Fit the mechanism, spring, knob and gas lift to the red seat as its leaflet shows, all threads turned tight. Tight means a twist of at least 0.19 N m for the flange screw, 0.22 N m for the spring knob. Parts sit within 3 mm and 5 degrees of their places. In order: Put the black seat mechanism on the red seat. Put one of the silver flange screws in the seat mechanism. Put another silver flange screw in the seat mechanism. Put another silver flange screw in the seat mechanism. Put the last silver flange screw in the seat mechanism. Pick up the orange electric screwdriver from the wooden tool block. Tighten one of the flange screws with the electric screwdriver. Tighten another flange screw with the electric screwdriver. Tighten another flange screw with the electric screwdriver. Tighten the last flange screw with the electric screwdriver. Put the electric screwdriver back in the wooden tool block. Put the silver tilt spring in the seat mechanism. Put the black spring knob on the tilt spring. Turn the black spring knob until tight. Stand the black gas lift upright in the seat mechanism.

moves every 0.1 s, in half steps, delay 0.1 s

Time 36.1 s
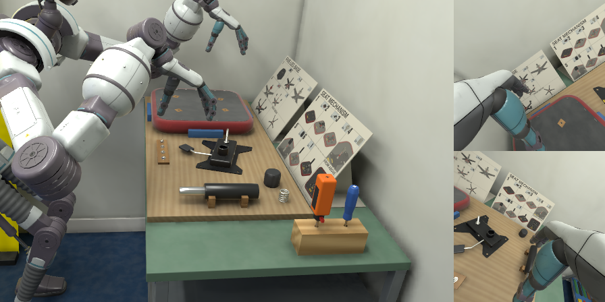C526 R479623565500600501600500510119t521486652i530630654m506630655e409628473 L509608709500600500400500490119t521513652i530370654m506370654e427641751

hold
R500496500 L500496500
R500486500e495478497 L500484500e498486500
R500472500e493460493 L498470500e498472500
R498458500500500498500e493448493 L498458500500500498500e498462498
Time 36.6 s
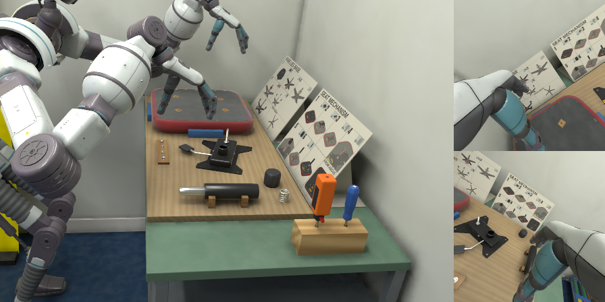C526 R479621565500600500600500510119t521486652i530630654m506630655e409627473 L509605709500600500400500490119t521513652i530370654m506370654e427640751

R498450500e495448497 L498452500e501458494
R500444500e498446498 L500442500e503450491
R500448500e496448499 L500446500e501450494
R500454500e494450499 L500454500e497454496
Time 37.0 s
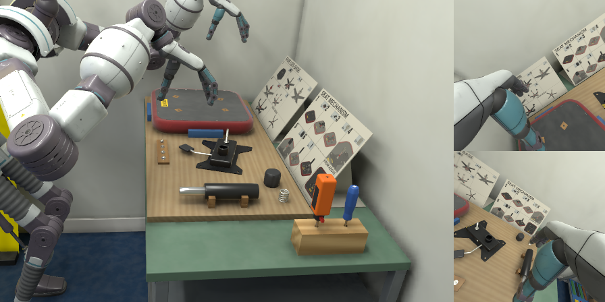C526 R479609565500600500600500510119t521486652i530630654m506630655e409612473 L509592709501600500400501490119t521513652i530370654m506370654e427627750

R500456500e491452497 L500456500e495456497
R500454500e491452497 L498454498e493456497
R498454500500500498500e489450498 L498454498e493454497
R498456500e489450498 L500454500502500498500e491454495
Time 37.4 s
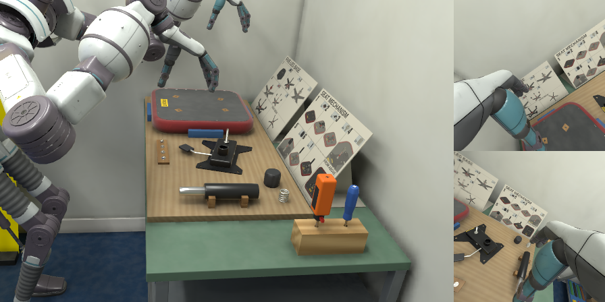C526 R479599565501600500600499510119t521486652i530630654m506630655e407602473 L508582709501600500400501490119t521513652i530370654m506370654e426617749

R500456500e487450498 L500456500e489454496
R500454500e487446498 L500456500e489452496
R500456500e487448498 L500456500e489452496
R500458500e488450500 L498458500e487454494
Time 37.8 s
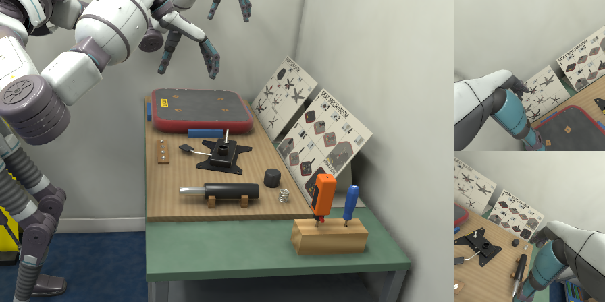C526 R479589565501600500600499510119t521486652i530630654m506630655e405590472 L508573709502600500400502490119t521513652i530370654m506370654e424607748

R500458500e486448500 L500458500e485452495
R500462500e484448499 L500464500e482454493
R500472500e480452500 L502476500e478462492
R502488502500500502500e480462500 L502490500498500502500e476472492
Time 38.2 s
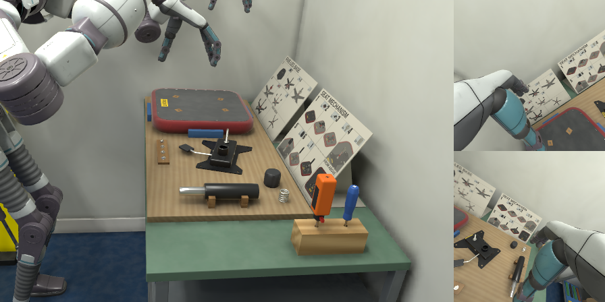C526 R479581565501600500600499510119t521486652i530630654m506630655e402579472 L508565709502600500400502490119t521513652i530370654m506370654e420597746

R502502502e488480500 L504506501e486490492
R502508500500500502500 L504512501500500502500
R502506500
hold
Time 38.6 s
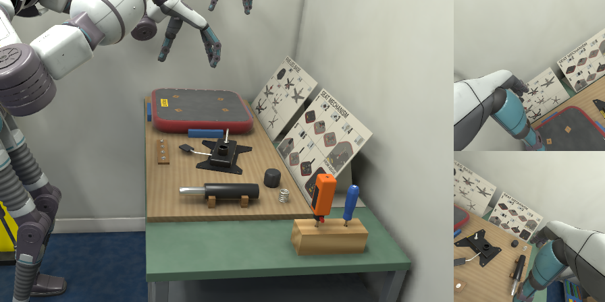C526 R479583565499600500600501510119t521486652i530630654m506630655e400577472 L509567709500600500400500490119t521513652i530370654m506370654e418597745

L498492498
hold
B500499499
B500496498
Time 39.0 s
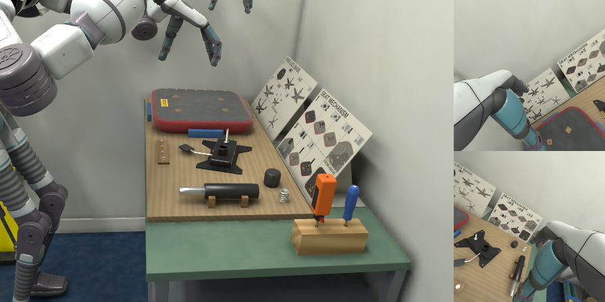C526 R479582565500600500600500510119t521486652i530630654m506630655e400577472 L509566709500600500400500490119t521513652i530370654m506370654e418596745

B501493496
B501490495
B501487493
B501483491
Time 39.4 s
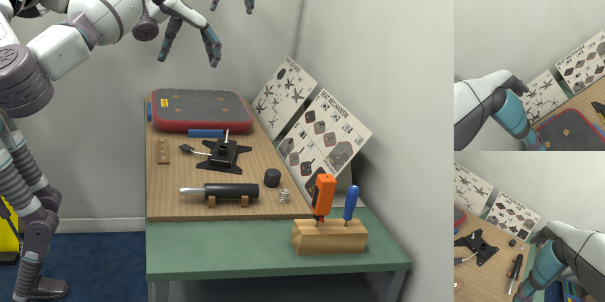C526 R479582558500600500600500508119t521486652i530630654m506630655e398577467 L511566702500600500400500492119t521513652i530370654m506370654e421596740

B502481489
B502478488
B502475486
B502473485
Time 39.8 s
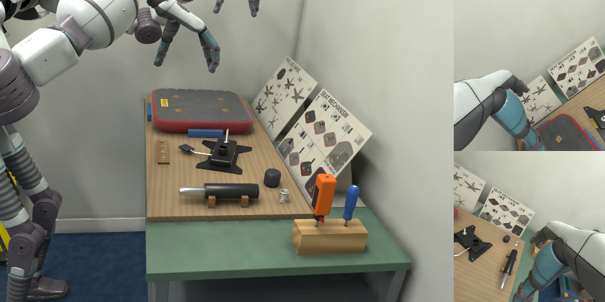C526 R478582544500600500600500505119t521486652i530630654m506630655e394577455 L515566686500600500400500496119t521513652i530370654m506370654e427596727

B503471484
B503469483
B503467482
B502465481
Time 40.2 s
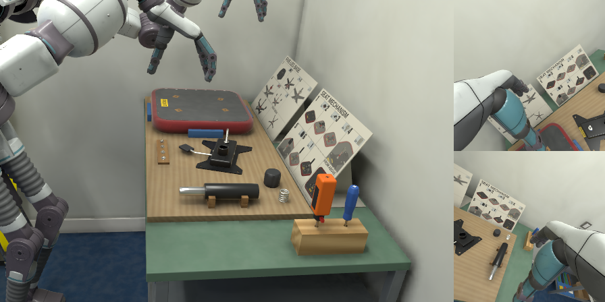C526 R476582523500600500600500500119t521486652i530630654m506630655e388577439 L520566663500600500400500501119t521513652i530370654m506370654e434596708

B503463480
B503462479
B503462478
B503461478
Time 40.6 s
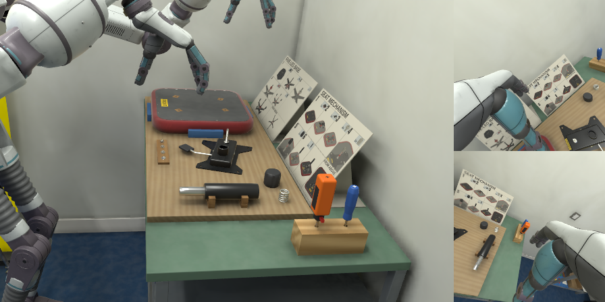C526 R472582497500600501600500493119t521486652i530630654m506630655e379577419 L525566634500600500400500507119t521513652i530370654m506370654e442596685

B503460478
B503460478
B503460478
B503460478
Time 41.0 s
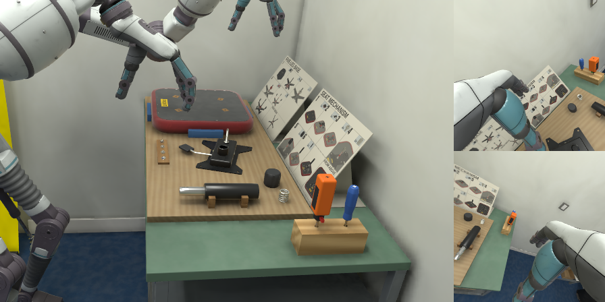C526 R466582471500600501599500487119t521486652i530630654m506630655e368577399 L528566604500600500401500513119t521513652i530370654m506370654e448596660

B503461478
B503462479
B503463479
B503464480
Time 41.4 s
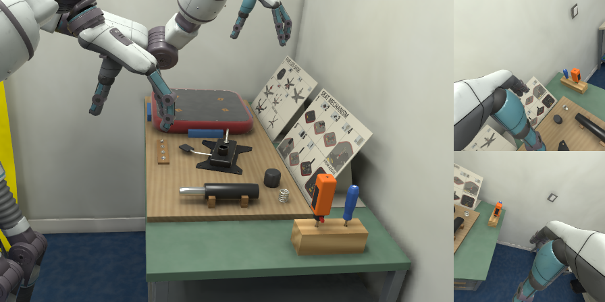C526 R458582445500600501598500480119t521486652i530630654m506630655e356577380 L529566574500600500402500520119t521513652i530370654m506370654e453596636

B503465481
B502467482
B502469483
B502472484
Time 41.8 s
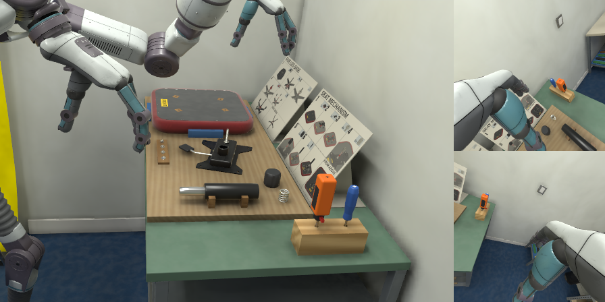C526 R450582424500600501597500475119t521486652i530630654m506630655e344577365 L528566549500600500403500525119t521513652i530370654m506370654e455596614

B503474486
B502476487
B502479488
B502482489
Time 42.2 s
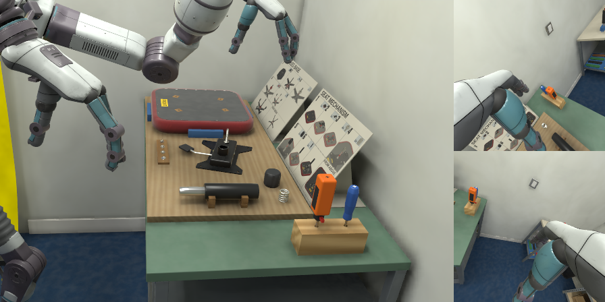C526 R444582408500600501596500471119t521486652i530630654m506630655e336577354 L526566530500600500404500529119t521513652i530370654m506370654e457596599

B501485491
B501488494
B501491495
B501494497
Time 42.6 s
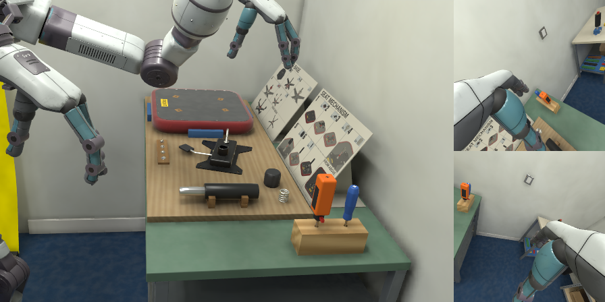C526 R441582401500600501595500469119t521486652i530630654m506630655e332577349 L525566521500600500405500531119t521513652i530370654m506370654e457596592

hold
hold
hold
hold
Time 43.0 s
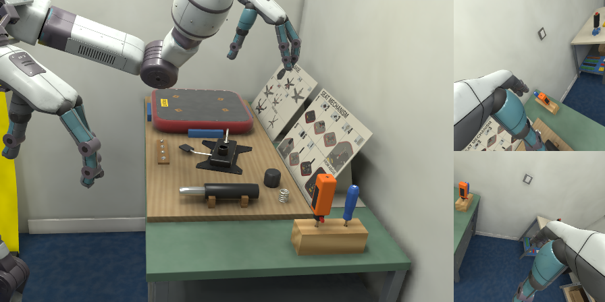C526 R440582400500600501595500469119t521486652i530630654m506630655e330577347 L525566520500600500405500531119t521513652i530370654m506370654e457596590

hold
hold
hold
hold
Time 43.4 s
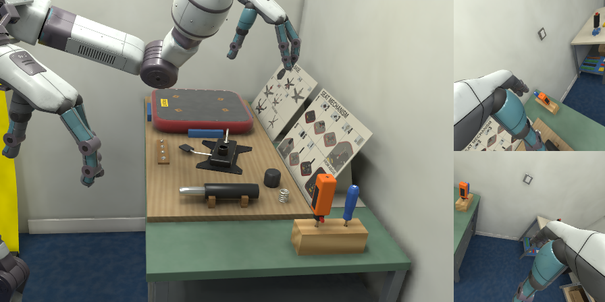C526 R440582400500600501595500469119t521486652i530630654m506630655e330577347 L525566520500600500405500531119t521513652i530370654m506370654e457596590

hold
hold
hold
L502502502
L505506503502500498500e498498513
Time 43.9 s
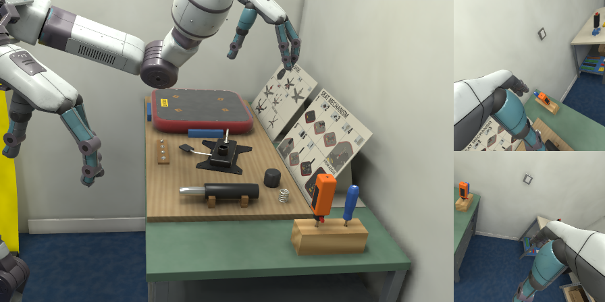C526 R440581400500600501595500469119t521486652i530630654m506630655e330577347 L525566520500600500405500531119t521513652i530370654m506370654e457596590

L507508507e498496521
L510510510501500496500e495494527
L512514512503500495500e494492534
L515518516503502495500e491490540
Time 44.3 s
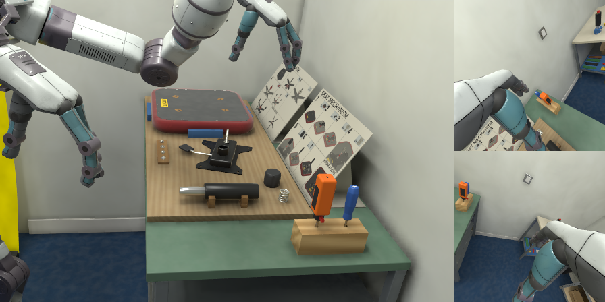C526 R440581400500600501595500469119t521486652i530630654m506630655e330577347 L527568521503600501405502531119t521513652i530370654m506370654e456595595

L518524519503502493500e488490549
L518526523503502493500e487488553
L519534527505500493500e484488558
L522538531505500493500e481484562
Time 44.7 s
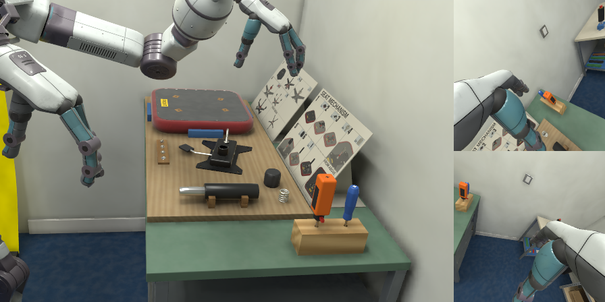C526 R440582400500600501595500469119t521486652i530630654m506630655e330577347 L531573526507600505406505533119t521513652i530370654m506370654e454592606

L520542535503502495500e477480567
L519548541503502495500e472480572
L517554550503502495500e469480575
L516558556e465476577
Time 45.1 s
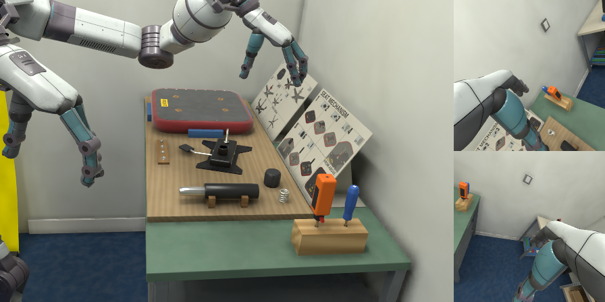C526 R440582400500600501595500469119t521486652i530630654m506630655e330577347 L535583534511599509406507534119t521513652i530370654m506370654e448588621

L513566563502500500500e461474578
L510566567e457472577
L505570572500500500500e450470576
L500572579500498502500e448470574
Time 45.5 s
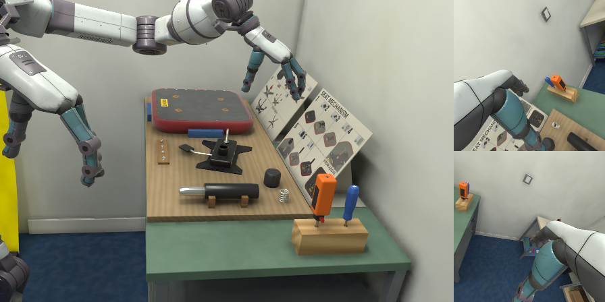C526 R440581400500600501595500469119t521486652i530630654m506630655e330577347 L538597547511599511406507534119t521514652i530370654m506370654e439582637

L497574586e446468573
L492576591498498502500e442468571
L486570594497496505500e439466568
L480568595497494505500e440466561
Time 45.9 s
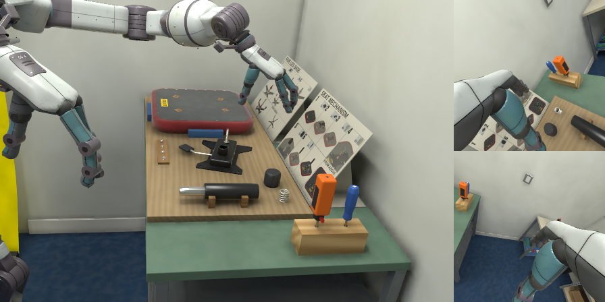C526 R440581400500600501595500469119t521486652i530630654m506630655e330577347 L537613566509599511406505533119t521514652i530370654m506370654e426575652

L476570596497494505500e439468558
L472564596495494505500e436470554
L470558595495492505500e439470547
L465556591495490505500e441470543
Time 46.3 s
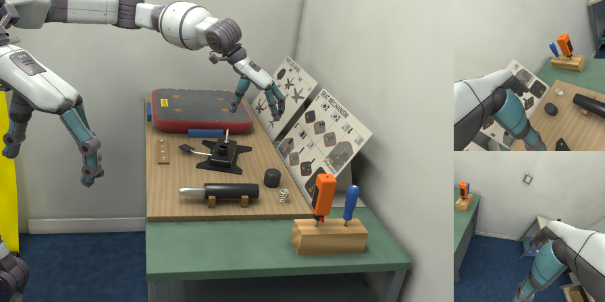C526 R440581400500600501595500469119t521486652i530630654m506630655e330577347 L532626584506599509404503529119t521514652i530370654m506370654e416570661

L464552586494490503500e442472539
L466544581494492503500e445474534
L465538575494492503500
L466536569494492503500
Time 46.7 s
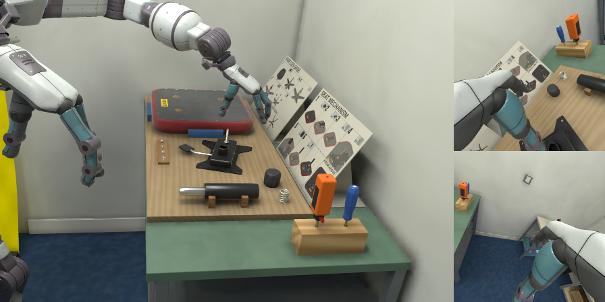C526 R440581400500600501595500469119t521486652i530630654m506630655e330577347 L523638604502600505402501521119t521514652i530370654m506370654e401563671

L468530561494492503500
L473524552496494503500
L477518541498496502500
L481514532498496502500
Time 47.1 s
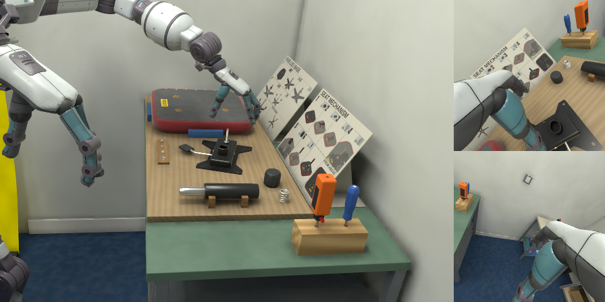C526 R440581400500600501595500469119t521486652i530630654m506630655e330577347 L517644616501600501401501516119t521514652i530370654m506370654e394559675

L486510523498496500500
L492506512498498500500
hold
hold
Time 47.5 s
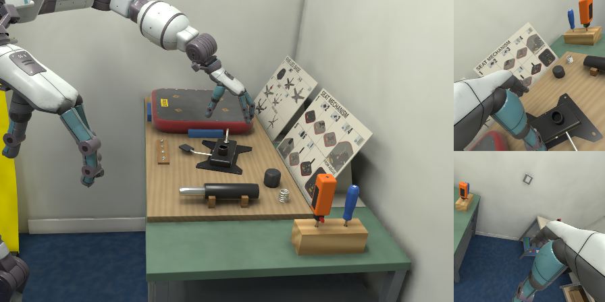C526 R440581400500600501595500469119t521486652i530630654m506630655e330577347 L514646620500600500401500514119t521514652i530370654m506370654e391558676

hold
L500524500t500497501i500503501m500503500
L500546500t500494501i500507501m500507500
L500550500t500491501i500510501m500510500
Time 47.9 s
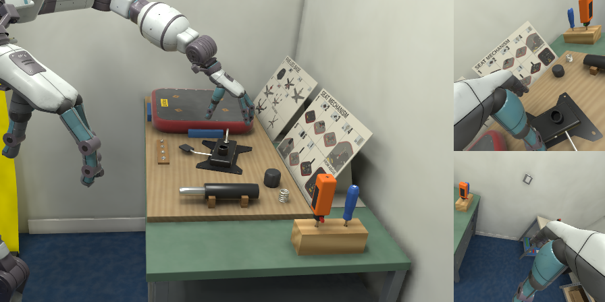C526 R440582400500600501595500469119t521486652i530630654m506630655e330577347 L514651620500600500401500515117t522511653i530374655m506373654e392559676

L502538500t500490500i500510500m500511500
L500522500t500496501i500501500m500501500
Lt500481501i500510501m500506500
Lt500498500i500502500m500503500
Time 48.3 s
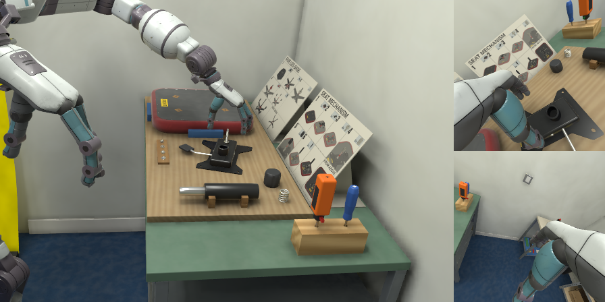C526 R440581400500600501595500469119t521486652i530630654m506630655e330577347 L514656620500600500401500514097t522499654i530383655m506381654e394560675

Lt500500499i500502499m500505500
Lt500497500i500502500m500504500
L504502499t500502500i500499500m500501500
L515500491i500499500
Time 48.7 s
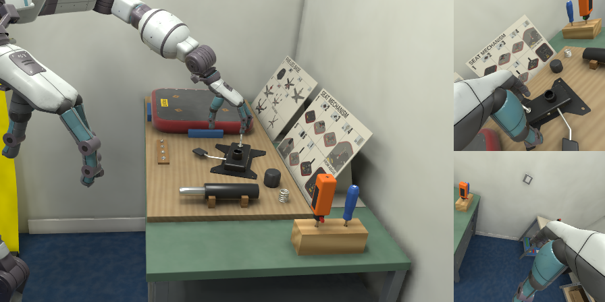C526 R440581400500600501595500469119t521486652i530630654m506630655e330577347 L514656620500600500401500514087t522494654i530387655m506387654e394560675

L527500483t500504499i500499499
L531500482
L528500485
L517498491
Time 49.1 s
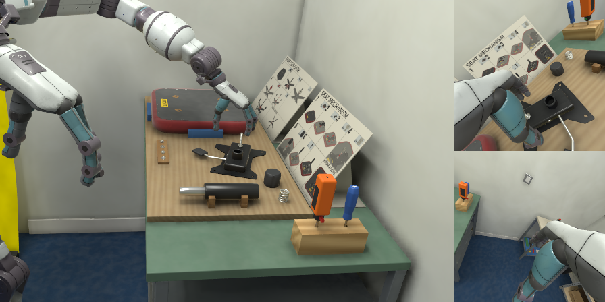C526 R440582400500600501595500469119t521486652i530630654m506630655e330577347 L520656617500600500401500514092t521498653i530386654m506386654e399564673

hold
hold
hold
L513502494
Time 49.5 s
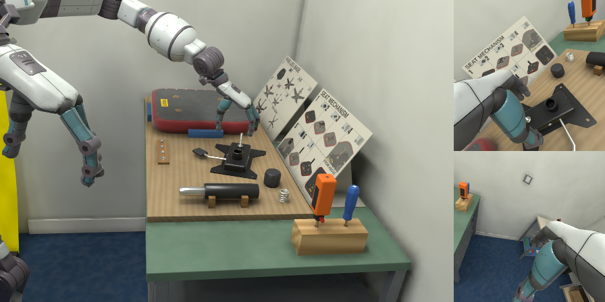C526 R440581400500600501595500469119t521486652i530630654m506630655e330577347 L521655617500600500401500514092t521498653i530386654m506386654e399564672

L526502485e524506488
L529500483
L524498488
L511500494
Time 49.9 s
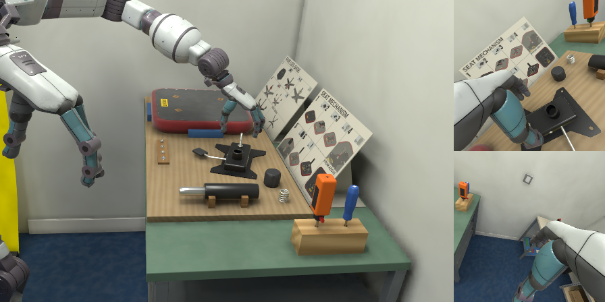C526 R440582400500600501595500469119t521486652i530630654m506630655e331577347 L526656614500600500401500515092t521498653i530386654m506386654e404566670

hold
hold
hold
L500520500
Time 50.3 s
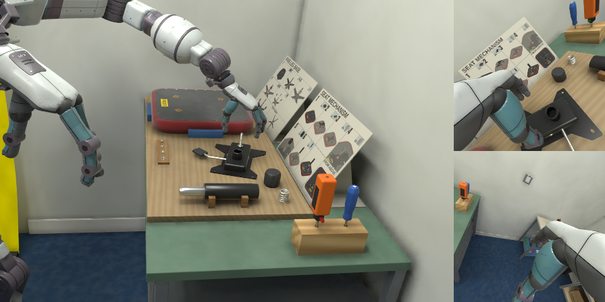C526 R440581400500600501595500469119t521486652i530630654m506630655e331577347 L526656614500600500401500514092t521498653i530386654m506386654e404566669

L502542500
L500562498500502500500
L500570500
L500570502
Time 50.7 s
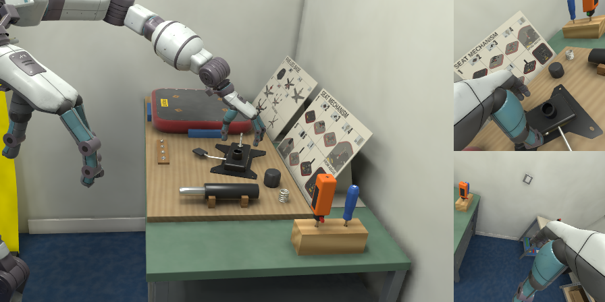C526 R440582400500600501595500469119t521486652i530630654m506630655e331577347 L526667613500600500401500515092t521498653i530386654m506386654e407569668

L500564500
L500548500
L500534498
L498518500
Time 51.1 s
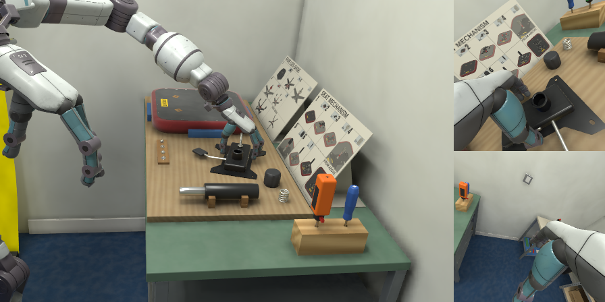C526 R440581400500600501595500469119t521486652i530630654m506630655e331577347 L527678613500600500401500515092t521498653i530386654m506386654e410573665

hold
hold
hold
Lt500497500i500503500m500502500
Lt500494500i500507500m500505500
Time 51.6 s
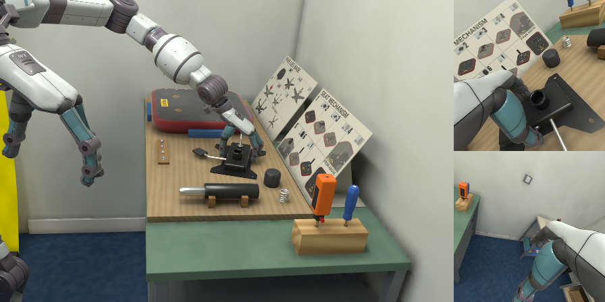C526 R440581400500600501595500469119t521486652i530630654m506630655e331577347 L526679614500600500401500515092t521498653i530386654m506386654e410574665

Lt500491500i500510500m500508500
Lt500490500i500511500m500510500
Lt500489500i500511500m500511500
Lt499500500i500501500m500502500
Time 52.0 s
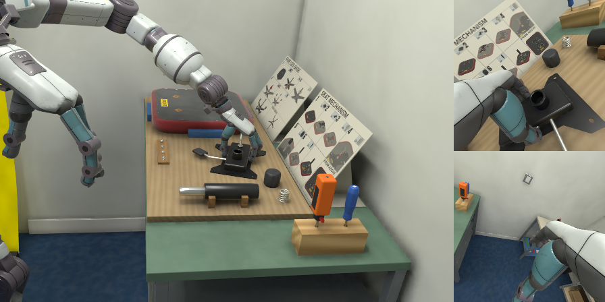C526 R440581400500600501595500469119t521486652i530630654m506630655e331577347 L526679614500600500401500515074t522490653i530396654m506395655e410574665

Lt501484499i500510499m500503499
Lt502466495i500521497m500508498
Lt503453490i500530495m500513497
hold
L502496500t504452489i499533494m500517497
L502480500
L502460500
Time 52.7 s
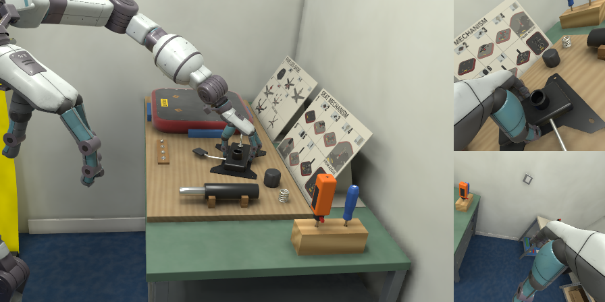C526 R440582400500600501595500469119t521486652i530630654m506630655e331577347 L526679614500600500401500515070t521487653i530398654m506397654e409574666

L502432500
L498406498t504453489i500531494m500515497
L493396505500496500500t504455490i500530495m501514497
L488402522500488500500t503456491i500529495
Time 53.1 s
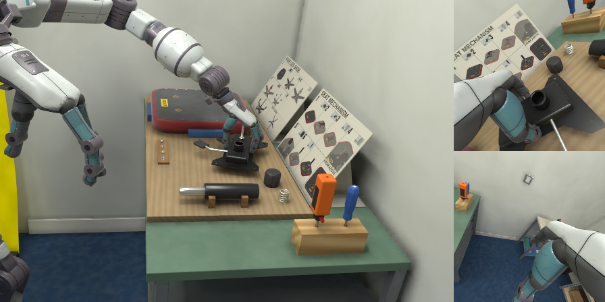C526 R441581400500600500595500469119t521486652i530630654m506630655e331577347 L527665614500600500401500515070t521488653i530399654m506398654e405568669

L474434559500468502500t503457491m500513497
L460468596500448502500t503458491i499528495
L452488616500438500500t503458492m500513498
L450492619500436500500
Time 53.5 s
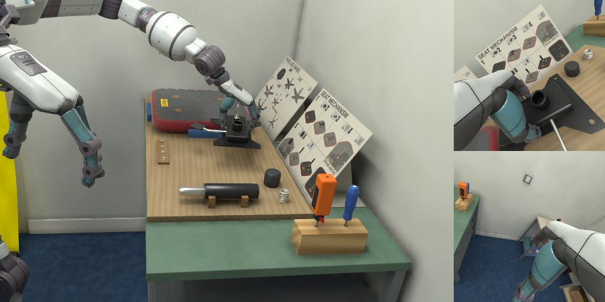C526 R440582400500600501595500469119t521486652i530630654m506630655e331577347 L520655629500600500401500487070t521488653i530398654m506398654e395561674

L450492617500436500500
L449492615500436502500
L451492614500436502500
L452494616500436502500
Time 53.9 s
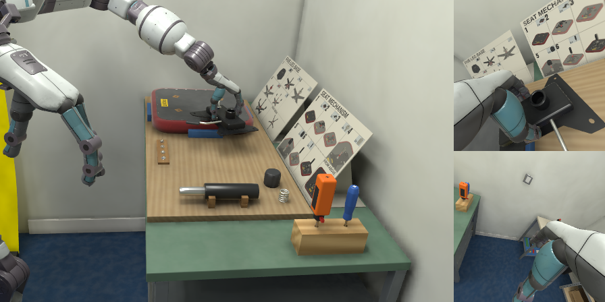C526 R440581400500600501595500469119t521486652i530630654m506630655e330577347 L510655654500600499418500443070t522488653i530398654m506398655e387555678

L450494619502434502500e479494508
Re500500500 L450492619502434502500
L452492618500436502500
L454486616500436500500
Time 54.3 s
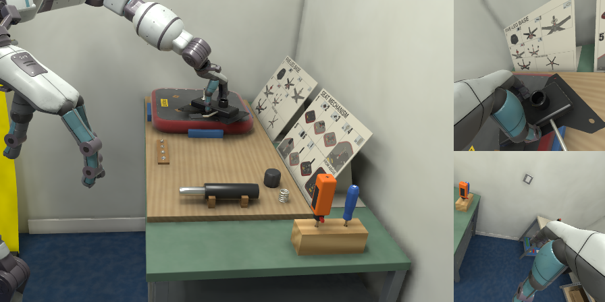C526 R440581400500600500595500469119t521486652i530630654m506630655e331577347 L500655679500600499454500411070t522488653i530398654m506398655e383553679

L451496610500440502500
L457494601502444502500
L463492588502452502500
L468498573500460502500
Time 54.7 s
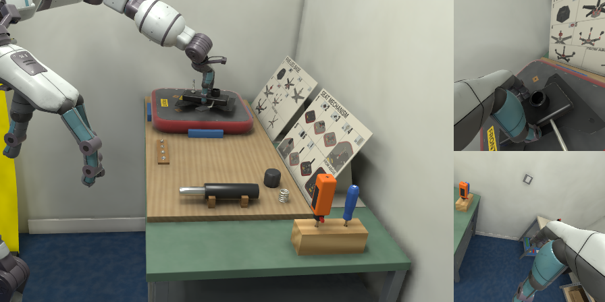C526 R440581400500600500595500469119t521486652i530630654m506630655e330577347 L490655703501600500496500400070t522488653i530398654m506397655e383553679

L477512551500470502500
L485524531502482502500
L492524514502492502500
L497514505
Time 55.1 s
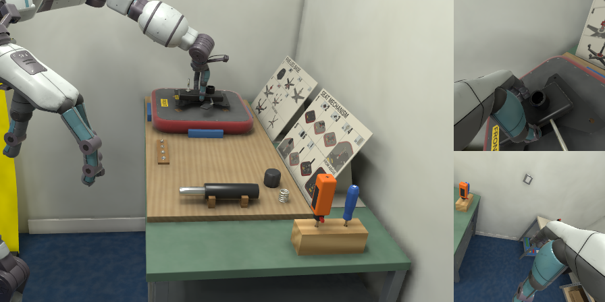C526 R440581400500600500595500469119t521486652i530630654m506630655e330577347 L486660713500600500515500401070t522488653i530398654m506397655e386556678

hold
L498494498500500498500
hold
L498490498500500500500
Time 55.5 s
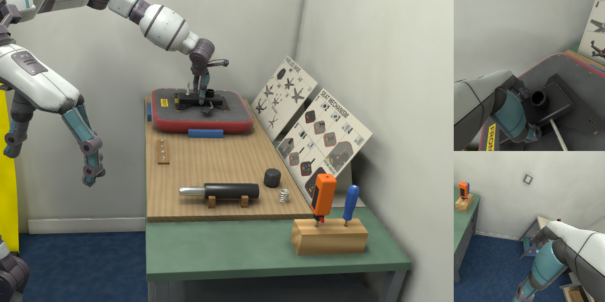C526 R440581400500600500595500469119t521486652i530630654m506630655e331577347 L486662713500600500516500401070t522488653i530398654m506397655e387556678

hold
hold
hold
hold
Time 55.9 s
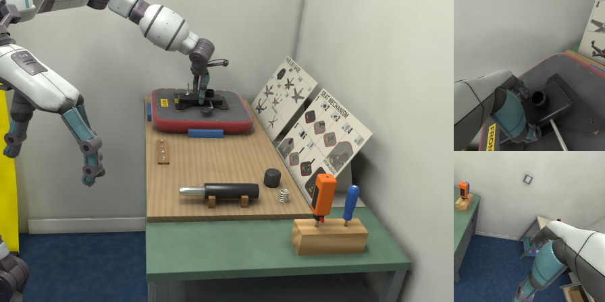C526 R440582400500600500595500469119t521486652i530630654m506630655e331577347 L486662713500600500516500401070t522488653i530398654m506397655e387556678

L497488496
L497486496
hold
hold
hold
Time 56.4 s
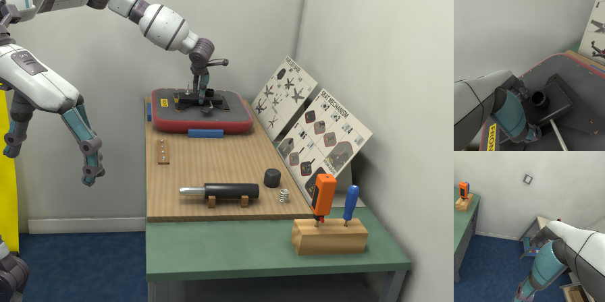C526 R440581400500600500595500469119t521486652i530630654m506630655e331577347 L486662713500600500516500401070t522488653i530398654m506397655e387556678

L495492497498500498500
L493494497498498498500
L493494497
L498494498500500498500
L498494498
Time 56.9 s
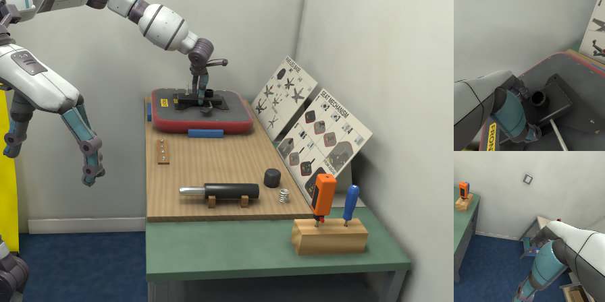C526 R440581400500600500595500469119t521486652i530630654m506630655e330577347 L485663712500600499517499401070t522488653i530398654m506397655e386556678

L498494498
L498496498
hold
L500492498
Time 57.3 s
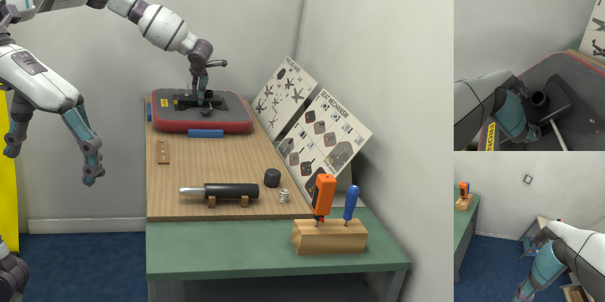C526 R440581400500600500595500469119t521486652i530630654m506630655e330577347 L485664713501600499516499401070t522488653i530398654m506397655e386556678

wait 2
L498490498
L498498498t502468495i500521497m500510498
Lt501489500i500507500m500503500
Lt500501500i500499500m500499500
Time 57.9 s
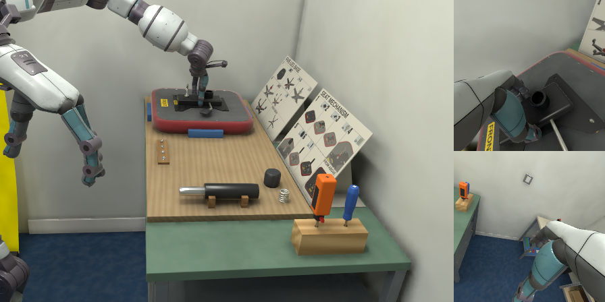C526 R440581400500600500595500469119t521486652i530630654m506630655e331577347 L485664713501600500517500401070t521488653i530398654m506397655e387556678

hold
Li500499500m500499500
Lt500500499m500499500
Lt500502500i500498500m500497500
Lt500506500i500494500m500494500
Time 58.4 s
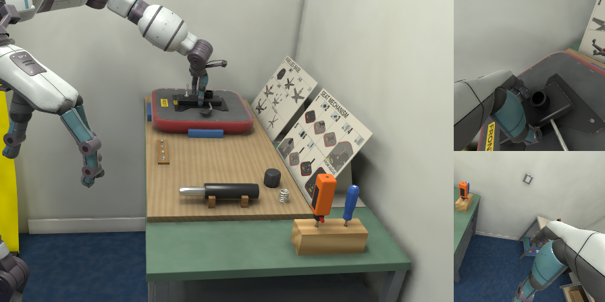C526 R440582400500600501595500469119t521486652i530630654m506630655e330577347 L485664712501600499517499401076t522491653i530395655m506395655e386556678

Lt500508500i500490500m500491500
Lt500507500i500489500m500490500
Lt500505500m500492500
Li500497500m500496500
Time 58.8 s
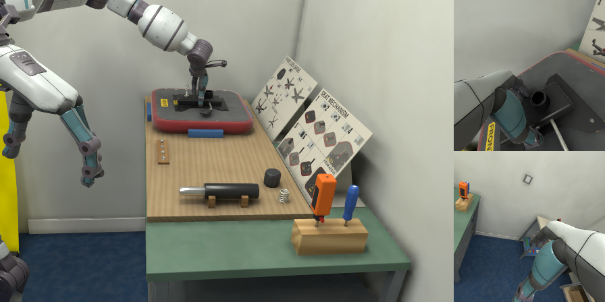C526 R440582400500600501595500469119t521486652i530630654m506630655e330577347 L485664712501600499516499401096t522500653i530384655m506383655e386556678

L500496500i500501500m500500499
L500480500i500501500m500501500
L500458500m500501500
L500436500e477492510
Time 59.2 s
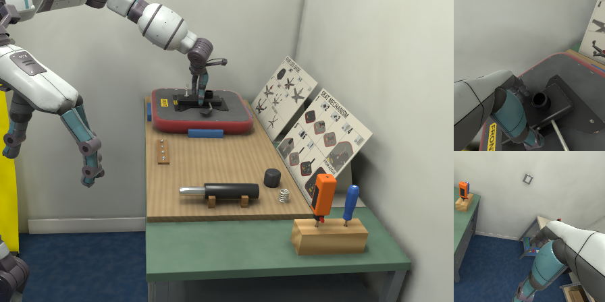C526 R440582400500600501595500469119t521486652i530630654m506630655e330577347 L485661712501600499517499401097t522501653i530384655m506383654e386556678

L500422500e475490508
L500418500
L498428500
L500448500
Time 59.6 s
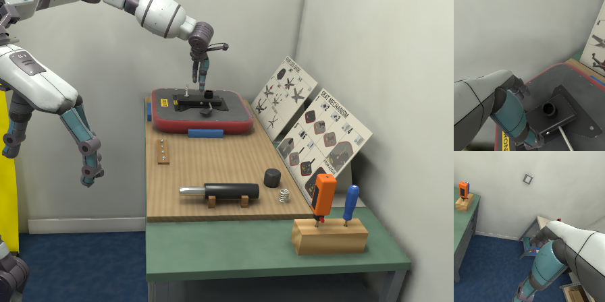C526 R440582400500600501595500469119t521486652i530630654m506630655e330577347 L485643712501600500517499401097t522501653i530384655m506383655e379552680

L502464500
L502482500
hold
hold
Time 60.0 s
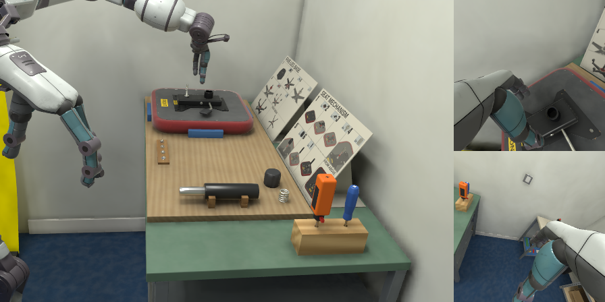C526 R440582400500600501595500469119t521486652i530630654m506630655e330577347 L485638712501600499516499401097t522501653i530384655m506383655e378551680

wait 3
L500502502
hold
L502502502
hold
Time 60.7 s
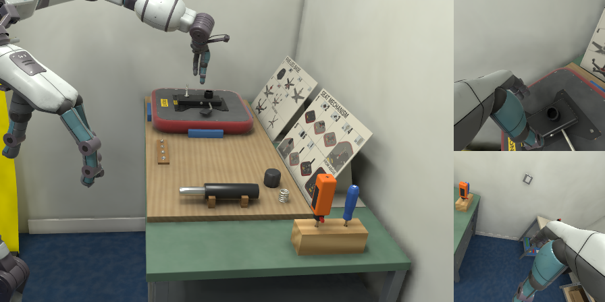C526 R440581400500600501595500469119t521486652i530630654m506630655e330577347 L485639713501600499516499401097t522501653i530384655m506383655e378551680

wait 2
Lm500501500
Lt500502500i498496500m500513499
Lt500507500i495491500m501544481
Lt500511499i493489498m502554458
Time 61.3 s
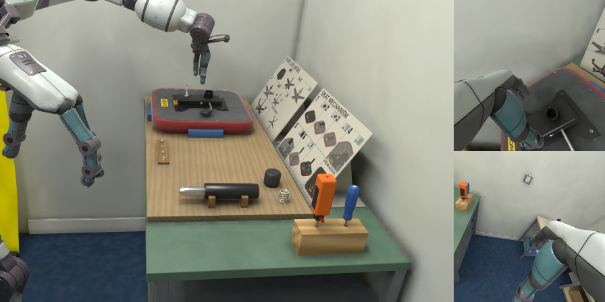C526 R440581400500600501595500469119t521486652i530630654m506630655e330577347 L485639713501600499516499401093t521504653i528378655m506403651e378551680

Lt500510499i494492498m502543445
Lm502518460
Lm501505481
Lm500501494
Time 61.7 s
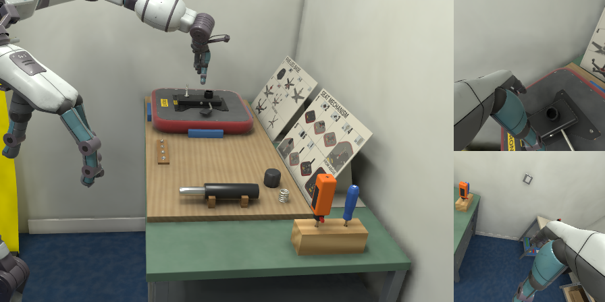C526 R440581400500600501595500469119t521486652i530630654m506630655e330577347 L485639713501600499516499401086t522513652i522370653m508445595e378551680

hold
L497492496t500493501i500503501
L497472492500504500500t500489501i500506502
L492468477500516500500t500488501i500509502
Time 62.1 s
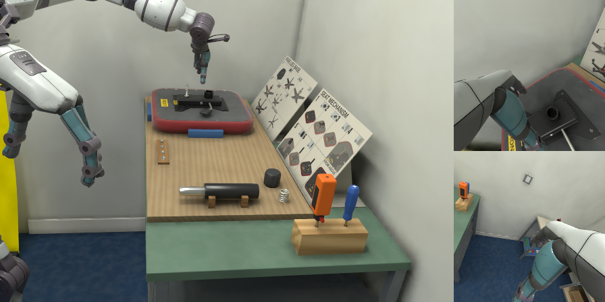C526 R440582400500600501595500469119t521486652i530630654m506630655e330577347 L485636712501600499515499401077t522507653i522373654m508446593e377550681

L481486451500534500500t499489500i499510501
L471512426500550500500t499489500i499510500
L464530411500560500500t500489500i500510499
L460538401500566500500t500491498i500510500e434470508
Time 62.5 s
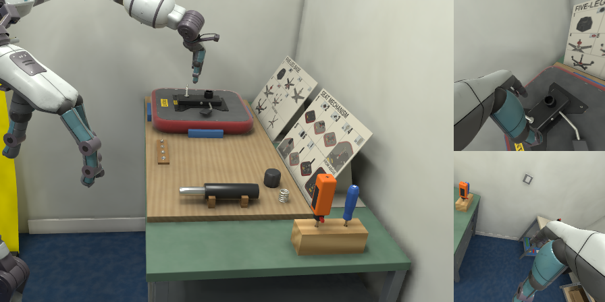C526 R440581400500600501595500469119t521486652i530630654m506630655e330577347 L479637698501600500482500402056t521493653i521387655m508446593e366544682

L460542399498568500500t501490491i500510497e440474505
L462542399498568500500t502489484i500510492e449472501
L462544399498568500500t503490482i502510486e457476499
L462542399498568500500t502494489i503509484e462480501
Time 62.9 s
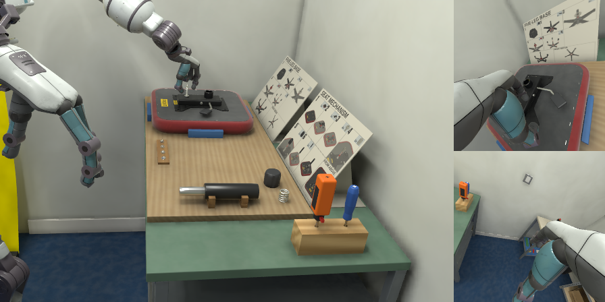C526 R440582400500600501595500469119t521486652i530630654m506630655e331577347 L471646676500600501437501423034t524478638i522402646m508446593e355539683

L462540399498568500500t501494495i503509489
L460542399498568500500t500492499i502509495
L458544400496568501500t499490499i501510499
L462540401496568501500t499493500i500505500
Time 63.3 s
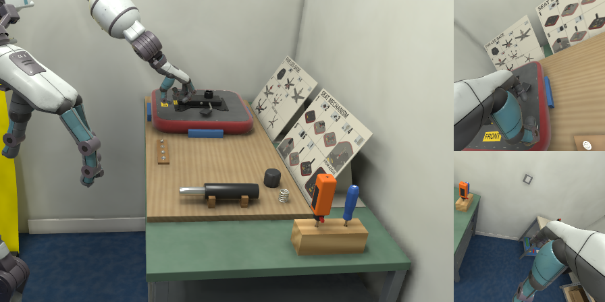C526 R440582400500600501595500469119t521486652i530630654m506630655e330577347 L463655655500600501407500463019t524469633i525414635m508446593e351535683

L462540403498566500500t500496500i500505500
L469546416498558500500t500501500
L477554439498546500500t500501500i500502500
L488554466498530500500t500502500
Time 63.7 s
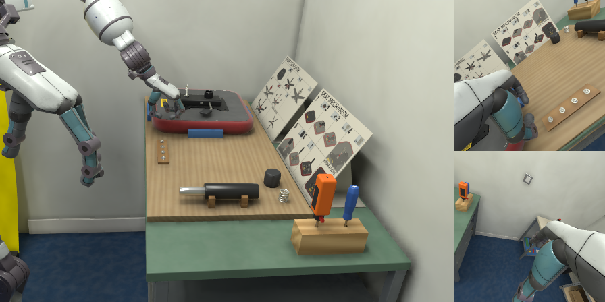C526 R440581400500600501595500469119t521486652i530630654m506630655e330577347 L457663638500600501400500500014t524466633i526419635m508446593e354534682

L494548487498514500500t501499499i501503499m500500498e515530503
L497532496t500499500i500500499m500500499
L500514500t500499500i500501500
Lt500499500i500499500m500500501
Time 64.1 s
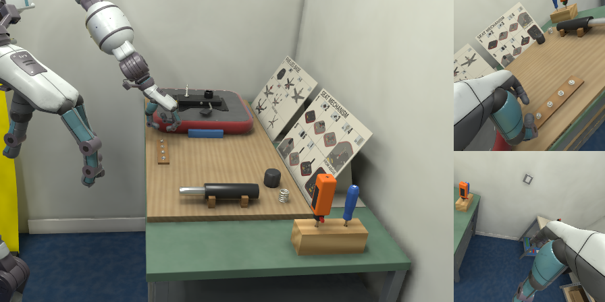C526 R440581400500600501595500469119t521486652i530630654m506630655e331577347 L455671635500600500401500510013t524466633i526420635m508446592e357540683

Lt500499500
Li500499500
L502504500
L501510496
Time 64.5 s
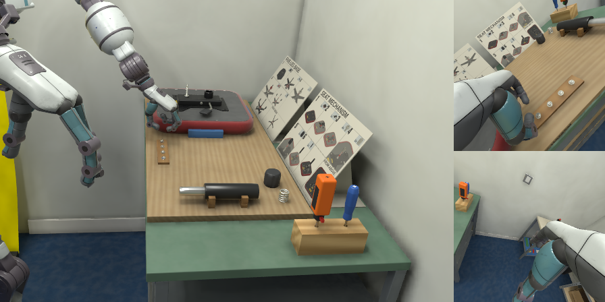C526 R440581400500600501595500469119t521486652i530630654m506630655e330577347 L456671635500600500401500510013t524465633i526419635m508446593e358540683

L501518496
L500528498
L500534498
L502532498
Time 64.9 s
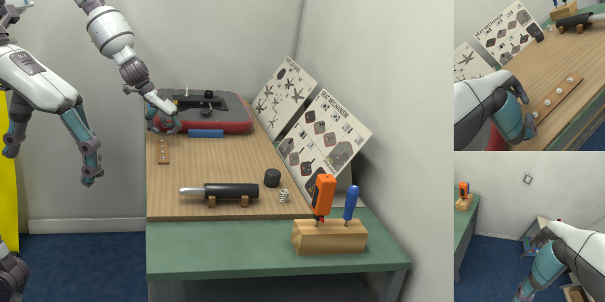C526 R440581400500600501595500469119t521486652i530630654m506630655e330577347 L456677634500600500401500510013t524465633i526419635m508446593e360544683

L500526500
L498518502
L500512500
L500508498
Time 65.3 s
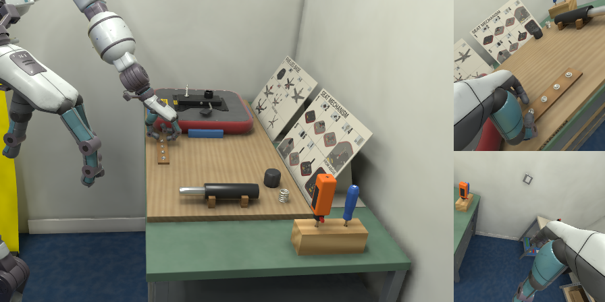C526 R440581400500600501595500469119t521486652i530630654m506630655e330577347 L456681635500600500401500510013t524465633i526419635m508446593e362547683

L500504500
L500502500
hold
L500500500
hold
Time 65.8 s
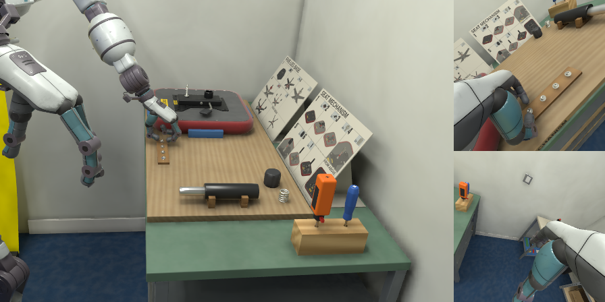C526 R440581400500600501595500469119t521486652i530630654m506630655e330577347 L456682634500600500401500510013t524465633i526419635m508446593e362547683

Lt500497500i500503500
Lt500495500i500504500
Li500505500
Li500505500
Li500505500
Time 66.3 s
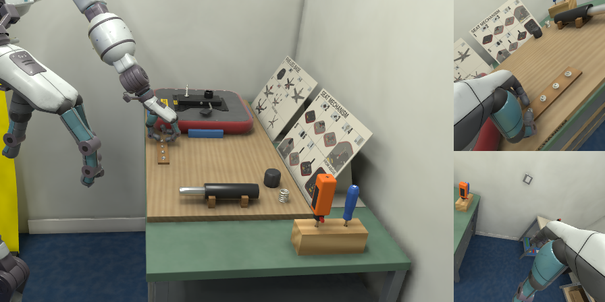C526 R440581400500600501595500469119t521486652i530630654m506630655e330577347 L456682635500600500401500510006t524461633i526424635m508446593e362547683

Lt500498500i501505500
Lt500497500i501505500
Lt500496500i501505500
Lt500496500i500505500
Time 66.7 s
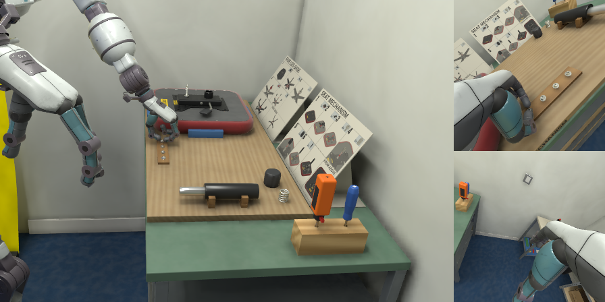C526 R440581400500600501595500469119t521486652i530630654m506630655e330577347 L456682635500600500401500510000t524458633i527429635m508446593e362547683

Lt500496500i500505500
Lt500501500i499500500
Lt500498498i500502498m500500499
Lt501497498i501503498m500501496
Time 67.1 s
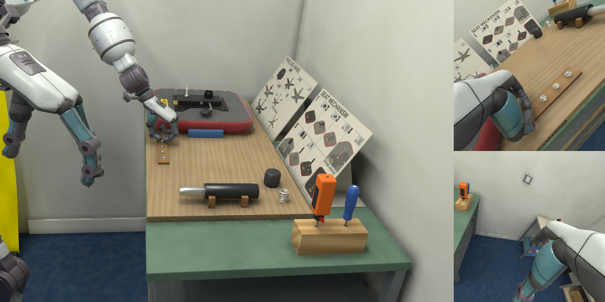C526 R440581400500600501595500469119t521486652i530630654m506630655e330577347 L456682635500600500401500510000t524457633i527432635m508446593e362547683

hold
Lt501496499m500500496
Lm500500496
Lt500496498i500504498m500500496
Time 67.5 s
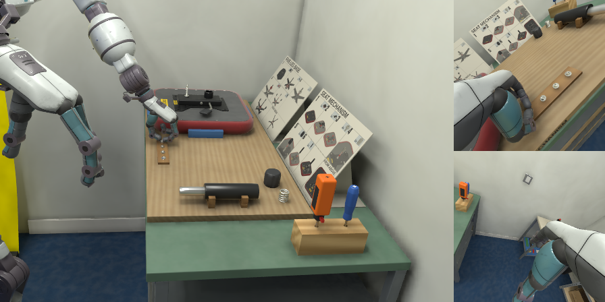C526 R440581400500600501595500469119t521486652i530630654m506630655e330577347 L456682635500600500401500510000t524456634i528432636m508446587e362547683

Lm500500496
hold
L500492500m500499497
L500472502
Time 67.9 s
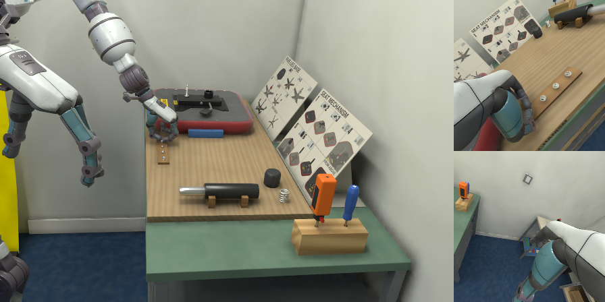C526 R440582400500600501595500469119t521486652i530630654m506630655e330577347 L456681635500600500401500510000t524456633i527432636m508446583e362547683

L500450510500498500500
L500436524500496500500
L500432547500492500500
L502436567498488500500m500499499
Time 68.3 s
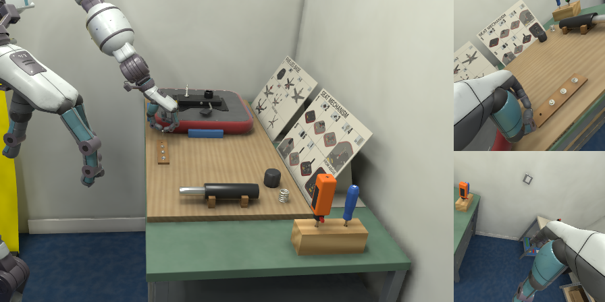C526 R440581400500600501595500469119t521486652i530630654m506630655e331577347 L456669640500600501400500507000t524456633i527432636m508445582e356537683

L503448585498486500500
L505462597500484500500
L504474601500484500500
L504480603500484500500
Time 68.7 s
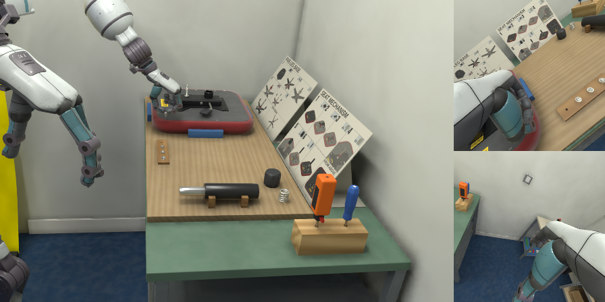C526 R440582400500600501595500469119t521486652i530630654m506630655e330577347 L456660657500600500400500497000t524456633i527432636m508444581e352528681

L504482603500484500500
L504482603500486500500
L504484603502486500500
L504484603502484500500
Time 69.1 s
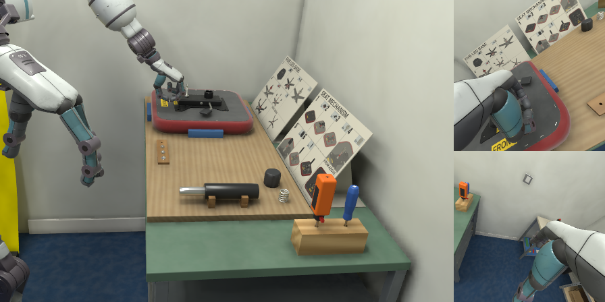C526 R440581400500600501595500469119t521486652i530630654m506630655e330577347 L457656682500600500401500485000t524456633i527432636m508444581e354518678

L502484603502484500500
L502482603502486500500
L502482603500484500500
L504482603500484500500
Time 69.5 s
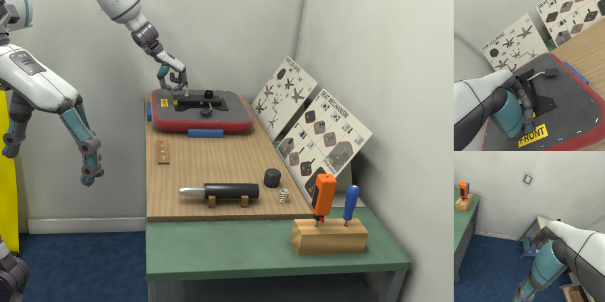C526 R440581400500600500595500469119t521486652i530630654m506630655e331577347 L458652704500600499404500473000t524456633i527432636m508444581e364512675

L506488603502484500500
L505498599502486500500
L503516585502486500500
L501538561502488500500
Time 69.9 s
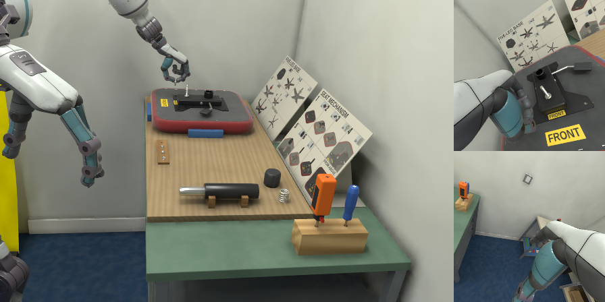C526 R440582400500600501595500469119t521486652i530630654m506630655e330577347 L459652724500600500407500463000t524456633i527432636m508444581e376512672

L501550538502490500500
L499544518
L501528504
L502512500
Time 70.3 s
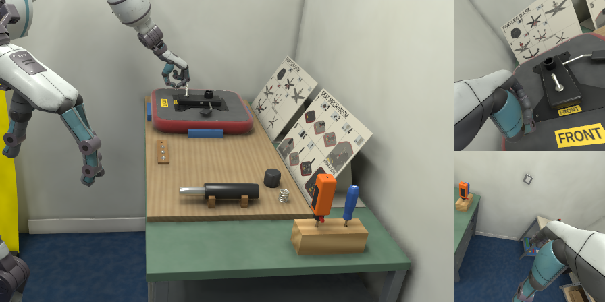C526 R440581400500600501595500469119t521486652i530630654m506630655e330577347 L459661730500600500409500459000t524456633i527432636m508444581e377521675

L500504498500500500500
hold
hold
L500506500
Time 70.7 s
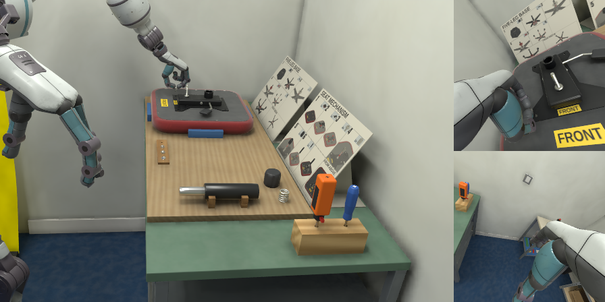C526 R440582400500600501595500469119t521486652i530630654m506630655e330577347 L459661730500600500409500459000t524456633i527432636m508444581e377521675

L500514498
L502516498
L502516500
L500512500
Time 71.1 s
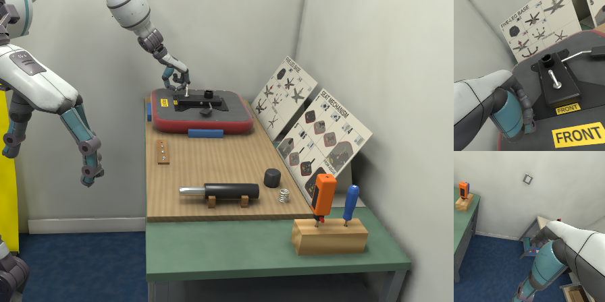C526 R440581400500600501595500469119t521486652i530630654m506630655e330577347 L459664729500600500409500459000t524456633i527432636m508444581e377524676

L500510500
L500508500
L500508500
L500508500
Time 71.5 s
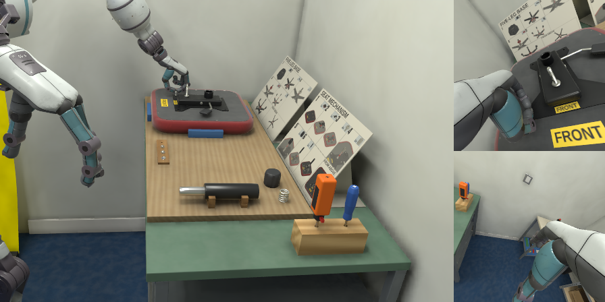C526 R440581400500600501595500469119t521486652i530630654m506630655e330577347 L459666729500600500409500459000t524456633i527432636m508444581e377525677

L500506500
L500506500
L500506500
L500508500
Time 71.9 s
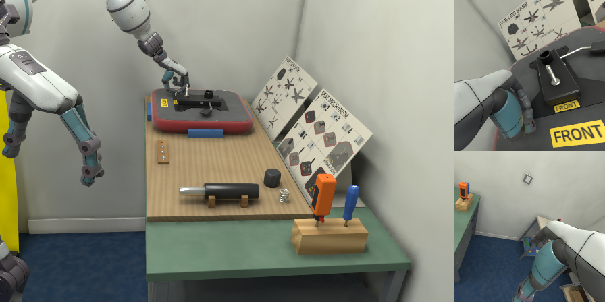C526 R440581400500600501595500469119t521486652i530630654m506630655e330577347 L459667729500600500409500459000t524456633i527432635m508444581e376527677

L500508500
hold
L500508500
hold
hold
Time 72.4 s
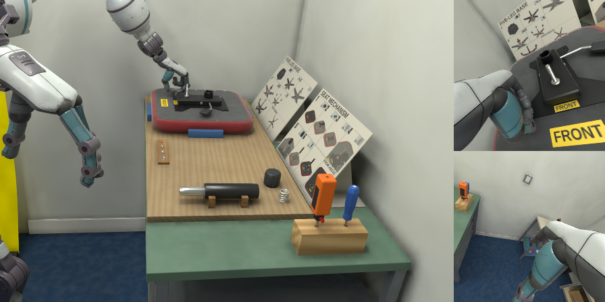C526 R440582400500600501595500469119t521486652i530630654m506630655e330577347 L459667729500600500409500459000t524457633i527432635m508444581e376527677

L500498500
L500488500
L502474500
L502466500
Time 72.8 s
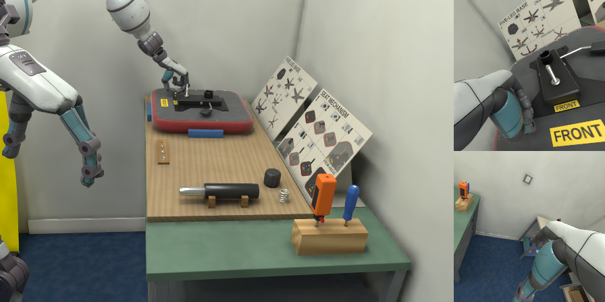C526 R440581400500600501595500469119t521486652i530630654m506630655e331577347 L459666729500600500409500459000t524457633i527432635m508444581e376524676

L500476498
L498490498
hold
L500502502
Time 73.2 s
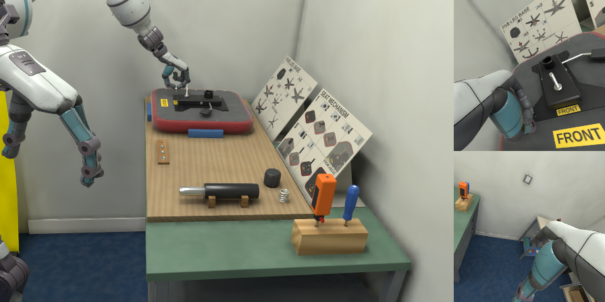C526 R440582400500600501595500469119t521486652i530630654m506630655e330577347 L459661729500600500409500459000t524457633i527432635m508444581e377522675

hold
hold
L500506500
L498512502
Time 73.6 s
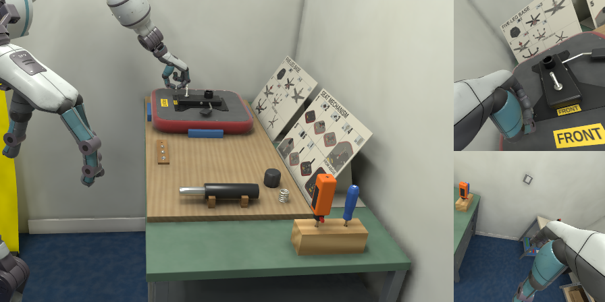C526 R440581400500600501595500469119t521486652i530630654m506630655e331577347 L459662729500600500409500459000t524457633i527432635m508444581e377522676

L499516504
L500514502
L500514500
L500512500
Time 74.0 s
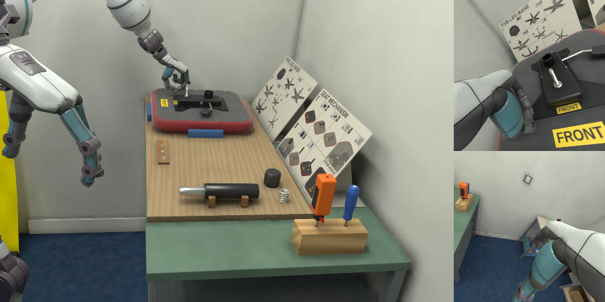C526 R440581400500600501595500469119t521486652i530630654m506630655e330577347 L459665730500600500409500459000t524457633i527432635m508444581e377525676

L500508500
L500506500
L500506500
L500508500
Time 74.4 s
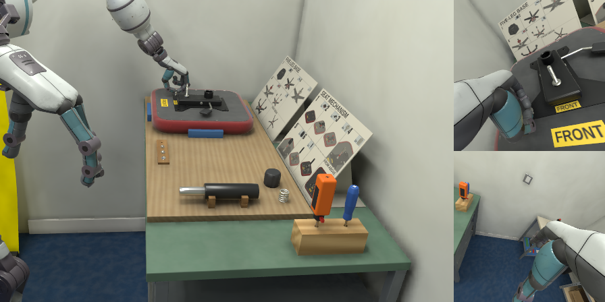C526 R440581400500600501595500469119t521486652i530630654m506630655e330577347 L459667730500600500409500459000t524457633i527433635m508444581e377526677

L500506500
L500506500
L500506500
L500506500
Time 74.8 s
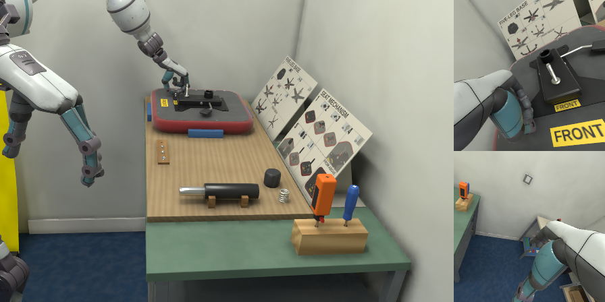C526 R440581400500600501595500469119t521486652i530630654m506630655e330577347 L459668730500600500409500459000t524456633i527432636m508444581e377528677

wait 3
Lt500498499i500502499
L500504498t500499500i500500501
Lt500501500i500499500
hold
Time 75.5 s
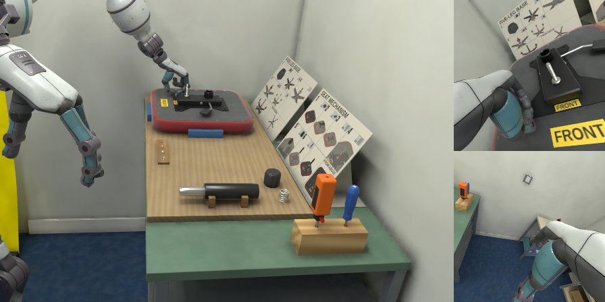C526 R440581400500600501595500469119t521486652i530630654m506630655e330577347 L459668730500600500409500459000t524456633i527432636m508444581e377528677

Lt500502500i500498500
Lt500502500
Lt500505500i499493500m500500501
Lt500508500i498487500m500501506
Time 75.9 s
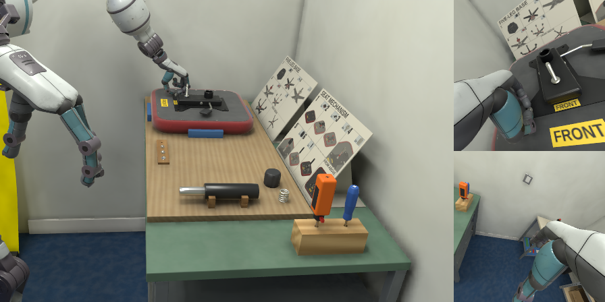C526 R440581400500600501595500469119t521486652i530630654m506630655e330577347 L459669730500600500409500459002t524459633i527429635m508444581e377528677

Lt500508500i498486499m500501508
Lt500504500i499494500m500501508
Lt501500500m500500506
Li500502500
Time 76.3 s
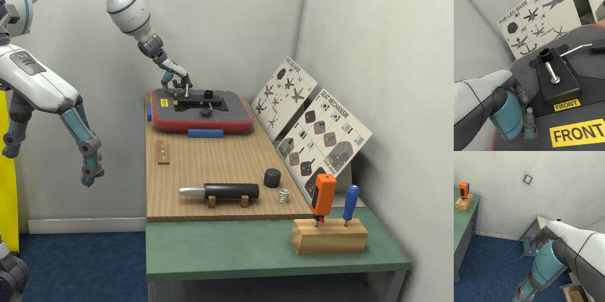C526 R440581400500600501595500469119t521486652i530630654m506630655e330577347 L459669730500600500409500459014t524465633i526417635m508446591e377528677

hold
Li500501500m500500501
L500488500
L500468500
L500440500
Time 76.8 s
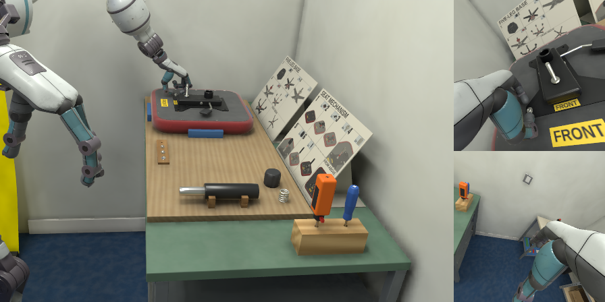C526 R440581400500600501595500469119t521486652i530630654m506630655e330577347 L459668730500600500409500459012t525465633i526419635m508446593e377527677

L499418496
L500414476500502500500
L499424447500508500500
L499448423500512500500
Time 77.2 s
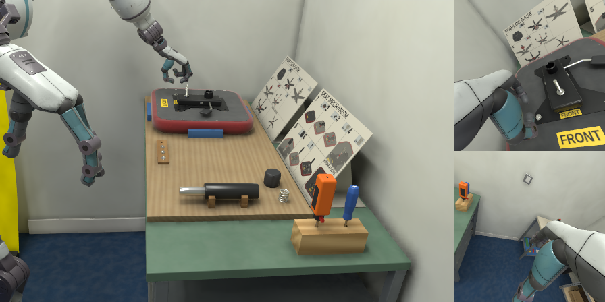C526 R440581400500600500595500469119t521486652i530630654m506630655e331577347 L459651726501600500408501460012t525464633i526419635m508446593e375510672

L498474409498514502500
L498496399498514502500
L498510397498514500500
L498520397498514500500
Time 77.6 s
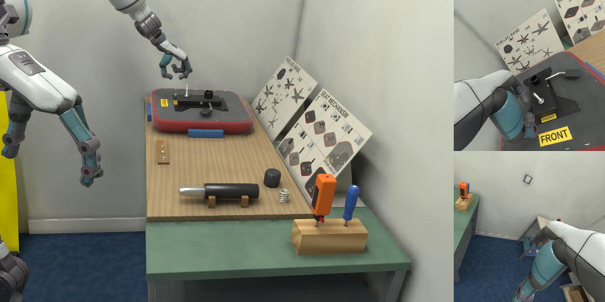C526 R440582400500600501595500469119t521486652i530630654m506630655e330577347 L459646706500600501405500469012t525464633i526419635m508446593e363506672

L498526399498514500500
L498530399498516500500
L500528398498516500500
L501528400500514500500
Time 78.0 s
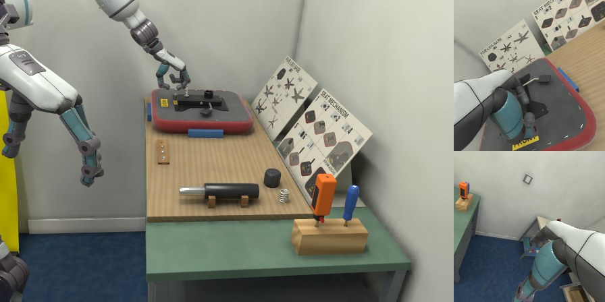C526 R440581400500600501595500469119t521486652i530630654m506630655e330577347 L458651684500600500402500480012t525464633i526419635m508446593e354515677

L498530399500514500500
L498530399498514500500
L499528401498514500500
L498528399500514500500
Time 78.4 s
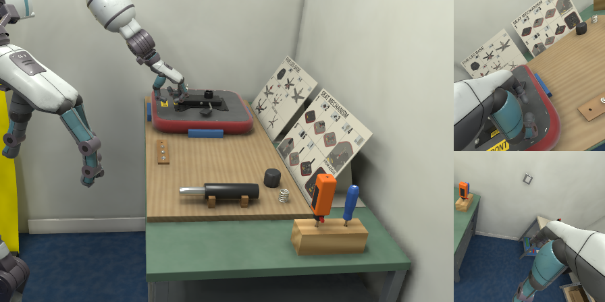C526 R440581400500600501595500469119t521486652i530630654m506630655e330577347 L458657663500600500400500490012t525464633i526419635m508446593e351526680

L498528399500516500500
L498528399498516500500
L499528401498514500500
L499528405500512500500
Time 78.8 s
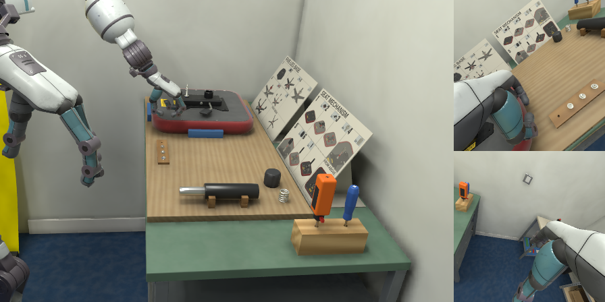C526 R440581400500600501595500469119t521486652i530630654m506630655e330577347 L458663641500600500400500501012t525464633i526419635m508446593e356535682

L499526415500512500500
L499524435500510500500
L499526460
L501522482498502500500
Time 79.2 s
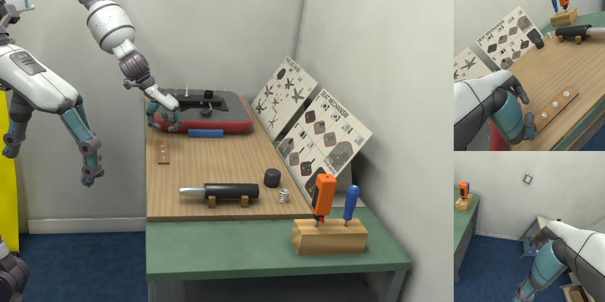C526 R440581400500600501595500469119t521486652i530630654m506630655e331577347 L458669625500600501400500509012t525465633i526419635m508446593e363542683

L499510496498502500500
hold
hold
hold
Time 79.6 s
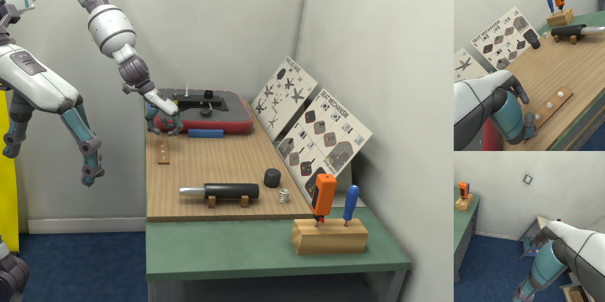C526 R440581400500600501595500469119t521486652i530630654m506630655e331577347 L457671624500600500401500510012t525465633i526419635m508446593e363542683

L500510500
L500520500
L500528498
L500534500
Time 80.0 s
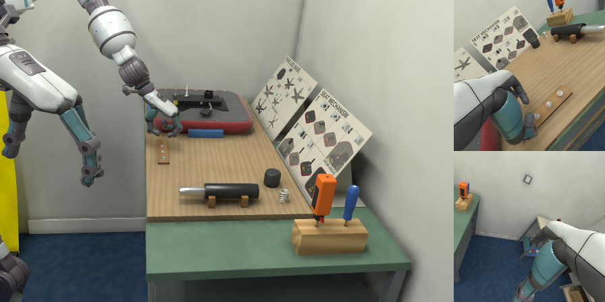C526 R440582400500600501595500469119t521486652i530630654m506630655e330577347 L457673623500600500400500510012t525465633i526419635m508446593e364544683

L500534500
L500528500
L500520500
L500516500
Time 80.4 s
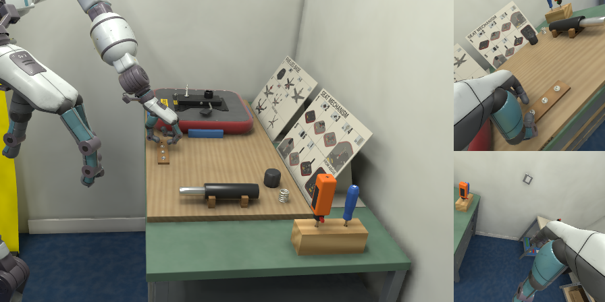C526 R440581400500600501595500469119t521486652i530630654m506630655e330577347 L457680623500600500400500510012t525465633i526419635m508446593e369548682

L500510500
L500506500
hold
hold
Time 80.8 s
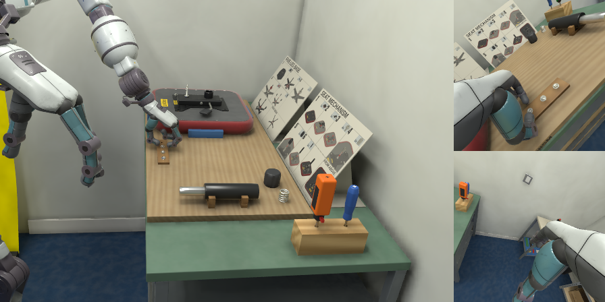C526 R440581400500600501595500469119t521486652i530630654m506630655e330577347 L457682623500600500400500510012t525465633i526419635m508446593e369549682

hold
Lt499498500i500503500
Lt500496500i501505500
Li501505500
Li501505500
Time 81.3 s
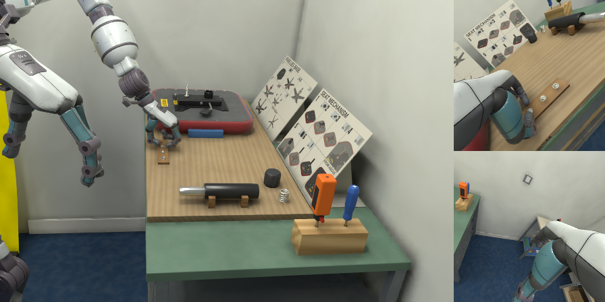C526 R440581400500600501595500469119t521486652i530630654m506630655e330577347 L457682623500600500400500510008t524462633i526422635m508446593e369549682

Li500505500
Lt499498500i500505500
Lt499497500i500505500
Lt500496500i501505500
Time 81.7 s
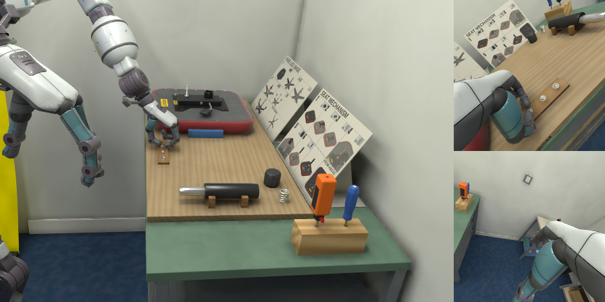C526 R440581400500600501595500469119t521486652i530630654m506630655e330577347 L457682623500600500400500510002t524459633i527429635m508446593e369549682

Lt500496500i500505500
Lt500496500i500505500
Lt500501500i500501500
Lt501499499i501502498m500500499
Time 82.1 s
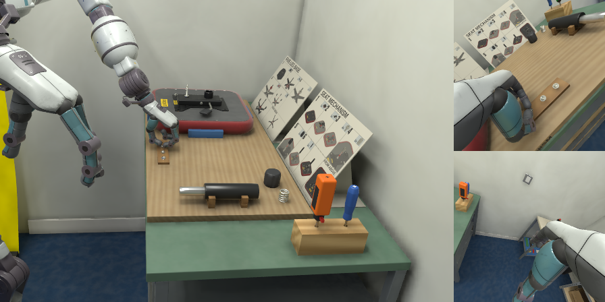C526 R440581400500600501595500469119t521486652i530630654m506630655e330577347 L457682623500600500400500510000t524457634i527433636m508446593e369549682

L500502500t501497498i501503497m500501496
hold
Lt500495499i500503499m500500496
Lm500500496
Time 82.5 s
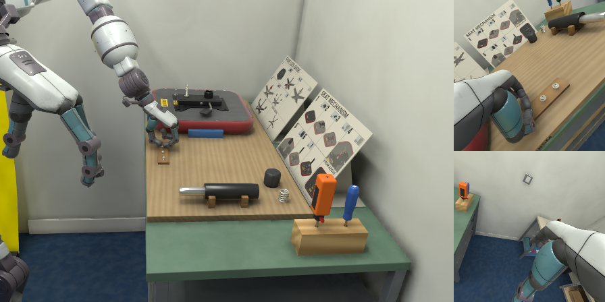C526 R440581400500600501595500469119t521486652i530630654m506630655e330577347 L457682623500600500400500510000t524457633i528433635m509446589e369549682

Lm500500496
Lt501496498i501504498m500500496
hold
L500490502m500499497
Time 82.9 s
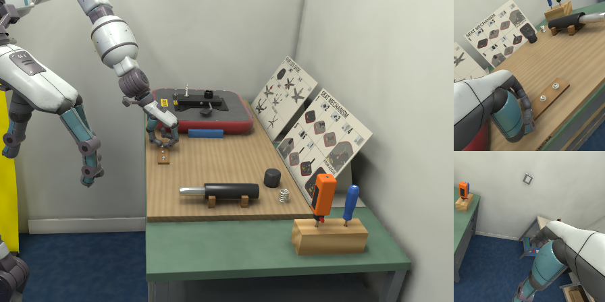C526 R440581400500600501595500469119t521486652i530630654m506630655e330577347 L457682623500600500400500510000t524456634i528432636m509446584e369549682

L501470504
L507450517500498500500
L518440535500494500500
L529444558500492500500
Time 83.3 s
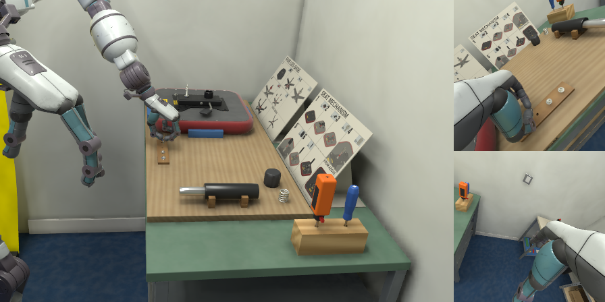C526 R440581400500600501595500469119t521486652i530630654m506630655e331577347 L459673627500600500400500508000t524457634i528432636m509445582e365543683

L538454579500490500500e476468500
L543462592500488500500
L545466596500488500500
L543470596500488500500
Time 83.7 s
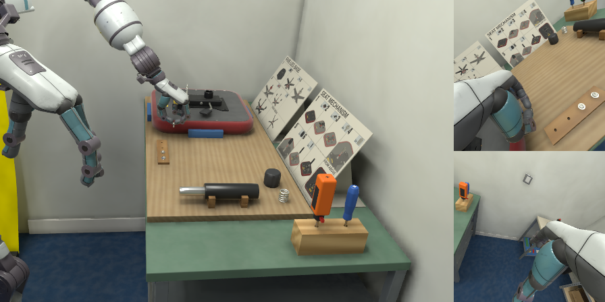C526 R440581400500600501595500469119t521486652i530630654m506630655e330577347 L468664646500600500400500500000t524457634i528432636m509445582e362536682

L545468594500488500500
L545470594502486500500
L545472594502486500500
L545474596500488500500
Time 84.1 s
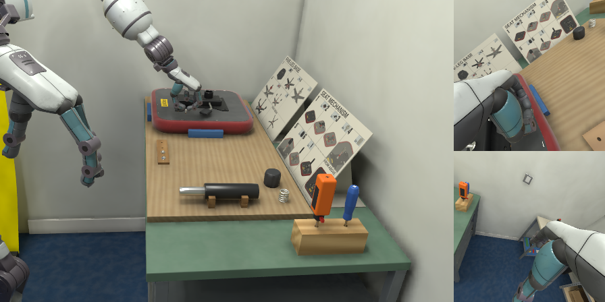C526 R440582400500600501595500469119t521486652i530630654m506630655e330577347 L477658666500600500400500490000t524457634i528432636m509445582e366530680

L544474598500488500500e530480489
L543474596502488498500
L545472596502486498500
L546472598502486500500
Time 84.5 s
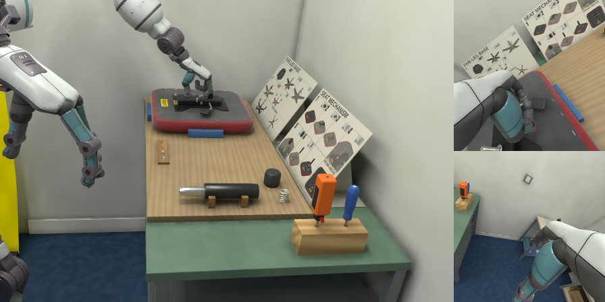C526 R440581400500600500595500469119t521486652i530630654m506630655e331577347 L487652687500600500402500481000t524457634i528432636m509445582e373526678

L546476598500488500500
L546480598500488500500
L546488598502488500500
L546494598502486500500
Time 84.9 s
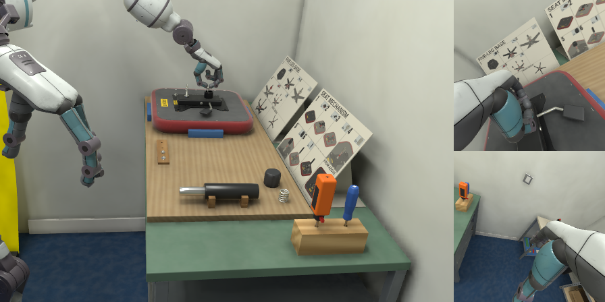C526 R440581400500600501595500469119t521486652i530630654m506630655e330577347 L497648707499600499404499473000t524457634i528432636m509445582e376536679

L544498600502486500500
L543506596502486500500
L543518592502486498500
L533536571504488499500
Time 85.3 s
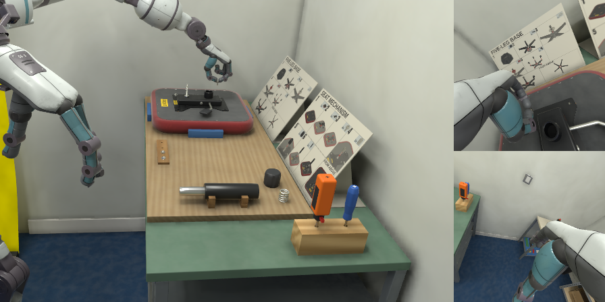C526 R440581400500600501595500469119t521486652i530630654m506630655e330577347 L506648728500600498407499463000t524457634i528432636m509445582e386551678

L518558542504492499500
L507562515504494499500
L501550504
L500528502502498500500
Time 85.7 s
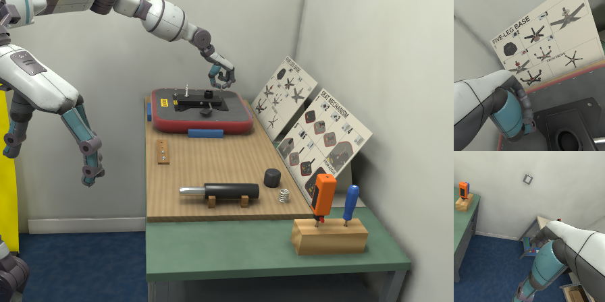C526 R440581400500600501595500469119t521486652i530630654m506630655e331577347 L509660734500600500409500459000t524457634i528432636m509445582e392561676

hold
hold
hold
hold
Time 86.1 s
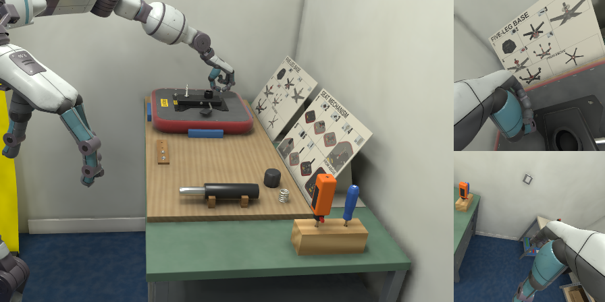C526 R440581400500600501595500469119t521486652i530630654m506630655e331577347 L509661734500600500409500459000t524457634i528432636m509445582e393562675

L500508500
L498514500
L498516498
L500514500
L500514500
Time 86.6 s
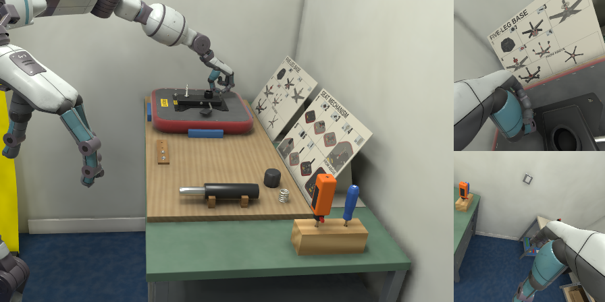C526 R440581400500600501595500469119t521486652i530630654m506630655e331577347 L509664733500600500409500459000t524457634i528432636m509445582e393564675

L500512500
L500508500
L502506498
L500506500
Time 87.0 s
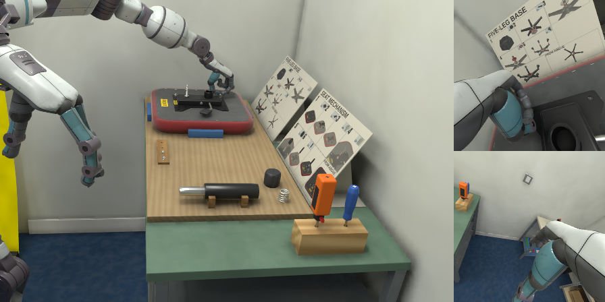C526 R440581400500600501595500469119t521486652i530630654m506630655e331577347 L509666734500600500409500459000t524457634i528432636m509445582e394565675

L500508500
L500508500
L500508500
hold
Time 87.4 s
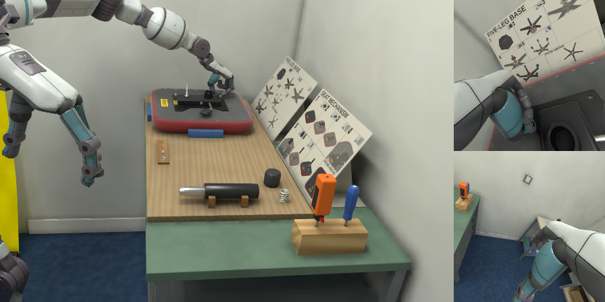C526 R440581400500600501595500469119t521486652i530630654m506630655e331577347 L509667733500600500409500459000t524457633i528432636m509445582e394566674

L500510500
hold
hold
L498500500
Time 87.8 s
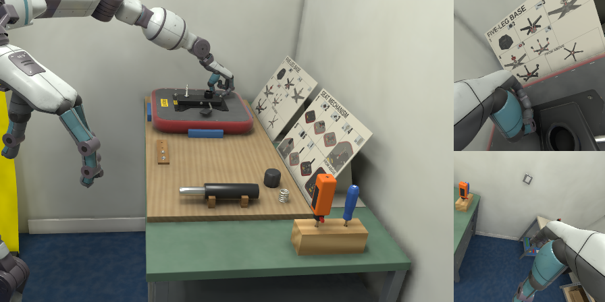C526 R440582400500600501595500469119t521486652i530630654m506630655e331577347 L509667733500600500409500459000t524457633i528432635m509445582e394566674

L498490500
L500476500
L500464500
L500474500
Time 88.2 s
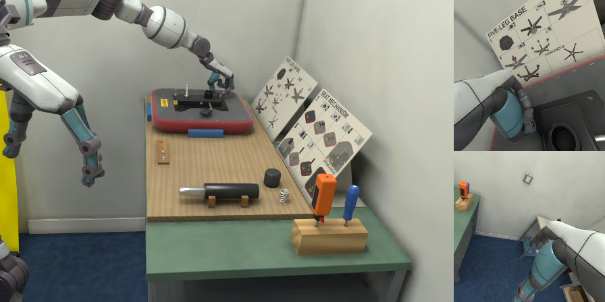C526 R440581400500600501595500469119t521486652i530630654m506630655e331577347 L509664733500600500409500459000t524457633i528433636m509445582e393563675

hold
hold
hold
L500500500
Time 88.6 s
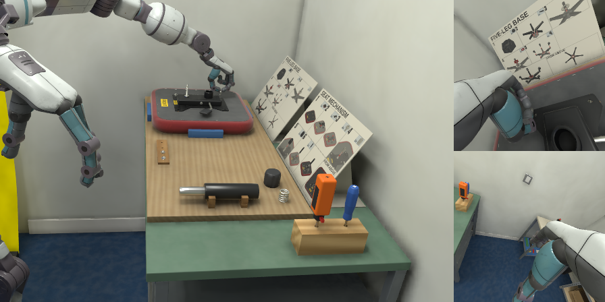C526 R440582400500600501595500469119t521486652i530630654m506630655e331577347 L509662733500600500409500459000t524457633i528433636m509445582e393562675

hold
L498502502493500497500
L499508506481500495500
L499512508479500494500
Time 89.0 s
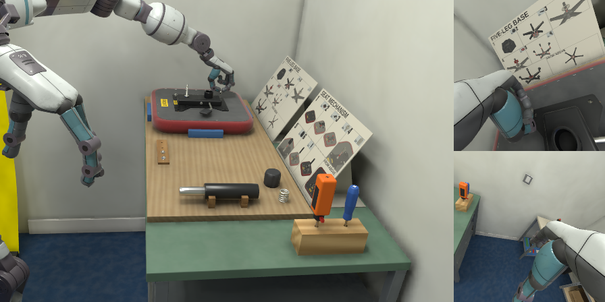C526 R440581400500600501595500469119t521486652i530630654m506630655e331577347 L509662733501600498409500459000t524457633i528433636m509445582e393563675

L503516504
L500516502
L500512498
L498508498
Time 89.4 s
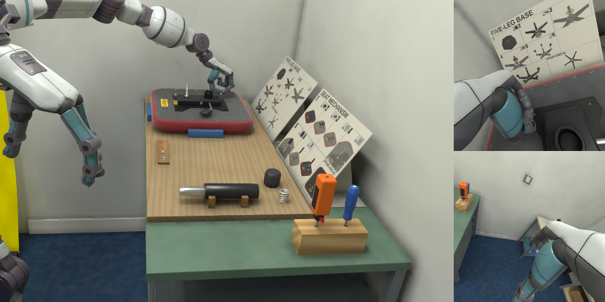C526 R440581400500600501595500469119t521486652i530630654m506630655e331577347 L509665734504599488409499459000t524457633i528433636m509445582e395568674

L500508500
L500508500
L500508500
L500506502
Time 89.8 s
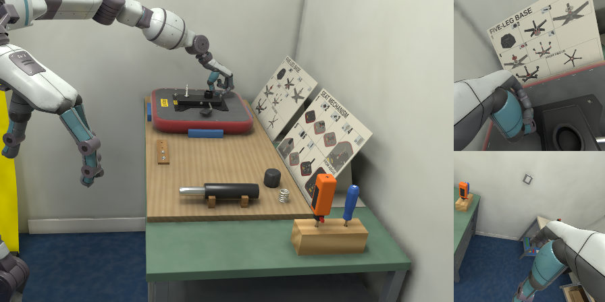C526 R440581400500600501595500469119t521486652i530630654m506630655e331577347 L509667734504599489409499459000t524457633i528433636m509445582e396569673

L500506500
L500506498
L500506500
Lm500500499
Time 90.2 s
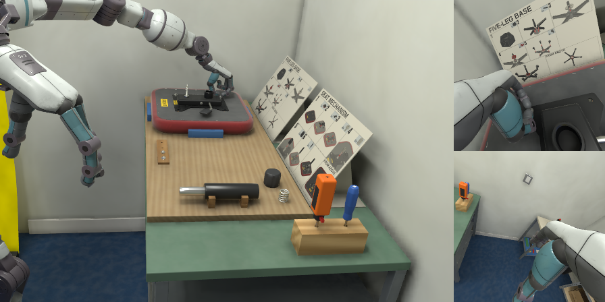C526 R440581400500600501595500469119t521486652i530630654m506630655e331577347 L509668734504599489409499459000t524456633i528432636m509445582e396570673

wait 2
Lt500498499i500502499
Lt500499500i500501500m500500501
Lt500501500i500499500
hold
Lt500502500i500498500
Lt500502500i500498500
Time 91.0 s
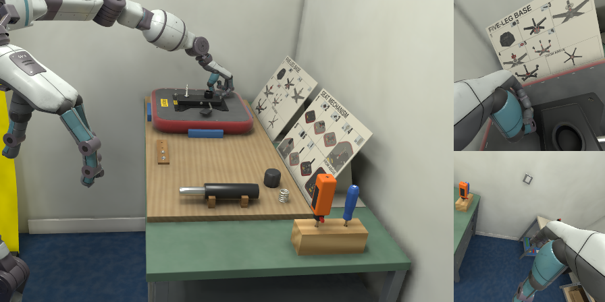C526 R440582400500600501595500469119t521486652i530630654m506630655e331577347 L509668734504599489409499459000t524457633i528432636m509445582e396570673

Lt500505500i499494500
Lt500508500i499490500m500501505
L500500500t500508501i499490500m500500507
Lt500504500m500500508
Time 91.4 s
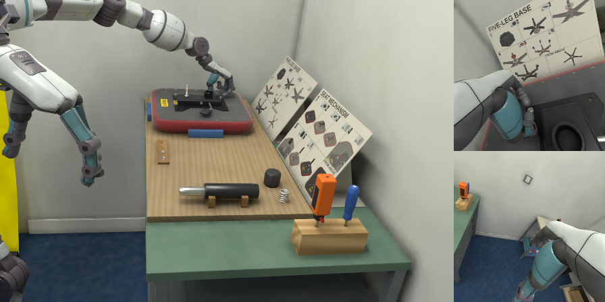C526 R440581400500600501595500469119t521486652i530630654m506630655e331577347 L509668734504599489409499459011t524465633i527421636m509446586e396570673

Lm500500506
Lt500499500m500500504
L500488500t500499500
L500464500
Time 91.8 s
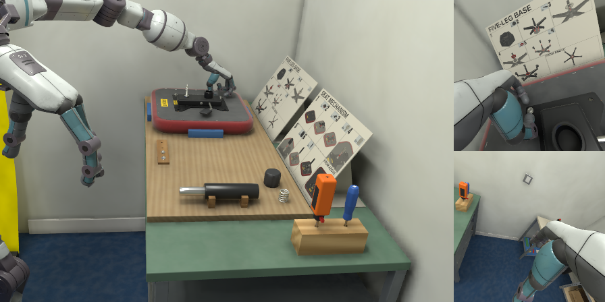C526 R440582400500600501595500469119t521486652i530630654m506630655e331577347 L509668734504599489409499459013t524465633i526419636m509446592e396570673

L497436494
L493416483500502500500
L483418460500506500500
L472434432502510500500e441412523
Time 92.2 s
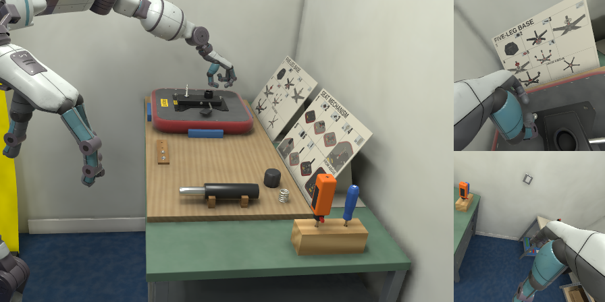C526 R440581400500600501595500469119t521486652i530630654m506630655e331577347 L507652730504599489408499460013t524465633i526419636m509446592e389555677

L464462411502512500500e440412515
L460484401500514500500
L457502396500514502500
L459506396500512500500
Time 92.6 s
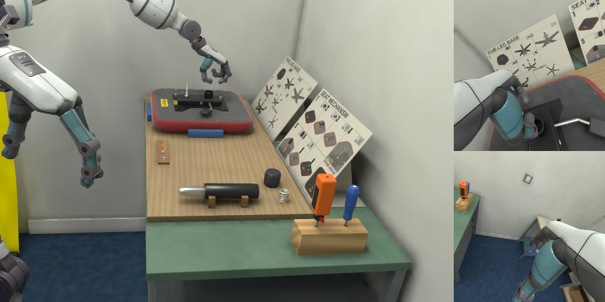C526 R440581400500600501595500469119t521486652i530630654m506630655e331577347 L499647710503600492405500469013t524465633i526419636m509446592e378537679

L457512396500512500500
L458518398500514500500
L463518407500512502500e505448485
L470518424500510502500e510462486
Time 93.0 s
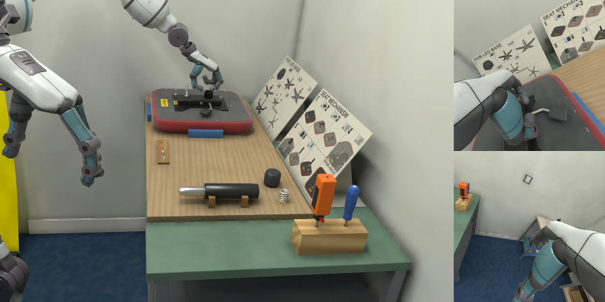C526 R440581400500600500595500469119t521486652i530630654m506630655e331577347 L490650689503600493403501478013t524465633i526419636m509446592e377524676

L477516437500508502500e505476491
L477516439500508500500e488496502
L474516435500508500500e472514513
L471516430500508500500e466522516
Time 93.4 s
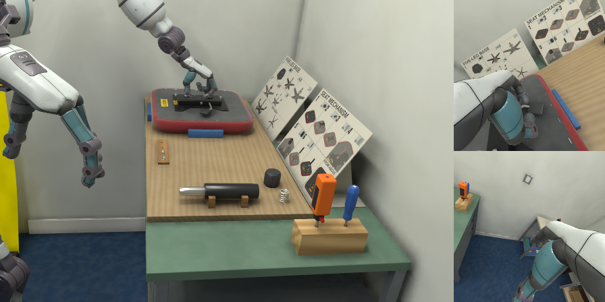C526 R440582400500600501595500469119t521486652i530630654m506630655e331577347 L485653675502600494401501484013t524465633i526419636m509446592e375522676

L469518430502508502500e475516510
L467520418502510502500e477518510
L463524405502512502500e476526512
L460524399502512502500
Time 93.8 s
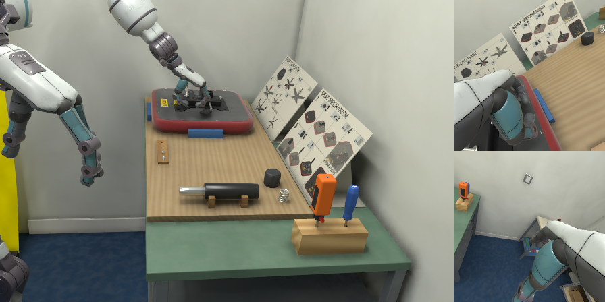C526 R440581400500600501595500469119t521486652i530630654m506630655e330577347 L478657658501600496400501491013t524465633i526419636m509446592e368527679

L458526400502512502500
L458526400502514500500
L460524399502514502500
L460524399502512502500
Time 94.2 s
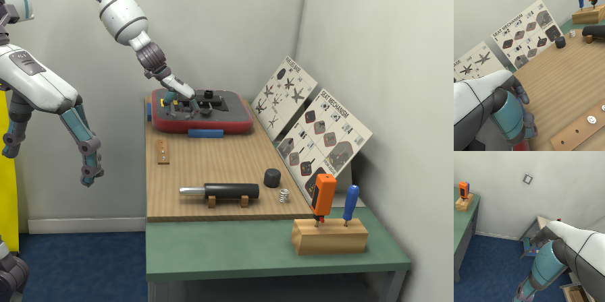C526 R440581400500600501595500469119t521486652i530630654m506630655e330577347 L469662636501600498400501500013t524465633i526419636m509446592e367534681

L460526399502512502500
L463524407502512502500
L465522419502510502500
L476522445
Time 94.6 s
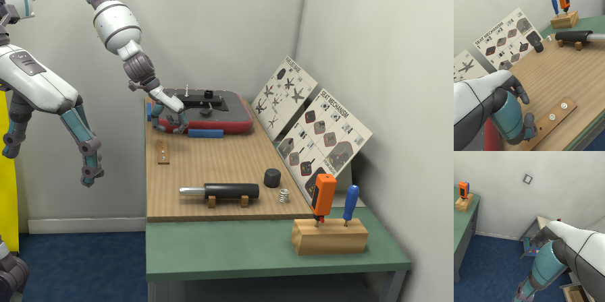C526 R440582400500600501595500469119t521486652i530630654m506630655e330577347 L461667617500600500400500508013t524465633i526419636m509446592e371540681

L487524470500504500500
L496518489
hold
hold
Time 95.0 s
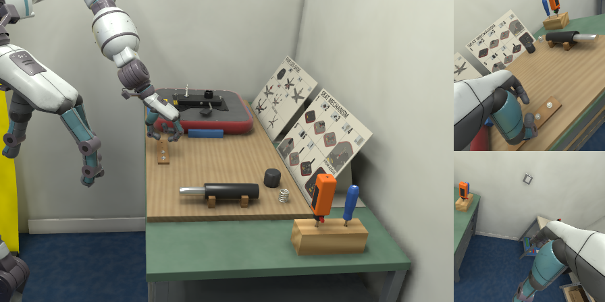C526 R440581400500600501595500469119t521486652i530630654m506630655e330577347 L459671612500600500400500510013t524465633i526419636m509446592e373543681

hold
L500482500
L500468500
L500480500
L498504500
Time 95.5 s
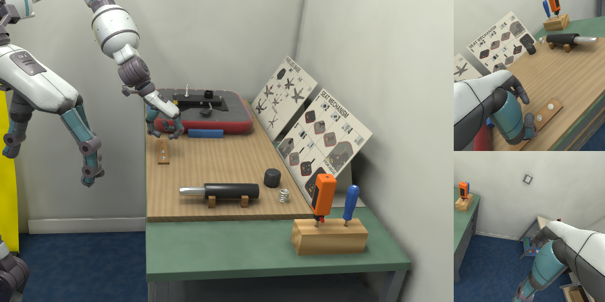C526 R440581400500600501595500469119t521486652i530630654m506630655e330577347 L459667612500600500400500510013t524465633i526419636m509446592e371541681

L500520500
L502524500
L500518500
L500506500
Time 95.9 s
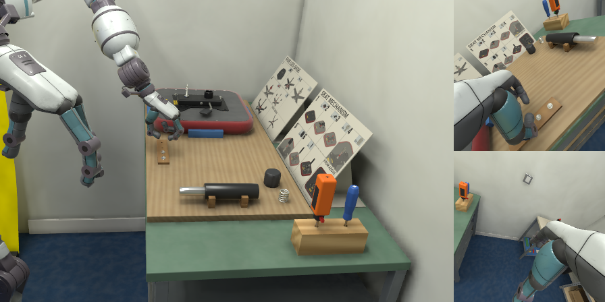C526 R440582400500600501595500469119t521486652i530630654m506630655e330577347 L459671612500600500400500510013t524465633i526419636m509446592e373543681

hold
hold
L500510500
L500520500
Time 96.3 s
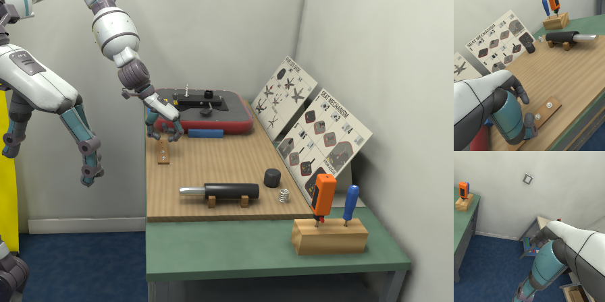C526 R440581400500600501595500469119t521486652i530630654m506630655e330577347 L459671612500600500400500510013t524465633i526419636m509446592e374544681

L500530500
L500534502
L500532500
L500528498
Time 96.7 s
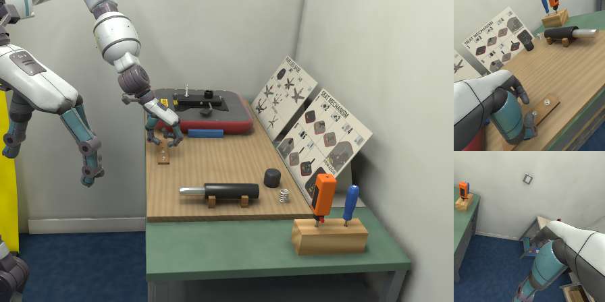C526 R440582400500600501595500469119t521486652i530630654m506630655e330577347 L459677612500600500400500510013t524465633i526419636m509446592e377547680

L500522500
L500516500
L500510500
hold
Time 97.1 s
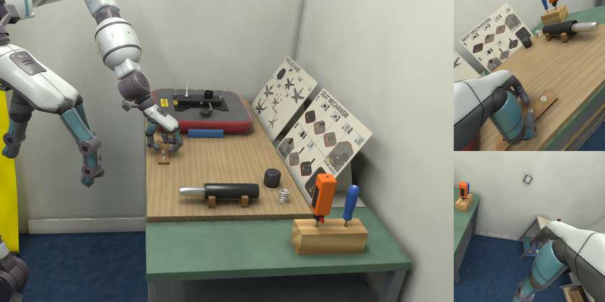C526 R440581400500600501595500469119t521486652i530630654m506630655e330577347 L459682612500600500400500510013t524465633i526419636m509446592e379550680

L500502500
hold
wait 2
Lt500497500i500504500
Lt500495500i500506500
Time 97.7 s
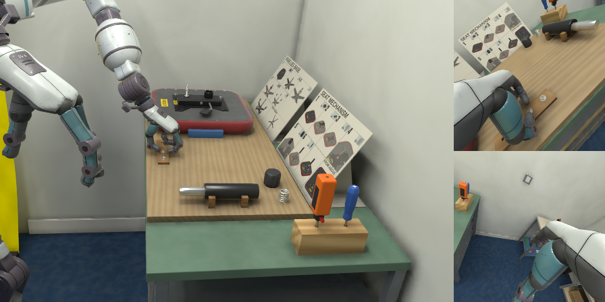C526 R440581400500600501595500469119t521486652i530630654m506630655e330577347 L459682612500600500400500510012t524464633i526420636m509446592e379550680

Lt500496500
Li501506500
Lt500499500i501506500
Lt500498500i501506500
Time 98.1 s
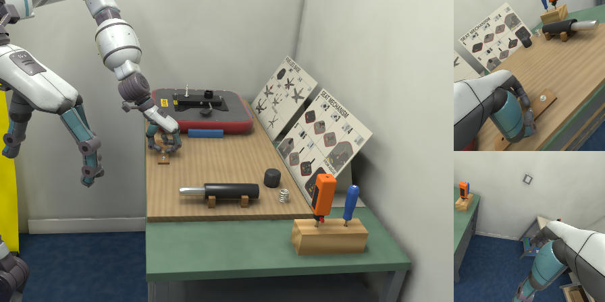C526 R440581400500600501595500469119t521486652i530630654m506630655e330577347 L459682612500600500400500510004t524460633i527428636m509446592e379550680

Lt500496500i501506500
Lt500496500i501506500
Lt500495500
Lt500499499i500501499
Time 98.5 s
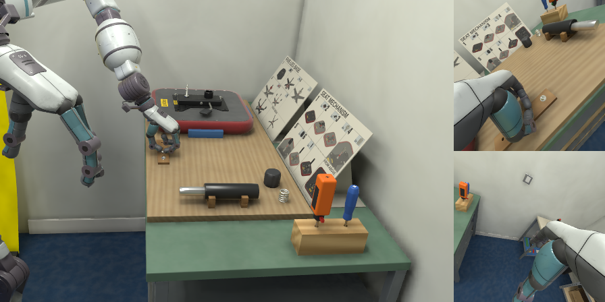C526 R440581400500600501595500469119t521486652i530630654m506630655e330577347 L459682612500600500400500510000t524458634i528433636m509446592e379550680

Lt500497498i500503497m500500498
Lm500501496
Lt500496498i500504498
Lt501497499i501503499m500500496
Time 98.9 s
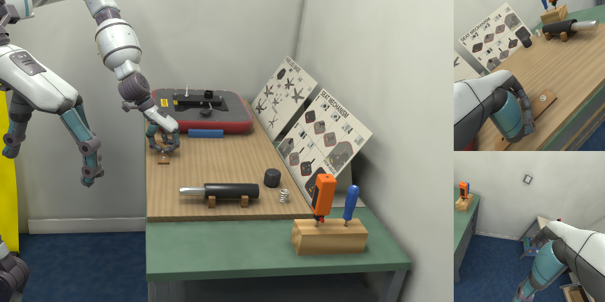C526 R440581400500600501595500469119t521486652i530630654m506630655e330577347 L459682612500600500400500510000t524457633i528433636m509446589e379550680

Lm500500496
hold
Li500503499m500499498
L500490502
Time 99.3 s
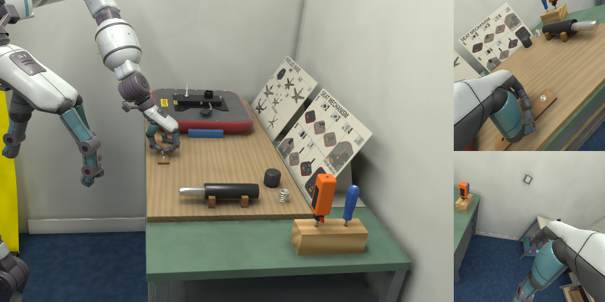C526 R440581400500600501595500469119t521486652i530630654m506630655e330577347 L459682612500600500400500510000t524457633i528433636m509446585e379550680

L501470504
L509452515500498500500
L520444531500494500500e467468506
L534446555500490500500
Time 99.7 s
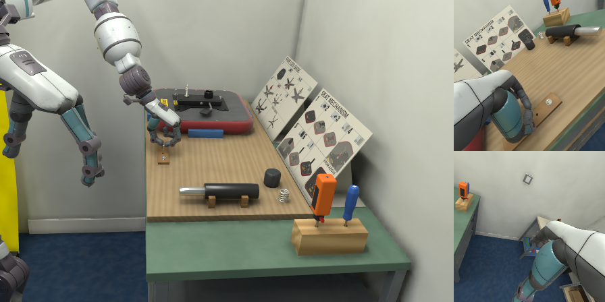C526 R440581400500600501595500469119t521486652i530630654m506630655e330577347 L461673616500600500400500508000t524458634i527434636m509445585e374544681

L546458575500488500500
L553470584498486500500
L556474588500484500500
L556472588500484500500
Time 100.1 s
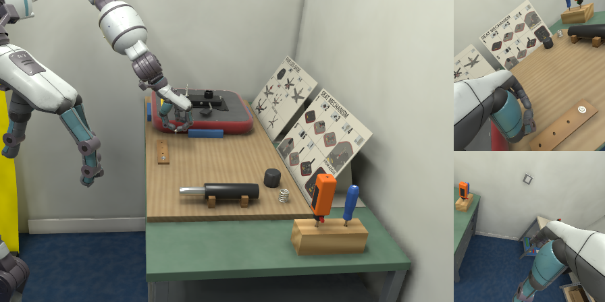C526 R440581400500600501595500469119t521486652i530630654m506630655e330577347 L472666633500600500400500497000t524458634i527434636m509445585e371539681

L554470586500486500500
L554470586502486500500
L552472588502484500500
L554474588502484498500
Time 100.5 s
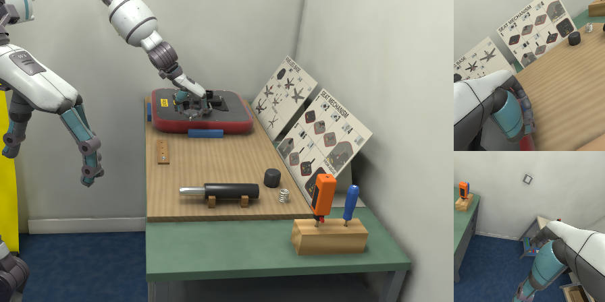C526 R440581400500600501595500469119t521486652i530630654m506630655e330577347 L484659652499600500401499487000t524458634i527434636m509445585e372536680

L556476588500484498500e512506498
L554482588500486500500e512516500
L556488590502486500500e520520498
L556494590502484500500e526526497
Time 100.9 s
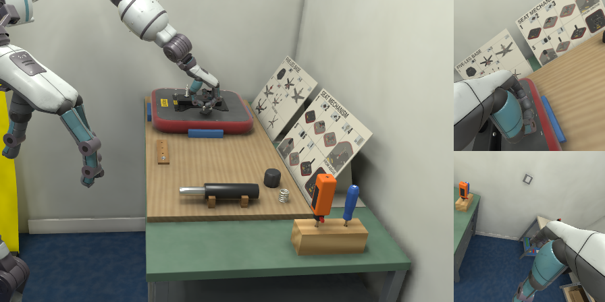C526 R440581400500600501595500469119t521486652i530630654m506630655e330577347 L496655671500600499403500476000t524458634i527434636m509445585e375538680

L555500590502484500500
L555502590502484498500t500497499i501503498
L554504588502486498500t500496499i501504498m500500499
L551510580502486500500t500496498m500500498
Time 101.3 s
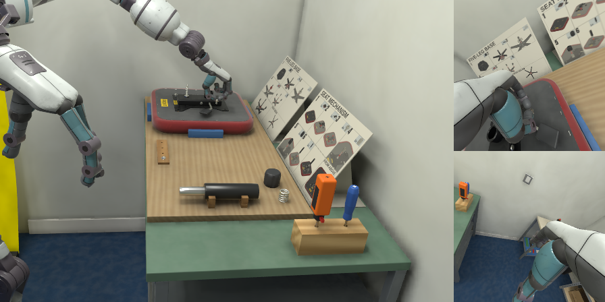C526 R440581400500600501595500469119t521486652i530630654m506630655e330577347 L507655690500600499406499465000t524458634i528434636m509445584e382546679

L542516568502488500500
L531522547502492500500m500500498
L517526525m500500498
L506522509
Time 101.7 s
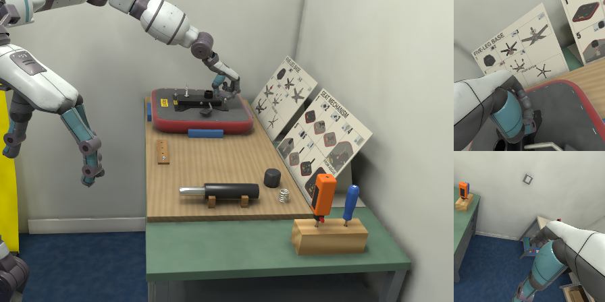C526 R440581400500600501595500469119t521486652i530630654m506630655e330577347 L514660701499600499409499459000t524457634i528434636m509445582e388555677

L500512502
Lt500497499i500503498m500500501
L498500500502498498500m500500502
Lm500500503
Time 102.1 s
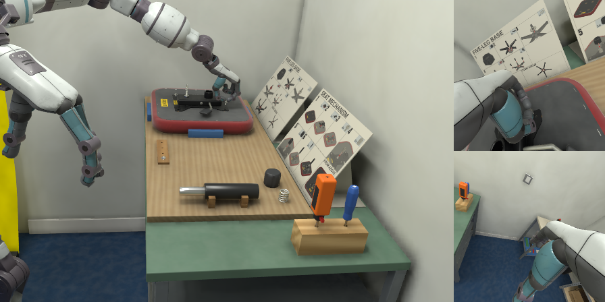C526 R440581400500600501595500469119t521486652i530630654m506630655e330577347 L514661701500600500409500459000t524458634i528434636m509445582e389555677

hold
L502500498
L502504500499500504500
L504510501494500511500
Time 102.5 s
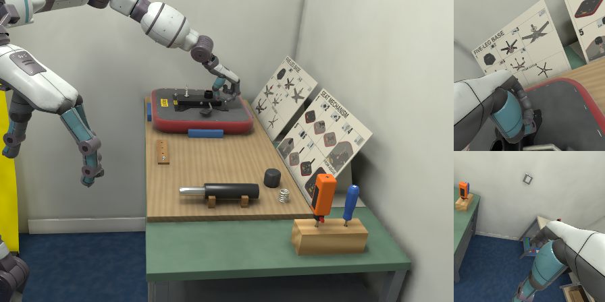C526 R440581400500600501595500469119t521486652i530630654m506630655e330577347 L514661701499600500409499459000t524458634i528434636m509445584e389556677

L504514501492500512500
L502516502
L500516502
L498512500
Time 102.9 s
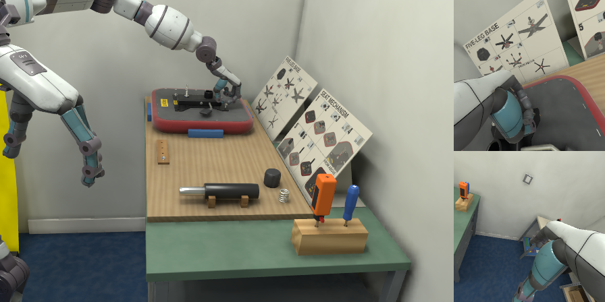C526 R440582400500600501595500469119t521486652i530630654m506630655e330577347 L515665701494600496409493459000t524458634i528434636m509445584e392560676

L498508500
L500506500
L502508500
L500508500
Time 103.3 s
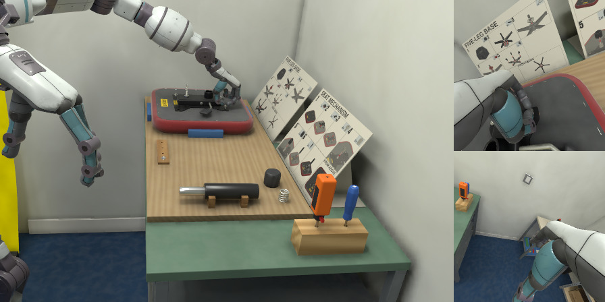C526 R440581400500600501595500469119t521486652i530630654m506630655e330577347 L514666701494600496409493459000t524458634i528434636m509445584e392561676

L500508500
L500506500
L500506498
L500506500
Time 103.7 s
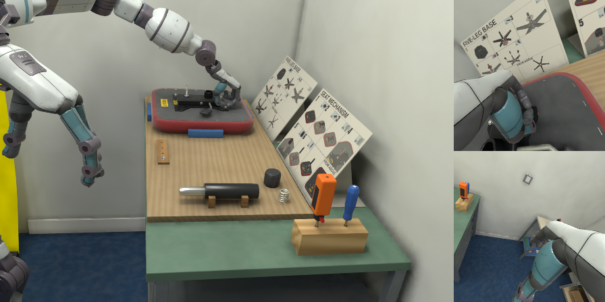C526 R440581400500600501595500469119t521486652i530630654m506630655e330577347 L514668701494600496409493459000t524458634i528434636m509445584e392561675

hold
L500502500
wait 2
Lt500498499i500501499
Lt500501500i500501500
Li500499500
hold
Lt500502500i500498500
Lt500502500
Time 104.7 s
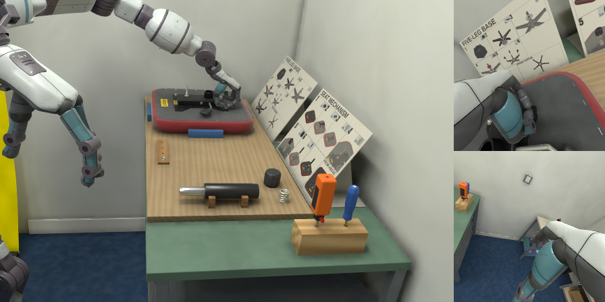C526 R440581400500600501595500469119t521486652i530630654m506630655e330577347 L514668701494600496409493459000t524459634i528432636m509445584e393562675

L500500500t500505500i499493500m500500502
Lt500507500i498489500m500501505
Lt500507500i498489500m500501506
Lt500504500m500500506
Lt501500499
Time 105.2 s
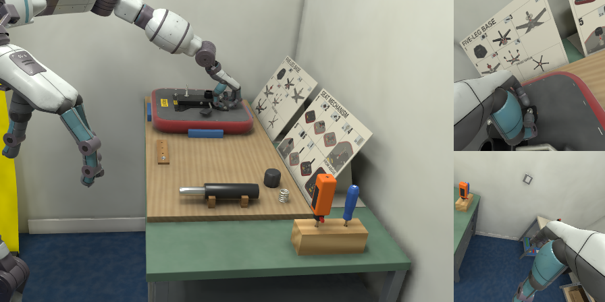C526 R440581400500600501595500469119t521486652i530630654m506630655e330577347 L514668701494600496409493459013t524466634i526421636m509446590e393562675

Li500499499
L500488500t500498500
L500464498
L491442485500502500500
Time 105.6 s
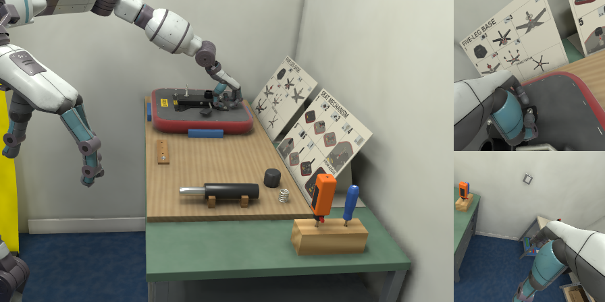C526 R440582400500600501595500469119t521486652i530630654m506630655e330577347 L515667701494600496409493459013t524465633i526419635m509446592e392560676

L479432463500506500500
L467444439500510500500
L455472419500514500500
L449496406500514500500e463454509
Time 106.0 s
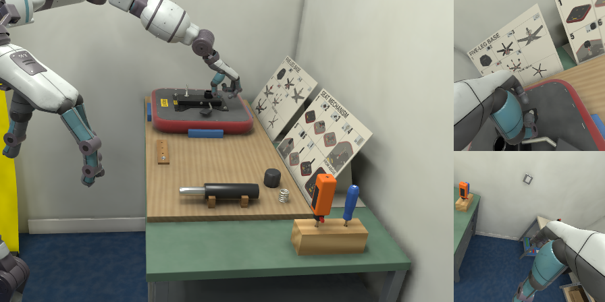C526 R440581400500600501595500469119t521486652i530630654m506630655e330577347 L509654692495600497407494463012t524465633i526419635m509446592e384548678

L448504402498514498500e465460506
L448506402498516498500e470468505
L446508402498516500500
L448506402498514498500
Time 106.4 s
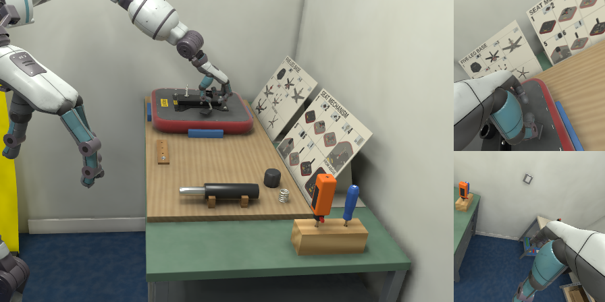C526 R440581400500600501595500469119t521486652i530630654m506630655e330577347 L498655671496600498404496474012t524465634i526419635m509446592e377540680

L446518402500514500500
L448518402500516500500
L448520404500516498500
L449522406498514498500
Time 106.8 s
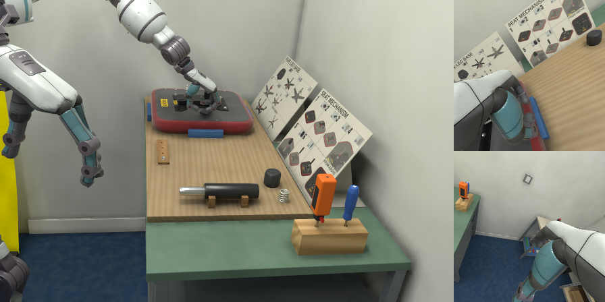C526 R440582400500600501595500469119t521486652i530630654m506630655e330577347 L487658650497600499401497485012t524465634i526419635m509446592e374537680

L448522404498514500500
L448522404500516500500
L448522404500516500500
L449520406500514498500
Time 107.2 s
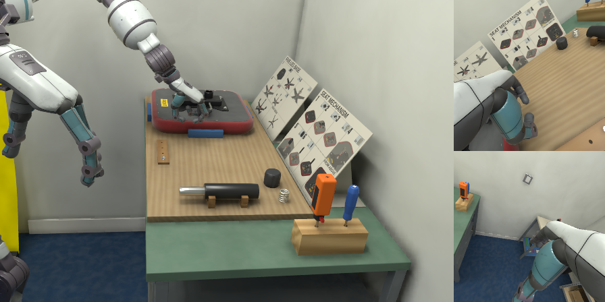C526 R440581400500600501595500469119t521486652i530630654m506630655e330577347 L476662629498600500400498496012t524465634i526419635m509446592e374539680

L449520406500514498500
L451522409500514500500
L455520417500514500500
L464520435500510500500
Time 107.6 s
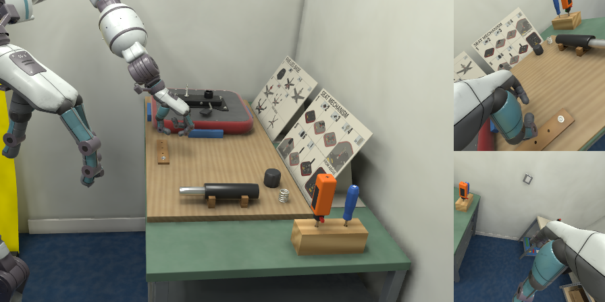C526 R440581400500600501595500469119t521486652i530630654m506630655e330577347 L465667609500600500400500506012t524465634i526419635m509446592e378544680

L479524459500506500500
L491522481
L497510492
hold
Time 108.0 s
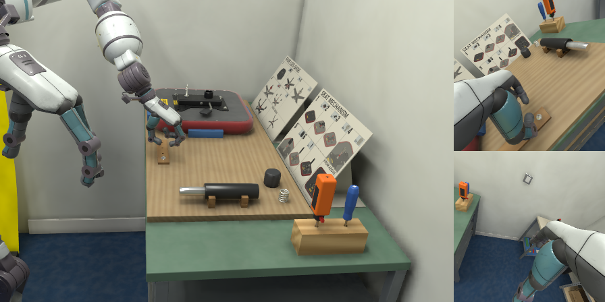C526 R440581400500600501595500469119t521486652i530630654m506630655e330577347 L461671601500600500400500510012t524465634i526419635m509446592e381548679

hold
hold
L500510502
L498520502
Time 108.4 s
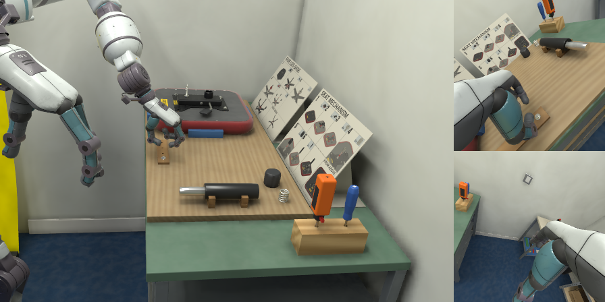C526 R440581400500600501595500469119t521486652i530630654m506630655e330577347 L461671601500600500400500510012t524465634i526419635m509446592e381548679

L498530502
L500534502
L500534500
L500530498
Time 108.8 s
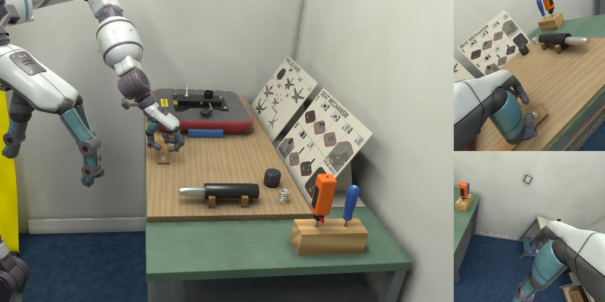C526 R440581400500600501595500469119t521486652i530630654m506630655e330577347 L461677602500600500400500510012t524465634i526419635m509446592e383552679

L500522500
L500516500
L500510500
L500506500
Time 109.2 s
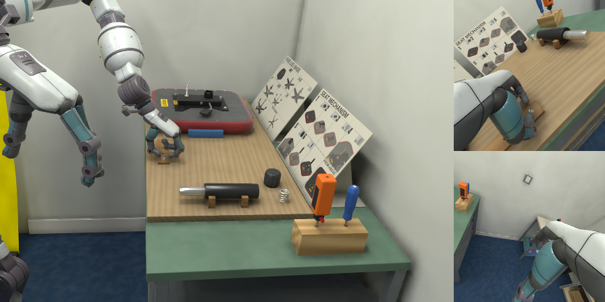C526 R440581400500600501595500469119t521486652i530630654m506630655e330577347 L461682602500600500400500510012t524465634i526419635m509446592e385555678

L500502500
hold
hold
Lt500498500i500503501
Lt500496500i500505501
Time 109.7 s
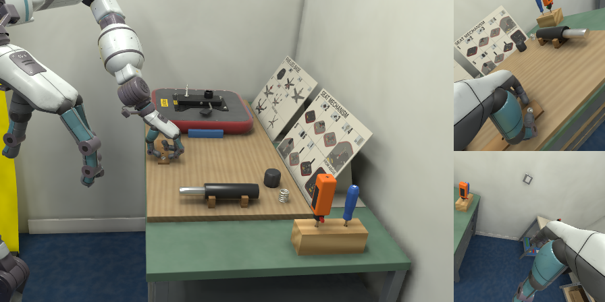C526 R440581400500600501595500469119t521486652i530630654m506630655e330577347 L461682602500600500400500510012t524464634i526419635m509446592e385555678

hold
Lt500497500i501506500
Li501506500
Lt500498500i501506500
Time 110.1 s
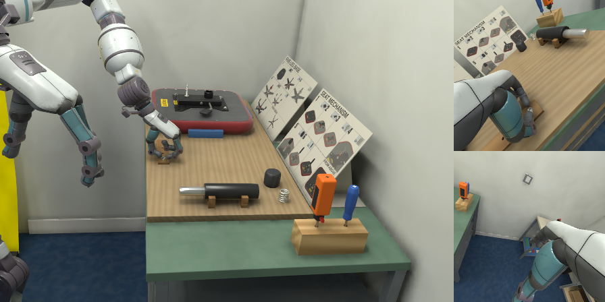C526 R440581400500600501595500469119t521486652i530630654m506630655e330577347 L461682602500600500400500510004t524460634i527427636m509446592e385555678

Lt500497500i501506500
Lt500496500i501506500
Lt500500499i500501499
Lt500498498i500502498m500500499
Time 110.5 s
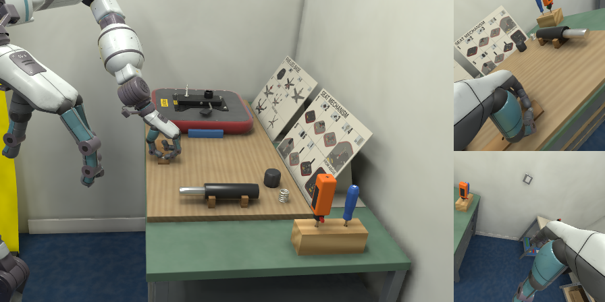C526 R440581400500600501595500469119t521486652i530630654m506630655e330577347 L461682602500600500400500510000t524459634i528431637m509446592e385555678

Lt501497497i500503497m500501496
hold
Lm500500496
Lm500500496
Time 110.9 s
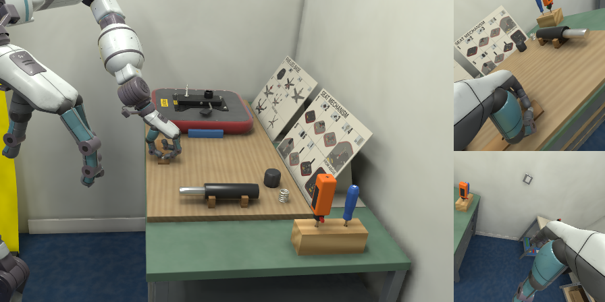C526 R440581400500600501595500469119t521486652i530630654m506630655e330577347 L461682602500600500400500510000t524459633i527431635m509446588e385555678

Lm500500496
Lm500500496
hold
Lm500499497
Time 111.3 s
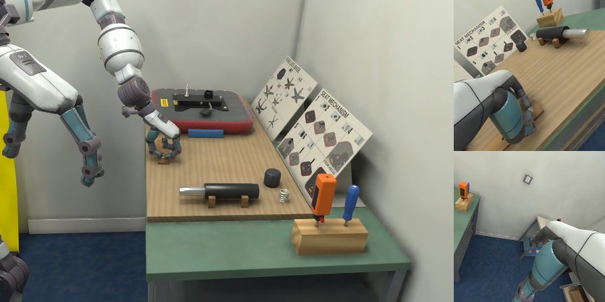C526 R440581400500600501595500469119t521486652i530630654m506630655e330577347 L461682602500600500400500510000t524459633i527431635m509446584e385555678

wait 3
Lt500498499i500501499
Lt500501500i500501500
Li500499500
hold
Lt500501500i500498500
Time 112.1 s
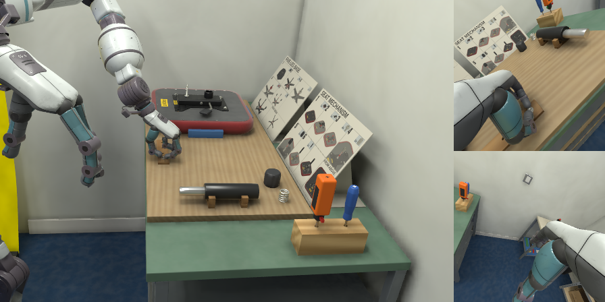C526 R440581400500600501595500469119t521486652i530630654m506630655e330577347 L461682602500600500400500510002t524460633i527431636m509445581e385555678

Lt500503500i499494500m500501504
Lt500506500i499490500m500500507
Lt500507501i499490500m500500508
Lt500504501i499494500m500500507
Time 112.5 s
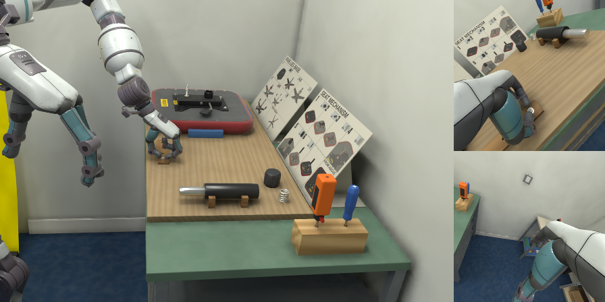C526 R440581400500600501595500469119t521486652i530630654m506630655e330577347 L461682602500600500400500510010t524464633i526423635m509446587e385555678

Lt500500501
Lt500498500
L500498500m500500501
hold
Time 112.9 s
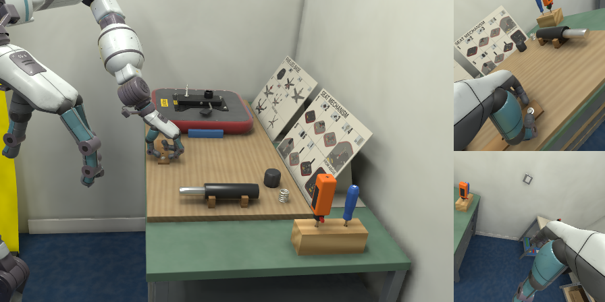C526 R440581400500600501595500469119t521486652i530630654m506630655e330577347 L461682602500600500400500510013t524465634i526419636m509446592e385555678

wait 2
Lt500497500i500504500
Lt500496500i500505500
Li501505500
Lt500497500i501505500
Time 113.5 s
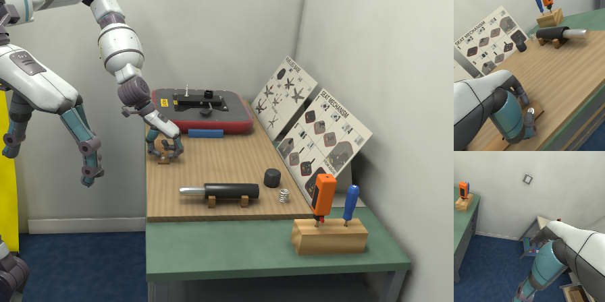C526 R440581400500600501595500469119t521486652i530630654m506630655e330577347 L461682602500600500400500510008t524462634i526423636m509446592e385555678

Li501505500
Lt500497500i500505500
Lt500496500i500505500
Lt500496500i500505500
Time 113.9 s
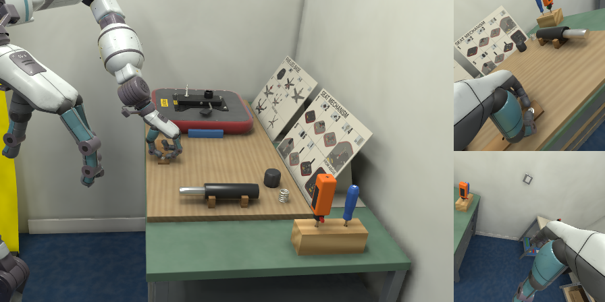C526 R440581400500600501595500469119t521486652i530630654m506630655e330577347 L461682602500600500400500510002t524459634i527429636m509446592e385555678

Lt500496500i501505500
Lt500500499i500501499
Lt501498498i501503497m500500497
Lm500501496
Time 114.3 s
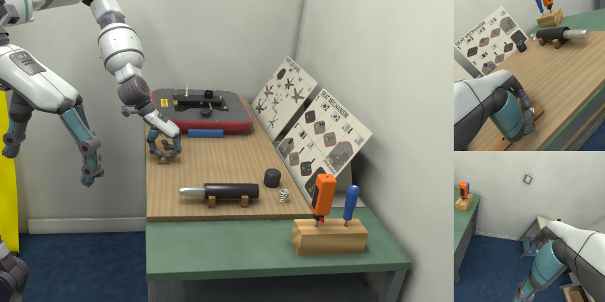C526 R440582400500600501595500469119t521486652i530630654m506630655e330577347 L461682602500600500400500510000t524457634i527431636m509446592e385555678

Lt501495498i501504498
Lm500500496
Lm500500496
Lm500500496
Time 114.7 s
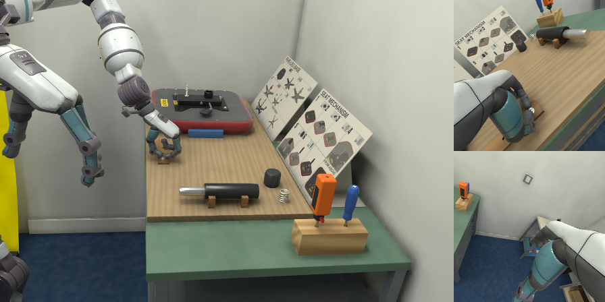C526 R440581400500600501595500469119t521486652i530630654m506630655e330577347 L461682602500600500400500510000t524457633i528431636m509446587e385555678

Lm500500496
L500488500
L501468504
L502450520500498500500m500499498e465466510
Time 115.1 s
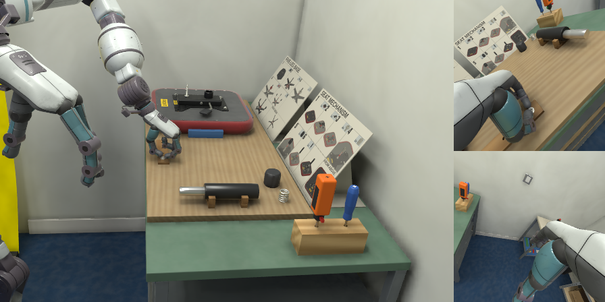C526 R440582400500600501595500469119t521486652i530630654m506630655e330577347 L461681602500600500400500510000t524457633i527431636m509446583e385554678

L502444544500492500500e457452510
L503450573500488500500e451444509
L503466595500484500500
L506474604498482500500
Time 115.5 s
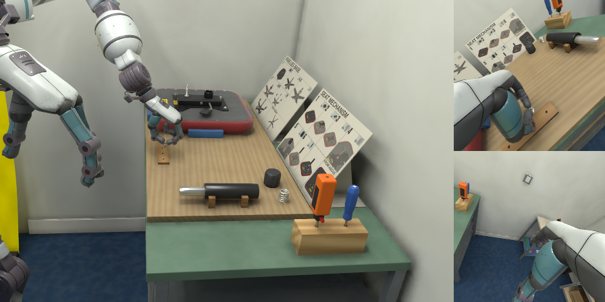C526 R440581400500600501595500469119t521486652i530630654m506630655e330577347 L461670611500600501400500505000t524457633i527431636m509445581e376544680

L507480608500480500500
L507478608500480500500
L505476607500482500500
L505476607502482500500
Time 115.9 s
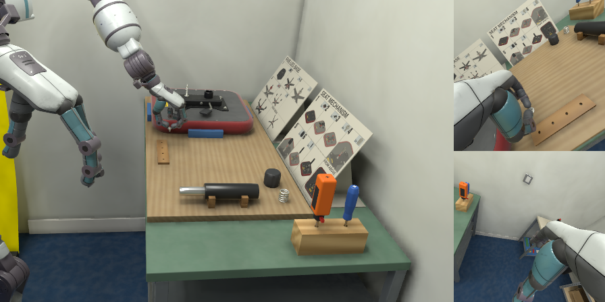C526 R440582400500600501595500469119t521486652i530630654m506630655e330577347 L463665636500600500401500489000t524457633i527431636m509445581e365531681

L507480608502482500500
L507484608500480500500
L507486608500480500500
L507486606500482500500
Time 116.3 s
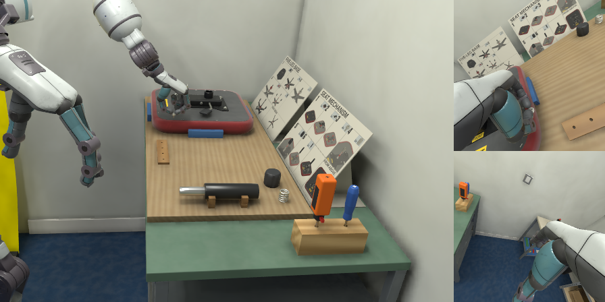C526 R440581400500600501595500469119t521486652i530630654m506630655e330577347 L464661660500600500403500475000t524457633i527431636m509445581e361525680

L505486607502482500500
L503490599502482500500
L505496584502484500500
L503506562502490500500
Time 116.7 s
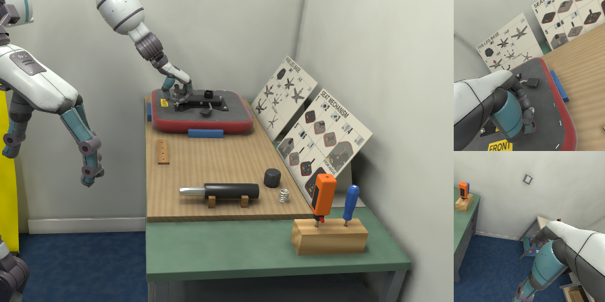C526 R440581400500600501595500469119t521486652i530630654m506630655e330577347 L465658682500600500407500462000t524457633i527431636m509445581e362522679

L502518536500494500500
L501520516
hold
L500502500502500500500
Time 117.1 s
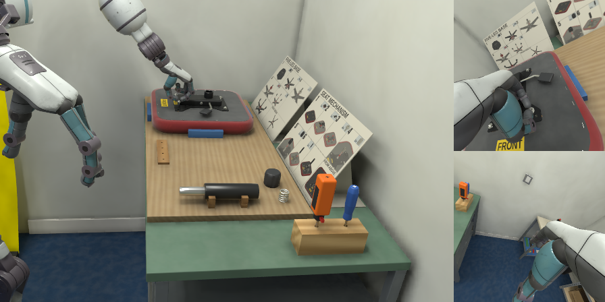C526 R440582400500600501595500469119t521486652i530630654m506630655e330577347 L466661689500600499409500459000t524457633i527431636m509445581e363524679

hold
hold
L499504504488500502500
L499508508476500502500e534480488
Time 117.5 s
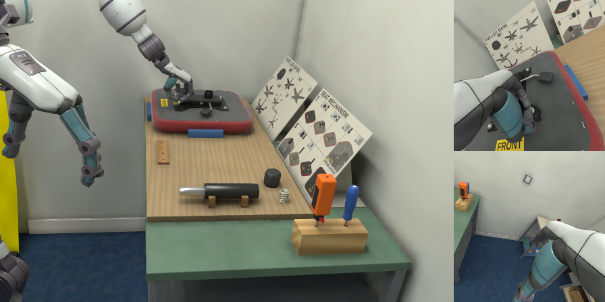C526 R440581400500600501595500469119t521486652i530630654m506630655e330577347 L465661688500600499409500459000t524457633i527431636m509445581e364523679

L499508508476500502500
L501504504484500501500
L501502504486500500500i500502500m500499500
L499504504486500500500i500502500
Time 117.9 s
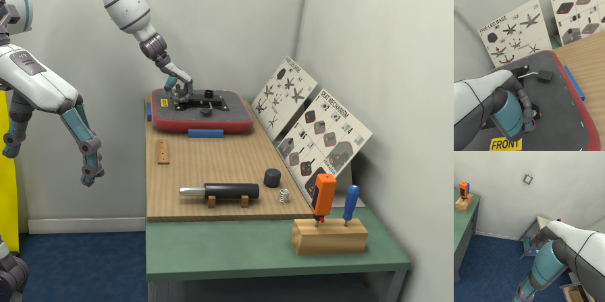C526 R440581400500600500595500469119t521486652i530630654m506630655e331577347 L465663689499599484409492460000t525453632i528435634m509445581e374518675

L499508504490500500500t500499500
L500512500t500498500
L500514500498500500500i500502500
L498510500t500499500i500501500
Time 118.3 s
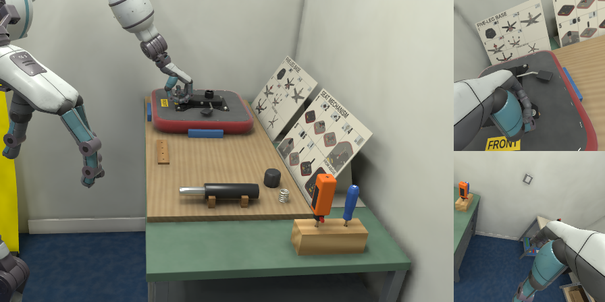C526 R440582400500600501595500469119t521486652i530630654m506630655e331577347 L465665689498598478409490460000t525453632i528436634m509444581e380517673

L500504500m500501502
Lt500499500m500501503
hold
L497494496504500499500t500501500i500498500m500500503
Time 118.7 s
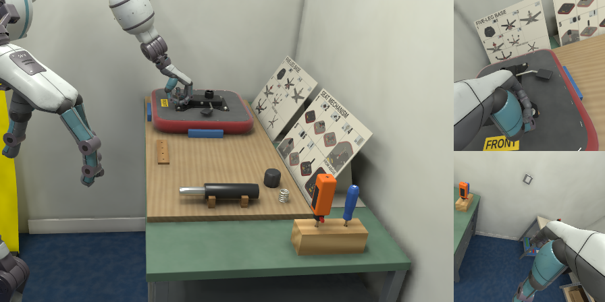C526 R440581400500600501595500469119t521486652i530630654m506630655e330577347 L465665689498597478409489460000t525453633i528436635m509445583e380518673

L497490492508500499500t500508501i499489501
L498484488512500498500t500513501i498483501m500500503
L498478488514500500500t500512501i498484500m500500507e438512517
L498470490518500499500t500507500e445504512
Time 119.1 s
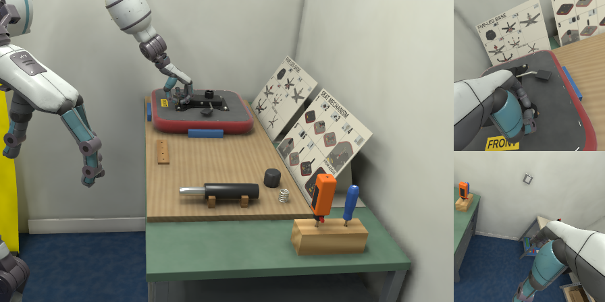C526 R440581400500600501595500469119t521486652i530630654m506630655e330577347 L465663688499599484409493459008t524462634i526422636m509446587e368520677

L498462490518500499500m500500505e452496506
L501444492518500499500
L499430494516500499500
L499424496
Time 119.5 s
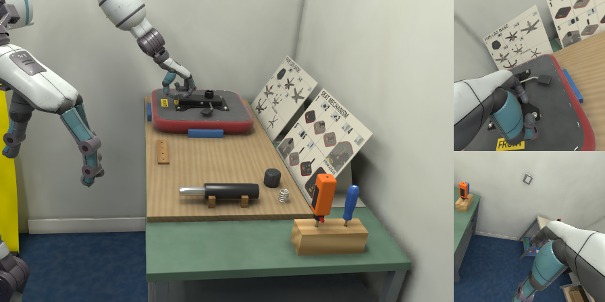C526 R440582400500600501595500469119t521486652i530630654m506630655e331577347 L465653687500600498409499459016t524467633i526416635m509446593e359516677

L498436498
L500466500
L502492500
hold
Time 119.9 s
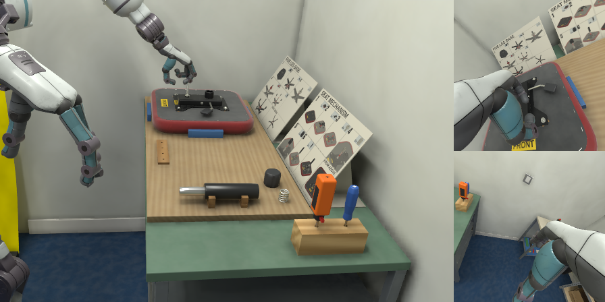C526 R440582400500600501595500469119t521486652i530630654m506630655e331577347 L464642686500600500409500459016t524467633i526416635m509446593e358509674

L502502502500500500500
L500500500
hold
hold
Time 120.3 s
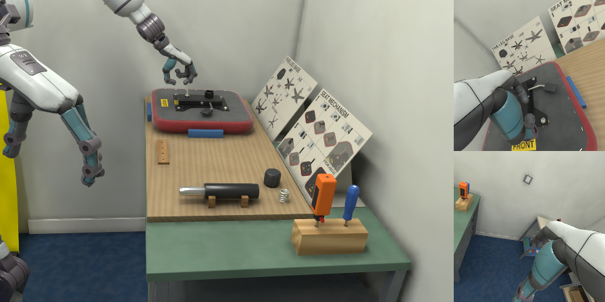C526 R440581400500600501595500469119t521486652i530630654m506630655e331577347 L464643687500600500409500459016t524467633i526416635m509446593e358509674

hold
Lt500502502i500497504m499500502
Lt500511512i500486514m499497519
Lt500526519i503469519m498481543
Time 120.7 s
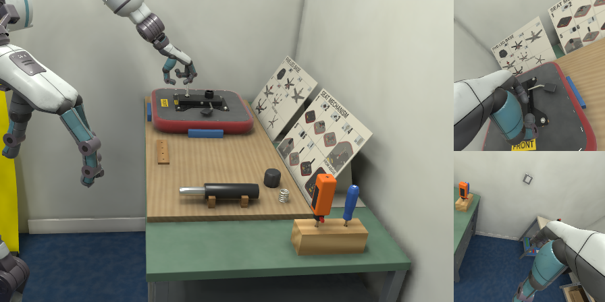C526 R440581400500600501595500469119t521486652i530630654m506630655e331577347 L464642687500600500409500459018t524468635i526414638m508446595e358509674

Lt499537516i506462513m500443555
Lt500534506i506472503m501431539
Lt497520499i506487498m502448516
Lt498509498i503497499m502474501
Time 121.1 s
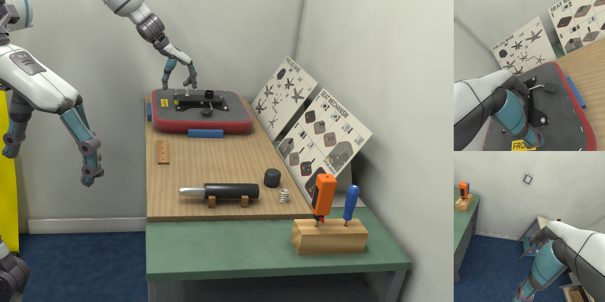C526 R440581400500600501595500469119t521486652i530630654m506630655e331577347 L464642687500600500409500459109t524508653i531374655m508385655e358509674

hold
hold
Lm500499500
L503498493t499492501i500501500m500503500
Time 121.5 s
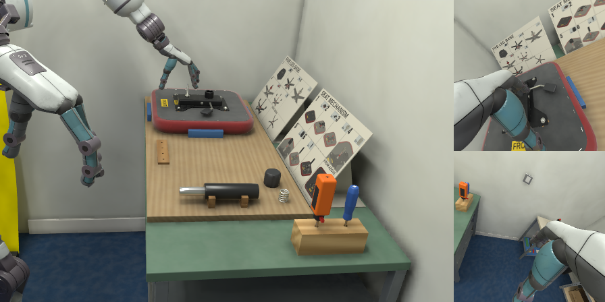C526 R440581400500600501595500469119t521486652i530630654m506630655e331577347 L464642687500600500409500459119t522514652i533373655m509370654e358509674

L514496475t499489501i500505500m500507500
L528496452500502500500t500487501i500507499m500510500
L542494430500504500500t500489500i501505498m500511500
L555490411500504500500t500489500m500511500
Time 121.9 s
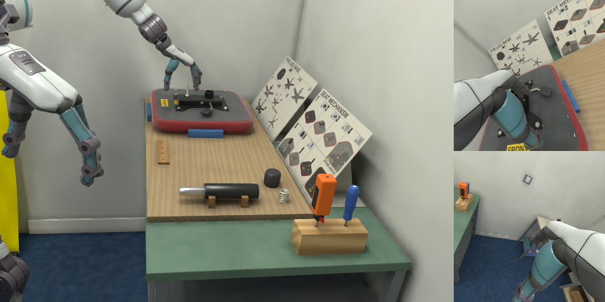C526 R440581400500600501595500469119t521486652i530630654m506630655e331577347 L468642679500600500408500460100t521501653i533382656m509378654e359510674

L563488397500504500500t500489500i501504499m500511500
L568488388500504500500i500507500m500510500
L569488384500506500500t500494500i500510500m500510500
L569488384500506500500t500496500i500511500m500505500
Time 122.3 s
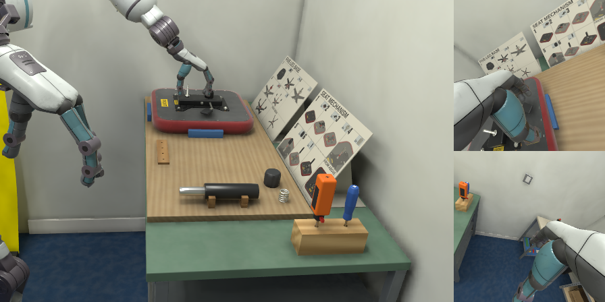C526 R440581400500600500595500469119t521486652i530630654m506630655e331577347 L484639654500600500407500463076t521488653i534391654m509394654e370520676

L569488386500504500500i500506500m500505500
L569488386500504500500t500501500i500501500m500501500
L569488384500506500500t500497500i500501500m500502500
L569488384500506498500t500499500i500502500
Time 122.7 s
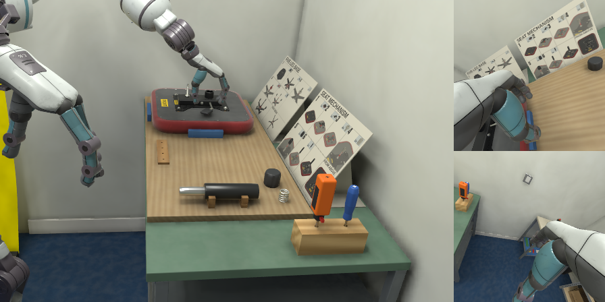C526 R440581400500600500595500469119t521486652i530630654m506630655e331577347 L497636632499600500406499466070t521487653i534396654m509397654e379533678

L569488386500504498500t500497500
L569488386500504500500t500501500
L569488384500506500500
L569488384500506498500t500501500e588632438
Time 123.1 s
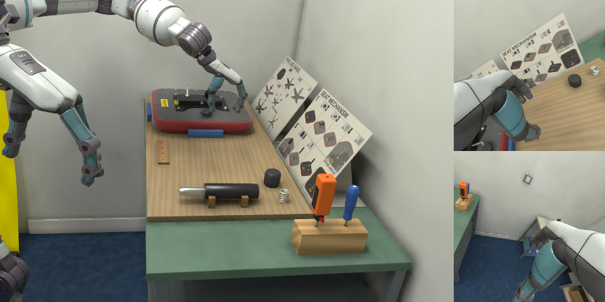C526 R440581400500600500595500469119t521486652i530630654m506630655e331577347 L514633605499600500405499470067t521485653i534398654m509398654e400570671

L568488382500506498500e594612422
L568486382e598594410
L567490383502504500500
L569488384502506500500
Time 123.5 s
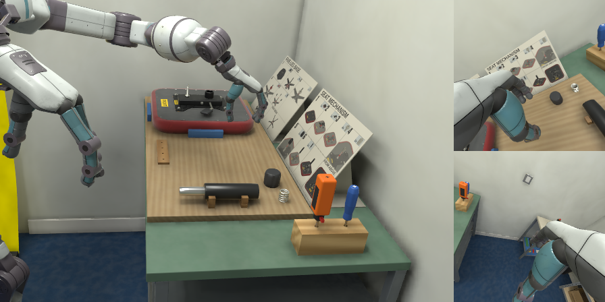C526 R440581400500600500595500469119t521486652i530630654m506630655e331577347 L529630580499600500404499473067t521485653i534398654m509398654e420591653

L569488384502506500500
L569488384500506498500
L567488385e575520393
L567488387502504498500e570508392
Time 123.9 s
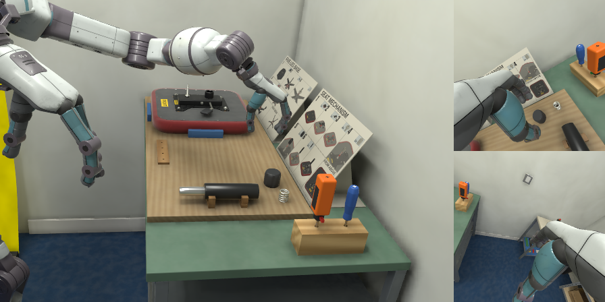C526 R440582400500600500595500469119t521486652i530630654m506630655e331577347 L544628555499600499403499477067t521485653i534398654m509398654e438599629

L567486387502506498500e566502389
L567488387e561496386
L569490386500504498500e554490383
L569490386499506496500e548484380
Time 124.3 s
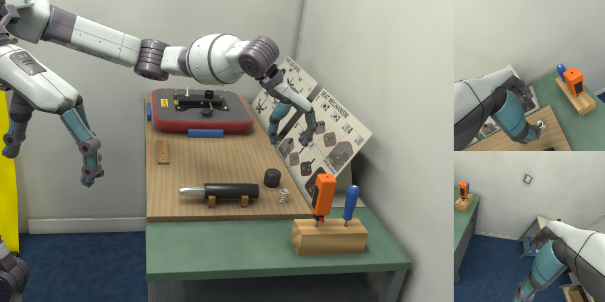C526 R440581400500600500595500469119t521486652i530630654m506630655e331577347 L558625531498600500402499480067t521485653i534398654m509398654e453598603

L568492388e541478379
L565494395500504498500e536472382
L557498409500504498500e528472394
L546502427499504496500
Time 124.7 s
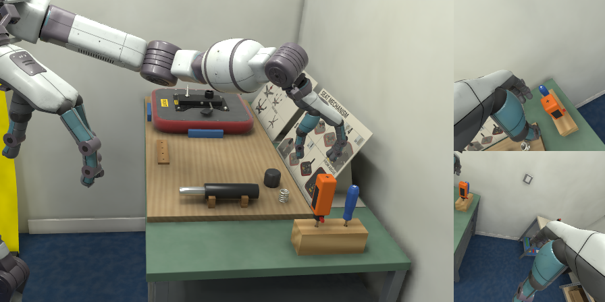C526 R440582400500600500595500469119t521486652i530630654m506630655e331577347 L572623508498600500401498484067t521485653i534398654m509398654e461592577

L530510454
L517518479
L508516497
hold
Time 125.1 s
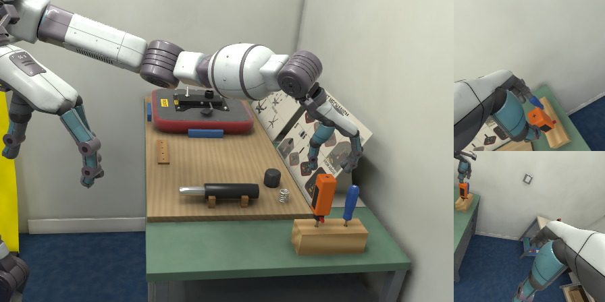C526 R440582400500600501595500469119t521486652i530630654m506630655e331577347 L576625500499600500401499485067t521485653i534398654m509398654e462590568

hold
hold
hold
L501520504
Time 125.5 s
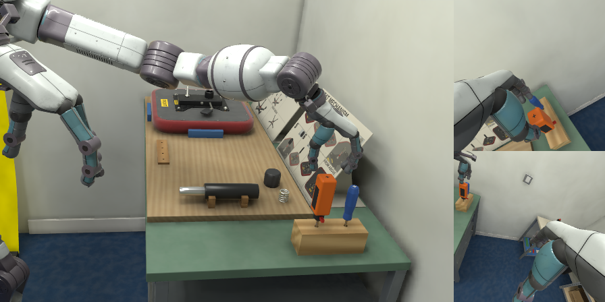C526 R440581400500600501595500469119t521486652i530630654m506630655e330577347 L576625501500600500401500484067t521485653i534398654m509398654e462591569

L503542506
L503566506
L502572502
L500576500
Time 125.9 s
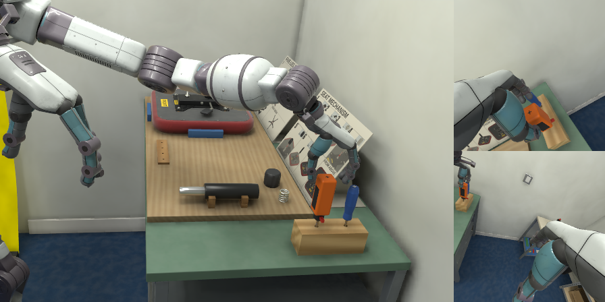C526 R440581400500600501595500469119t521486652i530630654m506630655e330577347 L577637502500600500401500484067t521485653i534398654m509398654e460596569

L500568500e492522499
L500552500
L500534500
L498518500
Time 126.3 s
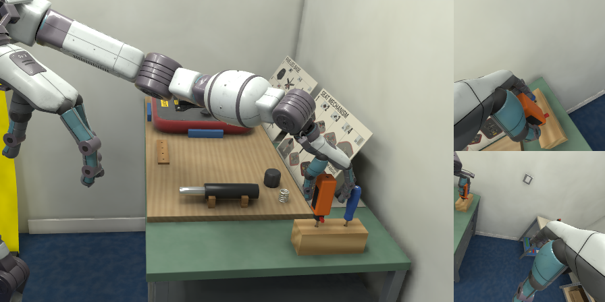C526 R440581400500600501595500469119t521486652i530630654m506630655e330577347 L577649502500600500401500484067t521485653i534398654m509398654e459600568

hold
L500500500
hold
Lt500498500i500502500m500502500
Lt500495500i500505500m500505500
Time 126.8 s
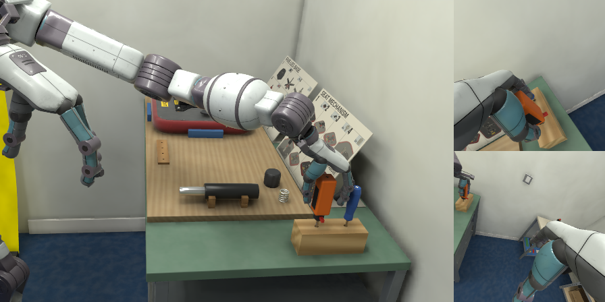C526 R440581400500600501595500469119t521486652i530630654m506630655e330577347 L577650502500600500401500484067t521485653i534398654m509398654e458600568

Lt500491500i500508500m500508500
Lt500489500i500510500m500510500
Lt500489500i500511500m500511500
Lt500491500i500511500m500511500
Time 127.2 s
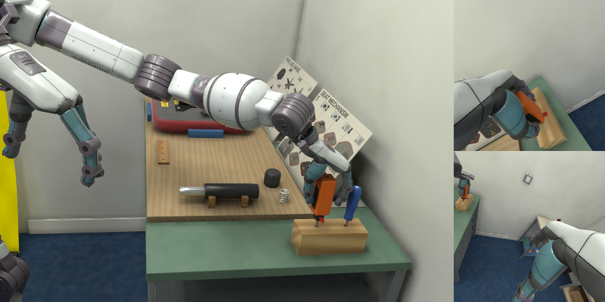C526 R440581400500600501595500469119t521486652i530630654m506630655e330577347 L577650502500600500401500484047t522476653i534408654m509408654e458600568

Lt500492500i500505500m500505500
Lt500495499m500502499
Lt502477494i498510497m499509496
Lt504463487i498518495m499517493
Lt504459484i498521493m499520492
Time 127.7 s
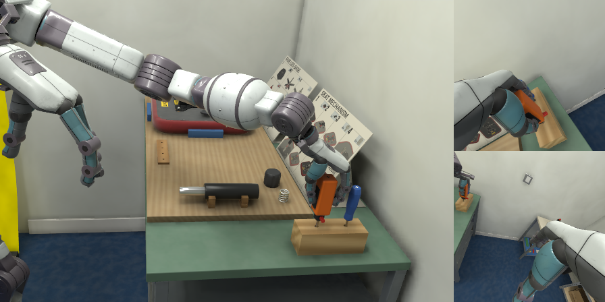C526 R440582400500600501595500469119t521486652i530630654m506630655e330577347 L577650502500600500401500484037t522470653i533414655m509413654e458600568

Lt504458484i498524493m499522492
L500496500
L500476500t504460485i497523493
L500448500t504463487i497520494m499520493
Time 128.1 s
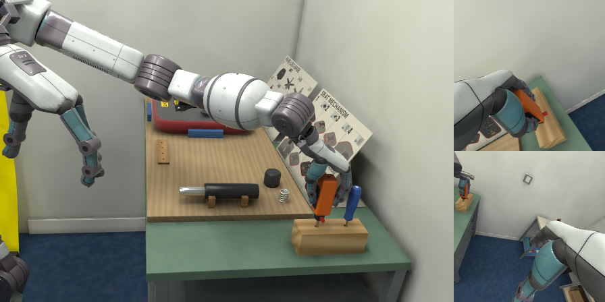C526 R440582400500600501595500469119t521486652i530630654m506630655e331577347 L577650502500600500401500484036t521470653i534414654m509414654e459600568

L497418505t504467489i497518495m499517494
L489404516t503471491i498516496m499516495
L474420545500496500500t503473492i498515496m499514495
L458446572500494502500t502475493i498514497e491498587
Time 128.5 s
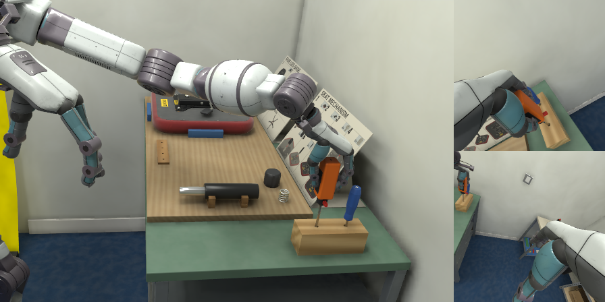C526 R440581400500600501595500469119t521486652i530630654m506630655e330577347 L575633504501600500401500484036t522470653i534414655m509414655e460596575

L449476590500494502500t502476494i498513497m499513496e482510605
L446488597500494502500e472516606
L444498597500494502500e466518604
L442496598500492502500t503473492i499514496e463512602
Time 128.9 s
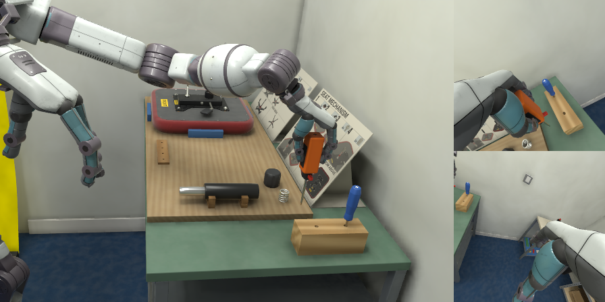C526 R440581400500600501595500469119t521486652i530630654m506630655e330577347 L564628523501600500402501479037t522471653i533414655m509415655e454599598

L442496596500492502500t503472492m500513495e461508600
L442496596500494502500t503471492i499515496m499514495e456504597
L444496597500494502500t503469491i498516496m499515495e454498594
L444496599500492502500e449492592
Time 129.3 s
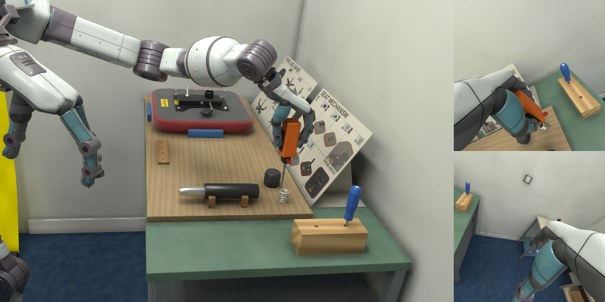C526 R440581400500600501595500469119t521486652i530630654m506630655e330577347 L552627543501600500403501475036t522471653i534415655m509415654e445600619

L443498600500492502500e447490593
L442496598500492502500e443484591
L442498598498494502500e441478590
L444494597498494502500e436470588
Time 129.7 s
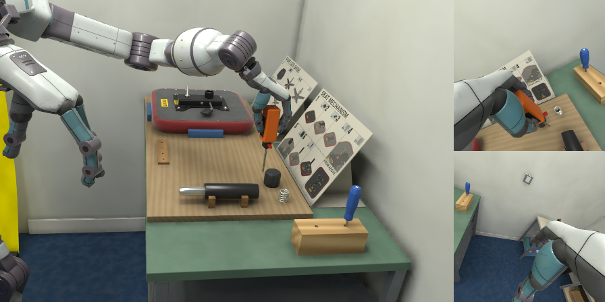C526 R440582400500600501595500469119t521486652i530630654m506630655e330577347 L540626564501600500405501469036t522471653i533415655m509415655e432597639

L443498600500492502500e434464585
L442494598500492502500e431454583
L442494598500494502500t503470491i499515496m500514495
L444496597500494502500
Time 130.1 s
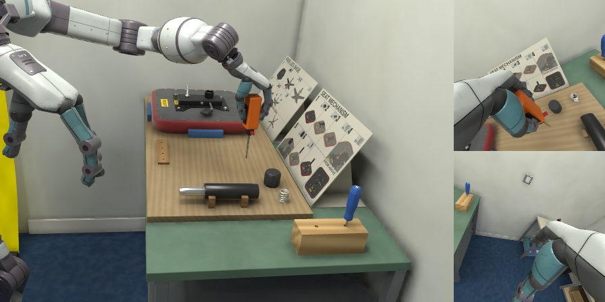C526 R440582400500600501595500469119t521486652i530630654m506630655e330577347 L527626585501600500406501465036t522471653i533415655m509415655e417587657

L444494597500492502500
L442494598500492502500
L442494598500492500500t502471492i498514496
L444492597500494500500
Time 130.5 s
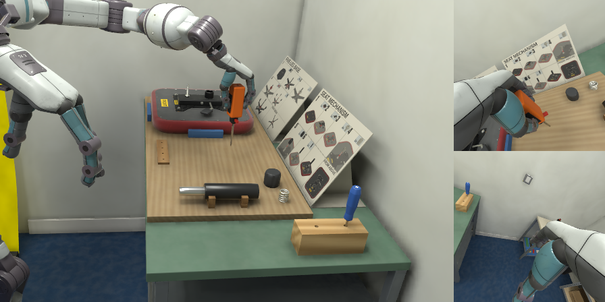C526 R440581400500600501595500469119t521486652i530630654m506630655e330577347 L515625606501600501408501460036t522471653i534415655m510415655e400568672

L444492595500494500500
L444492595500492500500
L442494596498492500500e427376513
L444492597498494502500t503472492m499513495
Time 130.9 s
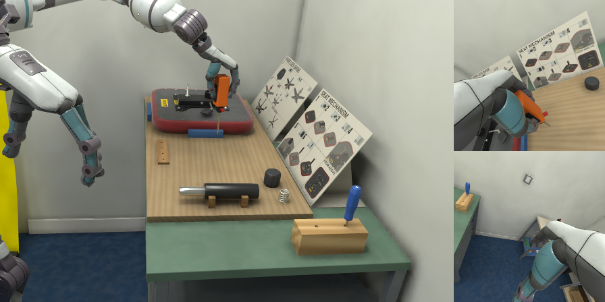C526 R440581400500600501595500469119t521486652i530630654m506630655e330577347 L503624626501600501411501455036t522471653i534415655m510415655e383539678

L444492597500494500500
L442492598500492500500
L442494596500492500500
L444492595500494500500
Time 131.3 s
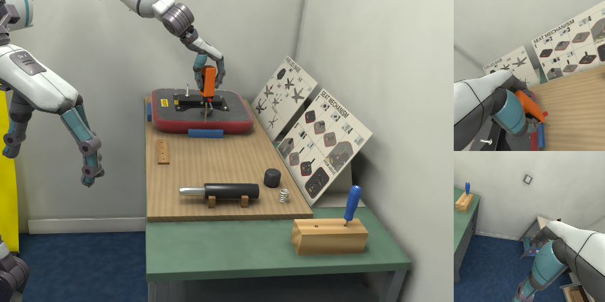C526 R440581400500600501595500469119t521486652i530630654m506630655e330577347 L491623647501600500413501451036t522471653i534415655m510415654e369519677

L444494595500494502500
L444494597500492502500
L444494595502492500500
L444494595502494500500
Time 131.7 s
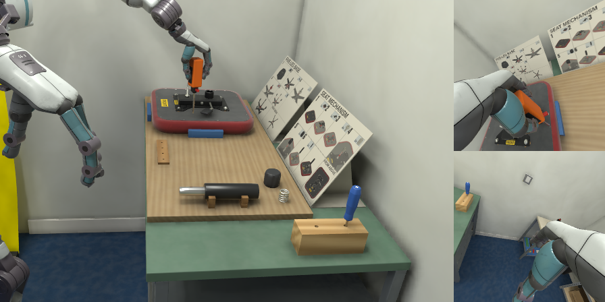C526 R440582400500600501595500469119t521486652i530630654m506630655e330577347 L478623667501600500416501446036t522471653i534415655m510415654e357508674

L447494589500494500500
L453496577500494500500
L467502555
L481510532500498502500
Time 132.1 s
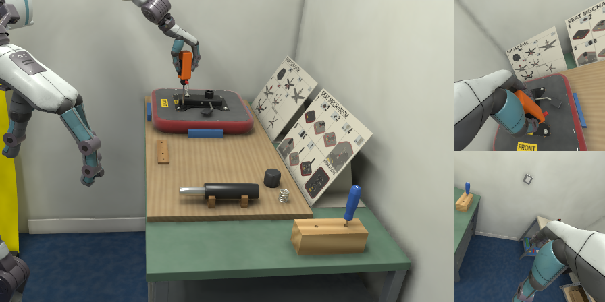C526 R440581400500600501595500469119t521486652i530630654m506630655e330577347 L468622685502600500418501443036t522471653i534415655m510415654e350502672

L492508514
hold
L500498498502498500500
hold
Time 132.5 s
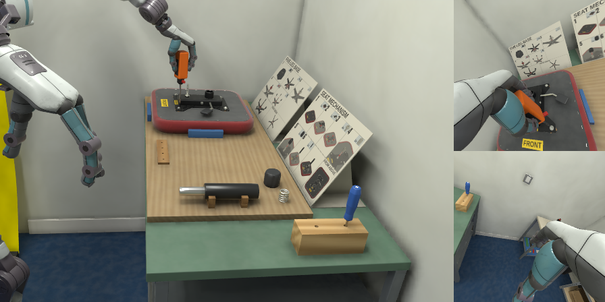C526 R440582400500600501595500469119t521486652i530630654m506630655e331577347 L466624688501600500418501442036t522471653i534415655m510415654e350502672

hold
L498504500
L496512501
L496514501
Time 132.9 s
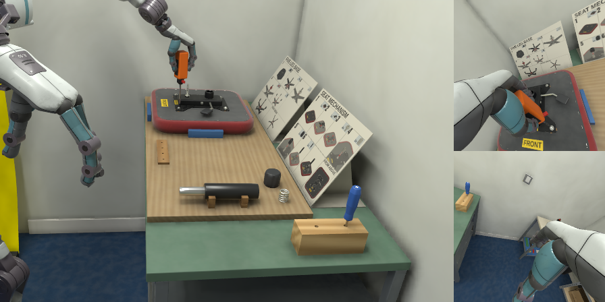C526 R440581400500600501595500469119t521486652i530630654m506630655e331577347 L466625688501600501419501442036t522471653i534415655m510415654e350503672

L498510500
L500506500
L500504500
L500504500
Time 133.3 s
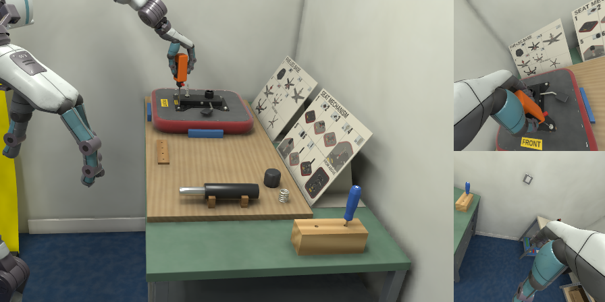C526 R440581400500600501595500469119t521486652i530630654m506630655e331577347 L465627688501600500419501442036t522471653i534415655m510415654e351505673

L500504500
L500506498
L498508498
L498512500
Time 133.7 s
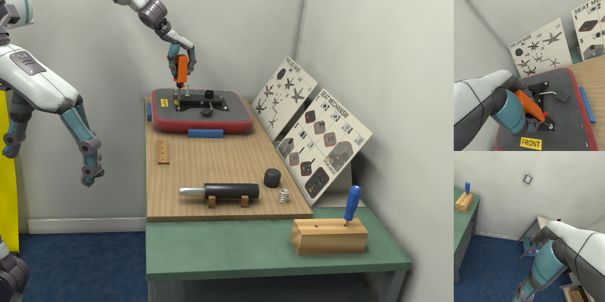C526 R440581400500600501595500469119t521486652i530630654m506630655e331577347 L465628688501600500419501442036t522471653i534415654m510415654e351505673

L500514500t503470491i498515496m499514495
L500516502t503469491m499515495
L500516502t503467490i498516496
hold
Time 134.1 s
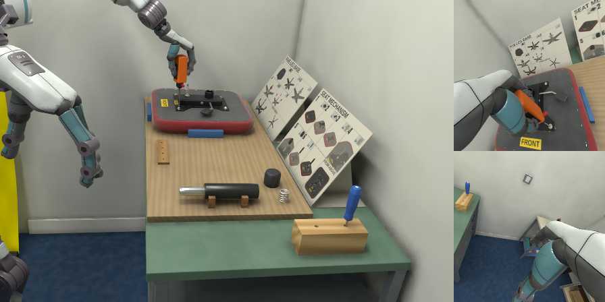C526 R440582399500600501595500469119t521486652i530630654m506630655e330577347 L465628688501600501419502442036t522471653i534415654m510415654e351506673

hold
hold
L500516500
hold
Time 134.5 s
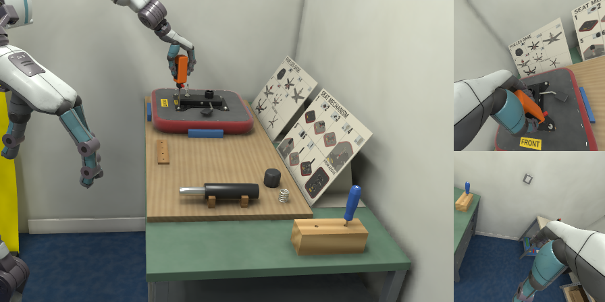C526 R440582400500600501595500469119t521486652i530630654m506630655e331577347 L465629688501600501419501442036t522471653i534415654m510415654e351506673

hold
hold
L498516502t503468491
hold
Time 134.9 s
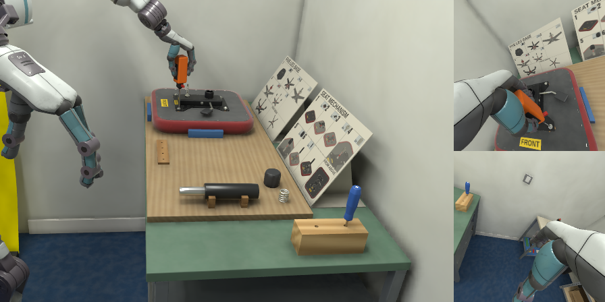C526 R440582400500600501595500469119t521486652i530630654m506630655e331577347 L465629688501600501419501442036t522471653i534415654m510415654e351506673

hold
L500516500
hold
Lt503469491i498515496
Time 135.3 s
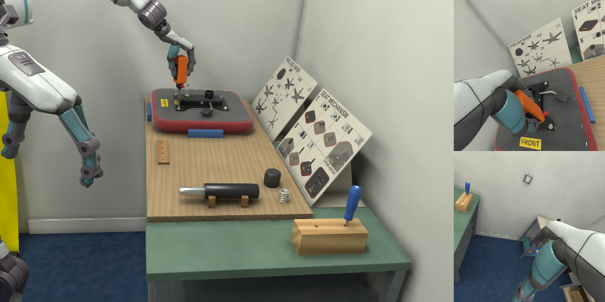C526 R440582400500600501595500469119t521486652i530630654m506630655e331577347 L465629688501600501419502442036t522471653i534415654m510415654e351506674

hold
hold
hold
hold
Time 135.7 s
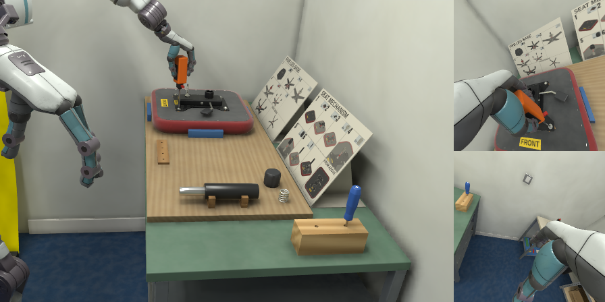C526 R440582400500600501595500469119t521486652i530630654m506630655e331577347 L465629688501600501419501442036t522471653i534415654m510415654e351506674

L500516502
hold
L498514500
hold
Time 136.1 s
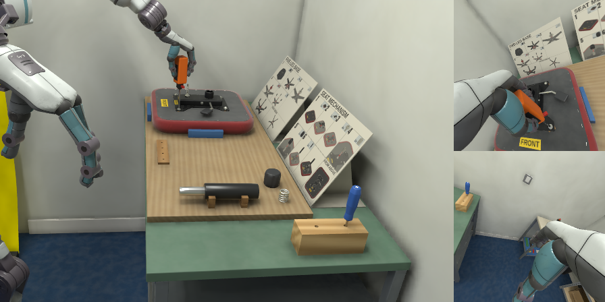C526 R440581400500600501595500469119t521486652i530630654m506630655e331577347 L465629688501600501419501442036t522471653i534415654m510415654e351507674

hold
hold
hold
hold
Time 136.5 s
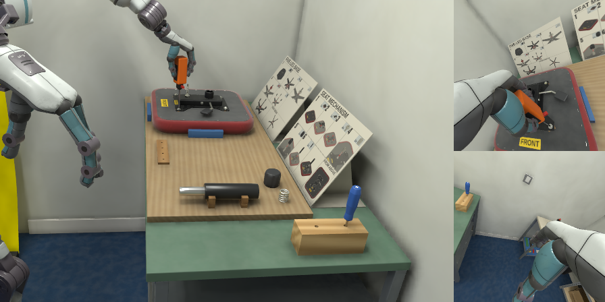C526 R440582400500600501595500469119t521486652i530630654m506630655e331577347 L465630688501600501419501442036t522471653i534415654m510415654e351507674

hold
hold
hold
Lt496468490i499518495m499512495
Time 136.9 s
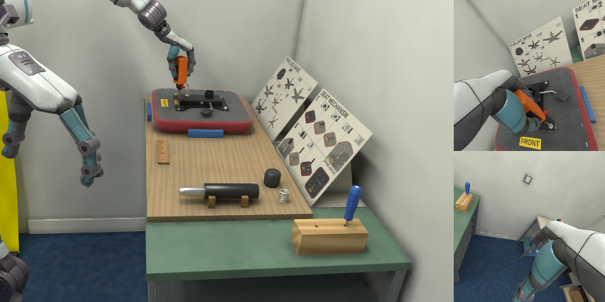C526 R440581400500600501595500469119t521486652i530630654m506630655e331577347 L465630688501600501419501441036t528471653i533413655m509417654e351507674

hold
Lt490468490
L502512498500506500500t489467489i499520495
Lt489466489
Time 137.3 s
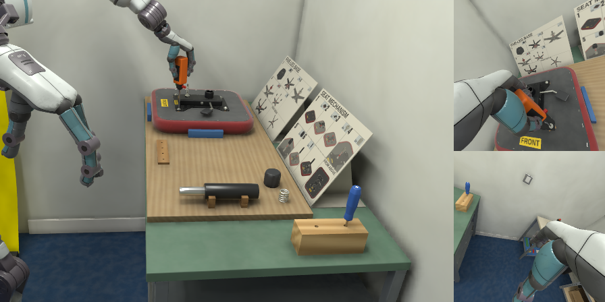C526 R440581400500600501595500469119t521486652i530630654m506630655e331577347 L465630688501600501420501441035t531471653i532413655m508419653e351507674

L502510498t488466489
Li500521495
Lt487466489
Lt486467489i500520495
L502504498
L502496498500504500500t484468489m500510496
L502492500500496500500
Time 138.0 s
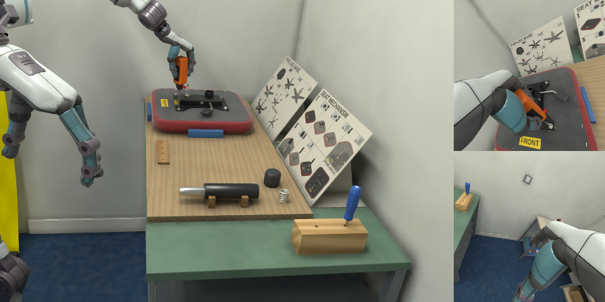C526 R440581400500600501595500469119t521486652i530630654m506630655e331577347 L465630688501600500420501440035t530471653i533412655m508418654e351507674

L500490500500488500500
L500488500500482500500t484469489i500518495m500510496
L500488500500478500500t484470490i499517496m500510496
L500488500500478500500t486471490i499516496
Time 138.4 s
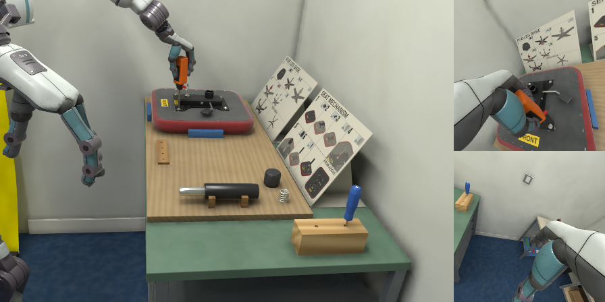C526 R440581400500600500595500469119t521486652i530630654m506630655e331577347 L465629688501600500431501428036t523471653i534414655m509416654e352509674

L498486498502480500500t488472491i499515496
L498482498502488500500t490473492i499513497m500511496
L498476498t493475493
L498470498t505474493m500513495
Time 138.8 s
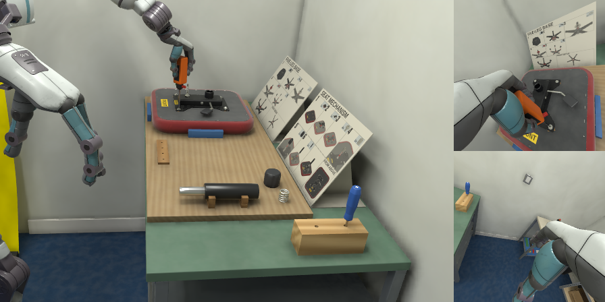C526 R441581400500600500595500469119t521486652i530630654m506630655e331577347 L466629688501600501440501420037t518471653i534415655m509414655e353510675

L496462501t505476494m500512496
L496448503500504500500t505478494i498511497m499511496
L492458510498504502500m499511496
L493472540500510502500t503477494
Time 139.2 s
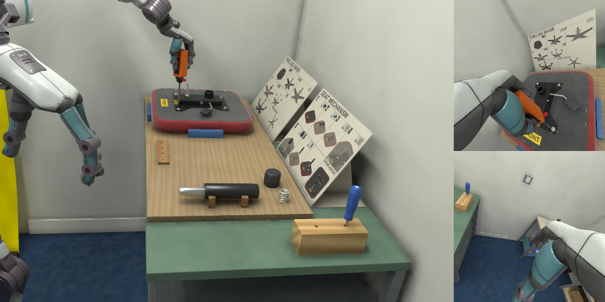C526 R440581400500600501595500469119t521486652i530630654m506630655e330577347 L465620689501600501438501421037t520471653i534415655m509415655e350505673

L491486573500516500500t503474493i499513496m500513495
L486496592498520500500t503470492i499515496m499514495e483492497
L483498598500520500500t503469491
L483498598500520500500t503468491i498515496m499515495
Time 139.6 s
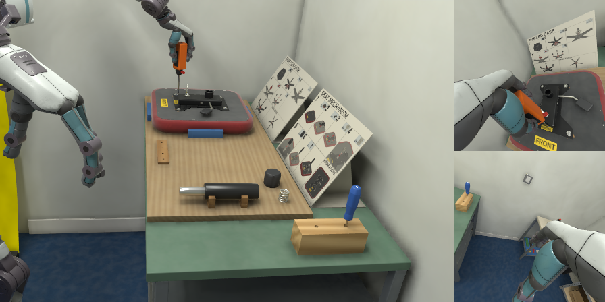C526 R440581400500600501595500469119t521486652i530630654m506630655e330577347 L463619707500600500428501430036t520471653i534415655m509415654e347503672

L484502592500520500500
L486510584502518500500t503469491
L490518571502514500500
L492522548502510500500t503470491m499514495
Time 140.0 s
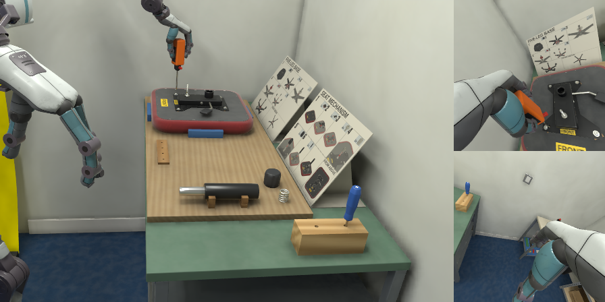C526 R440582400500600501595500469119t521486652i530630654m506630655e330577347 L460621725500600500420500440036t520471653i534415655m509415655e348507674

L494522525t503471492i498514496
L495512509
hold
L501496496
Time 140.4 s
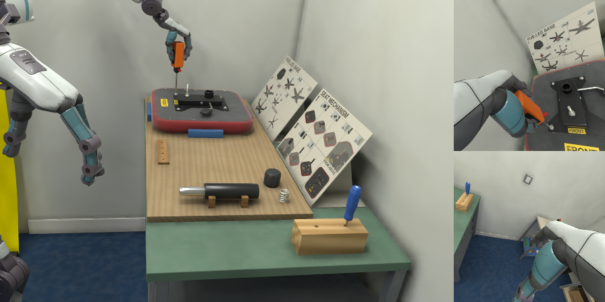C526 R440581400500600501595500469119t521486652i530630654m506630655e330577347 L459624729501600501419501442036t520471653i534415655m509415655e348510675

Lt502472492
L500500500m500513495
L500504502
L500508502
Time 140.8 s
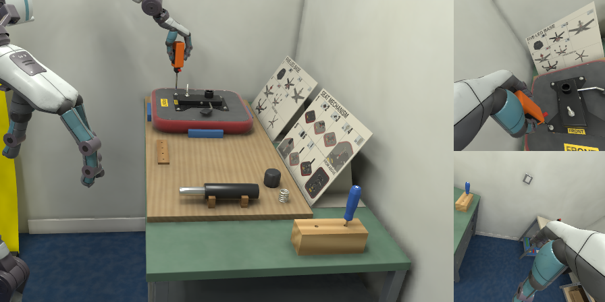C526 R440581400500600501595500469119t521486652i530630654m506630655e330577347 L459625729501600501419501442036t519471653i534415654m509414655e348510675

L502510500
L502508498
L500506498
L498504498
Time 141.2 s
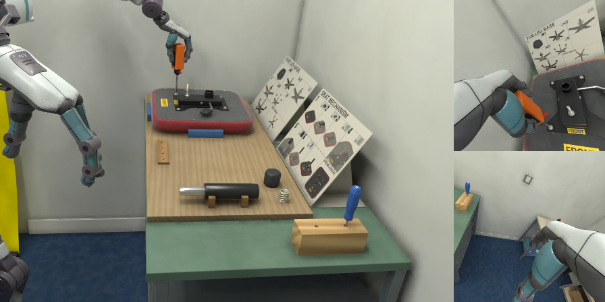C526 R440582400500600501595500469119t521486652i530630654m506630655e330577347 L459627729501600501419501442036t519471653i534415654m510414655e349511676

L498502500
L500502500
L500506498
L500508498
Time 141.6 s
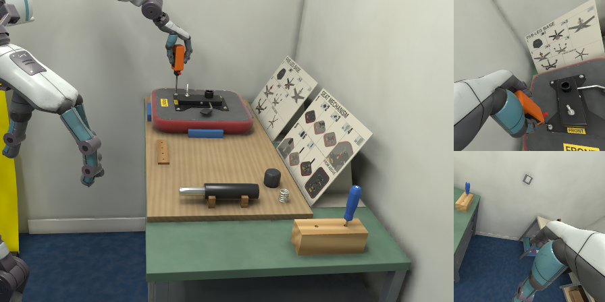C526 R440581400500600501595500469119t521486652i530630654m506630655e330577347 L459628729501600501419501442036t519471653i534415654m510414654e350511676

L500512498
L500516500t503470491m499514495
hold
L500516502t503468490i498515496m499515495
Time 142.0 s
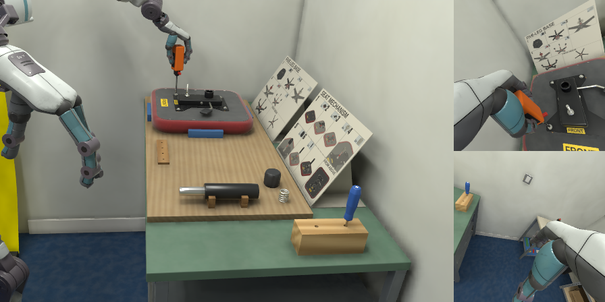C526 R440582399500600501595500469119t521486652i530630654m506630655e330577347 L459628728501600501419501442036t519471653i534415654m509415654e350511676

Lt503467490m499516495
L500516500t503466490i498516496
hold
L500516500t504467490m499516494
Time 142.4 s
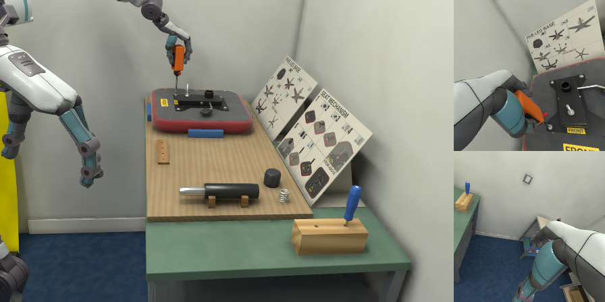C526 R440582399500600501595500469119t521486652i530630654m506630655e330577347 L459628729501600501419502442036t518471653i534416654m509414654e350511676

Li498515496
L500516500t504468491m499516495
L500516500
L500516500
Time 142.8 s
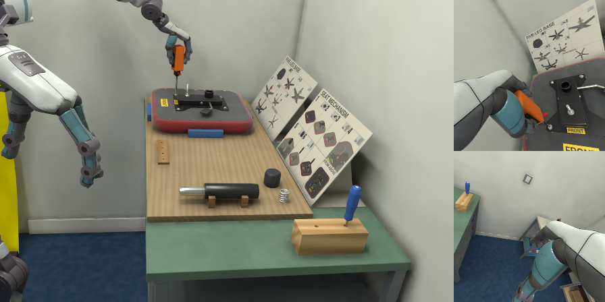C526 R440582399500600501595500469119t521486652i530630654m506630655e330577347 L459629729501600501419502442036t518471653i534415654m509414654e351511676

hold
Lt504469491i498514496m499515495
L500516500
hold
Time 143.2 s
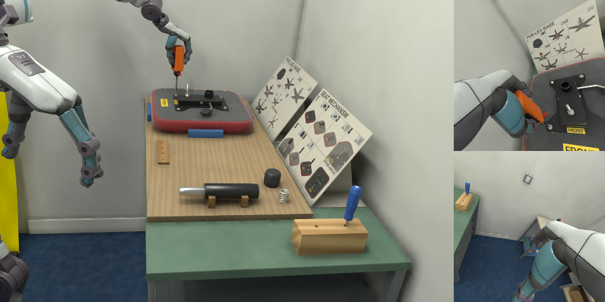C526 R440582400500600501595500469119t521486652i530630654m506630655e330577347 L459629729501600501419502442036t518471653i534415654m509414654e351511676

L500516500
hold
Lt504468491
hold
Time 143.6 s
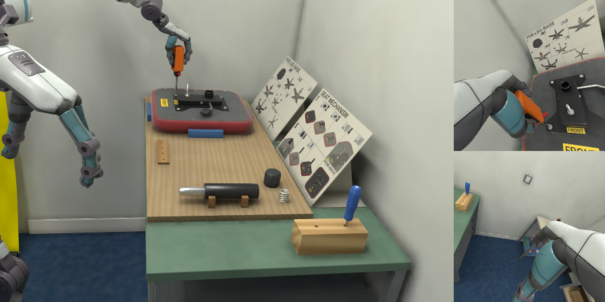C526 R440582400500600501595500469119t521486652i530630654m506630655e330577347 L459629729501600501419502442036t518471653i534415654m509414654e351511676

L500516500
hold
hold
hold
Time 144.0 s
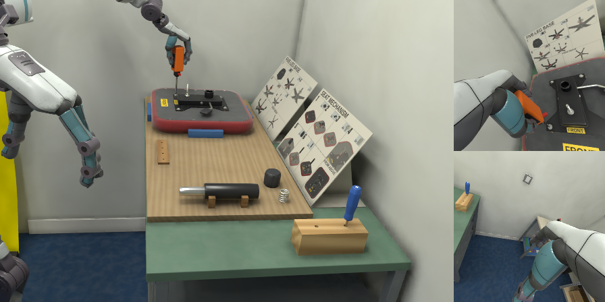C526 R440582400500600501595500469119t521486652i530630654m506630655e330577347 L459629729501600501419502442036t518471653i534415654m509414654e351511676

hold
hold
hold
hold
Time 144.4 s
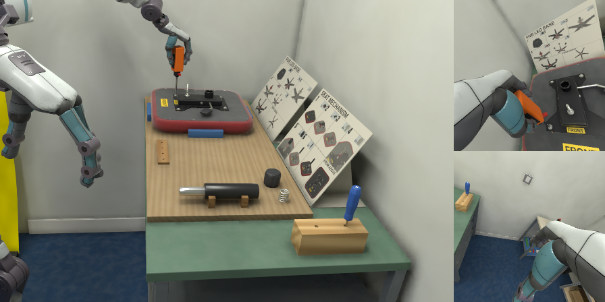C526 R440582400500600501595500469119t521486652i530630654m506630655e330577347 L459629729501600501419501442036t518471653i534415654m509414654e351511676

hold
hold
hold
hold
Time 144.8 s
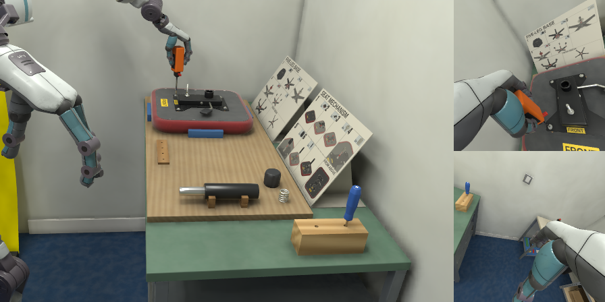C526 R440581400500600501595500469119t521486652i530630654m506630655e330577347 L459630729501600501419501441036t521471653i534414654m509415654e351511676

Lt501467490i499517496
hold
Lt495466489i499519495
hold
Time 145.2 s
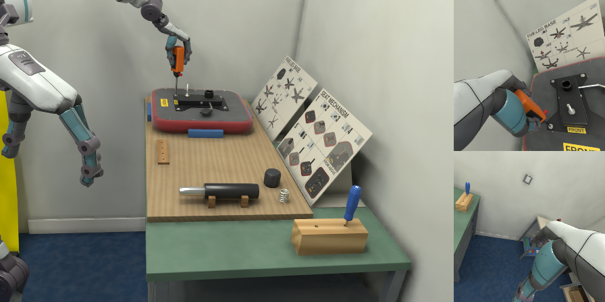C526 R440581400500600501595500469119t521486652i530630654m506630655e330577347 L459630729501600501420501440036t527471653i533413655m509418654e351511676

Lt491467489i499519495m500511496
hold
Lt490467489i499518495
hold
Lt489468489m500510496
L504506497
L502498498t488467489m500511496
L502494498500496500500t488466488i499519495
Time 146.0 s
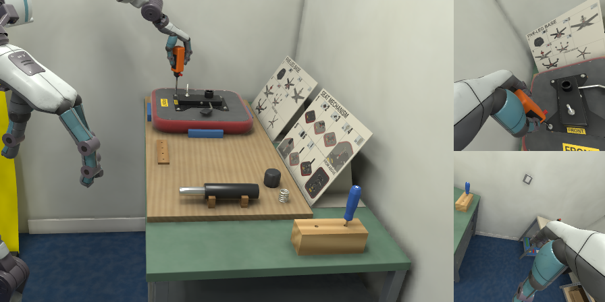C526 R440582400500600501595500469119t521486652i530630654m506630655e330577347 L459629729500600501420501440036t526471653i533413655m509417654e351511676

L502492498500486500500t487466488
L502490498500482500500
L500490498500478500500t488467489i499517496
L500490498500476500500t490469490i499516496
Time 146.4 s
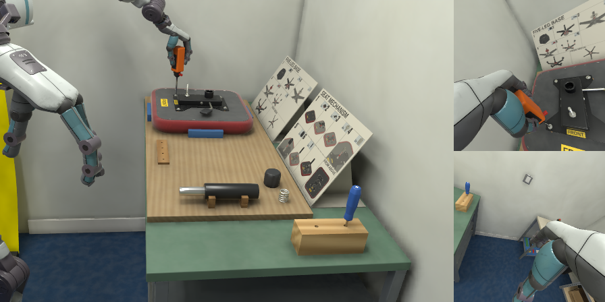C526 R440581400500600500595500469119t521486652i530630654m506630655e330577347 L459629729500600501429501430036t521471653i534414655m509416654e354508674

L498488498500478500500t492471491i499514497m499512496
L498484498500488500500t494474492i499512497m499512496
L498478498t496476493i499510497m499511496
L498472498t498478494i499508498
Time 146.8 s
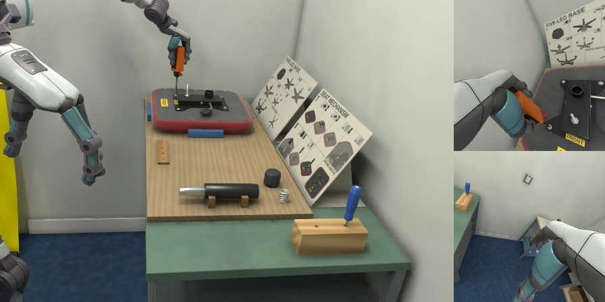C526 R440581400500600500595500469119t521486652i530630654m506630655e330577347 L460629729500600501440501420036t515471653i535416655m509414655e355508674

L500464498t508479495i498509497
L512456498502504500500i498509498m499511496
L530470495500508502500t509478495i498510497m499512495
L563490501498512502500t505471492i498514496m499514495
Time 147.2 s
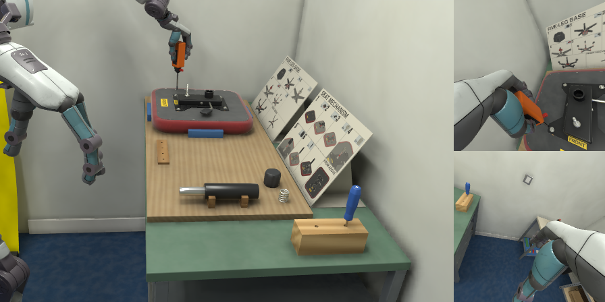C526 R440581400500600501595500469119t521486652i530630654m506630655e330577347 L461622729501600502438502421037t518471653i534415655m509414655e355507674

L591502508498516500500t503468491i498516496m500515495
L605506510500518500500t503466489i498517495m500516494
L607502507502518500500
L607496505502518498500t504467490
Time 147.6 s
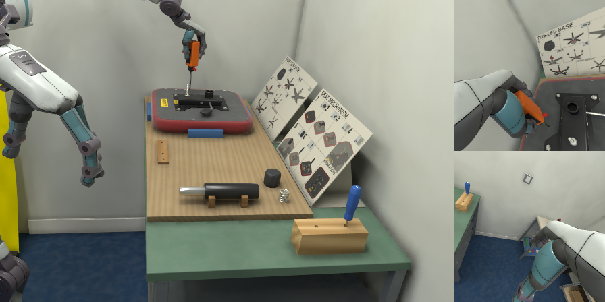C526 R440581400500600500595500469119t521486652i530630654m506630655e330577347 L481622731500600500429500429036t517471653i535415654m510414655e366519677

L604494504502518498500t504468491i497516496
L596496505502516498500
L587500507502514498500t504470492i498514497m499515495
L560508506502510500500t504473492i498513496m499514495
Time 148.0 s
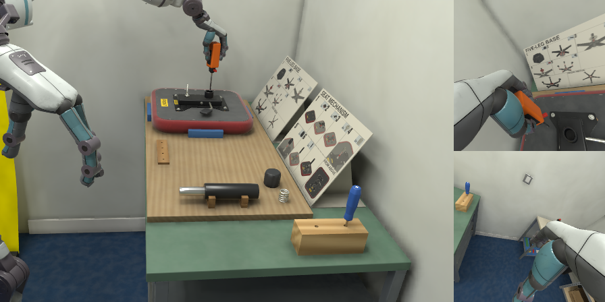C526 R440581400500600501595500469119t521486652i530630654m506630655e330577347 L502622732500600500421500439036t516471653i534416655m510414655e379538679

L535514502502506500500t503474494i498512497m499513496
L514506500t503476494m499512496
hold
L498496498t503476494i499511497
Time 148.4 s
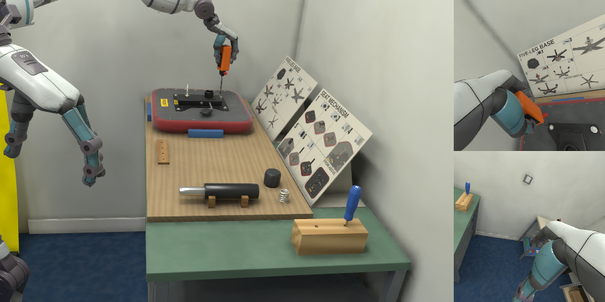C526 R440581400500600500595500469119t521486652i530630654m506630655e330577347 L509624733500600501418501442036t516471653i534416655m510414655e383543678

hold
L500500500
Lt502475493i498512497
L502500498
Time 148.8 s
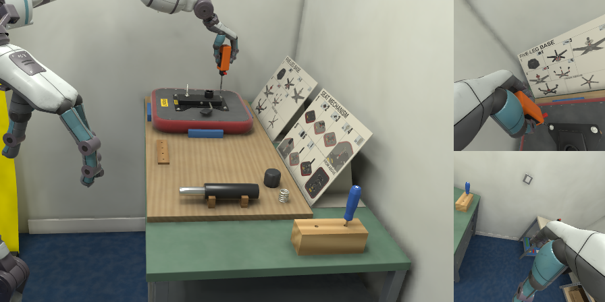C526 R440582400500600501595500469119t521486652i530630654m506630655e330577347 L509624732501600501418501442036t516471653i535416654m510414655e383543678

L503506495
L503510495t503474493m499514495
L502510498
L500506498
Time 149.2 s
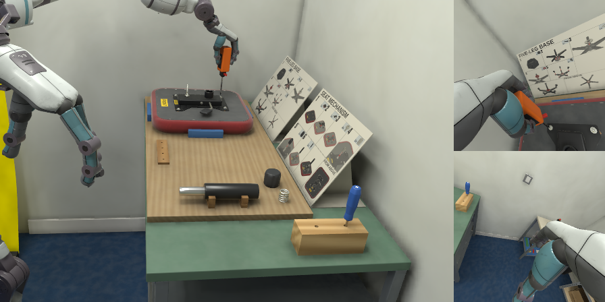C526 R440581400500600501595500469119t521486652i530630654m506630655e330577347 L510626732501600501418501442036t515471652i534416654m509414655e384544678

L500506500
L500504500
L500504500
L498504498
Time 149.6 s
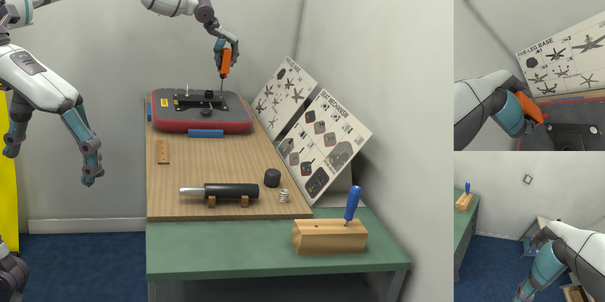C526 R440581400500600501595500469119t521486652i530630654m506630655e330577347 L510628732501600501418501442036t515471652i534416654m509414655e384545678

L498506498
L500510498
L500514500
L500516500t504473493i498512497
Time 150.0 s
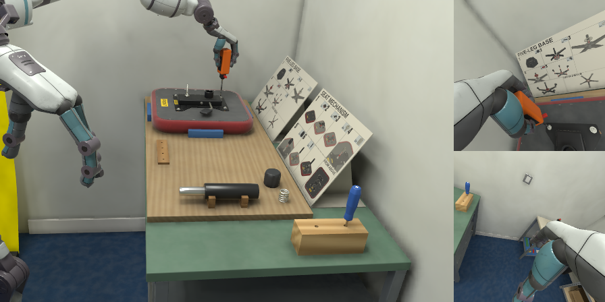C526 R440582400500600501595500469119t521486652i530630654m506630655e330577347 L510628732501600501418502442036t515471652i534416654m509414655e384545678

hold
L502518500t504471492i498513497m499515495
hold
hold
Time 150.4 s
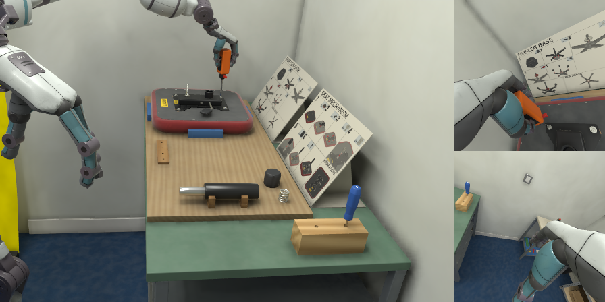C526 R440582399500600501595500469119t521486652i530630654m506630655e330577347 L510628732501600502419502442036t514471652i534416654m509414655e384545678

Li498513496
hold
hold
hold
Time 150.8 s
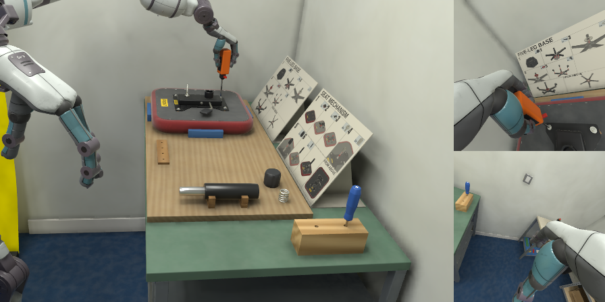C526 R440582400500600501595500469119t521486652i530630654m506630655e330577347 L510628732501600502419502442036t514471652i534416654m509414655e384545678

L502516500t505469491i498514496m499516494
hold
L502516500
Lt505468491
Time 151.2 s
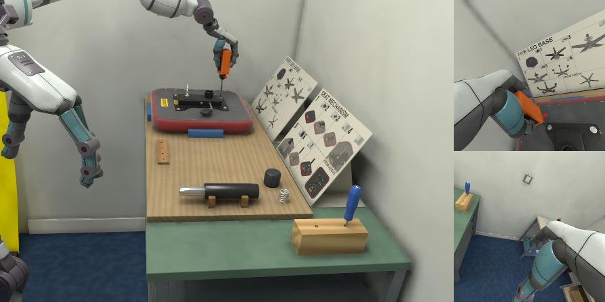C526 R440582400500600501595500469119t521486652i530630654m506630655e330577347 L510629732501600502419502442035t514470652i534416654m509414654e384545678

L500516500m499517494
hold
L502516500
hold
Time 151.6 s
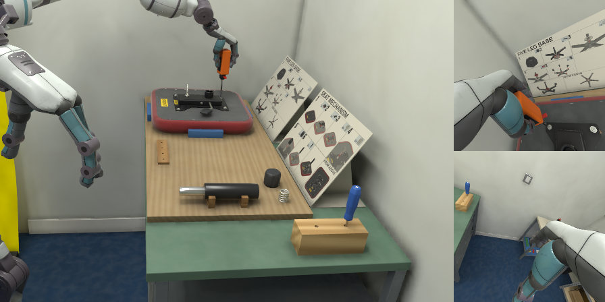C526 R440582400500600501595500469119t521486652i530630654m506630655e330577347 L510629732501600502419502442035t513470652i534416654m509414654e384545678

L502516500
hold
hold
L502516500
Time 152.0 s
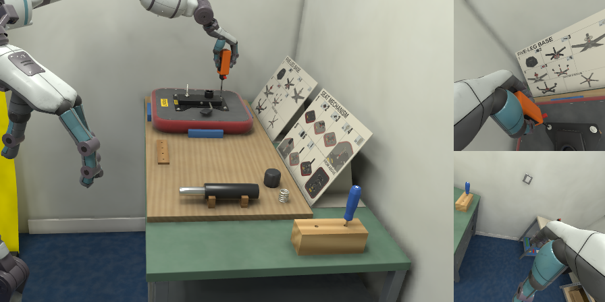C526 R440582400500600501595500469119t521486652i530630654m506630655e330577347 L510629732501600502419502442035t513470652i534416654m509414654e384545678

hold
hold
hold
hold
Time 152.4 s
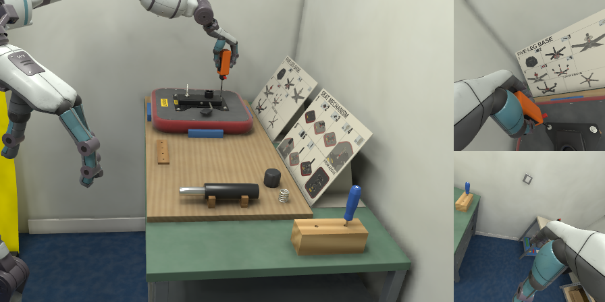C526 R440582400500600501595500469119t521486652i530630654m506630655e330577347 L510629732501600502419502442035t513470652i534416654m509414654e384545678

hold
hold
hold
hold
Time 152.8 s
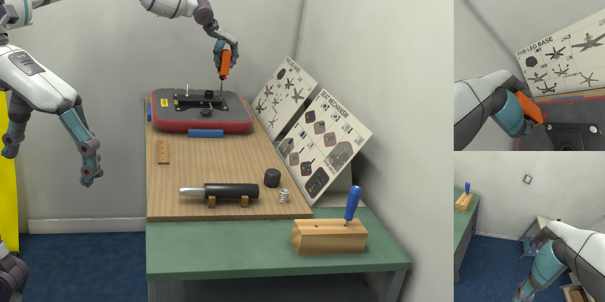C526 R440581400500600501595500469119t521486652i530630654m506630655e330577347 L510629732501600501419502442035t513470652i534416654m509414654e384545678

hold
hold
hold
hold
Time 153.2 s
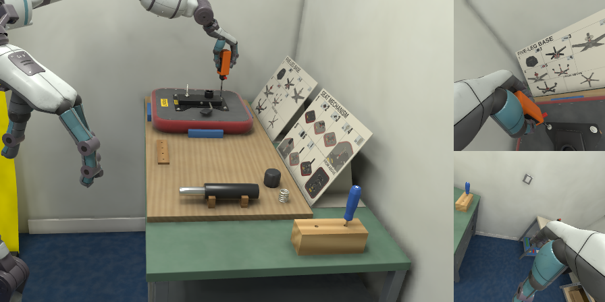C526 R440581400500600501595500469119t521486652i530630654m506630655e330577347 L510629732501600501419501441036t517471653i534415654m509415654e384545678

Lt500466489i499516496m499515495
hold
Lt495465488i499518495m500513495
hold
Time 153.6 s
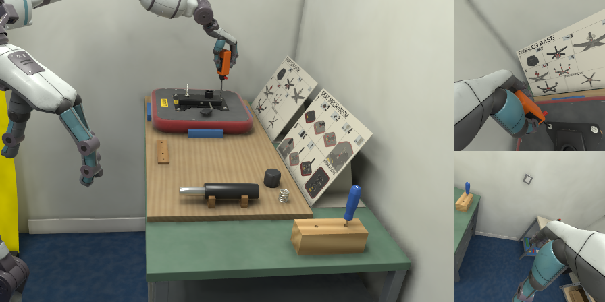C526 R440581400500600501595500469119t521486652i530630654m506630655e330577347 L509629732501600501420501440036t522471653i534414654m508416654e384545678

Lt493466488
hold
L504510497
L504502497t492465488
L504496497500500500500
L504494497500492500500t491465488
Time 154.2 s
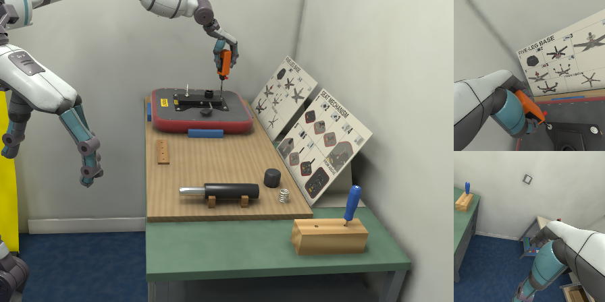C526 R440581400500600501595500469119t521486652i530630654m506630655e330577347 L510629732500600501420501440036t521471653i534414654m509416654e384545678

L502492498500484498500
L502490498500478498500t491466489i499517496m500513496
L500490498500476500500t493468489i499516496
L500488498500476500500t495469490i499514496
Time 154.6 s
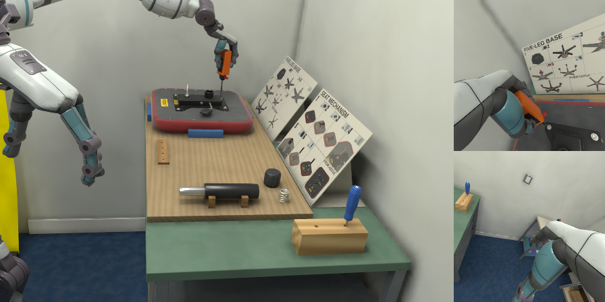C526 R440581400500600500595500469119t521486652i530630654m506630655e330577347 L510629732501600501431501428036t515471652i535416654m509414655e385545678

L498486498500482500500t496472491i499512497m499514495
L498482498t499475493i499509498m499513496
L498474498t501477494i499508498m499513496
L498468498t502478495i499507498m499512496
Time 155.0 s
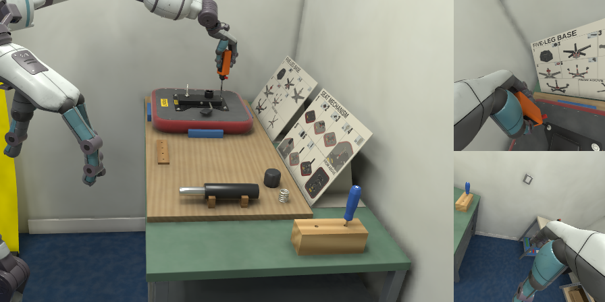C526 R441581400500600500595500469119t521486652i530630654m506630655e331577347 L510629732501600501439502421036t510471652i535417654m509413655e386546678

L497460492t513479496i497508498
L497464484500504502500m499514495
L505466469498508502500t512477495i498510497
L510478439498516500500t506473493i498513496
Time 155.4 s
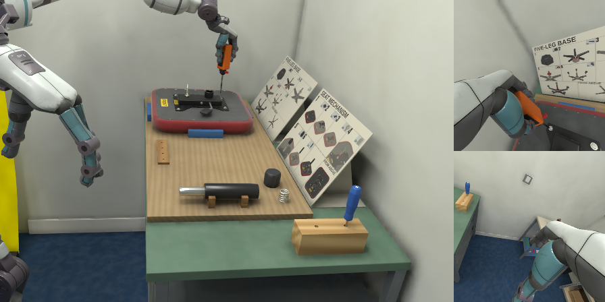C526 R440581400500600501595500469119t521486652i530630654m506630655e330577347 L510620730501600502437502422037t517472653i534415655m509415655e384542678

L513492414498524500500t503470492i498515496m499513495
L511496403498526500500t502468491m499514495
L512500405498524500500i498516496
L511512415498522498500
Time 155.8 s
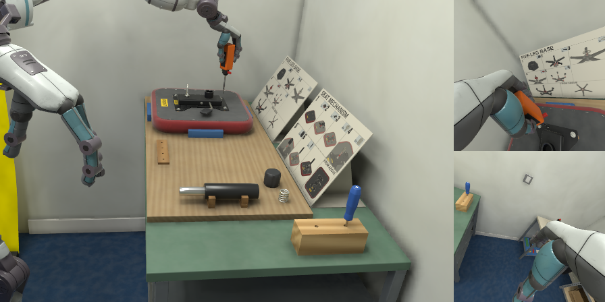C526 R440581400500600501595500469119t521486652i530630654m506630655e330577347 L513619712501600500425501433036t516471653i534416654m509415655e381538678

L509520437498518498500t503469491i498515496
L506526462498512500500
L503520483498506500500t503471492i499513496m500514495
hold
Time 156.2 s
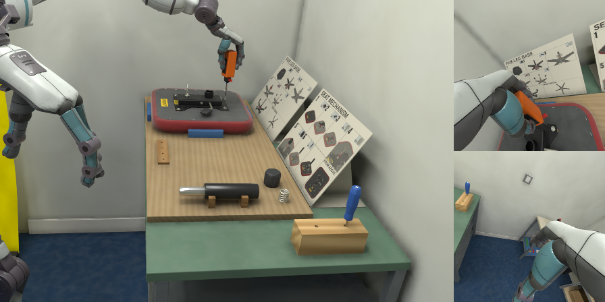C526 R440581400500600501595500469119t521486652i530630654m506630655e330577347 L514623700501600500418501442036t514471652i534416654m509414655e381539678

Lt503473493m500513495
L498498498i498511497
L498498498
L500502500t504474493
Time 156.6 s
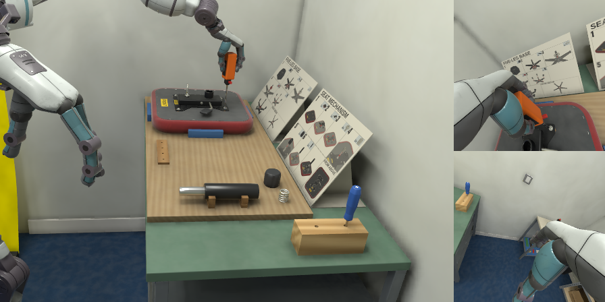C526 R440581400500600501595500469119t521486652i530630654m506630655e330577347 L514624700501600499418501442035t512471652i535417654m510413655e381539678

L502506502
L502510500
L500510500
L500508498
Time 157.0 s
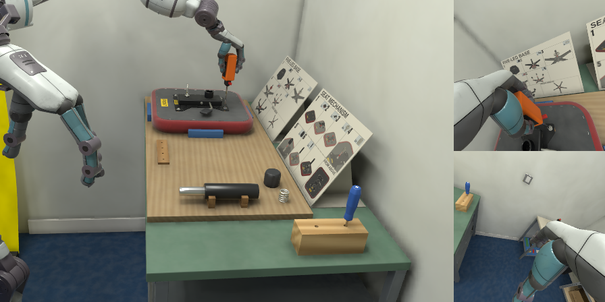C526 R440581400500600501595500469119t521486652i530630654m506630655e330577347 L515626700501600499418501442035t512471652i534417654m510413655e382540678

L500504498
L500504498
L500504500
L500504500
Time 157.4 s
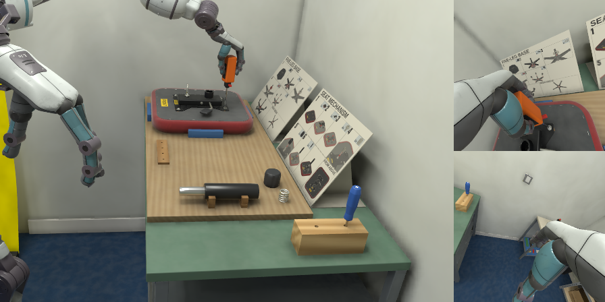C526 R440581400500600501595500469119t521486652i530630654m506630655e330577347 L515627700501600499418501442035t512471652i534417654m510413655e382540678

L498508498t504473493m499515495
L498510498
L498512500
L500514500
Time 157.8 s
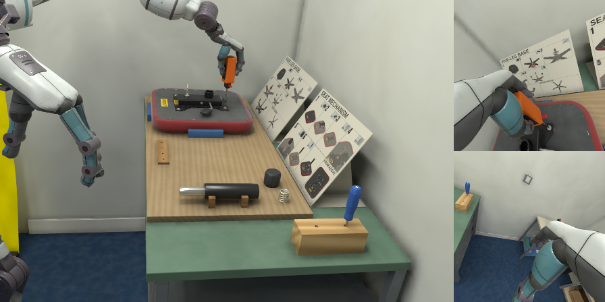C526 R440582400500600501595500469119t521486652i530630654m506630655e330577347 L515628700502600499418501442035t511470652i534417654m510413655e382540678

L500516500
hold
L500516500
Lt505472492i499511497m498515495
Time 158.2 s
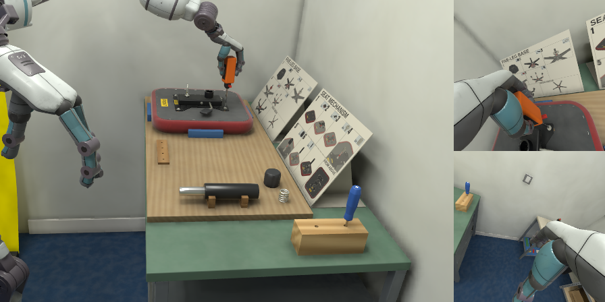C526 R440582400500600501595500469119t521486652i530630654m506630655e330577347 L515628700502600500418501442035t511470652i534417654m510413655e382540678

hold
L500516500
Lt505470492i498512497m499516495
Lm499517495
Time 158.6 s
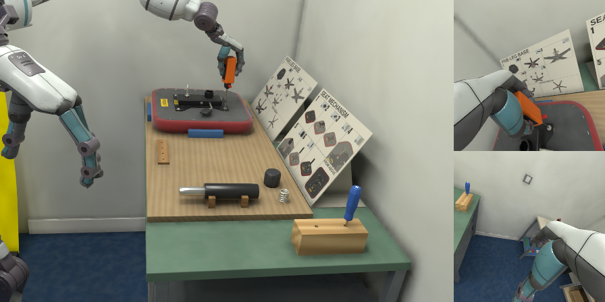C526 R440582400500600501595500469119t521486652i530630654m506630655e330577347 L515628700502600500418501442035t510470651i535417654m509413655e382540678

Lt506469492
Lt506470492
L500516500
hold
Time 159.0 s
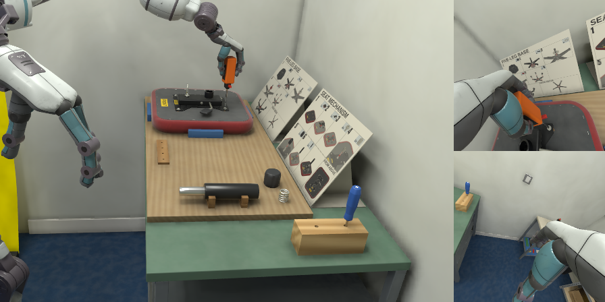C526 R440582400500600501595500469119t521486652i530630654m506630655e330577347 L515628700502600500418501442035t510470651i535417654m510413655e382541678

Lt506471492i498511497m499516494
hold
hold
L498516500
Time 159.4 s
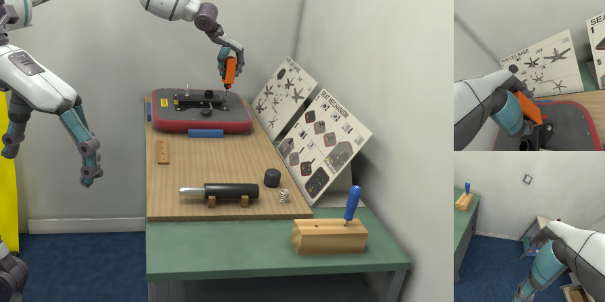C526 R440582400500600501595500469119t521486652i530630654m506630655e330577347 L515629700502600500418501442035t510470651i535417654m510413654e382541678

Lt506470492i498512497m498517495
hold
hold
hold
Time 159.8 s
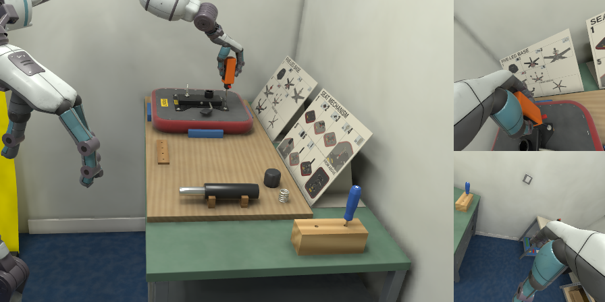C526 R440582400500600501595500469119t521486652i530630654m506630655e330577347 L515629700502600499418501442035t510470651i534417654m509413655e382541678

hold
hold
hold
hold
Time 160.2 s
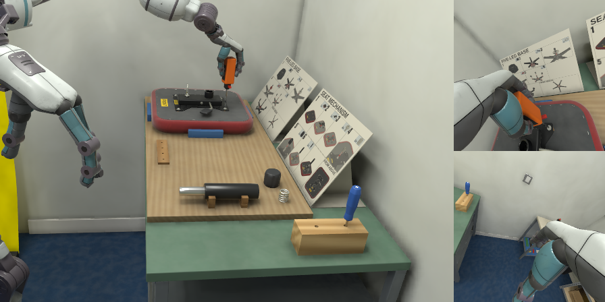C526 R440582400500600501595500469119t521486652i530630654m506630655e330577347 L515629700502600499418501442035t510470651i534417654m509413655e382541678

hold
hold
hold
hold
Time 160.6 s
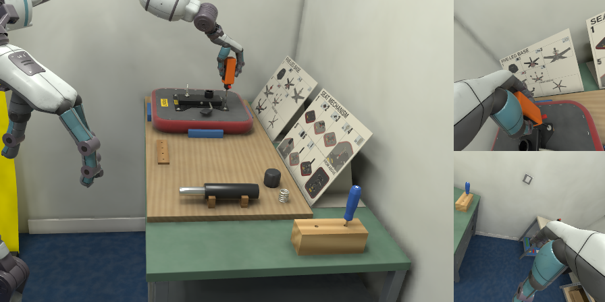C526 R440581400500600501595500469119t521486652i530630654m506630655e330577347 L515629700502600499418501442035t510470651i534417654m509413655e382541678

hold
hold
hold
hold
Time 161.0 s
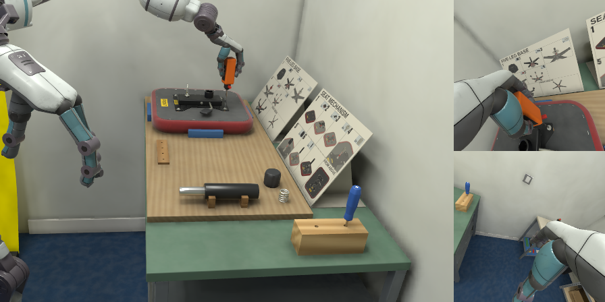C526 R440581400500600501595500469119t521486652i530630654m506630655e330577347 L515629700502600499418501442035t510470651i534417654m509413655e382541678

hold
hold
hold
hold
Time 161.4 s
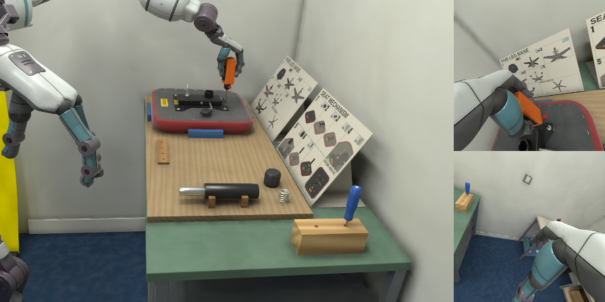C526 R440581400500600501595500469119t521486652i530630654m506630655e330577347 L515629700502600499418501442035t510470652i534417654m509413655e382541678

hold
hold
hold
Lm499515495
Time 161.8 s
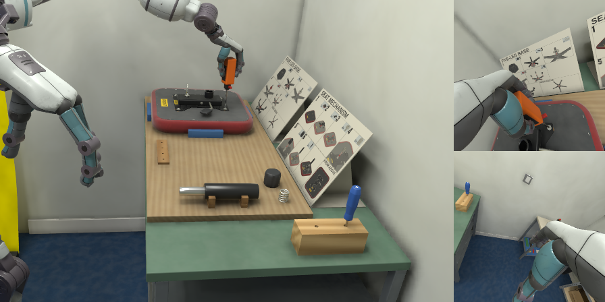C526 R440581400500600501595500469119t521486652i530630654m506630655e330577347 L515629700502600499419501442036t514471652i534416654m509414655e382541678

hold
Lt497468490i499516496
Lt494467489i499518495
Lt494466488
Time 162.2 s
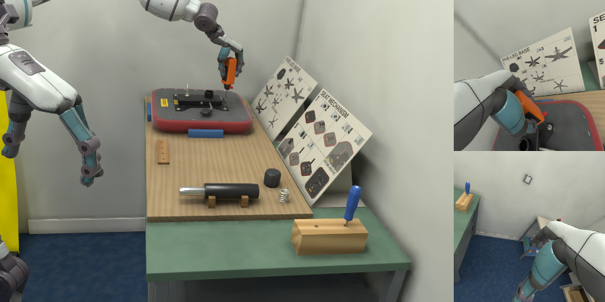C526 R440581400500600501595500469119t521486652i530630654m506630655e330577347 L515629700502600499419501441036t519471653i534414655m508415654e382541678

Lt493466488m501514495
Lt492466488
L502510498
L502504498
L502498498500504500500
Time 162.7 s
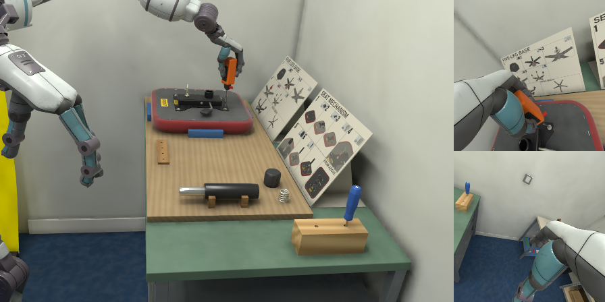C526 R440581400500600501595500469119t521486652i530630654m506630655e330577347 L515629700502600499420501440036t518471652i534414655m509415654e383541678

L502494498500496500500
L502492498500488500500t492467489i499517496m500513496
L500490498500482500500
L500490498500478500500t494470490i499515496
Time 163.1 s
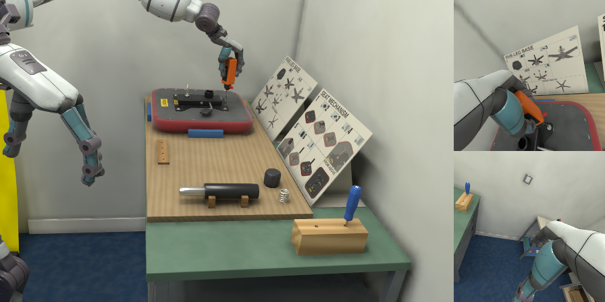C526 R440581400500600500595500469119t521486652i530630654m506630655e330577347 L515629700502600499427501432036t514470652i535415655m509414655e383542678

L500490498500476500500t496472492i499513497m499513496
L498488498500478500500t498475493i499510497m499512496
L498484498500486502500t500477494i499508498m499512496
L498478498t503480495i499507498m499511496
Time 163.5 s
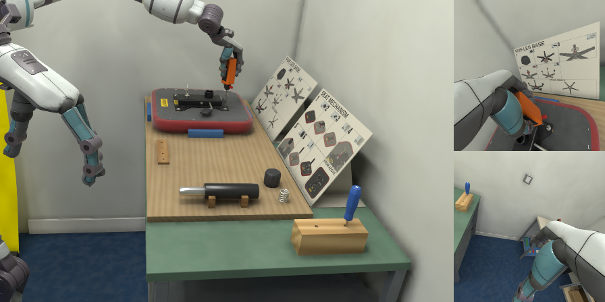C526 R440581400500600500595500469119t521486652i530630654m506630655e331577347 L515628700502600500439501421035t507469651i535418654m510412656e385544678

L496480499t506482497i499505499
L500482498
L504472489498502500500t506480496i498507498m499513496
L508466474500504500500
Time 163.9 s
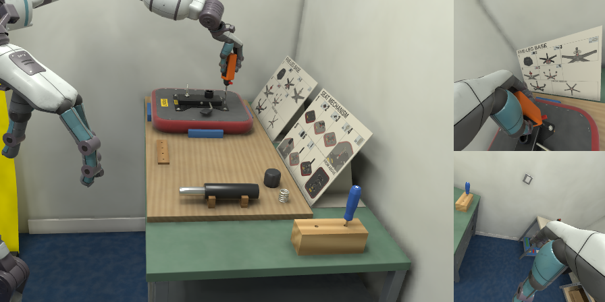C526 R440581400500600501595500469119t521486652i530630654m506630655e330577347 L515623699502600499439500421035t509470652i535417654m510412655e384543678

L517474444500506500500
L525490412500508500500
L533502389500510500500
L539504377500512500500
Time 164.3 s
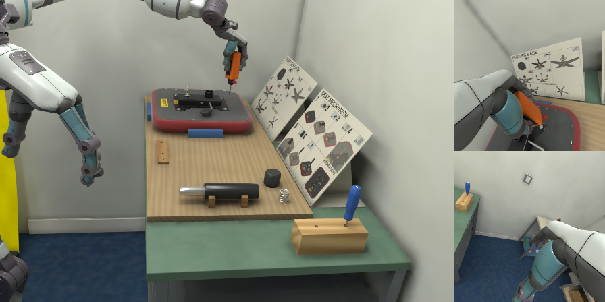C526 R440581400500600500595500469119t521486652i530630654m506630655e330577347 L520620682502600500434501425035t509470652i535417654m510412655e388548677

L541504375500512502500t505478495i499508498
L539502375500510502500
L538504373500510500500
L538504373500512500500e557570468
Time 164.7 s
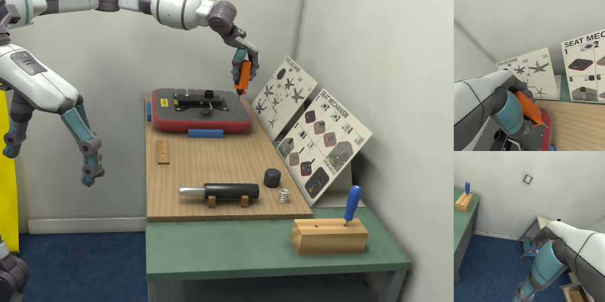C526 R440581400500600500595500469119t521486652i530630654m506630655e331577347 L529621656502600500429501430035t509470652i535417654m510412655e398564673

L538502371500512500500
L538500373500512500500
L538502373500512500500
L538506373500512500500
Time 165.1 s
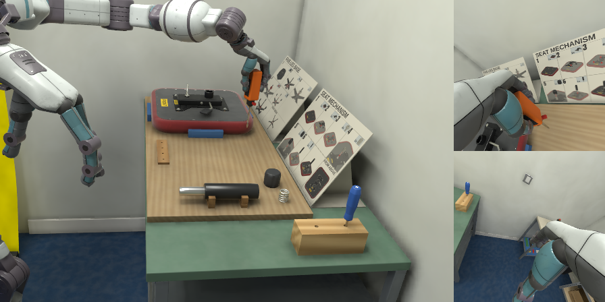C526 R440581400500600500595500469119t521486652i530630654m506630655e331577347 L537621628502600500423501437035t509470652i535417654m510412655e412578663

L538506373500512500500
L537504374500512500500
L537502374500512500500e564538428
L537502374500512500500t506479495e564530424
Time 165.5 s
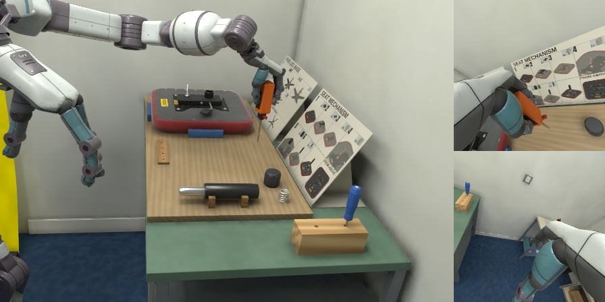C526 R440581400500600500595500469119t521486652i530630654m506630655e331577347 L544623605501600500418501443035t509470652i535417654m510412655e423587652

L539500375500510498500e563526420
L537504376500510498500e560526416
L537504374500512500500e558522415
L538500373500512500500t505477495i499509498e555516411
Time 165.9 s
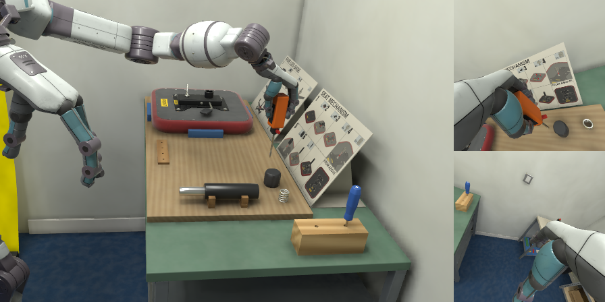C526 R440581400500600500595500469119t521486652i530630654m506630655e331577347 L554624575501600499413501451035t510470652i535417654m510412655e440595630

L537502374500512498500m499513496e553512407
L537500374500512498500e548506406
L537502376500512498500t505478495e546502403
L537504376500510498500e543500399
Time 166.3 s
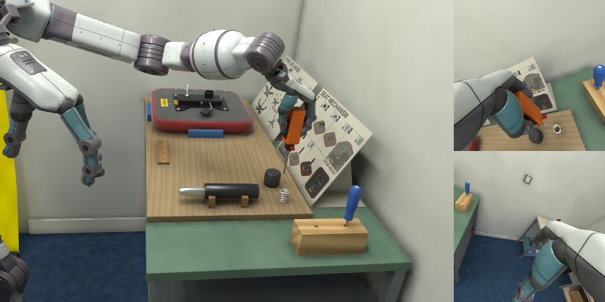C526 R440582400500600500595500469119t521486652i530630654m506630655e331577347 L562625547501600499409501458035t510470652i536417655m510412655e451596609

L537502376500510498500e539496398
L537502374502512498500e536490394
L537502376502512498500t505479495i498508498m498512496e532486393
L536500382500512498500e526482392
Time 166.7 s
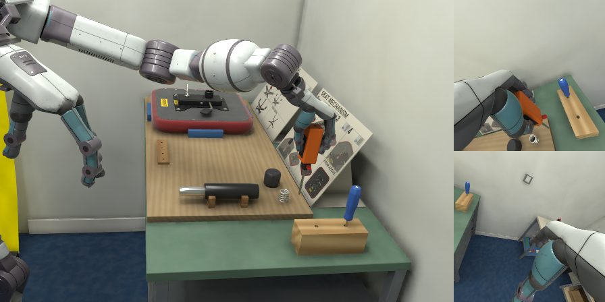C526 R440581400500600500595500469119t521486652i530630654m506630655e331577347 L571625521501600500406501466035t511470652i535416655m510412655e459594586

L531502397500510498500e517482403
L525500414500508498500e512482419
L517510444e507492446
L509514470500502498500t505478494i499509497m500513496e501500471
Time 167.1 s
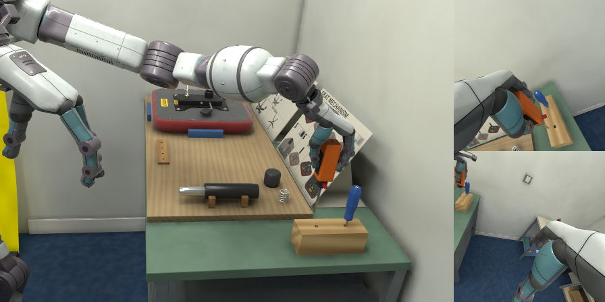C526 R440582400500600501595500469119t521486652i530630654m506630655e331577347 L576627501501600500404501472036t511470652i535416655m509412655e462590568

L505510491
hold
Lt505475494i498511498m498515496
Lt506471492i498512497m498516495
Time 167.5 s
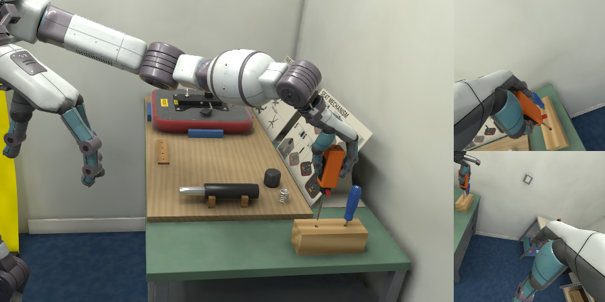C526 R440581400500600501595500469119t521486652i530630654m506630655e331577347 L577628501502600500404502472035t511470652i535416654m510412655e462591566

L500498498i498513497
L498508500499496496500
L494516503501492494500t506473493i498512497
L495520505501492496500
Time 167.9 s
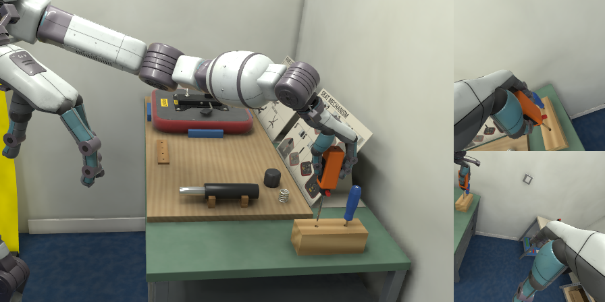C526 R440582400500600501595500469119t521486652i530630654m506630655e330577347 L576630500504600500405504469035t510470652i535417655m509413656e461593567

L498514502t505475494i498510497m499514495
L500514500t505476494i499510497
L500520498t505477495m499513496
L500528500i499509498
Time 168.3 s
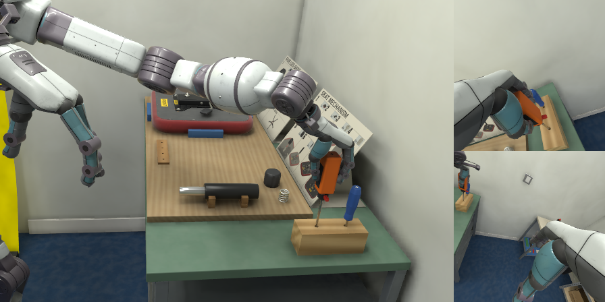C526 R440581400500600501595500469119t521486652i530630654m506630655e331577347 L576634501505600500406505468035t510470652i535417654m509413655e461595567

L498536500
L498544500
L500544500
L500540500t505478495
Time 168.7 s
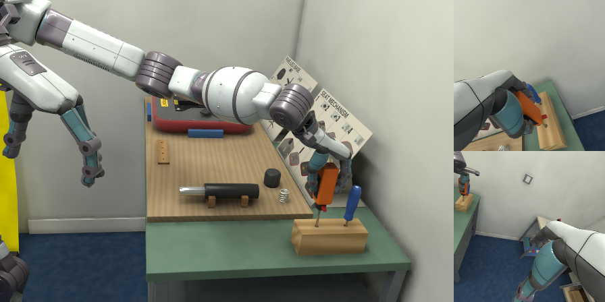C526 R440582400500600501595500469119t521486652i530630654m506630655e331577347 L576644501505600500406505468035t511470652i535417655m509413656e459599566

L498532500i498508498
L498522500t505479495m499512496
L498512500
L500506500
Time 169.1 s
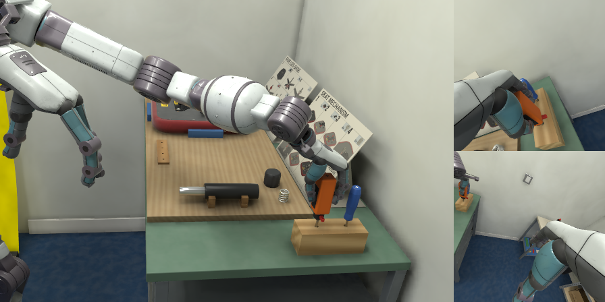C526 R440582400500600501595500469119t521486652i530630654m506630655e331577347 L576649501505600500406505468036t511470652i535416655m509413655e458601565

hold
Lt504477494i499509497m499513496
hold
L500502500t503483496i499507498m499510497
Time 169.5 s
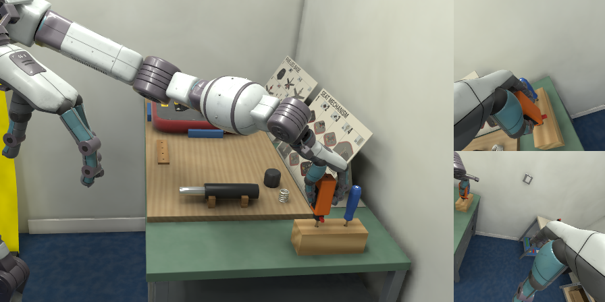C526 R440582400500600501595500469119t521486652i530630654m506630655e330577347 L576650501505600500406505468035t511470652i535416654m509413655e458601565

Lt501494499i500502500m500503499
Lt501500500i500500501m500499500
Lt501501500i500499500
hold
Lt500501500i500499500m500499500
Lt500503500i500497500m500497500
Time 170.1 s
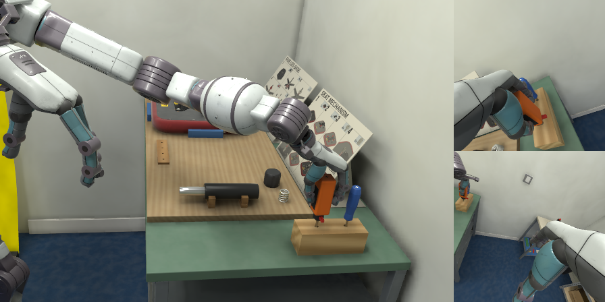C526 R440582400500600501595500469119t521486652i530630654m506630655e330577347 L576650501505600500406505468040t510472652i535415655m510411656e458601565

Lt504507501i499491500m500494500
Lt507508501i499491500m500494499
Lt508505501
Lt506501501m499499499
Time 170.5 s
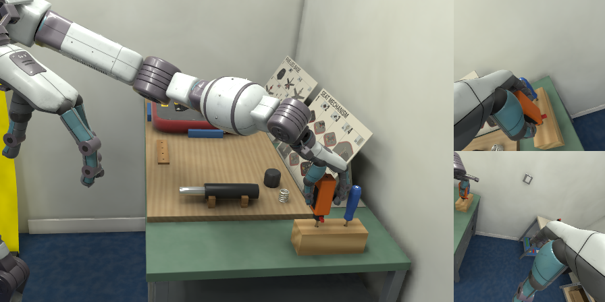C526 R440581400500600501595500469119t521486652i530630654m506630655e331577347 L576650501505600500406505468055t517480653i534405655m510404655e458601565

hold
L500496500t502499500e503492506
L500478500i499500500
L500454502t501500500
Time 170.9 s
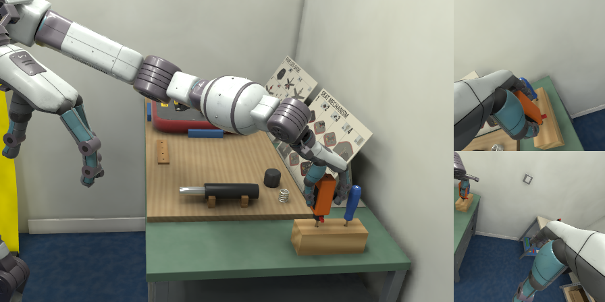C526 R440582400500600501595500469119t521486652i530630654m506630655e331577347 L576648501505600500406505468054t520479653i534405655m509404654e459600566

L500430500
L498416502
L495410515500502502500
L490416534e507470541
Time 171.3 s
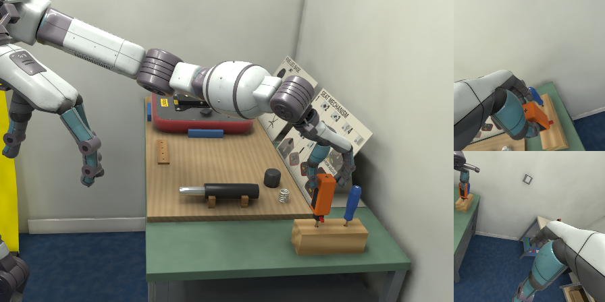C526 R440581400500600501595500469119t521486652i530630654m506630655e331577347 L576631502505600500405505468055t521479653i533405655m509404654e461594568

L483448566e500486569
L477482587498502502500
L474518596499502504500
L475542590501502504500
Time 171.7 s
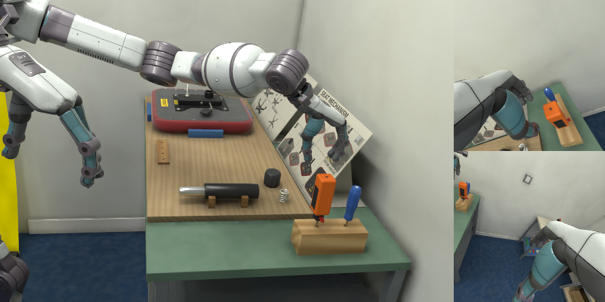C526 R440582400500600501595500469119t521486652i530630654m506630655e330577347 L571626518504600500405504469055t521479653i533405655m509404654e458595586

L479562577501502504500
L481572566501504504500
L481578564e470528562
L481578564498502502500
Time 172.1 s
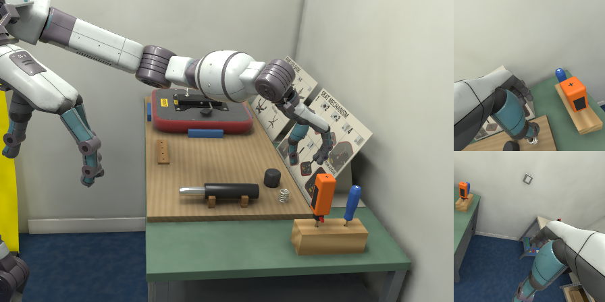C526 R440582400500600501595500469119t521486652i530630654m506630655e330577347 L567640533502600500404502471055t521479653i533405655m509404654e452602600

L481578566498502502500
L483578562500502502500
L483572556500502502500
L486562547500502502500
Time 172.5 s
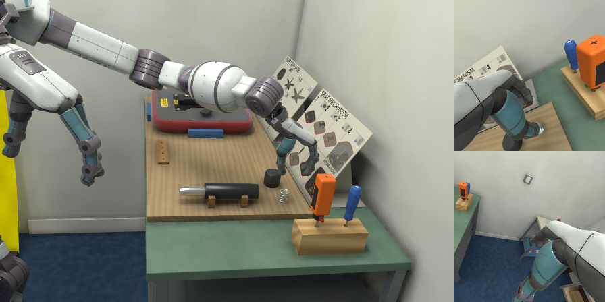C526 R440581400500600501595500469119t521486652i530630654m506630655e330577347 L563657547501600500404501473055t521479653i533405655m509404654e445608610

L491548530
L497536515e492504510
L499520504
hold
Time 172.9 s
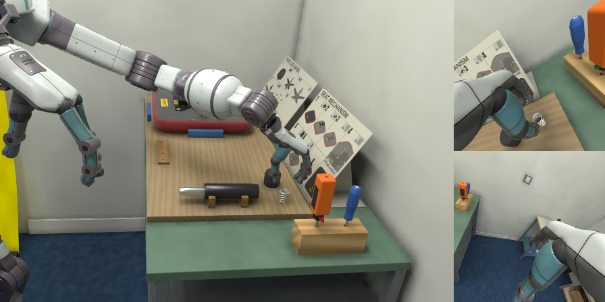C526 R440581400500600501595500469119t521486652i530630654m506630655e330577347 L561664551500600500404500473055t521479653i533405655m509404654e443609613

hold
L500500500
L500502500
L500516500
L500530500
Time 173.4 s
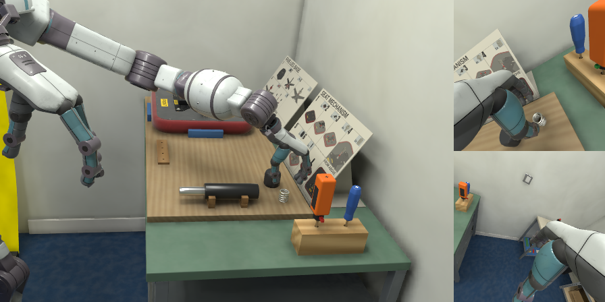C526 R440581400500600501595500469119t521486652i530630654m506630655e330577347 L561665551500600500404500473055t521479653i533405655m509404654e442610613

L500542500
L500544502
L500538502
L500526500
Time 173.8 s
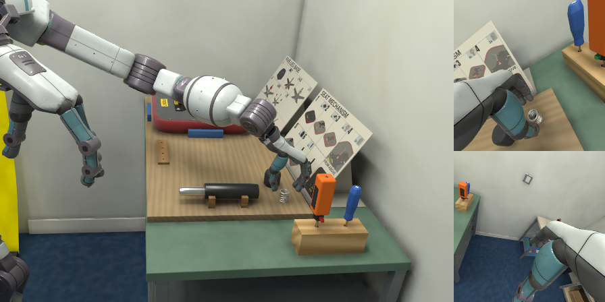C526 R440582400500600501595500469119t521486652i530630654m506630655e330577347 L561674551500600500404500473055t521479653i533405655m509404654e441613611

L500512498
hold
L500500500
hold
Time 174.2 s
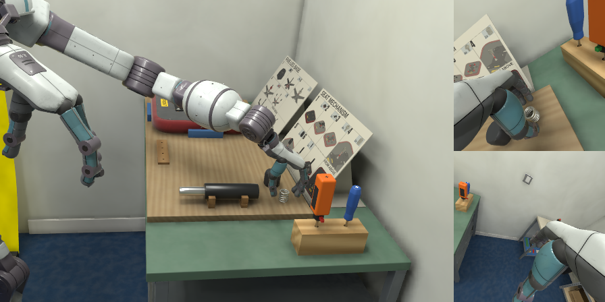C526 R440581400500600501595500469119t521486652i530630654m506630655e330577347 L561676551500600500404500473054t521479653i533405655m509404654e441614611

Lt500498500i500502500m500501500
Lt500495500i500505500m500505500
Li500505500
Lt500495500i500505500m500505500
Lt500496500i500505500m500505500
Lt500496500i500505500m500505500
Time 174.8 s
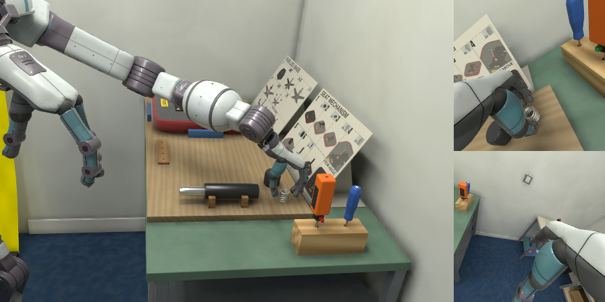C526 R440581400500600501595500469119t521486652i530630654m506630655e330577347 L561676551500600500404500473043t521474653i533411655m509410654e441614611

Lt500496500i500505500m500505500
Lt500496500i500505500m500505500
Lt500495500i500505500m500505500
Lt500495500i500505500m501505500
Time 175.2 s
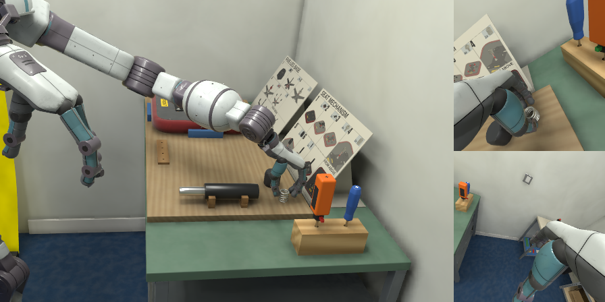C526 R440581400500600501595500469119t521486652i530630654m506630655e330577347 L561676551500600500404500473032t521469653i533418655m509417654e441614611

Lt500495500i500505500m501505500
Lt500499500i500506500m500505500
Lt500496499i500502499m500501499
Lt501489497i500504498m499503498
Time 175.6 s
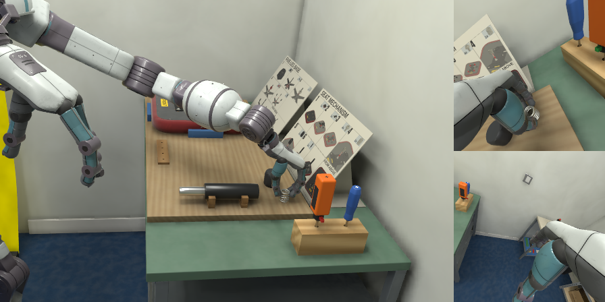C526 R440581400500600501595500469119t521486652i530630654m506630655e330577347 L561676551500600500404500473025t521467654i534422655m509422655e441614611

Lt502482495i499506497m499505497
Lt502482495i499508497m499507497
Li498509498
Lm500507498
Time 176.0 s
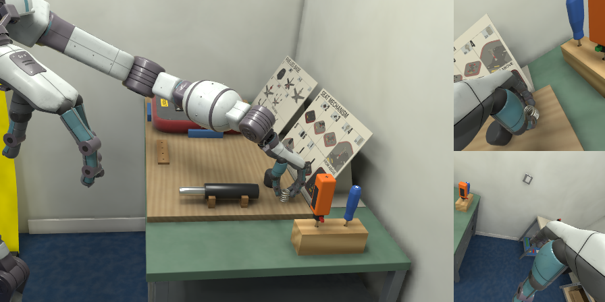C526 R440581400500600501595500469119t521486652i530630654m506630655e330577347 L561676551500600500404500473022t521464653i534422654m508422654e441614611

L500496500
L498478502
L494454511
L483434531500498500500e494472544
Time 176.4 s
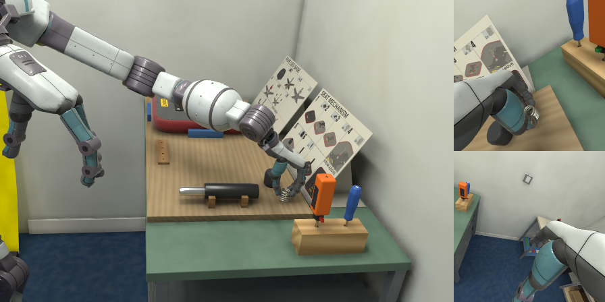C526 R440582400500600501595500469119t521486652i530630654m506630655e330577347 L561673552500600500404500473022t521464653i534422655m508422654e441613613

L471430554500496500500e485468564
L462438572498494502500e473470576
L454454583498494502500e462472582
L451468592500494502500e454470585
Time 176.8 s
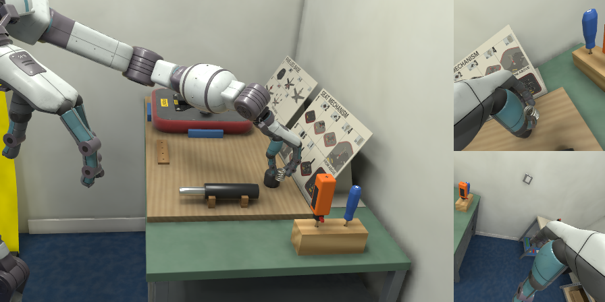C526 R440582400500600501595500469119t521486652i530630654m506630655e330577347 L554660563500600500405500470022t521464653i534422655m508422654e435606628

L448478597500494500500e448468586
L446484597500494502500e444466585
L446484597500494502500e443460581
L448484597500494502500e441452578
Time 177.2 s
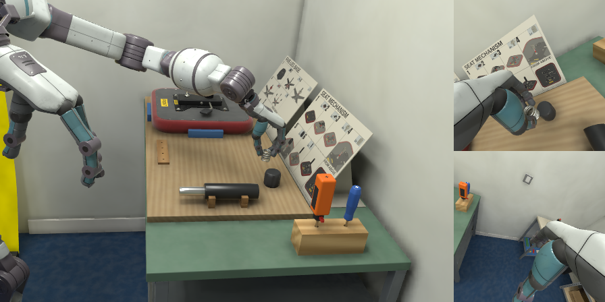C526 R440582400500600501595500469119t521486652i530630654m506630655e330577347 L543655583501600500406501466022t521464653i534422655m509422654e424599647

L448484597500494500500
L448482597498494500500
L448486597498494502500
L448482597500494502500
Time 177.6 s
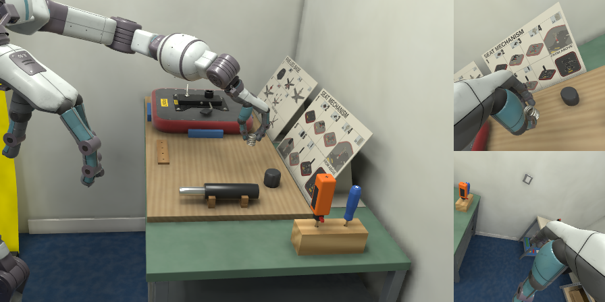C526 R440582400500600501595500469119t521486652i530630654m506630655e330577347 L532651604501600500407501462022t521464653i534422655m509422654e410586662

L448482595500494502500
L448482595500494500500
L448484595500494500500
L448484595500494500500
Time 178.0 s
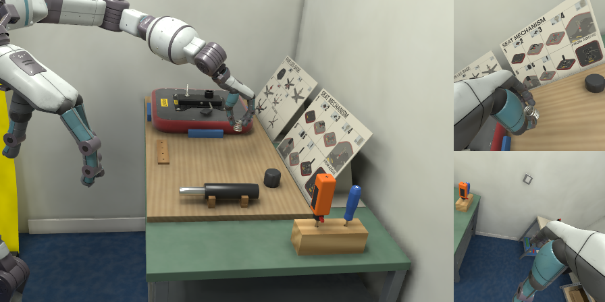C526 R440581400500600501595500469119t521486652i530630654m506630655e330577347 L521648624501600500409501458022t521464653i534422655m509422654e397567673

L448482597500494502500
L448482595500494502500t503484496i499510497
L448482595500494500500e448400513
L448482595498494500500
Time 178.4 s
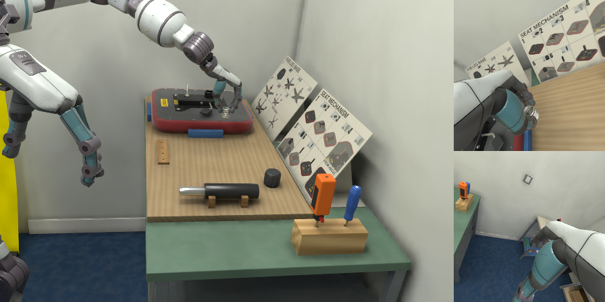C526 R440581400500600501595500469119t521486652i530630654m506630655e330577347 L509644645501600501411501454022t521464653i534422655m509422654e386544677

L448482597498494500500
L448482597500494500500
L448484595500494500500
L448482595500494500500
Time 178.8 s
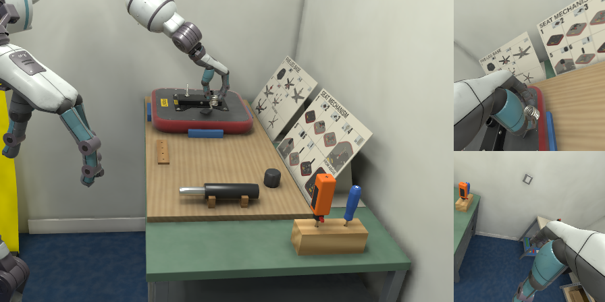C526 R440581400500600501595500469119t521486652i530630654m506630655e330577347 L498641665501600500413501450022t521464653i534422655m509422654e376527677

L448482595500494502500
L448482595500494502500
L448484595502494500500
L448484597502494500500
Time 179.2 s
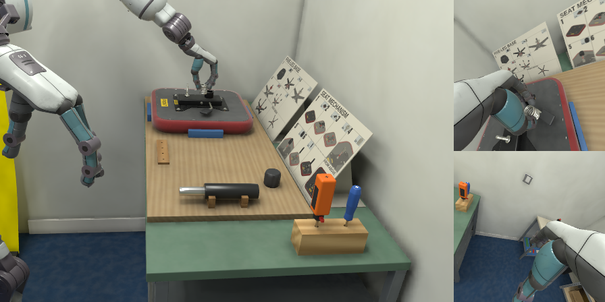C526 R440582400500600501595500469119t521486652i530630654m506630655e330577347 L486637685501600500415501447022t521464653i534422655m509422654e369515675

L448484595500494500500
L453488588500494500500
L458494574
L471506552502498502500
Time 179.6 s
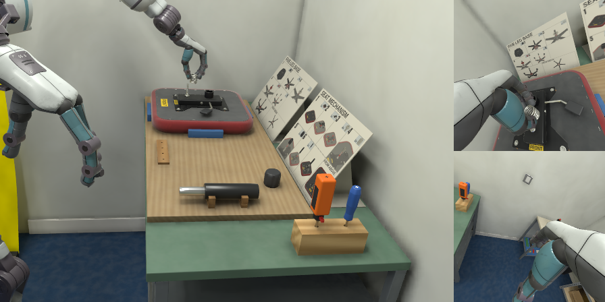C526 R440581400500600501595500469119t521486652i530630654m506630655e330577347 L476634705502600500418501443022t521464653i534422655m509422654e366508673

L483516529
L494514511500498500500
L500506502500498500500
hold
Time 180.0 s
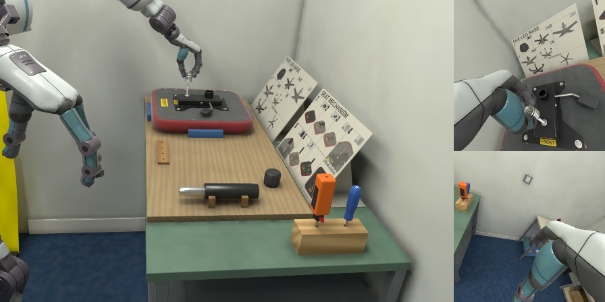C526 R440581400500600501595500469119t521486652i530630654m506630655e330577347 L473637710501600500418501442022t521464653i534422655m509422654e366509673

hold
L496508499
L494522499t504484496i497511496
L496538501
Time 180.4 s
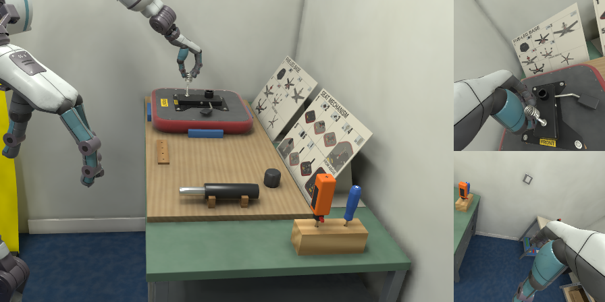C526 R440581400500600501595500469119t521486652i530630654m506630655e330577347 L472638710501600501418501442022t521464653i534422655m509422654e366510674

L498546502
L500548500
L500546500
L500534500
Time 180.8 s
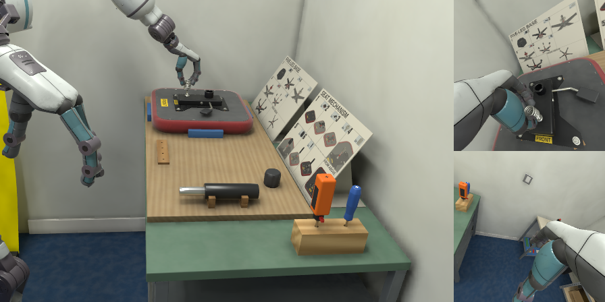C526 R440581400500600501595500469119t521486652i530630654m506630655e330577347 L472648710501600501418501442022t522464653i533422654m509422654e366518677

L500522500
L500514498
L500512498
L500510500
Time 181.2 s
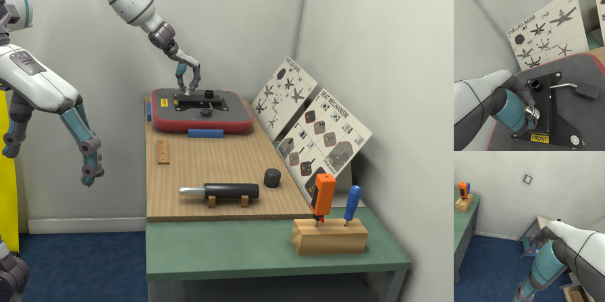C526 R440581400500600501595500469119t521486652i530630654m506630655e330577347 L472653710501600501418501442022t522464653i533422654m508422654e367522678

L500508500t502484496i499510497
hold
hold
Lt501488497i499508498m500504498
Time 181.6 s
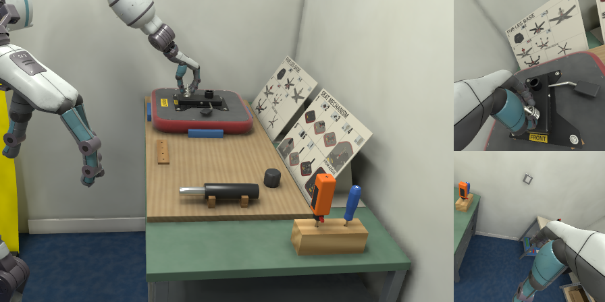C526 R440581400500600501595500469119t521486652i530630654m506630655e330577347 L472654710501600501418501442022t522464653i533422654m509422654e367523678

Lt500496499i499503499m500502499
Lt500501500i499500500m500499500
Li500499500
Lt501501500i500499500
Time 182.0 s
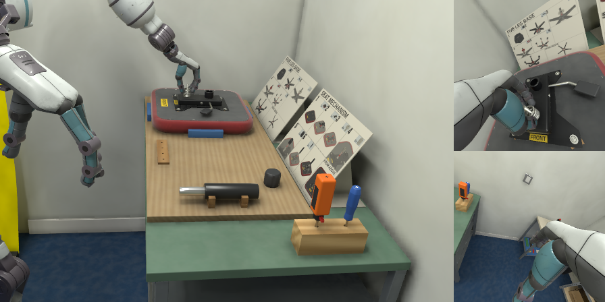C526 R440581400500600501595500469119t521486652i530630654m506630655e330577347 L472654710501600501418501442025t521466653i533421655m508421654e367523678

Li500499500m500499500
Lt500503500i500497500m500497500
Lt500506500i500492500m500492500
Lt500509500i500489500m500489500
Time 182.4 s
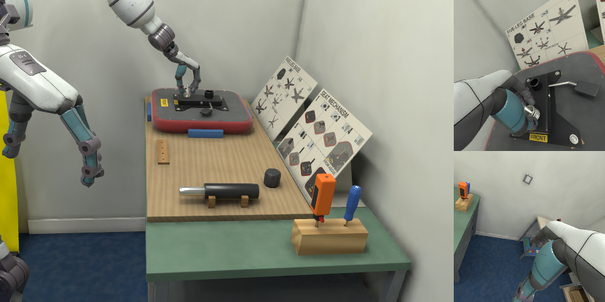C526 R440581400500600501595500469119t521486652i530630654m506630655e330577347 L472654710501600501418501442029t522468653i533418655m509419654e367523678

Lt500510500i500489500m500488500
Lt500511500i500489500m500489500
Lt500511500i500490500m500489500
Lt500511500i500489500m500489500
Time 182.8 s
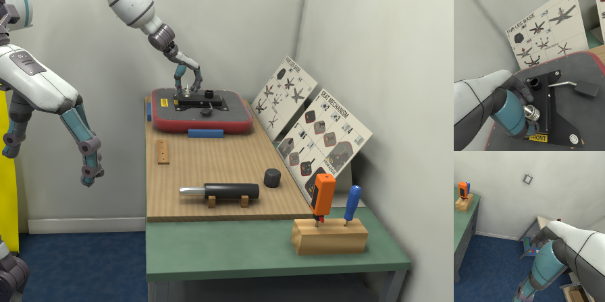C526 R440581400500600501595500469119t521486652i530630654m506630655e330577347 L472654710501600501418501442056t521480653i533404655m509404654e367523678

Lt500508500i500492500m500491500
hold
hold
hold
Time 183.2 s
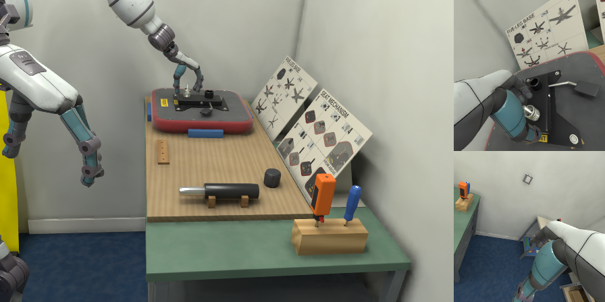C526 R440581400500600501595500469119t521486652i530630654m506630655e330577347 L472654710501600501418501442076t521490653i533394655m509394654e367523678

hold
L500496500
L500476500
L502452498
L508428486500502500500
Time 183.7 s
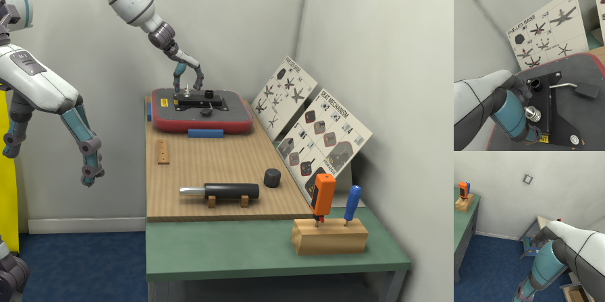C526 R440581400500600500595500469119t521486652i530630654m506630655e330577347 L472650711501600501419502442076t521490653i533394655m509394654e367521678

L518422466500506500500
L541448432498510500500
L560488402498514500500
L570514388500516502500
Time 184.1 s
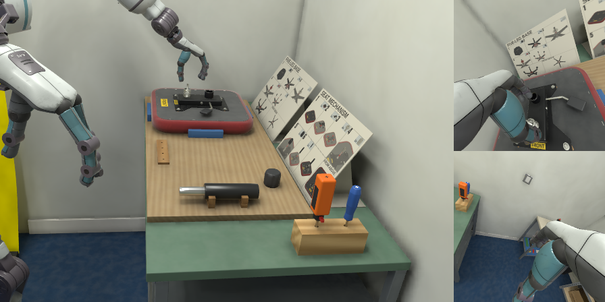C526 R440582399500600501595500469119t521486652i530630654m506630655e330577347 L480638697501600500415501448076t521490653i533394655m509393654e368513675

L572522388500518500500
L571522386498518500500
L569520386498516500500
L567520385500516500500
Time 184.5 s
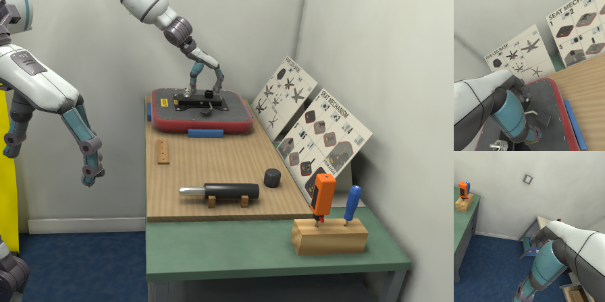C526 R440581400500600500595500469119t521486652i530630654m506630655e331577347 L495642673500600500409500459076t521490653i533394655m509393654e376525677

L567522385500518500500
L569522386500518498500
L570522388500516498500
L569522386500516500500
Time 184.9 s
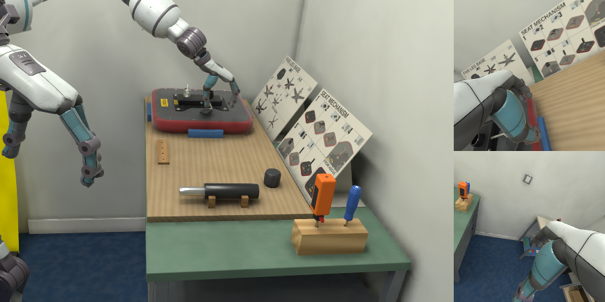C526 R440581400500600500595500469119t521486652i530630654m506630655e331577347 L510647648500600500404501471076t521490653i533394655m509393654e386544677

L569520386500516500500
L569520384500518498500
L569520386500518498500
L567522385500516500500e567612452
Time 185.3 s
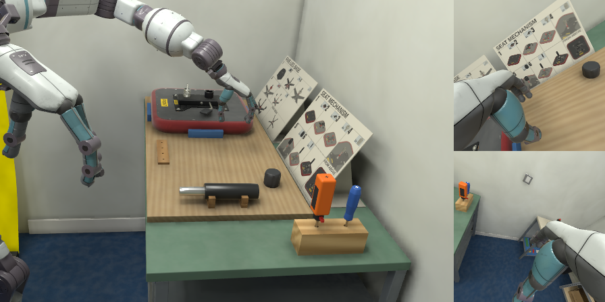C526 R440581400500600500595500469119t521486652i530630654m506630655e331577347 L523651627500600500402500482076t521490653i533394655m509393654e395564674

L567522387500516500500
L569520386500516498500
L569520386500516498500
L567520387500518500500
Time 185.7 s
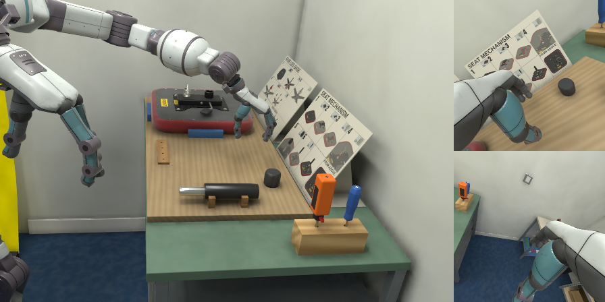C526 R440581400500600500595500469119t521486652i530630654m506630655e331577347 L539656599500600500400500495076t521490653i533394655m509393654e414592657

L564520389500516500500
L558518402502514498500
L547516421502512498500e548528437
L529518448500508498500e531516458
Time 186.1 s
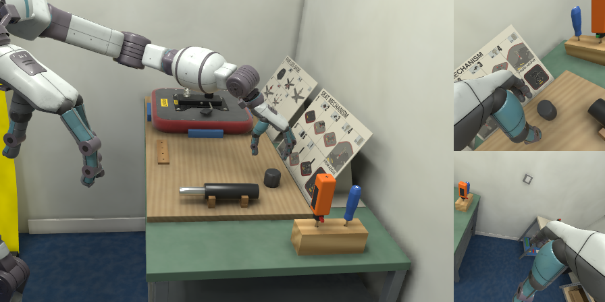C526 R440582400500600500595500469119t521486652i530630654m506630655e331577347 L552660578499600500400499506076t521490653i533394655m509393654e428602640

L516520473e514512475
L505518493
L502506500
hold
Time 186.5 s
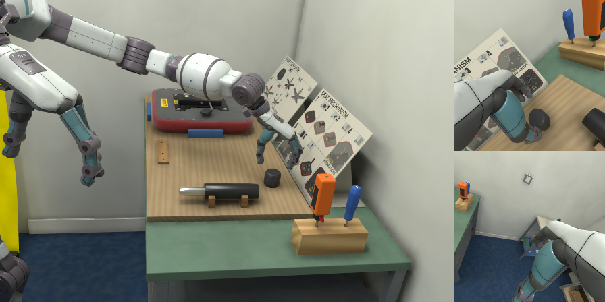C526 R440581400500600501595500469119t521486652i530630654m506630655e330577347 L554663575500600500400500508076t521490653i533394655m509393654e430604637

hold
L500514500
L498530500
L498542500
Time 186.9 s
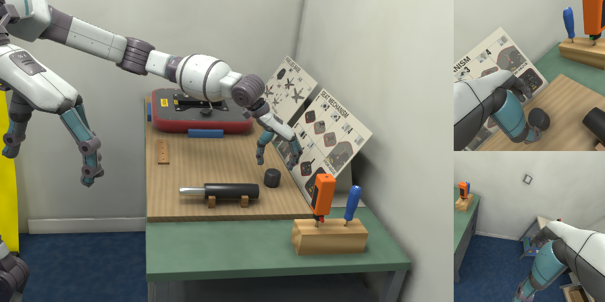C526 R440582400500600501595500469119t521486652i530630654m506630655e330577347 L554666574500600500400500508076t521490653i533394655m509393654e430605636

L500542500
L500536500
L500526500
L500512498
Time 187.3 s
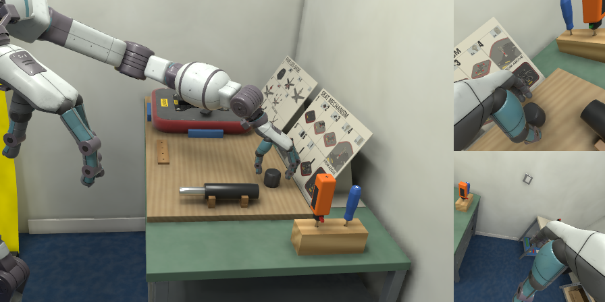C526 R440581400500600501595500469119t521486652i530630654m506630655e330577347 L554673575500600500400500508076t521490653i533394655m509393654e429608635

hold
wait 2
Lt500496500i500501500m500502500
Lt500492500i500504500m500505500
Lt500493500
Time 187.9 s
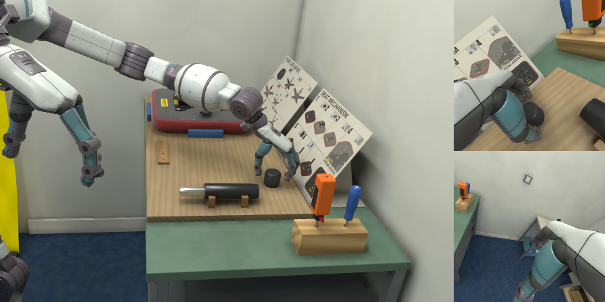C526 R440581400500600501595500469119t521486652i530630654m506630655e330577347 L554674574500600500400500508073t521488653i533395655m509394654e429608635

Lt500495500i500504500m500505500
Lt500497500i500505500m500505500
Lt500497500i500505500
Lt500497500i500505500m501505500
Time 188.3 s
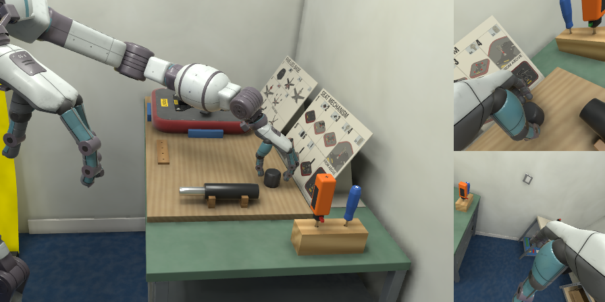C526 R440581400500600501595500469119t521486652i530630654m506630655e330577347 L554674574500600500400500508060t522481653i533401655m509401654e429608635

Lt500497500i500505500m501505500
Lt500497500i500505500m500505500
Lt500496500i500505500m500505500
Li500506500m500504500
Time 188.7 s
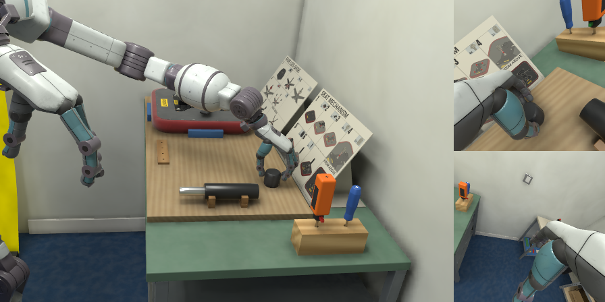C526 R440581400500600501595500469119t521486652i530630654m506630655e330577347 L554674574500600500400500508051t522478653i533407655m509407654e429608635

Lt500496500i500506500m500504500
Lt500501500i500502500m500499500
Lt500495499i500502499m500501499
Lt501489498i500504499m500504499
Lt501485498i499506499m500507499
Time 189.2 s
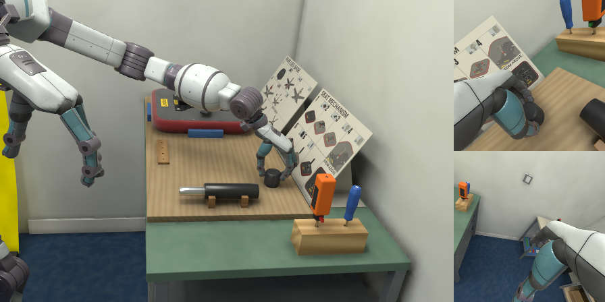C526 R440581400500600501595500469119t521486652i530630654m506630655e330577347 L554674574500600500400500508046t522477653i534411655m509409654e429608635

L500500500i499507499
Lt501486498i499508499m499507499
L500498502
L497480507500498500500m500507498
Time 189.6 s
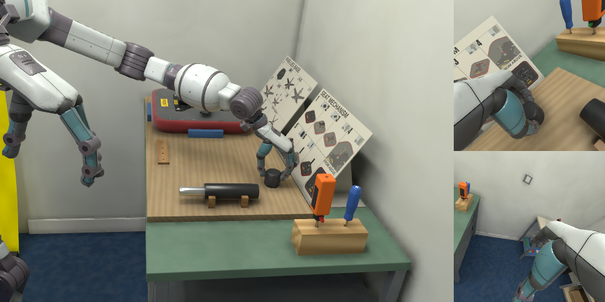C526 R440581400500600501595500469119t521486652i530630654m506630655e330577347 L554674574500600500400500508044t522475653i534411655m509410654e429608635

L491460516500492500500
L475454543500478500500
L458462570500464500500
L443466593500454500500e457464565
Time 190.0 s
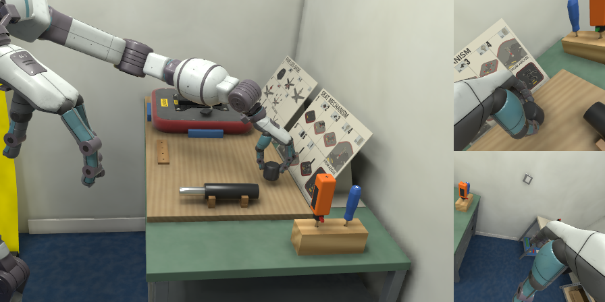C526 R440582400500600501595500469119t521486652i530630654m506630655e330577347 L550666581500600500400500496044t522475653i534412655m509411654e424604643

L437468605500448500500e453458567
L436470611500444502500e452456563
L434472609500444502500e455456557
L436468609502444502500e456450552
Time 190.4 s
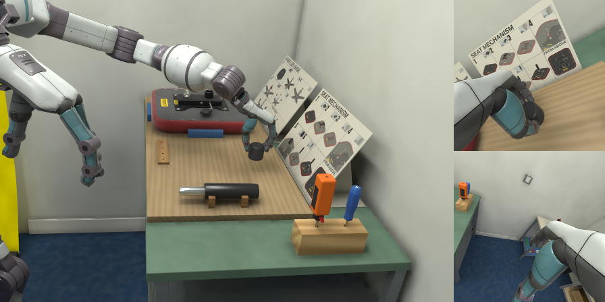C526 R440582400500600501595500469119t521486652i530630654m506630655e330577347 L537660603501600500409500459044t522475653i534412655m509411654e414595657

L434470609502444502500
L434470611500444502500
L434470611500442502500
L436468611502442502500
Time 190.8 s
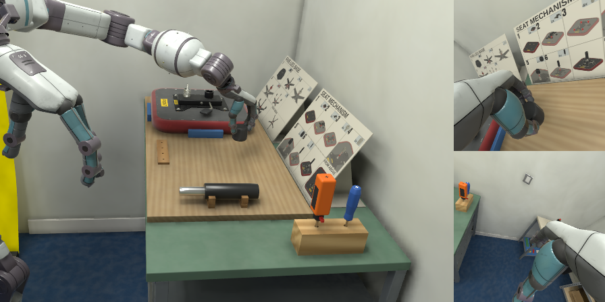C526 R440581400500600501595500469119t521486652i530630654m506630655e330577347 L523653626501600500433501425044t522475653i534412655m509411654e404583667

L436470611503444504500
L436470611501444504500
L434470611500444502500
L434468611500444502500
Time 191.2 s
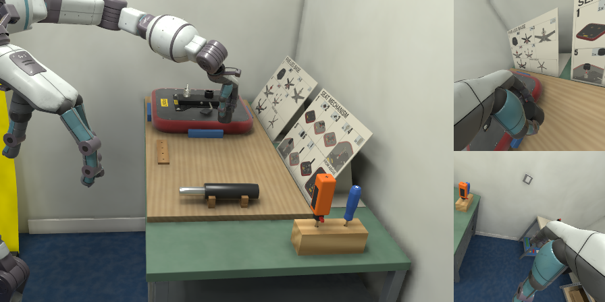C526 R440582400500600501595500469119t521486652i530630654m506630655e330577347 L511648646501600500465501406044t522475653i534412655m509411654e399573672

L434468611500442502500
L434468611500442502500
L434468611500444502500
L434468611501444504500
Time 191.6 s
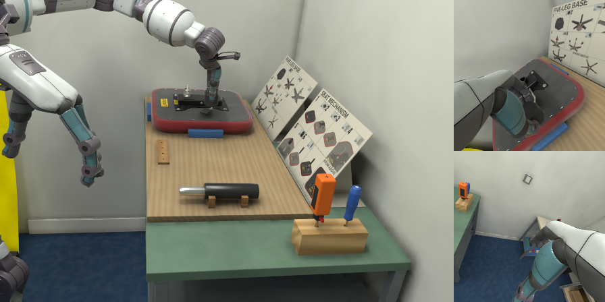C526 R440581400500600501595500469119t521486652i530630654m506630655e330577347 L497641670501600500506500400044t522475653i534412655m509411654e392556676

L432470612501442504500e477456506
L434472611502444502500
L438472608502446502500
L443486593500452502500
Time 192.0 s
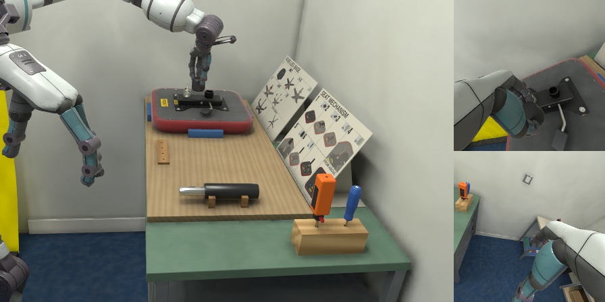C526 R440581400500600501595500469119t521486652i530630654m506630655e330576348 L481634696500600501550501413044t522475653i534412655m509411654e386543677

L455494577500460500500
L471506552500474502500
L483516529500486502500
L494514511
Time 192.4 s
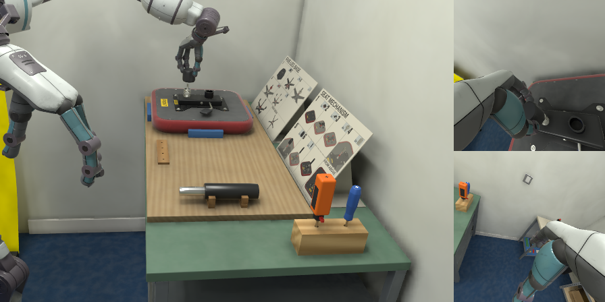C526 R440582400500600501595500469119t521486652i530630654m506630655e330576348 L472634710499600501570501429044t522475653i534412655m509411654e386542677

L498504502502498500500
hold
hold
L500502500498500502500
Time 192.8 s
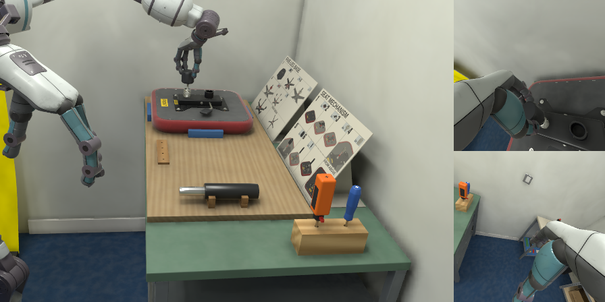C526 R440581400500600501595500469119t521486652i530630654m506630655e330576348 L472635711499600501571501430044t522475653i534412655m509411654e386542677

L502504502494500503500
L502506502t500486497
L502504500
L500504500
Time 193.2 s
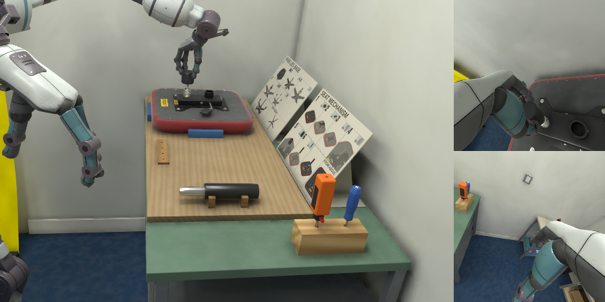C526 R440581400500600501595500469119t521486652i530630654m506630655e330576348 L472636711498600499571501430044t522475653i534412655m509411654e386544677

L500502500
L500504500
L500506500
L500510500
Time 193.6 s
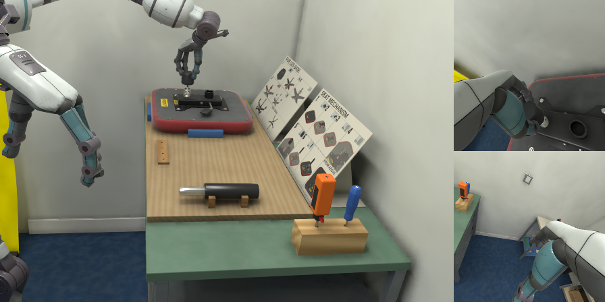C526 R440581400500600501595500469119t521486652i530630654m506630655e330576348 L472637711498600499571501430044t522475653i534412655m509411654e387544677

L500512500
L500514500
L500514498
L498510498
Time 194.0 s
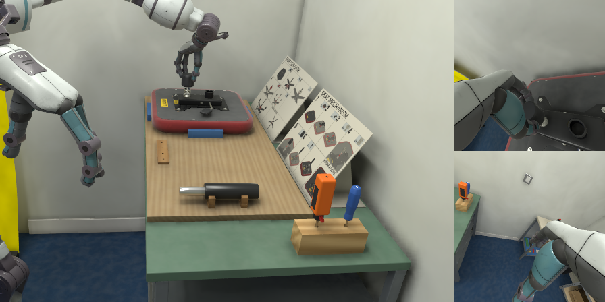C526 R440581400500600501595500469119t521486652i530630654m506630655e330576348 L472640711498600499571501430044t522475653i534412655m509411654e387546677

L498506500
hold
L500502500
hold
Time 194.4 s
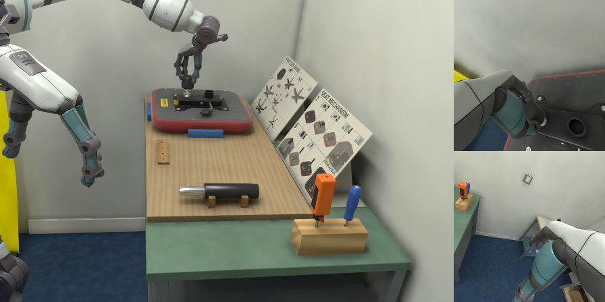C526 R440581400500600501595500469119t521486652i530630654m506630655e330576348 L472641711498600499571501430044t522475653i534412655m509411654e387546677

hold
L498502498502512498500
L497504496501530496500
L497504496501562496500
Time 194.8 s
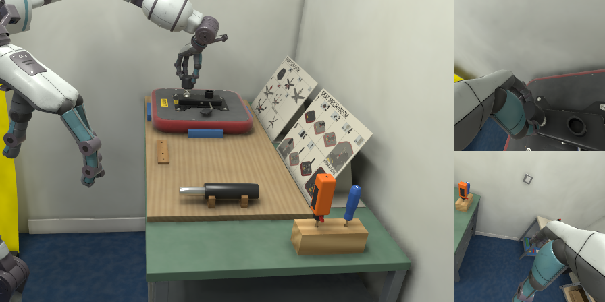C526 R440581400500600501595500469119t521486652i530630654m506630655e330576348 L472641711499600500564500423044t522475653i534412655m509411654e386542677

L498504498500594498500
L498504498500610500500
L498504498500614500500e445410489
L496504499498614500500
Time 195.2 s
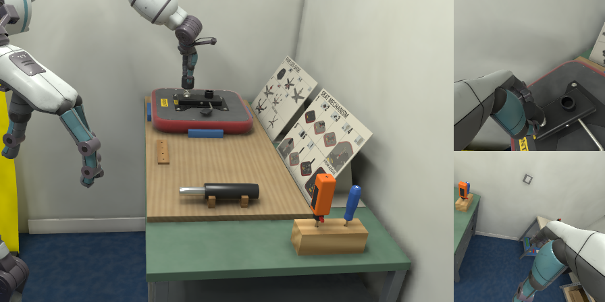C526 R440582400500600501595500469119t521486652i530630654m506630655e330576348 L472641711499600501505501400044t523475653i534412655m509411654e379526676

L496504501498610498500
L496504501498598498500
L496504501498586498500t498486498
L496504501498574500500
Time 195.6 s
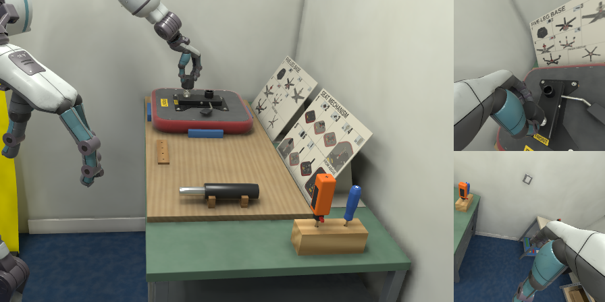C526 R440581400500600501595500469119t521486652i530630654m506630655e330577347 L472641710499600500429500430044t523475653i534412655m509411654e370511673

L496504503498550500500
L498504502500528498500
L496504503500518498500
L496504503498516500500
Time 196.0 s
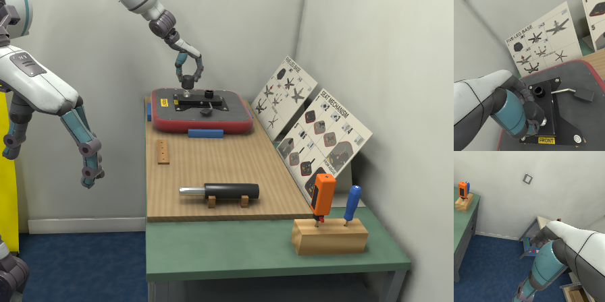C526 R440582400500600501595500469119t521486652i530630654m506630655e331577347 L472641710500600500413500451044t522475653i534411655m509410654e374506670

L497502507500516500500
L499502504500516500500e572472459
L499502504500516500500e577476456
L499504504500516500500
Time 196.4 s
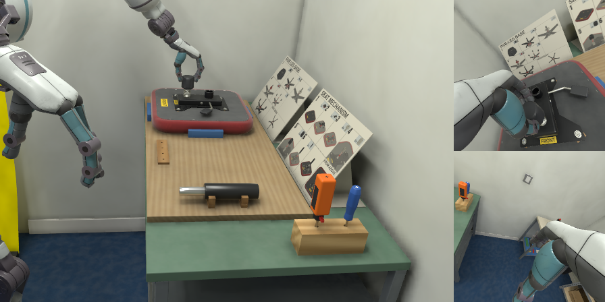C526 R440582400500600501595500469119t521486652i530630654m506630655e331577347 L472641710500600500408500462044t523475653i534411655m509410654e388500662

L499502504500518500500
L499502504500518500500
L499502504500516502500
L499502504500516502500
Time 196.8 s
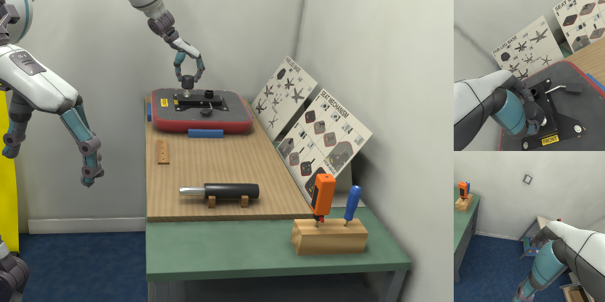C526 R440581400500600501595500469119t521486652i530630654m506630655e331577347 L472641710500600500404500474044t523475653i534411655m509410654e395500659

L499502504500516500500
L499502504500534500500
L501502504500572500500
L501502504500600500500
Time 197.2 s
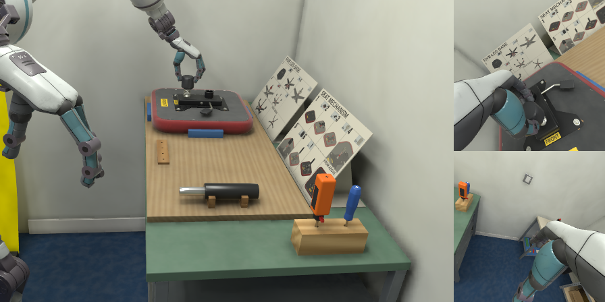C526 R440581400500600501595500469119t521486652i530630654m506630655e331577347 L472641710500600500400500503044t522475653i534412655m509411654e399503659

L499502504500612500500
L499502506500614500500
L499502506498612502500e531604525
L499502506498602502500
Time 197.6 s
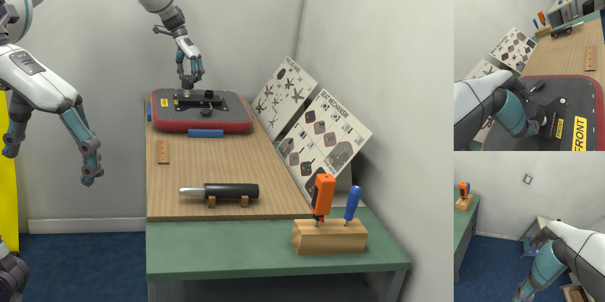C526 R440581400500600501595500469119t521486652i530630654m506630655e331577347 L472641710501600500435500576044t522475653i534412655m509411654e404521664

L499502506500586502500
L501502504500572500500t497487498
L499500506500566502500
L499500506500562502500
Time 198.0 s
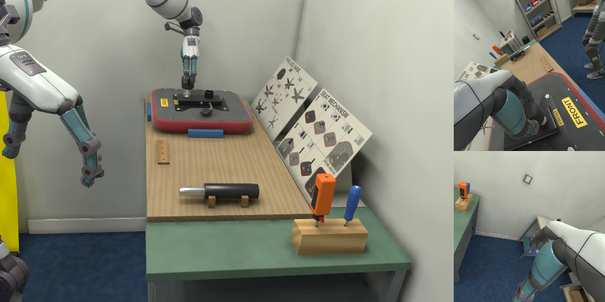C526 R440582400500600501595500469119t521486652i530630654m506630655e331577347 L472642710501600500481500598044t521474653i534411655m509410654e407533666

L501502504500560500500
L500500502500558500500e528542489
L501500504502566502500e524536488
L501500504502586500500t501488498i498509498
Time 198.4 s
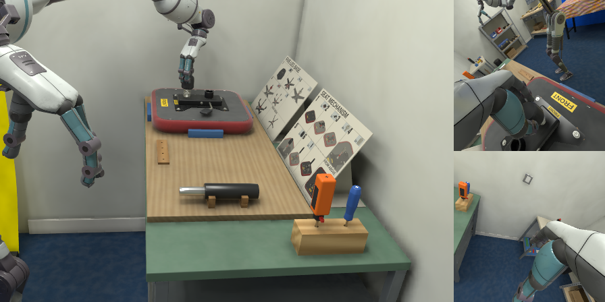C526 R440581400500600500595500469119t521486652i530630654m506630655e330577347 L472642711500600500532500595044t520474653i534411655m509409654e414545663

L502500502502602500500
L504500499502610502500
L502498500502606502500
L502498500502586502500
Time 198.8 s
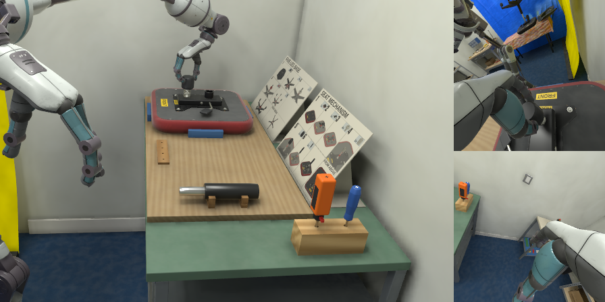C526 R440582400500600501595500469119t521486652i530630654m506630655e331577347 L472642711501600499589500546044t521475653i533412655m509410654e422539657

L502498500502560502500
L500498502500530502500
hold
L500498500
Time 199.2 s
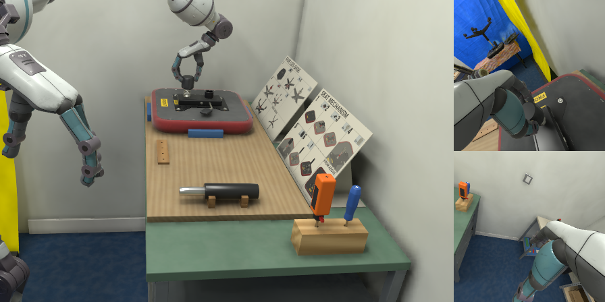C526 R440581400500600501595500469119t521486652i530630654m506630655e331577347 L472642711500600499598500520044t521475653i533412655m509411654e423534655

hold
Lt501491499i499505499m500505499
L500498500500498500500t500498500i500501500m500501500
L500500500500496500500t500501500i500499500m500499500
L500500500500492500500
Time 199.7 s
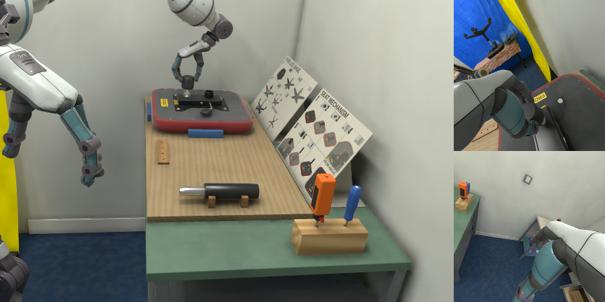C526 R440581400500600501595500469119t521486652i530630654m506630655e331577347 L472642711500600500598500521045t520476654i534411655m509410655e423534655

L500500500500474500500t500501500i500499500m500499500
L500500500500436500500i500499500m500499500
L498502502500404500500t500504500i499497500m500496500
L497502505500390500500t501503500i499494500m500496500
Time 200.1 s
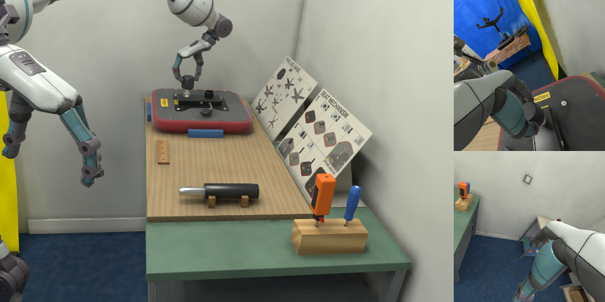C526 R440582400500600501595500469119t521486652i530630654m506630655e331577347 L472641711500600500586500551049t520478654i534409655m509408655e422542657

L496502503498396498500t501502500i500495500m500496500
L498500500498418498500t501500500i501498500m500499500
L498500498498440498500e466496524
L500500498500450498500m500501500
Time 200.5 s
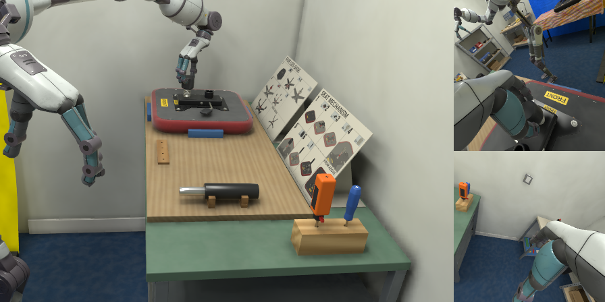C526 R440581400500600501595500469119t521486652i530630654m506630655e331577347 L472642711499600500534500594056t521480654i534404655m509404655e414546664

L500502500500452498500
L500502498498454498500
L500502500498458498500
L500500500500458498500
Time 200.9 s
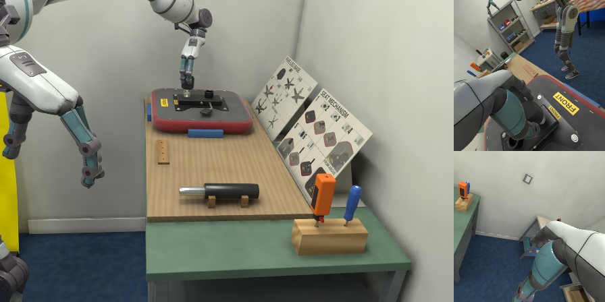C526 R440582400500600501595500469119t521486652i530630654m506630655e330577347 L472642711500600500500500600055t521480653i534405655m509404655e405542668

L500500500500458500500
L500498498500458500500
L500500498500452500500
L502498498500432498500
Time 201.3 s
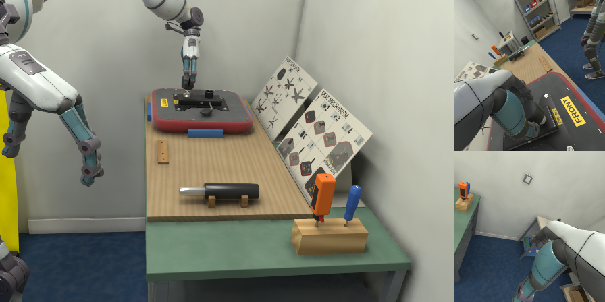C526 R440582400500600501595500469119t521486652i530630654m506630655e330577347 L472642711499600500468500595055t521480653i534405655m509405655e400533669

L502500500500412498500e477410486
L500498500502398500500
L498498500502392500500
L498498498502390498500
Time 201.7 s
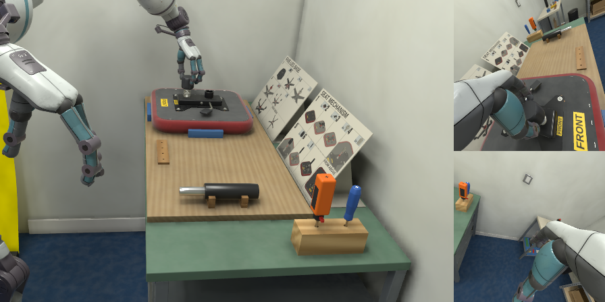C526 R440581400500600501595500469119t521486652i530630654m506630655e330577347 L472642711499600500416500554055t521480654i534405655m509405655e395514666

L500498498502392498500
L500500498502410500500
L500502498502434500500
L502500500502448500500
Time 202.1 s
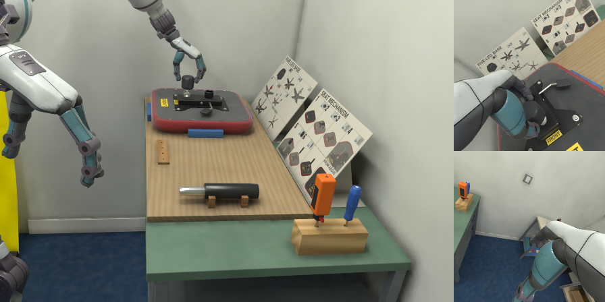C526 R440582400500600501595500469119t521486652i530630654m506630655e330577347 L472642711500600500401500484055t521480654i534405655m509405655e388503664

L504500499500452500500
L504500497500450500500e442516529
L501500496502446500500e440524531
L502500498502442500500e469518518
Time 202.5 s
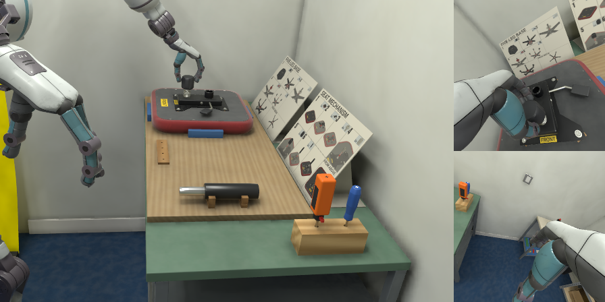C526 R440582400500600501595500469119t521486652i530630654m506630655e331577347 L471642711500600499414499448055t521480654i534405655m509405655e378504668

L504496499502438500500
L506498499502422500500
L508500499500402500500e526532508
L506500499500390502500
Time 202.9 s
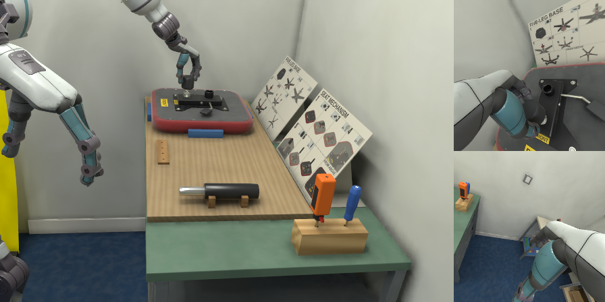C526 R440581400500600501595500469119t521486652i530630654m506630655e331577347 L471642711501600499454500411055t521480654i534405655m509405655e378509670

L504500499502388502500
L504502499502388502500
L504500501500388502500
L504500501498388502500
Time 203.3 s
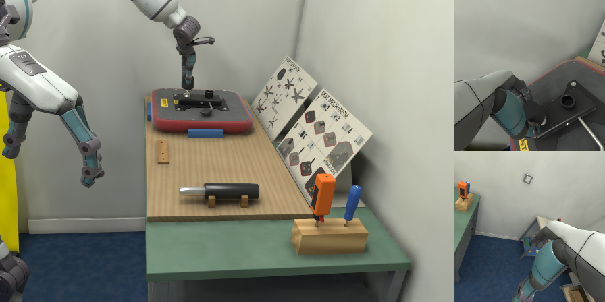C526 R440582400500600501595500469119t521486652i530630654m506630655e331577347 L472642710501600500534499406055t521480654i534405655m509405655e387525673

L504502501500390502500
L502504502501406504500
L500506502498430502500
L498504502500460502500
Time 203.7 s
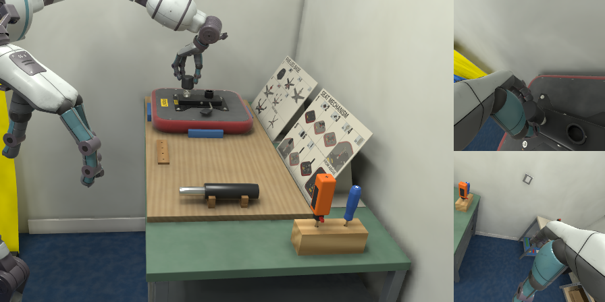C526 R440582400500600501595500469119t521486652i530630654m506630655e330577347 L473641710500600500589500454055t521480654i534405655m509405655e392552676

L498502502502484502500
L498500502
L500500502500500500500
L500500502
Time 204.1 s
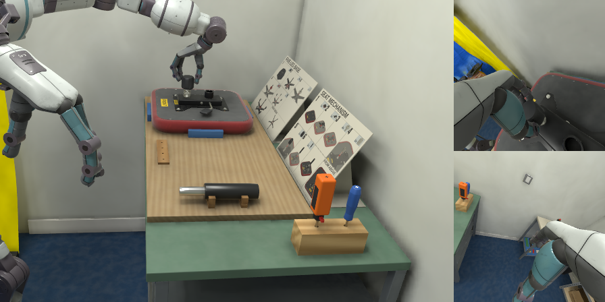C526 R440581400500600501595500469119t521486652i530630654m506630655e331577347 L472642711500600500594500465055t521480654i534405655m509405655e393557675

hold
Lt500498500i500503500m500501500
L500500500500502500500t500495500i500506500m500505500
L500500500500504500500t500495500i500507500m500505500
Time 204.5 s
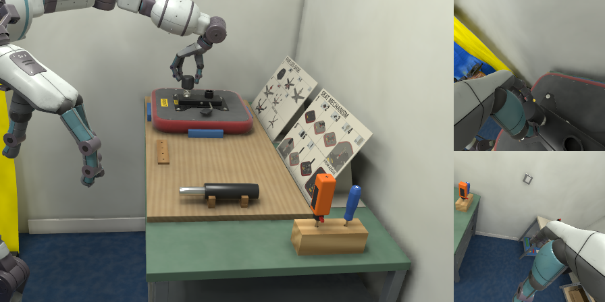C526 R440581400500600501595500469119t521486652i530630654m506630655e331577347 L472642711500600500594500465053t521479654i534406655m509405655e393557675

L500500500500508500500t500495500i500507500m500505500
L500500500500514500500t500500499i500502500m500505500
L502498500502540498500t500499500i499503500m500501500
L502498500502570498500t500494499i499505499m500502499
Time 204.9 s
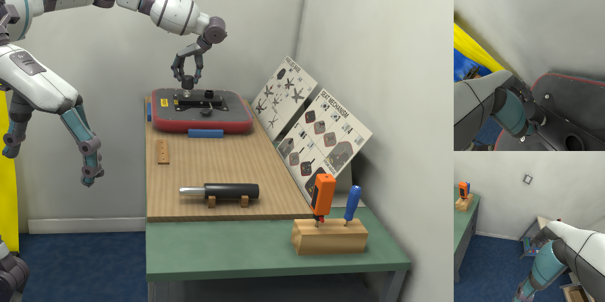C526 R440581400500600501595500469119t521486652i530630654m506630655e331577347 L472642711500600500590500456046t522477653i534411655m509411655e392549675

L500498498500588500500t501488498i499508498m500504498
L498498498500600500500t501485498i499509498m500507498
L498498500500610500500t501486498
L498498500500612500500i499509498
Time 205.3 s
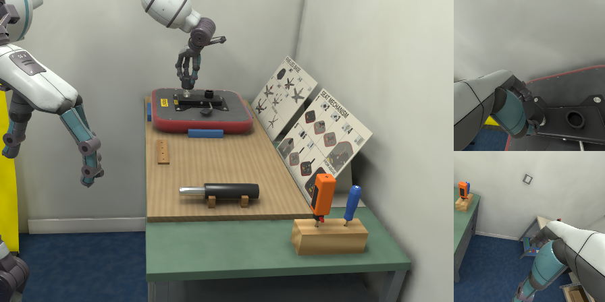C526 R440582400500600501595500469119t521486652i530630654m506630655e331577347 L472642711500600501542501409043t522475653i534412655m509410654e387523672

L498498500498612498500
L498498500498612498500
L498498500500610498500
L498498500500606498500
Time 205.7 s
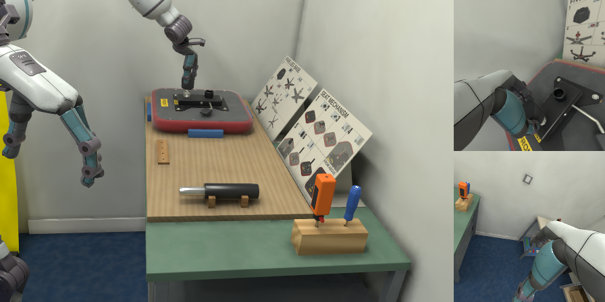C526 R440582400500600501595500469119t521486652i530630654m506630655e330577347 L472642710499600500461500408043t523475653i534412655m509411654e379508670

L498500500500598498500
L498500502500588498500t499487497
L500498502500580498500
L501498504500578498500e561494475
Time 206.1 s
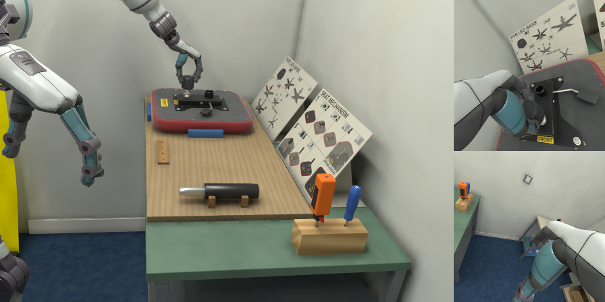C526 R440581400500600501595500469119t521486652i530630654m506630655e330577347 L472642710499600501411500455043t523474653i534411655m509410655e382503666

L503498504498588498500e558516486
L503498504498600500500
L501498504498608500500
L499498504498610500500
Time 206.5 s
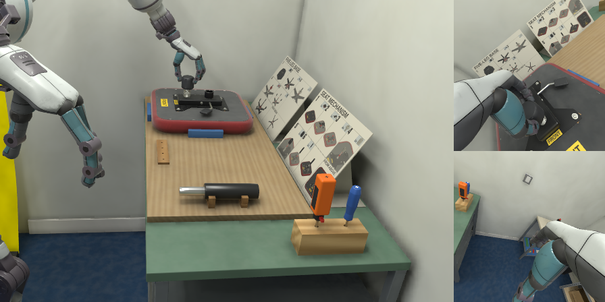C526 R440581400500600501595500469119t521486652i530630654m506630655e330577347 L472642710500600501403500522043t522475653i534412655m509411655e392511666

L501498504500612500500
L501498504500610502500
L501496504500590502500
L499498504500566502500
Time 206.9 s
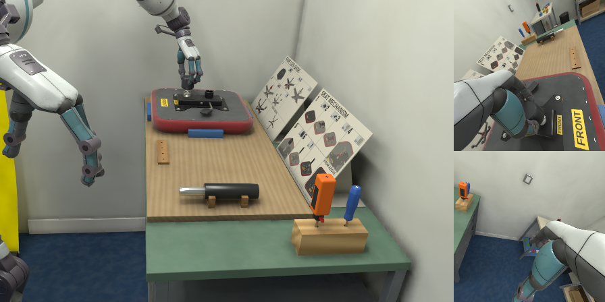C526 R440581400500600500595500469119t521486652i530630654m506630655e330577347 L472642710500600500449500586043t521475653i534412655m509410655e398530670

L501498504500556500500
L499496504500554500500e521562502
L499496504500548500500
L501496504500540502500
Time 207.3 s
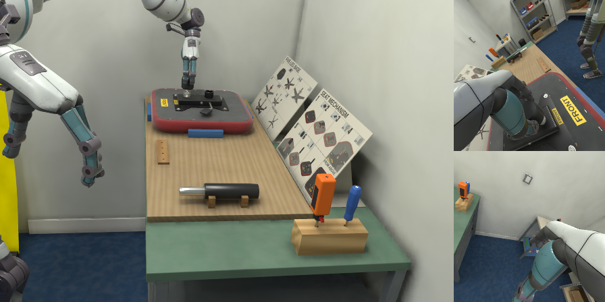C526 R440581400500600500595500469119t521486652i530630654m506630655e331577347 L472642711500600500490500600043t521474653i534412655m509410655e401543671

L499496504502536502500
L499496504502534500500
L499494504500536500500
L499494504500536500500
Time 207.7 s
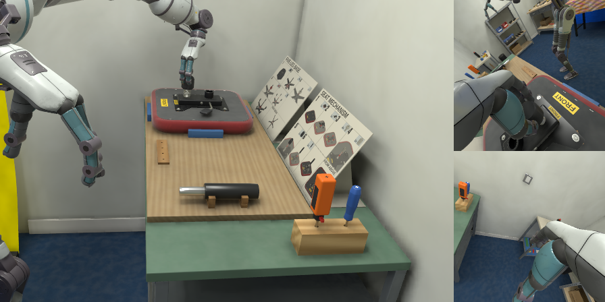C526 R440581400500600500595500469119t521486652i530630654m506630655e331577347 L472643711500600499518501598043t520474653i534412655m508410655e407548668

L501494504502550500500
L501494504502568500500
L500494502502582500500t503487498m500508497
L502494502502594500500
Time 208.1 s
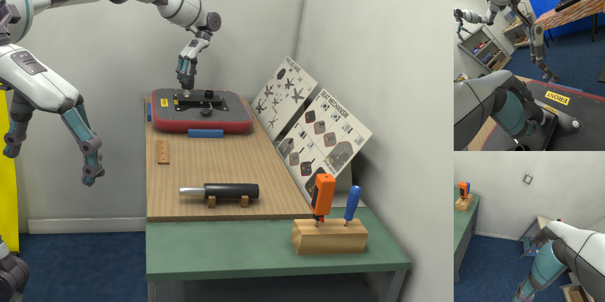C526 R440581400500600500595500469119t521486652i530630654m506630655e331577347 L472643711500600499557501582043t519474653i534412655m508410655e417548662

L502494502502602500500
L500494502502588502500e512438478
L500494500502564502500
L500494500502534500500
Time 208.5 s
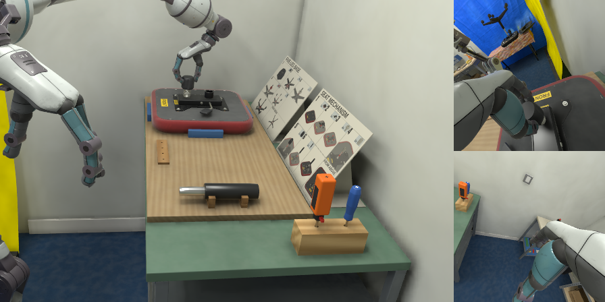C526 R440582400500600501595500469119t521486652i530630654m506630655e331578347 L472643711500600499596500529043t520475653i534413655m508411654e420537658

L500494502502512500500
hold
hold
L500494500500496500500t502490499i499506499m501505499
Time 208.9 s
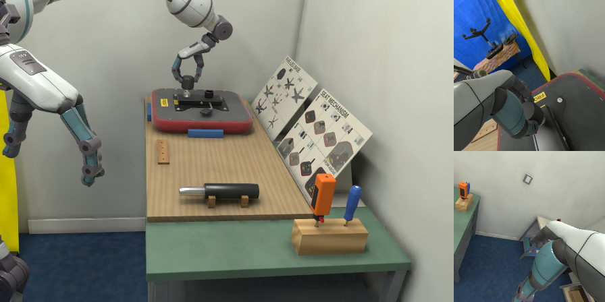C526 R440581400500600501595500469119t521486652i530630654m506630655e331577347 L472643711500600500598500519043t520475653i534413655m508411654e420535657

L500494500500494500500t501496500i500502500m500502500
L500494500500490500500t500501500i500499500m500499500
L500494502500480500500
L500496502500444500500i500499500
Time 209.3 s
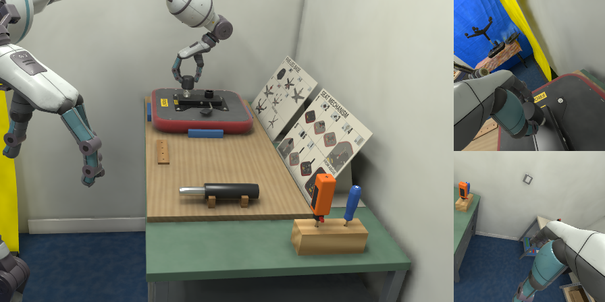C526 R440581400500600501595500469119t521486652i530630654m506630655e331577347 L472642711500600500597500524046t520476653i534411655m508409655e420537658

L498500500500408500500t500501500i500499500m500500499
L496504503500390498500t500503500i500497500m500497500
L498502502500392498500t501505500i499493500m500495500
L498500500498414498500t501502500i499494499m500495500
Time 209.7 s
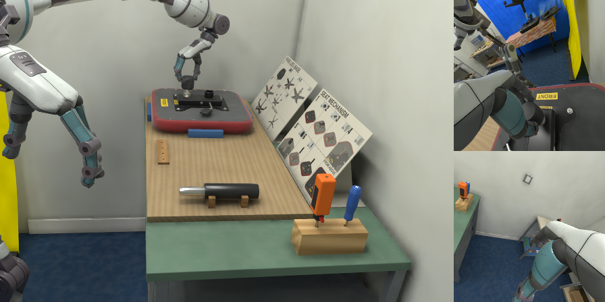C526 R440582400500600501595500469119t521486652i530630654m506630655e331577347 L472642711500600501562499579051t520478653i535408655m508406655e416547663

L498500498498440498500i499497500e469498522
L500502498498454498500t501499500m501500500e478488512
L502500498500458498500i500501500m501502500
L498504500500458500500e465482520
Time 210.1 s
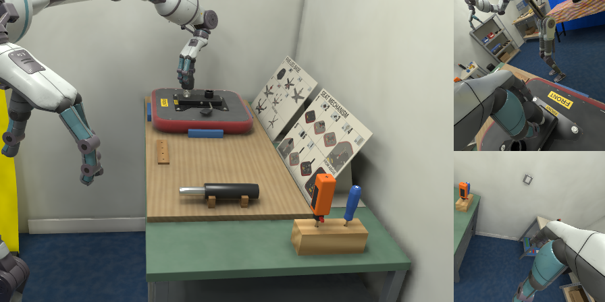C526 R440581400500600501595500469119t521486652i530630654m506630655e330577347 L472642711500600500522500598056t521480653i533404655m509403654e410545666

L498502500498458498500m500501500
L500500500498458498500
L500502500500458498500
L502498500500460500500
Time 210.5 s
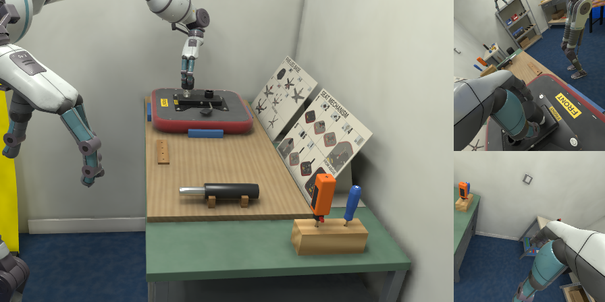C526 R440582400500600501595500469119t521486652i530630654m506630655e330577347 L472642711500600500490500600055t521479653i534405655m509404654e402540670

L502498498500460500500
L502500498500450498500
L502500498500430498500
L500498500500412498500e479406483
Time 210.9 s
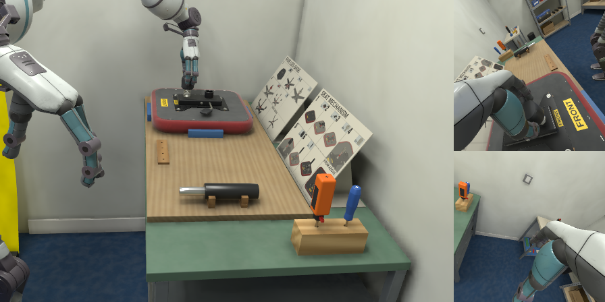C526 R440582400500600501595500469119t521486652i530630654m506630655e330577347 L472643711500600500456500590055t521479653i534405655m509404654e398529670

L498498500502398500500
L498498500502390500500
L500498498502388498500
L500498498502392498500
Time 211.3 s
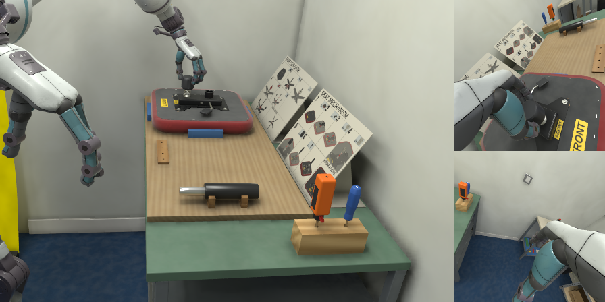C526 R440582400500600501595500469119t521486652i530630654m506630655e330577347 L472642711499600500410500543055t521479653i534405655m509404654e395514666

L498500498500412500500
L500500498500432500500
L504500499502442500500
L504502497502444500500
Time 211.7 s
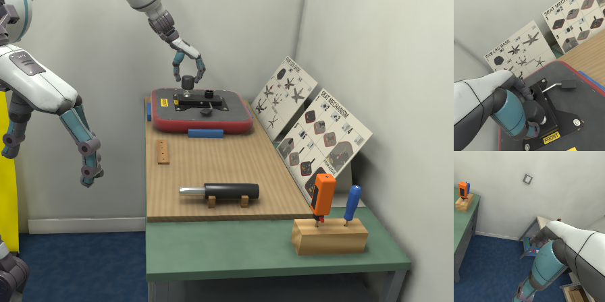C526 R440582400500600501595500469119t521486652i530630654m506630655e330577347 L472642711500600499404500472055t521479653i534405655m509404654e385502665

L501502496502438502500e440520529
L501500496502432502500e470514515
L506496499502426500500
L510494498502410500500e512520508
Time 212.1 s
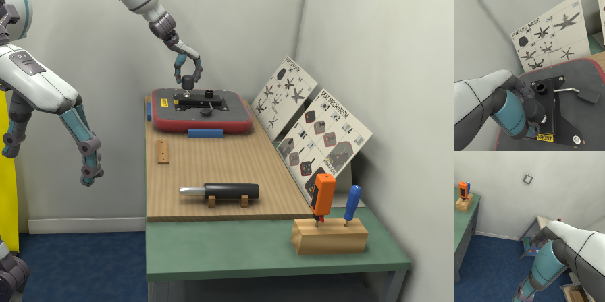C526 R440581400500600501595500469119t521486652i530630654m506630655e331577347 L471643711500600499428499430055t521479653i534405655m509404654e378505669

L508500497502396500500e530536507
L506500499502390502500e540552509
L506502499500388502500
L508498499500388502500
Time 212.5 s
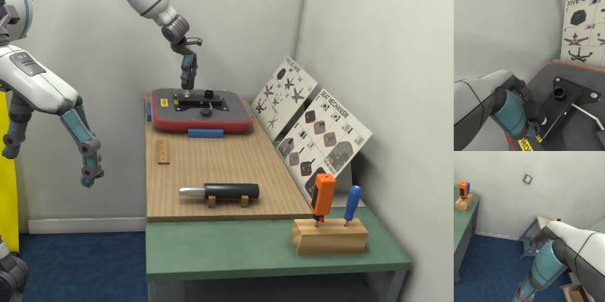C526 R440582400500600501595500469119t521486652i530630654m506630655e331577347 L471642711501600499498499400055t521479653i534405655m509404654e384515671

L506500499500390502500
L506500499500390502500
L504500499500394502500
L502504502501412504500
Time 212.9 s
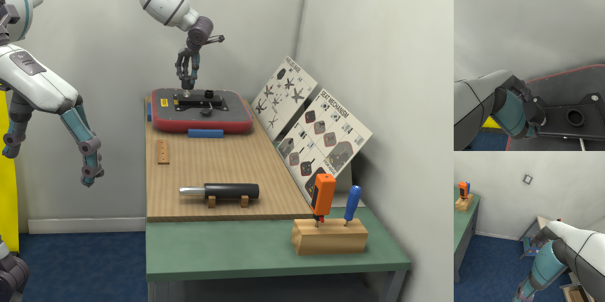C526 R440581400500600501595500469119t521486652i530630654m506630655e331577347 L472641710501600500572499430055t521479653i534405655m509404654e391540675

L500504502500434502500
L498504502500462502500
hold
L498500500500498500500
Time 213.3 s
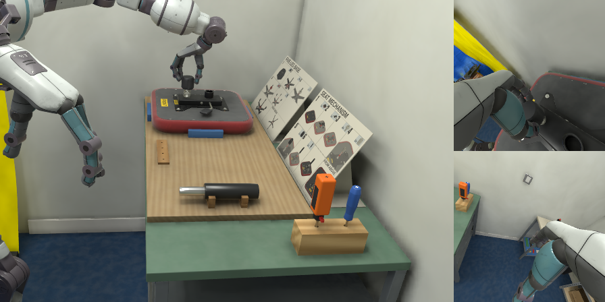C526 R440581400500600501595500469119t521486652i530630654m506630655e331577347 L472642711500600500594500465055t521479653i534405655m509404654e393557675

hold
hold
hold
hold
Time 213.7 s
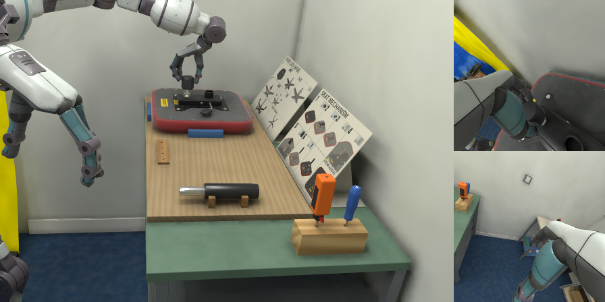C526 R440582400500600501595500469119t521486652i530630654m506630655e331577347 L472642711500600500594500465055t521479653i534405655m509404654e393556675

L502502502
hold
hold
hold
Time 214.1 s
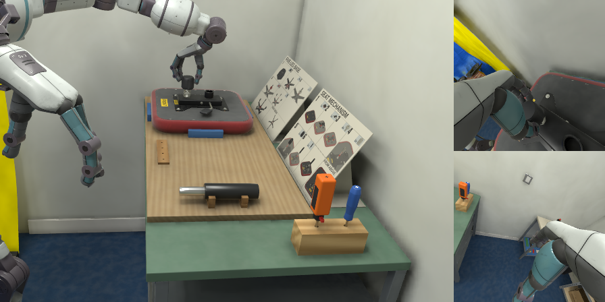C526 R440581400500600501595500469119t521486652i530630654m506630655e331577347 L472642711500600500594500465055t521479653i534405655m509404654e393557675

L500500502500502500500t500497500i500503500m500503500
L500500502500504500500t500495500i500505500m500505500
L500500500500508500500i500505500m500505500
L500498500500518500500t500501500i500505500m500505500
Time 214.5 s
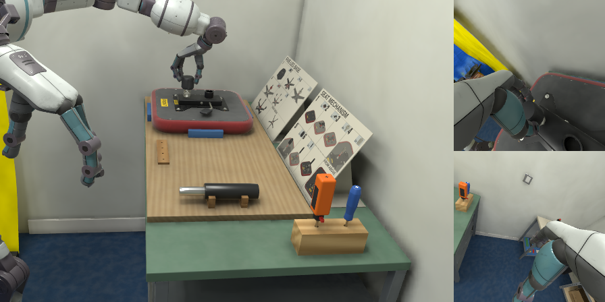C526 R440581400500600501595500469119t521486652i530630654m506630655e331577347 L473642711500600500592500462048t521476653i534409655m509409654e393556675

L500498500500542500500i500501500m499500500
L500498500500568500500t500495499i500502499m500502499
L500498498500586500500t501489499i500504499m500504499
L498500498500598498500t501485498i499506499m500507498
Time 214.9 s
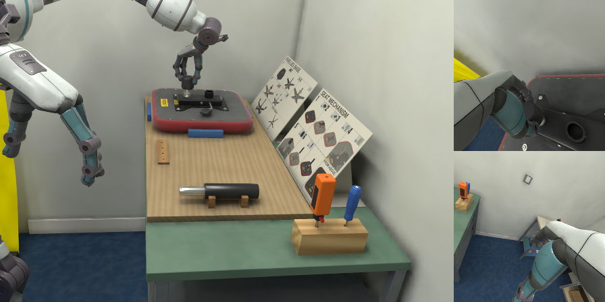C526 R440581400500600500595500469119t521486652i530630654m506630655e331577347 L473642711499600500572500431046t522476653i534411654m509409654e392541675

L498498500500608498500
L498498500500612498500t500487498i499507499m500508498
L498500502500612498500
L498500502500612498500
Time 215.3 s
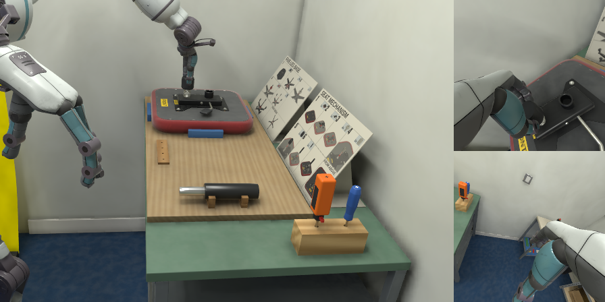C526 R440582400500600501595500469119t521486652i530630654m506630655e331577347 L472643711499600500490500400044t522475653i533412654m509411654e384513670

L496500503500610498500e465446488
L498500502500606498500
L498500502500602498500
L499500504500598498500
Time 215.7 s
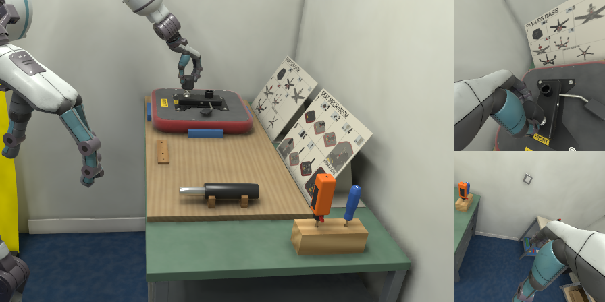C526 R440582400500600501595500469119t521486652i530630654m506630655e330577347 L472643710499600500422500437043t523474653i534412654m509410654e379504668

L499500506500592498500t498486497e547492479
L501498506500594500500e554510484
L503498506500600500500
L501498506498606500500
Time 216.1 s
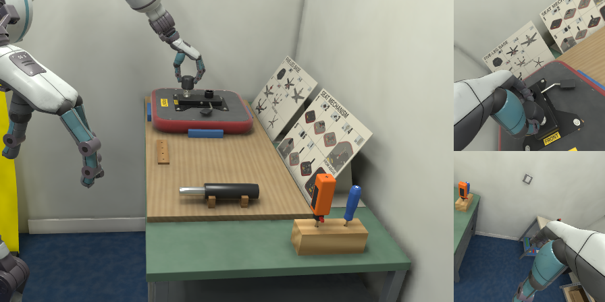C526 R440582400500600501595500469119t521486652i530630654m506630655e331577347 L472643710500600501400500504043t523474653i534411654m509410654e388506665

L501498506498610500500
L501498506498612500500
L503498506500612500500t497487498
L503498506500598500500e533602516
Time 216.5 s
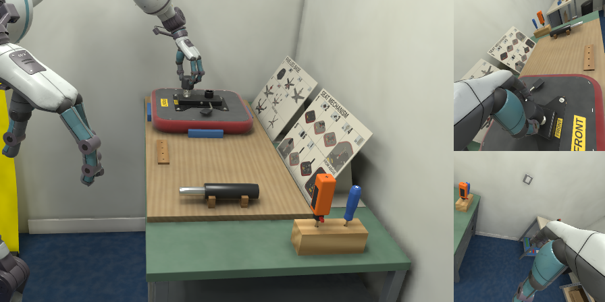C526 R440581400500600500595500469119t521486652i530630654m506630655e331577347 L472643710501600500436500577043t522474653i534411654m509410654e394524670

L501498506500574502500
L501500506500556502500
L503500506500552500500
L503498506500548500500
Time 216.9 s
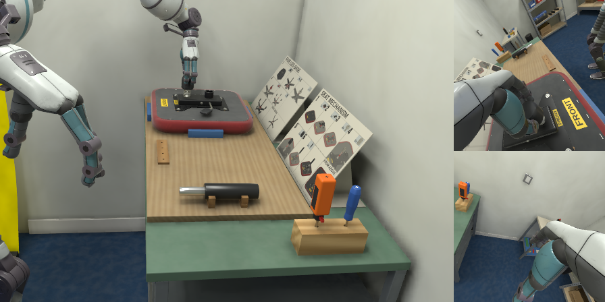C526 R440581400500600501595500469119t521486652i530630654m506630655e331577347 L472643711500600500480500598043t521474653i534411654m509409654e399540671

L501498506500540500500
L501498506500534500500
L501498506502530500500
L501498506502530500500
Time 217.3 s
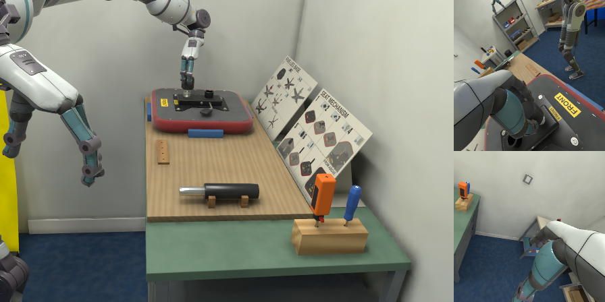C526 R440581400500600500595500469119t521486652i530630654m506630655e331577347 L472643711500600500508500600043t520473653i534411654m509409655e403547670

L501496506502530500500t501488498m500509498
L501496506500530500500
L503496506500536500500
L503496504502554500500
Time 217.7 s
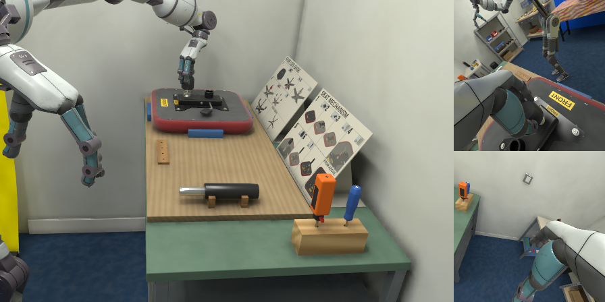C526 R440581400500600500595500469119t521486652i530630654m506630655e331577347 L472643711500600499533501594043t520473653i534411655m509409655e411550666

L503496504502572500500
L502496502502584500500
L502496502502598500500t502488498
L502496502502598500500
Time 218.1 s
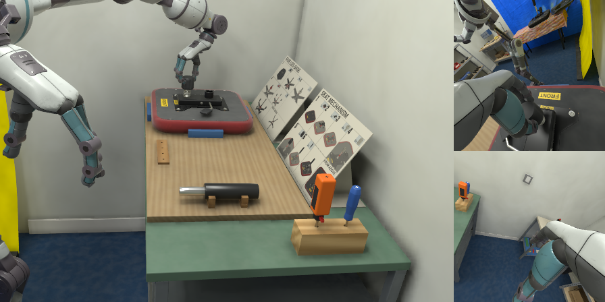C526 R440582400500600500595500469119t521486652i530630654m506630655e331577347 L472643711500600499582500558043t521474653i534411654m509409655e419545660

L500496502502580500500
L500496500502552500500
L500496502502524500500
L500496502
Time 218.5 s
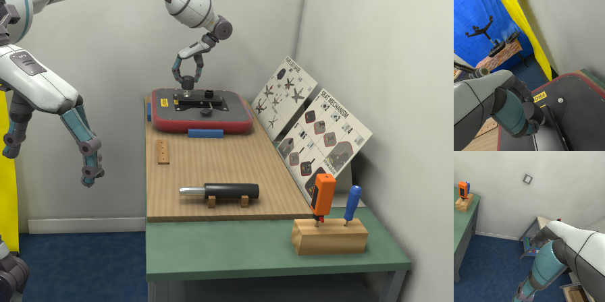C526 R440581400500600501595500469119t521486652i530630654m506630655e331577347 L472643711500600500598500519043t521475654i534412654m508410655e418537659

hold
hold
L500496502500496500500t501492499i500503500m500504499
L500496502500494500500t500499500i500501500m500501500
L500496502500490500500t500501500i500499500m500499500
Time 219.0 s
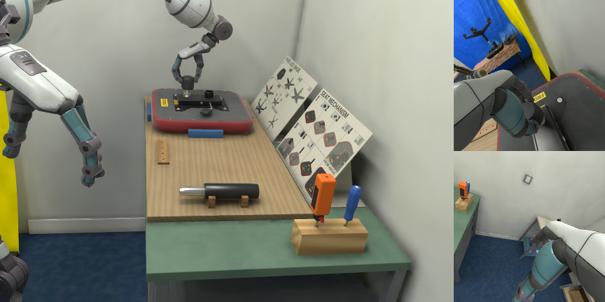C526 R440581400500600501595500469119t521486652i530630654m506630655e331577347 L472643711500600500598500520044t521475654i534412655m508410655e419537659

L500496500500480500500
L500498500500448500500t501501500i500499500m500499500
L498500502502412498500i500499500
L499502504500394498500t501504500i499496500m500496500
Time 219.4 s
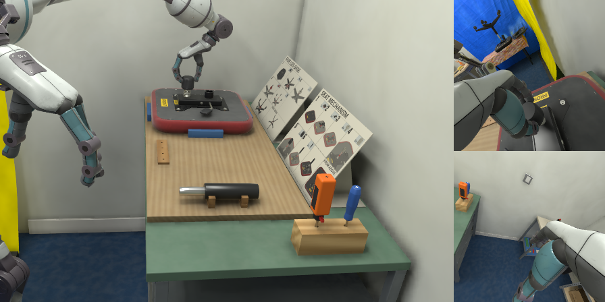C526 R440582400500600501595500469119t521486652i530630654m506630655e331577347 L472642711499600500589500546048t521477654i534410655m508408655e419544660

L498502502498390498500i499494499m500496499
L496502503498410498500t500502500i500496500m500497499
L498500500498436498500m501499500e458500526
L500500498498448498500m501501500e465490520
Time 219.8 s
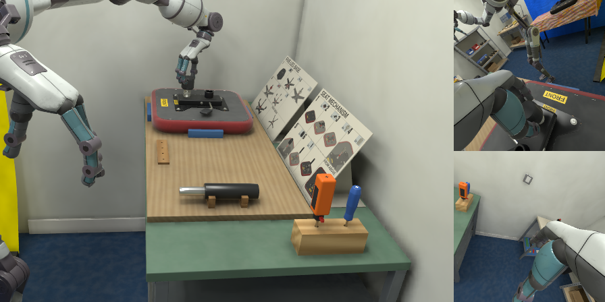C526 R440581400500600501595500469119t521486652i530630654m506630655e331577347 L472643712499600501538500593056t521480654i533404654m508403654e411549666

L500500498500452498500e467476520
Re500500500 L500502498500454498500e470470515
L500502500498456498500e478468512
L500502500500458500500
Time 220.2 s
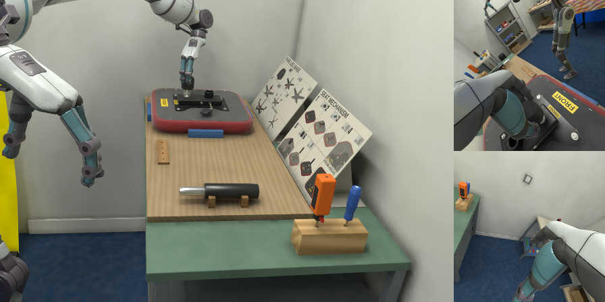C526 R440582400500600501595500469119t521486652i530630654m506630655e330577347 L472643711500600500503500600055t521480654i534404655m509404655e405543669

L502498500500460500500
L500500500500462498500
L498500500500462498500
L502500498500448498500
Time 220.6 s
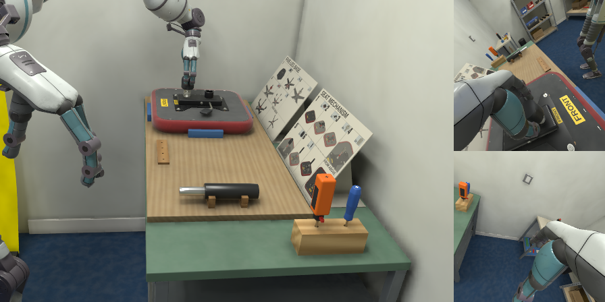C526 R440582400500600501595500469119t521486652i530630654m506630655e330577347 L472643711500600500473500596055t521480654i534404655m509404655e401536670

L502500498500426500500
L500498498500408500500
L500496498500398498500
L500498498502392498500e473404474
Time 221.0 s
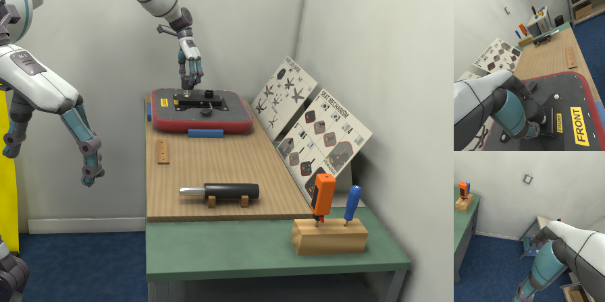C526 R440581400500600501595500469119t521486652i530630654m506630655e330577347 L472643711499600499424500565055t521480654i534405655m509404655e395518668

L500498500502388500500
L500500498502394500500
L500498498502418498500
L500502498502440500500
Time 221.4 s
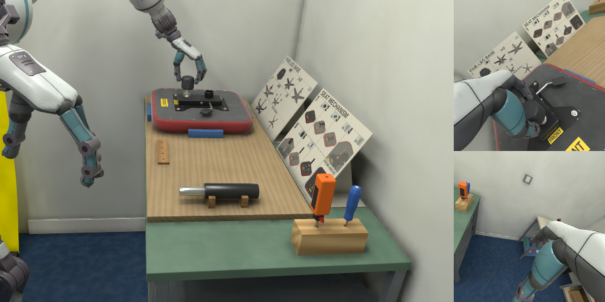C526 R440581400500600501595500469119t521486652i530630654m506630655e331577347 L472643711500600499400500492055t521480654i534405655m509404655e389504664

L502500500502448500500
L504500497500448500500
L501500496500444500500e439520531
L503500495502438500500e459518523
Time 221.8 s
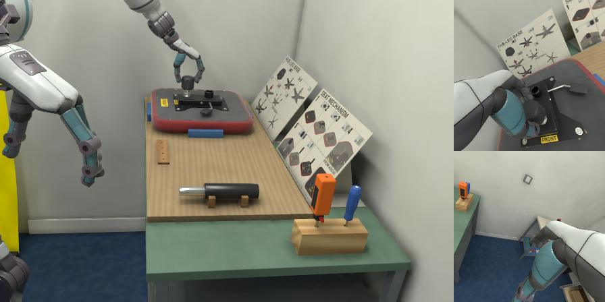C526 R440581400500600501595500469119t521486652i530630654m506630655e331577347 L471643711500600499412499453055t521480654i534405655m509404655e379504668

L506498499502434500500e495508507
L508498501502422500500e518510499
L506502499502404502500e531524501
L508500497502392502500
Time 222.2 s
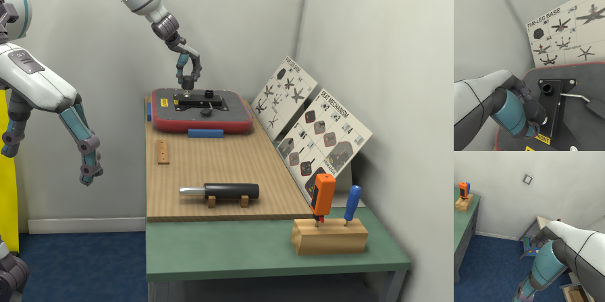C526 R440582400500600501595500469119t521486652i530630654m506630655e331577347 L471643711500600499450499413055t521480654i534405655m509404655e381508669

L506496499502388500500
L504500499500388502500
L504500499500388502500
L506502499500390502500
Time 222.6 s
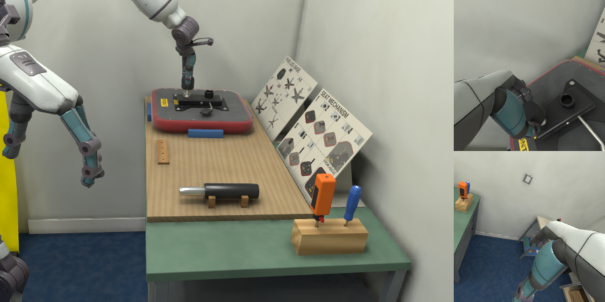C526 R440581400500600501595500469119t521486652i530630654m506630655e331577347 L472642711501600500531499405055t521480654i534405655m509404655e388523672

L506502501500392502500
L504502501500404502500
L500504502500424502500
L497504505500450502500
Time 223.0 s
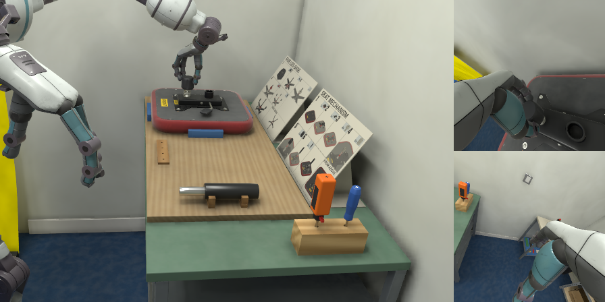C526 R440582400500600501595500469119t521486652i530630654m506630655e330577347 L473642710500600500587500451055t521480654i534405655m509404655e393551675

hold
L500502502500494500500
hold
hold
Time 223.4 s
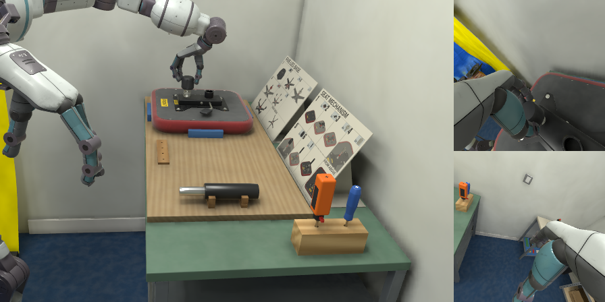C526 R440581400500600501595500469119t521486652i530630654m506630655e331577347 L472642711500600499594500465055t521480654i534405655m509404655e393558675

L500500502502504500500t500496500i500504500m500504500
L500500502500506500500t500494500i500505500m500505500
L500498502500508500500i500505500m500505500
L500500500500516500500t500500499i500505500m500505500
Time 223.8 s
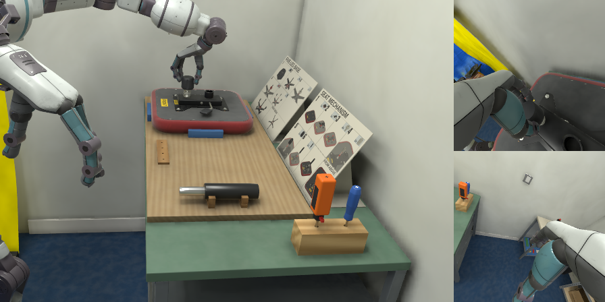C526 R440581400500600501595500469119t521486652i530630654m506630655e331577347 L472642711500600500593500462048t521476654i534409655m509408655e393556675

L500498500500540500500i500505500m499500500
L500498500500564500500t500499500i500501500m500501500
L500498498500580498500t500492499i500502499m500503499
L500500498500594498500t500487498i499504499m500506498
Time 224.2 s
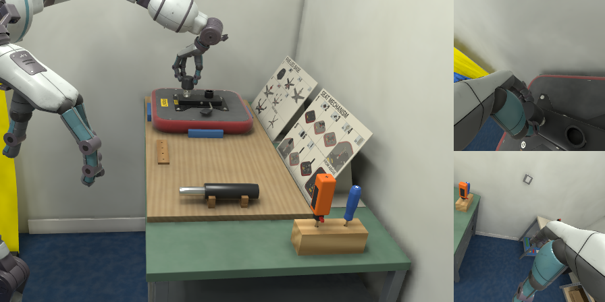C526 R440581400500600500595500469119t521486652i530630654m506630655e331577347 L473643711499600500574501433047t522477653i534411655m509409655e392535674

L498498500500604498500t500484498i499507499m500508498
L498498500500610500500i499507499
L496498501500612500500e462408480
L496500501500614498500t500485497
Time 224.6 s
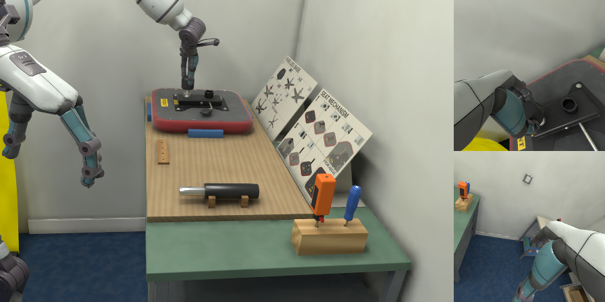C526 R440582400500600501595500469119t521486652i530630654m506630655e330577347 L473643711499600500516500401044t522475653i534412655m509410655e387518671

L498500502500612498500
L498500502500610498500
L499500504500608498500
L499500504500606498500
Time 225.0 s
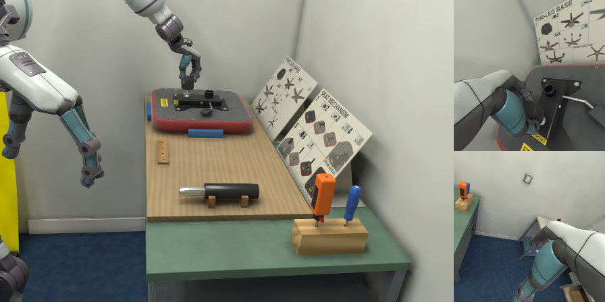C526 R440582400500600501595500469119t521486652i530630654m506630655e330577347 L472643710499600501430500428044t523474653i534411655m509410655e379505668

L499500506500604498500
L501498506498606500500e536522498
L503498506498610500500t498486498
L501500506498612500500
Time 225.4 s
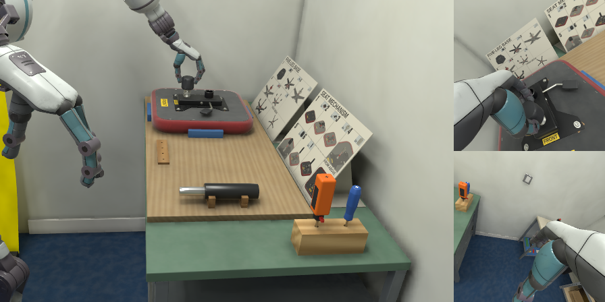C526 R440582400500600501595500469119t521486652i530630654m506630655e331577347 L472643710499600501400499499044t523474653i534411655m509410655e385509668

L501498506498612500500
L503498506500612500500
L503500506500610500500
L501500506498590500500
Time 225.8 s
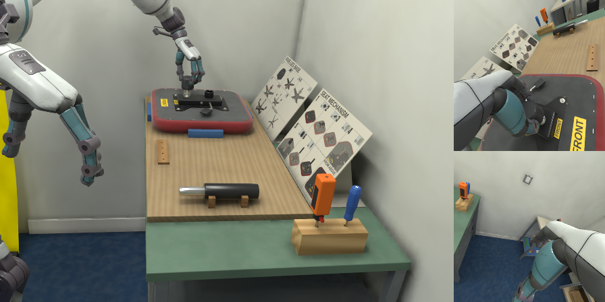C526 R440581400500600501595500469119t521486652i530630654m506630655e331577347 L472643710500600501433500574044t522474654i534411655m509410655e392527672

L501500506498566502500
L503500504500552502500
L503500504500548500500
L503500504500544500500e498576511
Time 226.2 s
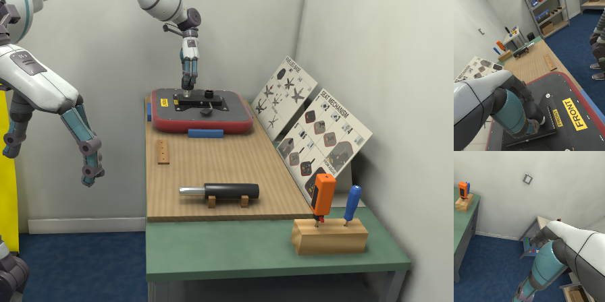C526 R440581400500600501595500469119t521486652i530630654m506630655e331577347 L472643711500600500477500597044t522474654i534411655m509409655e395543674

L501500504500530500500
L501500504500518500500
L502500502500516500500e487560506
L502500502500514500500e483574507
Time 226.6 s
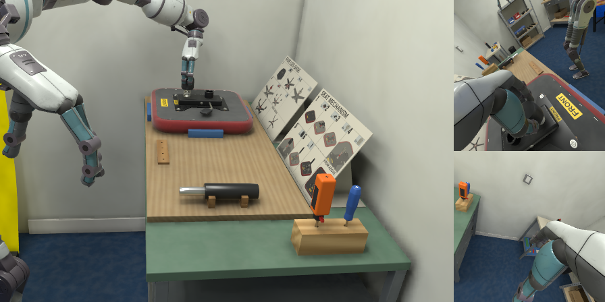C526 R440581400500600501595500469119t521486652i530630654m506630655e331577347 L472643711500600500499500600044t521474654i534411655m509409655e393556675

L499500504500514500500e488572502
L499500504500514500500
L500502502500514500500e505556491
L502502500500514500500
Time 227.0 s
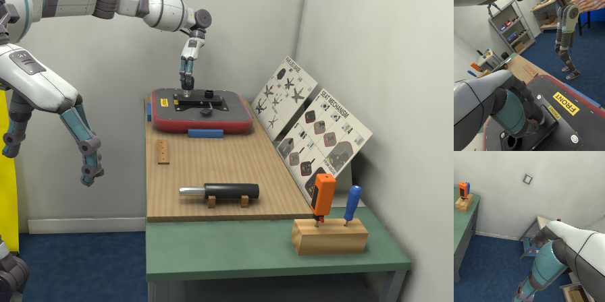C526 R440581400500600501595500469119t521486652i530630654m506630655e330577347 L472643711500600500510500599044t520473654i534410655m509408655e393570675

L502502500500516500500
L502502500500516500500
L502502500502516502500e514522489
L502502500502514502500
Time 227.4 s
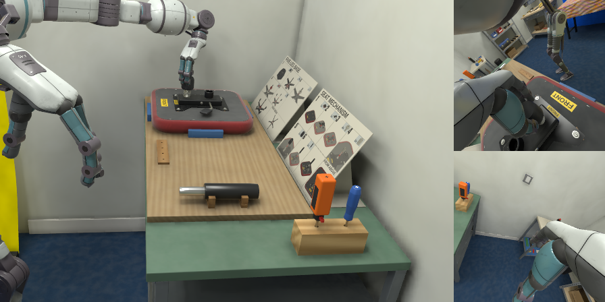C526 R440582400500600501595500469119t521486652i530630654m506630655e330577347 L472643712500600500522500598044t521473654i534411655m509409655e396575673

L500502500500514500500
L502502500500518500500
L502502498500524500500
L504502497500528500500e521494490
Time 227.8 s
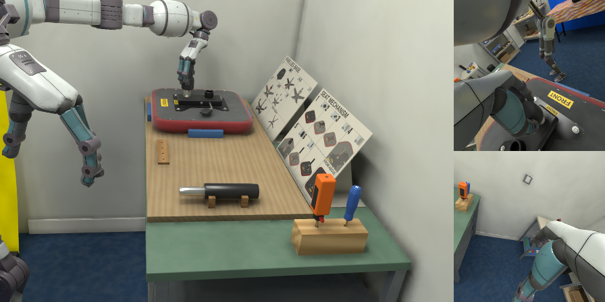C526 R440581400500600501595500469119t521486652i530630654m506630655e331577347 L472643712500600500534500594044t521473654i534411655m509409655e399577671

L504500497500528500500e521478494
L502500498500530500500e520474497
L502500500500530500500e517478495
L502500500500530500500e515480495
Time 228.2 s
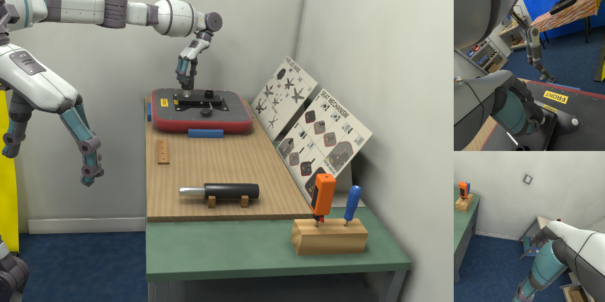C526 R440581400500600500595500469119t521486652i530630654m506630655e331577347 L472643712500600500554500584044t522474654i534411655m509409655e403572670

L504498497500530500500e513480496
L504498497500534500500
L502498498500540500500e510482500
L502498498500544500500
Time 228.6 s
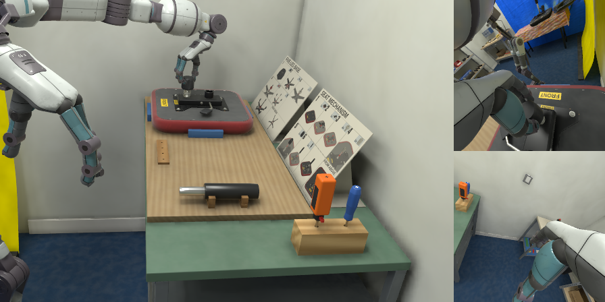C526 R440581400500600500595500469119t521486652i530630654m506630655e331577347 L472643712500600500572500569044t522474654i534411655m509409655e405569669

L502498498500548500500
L502498498500548500500
L502498498500548500500
L501498496500552500500
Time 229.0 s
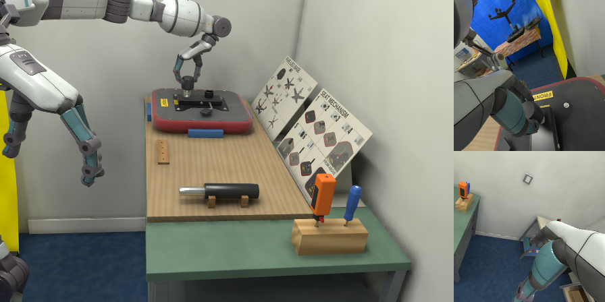C526 R440581400500600501595500469119t521486652i530630654m506630655e331577347 L472643712500600500591500541044t522474654i534411655m509409655e403566670

L501498496500540500500
hold
hold
L502498498500498500500t499488497
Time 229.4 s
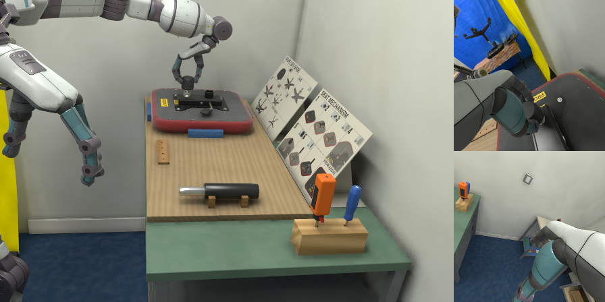C526 R440581400500600500595500469119t521486652i530630654m506630655e331577347 L472643712500600500598500520044t522474654i534411655m509409655e402565671

L502498498500496500500t499495499i500503499m500504499
L499498496500492500500t500501500i500499500m500501500
L499498496500480500500m500499500
L500498498500444500500e518504489
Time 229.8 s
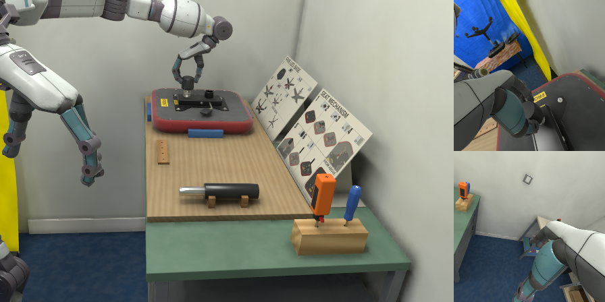C526 R440581400500600501595500469119t521486652i530630654m506630655e331577347 L472643711500600500597500524046t522475654i534410655m510409655e402566671

L500500500500408498500t500501500i500499500m500499500
L500500502500390498500i500498500m500498500
L498502502498388500500t500505500i499495500m500495500
L496502503498388500500m500496500
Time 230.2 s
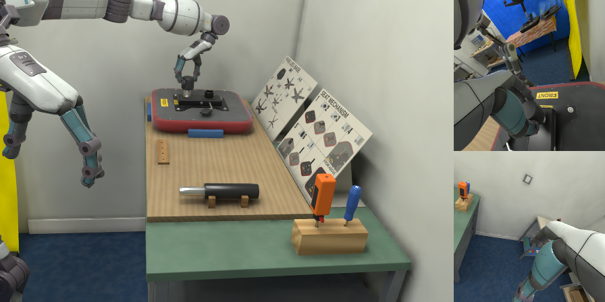C526 R440582400500600501595500469119t521486652i530630654m506630655e331577347 L473643711500600501561500579050t522477654i534408655m510407655e404567670

L496500503500386498500t500503500i500498500m500499500
L496496503499386496500t500500499m500501499
L498496500499386496500
L498498498499386496500e388398532
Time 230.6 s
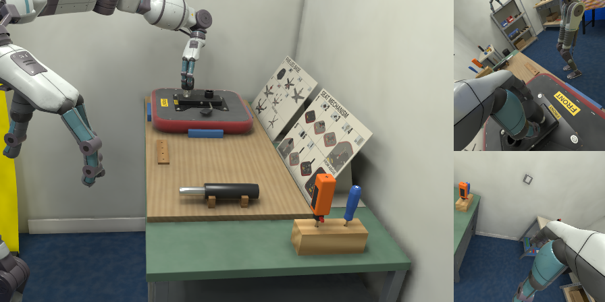C526 R440581400500600501595500469119t521486652i530630654m506630655e331577347 L472643712499600501483499598055t522480653i534404655m510405655e385553678

L498498498499386496500
L496498499499388494500
L496500501499394496500
L496500499499412496500
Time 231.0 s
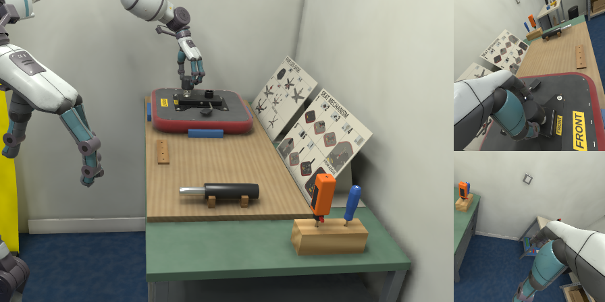C526 R440582400500600501595500469119t521486652i530630654m506630655e331577347 L472643711498600500416498554055t522479653i534404655m510405654e367533681

L500500498499432496500e470442491
L500500498502444498500
L500500500502448498500e503446483
L500500500502452498500
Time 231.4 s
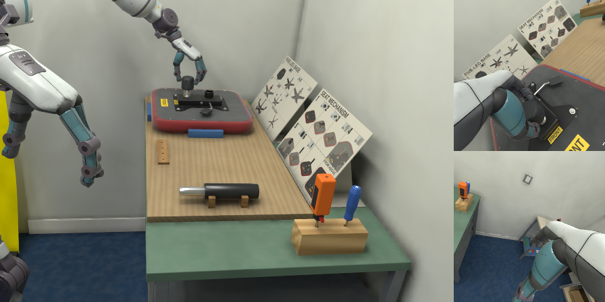C526 R440581400500600501595500469119t521486652i530630654m506630655e331577347 L472643711499600500400499506055t522479653i534404655m510405654e365521678

L500498498502458498500
L500498498502462500500
L500500498500462500500
L500500500500462500500
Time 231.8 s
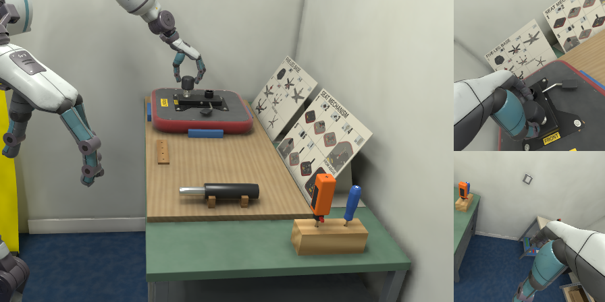C526 R440581400500600500595500469119t521486652i530630654m506630655e331577347 L472643711500600500403500475055t522479653i534404655m510405654e373509672

L500500500500462500500
L502500500500462500500
L502500500500460500500
L500500500502458500500e582466445
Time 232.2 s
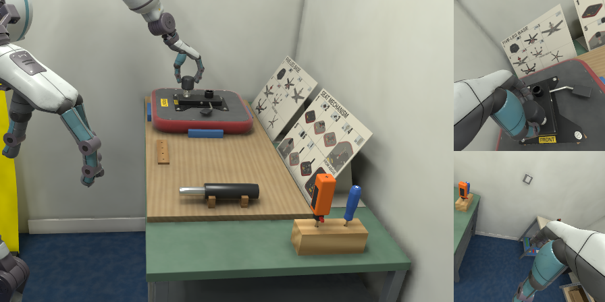C526 R440581400500600500595500469119t521486652i530630654m506630655e331577347 L472643711500600499415500448055t522479653i534404655m510405654e388500662

L500500498502458502500e579472443
L500500498500458502500
L500500500500456502500
L500498500500450500500e596488422
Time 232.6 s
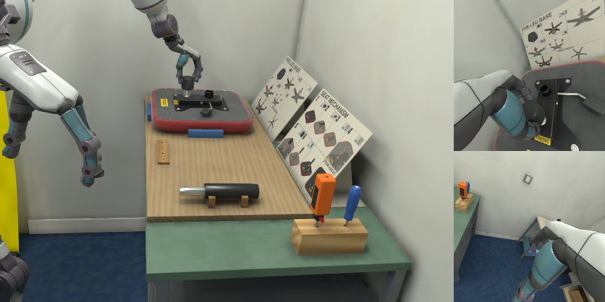C526 R440582400500600500595500469119t521486652i530630654m506630655e331577347 L472643711500600500436500423055t522479653i534404655m510405654e406495649

L502500500500458500500e578496435
hold
L500498500502496502500
hold
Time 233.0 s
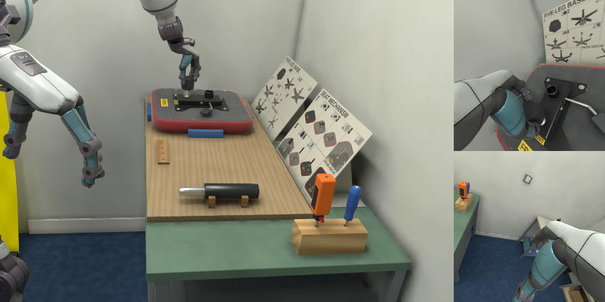C526 R441582400500600501595500469119t521486652i530630654m506630655e331577347 L472643710500600500455500411055t522479653i534404655m510405654e416495641

L498500502
hold
Lt500497500i500505499m499503500
L502500500500504500500t500496500i500506499m499505500
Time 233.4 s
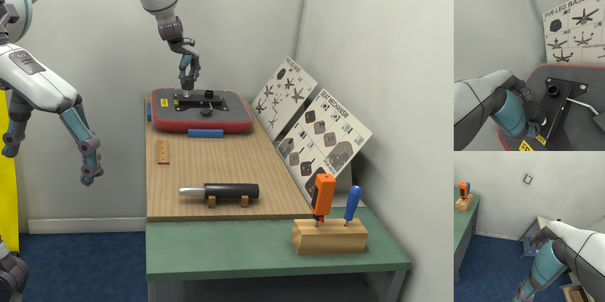C526 R440581400500600501595500469119t521486652i530630654m506630655e330577347 L472643711500600500455500411054t522479653i534405655m510405654e416495641

L500500500500508500500i500506500m500505500e472498523
L498500500500510500500t500501500i500504500m500505500e461500533
L498500502500520500500i500504500m500505500e445504546
L498500502500536500500t500498500i499501500m500501500
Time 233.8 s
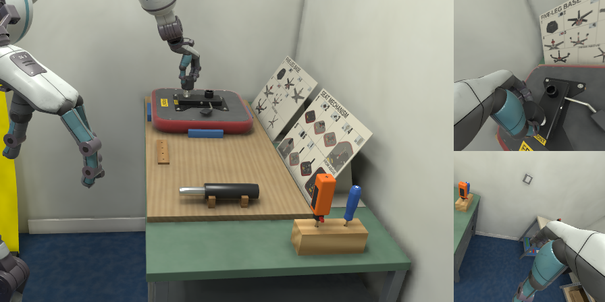C526 R440581400500600501595500469119t521486652i530630654m506630655e330577347 L472643711500600500449500414047t522478653i534411655m509410655e409495647

L500500500498546498500t500492499i499502499m500501499
L498500498498550498500t500488499i499503499m500502499
L498502498500552500500i500504499m500503499
L500502500500554500500t500490499i500506499m500505499
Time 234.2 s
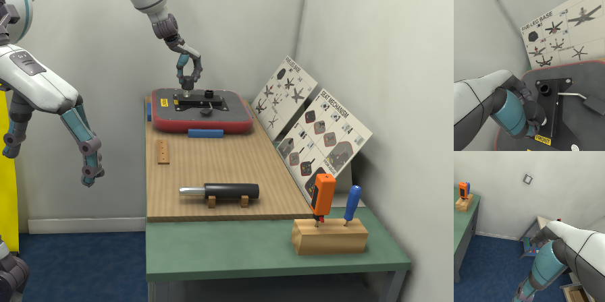C526 R440581400500600501595500469119t521486652i530630654m506630655e330577347 L472643711500600500423500436045t522476653i533410654m509411654e390499661

L500502500498554500500
L500502500498556500500
L500502500500558498500
L500502500498566498500
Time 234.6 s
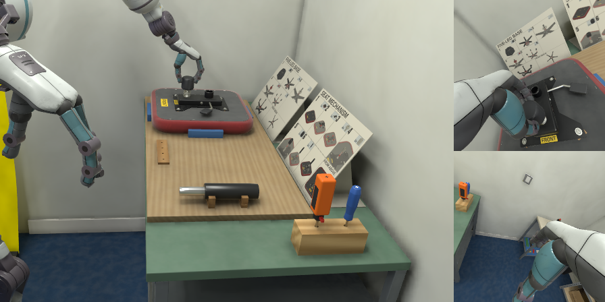C526 R440582400500600501595500469119t521486652i530630654m506630655e330577347 L472643711499600501404500472045t522476653i534411654m509411654e375509671

L500500500498574500500
L500502500498584500500
L500502500498596500500
L500500500500606500500
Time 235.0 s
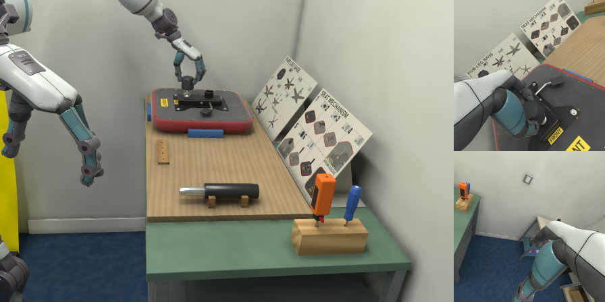C526 R440581400500600501595500469119t521486652i530630654m506630655e330577347 L472643711500600500405500530044t521475653i534411654m509411654e372524678

L498500502500610502500
L500500502498610502500
L500500502498608502500
L498500502500604502500
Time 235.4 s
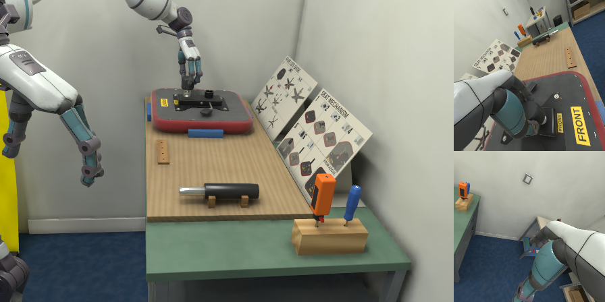C526 R440581400500600501595500469119t521486652i530630654m506630655e330577347 L473643711501600500457501590044t522475653i534411654m509411654e385547678

L498500502501598504500
L498500502501590504500
L498500502501574504500
L498500500503558504500
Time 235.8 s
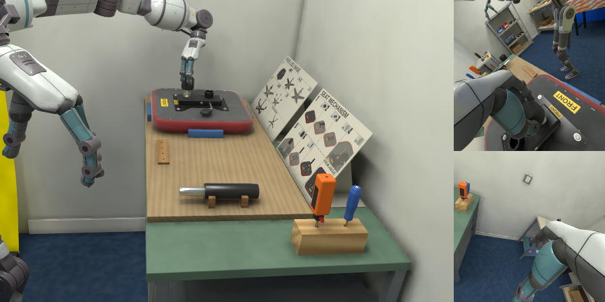C526 R440582400500600500595500469119t521486652i530630654m506630655e331577347 L473643711502600499526501597044t521475653i534411654m509410655e399568672

L498500500503532504500
hold
hold
hold
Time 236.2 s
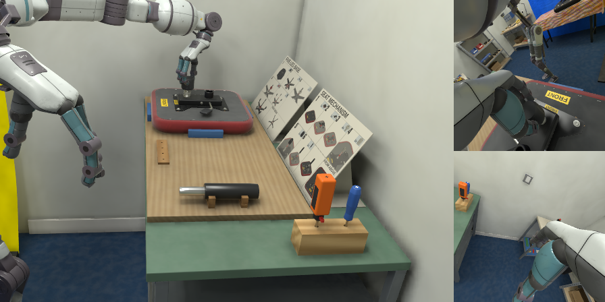C526 R440582400500600501595500469119t521486652i530630654m506630655e331577347 L472643711500600499545500589044t521475653i534411654m509410655e402570670

Lt501493499i499505500m500504499
L498500502502496500500t501498500i500501500m500501500
L498500502502490500500t500501500i500499500m500499500
L498500502500482500500
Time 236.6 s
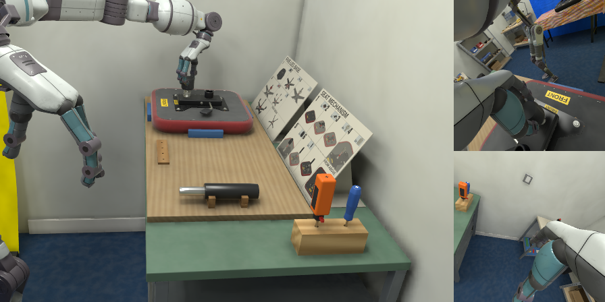C526 R440582400500600501595500469119t521486652i530630654m506630655e331577347 L472643711500600500542500591046t520476653i534410655m509410655e401570671

L499502504500454500500t500501500i500499500m500499500
L499502504500424498500i500499500m500499500
L498498502500408498500t500503500i500497500m500497500
Re500502500 L500496500500404498500i500496500m500497500e430384529
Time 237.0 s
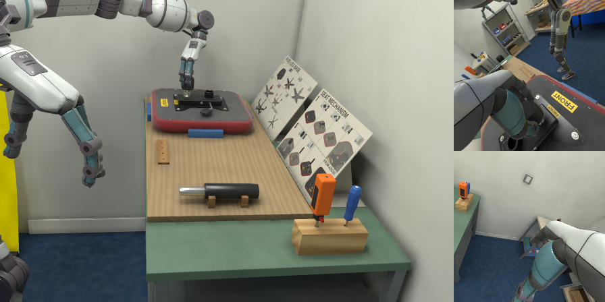C526 R440581400500600501595500469119t521486652i530630654m506630655e331577347 L472643711499600501497499600050t520477653i534408655m509407655e392558676

L500494500500402498500
L500498500499396496500i500499500m500498500
L498498502499392496500t501500500m500499500
L496498501499392496500i499500500e437396497
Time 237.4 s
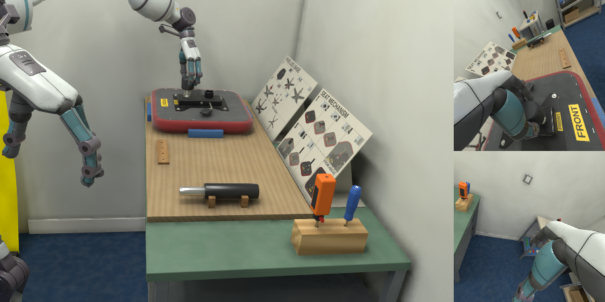C526 R440582400500600501595500469119t521486652i530630654m506630655e331577347 L473643711499600501430499572055t520479653i534405655m509404655e379534678

L496498501499392496500m500501500
L498500500500392498500
L500498500500400498500
L500498498502416498500
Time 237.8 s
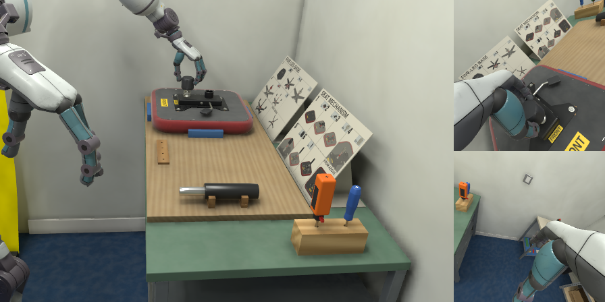C526 R440581400500600500595500469119t521486652i530630654m506630655e331577347 L472643711499600499400499503054t521479653i533405655m509405655e373515674

L500498498502430498500
L500500500502436500500
L500500500502438500500
L500500500502438500500
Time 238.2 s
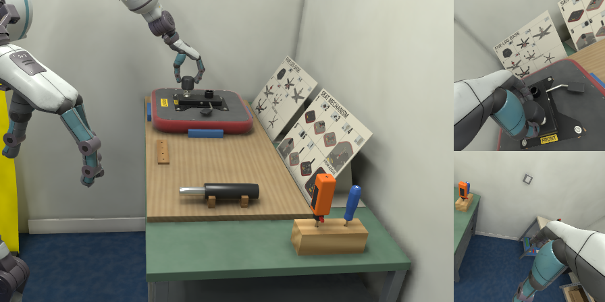C526 R440581400500600500595500469119t521486652i530630654m506630655e331577347 L472643711500600500410500456054t521479653i533405655m509405655e382504666

L502500498502438500500e571464453
L502500498500436500500e569472453
L500498500500432500500e562482459
L498502500500428502500e562490459
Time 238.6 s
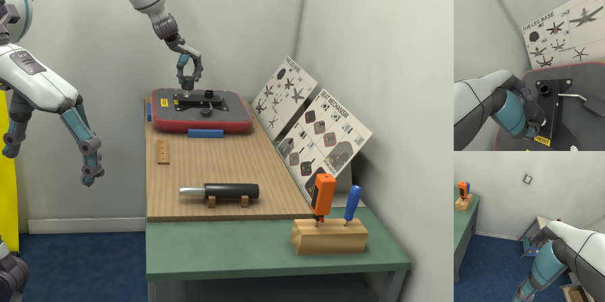C526 R440582400500600500595500469119t521486652i530630654m506630655e331577347 L472643711501600499441500419054t521479653i533405655m509405655e396498657

L500500500500432502500
L500500500502440502500
L502498498502460502500e533502480
L500500498500482500500
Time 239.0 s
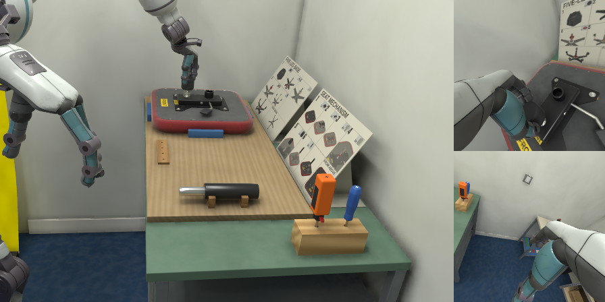C526 R440581400500600500595500469119t521486652i530630654m506630655e331577347 L472643711500600500479500402054t521479653i533405655m509405655e405498651

hold
hold
hold
hold
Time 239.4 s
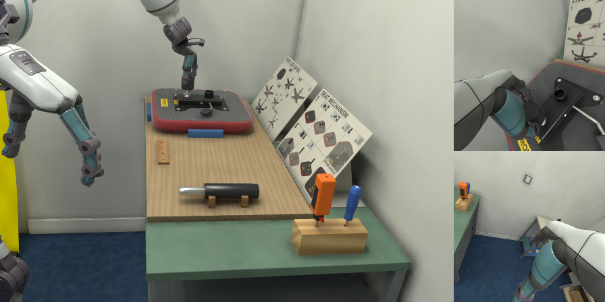C526 R440581400500600501595500469119t521486652i530630654m506630655e331577347 L472643711500600500481500402054t521479653i533405655m509405655e406498651

hold
L500500498
hold
hold
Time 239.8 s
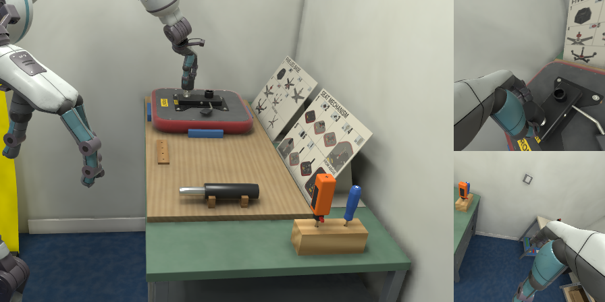C526 R440581400500600501595500469119t521486652i530630654m506630655e331577347 L472643710500600500481500402054t521479653i533405655m509405655e406497651

Lm500501500
L500500500500502500500t500496500i500504500m500505500
L500500500500504502500t500495500i500505500m500506500
L500500500500508502500t500495500i500505500m500506500
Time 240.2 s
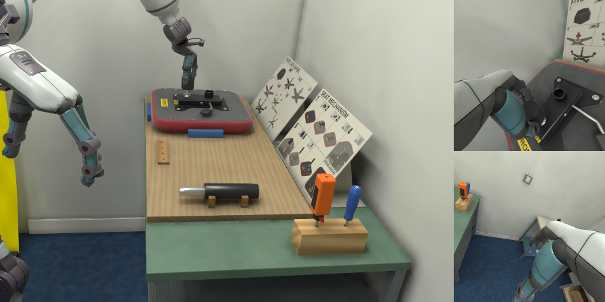C526 R440581400500600501595500469119t521486652i530630654m506630655e331577347 L472643711500600500480500402048t521477653i533408655m509409655e406497651

L500500500500516500500t500501500i500505500m500506500
L500500502500542498500t500499500i500501500m500501499
L500500500500568498500t500494499i500502499m500502498
L498500498500580500500t501488498i500503499m500503498
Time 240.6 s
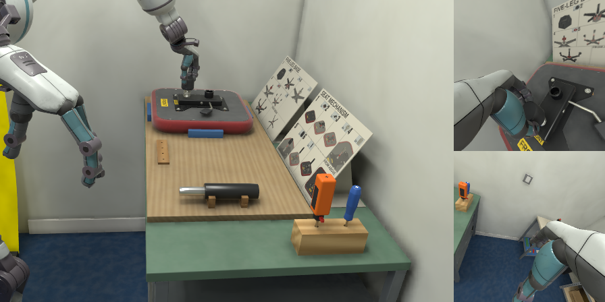C526 R440582400500600501595500469119t521486652i530630654m506630655e331577347 L472643711500600500452500412046t521477653i534410655m509411654e399497655

L498502500500582500500i500504499m500504499
L500502500498582500500t500490499i499506500m500506499
L500500500498586498500
L500500500500592498500i499506499
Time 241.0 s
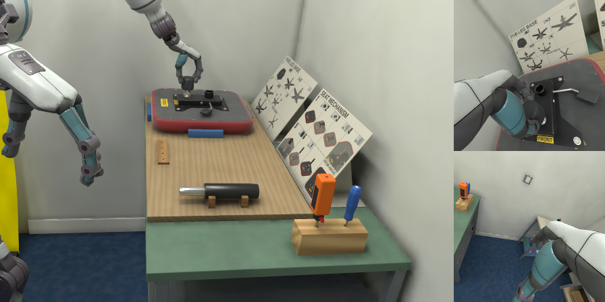C526 R440581400500600501595500469119t521486652i530630654m506630655e330577347 L472643711499600500410500456044t524475653i534410655m508411655e382503666

L500502500500598498500t497491498
L500502500498602500500
L500500500498604500500
L500500500498604500500
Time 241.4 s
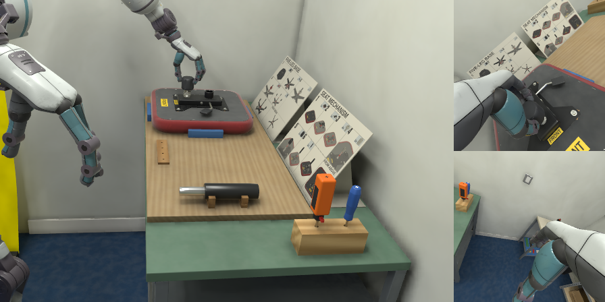C526 R440581400500600501595500469119t521486652i530630654m506630655e331577347 L472643711500600501402500520044t523474653i533410655m508411655e376513673

L500500500498604502500
L500500498498606502500
L500500500498600502500t492490498i500505499
L500500502498594502500
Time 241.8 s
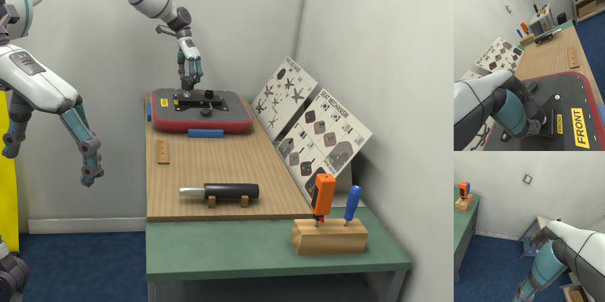C526 R440581400500600501595500469119t521486652i530630654m506630655e331577347 L473643711501600501451500587044t525475653i533411654m508412655e386537677

L498502500498584502500
L498502500500568502500
L496502501501548504500
L496500501501524504500
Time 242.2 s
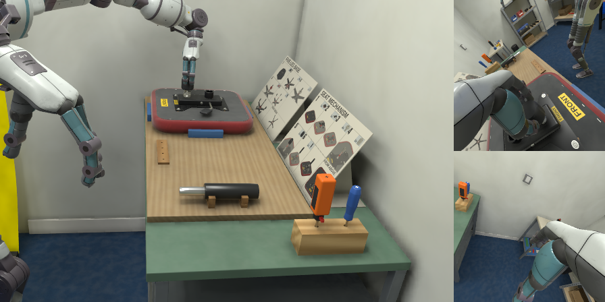C526 R440582400500600501595500469119t521486652i530630654m506630655e331577347 L473643711501600500499500600043t522474653i534409654m508412654e392558676

L494500501500508502500
hold
Lt495491498
Lt495486498i499509499m502507498
L494500499500506502500t496477495i499513498m502511497
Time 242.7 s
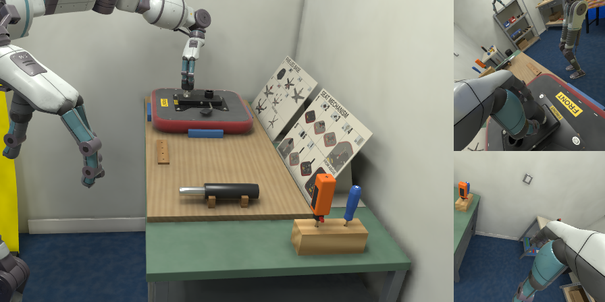C526 R440582400500600501595500469119t521486652i530630654m506630655e331577347 L473643711500600500502500600043t522474653i534409654m507412654e393560675

L494500499500514502500t496475494i499515497m502513496
L496500499500526500500
L496500499500534500500
L496500499502532502500
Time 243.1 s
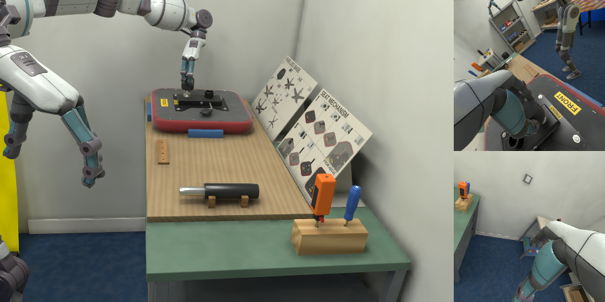C526 R440582400500600501595500469119t521486652i530630654m506630655e331577347 L473643711501600499513501599042t522474653i534410655m508412654e395566674

L494500499502524502500
L494500501500516502500
hold
Lt493474493m501511496
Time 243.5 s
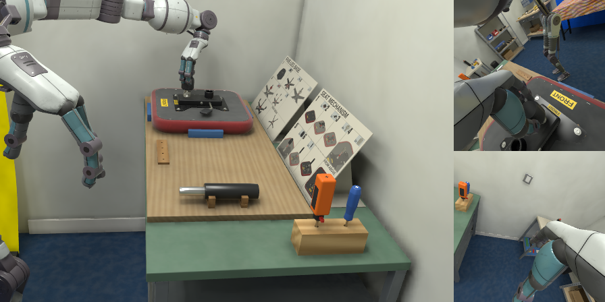C526 R440582400500600501595500469119t521486652i530630654m506630655e331577347 L473643711500600500525500597042t524474653i534410655m508413654e398570672

hold
L492500501500504500500t495484497i499508499m501507498
Lt499497500i500501500m501501500
Lt500501500i500499500m501500500
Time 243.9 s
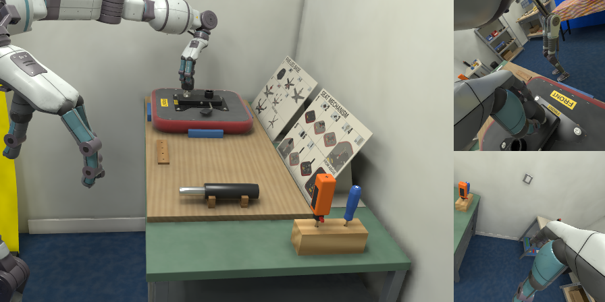C526 R440582400500600501595500469119t521486652i530630654m506630655e331577347 L473643711500600500525500597043t524475653i534410655m507413655e397569673

Lm501499500
Lt501500500i500499500
Lt501500500i500498500m500500499
Lt501504500i500496500m500498499
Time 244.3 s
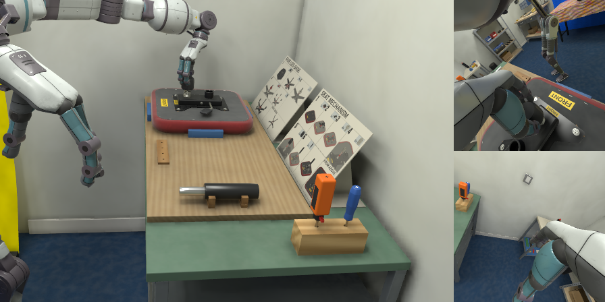C526 R440581400500600501595500469119t521486652i530630654m506630655e331577347 L472643711500600500527500596047t524476653i534409655m508410655e397570673

Lt499507500i500493500m500491499
Lt498510500i500491500m501486500
Lt498510500i500489500m501487500
Lt498510500i500489500m501490500
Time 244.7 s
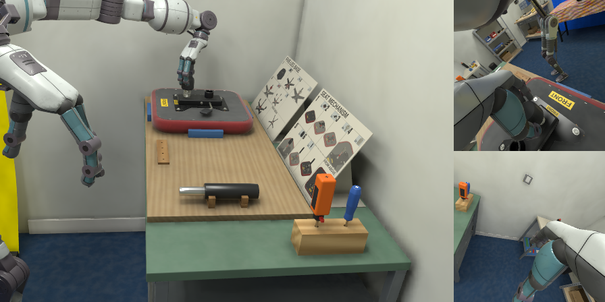C526 R440581400500600501595500469119t521486652i530630654m506630655e331577347 L472643711500600500527500596068t523486653i534398655m508396654e397569673

Li500493500
hold
hold
L500492500
L500470500
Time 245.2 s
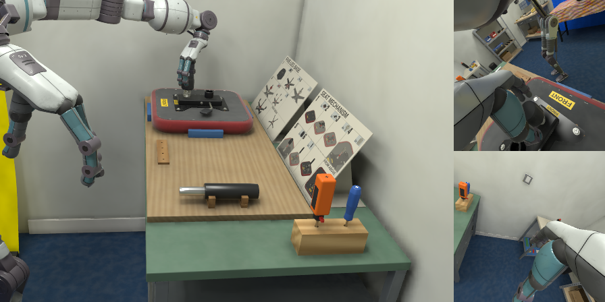C526 R440581400500600501595500469119t521486652i530630654m506630655e331577347 L472643711500600500527500596081t522492654i534392655m509391654e397569673

L503444493
L507426472500498500500
L514430443500496500500
L524456406500494500500e468412512
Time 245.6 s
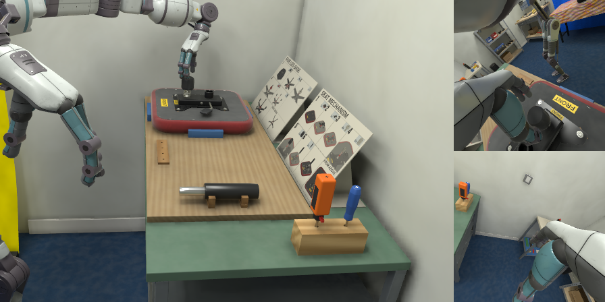C526 R440581400500600500595500469119t521486652i530630654m506630655e331577347 L473630707500600500526500597081t522493653i534392655m509391654e392557676

Re494494499 L531488379500492500500e473432509
L532510370498490498500e479456506
L532526370496490499500
L534524372496490499500
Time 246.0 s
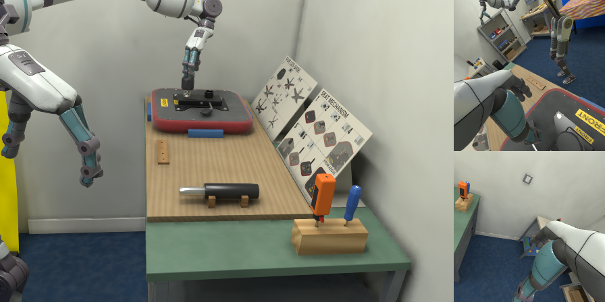C526 R440582400500600501595501469119t521486652i530630654m506630655e330577347 L479628682499600501520499598081t522493653i534392655m509391654e388546677

L534524370498490498500
L533528368498490498500
L534526370498490498500
L534528370498490498500
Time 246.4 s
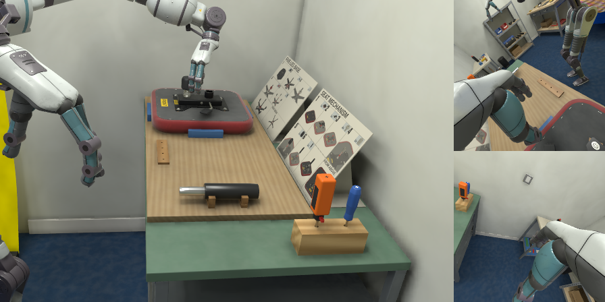C526 R440581400500600500595500469119t521486652i530630654m506630655e330577347 L486634655499600501513499599081t522493653i534392655m509391654e390550676

L536528370498490498500
L535528368498490498500
L533526368498490498500
L533526368498490498500
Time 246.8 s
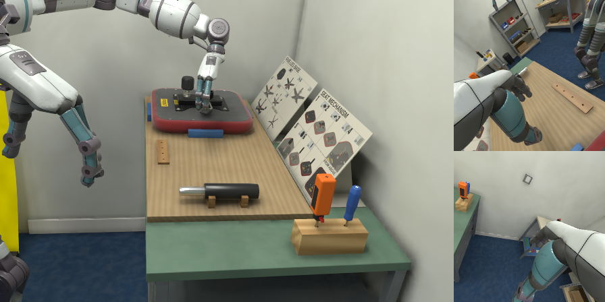C526 R440581400500600500595500469119t521486652i530630654m506630655e330577347 L494639627499600501506499600081t522493653i534392655m509391654e395564674

L534528370498490498500
L534526370498490498500
L534526370498492498500
L534526370498492498500
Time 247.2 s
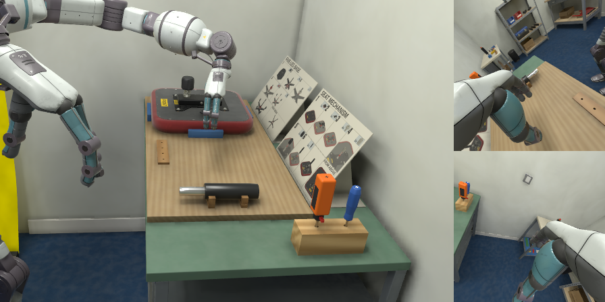C526 R440581400500600500595500469119t521486652i530630654m506630655e330577347 L501645600499600501498499600081t522493653i534392655m509391654e405582667

L532526370500490498500
L532526370500490498500
L532526370500490498500
L532526372500490498500
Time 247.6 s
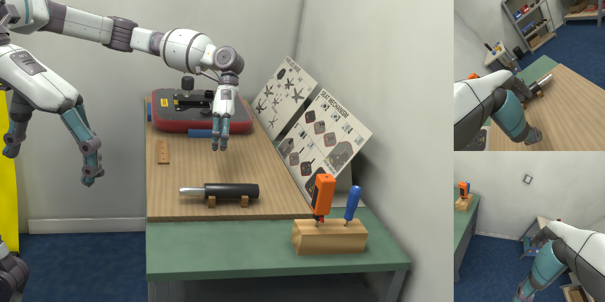C526 R440581400500600500595500469119t521486652i530630654m506630655e330577347 L508650572499600500492500600081t522493653i534392655m509391654e416597654

L530524381500492498500
L526522396498494498500
L520520419500494498500
L512524451
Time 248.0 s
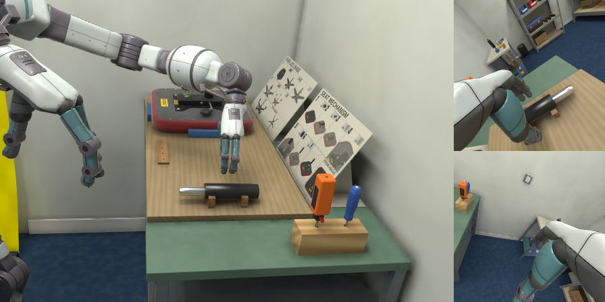C526 R440582400500600500595500469119t521486652i530630654m506630655e330577347 L514655548499600500486500599081t522493653i534392655m509391654e426606640

L506522477500498498500
L501514492
hold
hold
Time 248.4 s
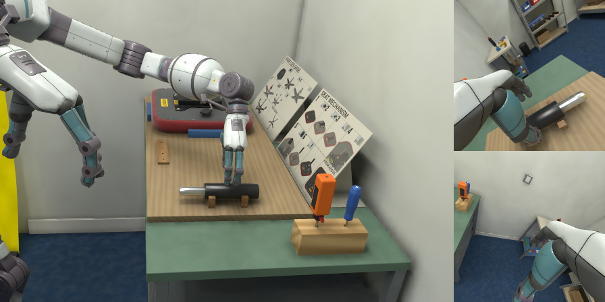C526 R440581400500600501595500469119t521486652i530630654m506630655e330577347 L515659543500600500484500599081t522493653i534392655m509391654e427607638

hold
hold
L498522500
L496546501
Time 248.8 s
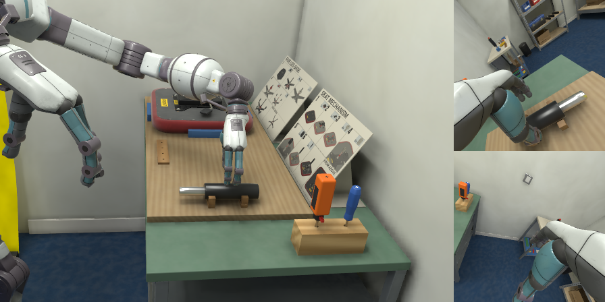C526 R440581400500600501595500469119t521486652i530630654m506630655e330577347 L515660543500600500484500599081t522493653i534392655m509391654e427608638

L496564501
L500564500500502500500
L500556498
L500538498
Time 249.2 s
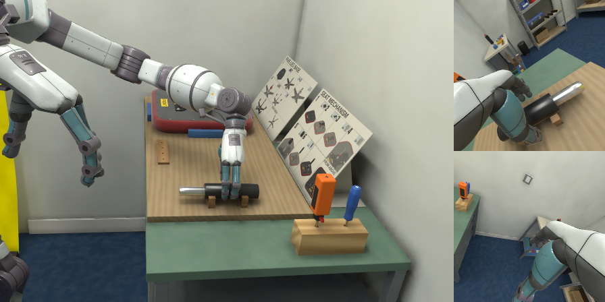C526 R440582400500600501595500469119t521486652i530630654m506630655e330577347 L515673543500600500485500599081t522493653i534392655m509391654e425613635

L500518500
hold
hold
hold
Lt500498500i500501500m500502501
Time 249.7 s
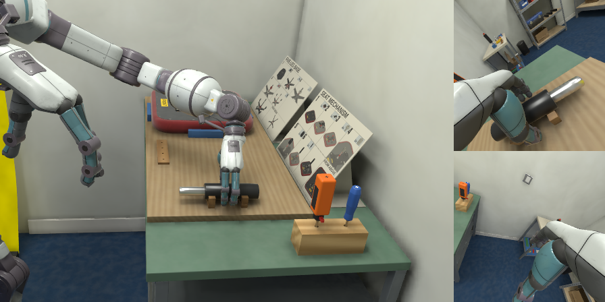C526 R440581400500600501595500469119t521486652i530630654m506630655e330577347 L515676543500600500485500599081t522492653i534392655m509391654e425614635

Lt500495500i500504500m500505501
Lm500505500
Lt500496500i500504500m500505500
Lt500496500i500505500m500505500
Lm500505500
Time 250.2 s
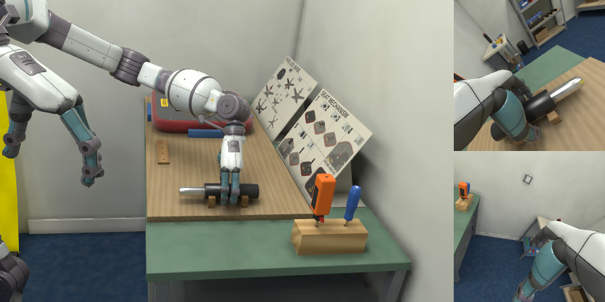C526 R440581400500600501595500469119t521486652i530630654m506630655e330577347 L515676543500600500485500599071t522488653i534396655m509397655e425614635

Lt499496500i500505500m500505500
Lt499496500i500505500m500506500
Lt500496500i500505500m500506500
Lt500496500i500505500m500506500
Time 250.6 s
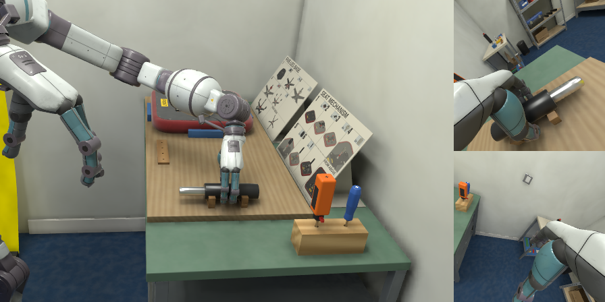C526 R440581400500600501595500469119t521486652i530630654m506630655e330577347 L515676543500600500485500599059t521483653i534403655m509404655e425614635

Lt500496500i500506500m500506500
Lt500496500i500506500m500506500
Lt500496500i500506500m500506500
Lt500495500i500506500m500501500
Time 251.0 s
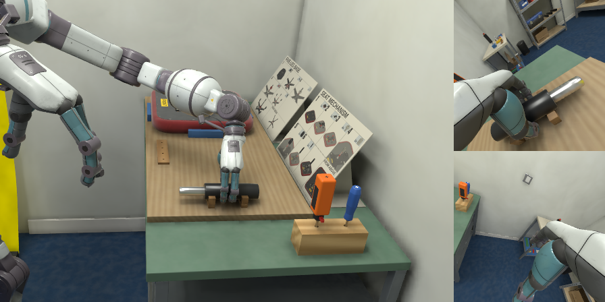C526 R440581400500600501595500469119t521486652i530630654m506630655e330577347 L515676543500600500485500599048t521478653i534410655m509411655e425614635

Lt500495500i500506500
Lt500492499i499504499m500505498
Lt502476495i498512497m500514496
Lt504460488i498520494m499521492
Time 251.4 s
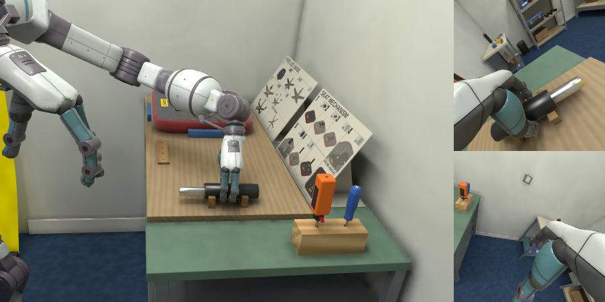C526 R440581400500600501595500469119t521486652i530630654m506630655e330577347 L515676543500600500485500599043t521476654i534413655m509413655e425614635

Lt505455484i498522493m499522491
Lt505454484i497524493m499524491
L500494500
L500478500
L500454500
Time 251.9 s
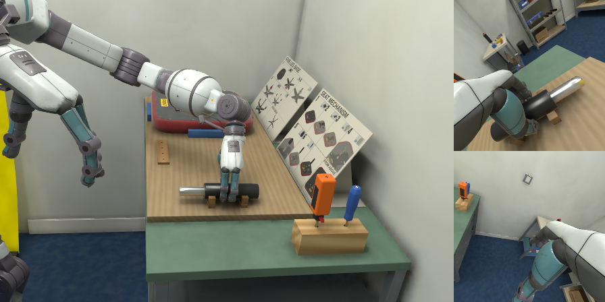C526 R440582400500600501595500469119t521486652i530630654m506630655e330577347 L514675543500600501485499599041t522475654i533414655m509414655e425613635

L502426500
L500404500
L498390502
L498390511500500498500
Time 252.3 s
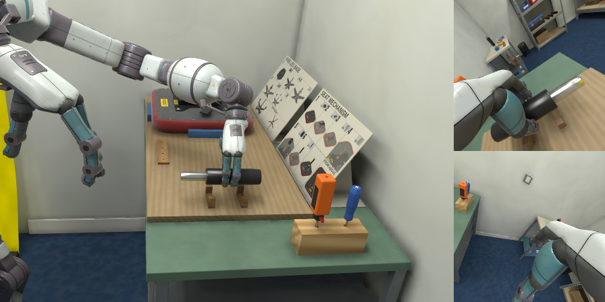C526 R440581400500600501595500469119t521486652i530630654m506630655e330577347 L515657543500600500485500599041t522475654i533414655m509414655e427607638

L495406541500500490500
L490424571499502484500
L487448596498504480500
L486466606500504476500
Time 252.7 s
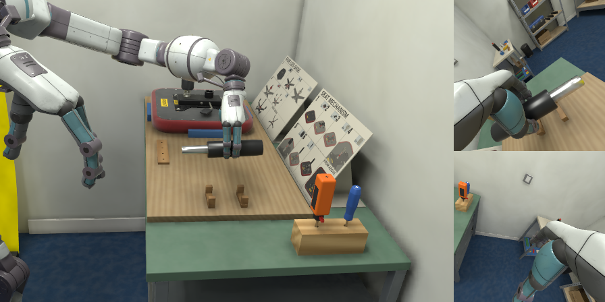C526 R440582400500600501595500469119t521486652i530630654m506630655e330577347 L514641556511599500487501599041t522475654i533414655m509414655e420597651

L485476610502504475500e424428587
L485476610502504475500e423414581
L487478608499504474500e423404572
L487478608499504474500e426388564
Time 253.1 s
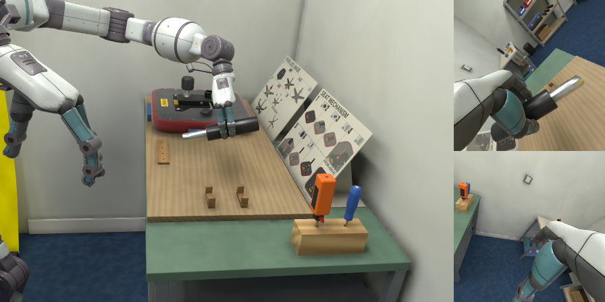C526 R440581400500600501595500469119t521486652i530630654m506630655e330577347 L512637580530595500490503599041t522475654i533414655m509414655e403579668

L483480611500504476500
L485474610500504476500
L487474608502504475500
L486478606502504475500t502454484e448388513
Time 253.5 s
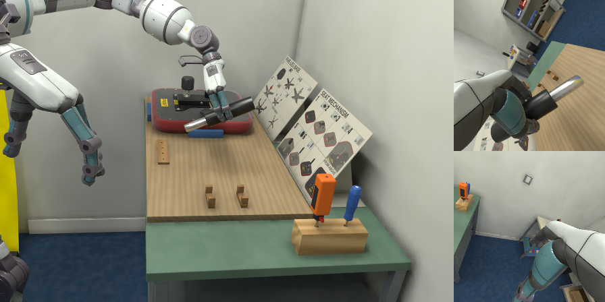C526 R440581400500600501595500469119t521486652i530630654m506630655e330577347 L509633603548588499494505600041t523475654i533414655m509415655e390549676

L487478608501502473500
L487478610501504473500
L485480612502504475500
L485480610502504475500
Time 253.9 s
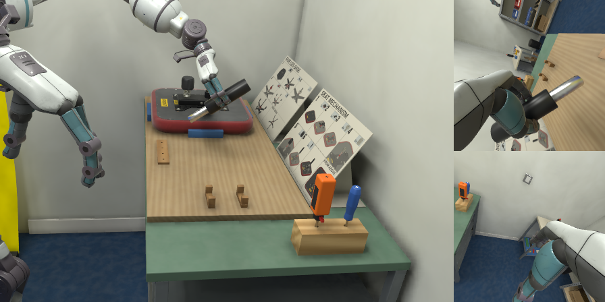C526 R440582400500600501595500469119t521486652i530630654m506630655e330577347 L508629626564577498497505600041t523475654i533414655m509415655e378537679

L487478608502504475500
L486478606502504475500
L486480606501504473500
L487480608503504473500
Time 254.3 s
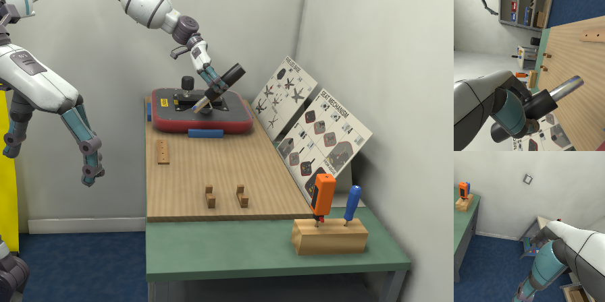C526 R440582400500600501595500469119t521486652i530630654m506630655e330577347 L506624650577564496501505600041t523475654i533414655m509415655e367538681

L488480606504504475500e465520508
L488480606502502475500e475528508
L489482608501502473500e483522505
L489482608501502473500e492520503
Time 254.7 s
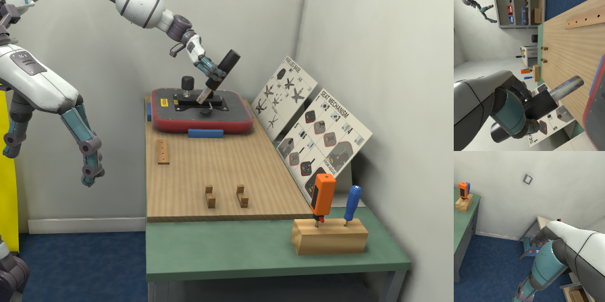C526 R440581400500600501595500469119t521486652i530630654m506630655e330577347 L504620673588547494504504600041t523475654i533414655m509415655e362543683

L488480606502504475500t501454483i498523493
L488480606502504475500
L490484605502502475500
L493488599502502475500
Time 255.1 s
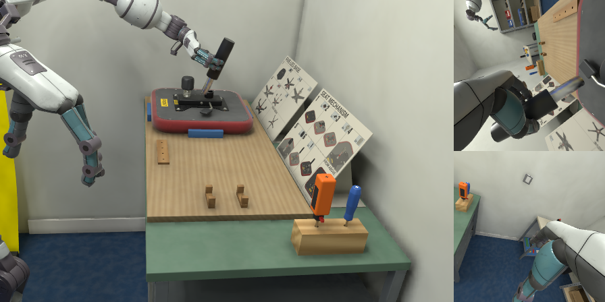C526 R440581400500600501595500469119t521486652i530630654m506630655e330577347 L502617697595530491508503600040t523475653i535414655m510414655e365548683

L493492585502502479500
L494498568501500484500
L498502547500500488500
L499506529501500492500
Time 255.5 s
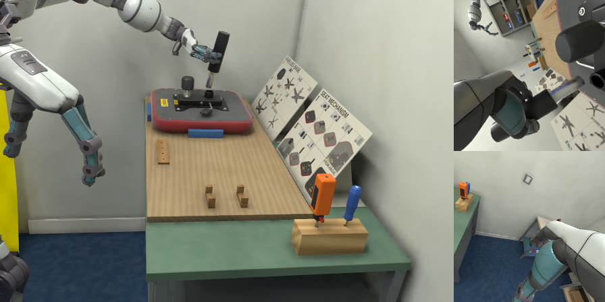C526 R440581400500600500595500469119t521486652i530630654m506630655e330577347 L500616712598517490510501599040t523475653i535414655m510415655e374554682

L500504510
hold
hold
hold
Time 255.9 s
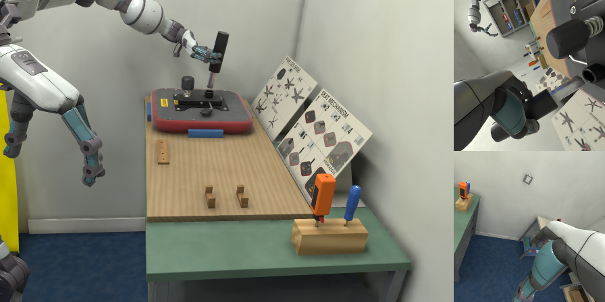C526 R440581400500600500595500469119t521486652i530630654m506630655e330577347 L501617714598516490510501599040t523475653i535414655m510415655e376555681

hold
hold
L498496498
hold
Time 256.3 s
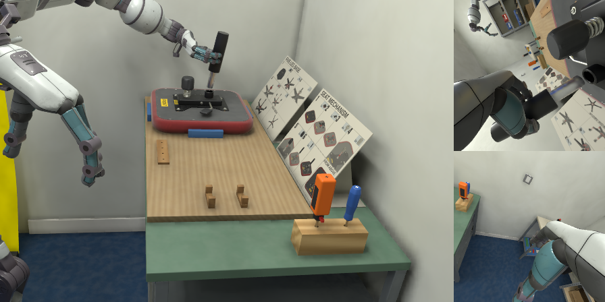C526 R440582400500600500595500469119t521486652i530630654m506630655e330577347 L500617714598516490510501599040t523475653i535414655m510415655e376555681

hold
hold
L499500496502500500500
L499506494504500499500
L499508496
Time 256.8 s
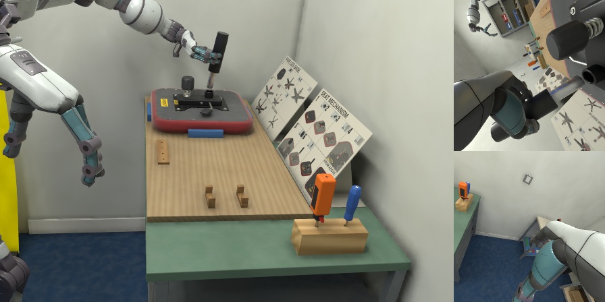C526 R440581400500600501595500469119t521486652i530630654m506630655e330577347 L500618713598516490510499599040t523475653i535414655m510415655e375555681

L498506498
L498506498
L498504498t500455484m498523491
L500502500
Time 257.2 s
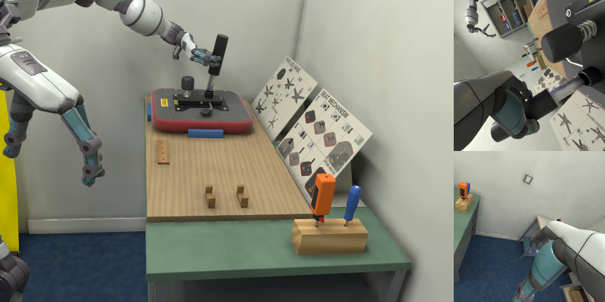C526 R440581400500600501595500469119t521486652i530630654m506630655e330577347 L500620713598516490510499599040t523475653i535414655m510415655e376556681

L500502500
L500502498
L498502498502500498500
L494502499501500496500
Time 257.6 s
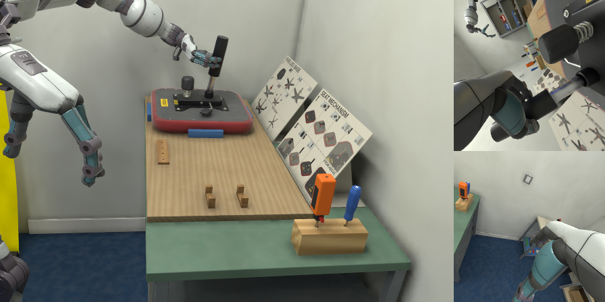C526 R440581400500600501595500469119t521486652i530630654m506630655e330577347 L501621713598515490510499599040t522475653i535414655m509414655e377556681

L490502500499500494500
L486502499498500490500
L480502500500500486500
L476502500499500482500
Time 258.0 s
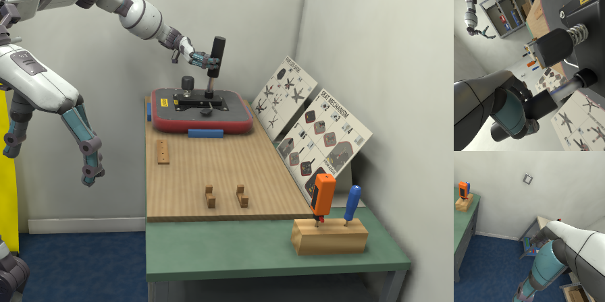C526 R440581400500600501595500469119t521486652i530630654m506630655e330577347 L498623714599508490510499600040t522475653i535414655m509414655e377557681

L476502502499500482500
L486500500500500490500
L494498499
hold
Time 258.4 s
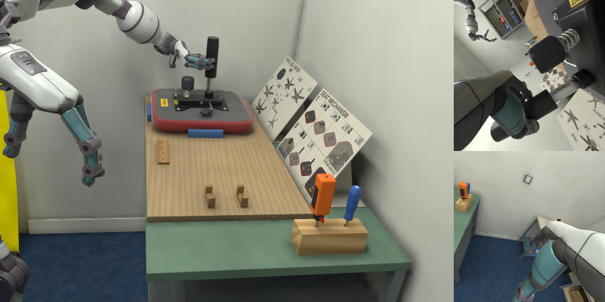C526 R440581400500600500595500469119t521486652i530630654m506630655e330577347 L495623714600500490510498600040t522475653i535414655m509414655e377558681

hold
L500506498
L500516498
L500518498
L500514500
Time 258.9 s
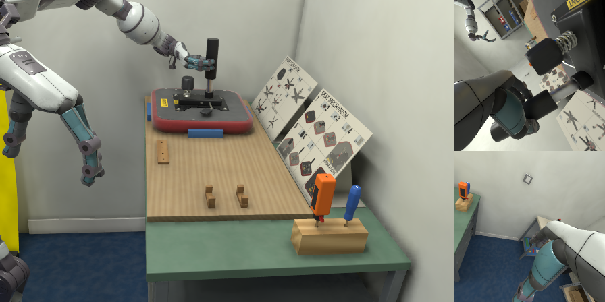C526 R440581400500600501595500469119t521486652i530630654m506630655e330577347 L495626714600500490510498600040t522475653i535414655m509414655e380559680

L498512498
L498512498
L498514498
L500520500
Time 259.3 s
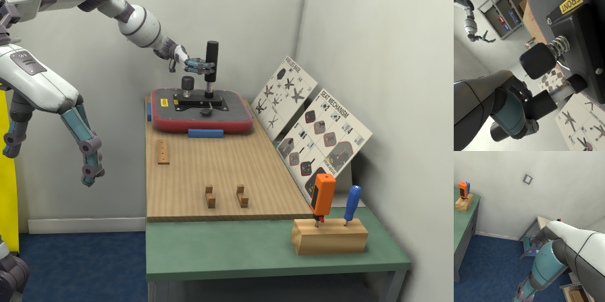C526 R440581400500600501595500469119t521486652i530630654m506630655e330577347 L494628714600500490510499600040t521475653i534414655m509414655e382560679

L500524502
L500528502
L500534500t507453484
L498536498
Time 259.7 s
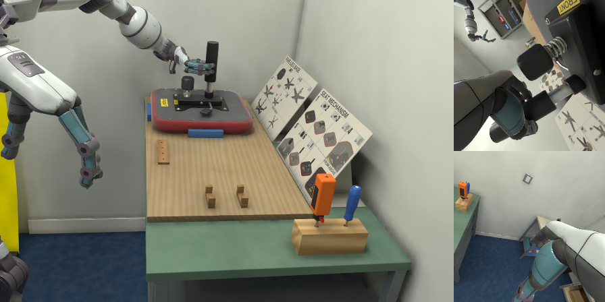C526 R440582399500600501595500469119t521486652i530630654m506630655e330577347 L495629714600499491509499600040t517475653i533415655m508415655e385562678

hold
L498532498503502504500
hold
hold
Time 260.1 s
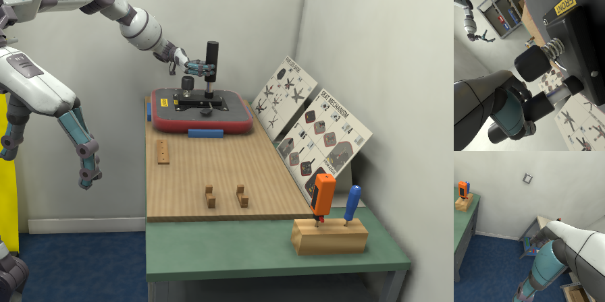C526 R440582399500600501595500469119t521486652i530630654m506630655e330577347 L495630714600498491509499600040t514476653i533415655m508415655e386563678

hold
L498518498
L498508500
L498500500
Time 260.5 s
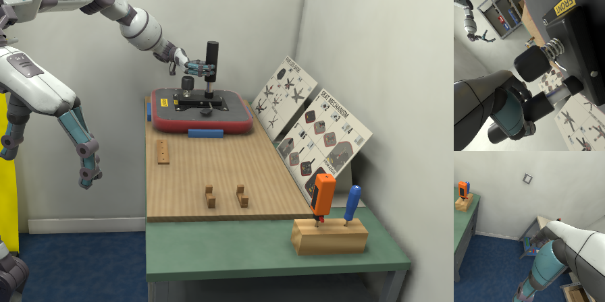C526 R440582399500600501595500469119t521486652i530630654m506630655e330577347 L495630714600499491509499600040t514475653i534415655m508415655e385562678

L498494498
L496490499
L498488498t509454484
L498488498
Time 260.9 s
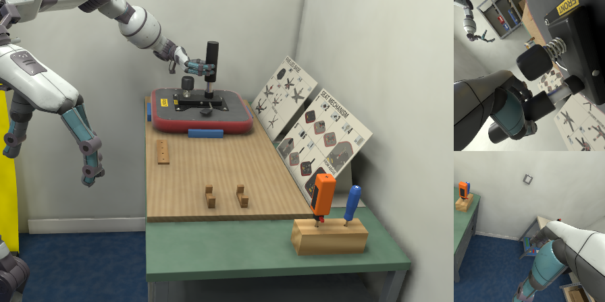C526 R440581400500600500595500469119t521486652i530630654m506630655e331577347 L495629714600500491509498600041t517475653i535414655m509415655e382560679

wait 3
Lt506455485i496524493
Lt507454485i496523493
L497494496t505465490i496518495m499517493
L497496496t501488498i498506499m499506498
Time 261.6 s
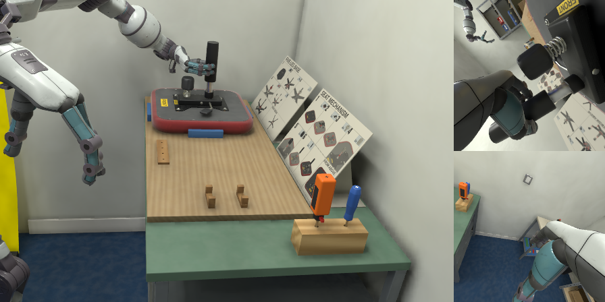C526 R440581400500600500595500469119t521486652i530630654m506630655e331577347 L495629714600500491509498600041t519475653i536414655m510415655e382560679

L493498497t500501500i500499500m499500500
L478500500m499500500
L458502501t499500500m500499500
L434500506i500499500
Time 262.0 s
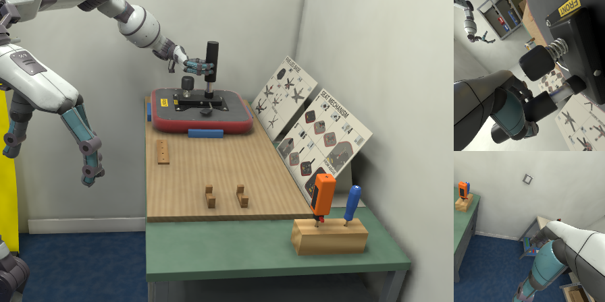C526 R440582400500600501595500469119t521486652i530630654m506630655e330577347 L491629714600500491509498600046t519479653i536412655m509413655e380559680

L418496508t500501500i500497500m500497500
L412484509t501503500i500494500m500493500
L414472509t502505500i499492500m500491500
L426466507t502506500i499491500m500490499
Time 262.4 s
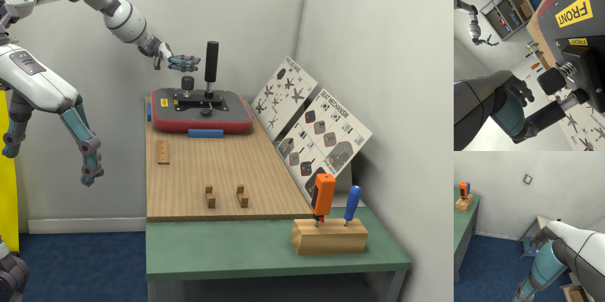C526 R440581400500600501595500469119t521486652i530630654m506630655e330577347 L473625716600500491509498600054t520480653i535406655m509407655e366550683

L440468505t502508500i499490500m500490499
L456476504t501509500i499490499m500490499
L470484503t501510500i499489500m500490500
L484492503t500507500m500493500
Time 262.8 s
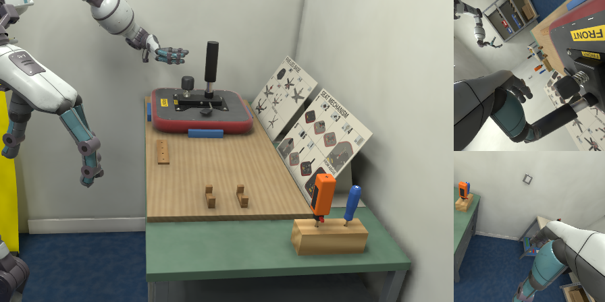C526 R440582400500600501595500469119t521486652i530630654m506630655e330577347 L463619717600500491509498600077t521490653i534394655m510394654e357544684

Li500496500
hold
hold
hold
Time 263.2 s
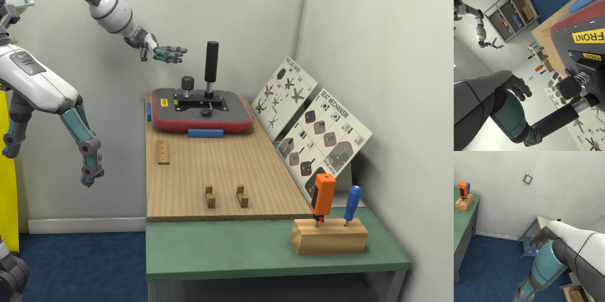C526 R440582400500600501595500469119t521486652i530630654m506630655e330577347 L462619717600500490510498600084t521494653i534390655m510390654e356544684

hold
hold
hold
hold
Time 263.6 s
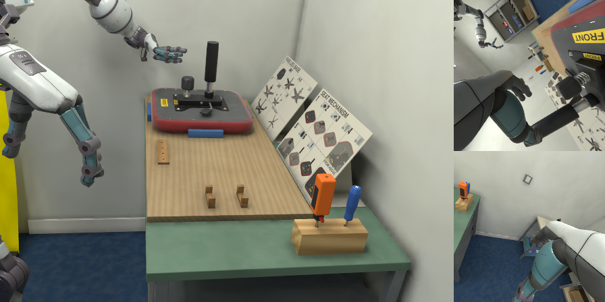C526 R440581400500600501595500469119t521486652i530630654m506630655e330577347 L462619717600500490510498600084t521494653i534390655m510390654e356544684

hold
hold
hold
hold
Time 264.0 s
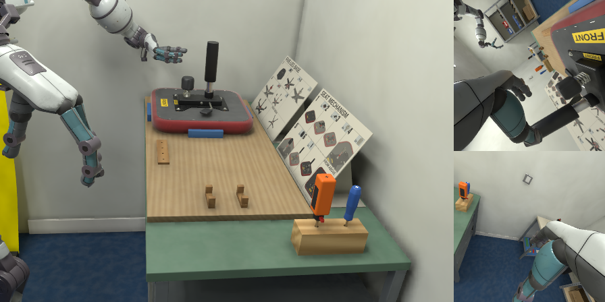C526 R440581400500600501595500469119t521486652i530630654m506630655e330577347 L462619717600500490510498600084t521494653i534390655m510390654e356544684

done
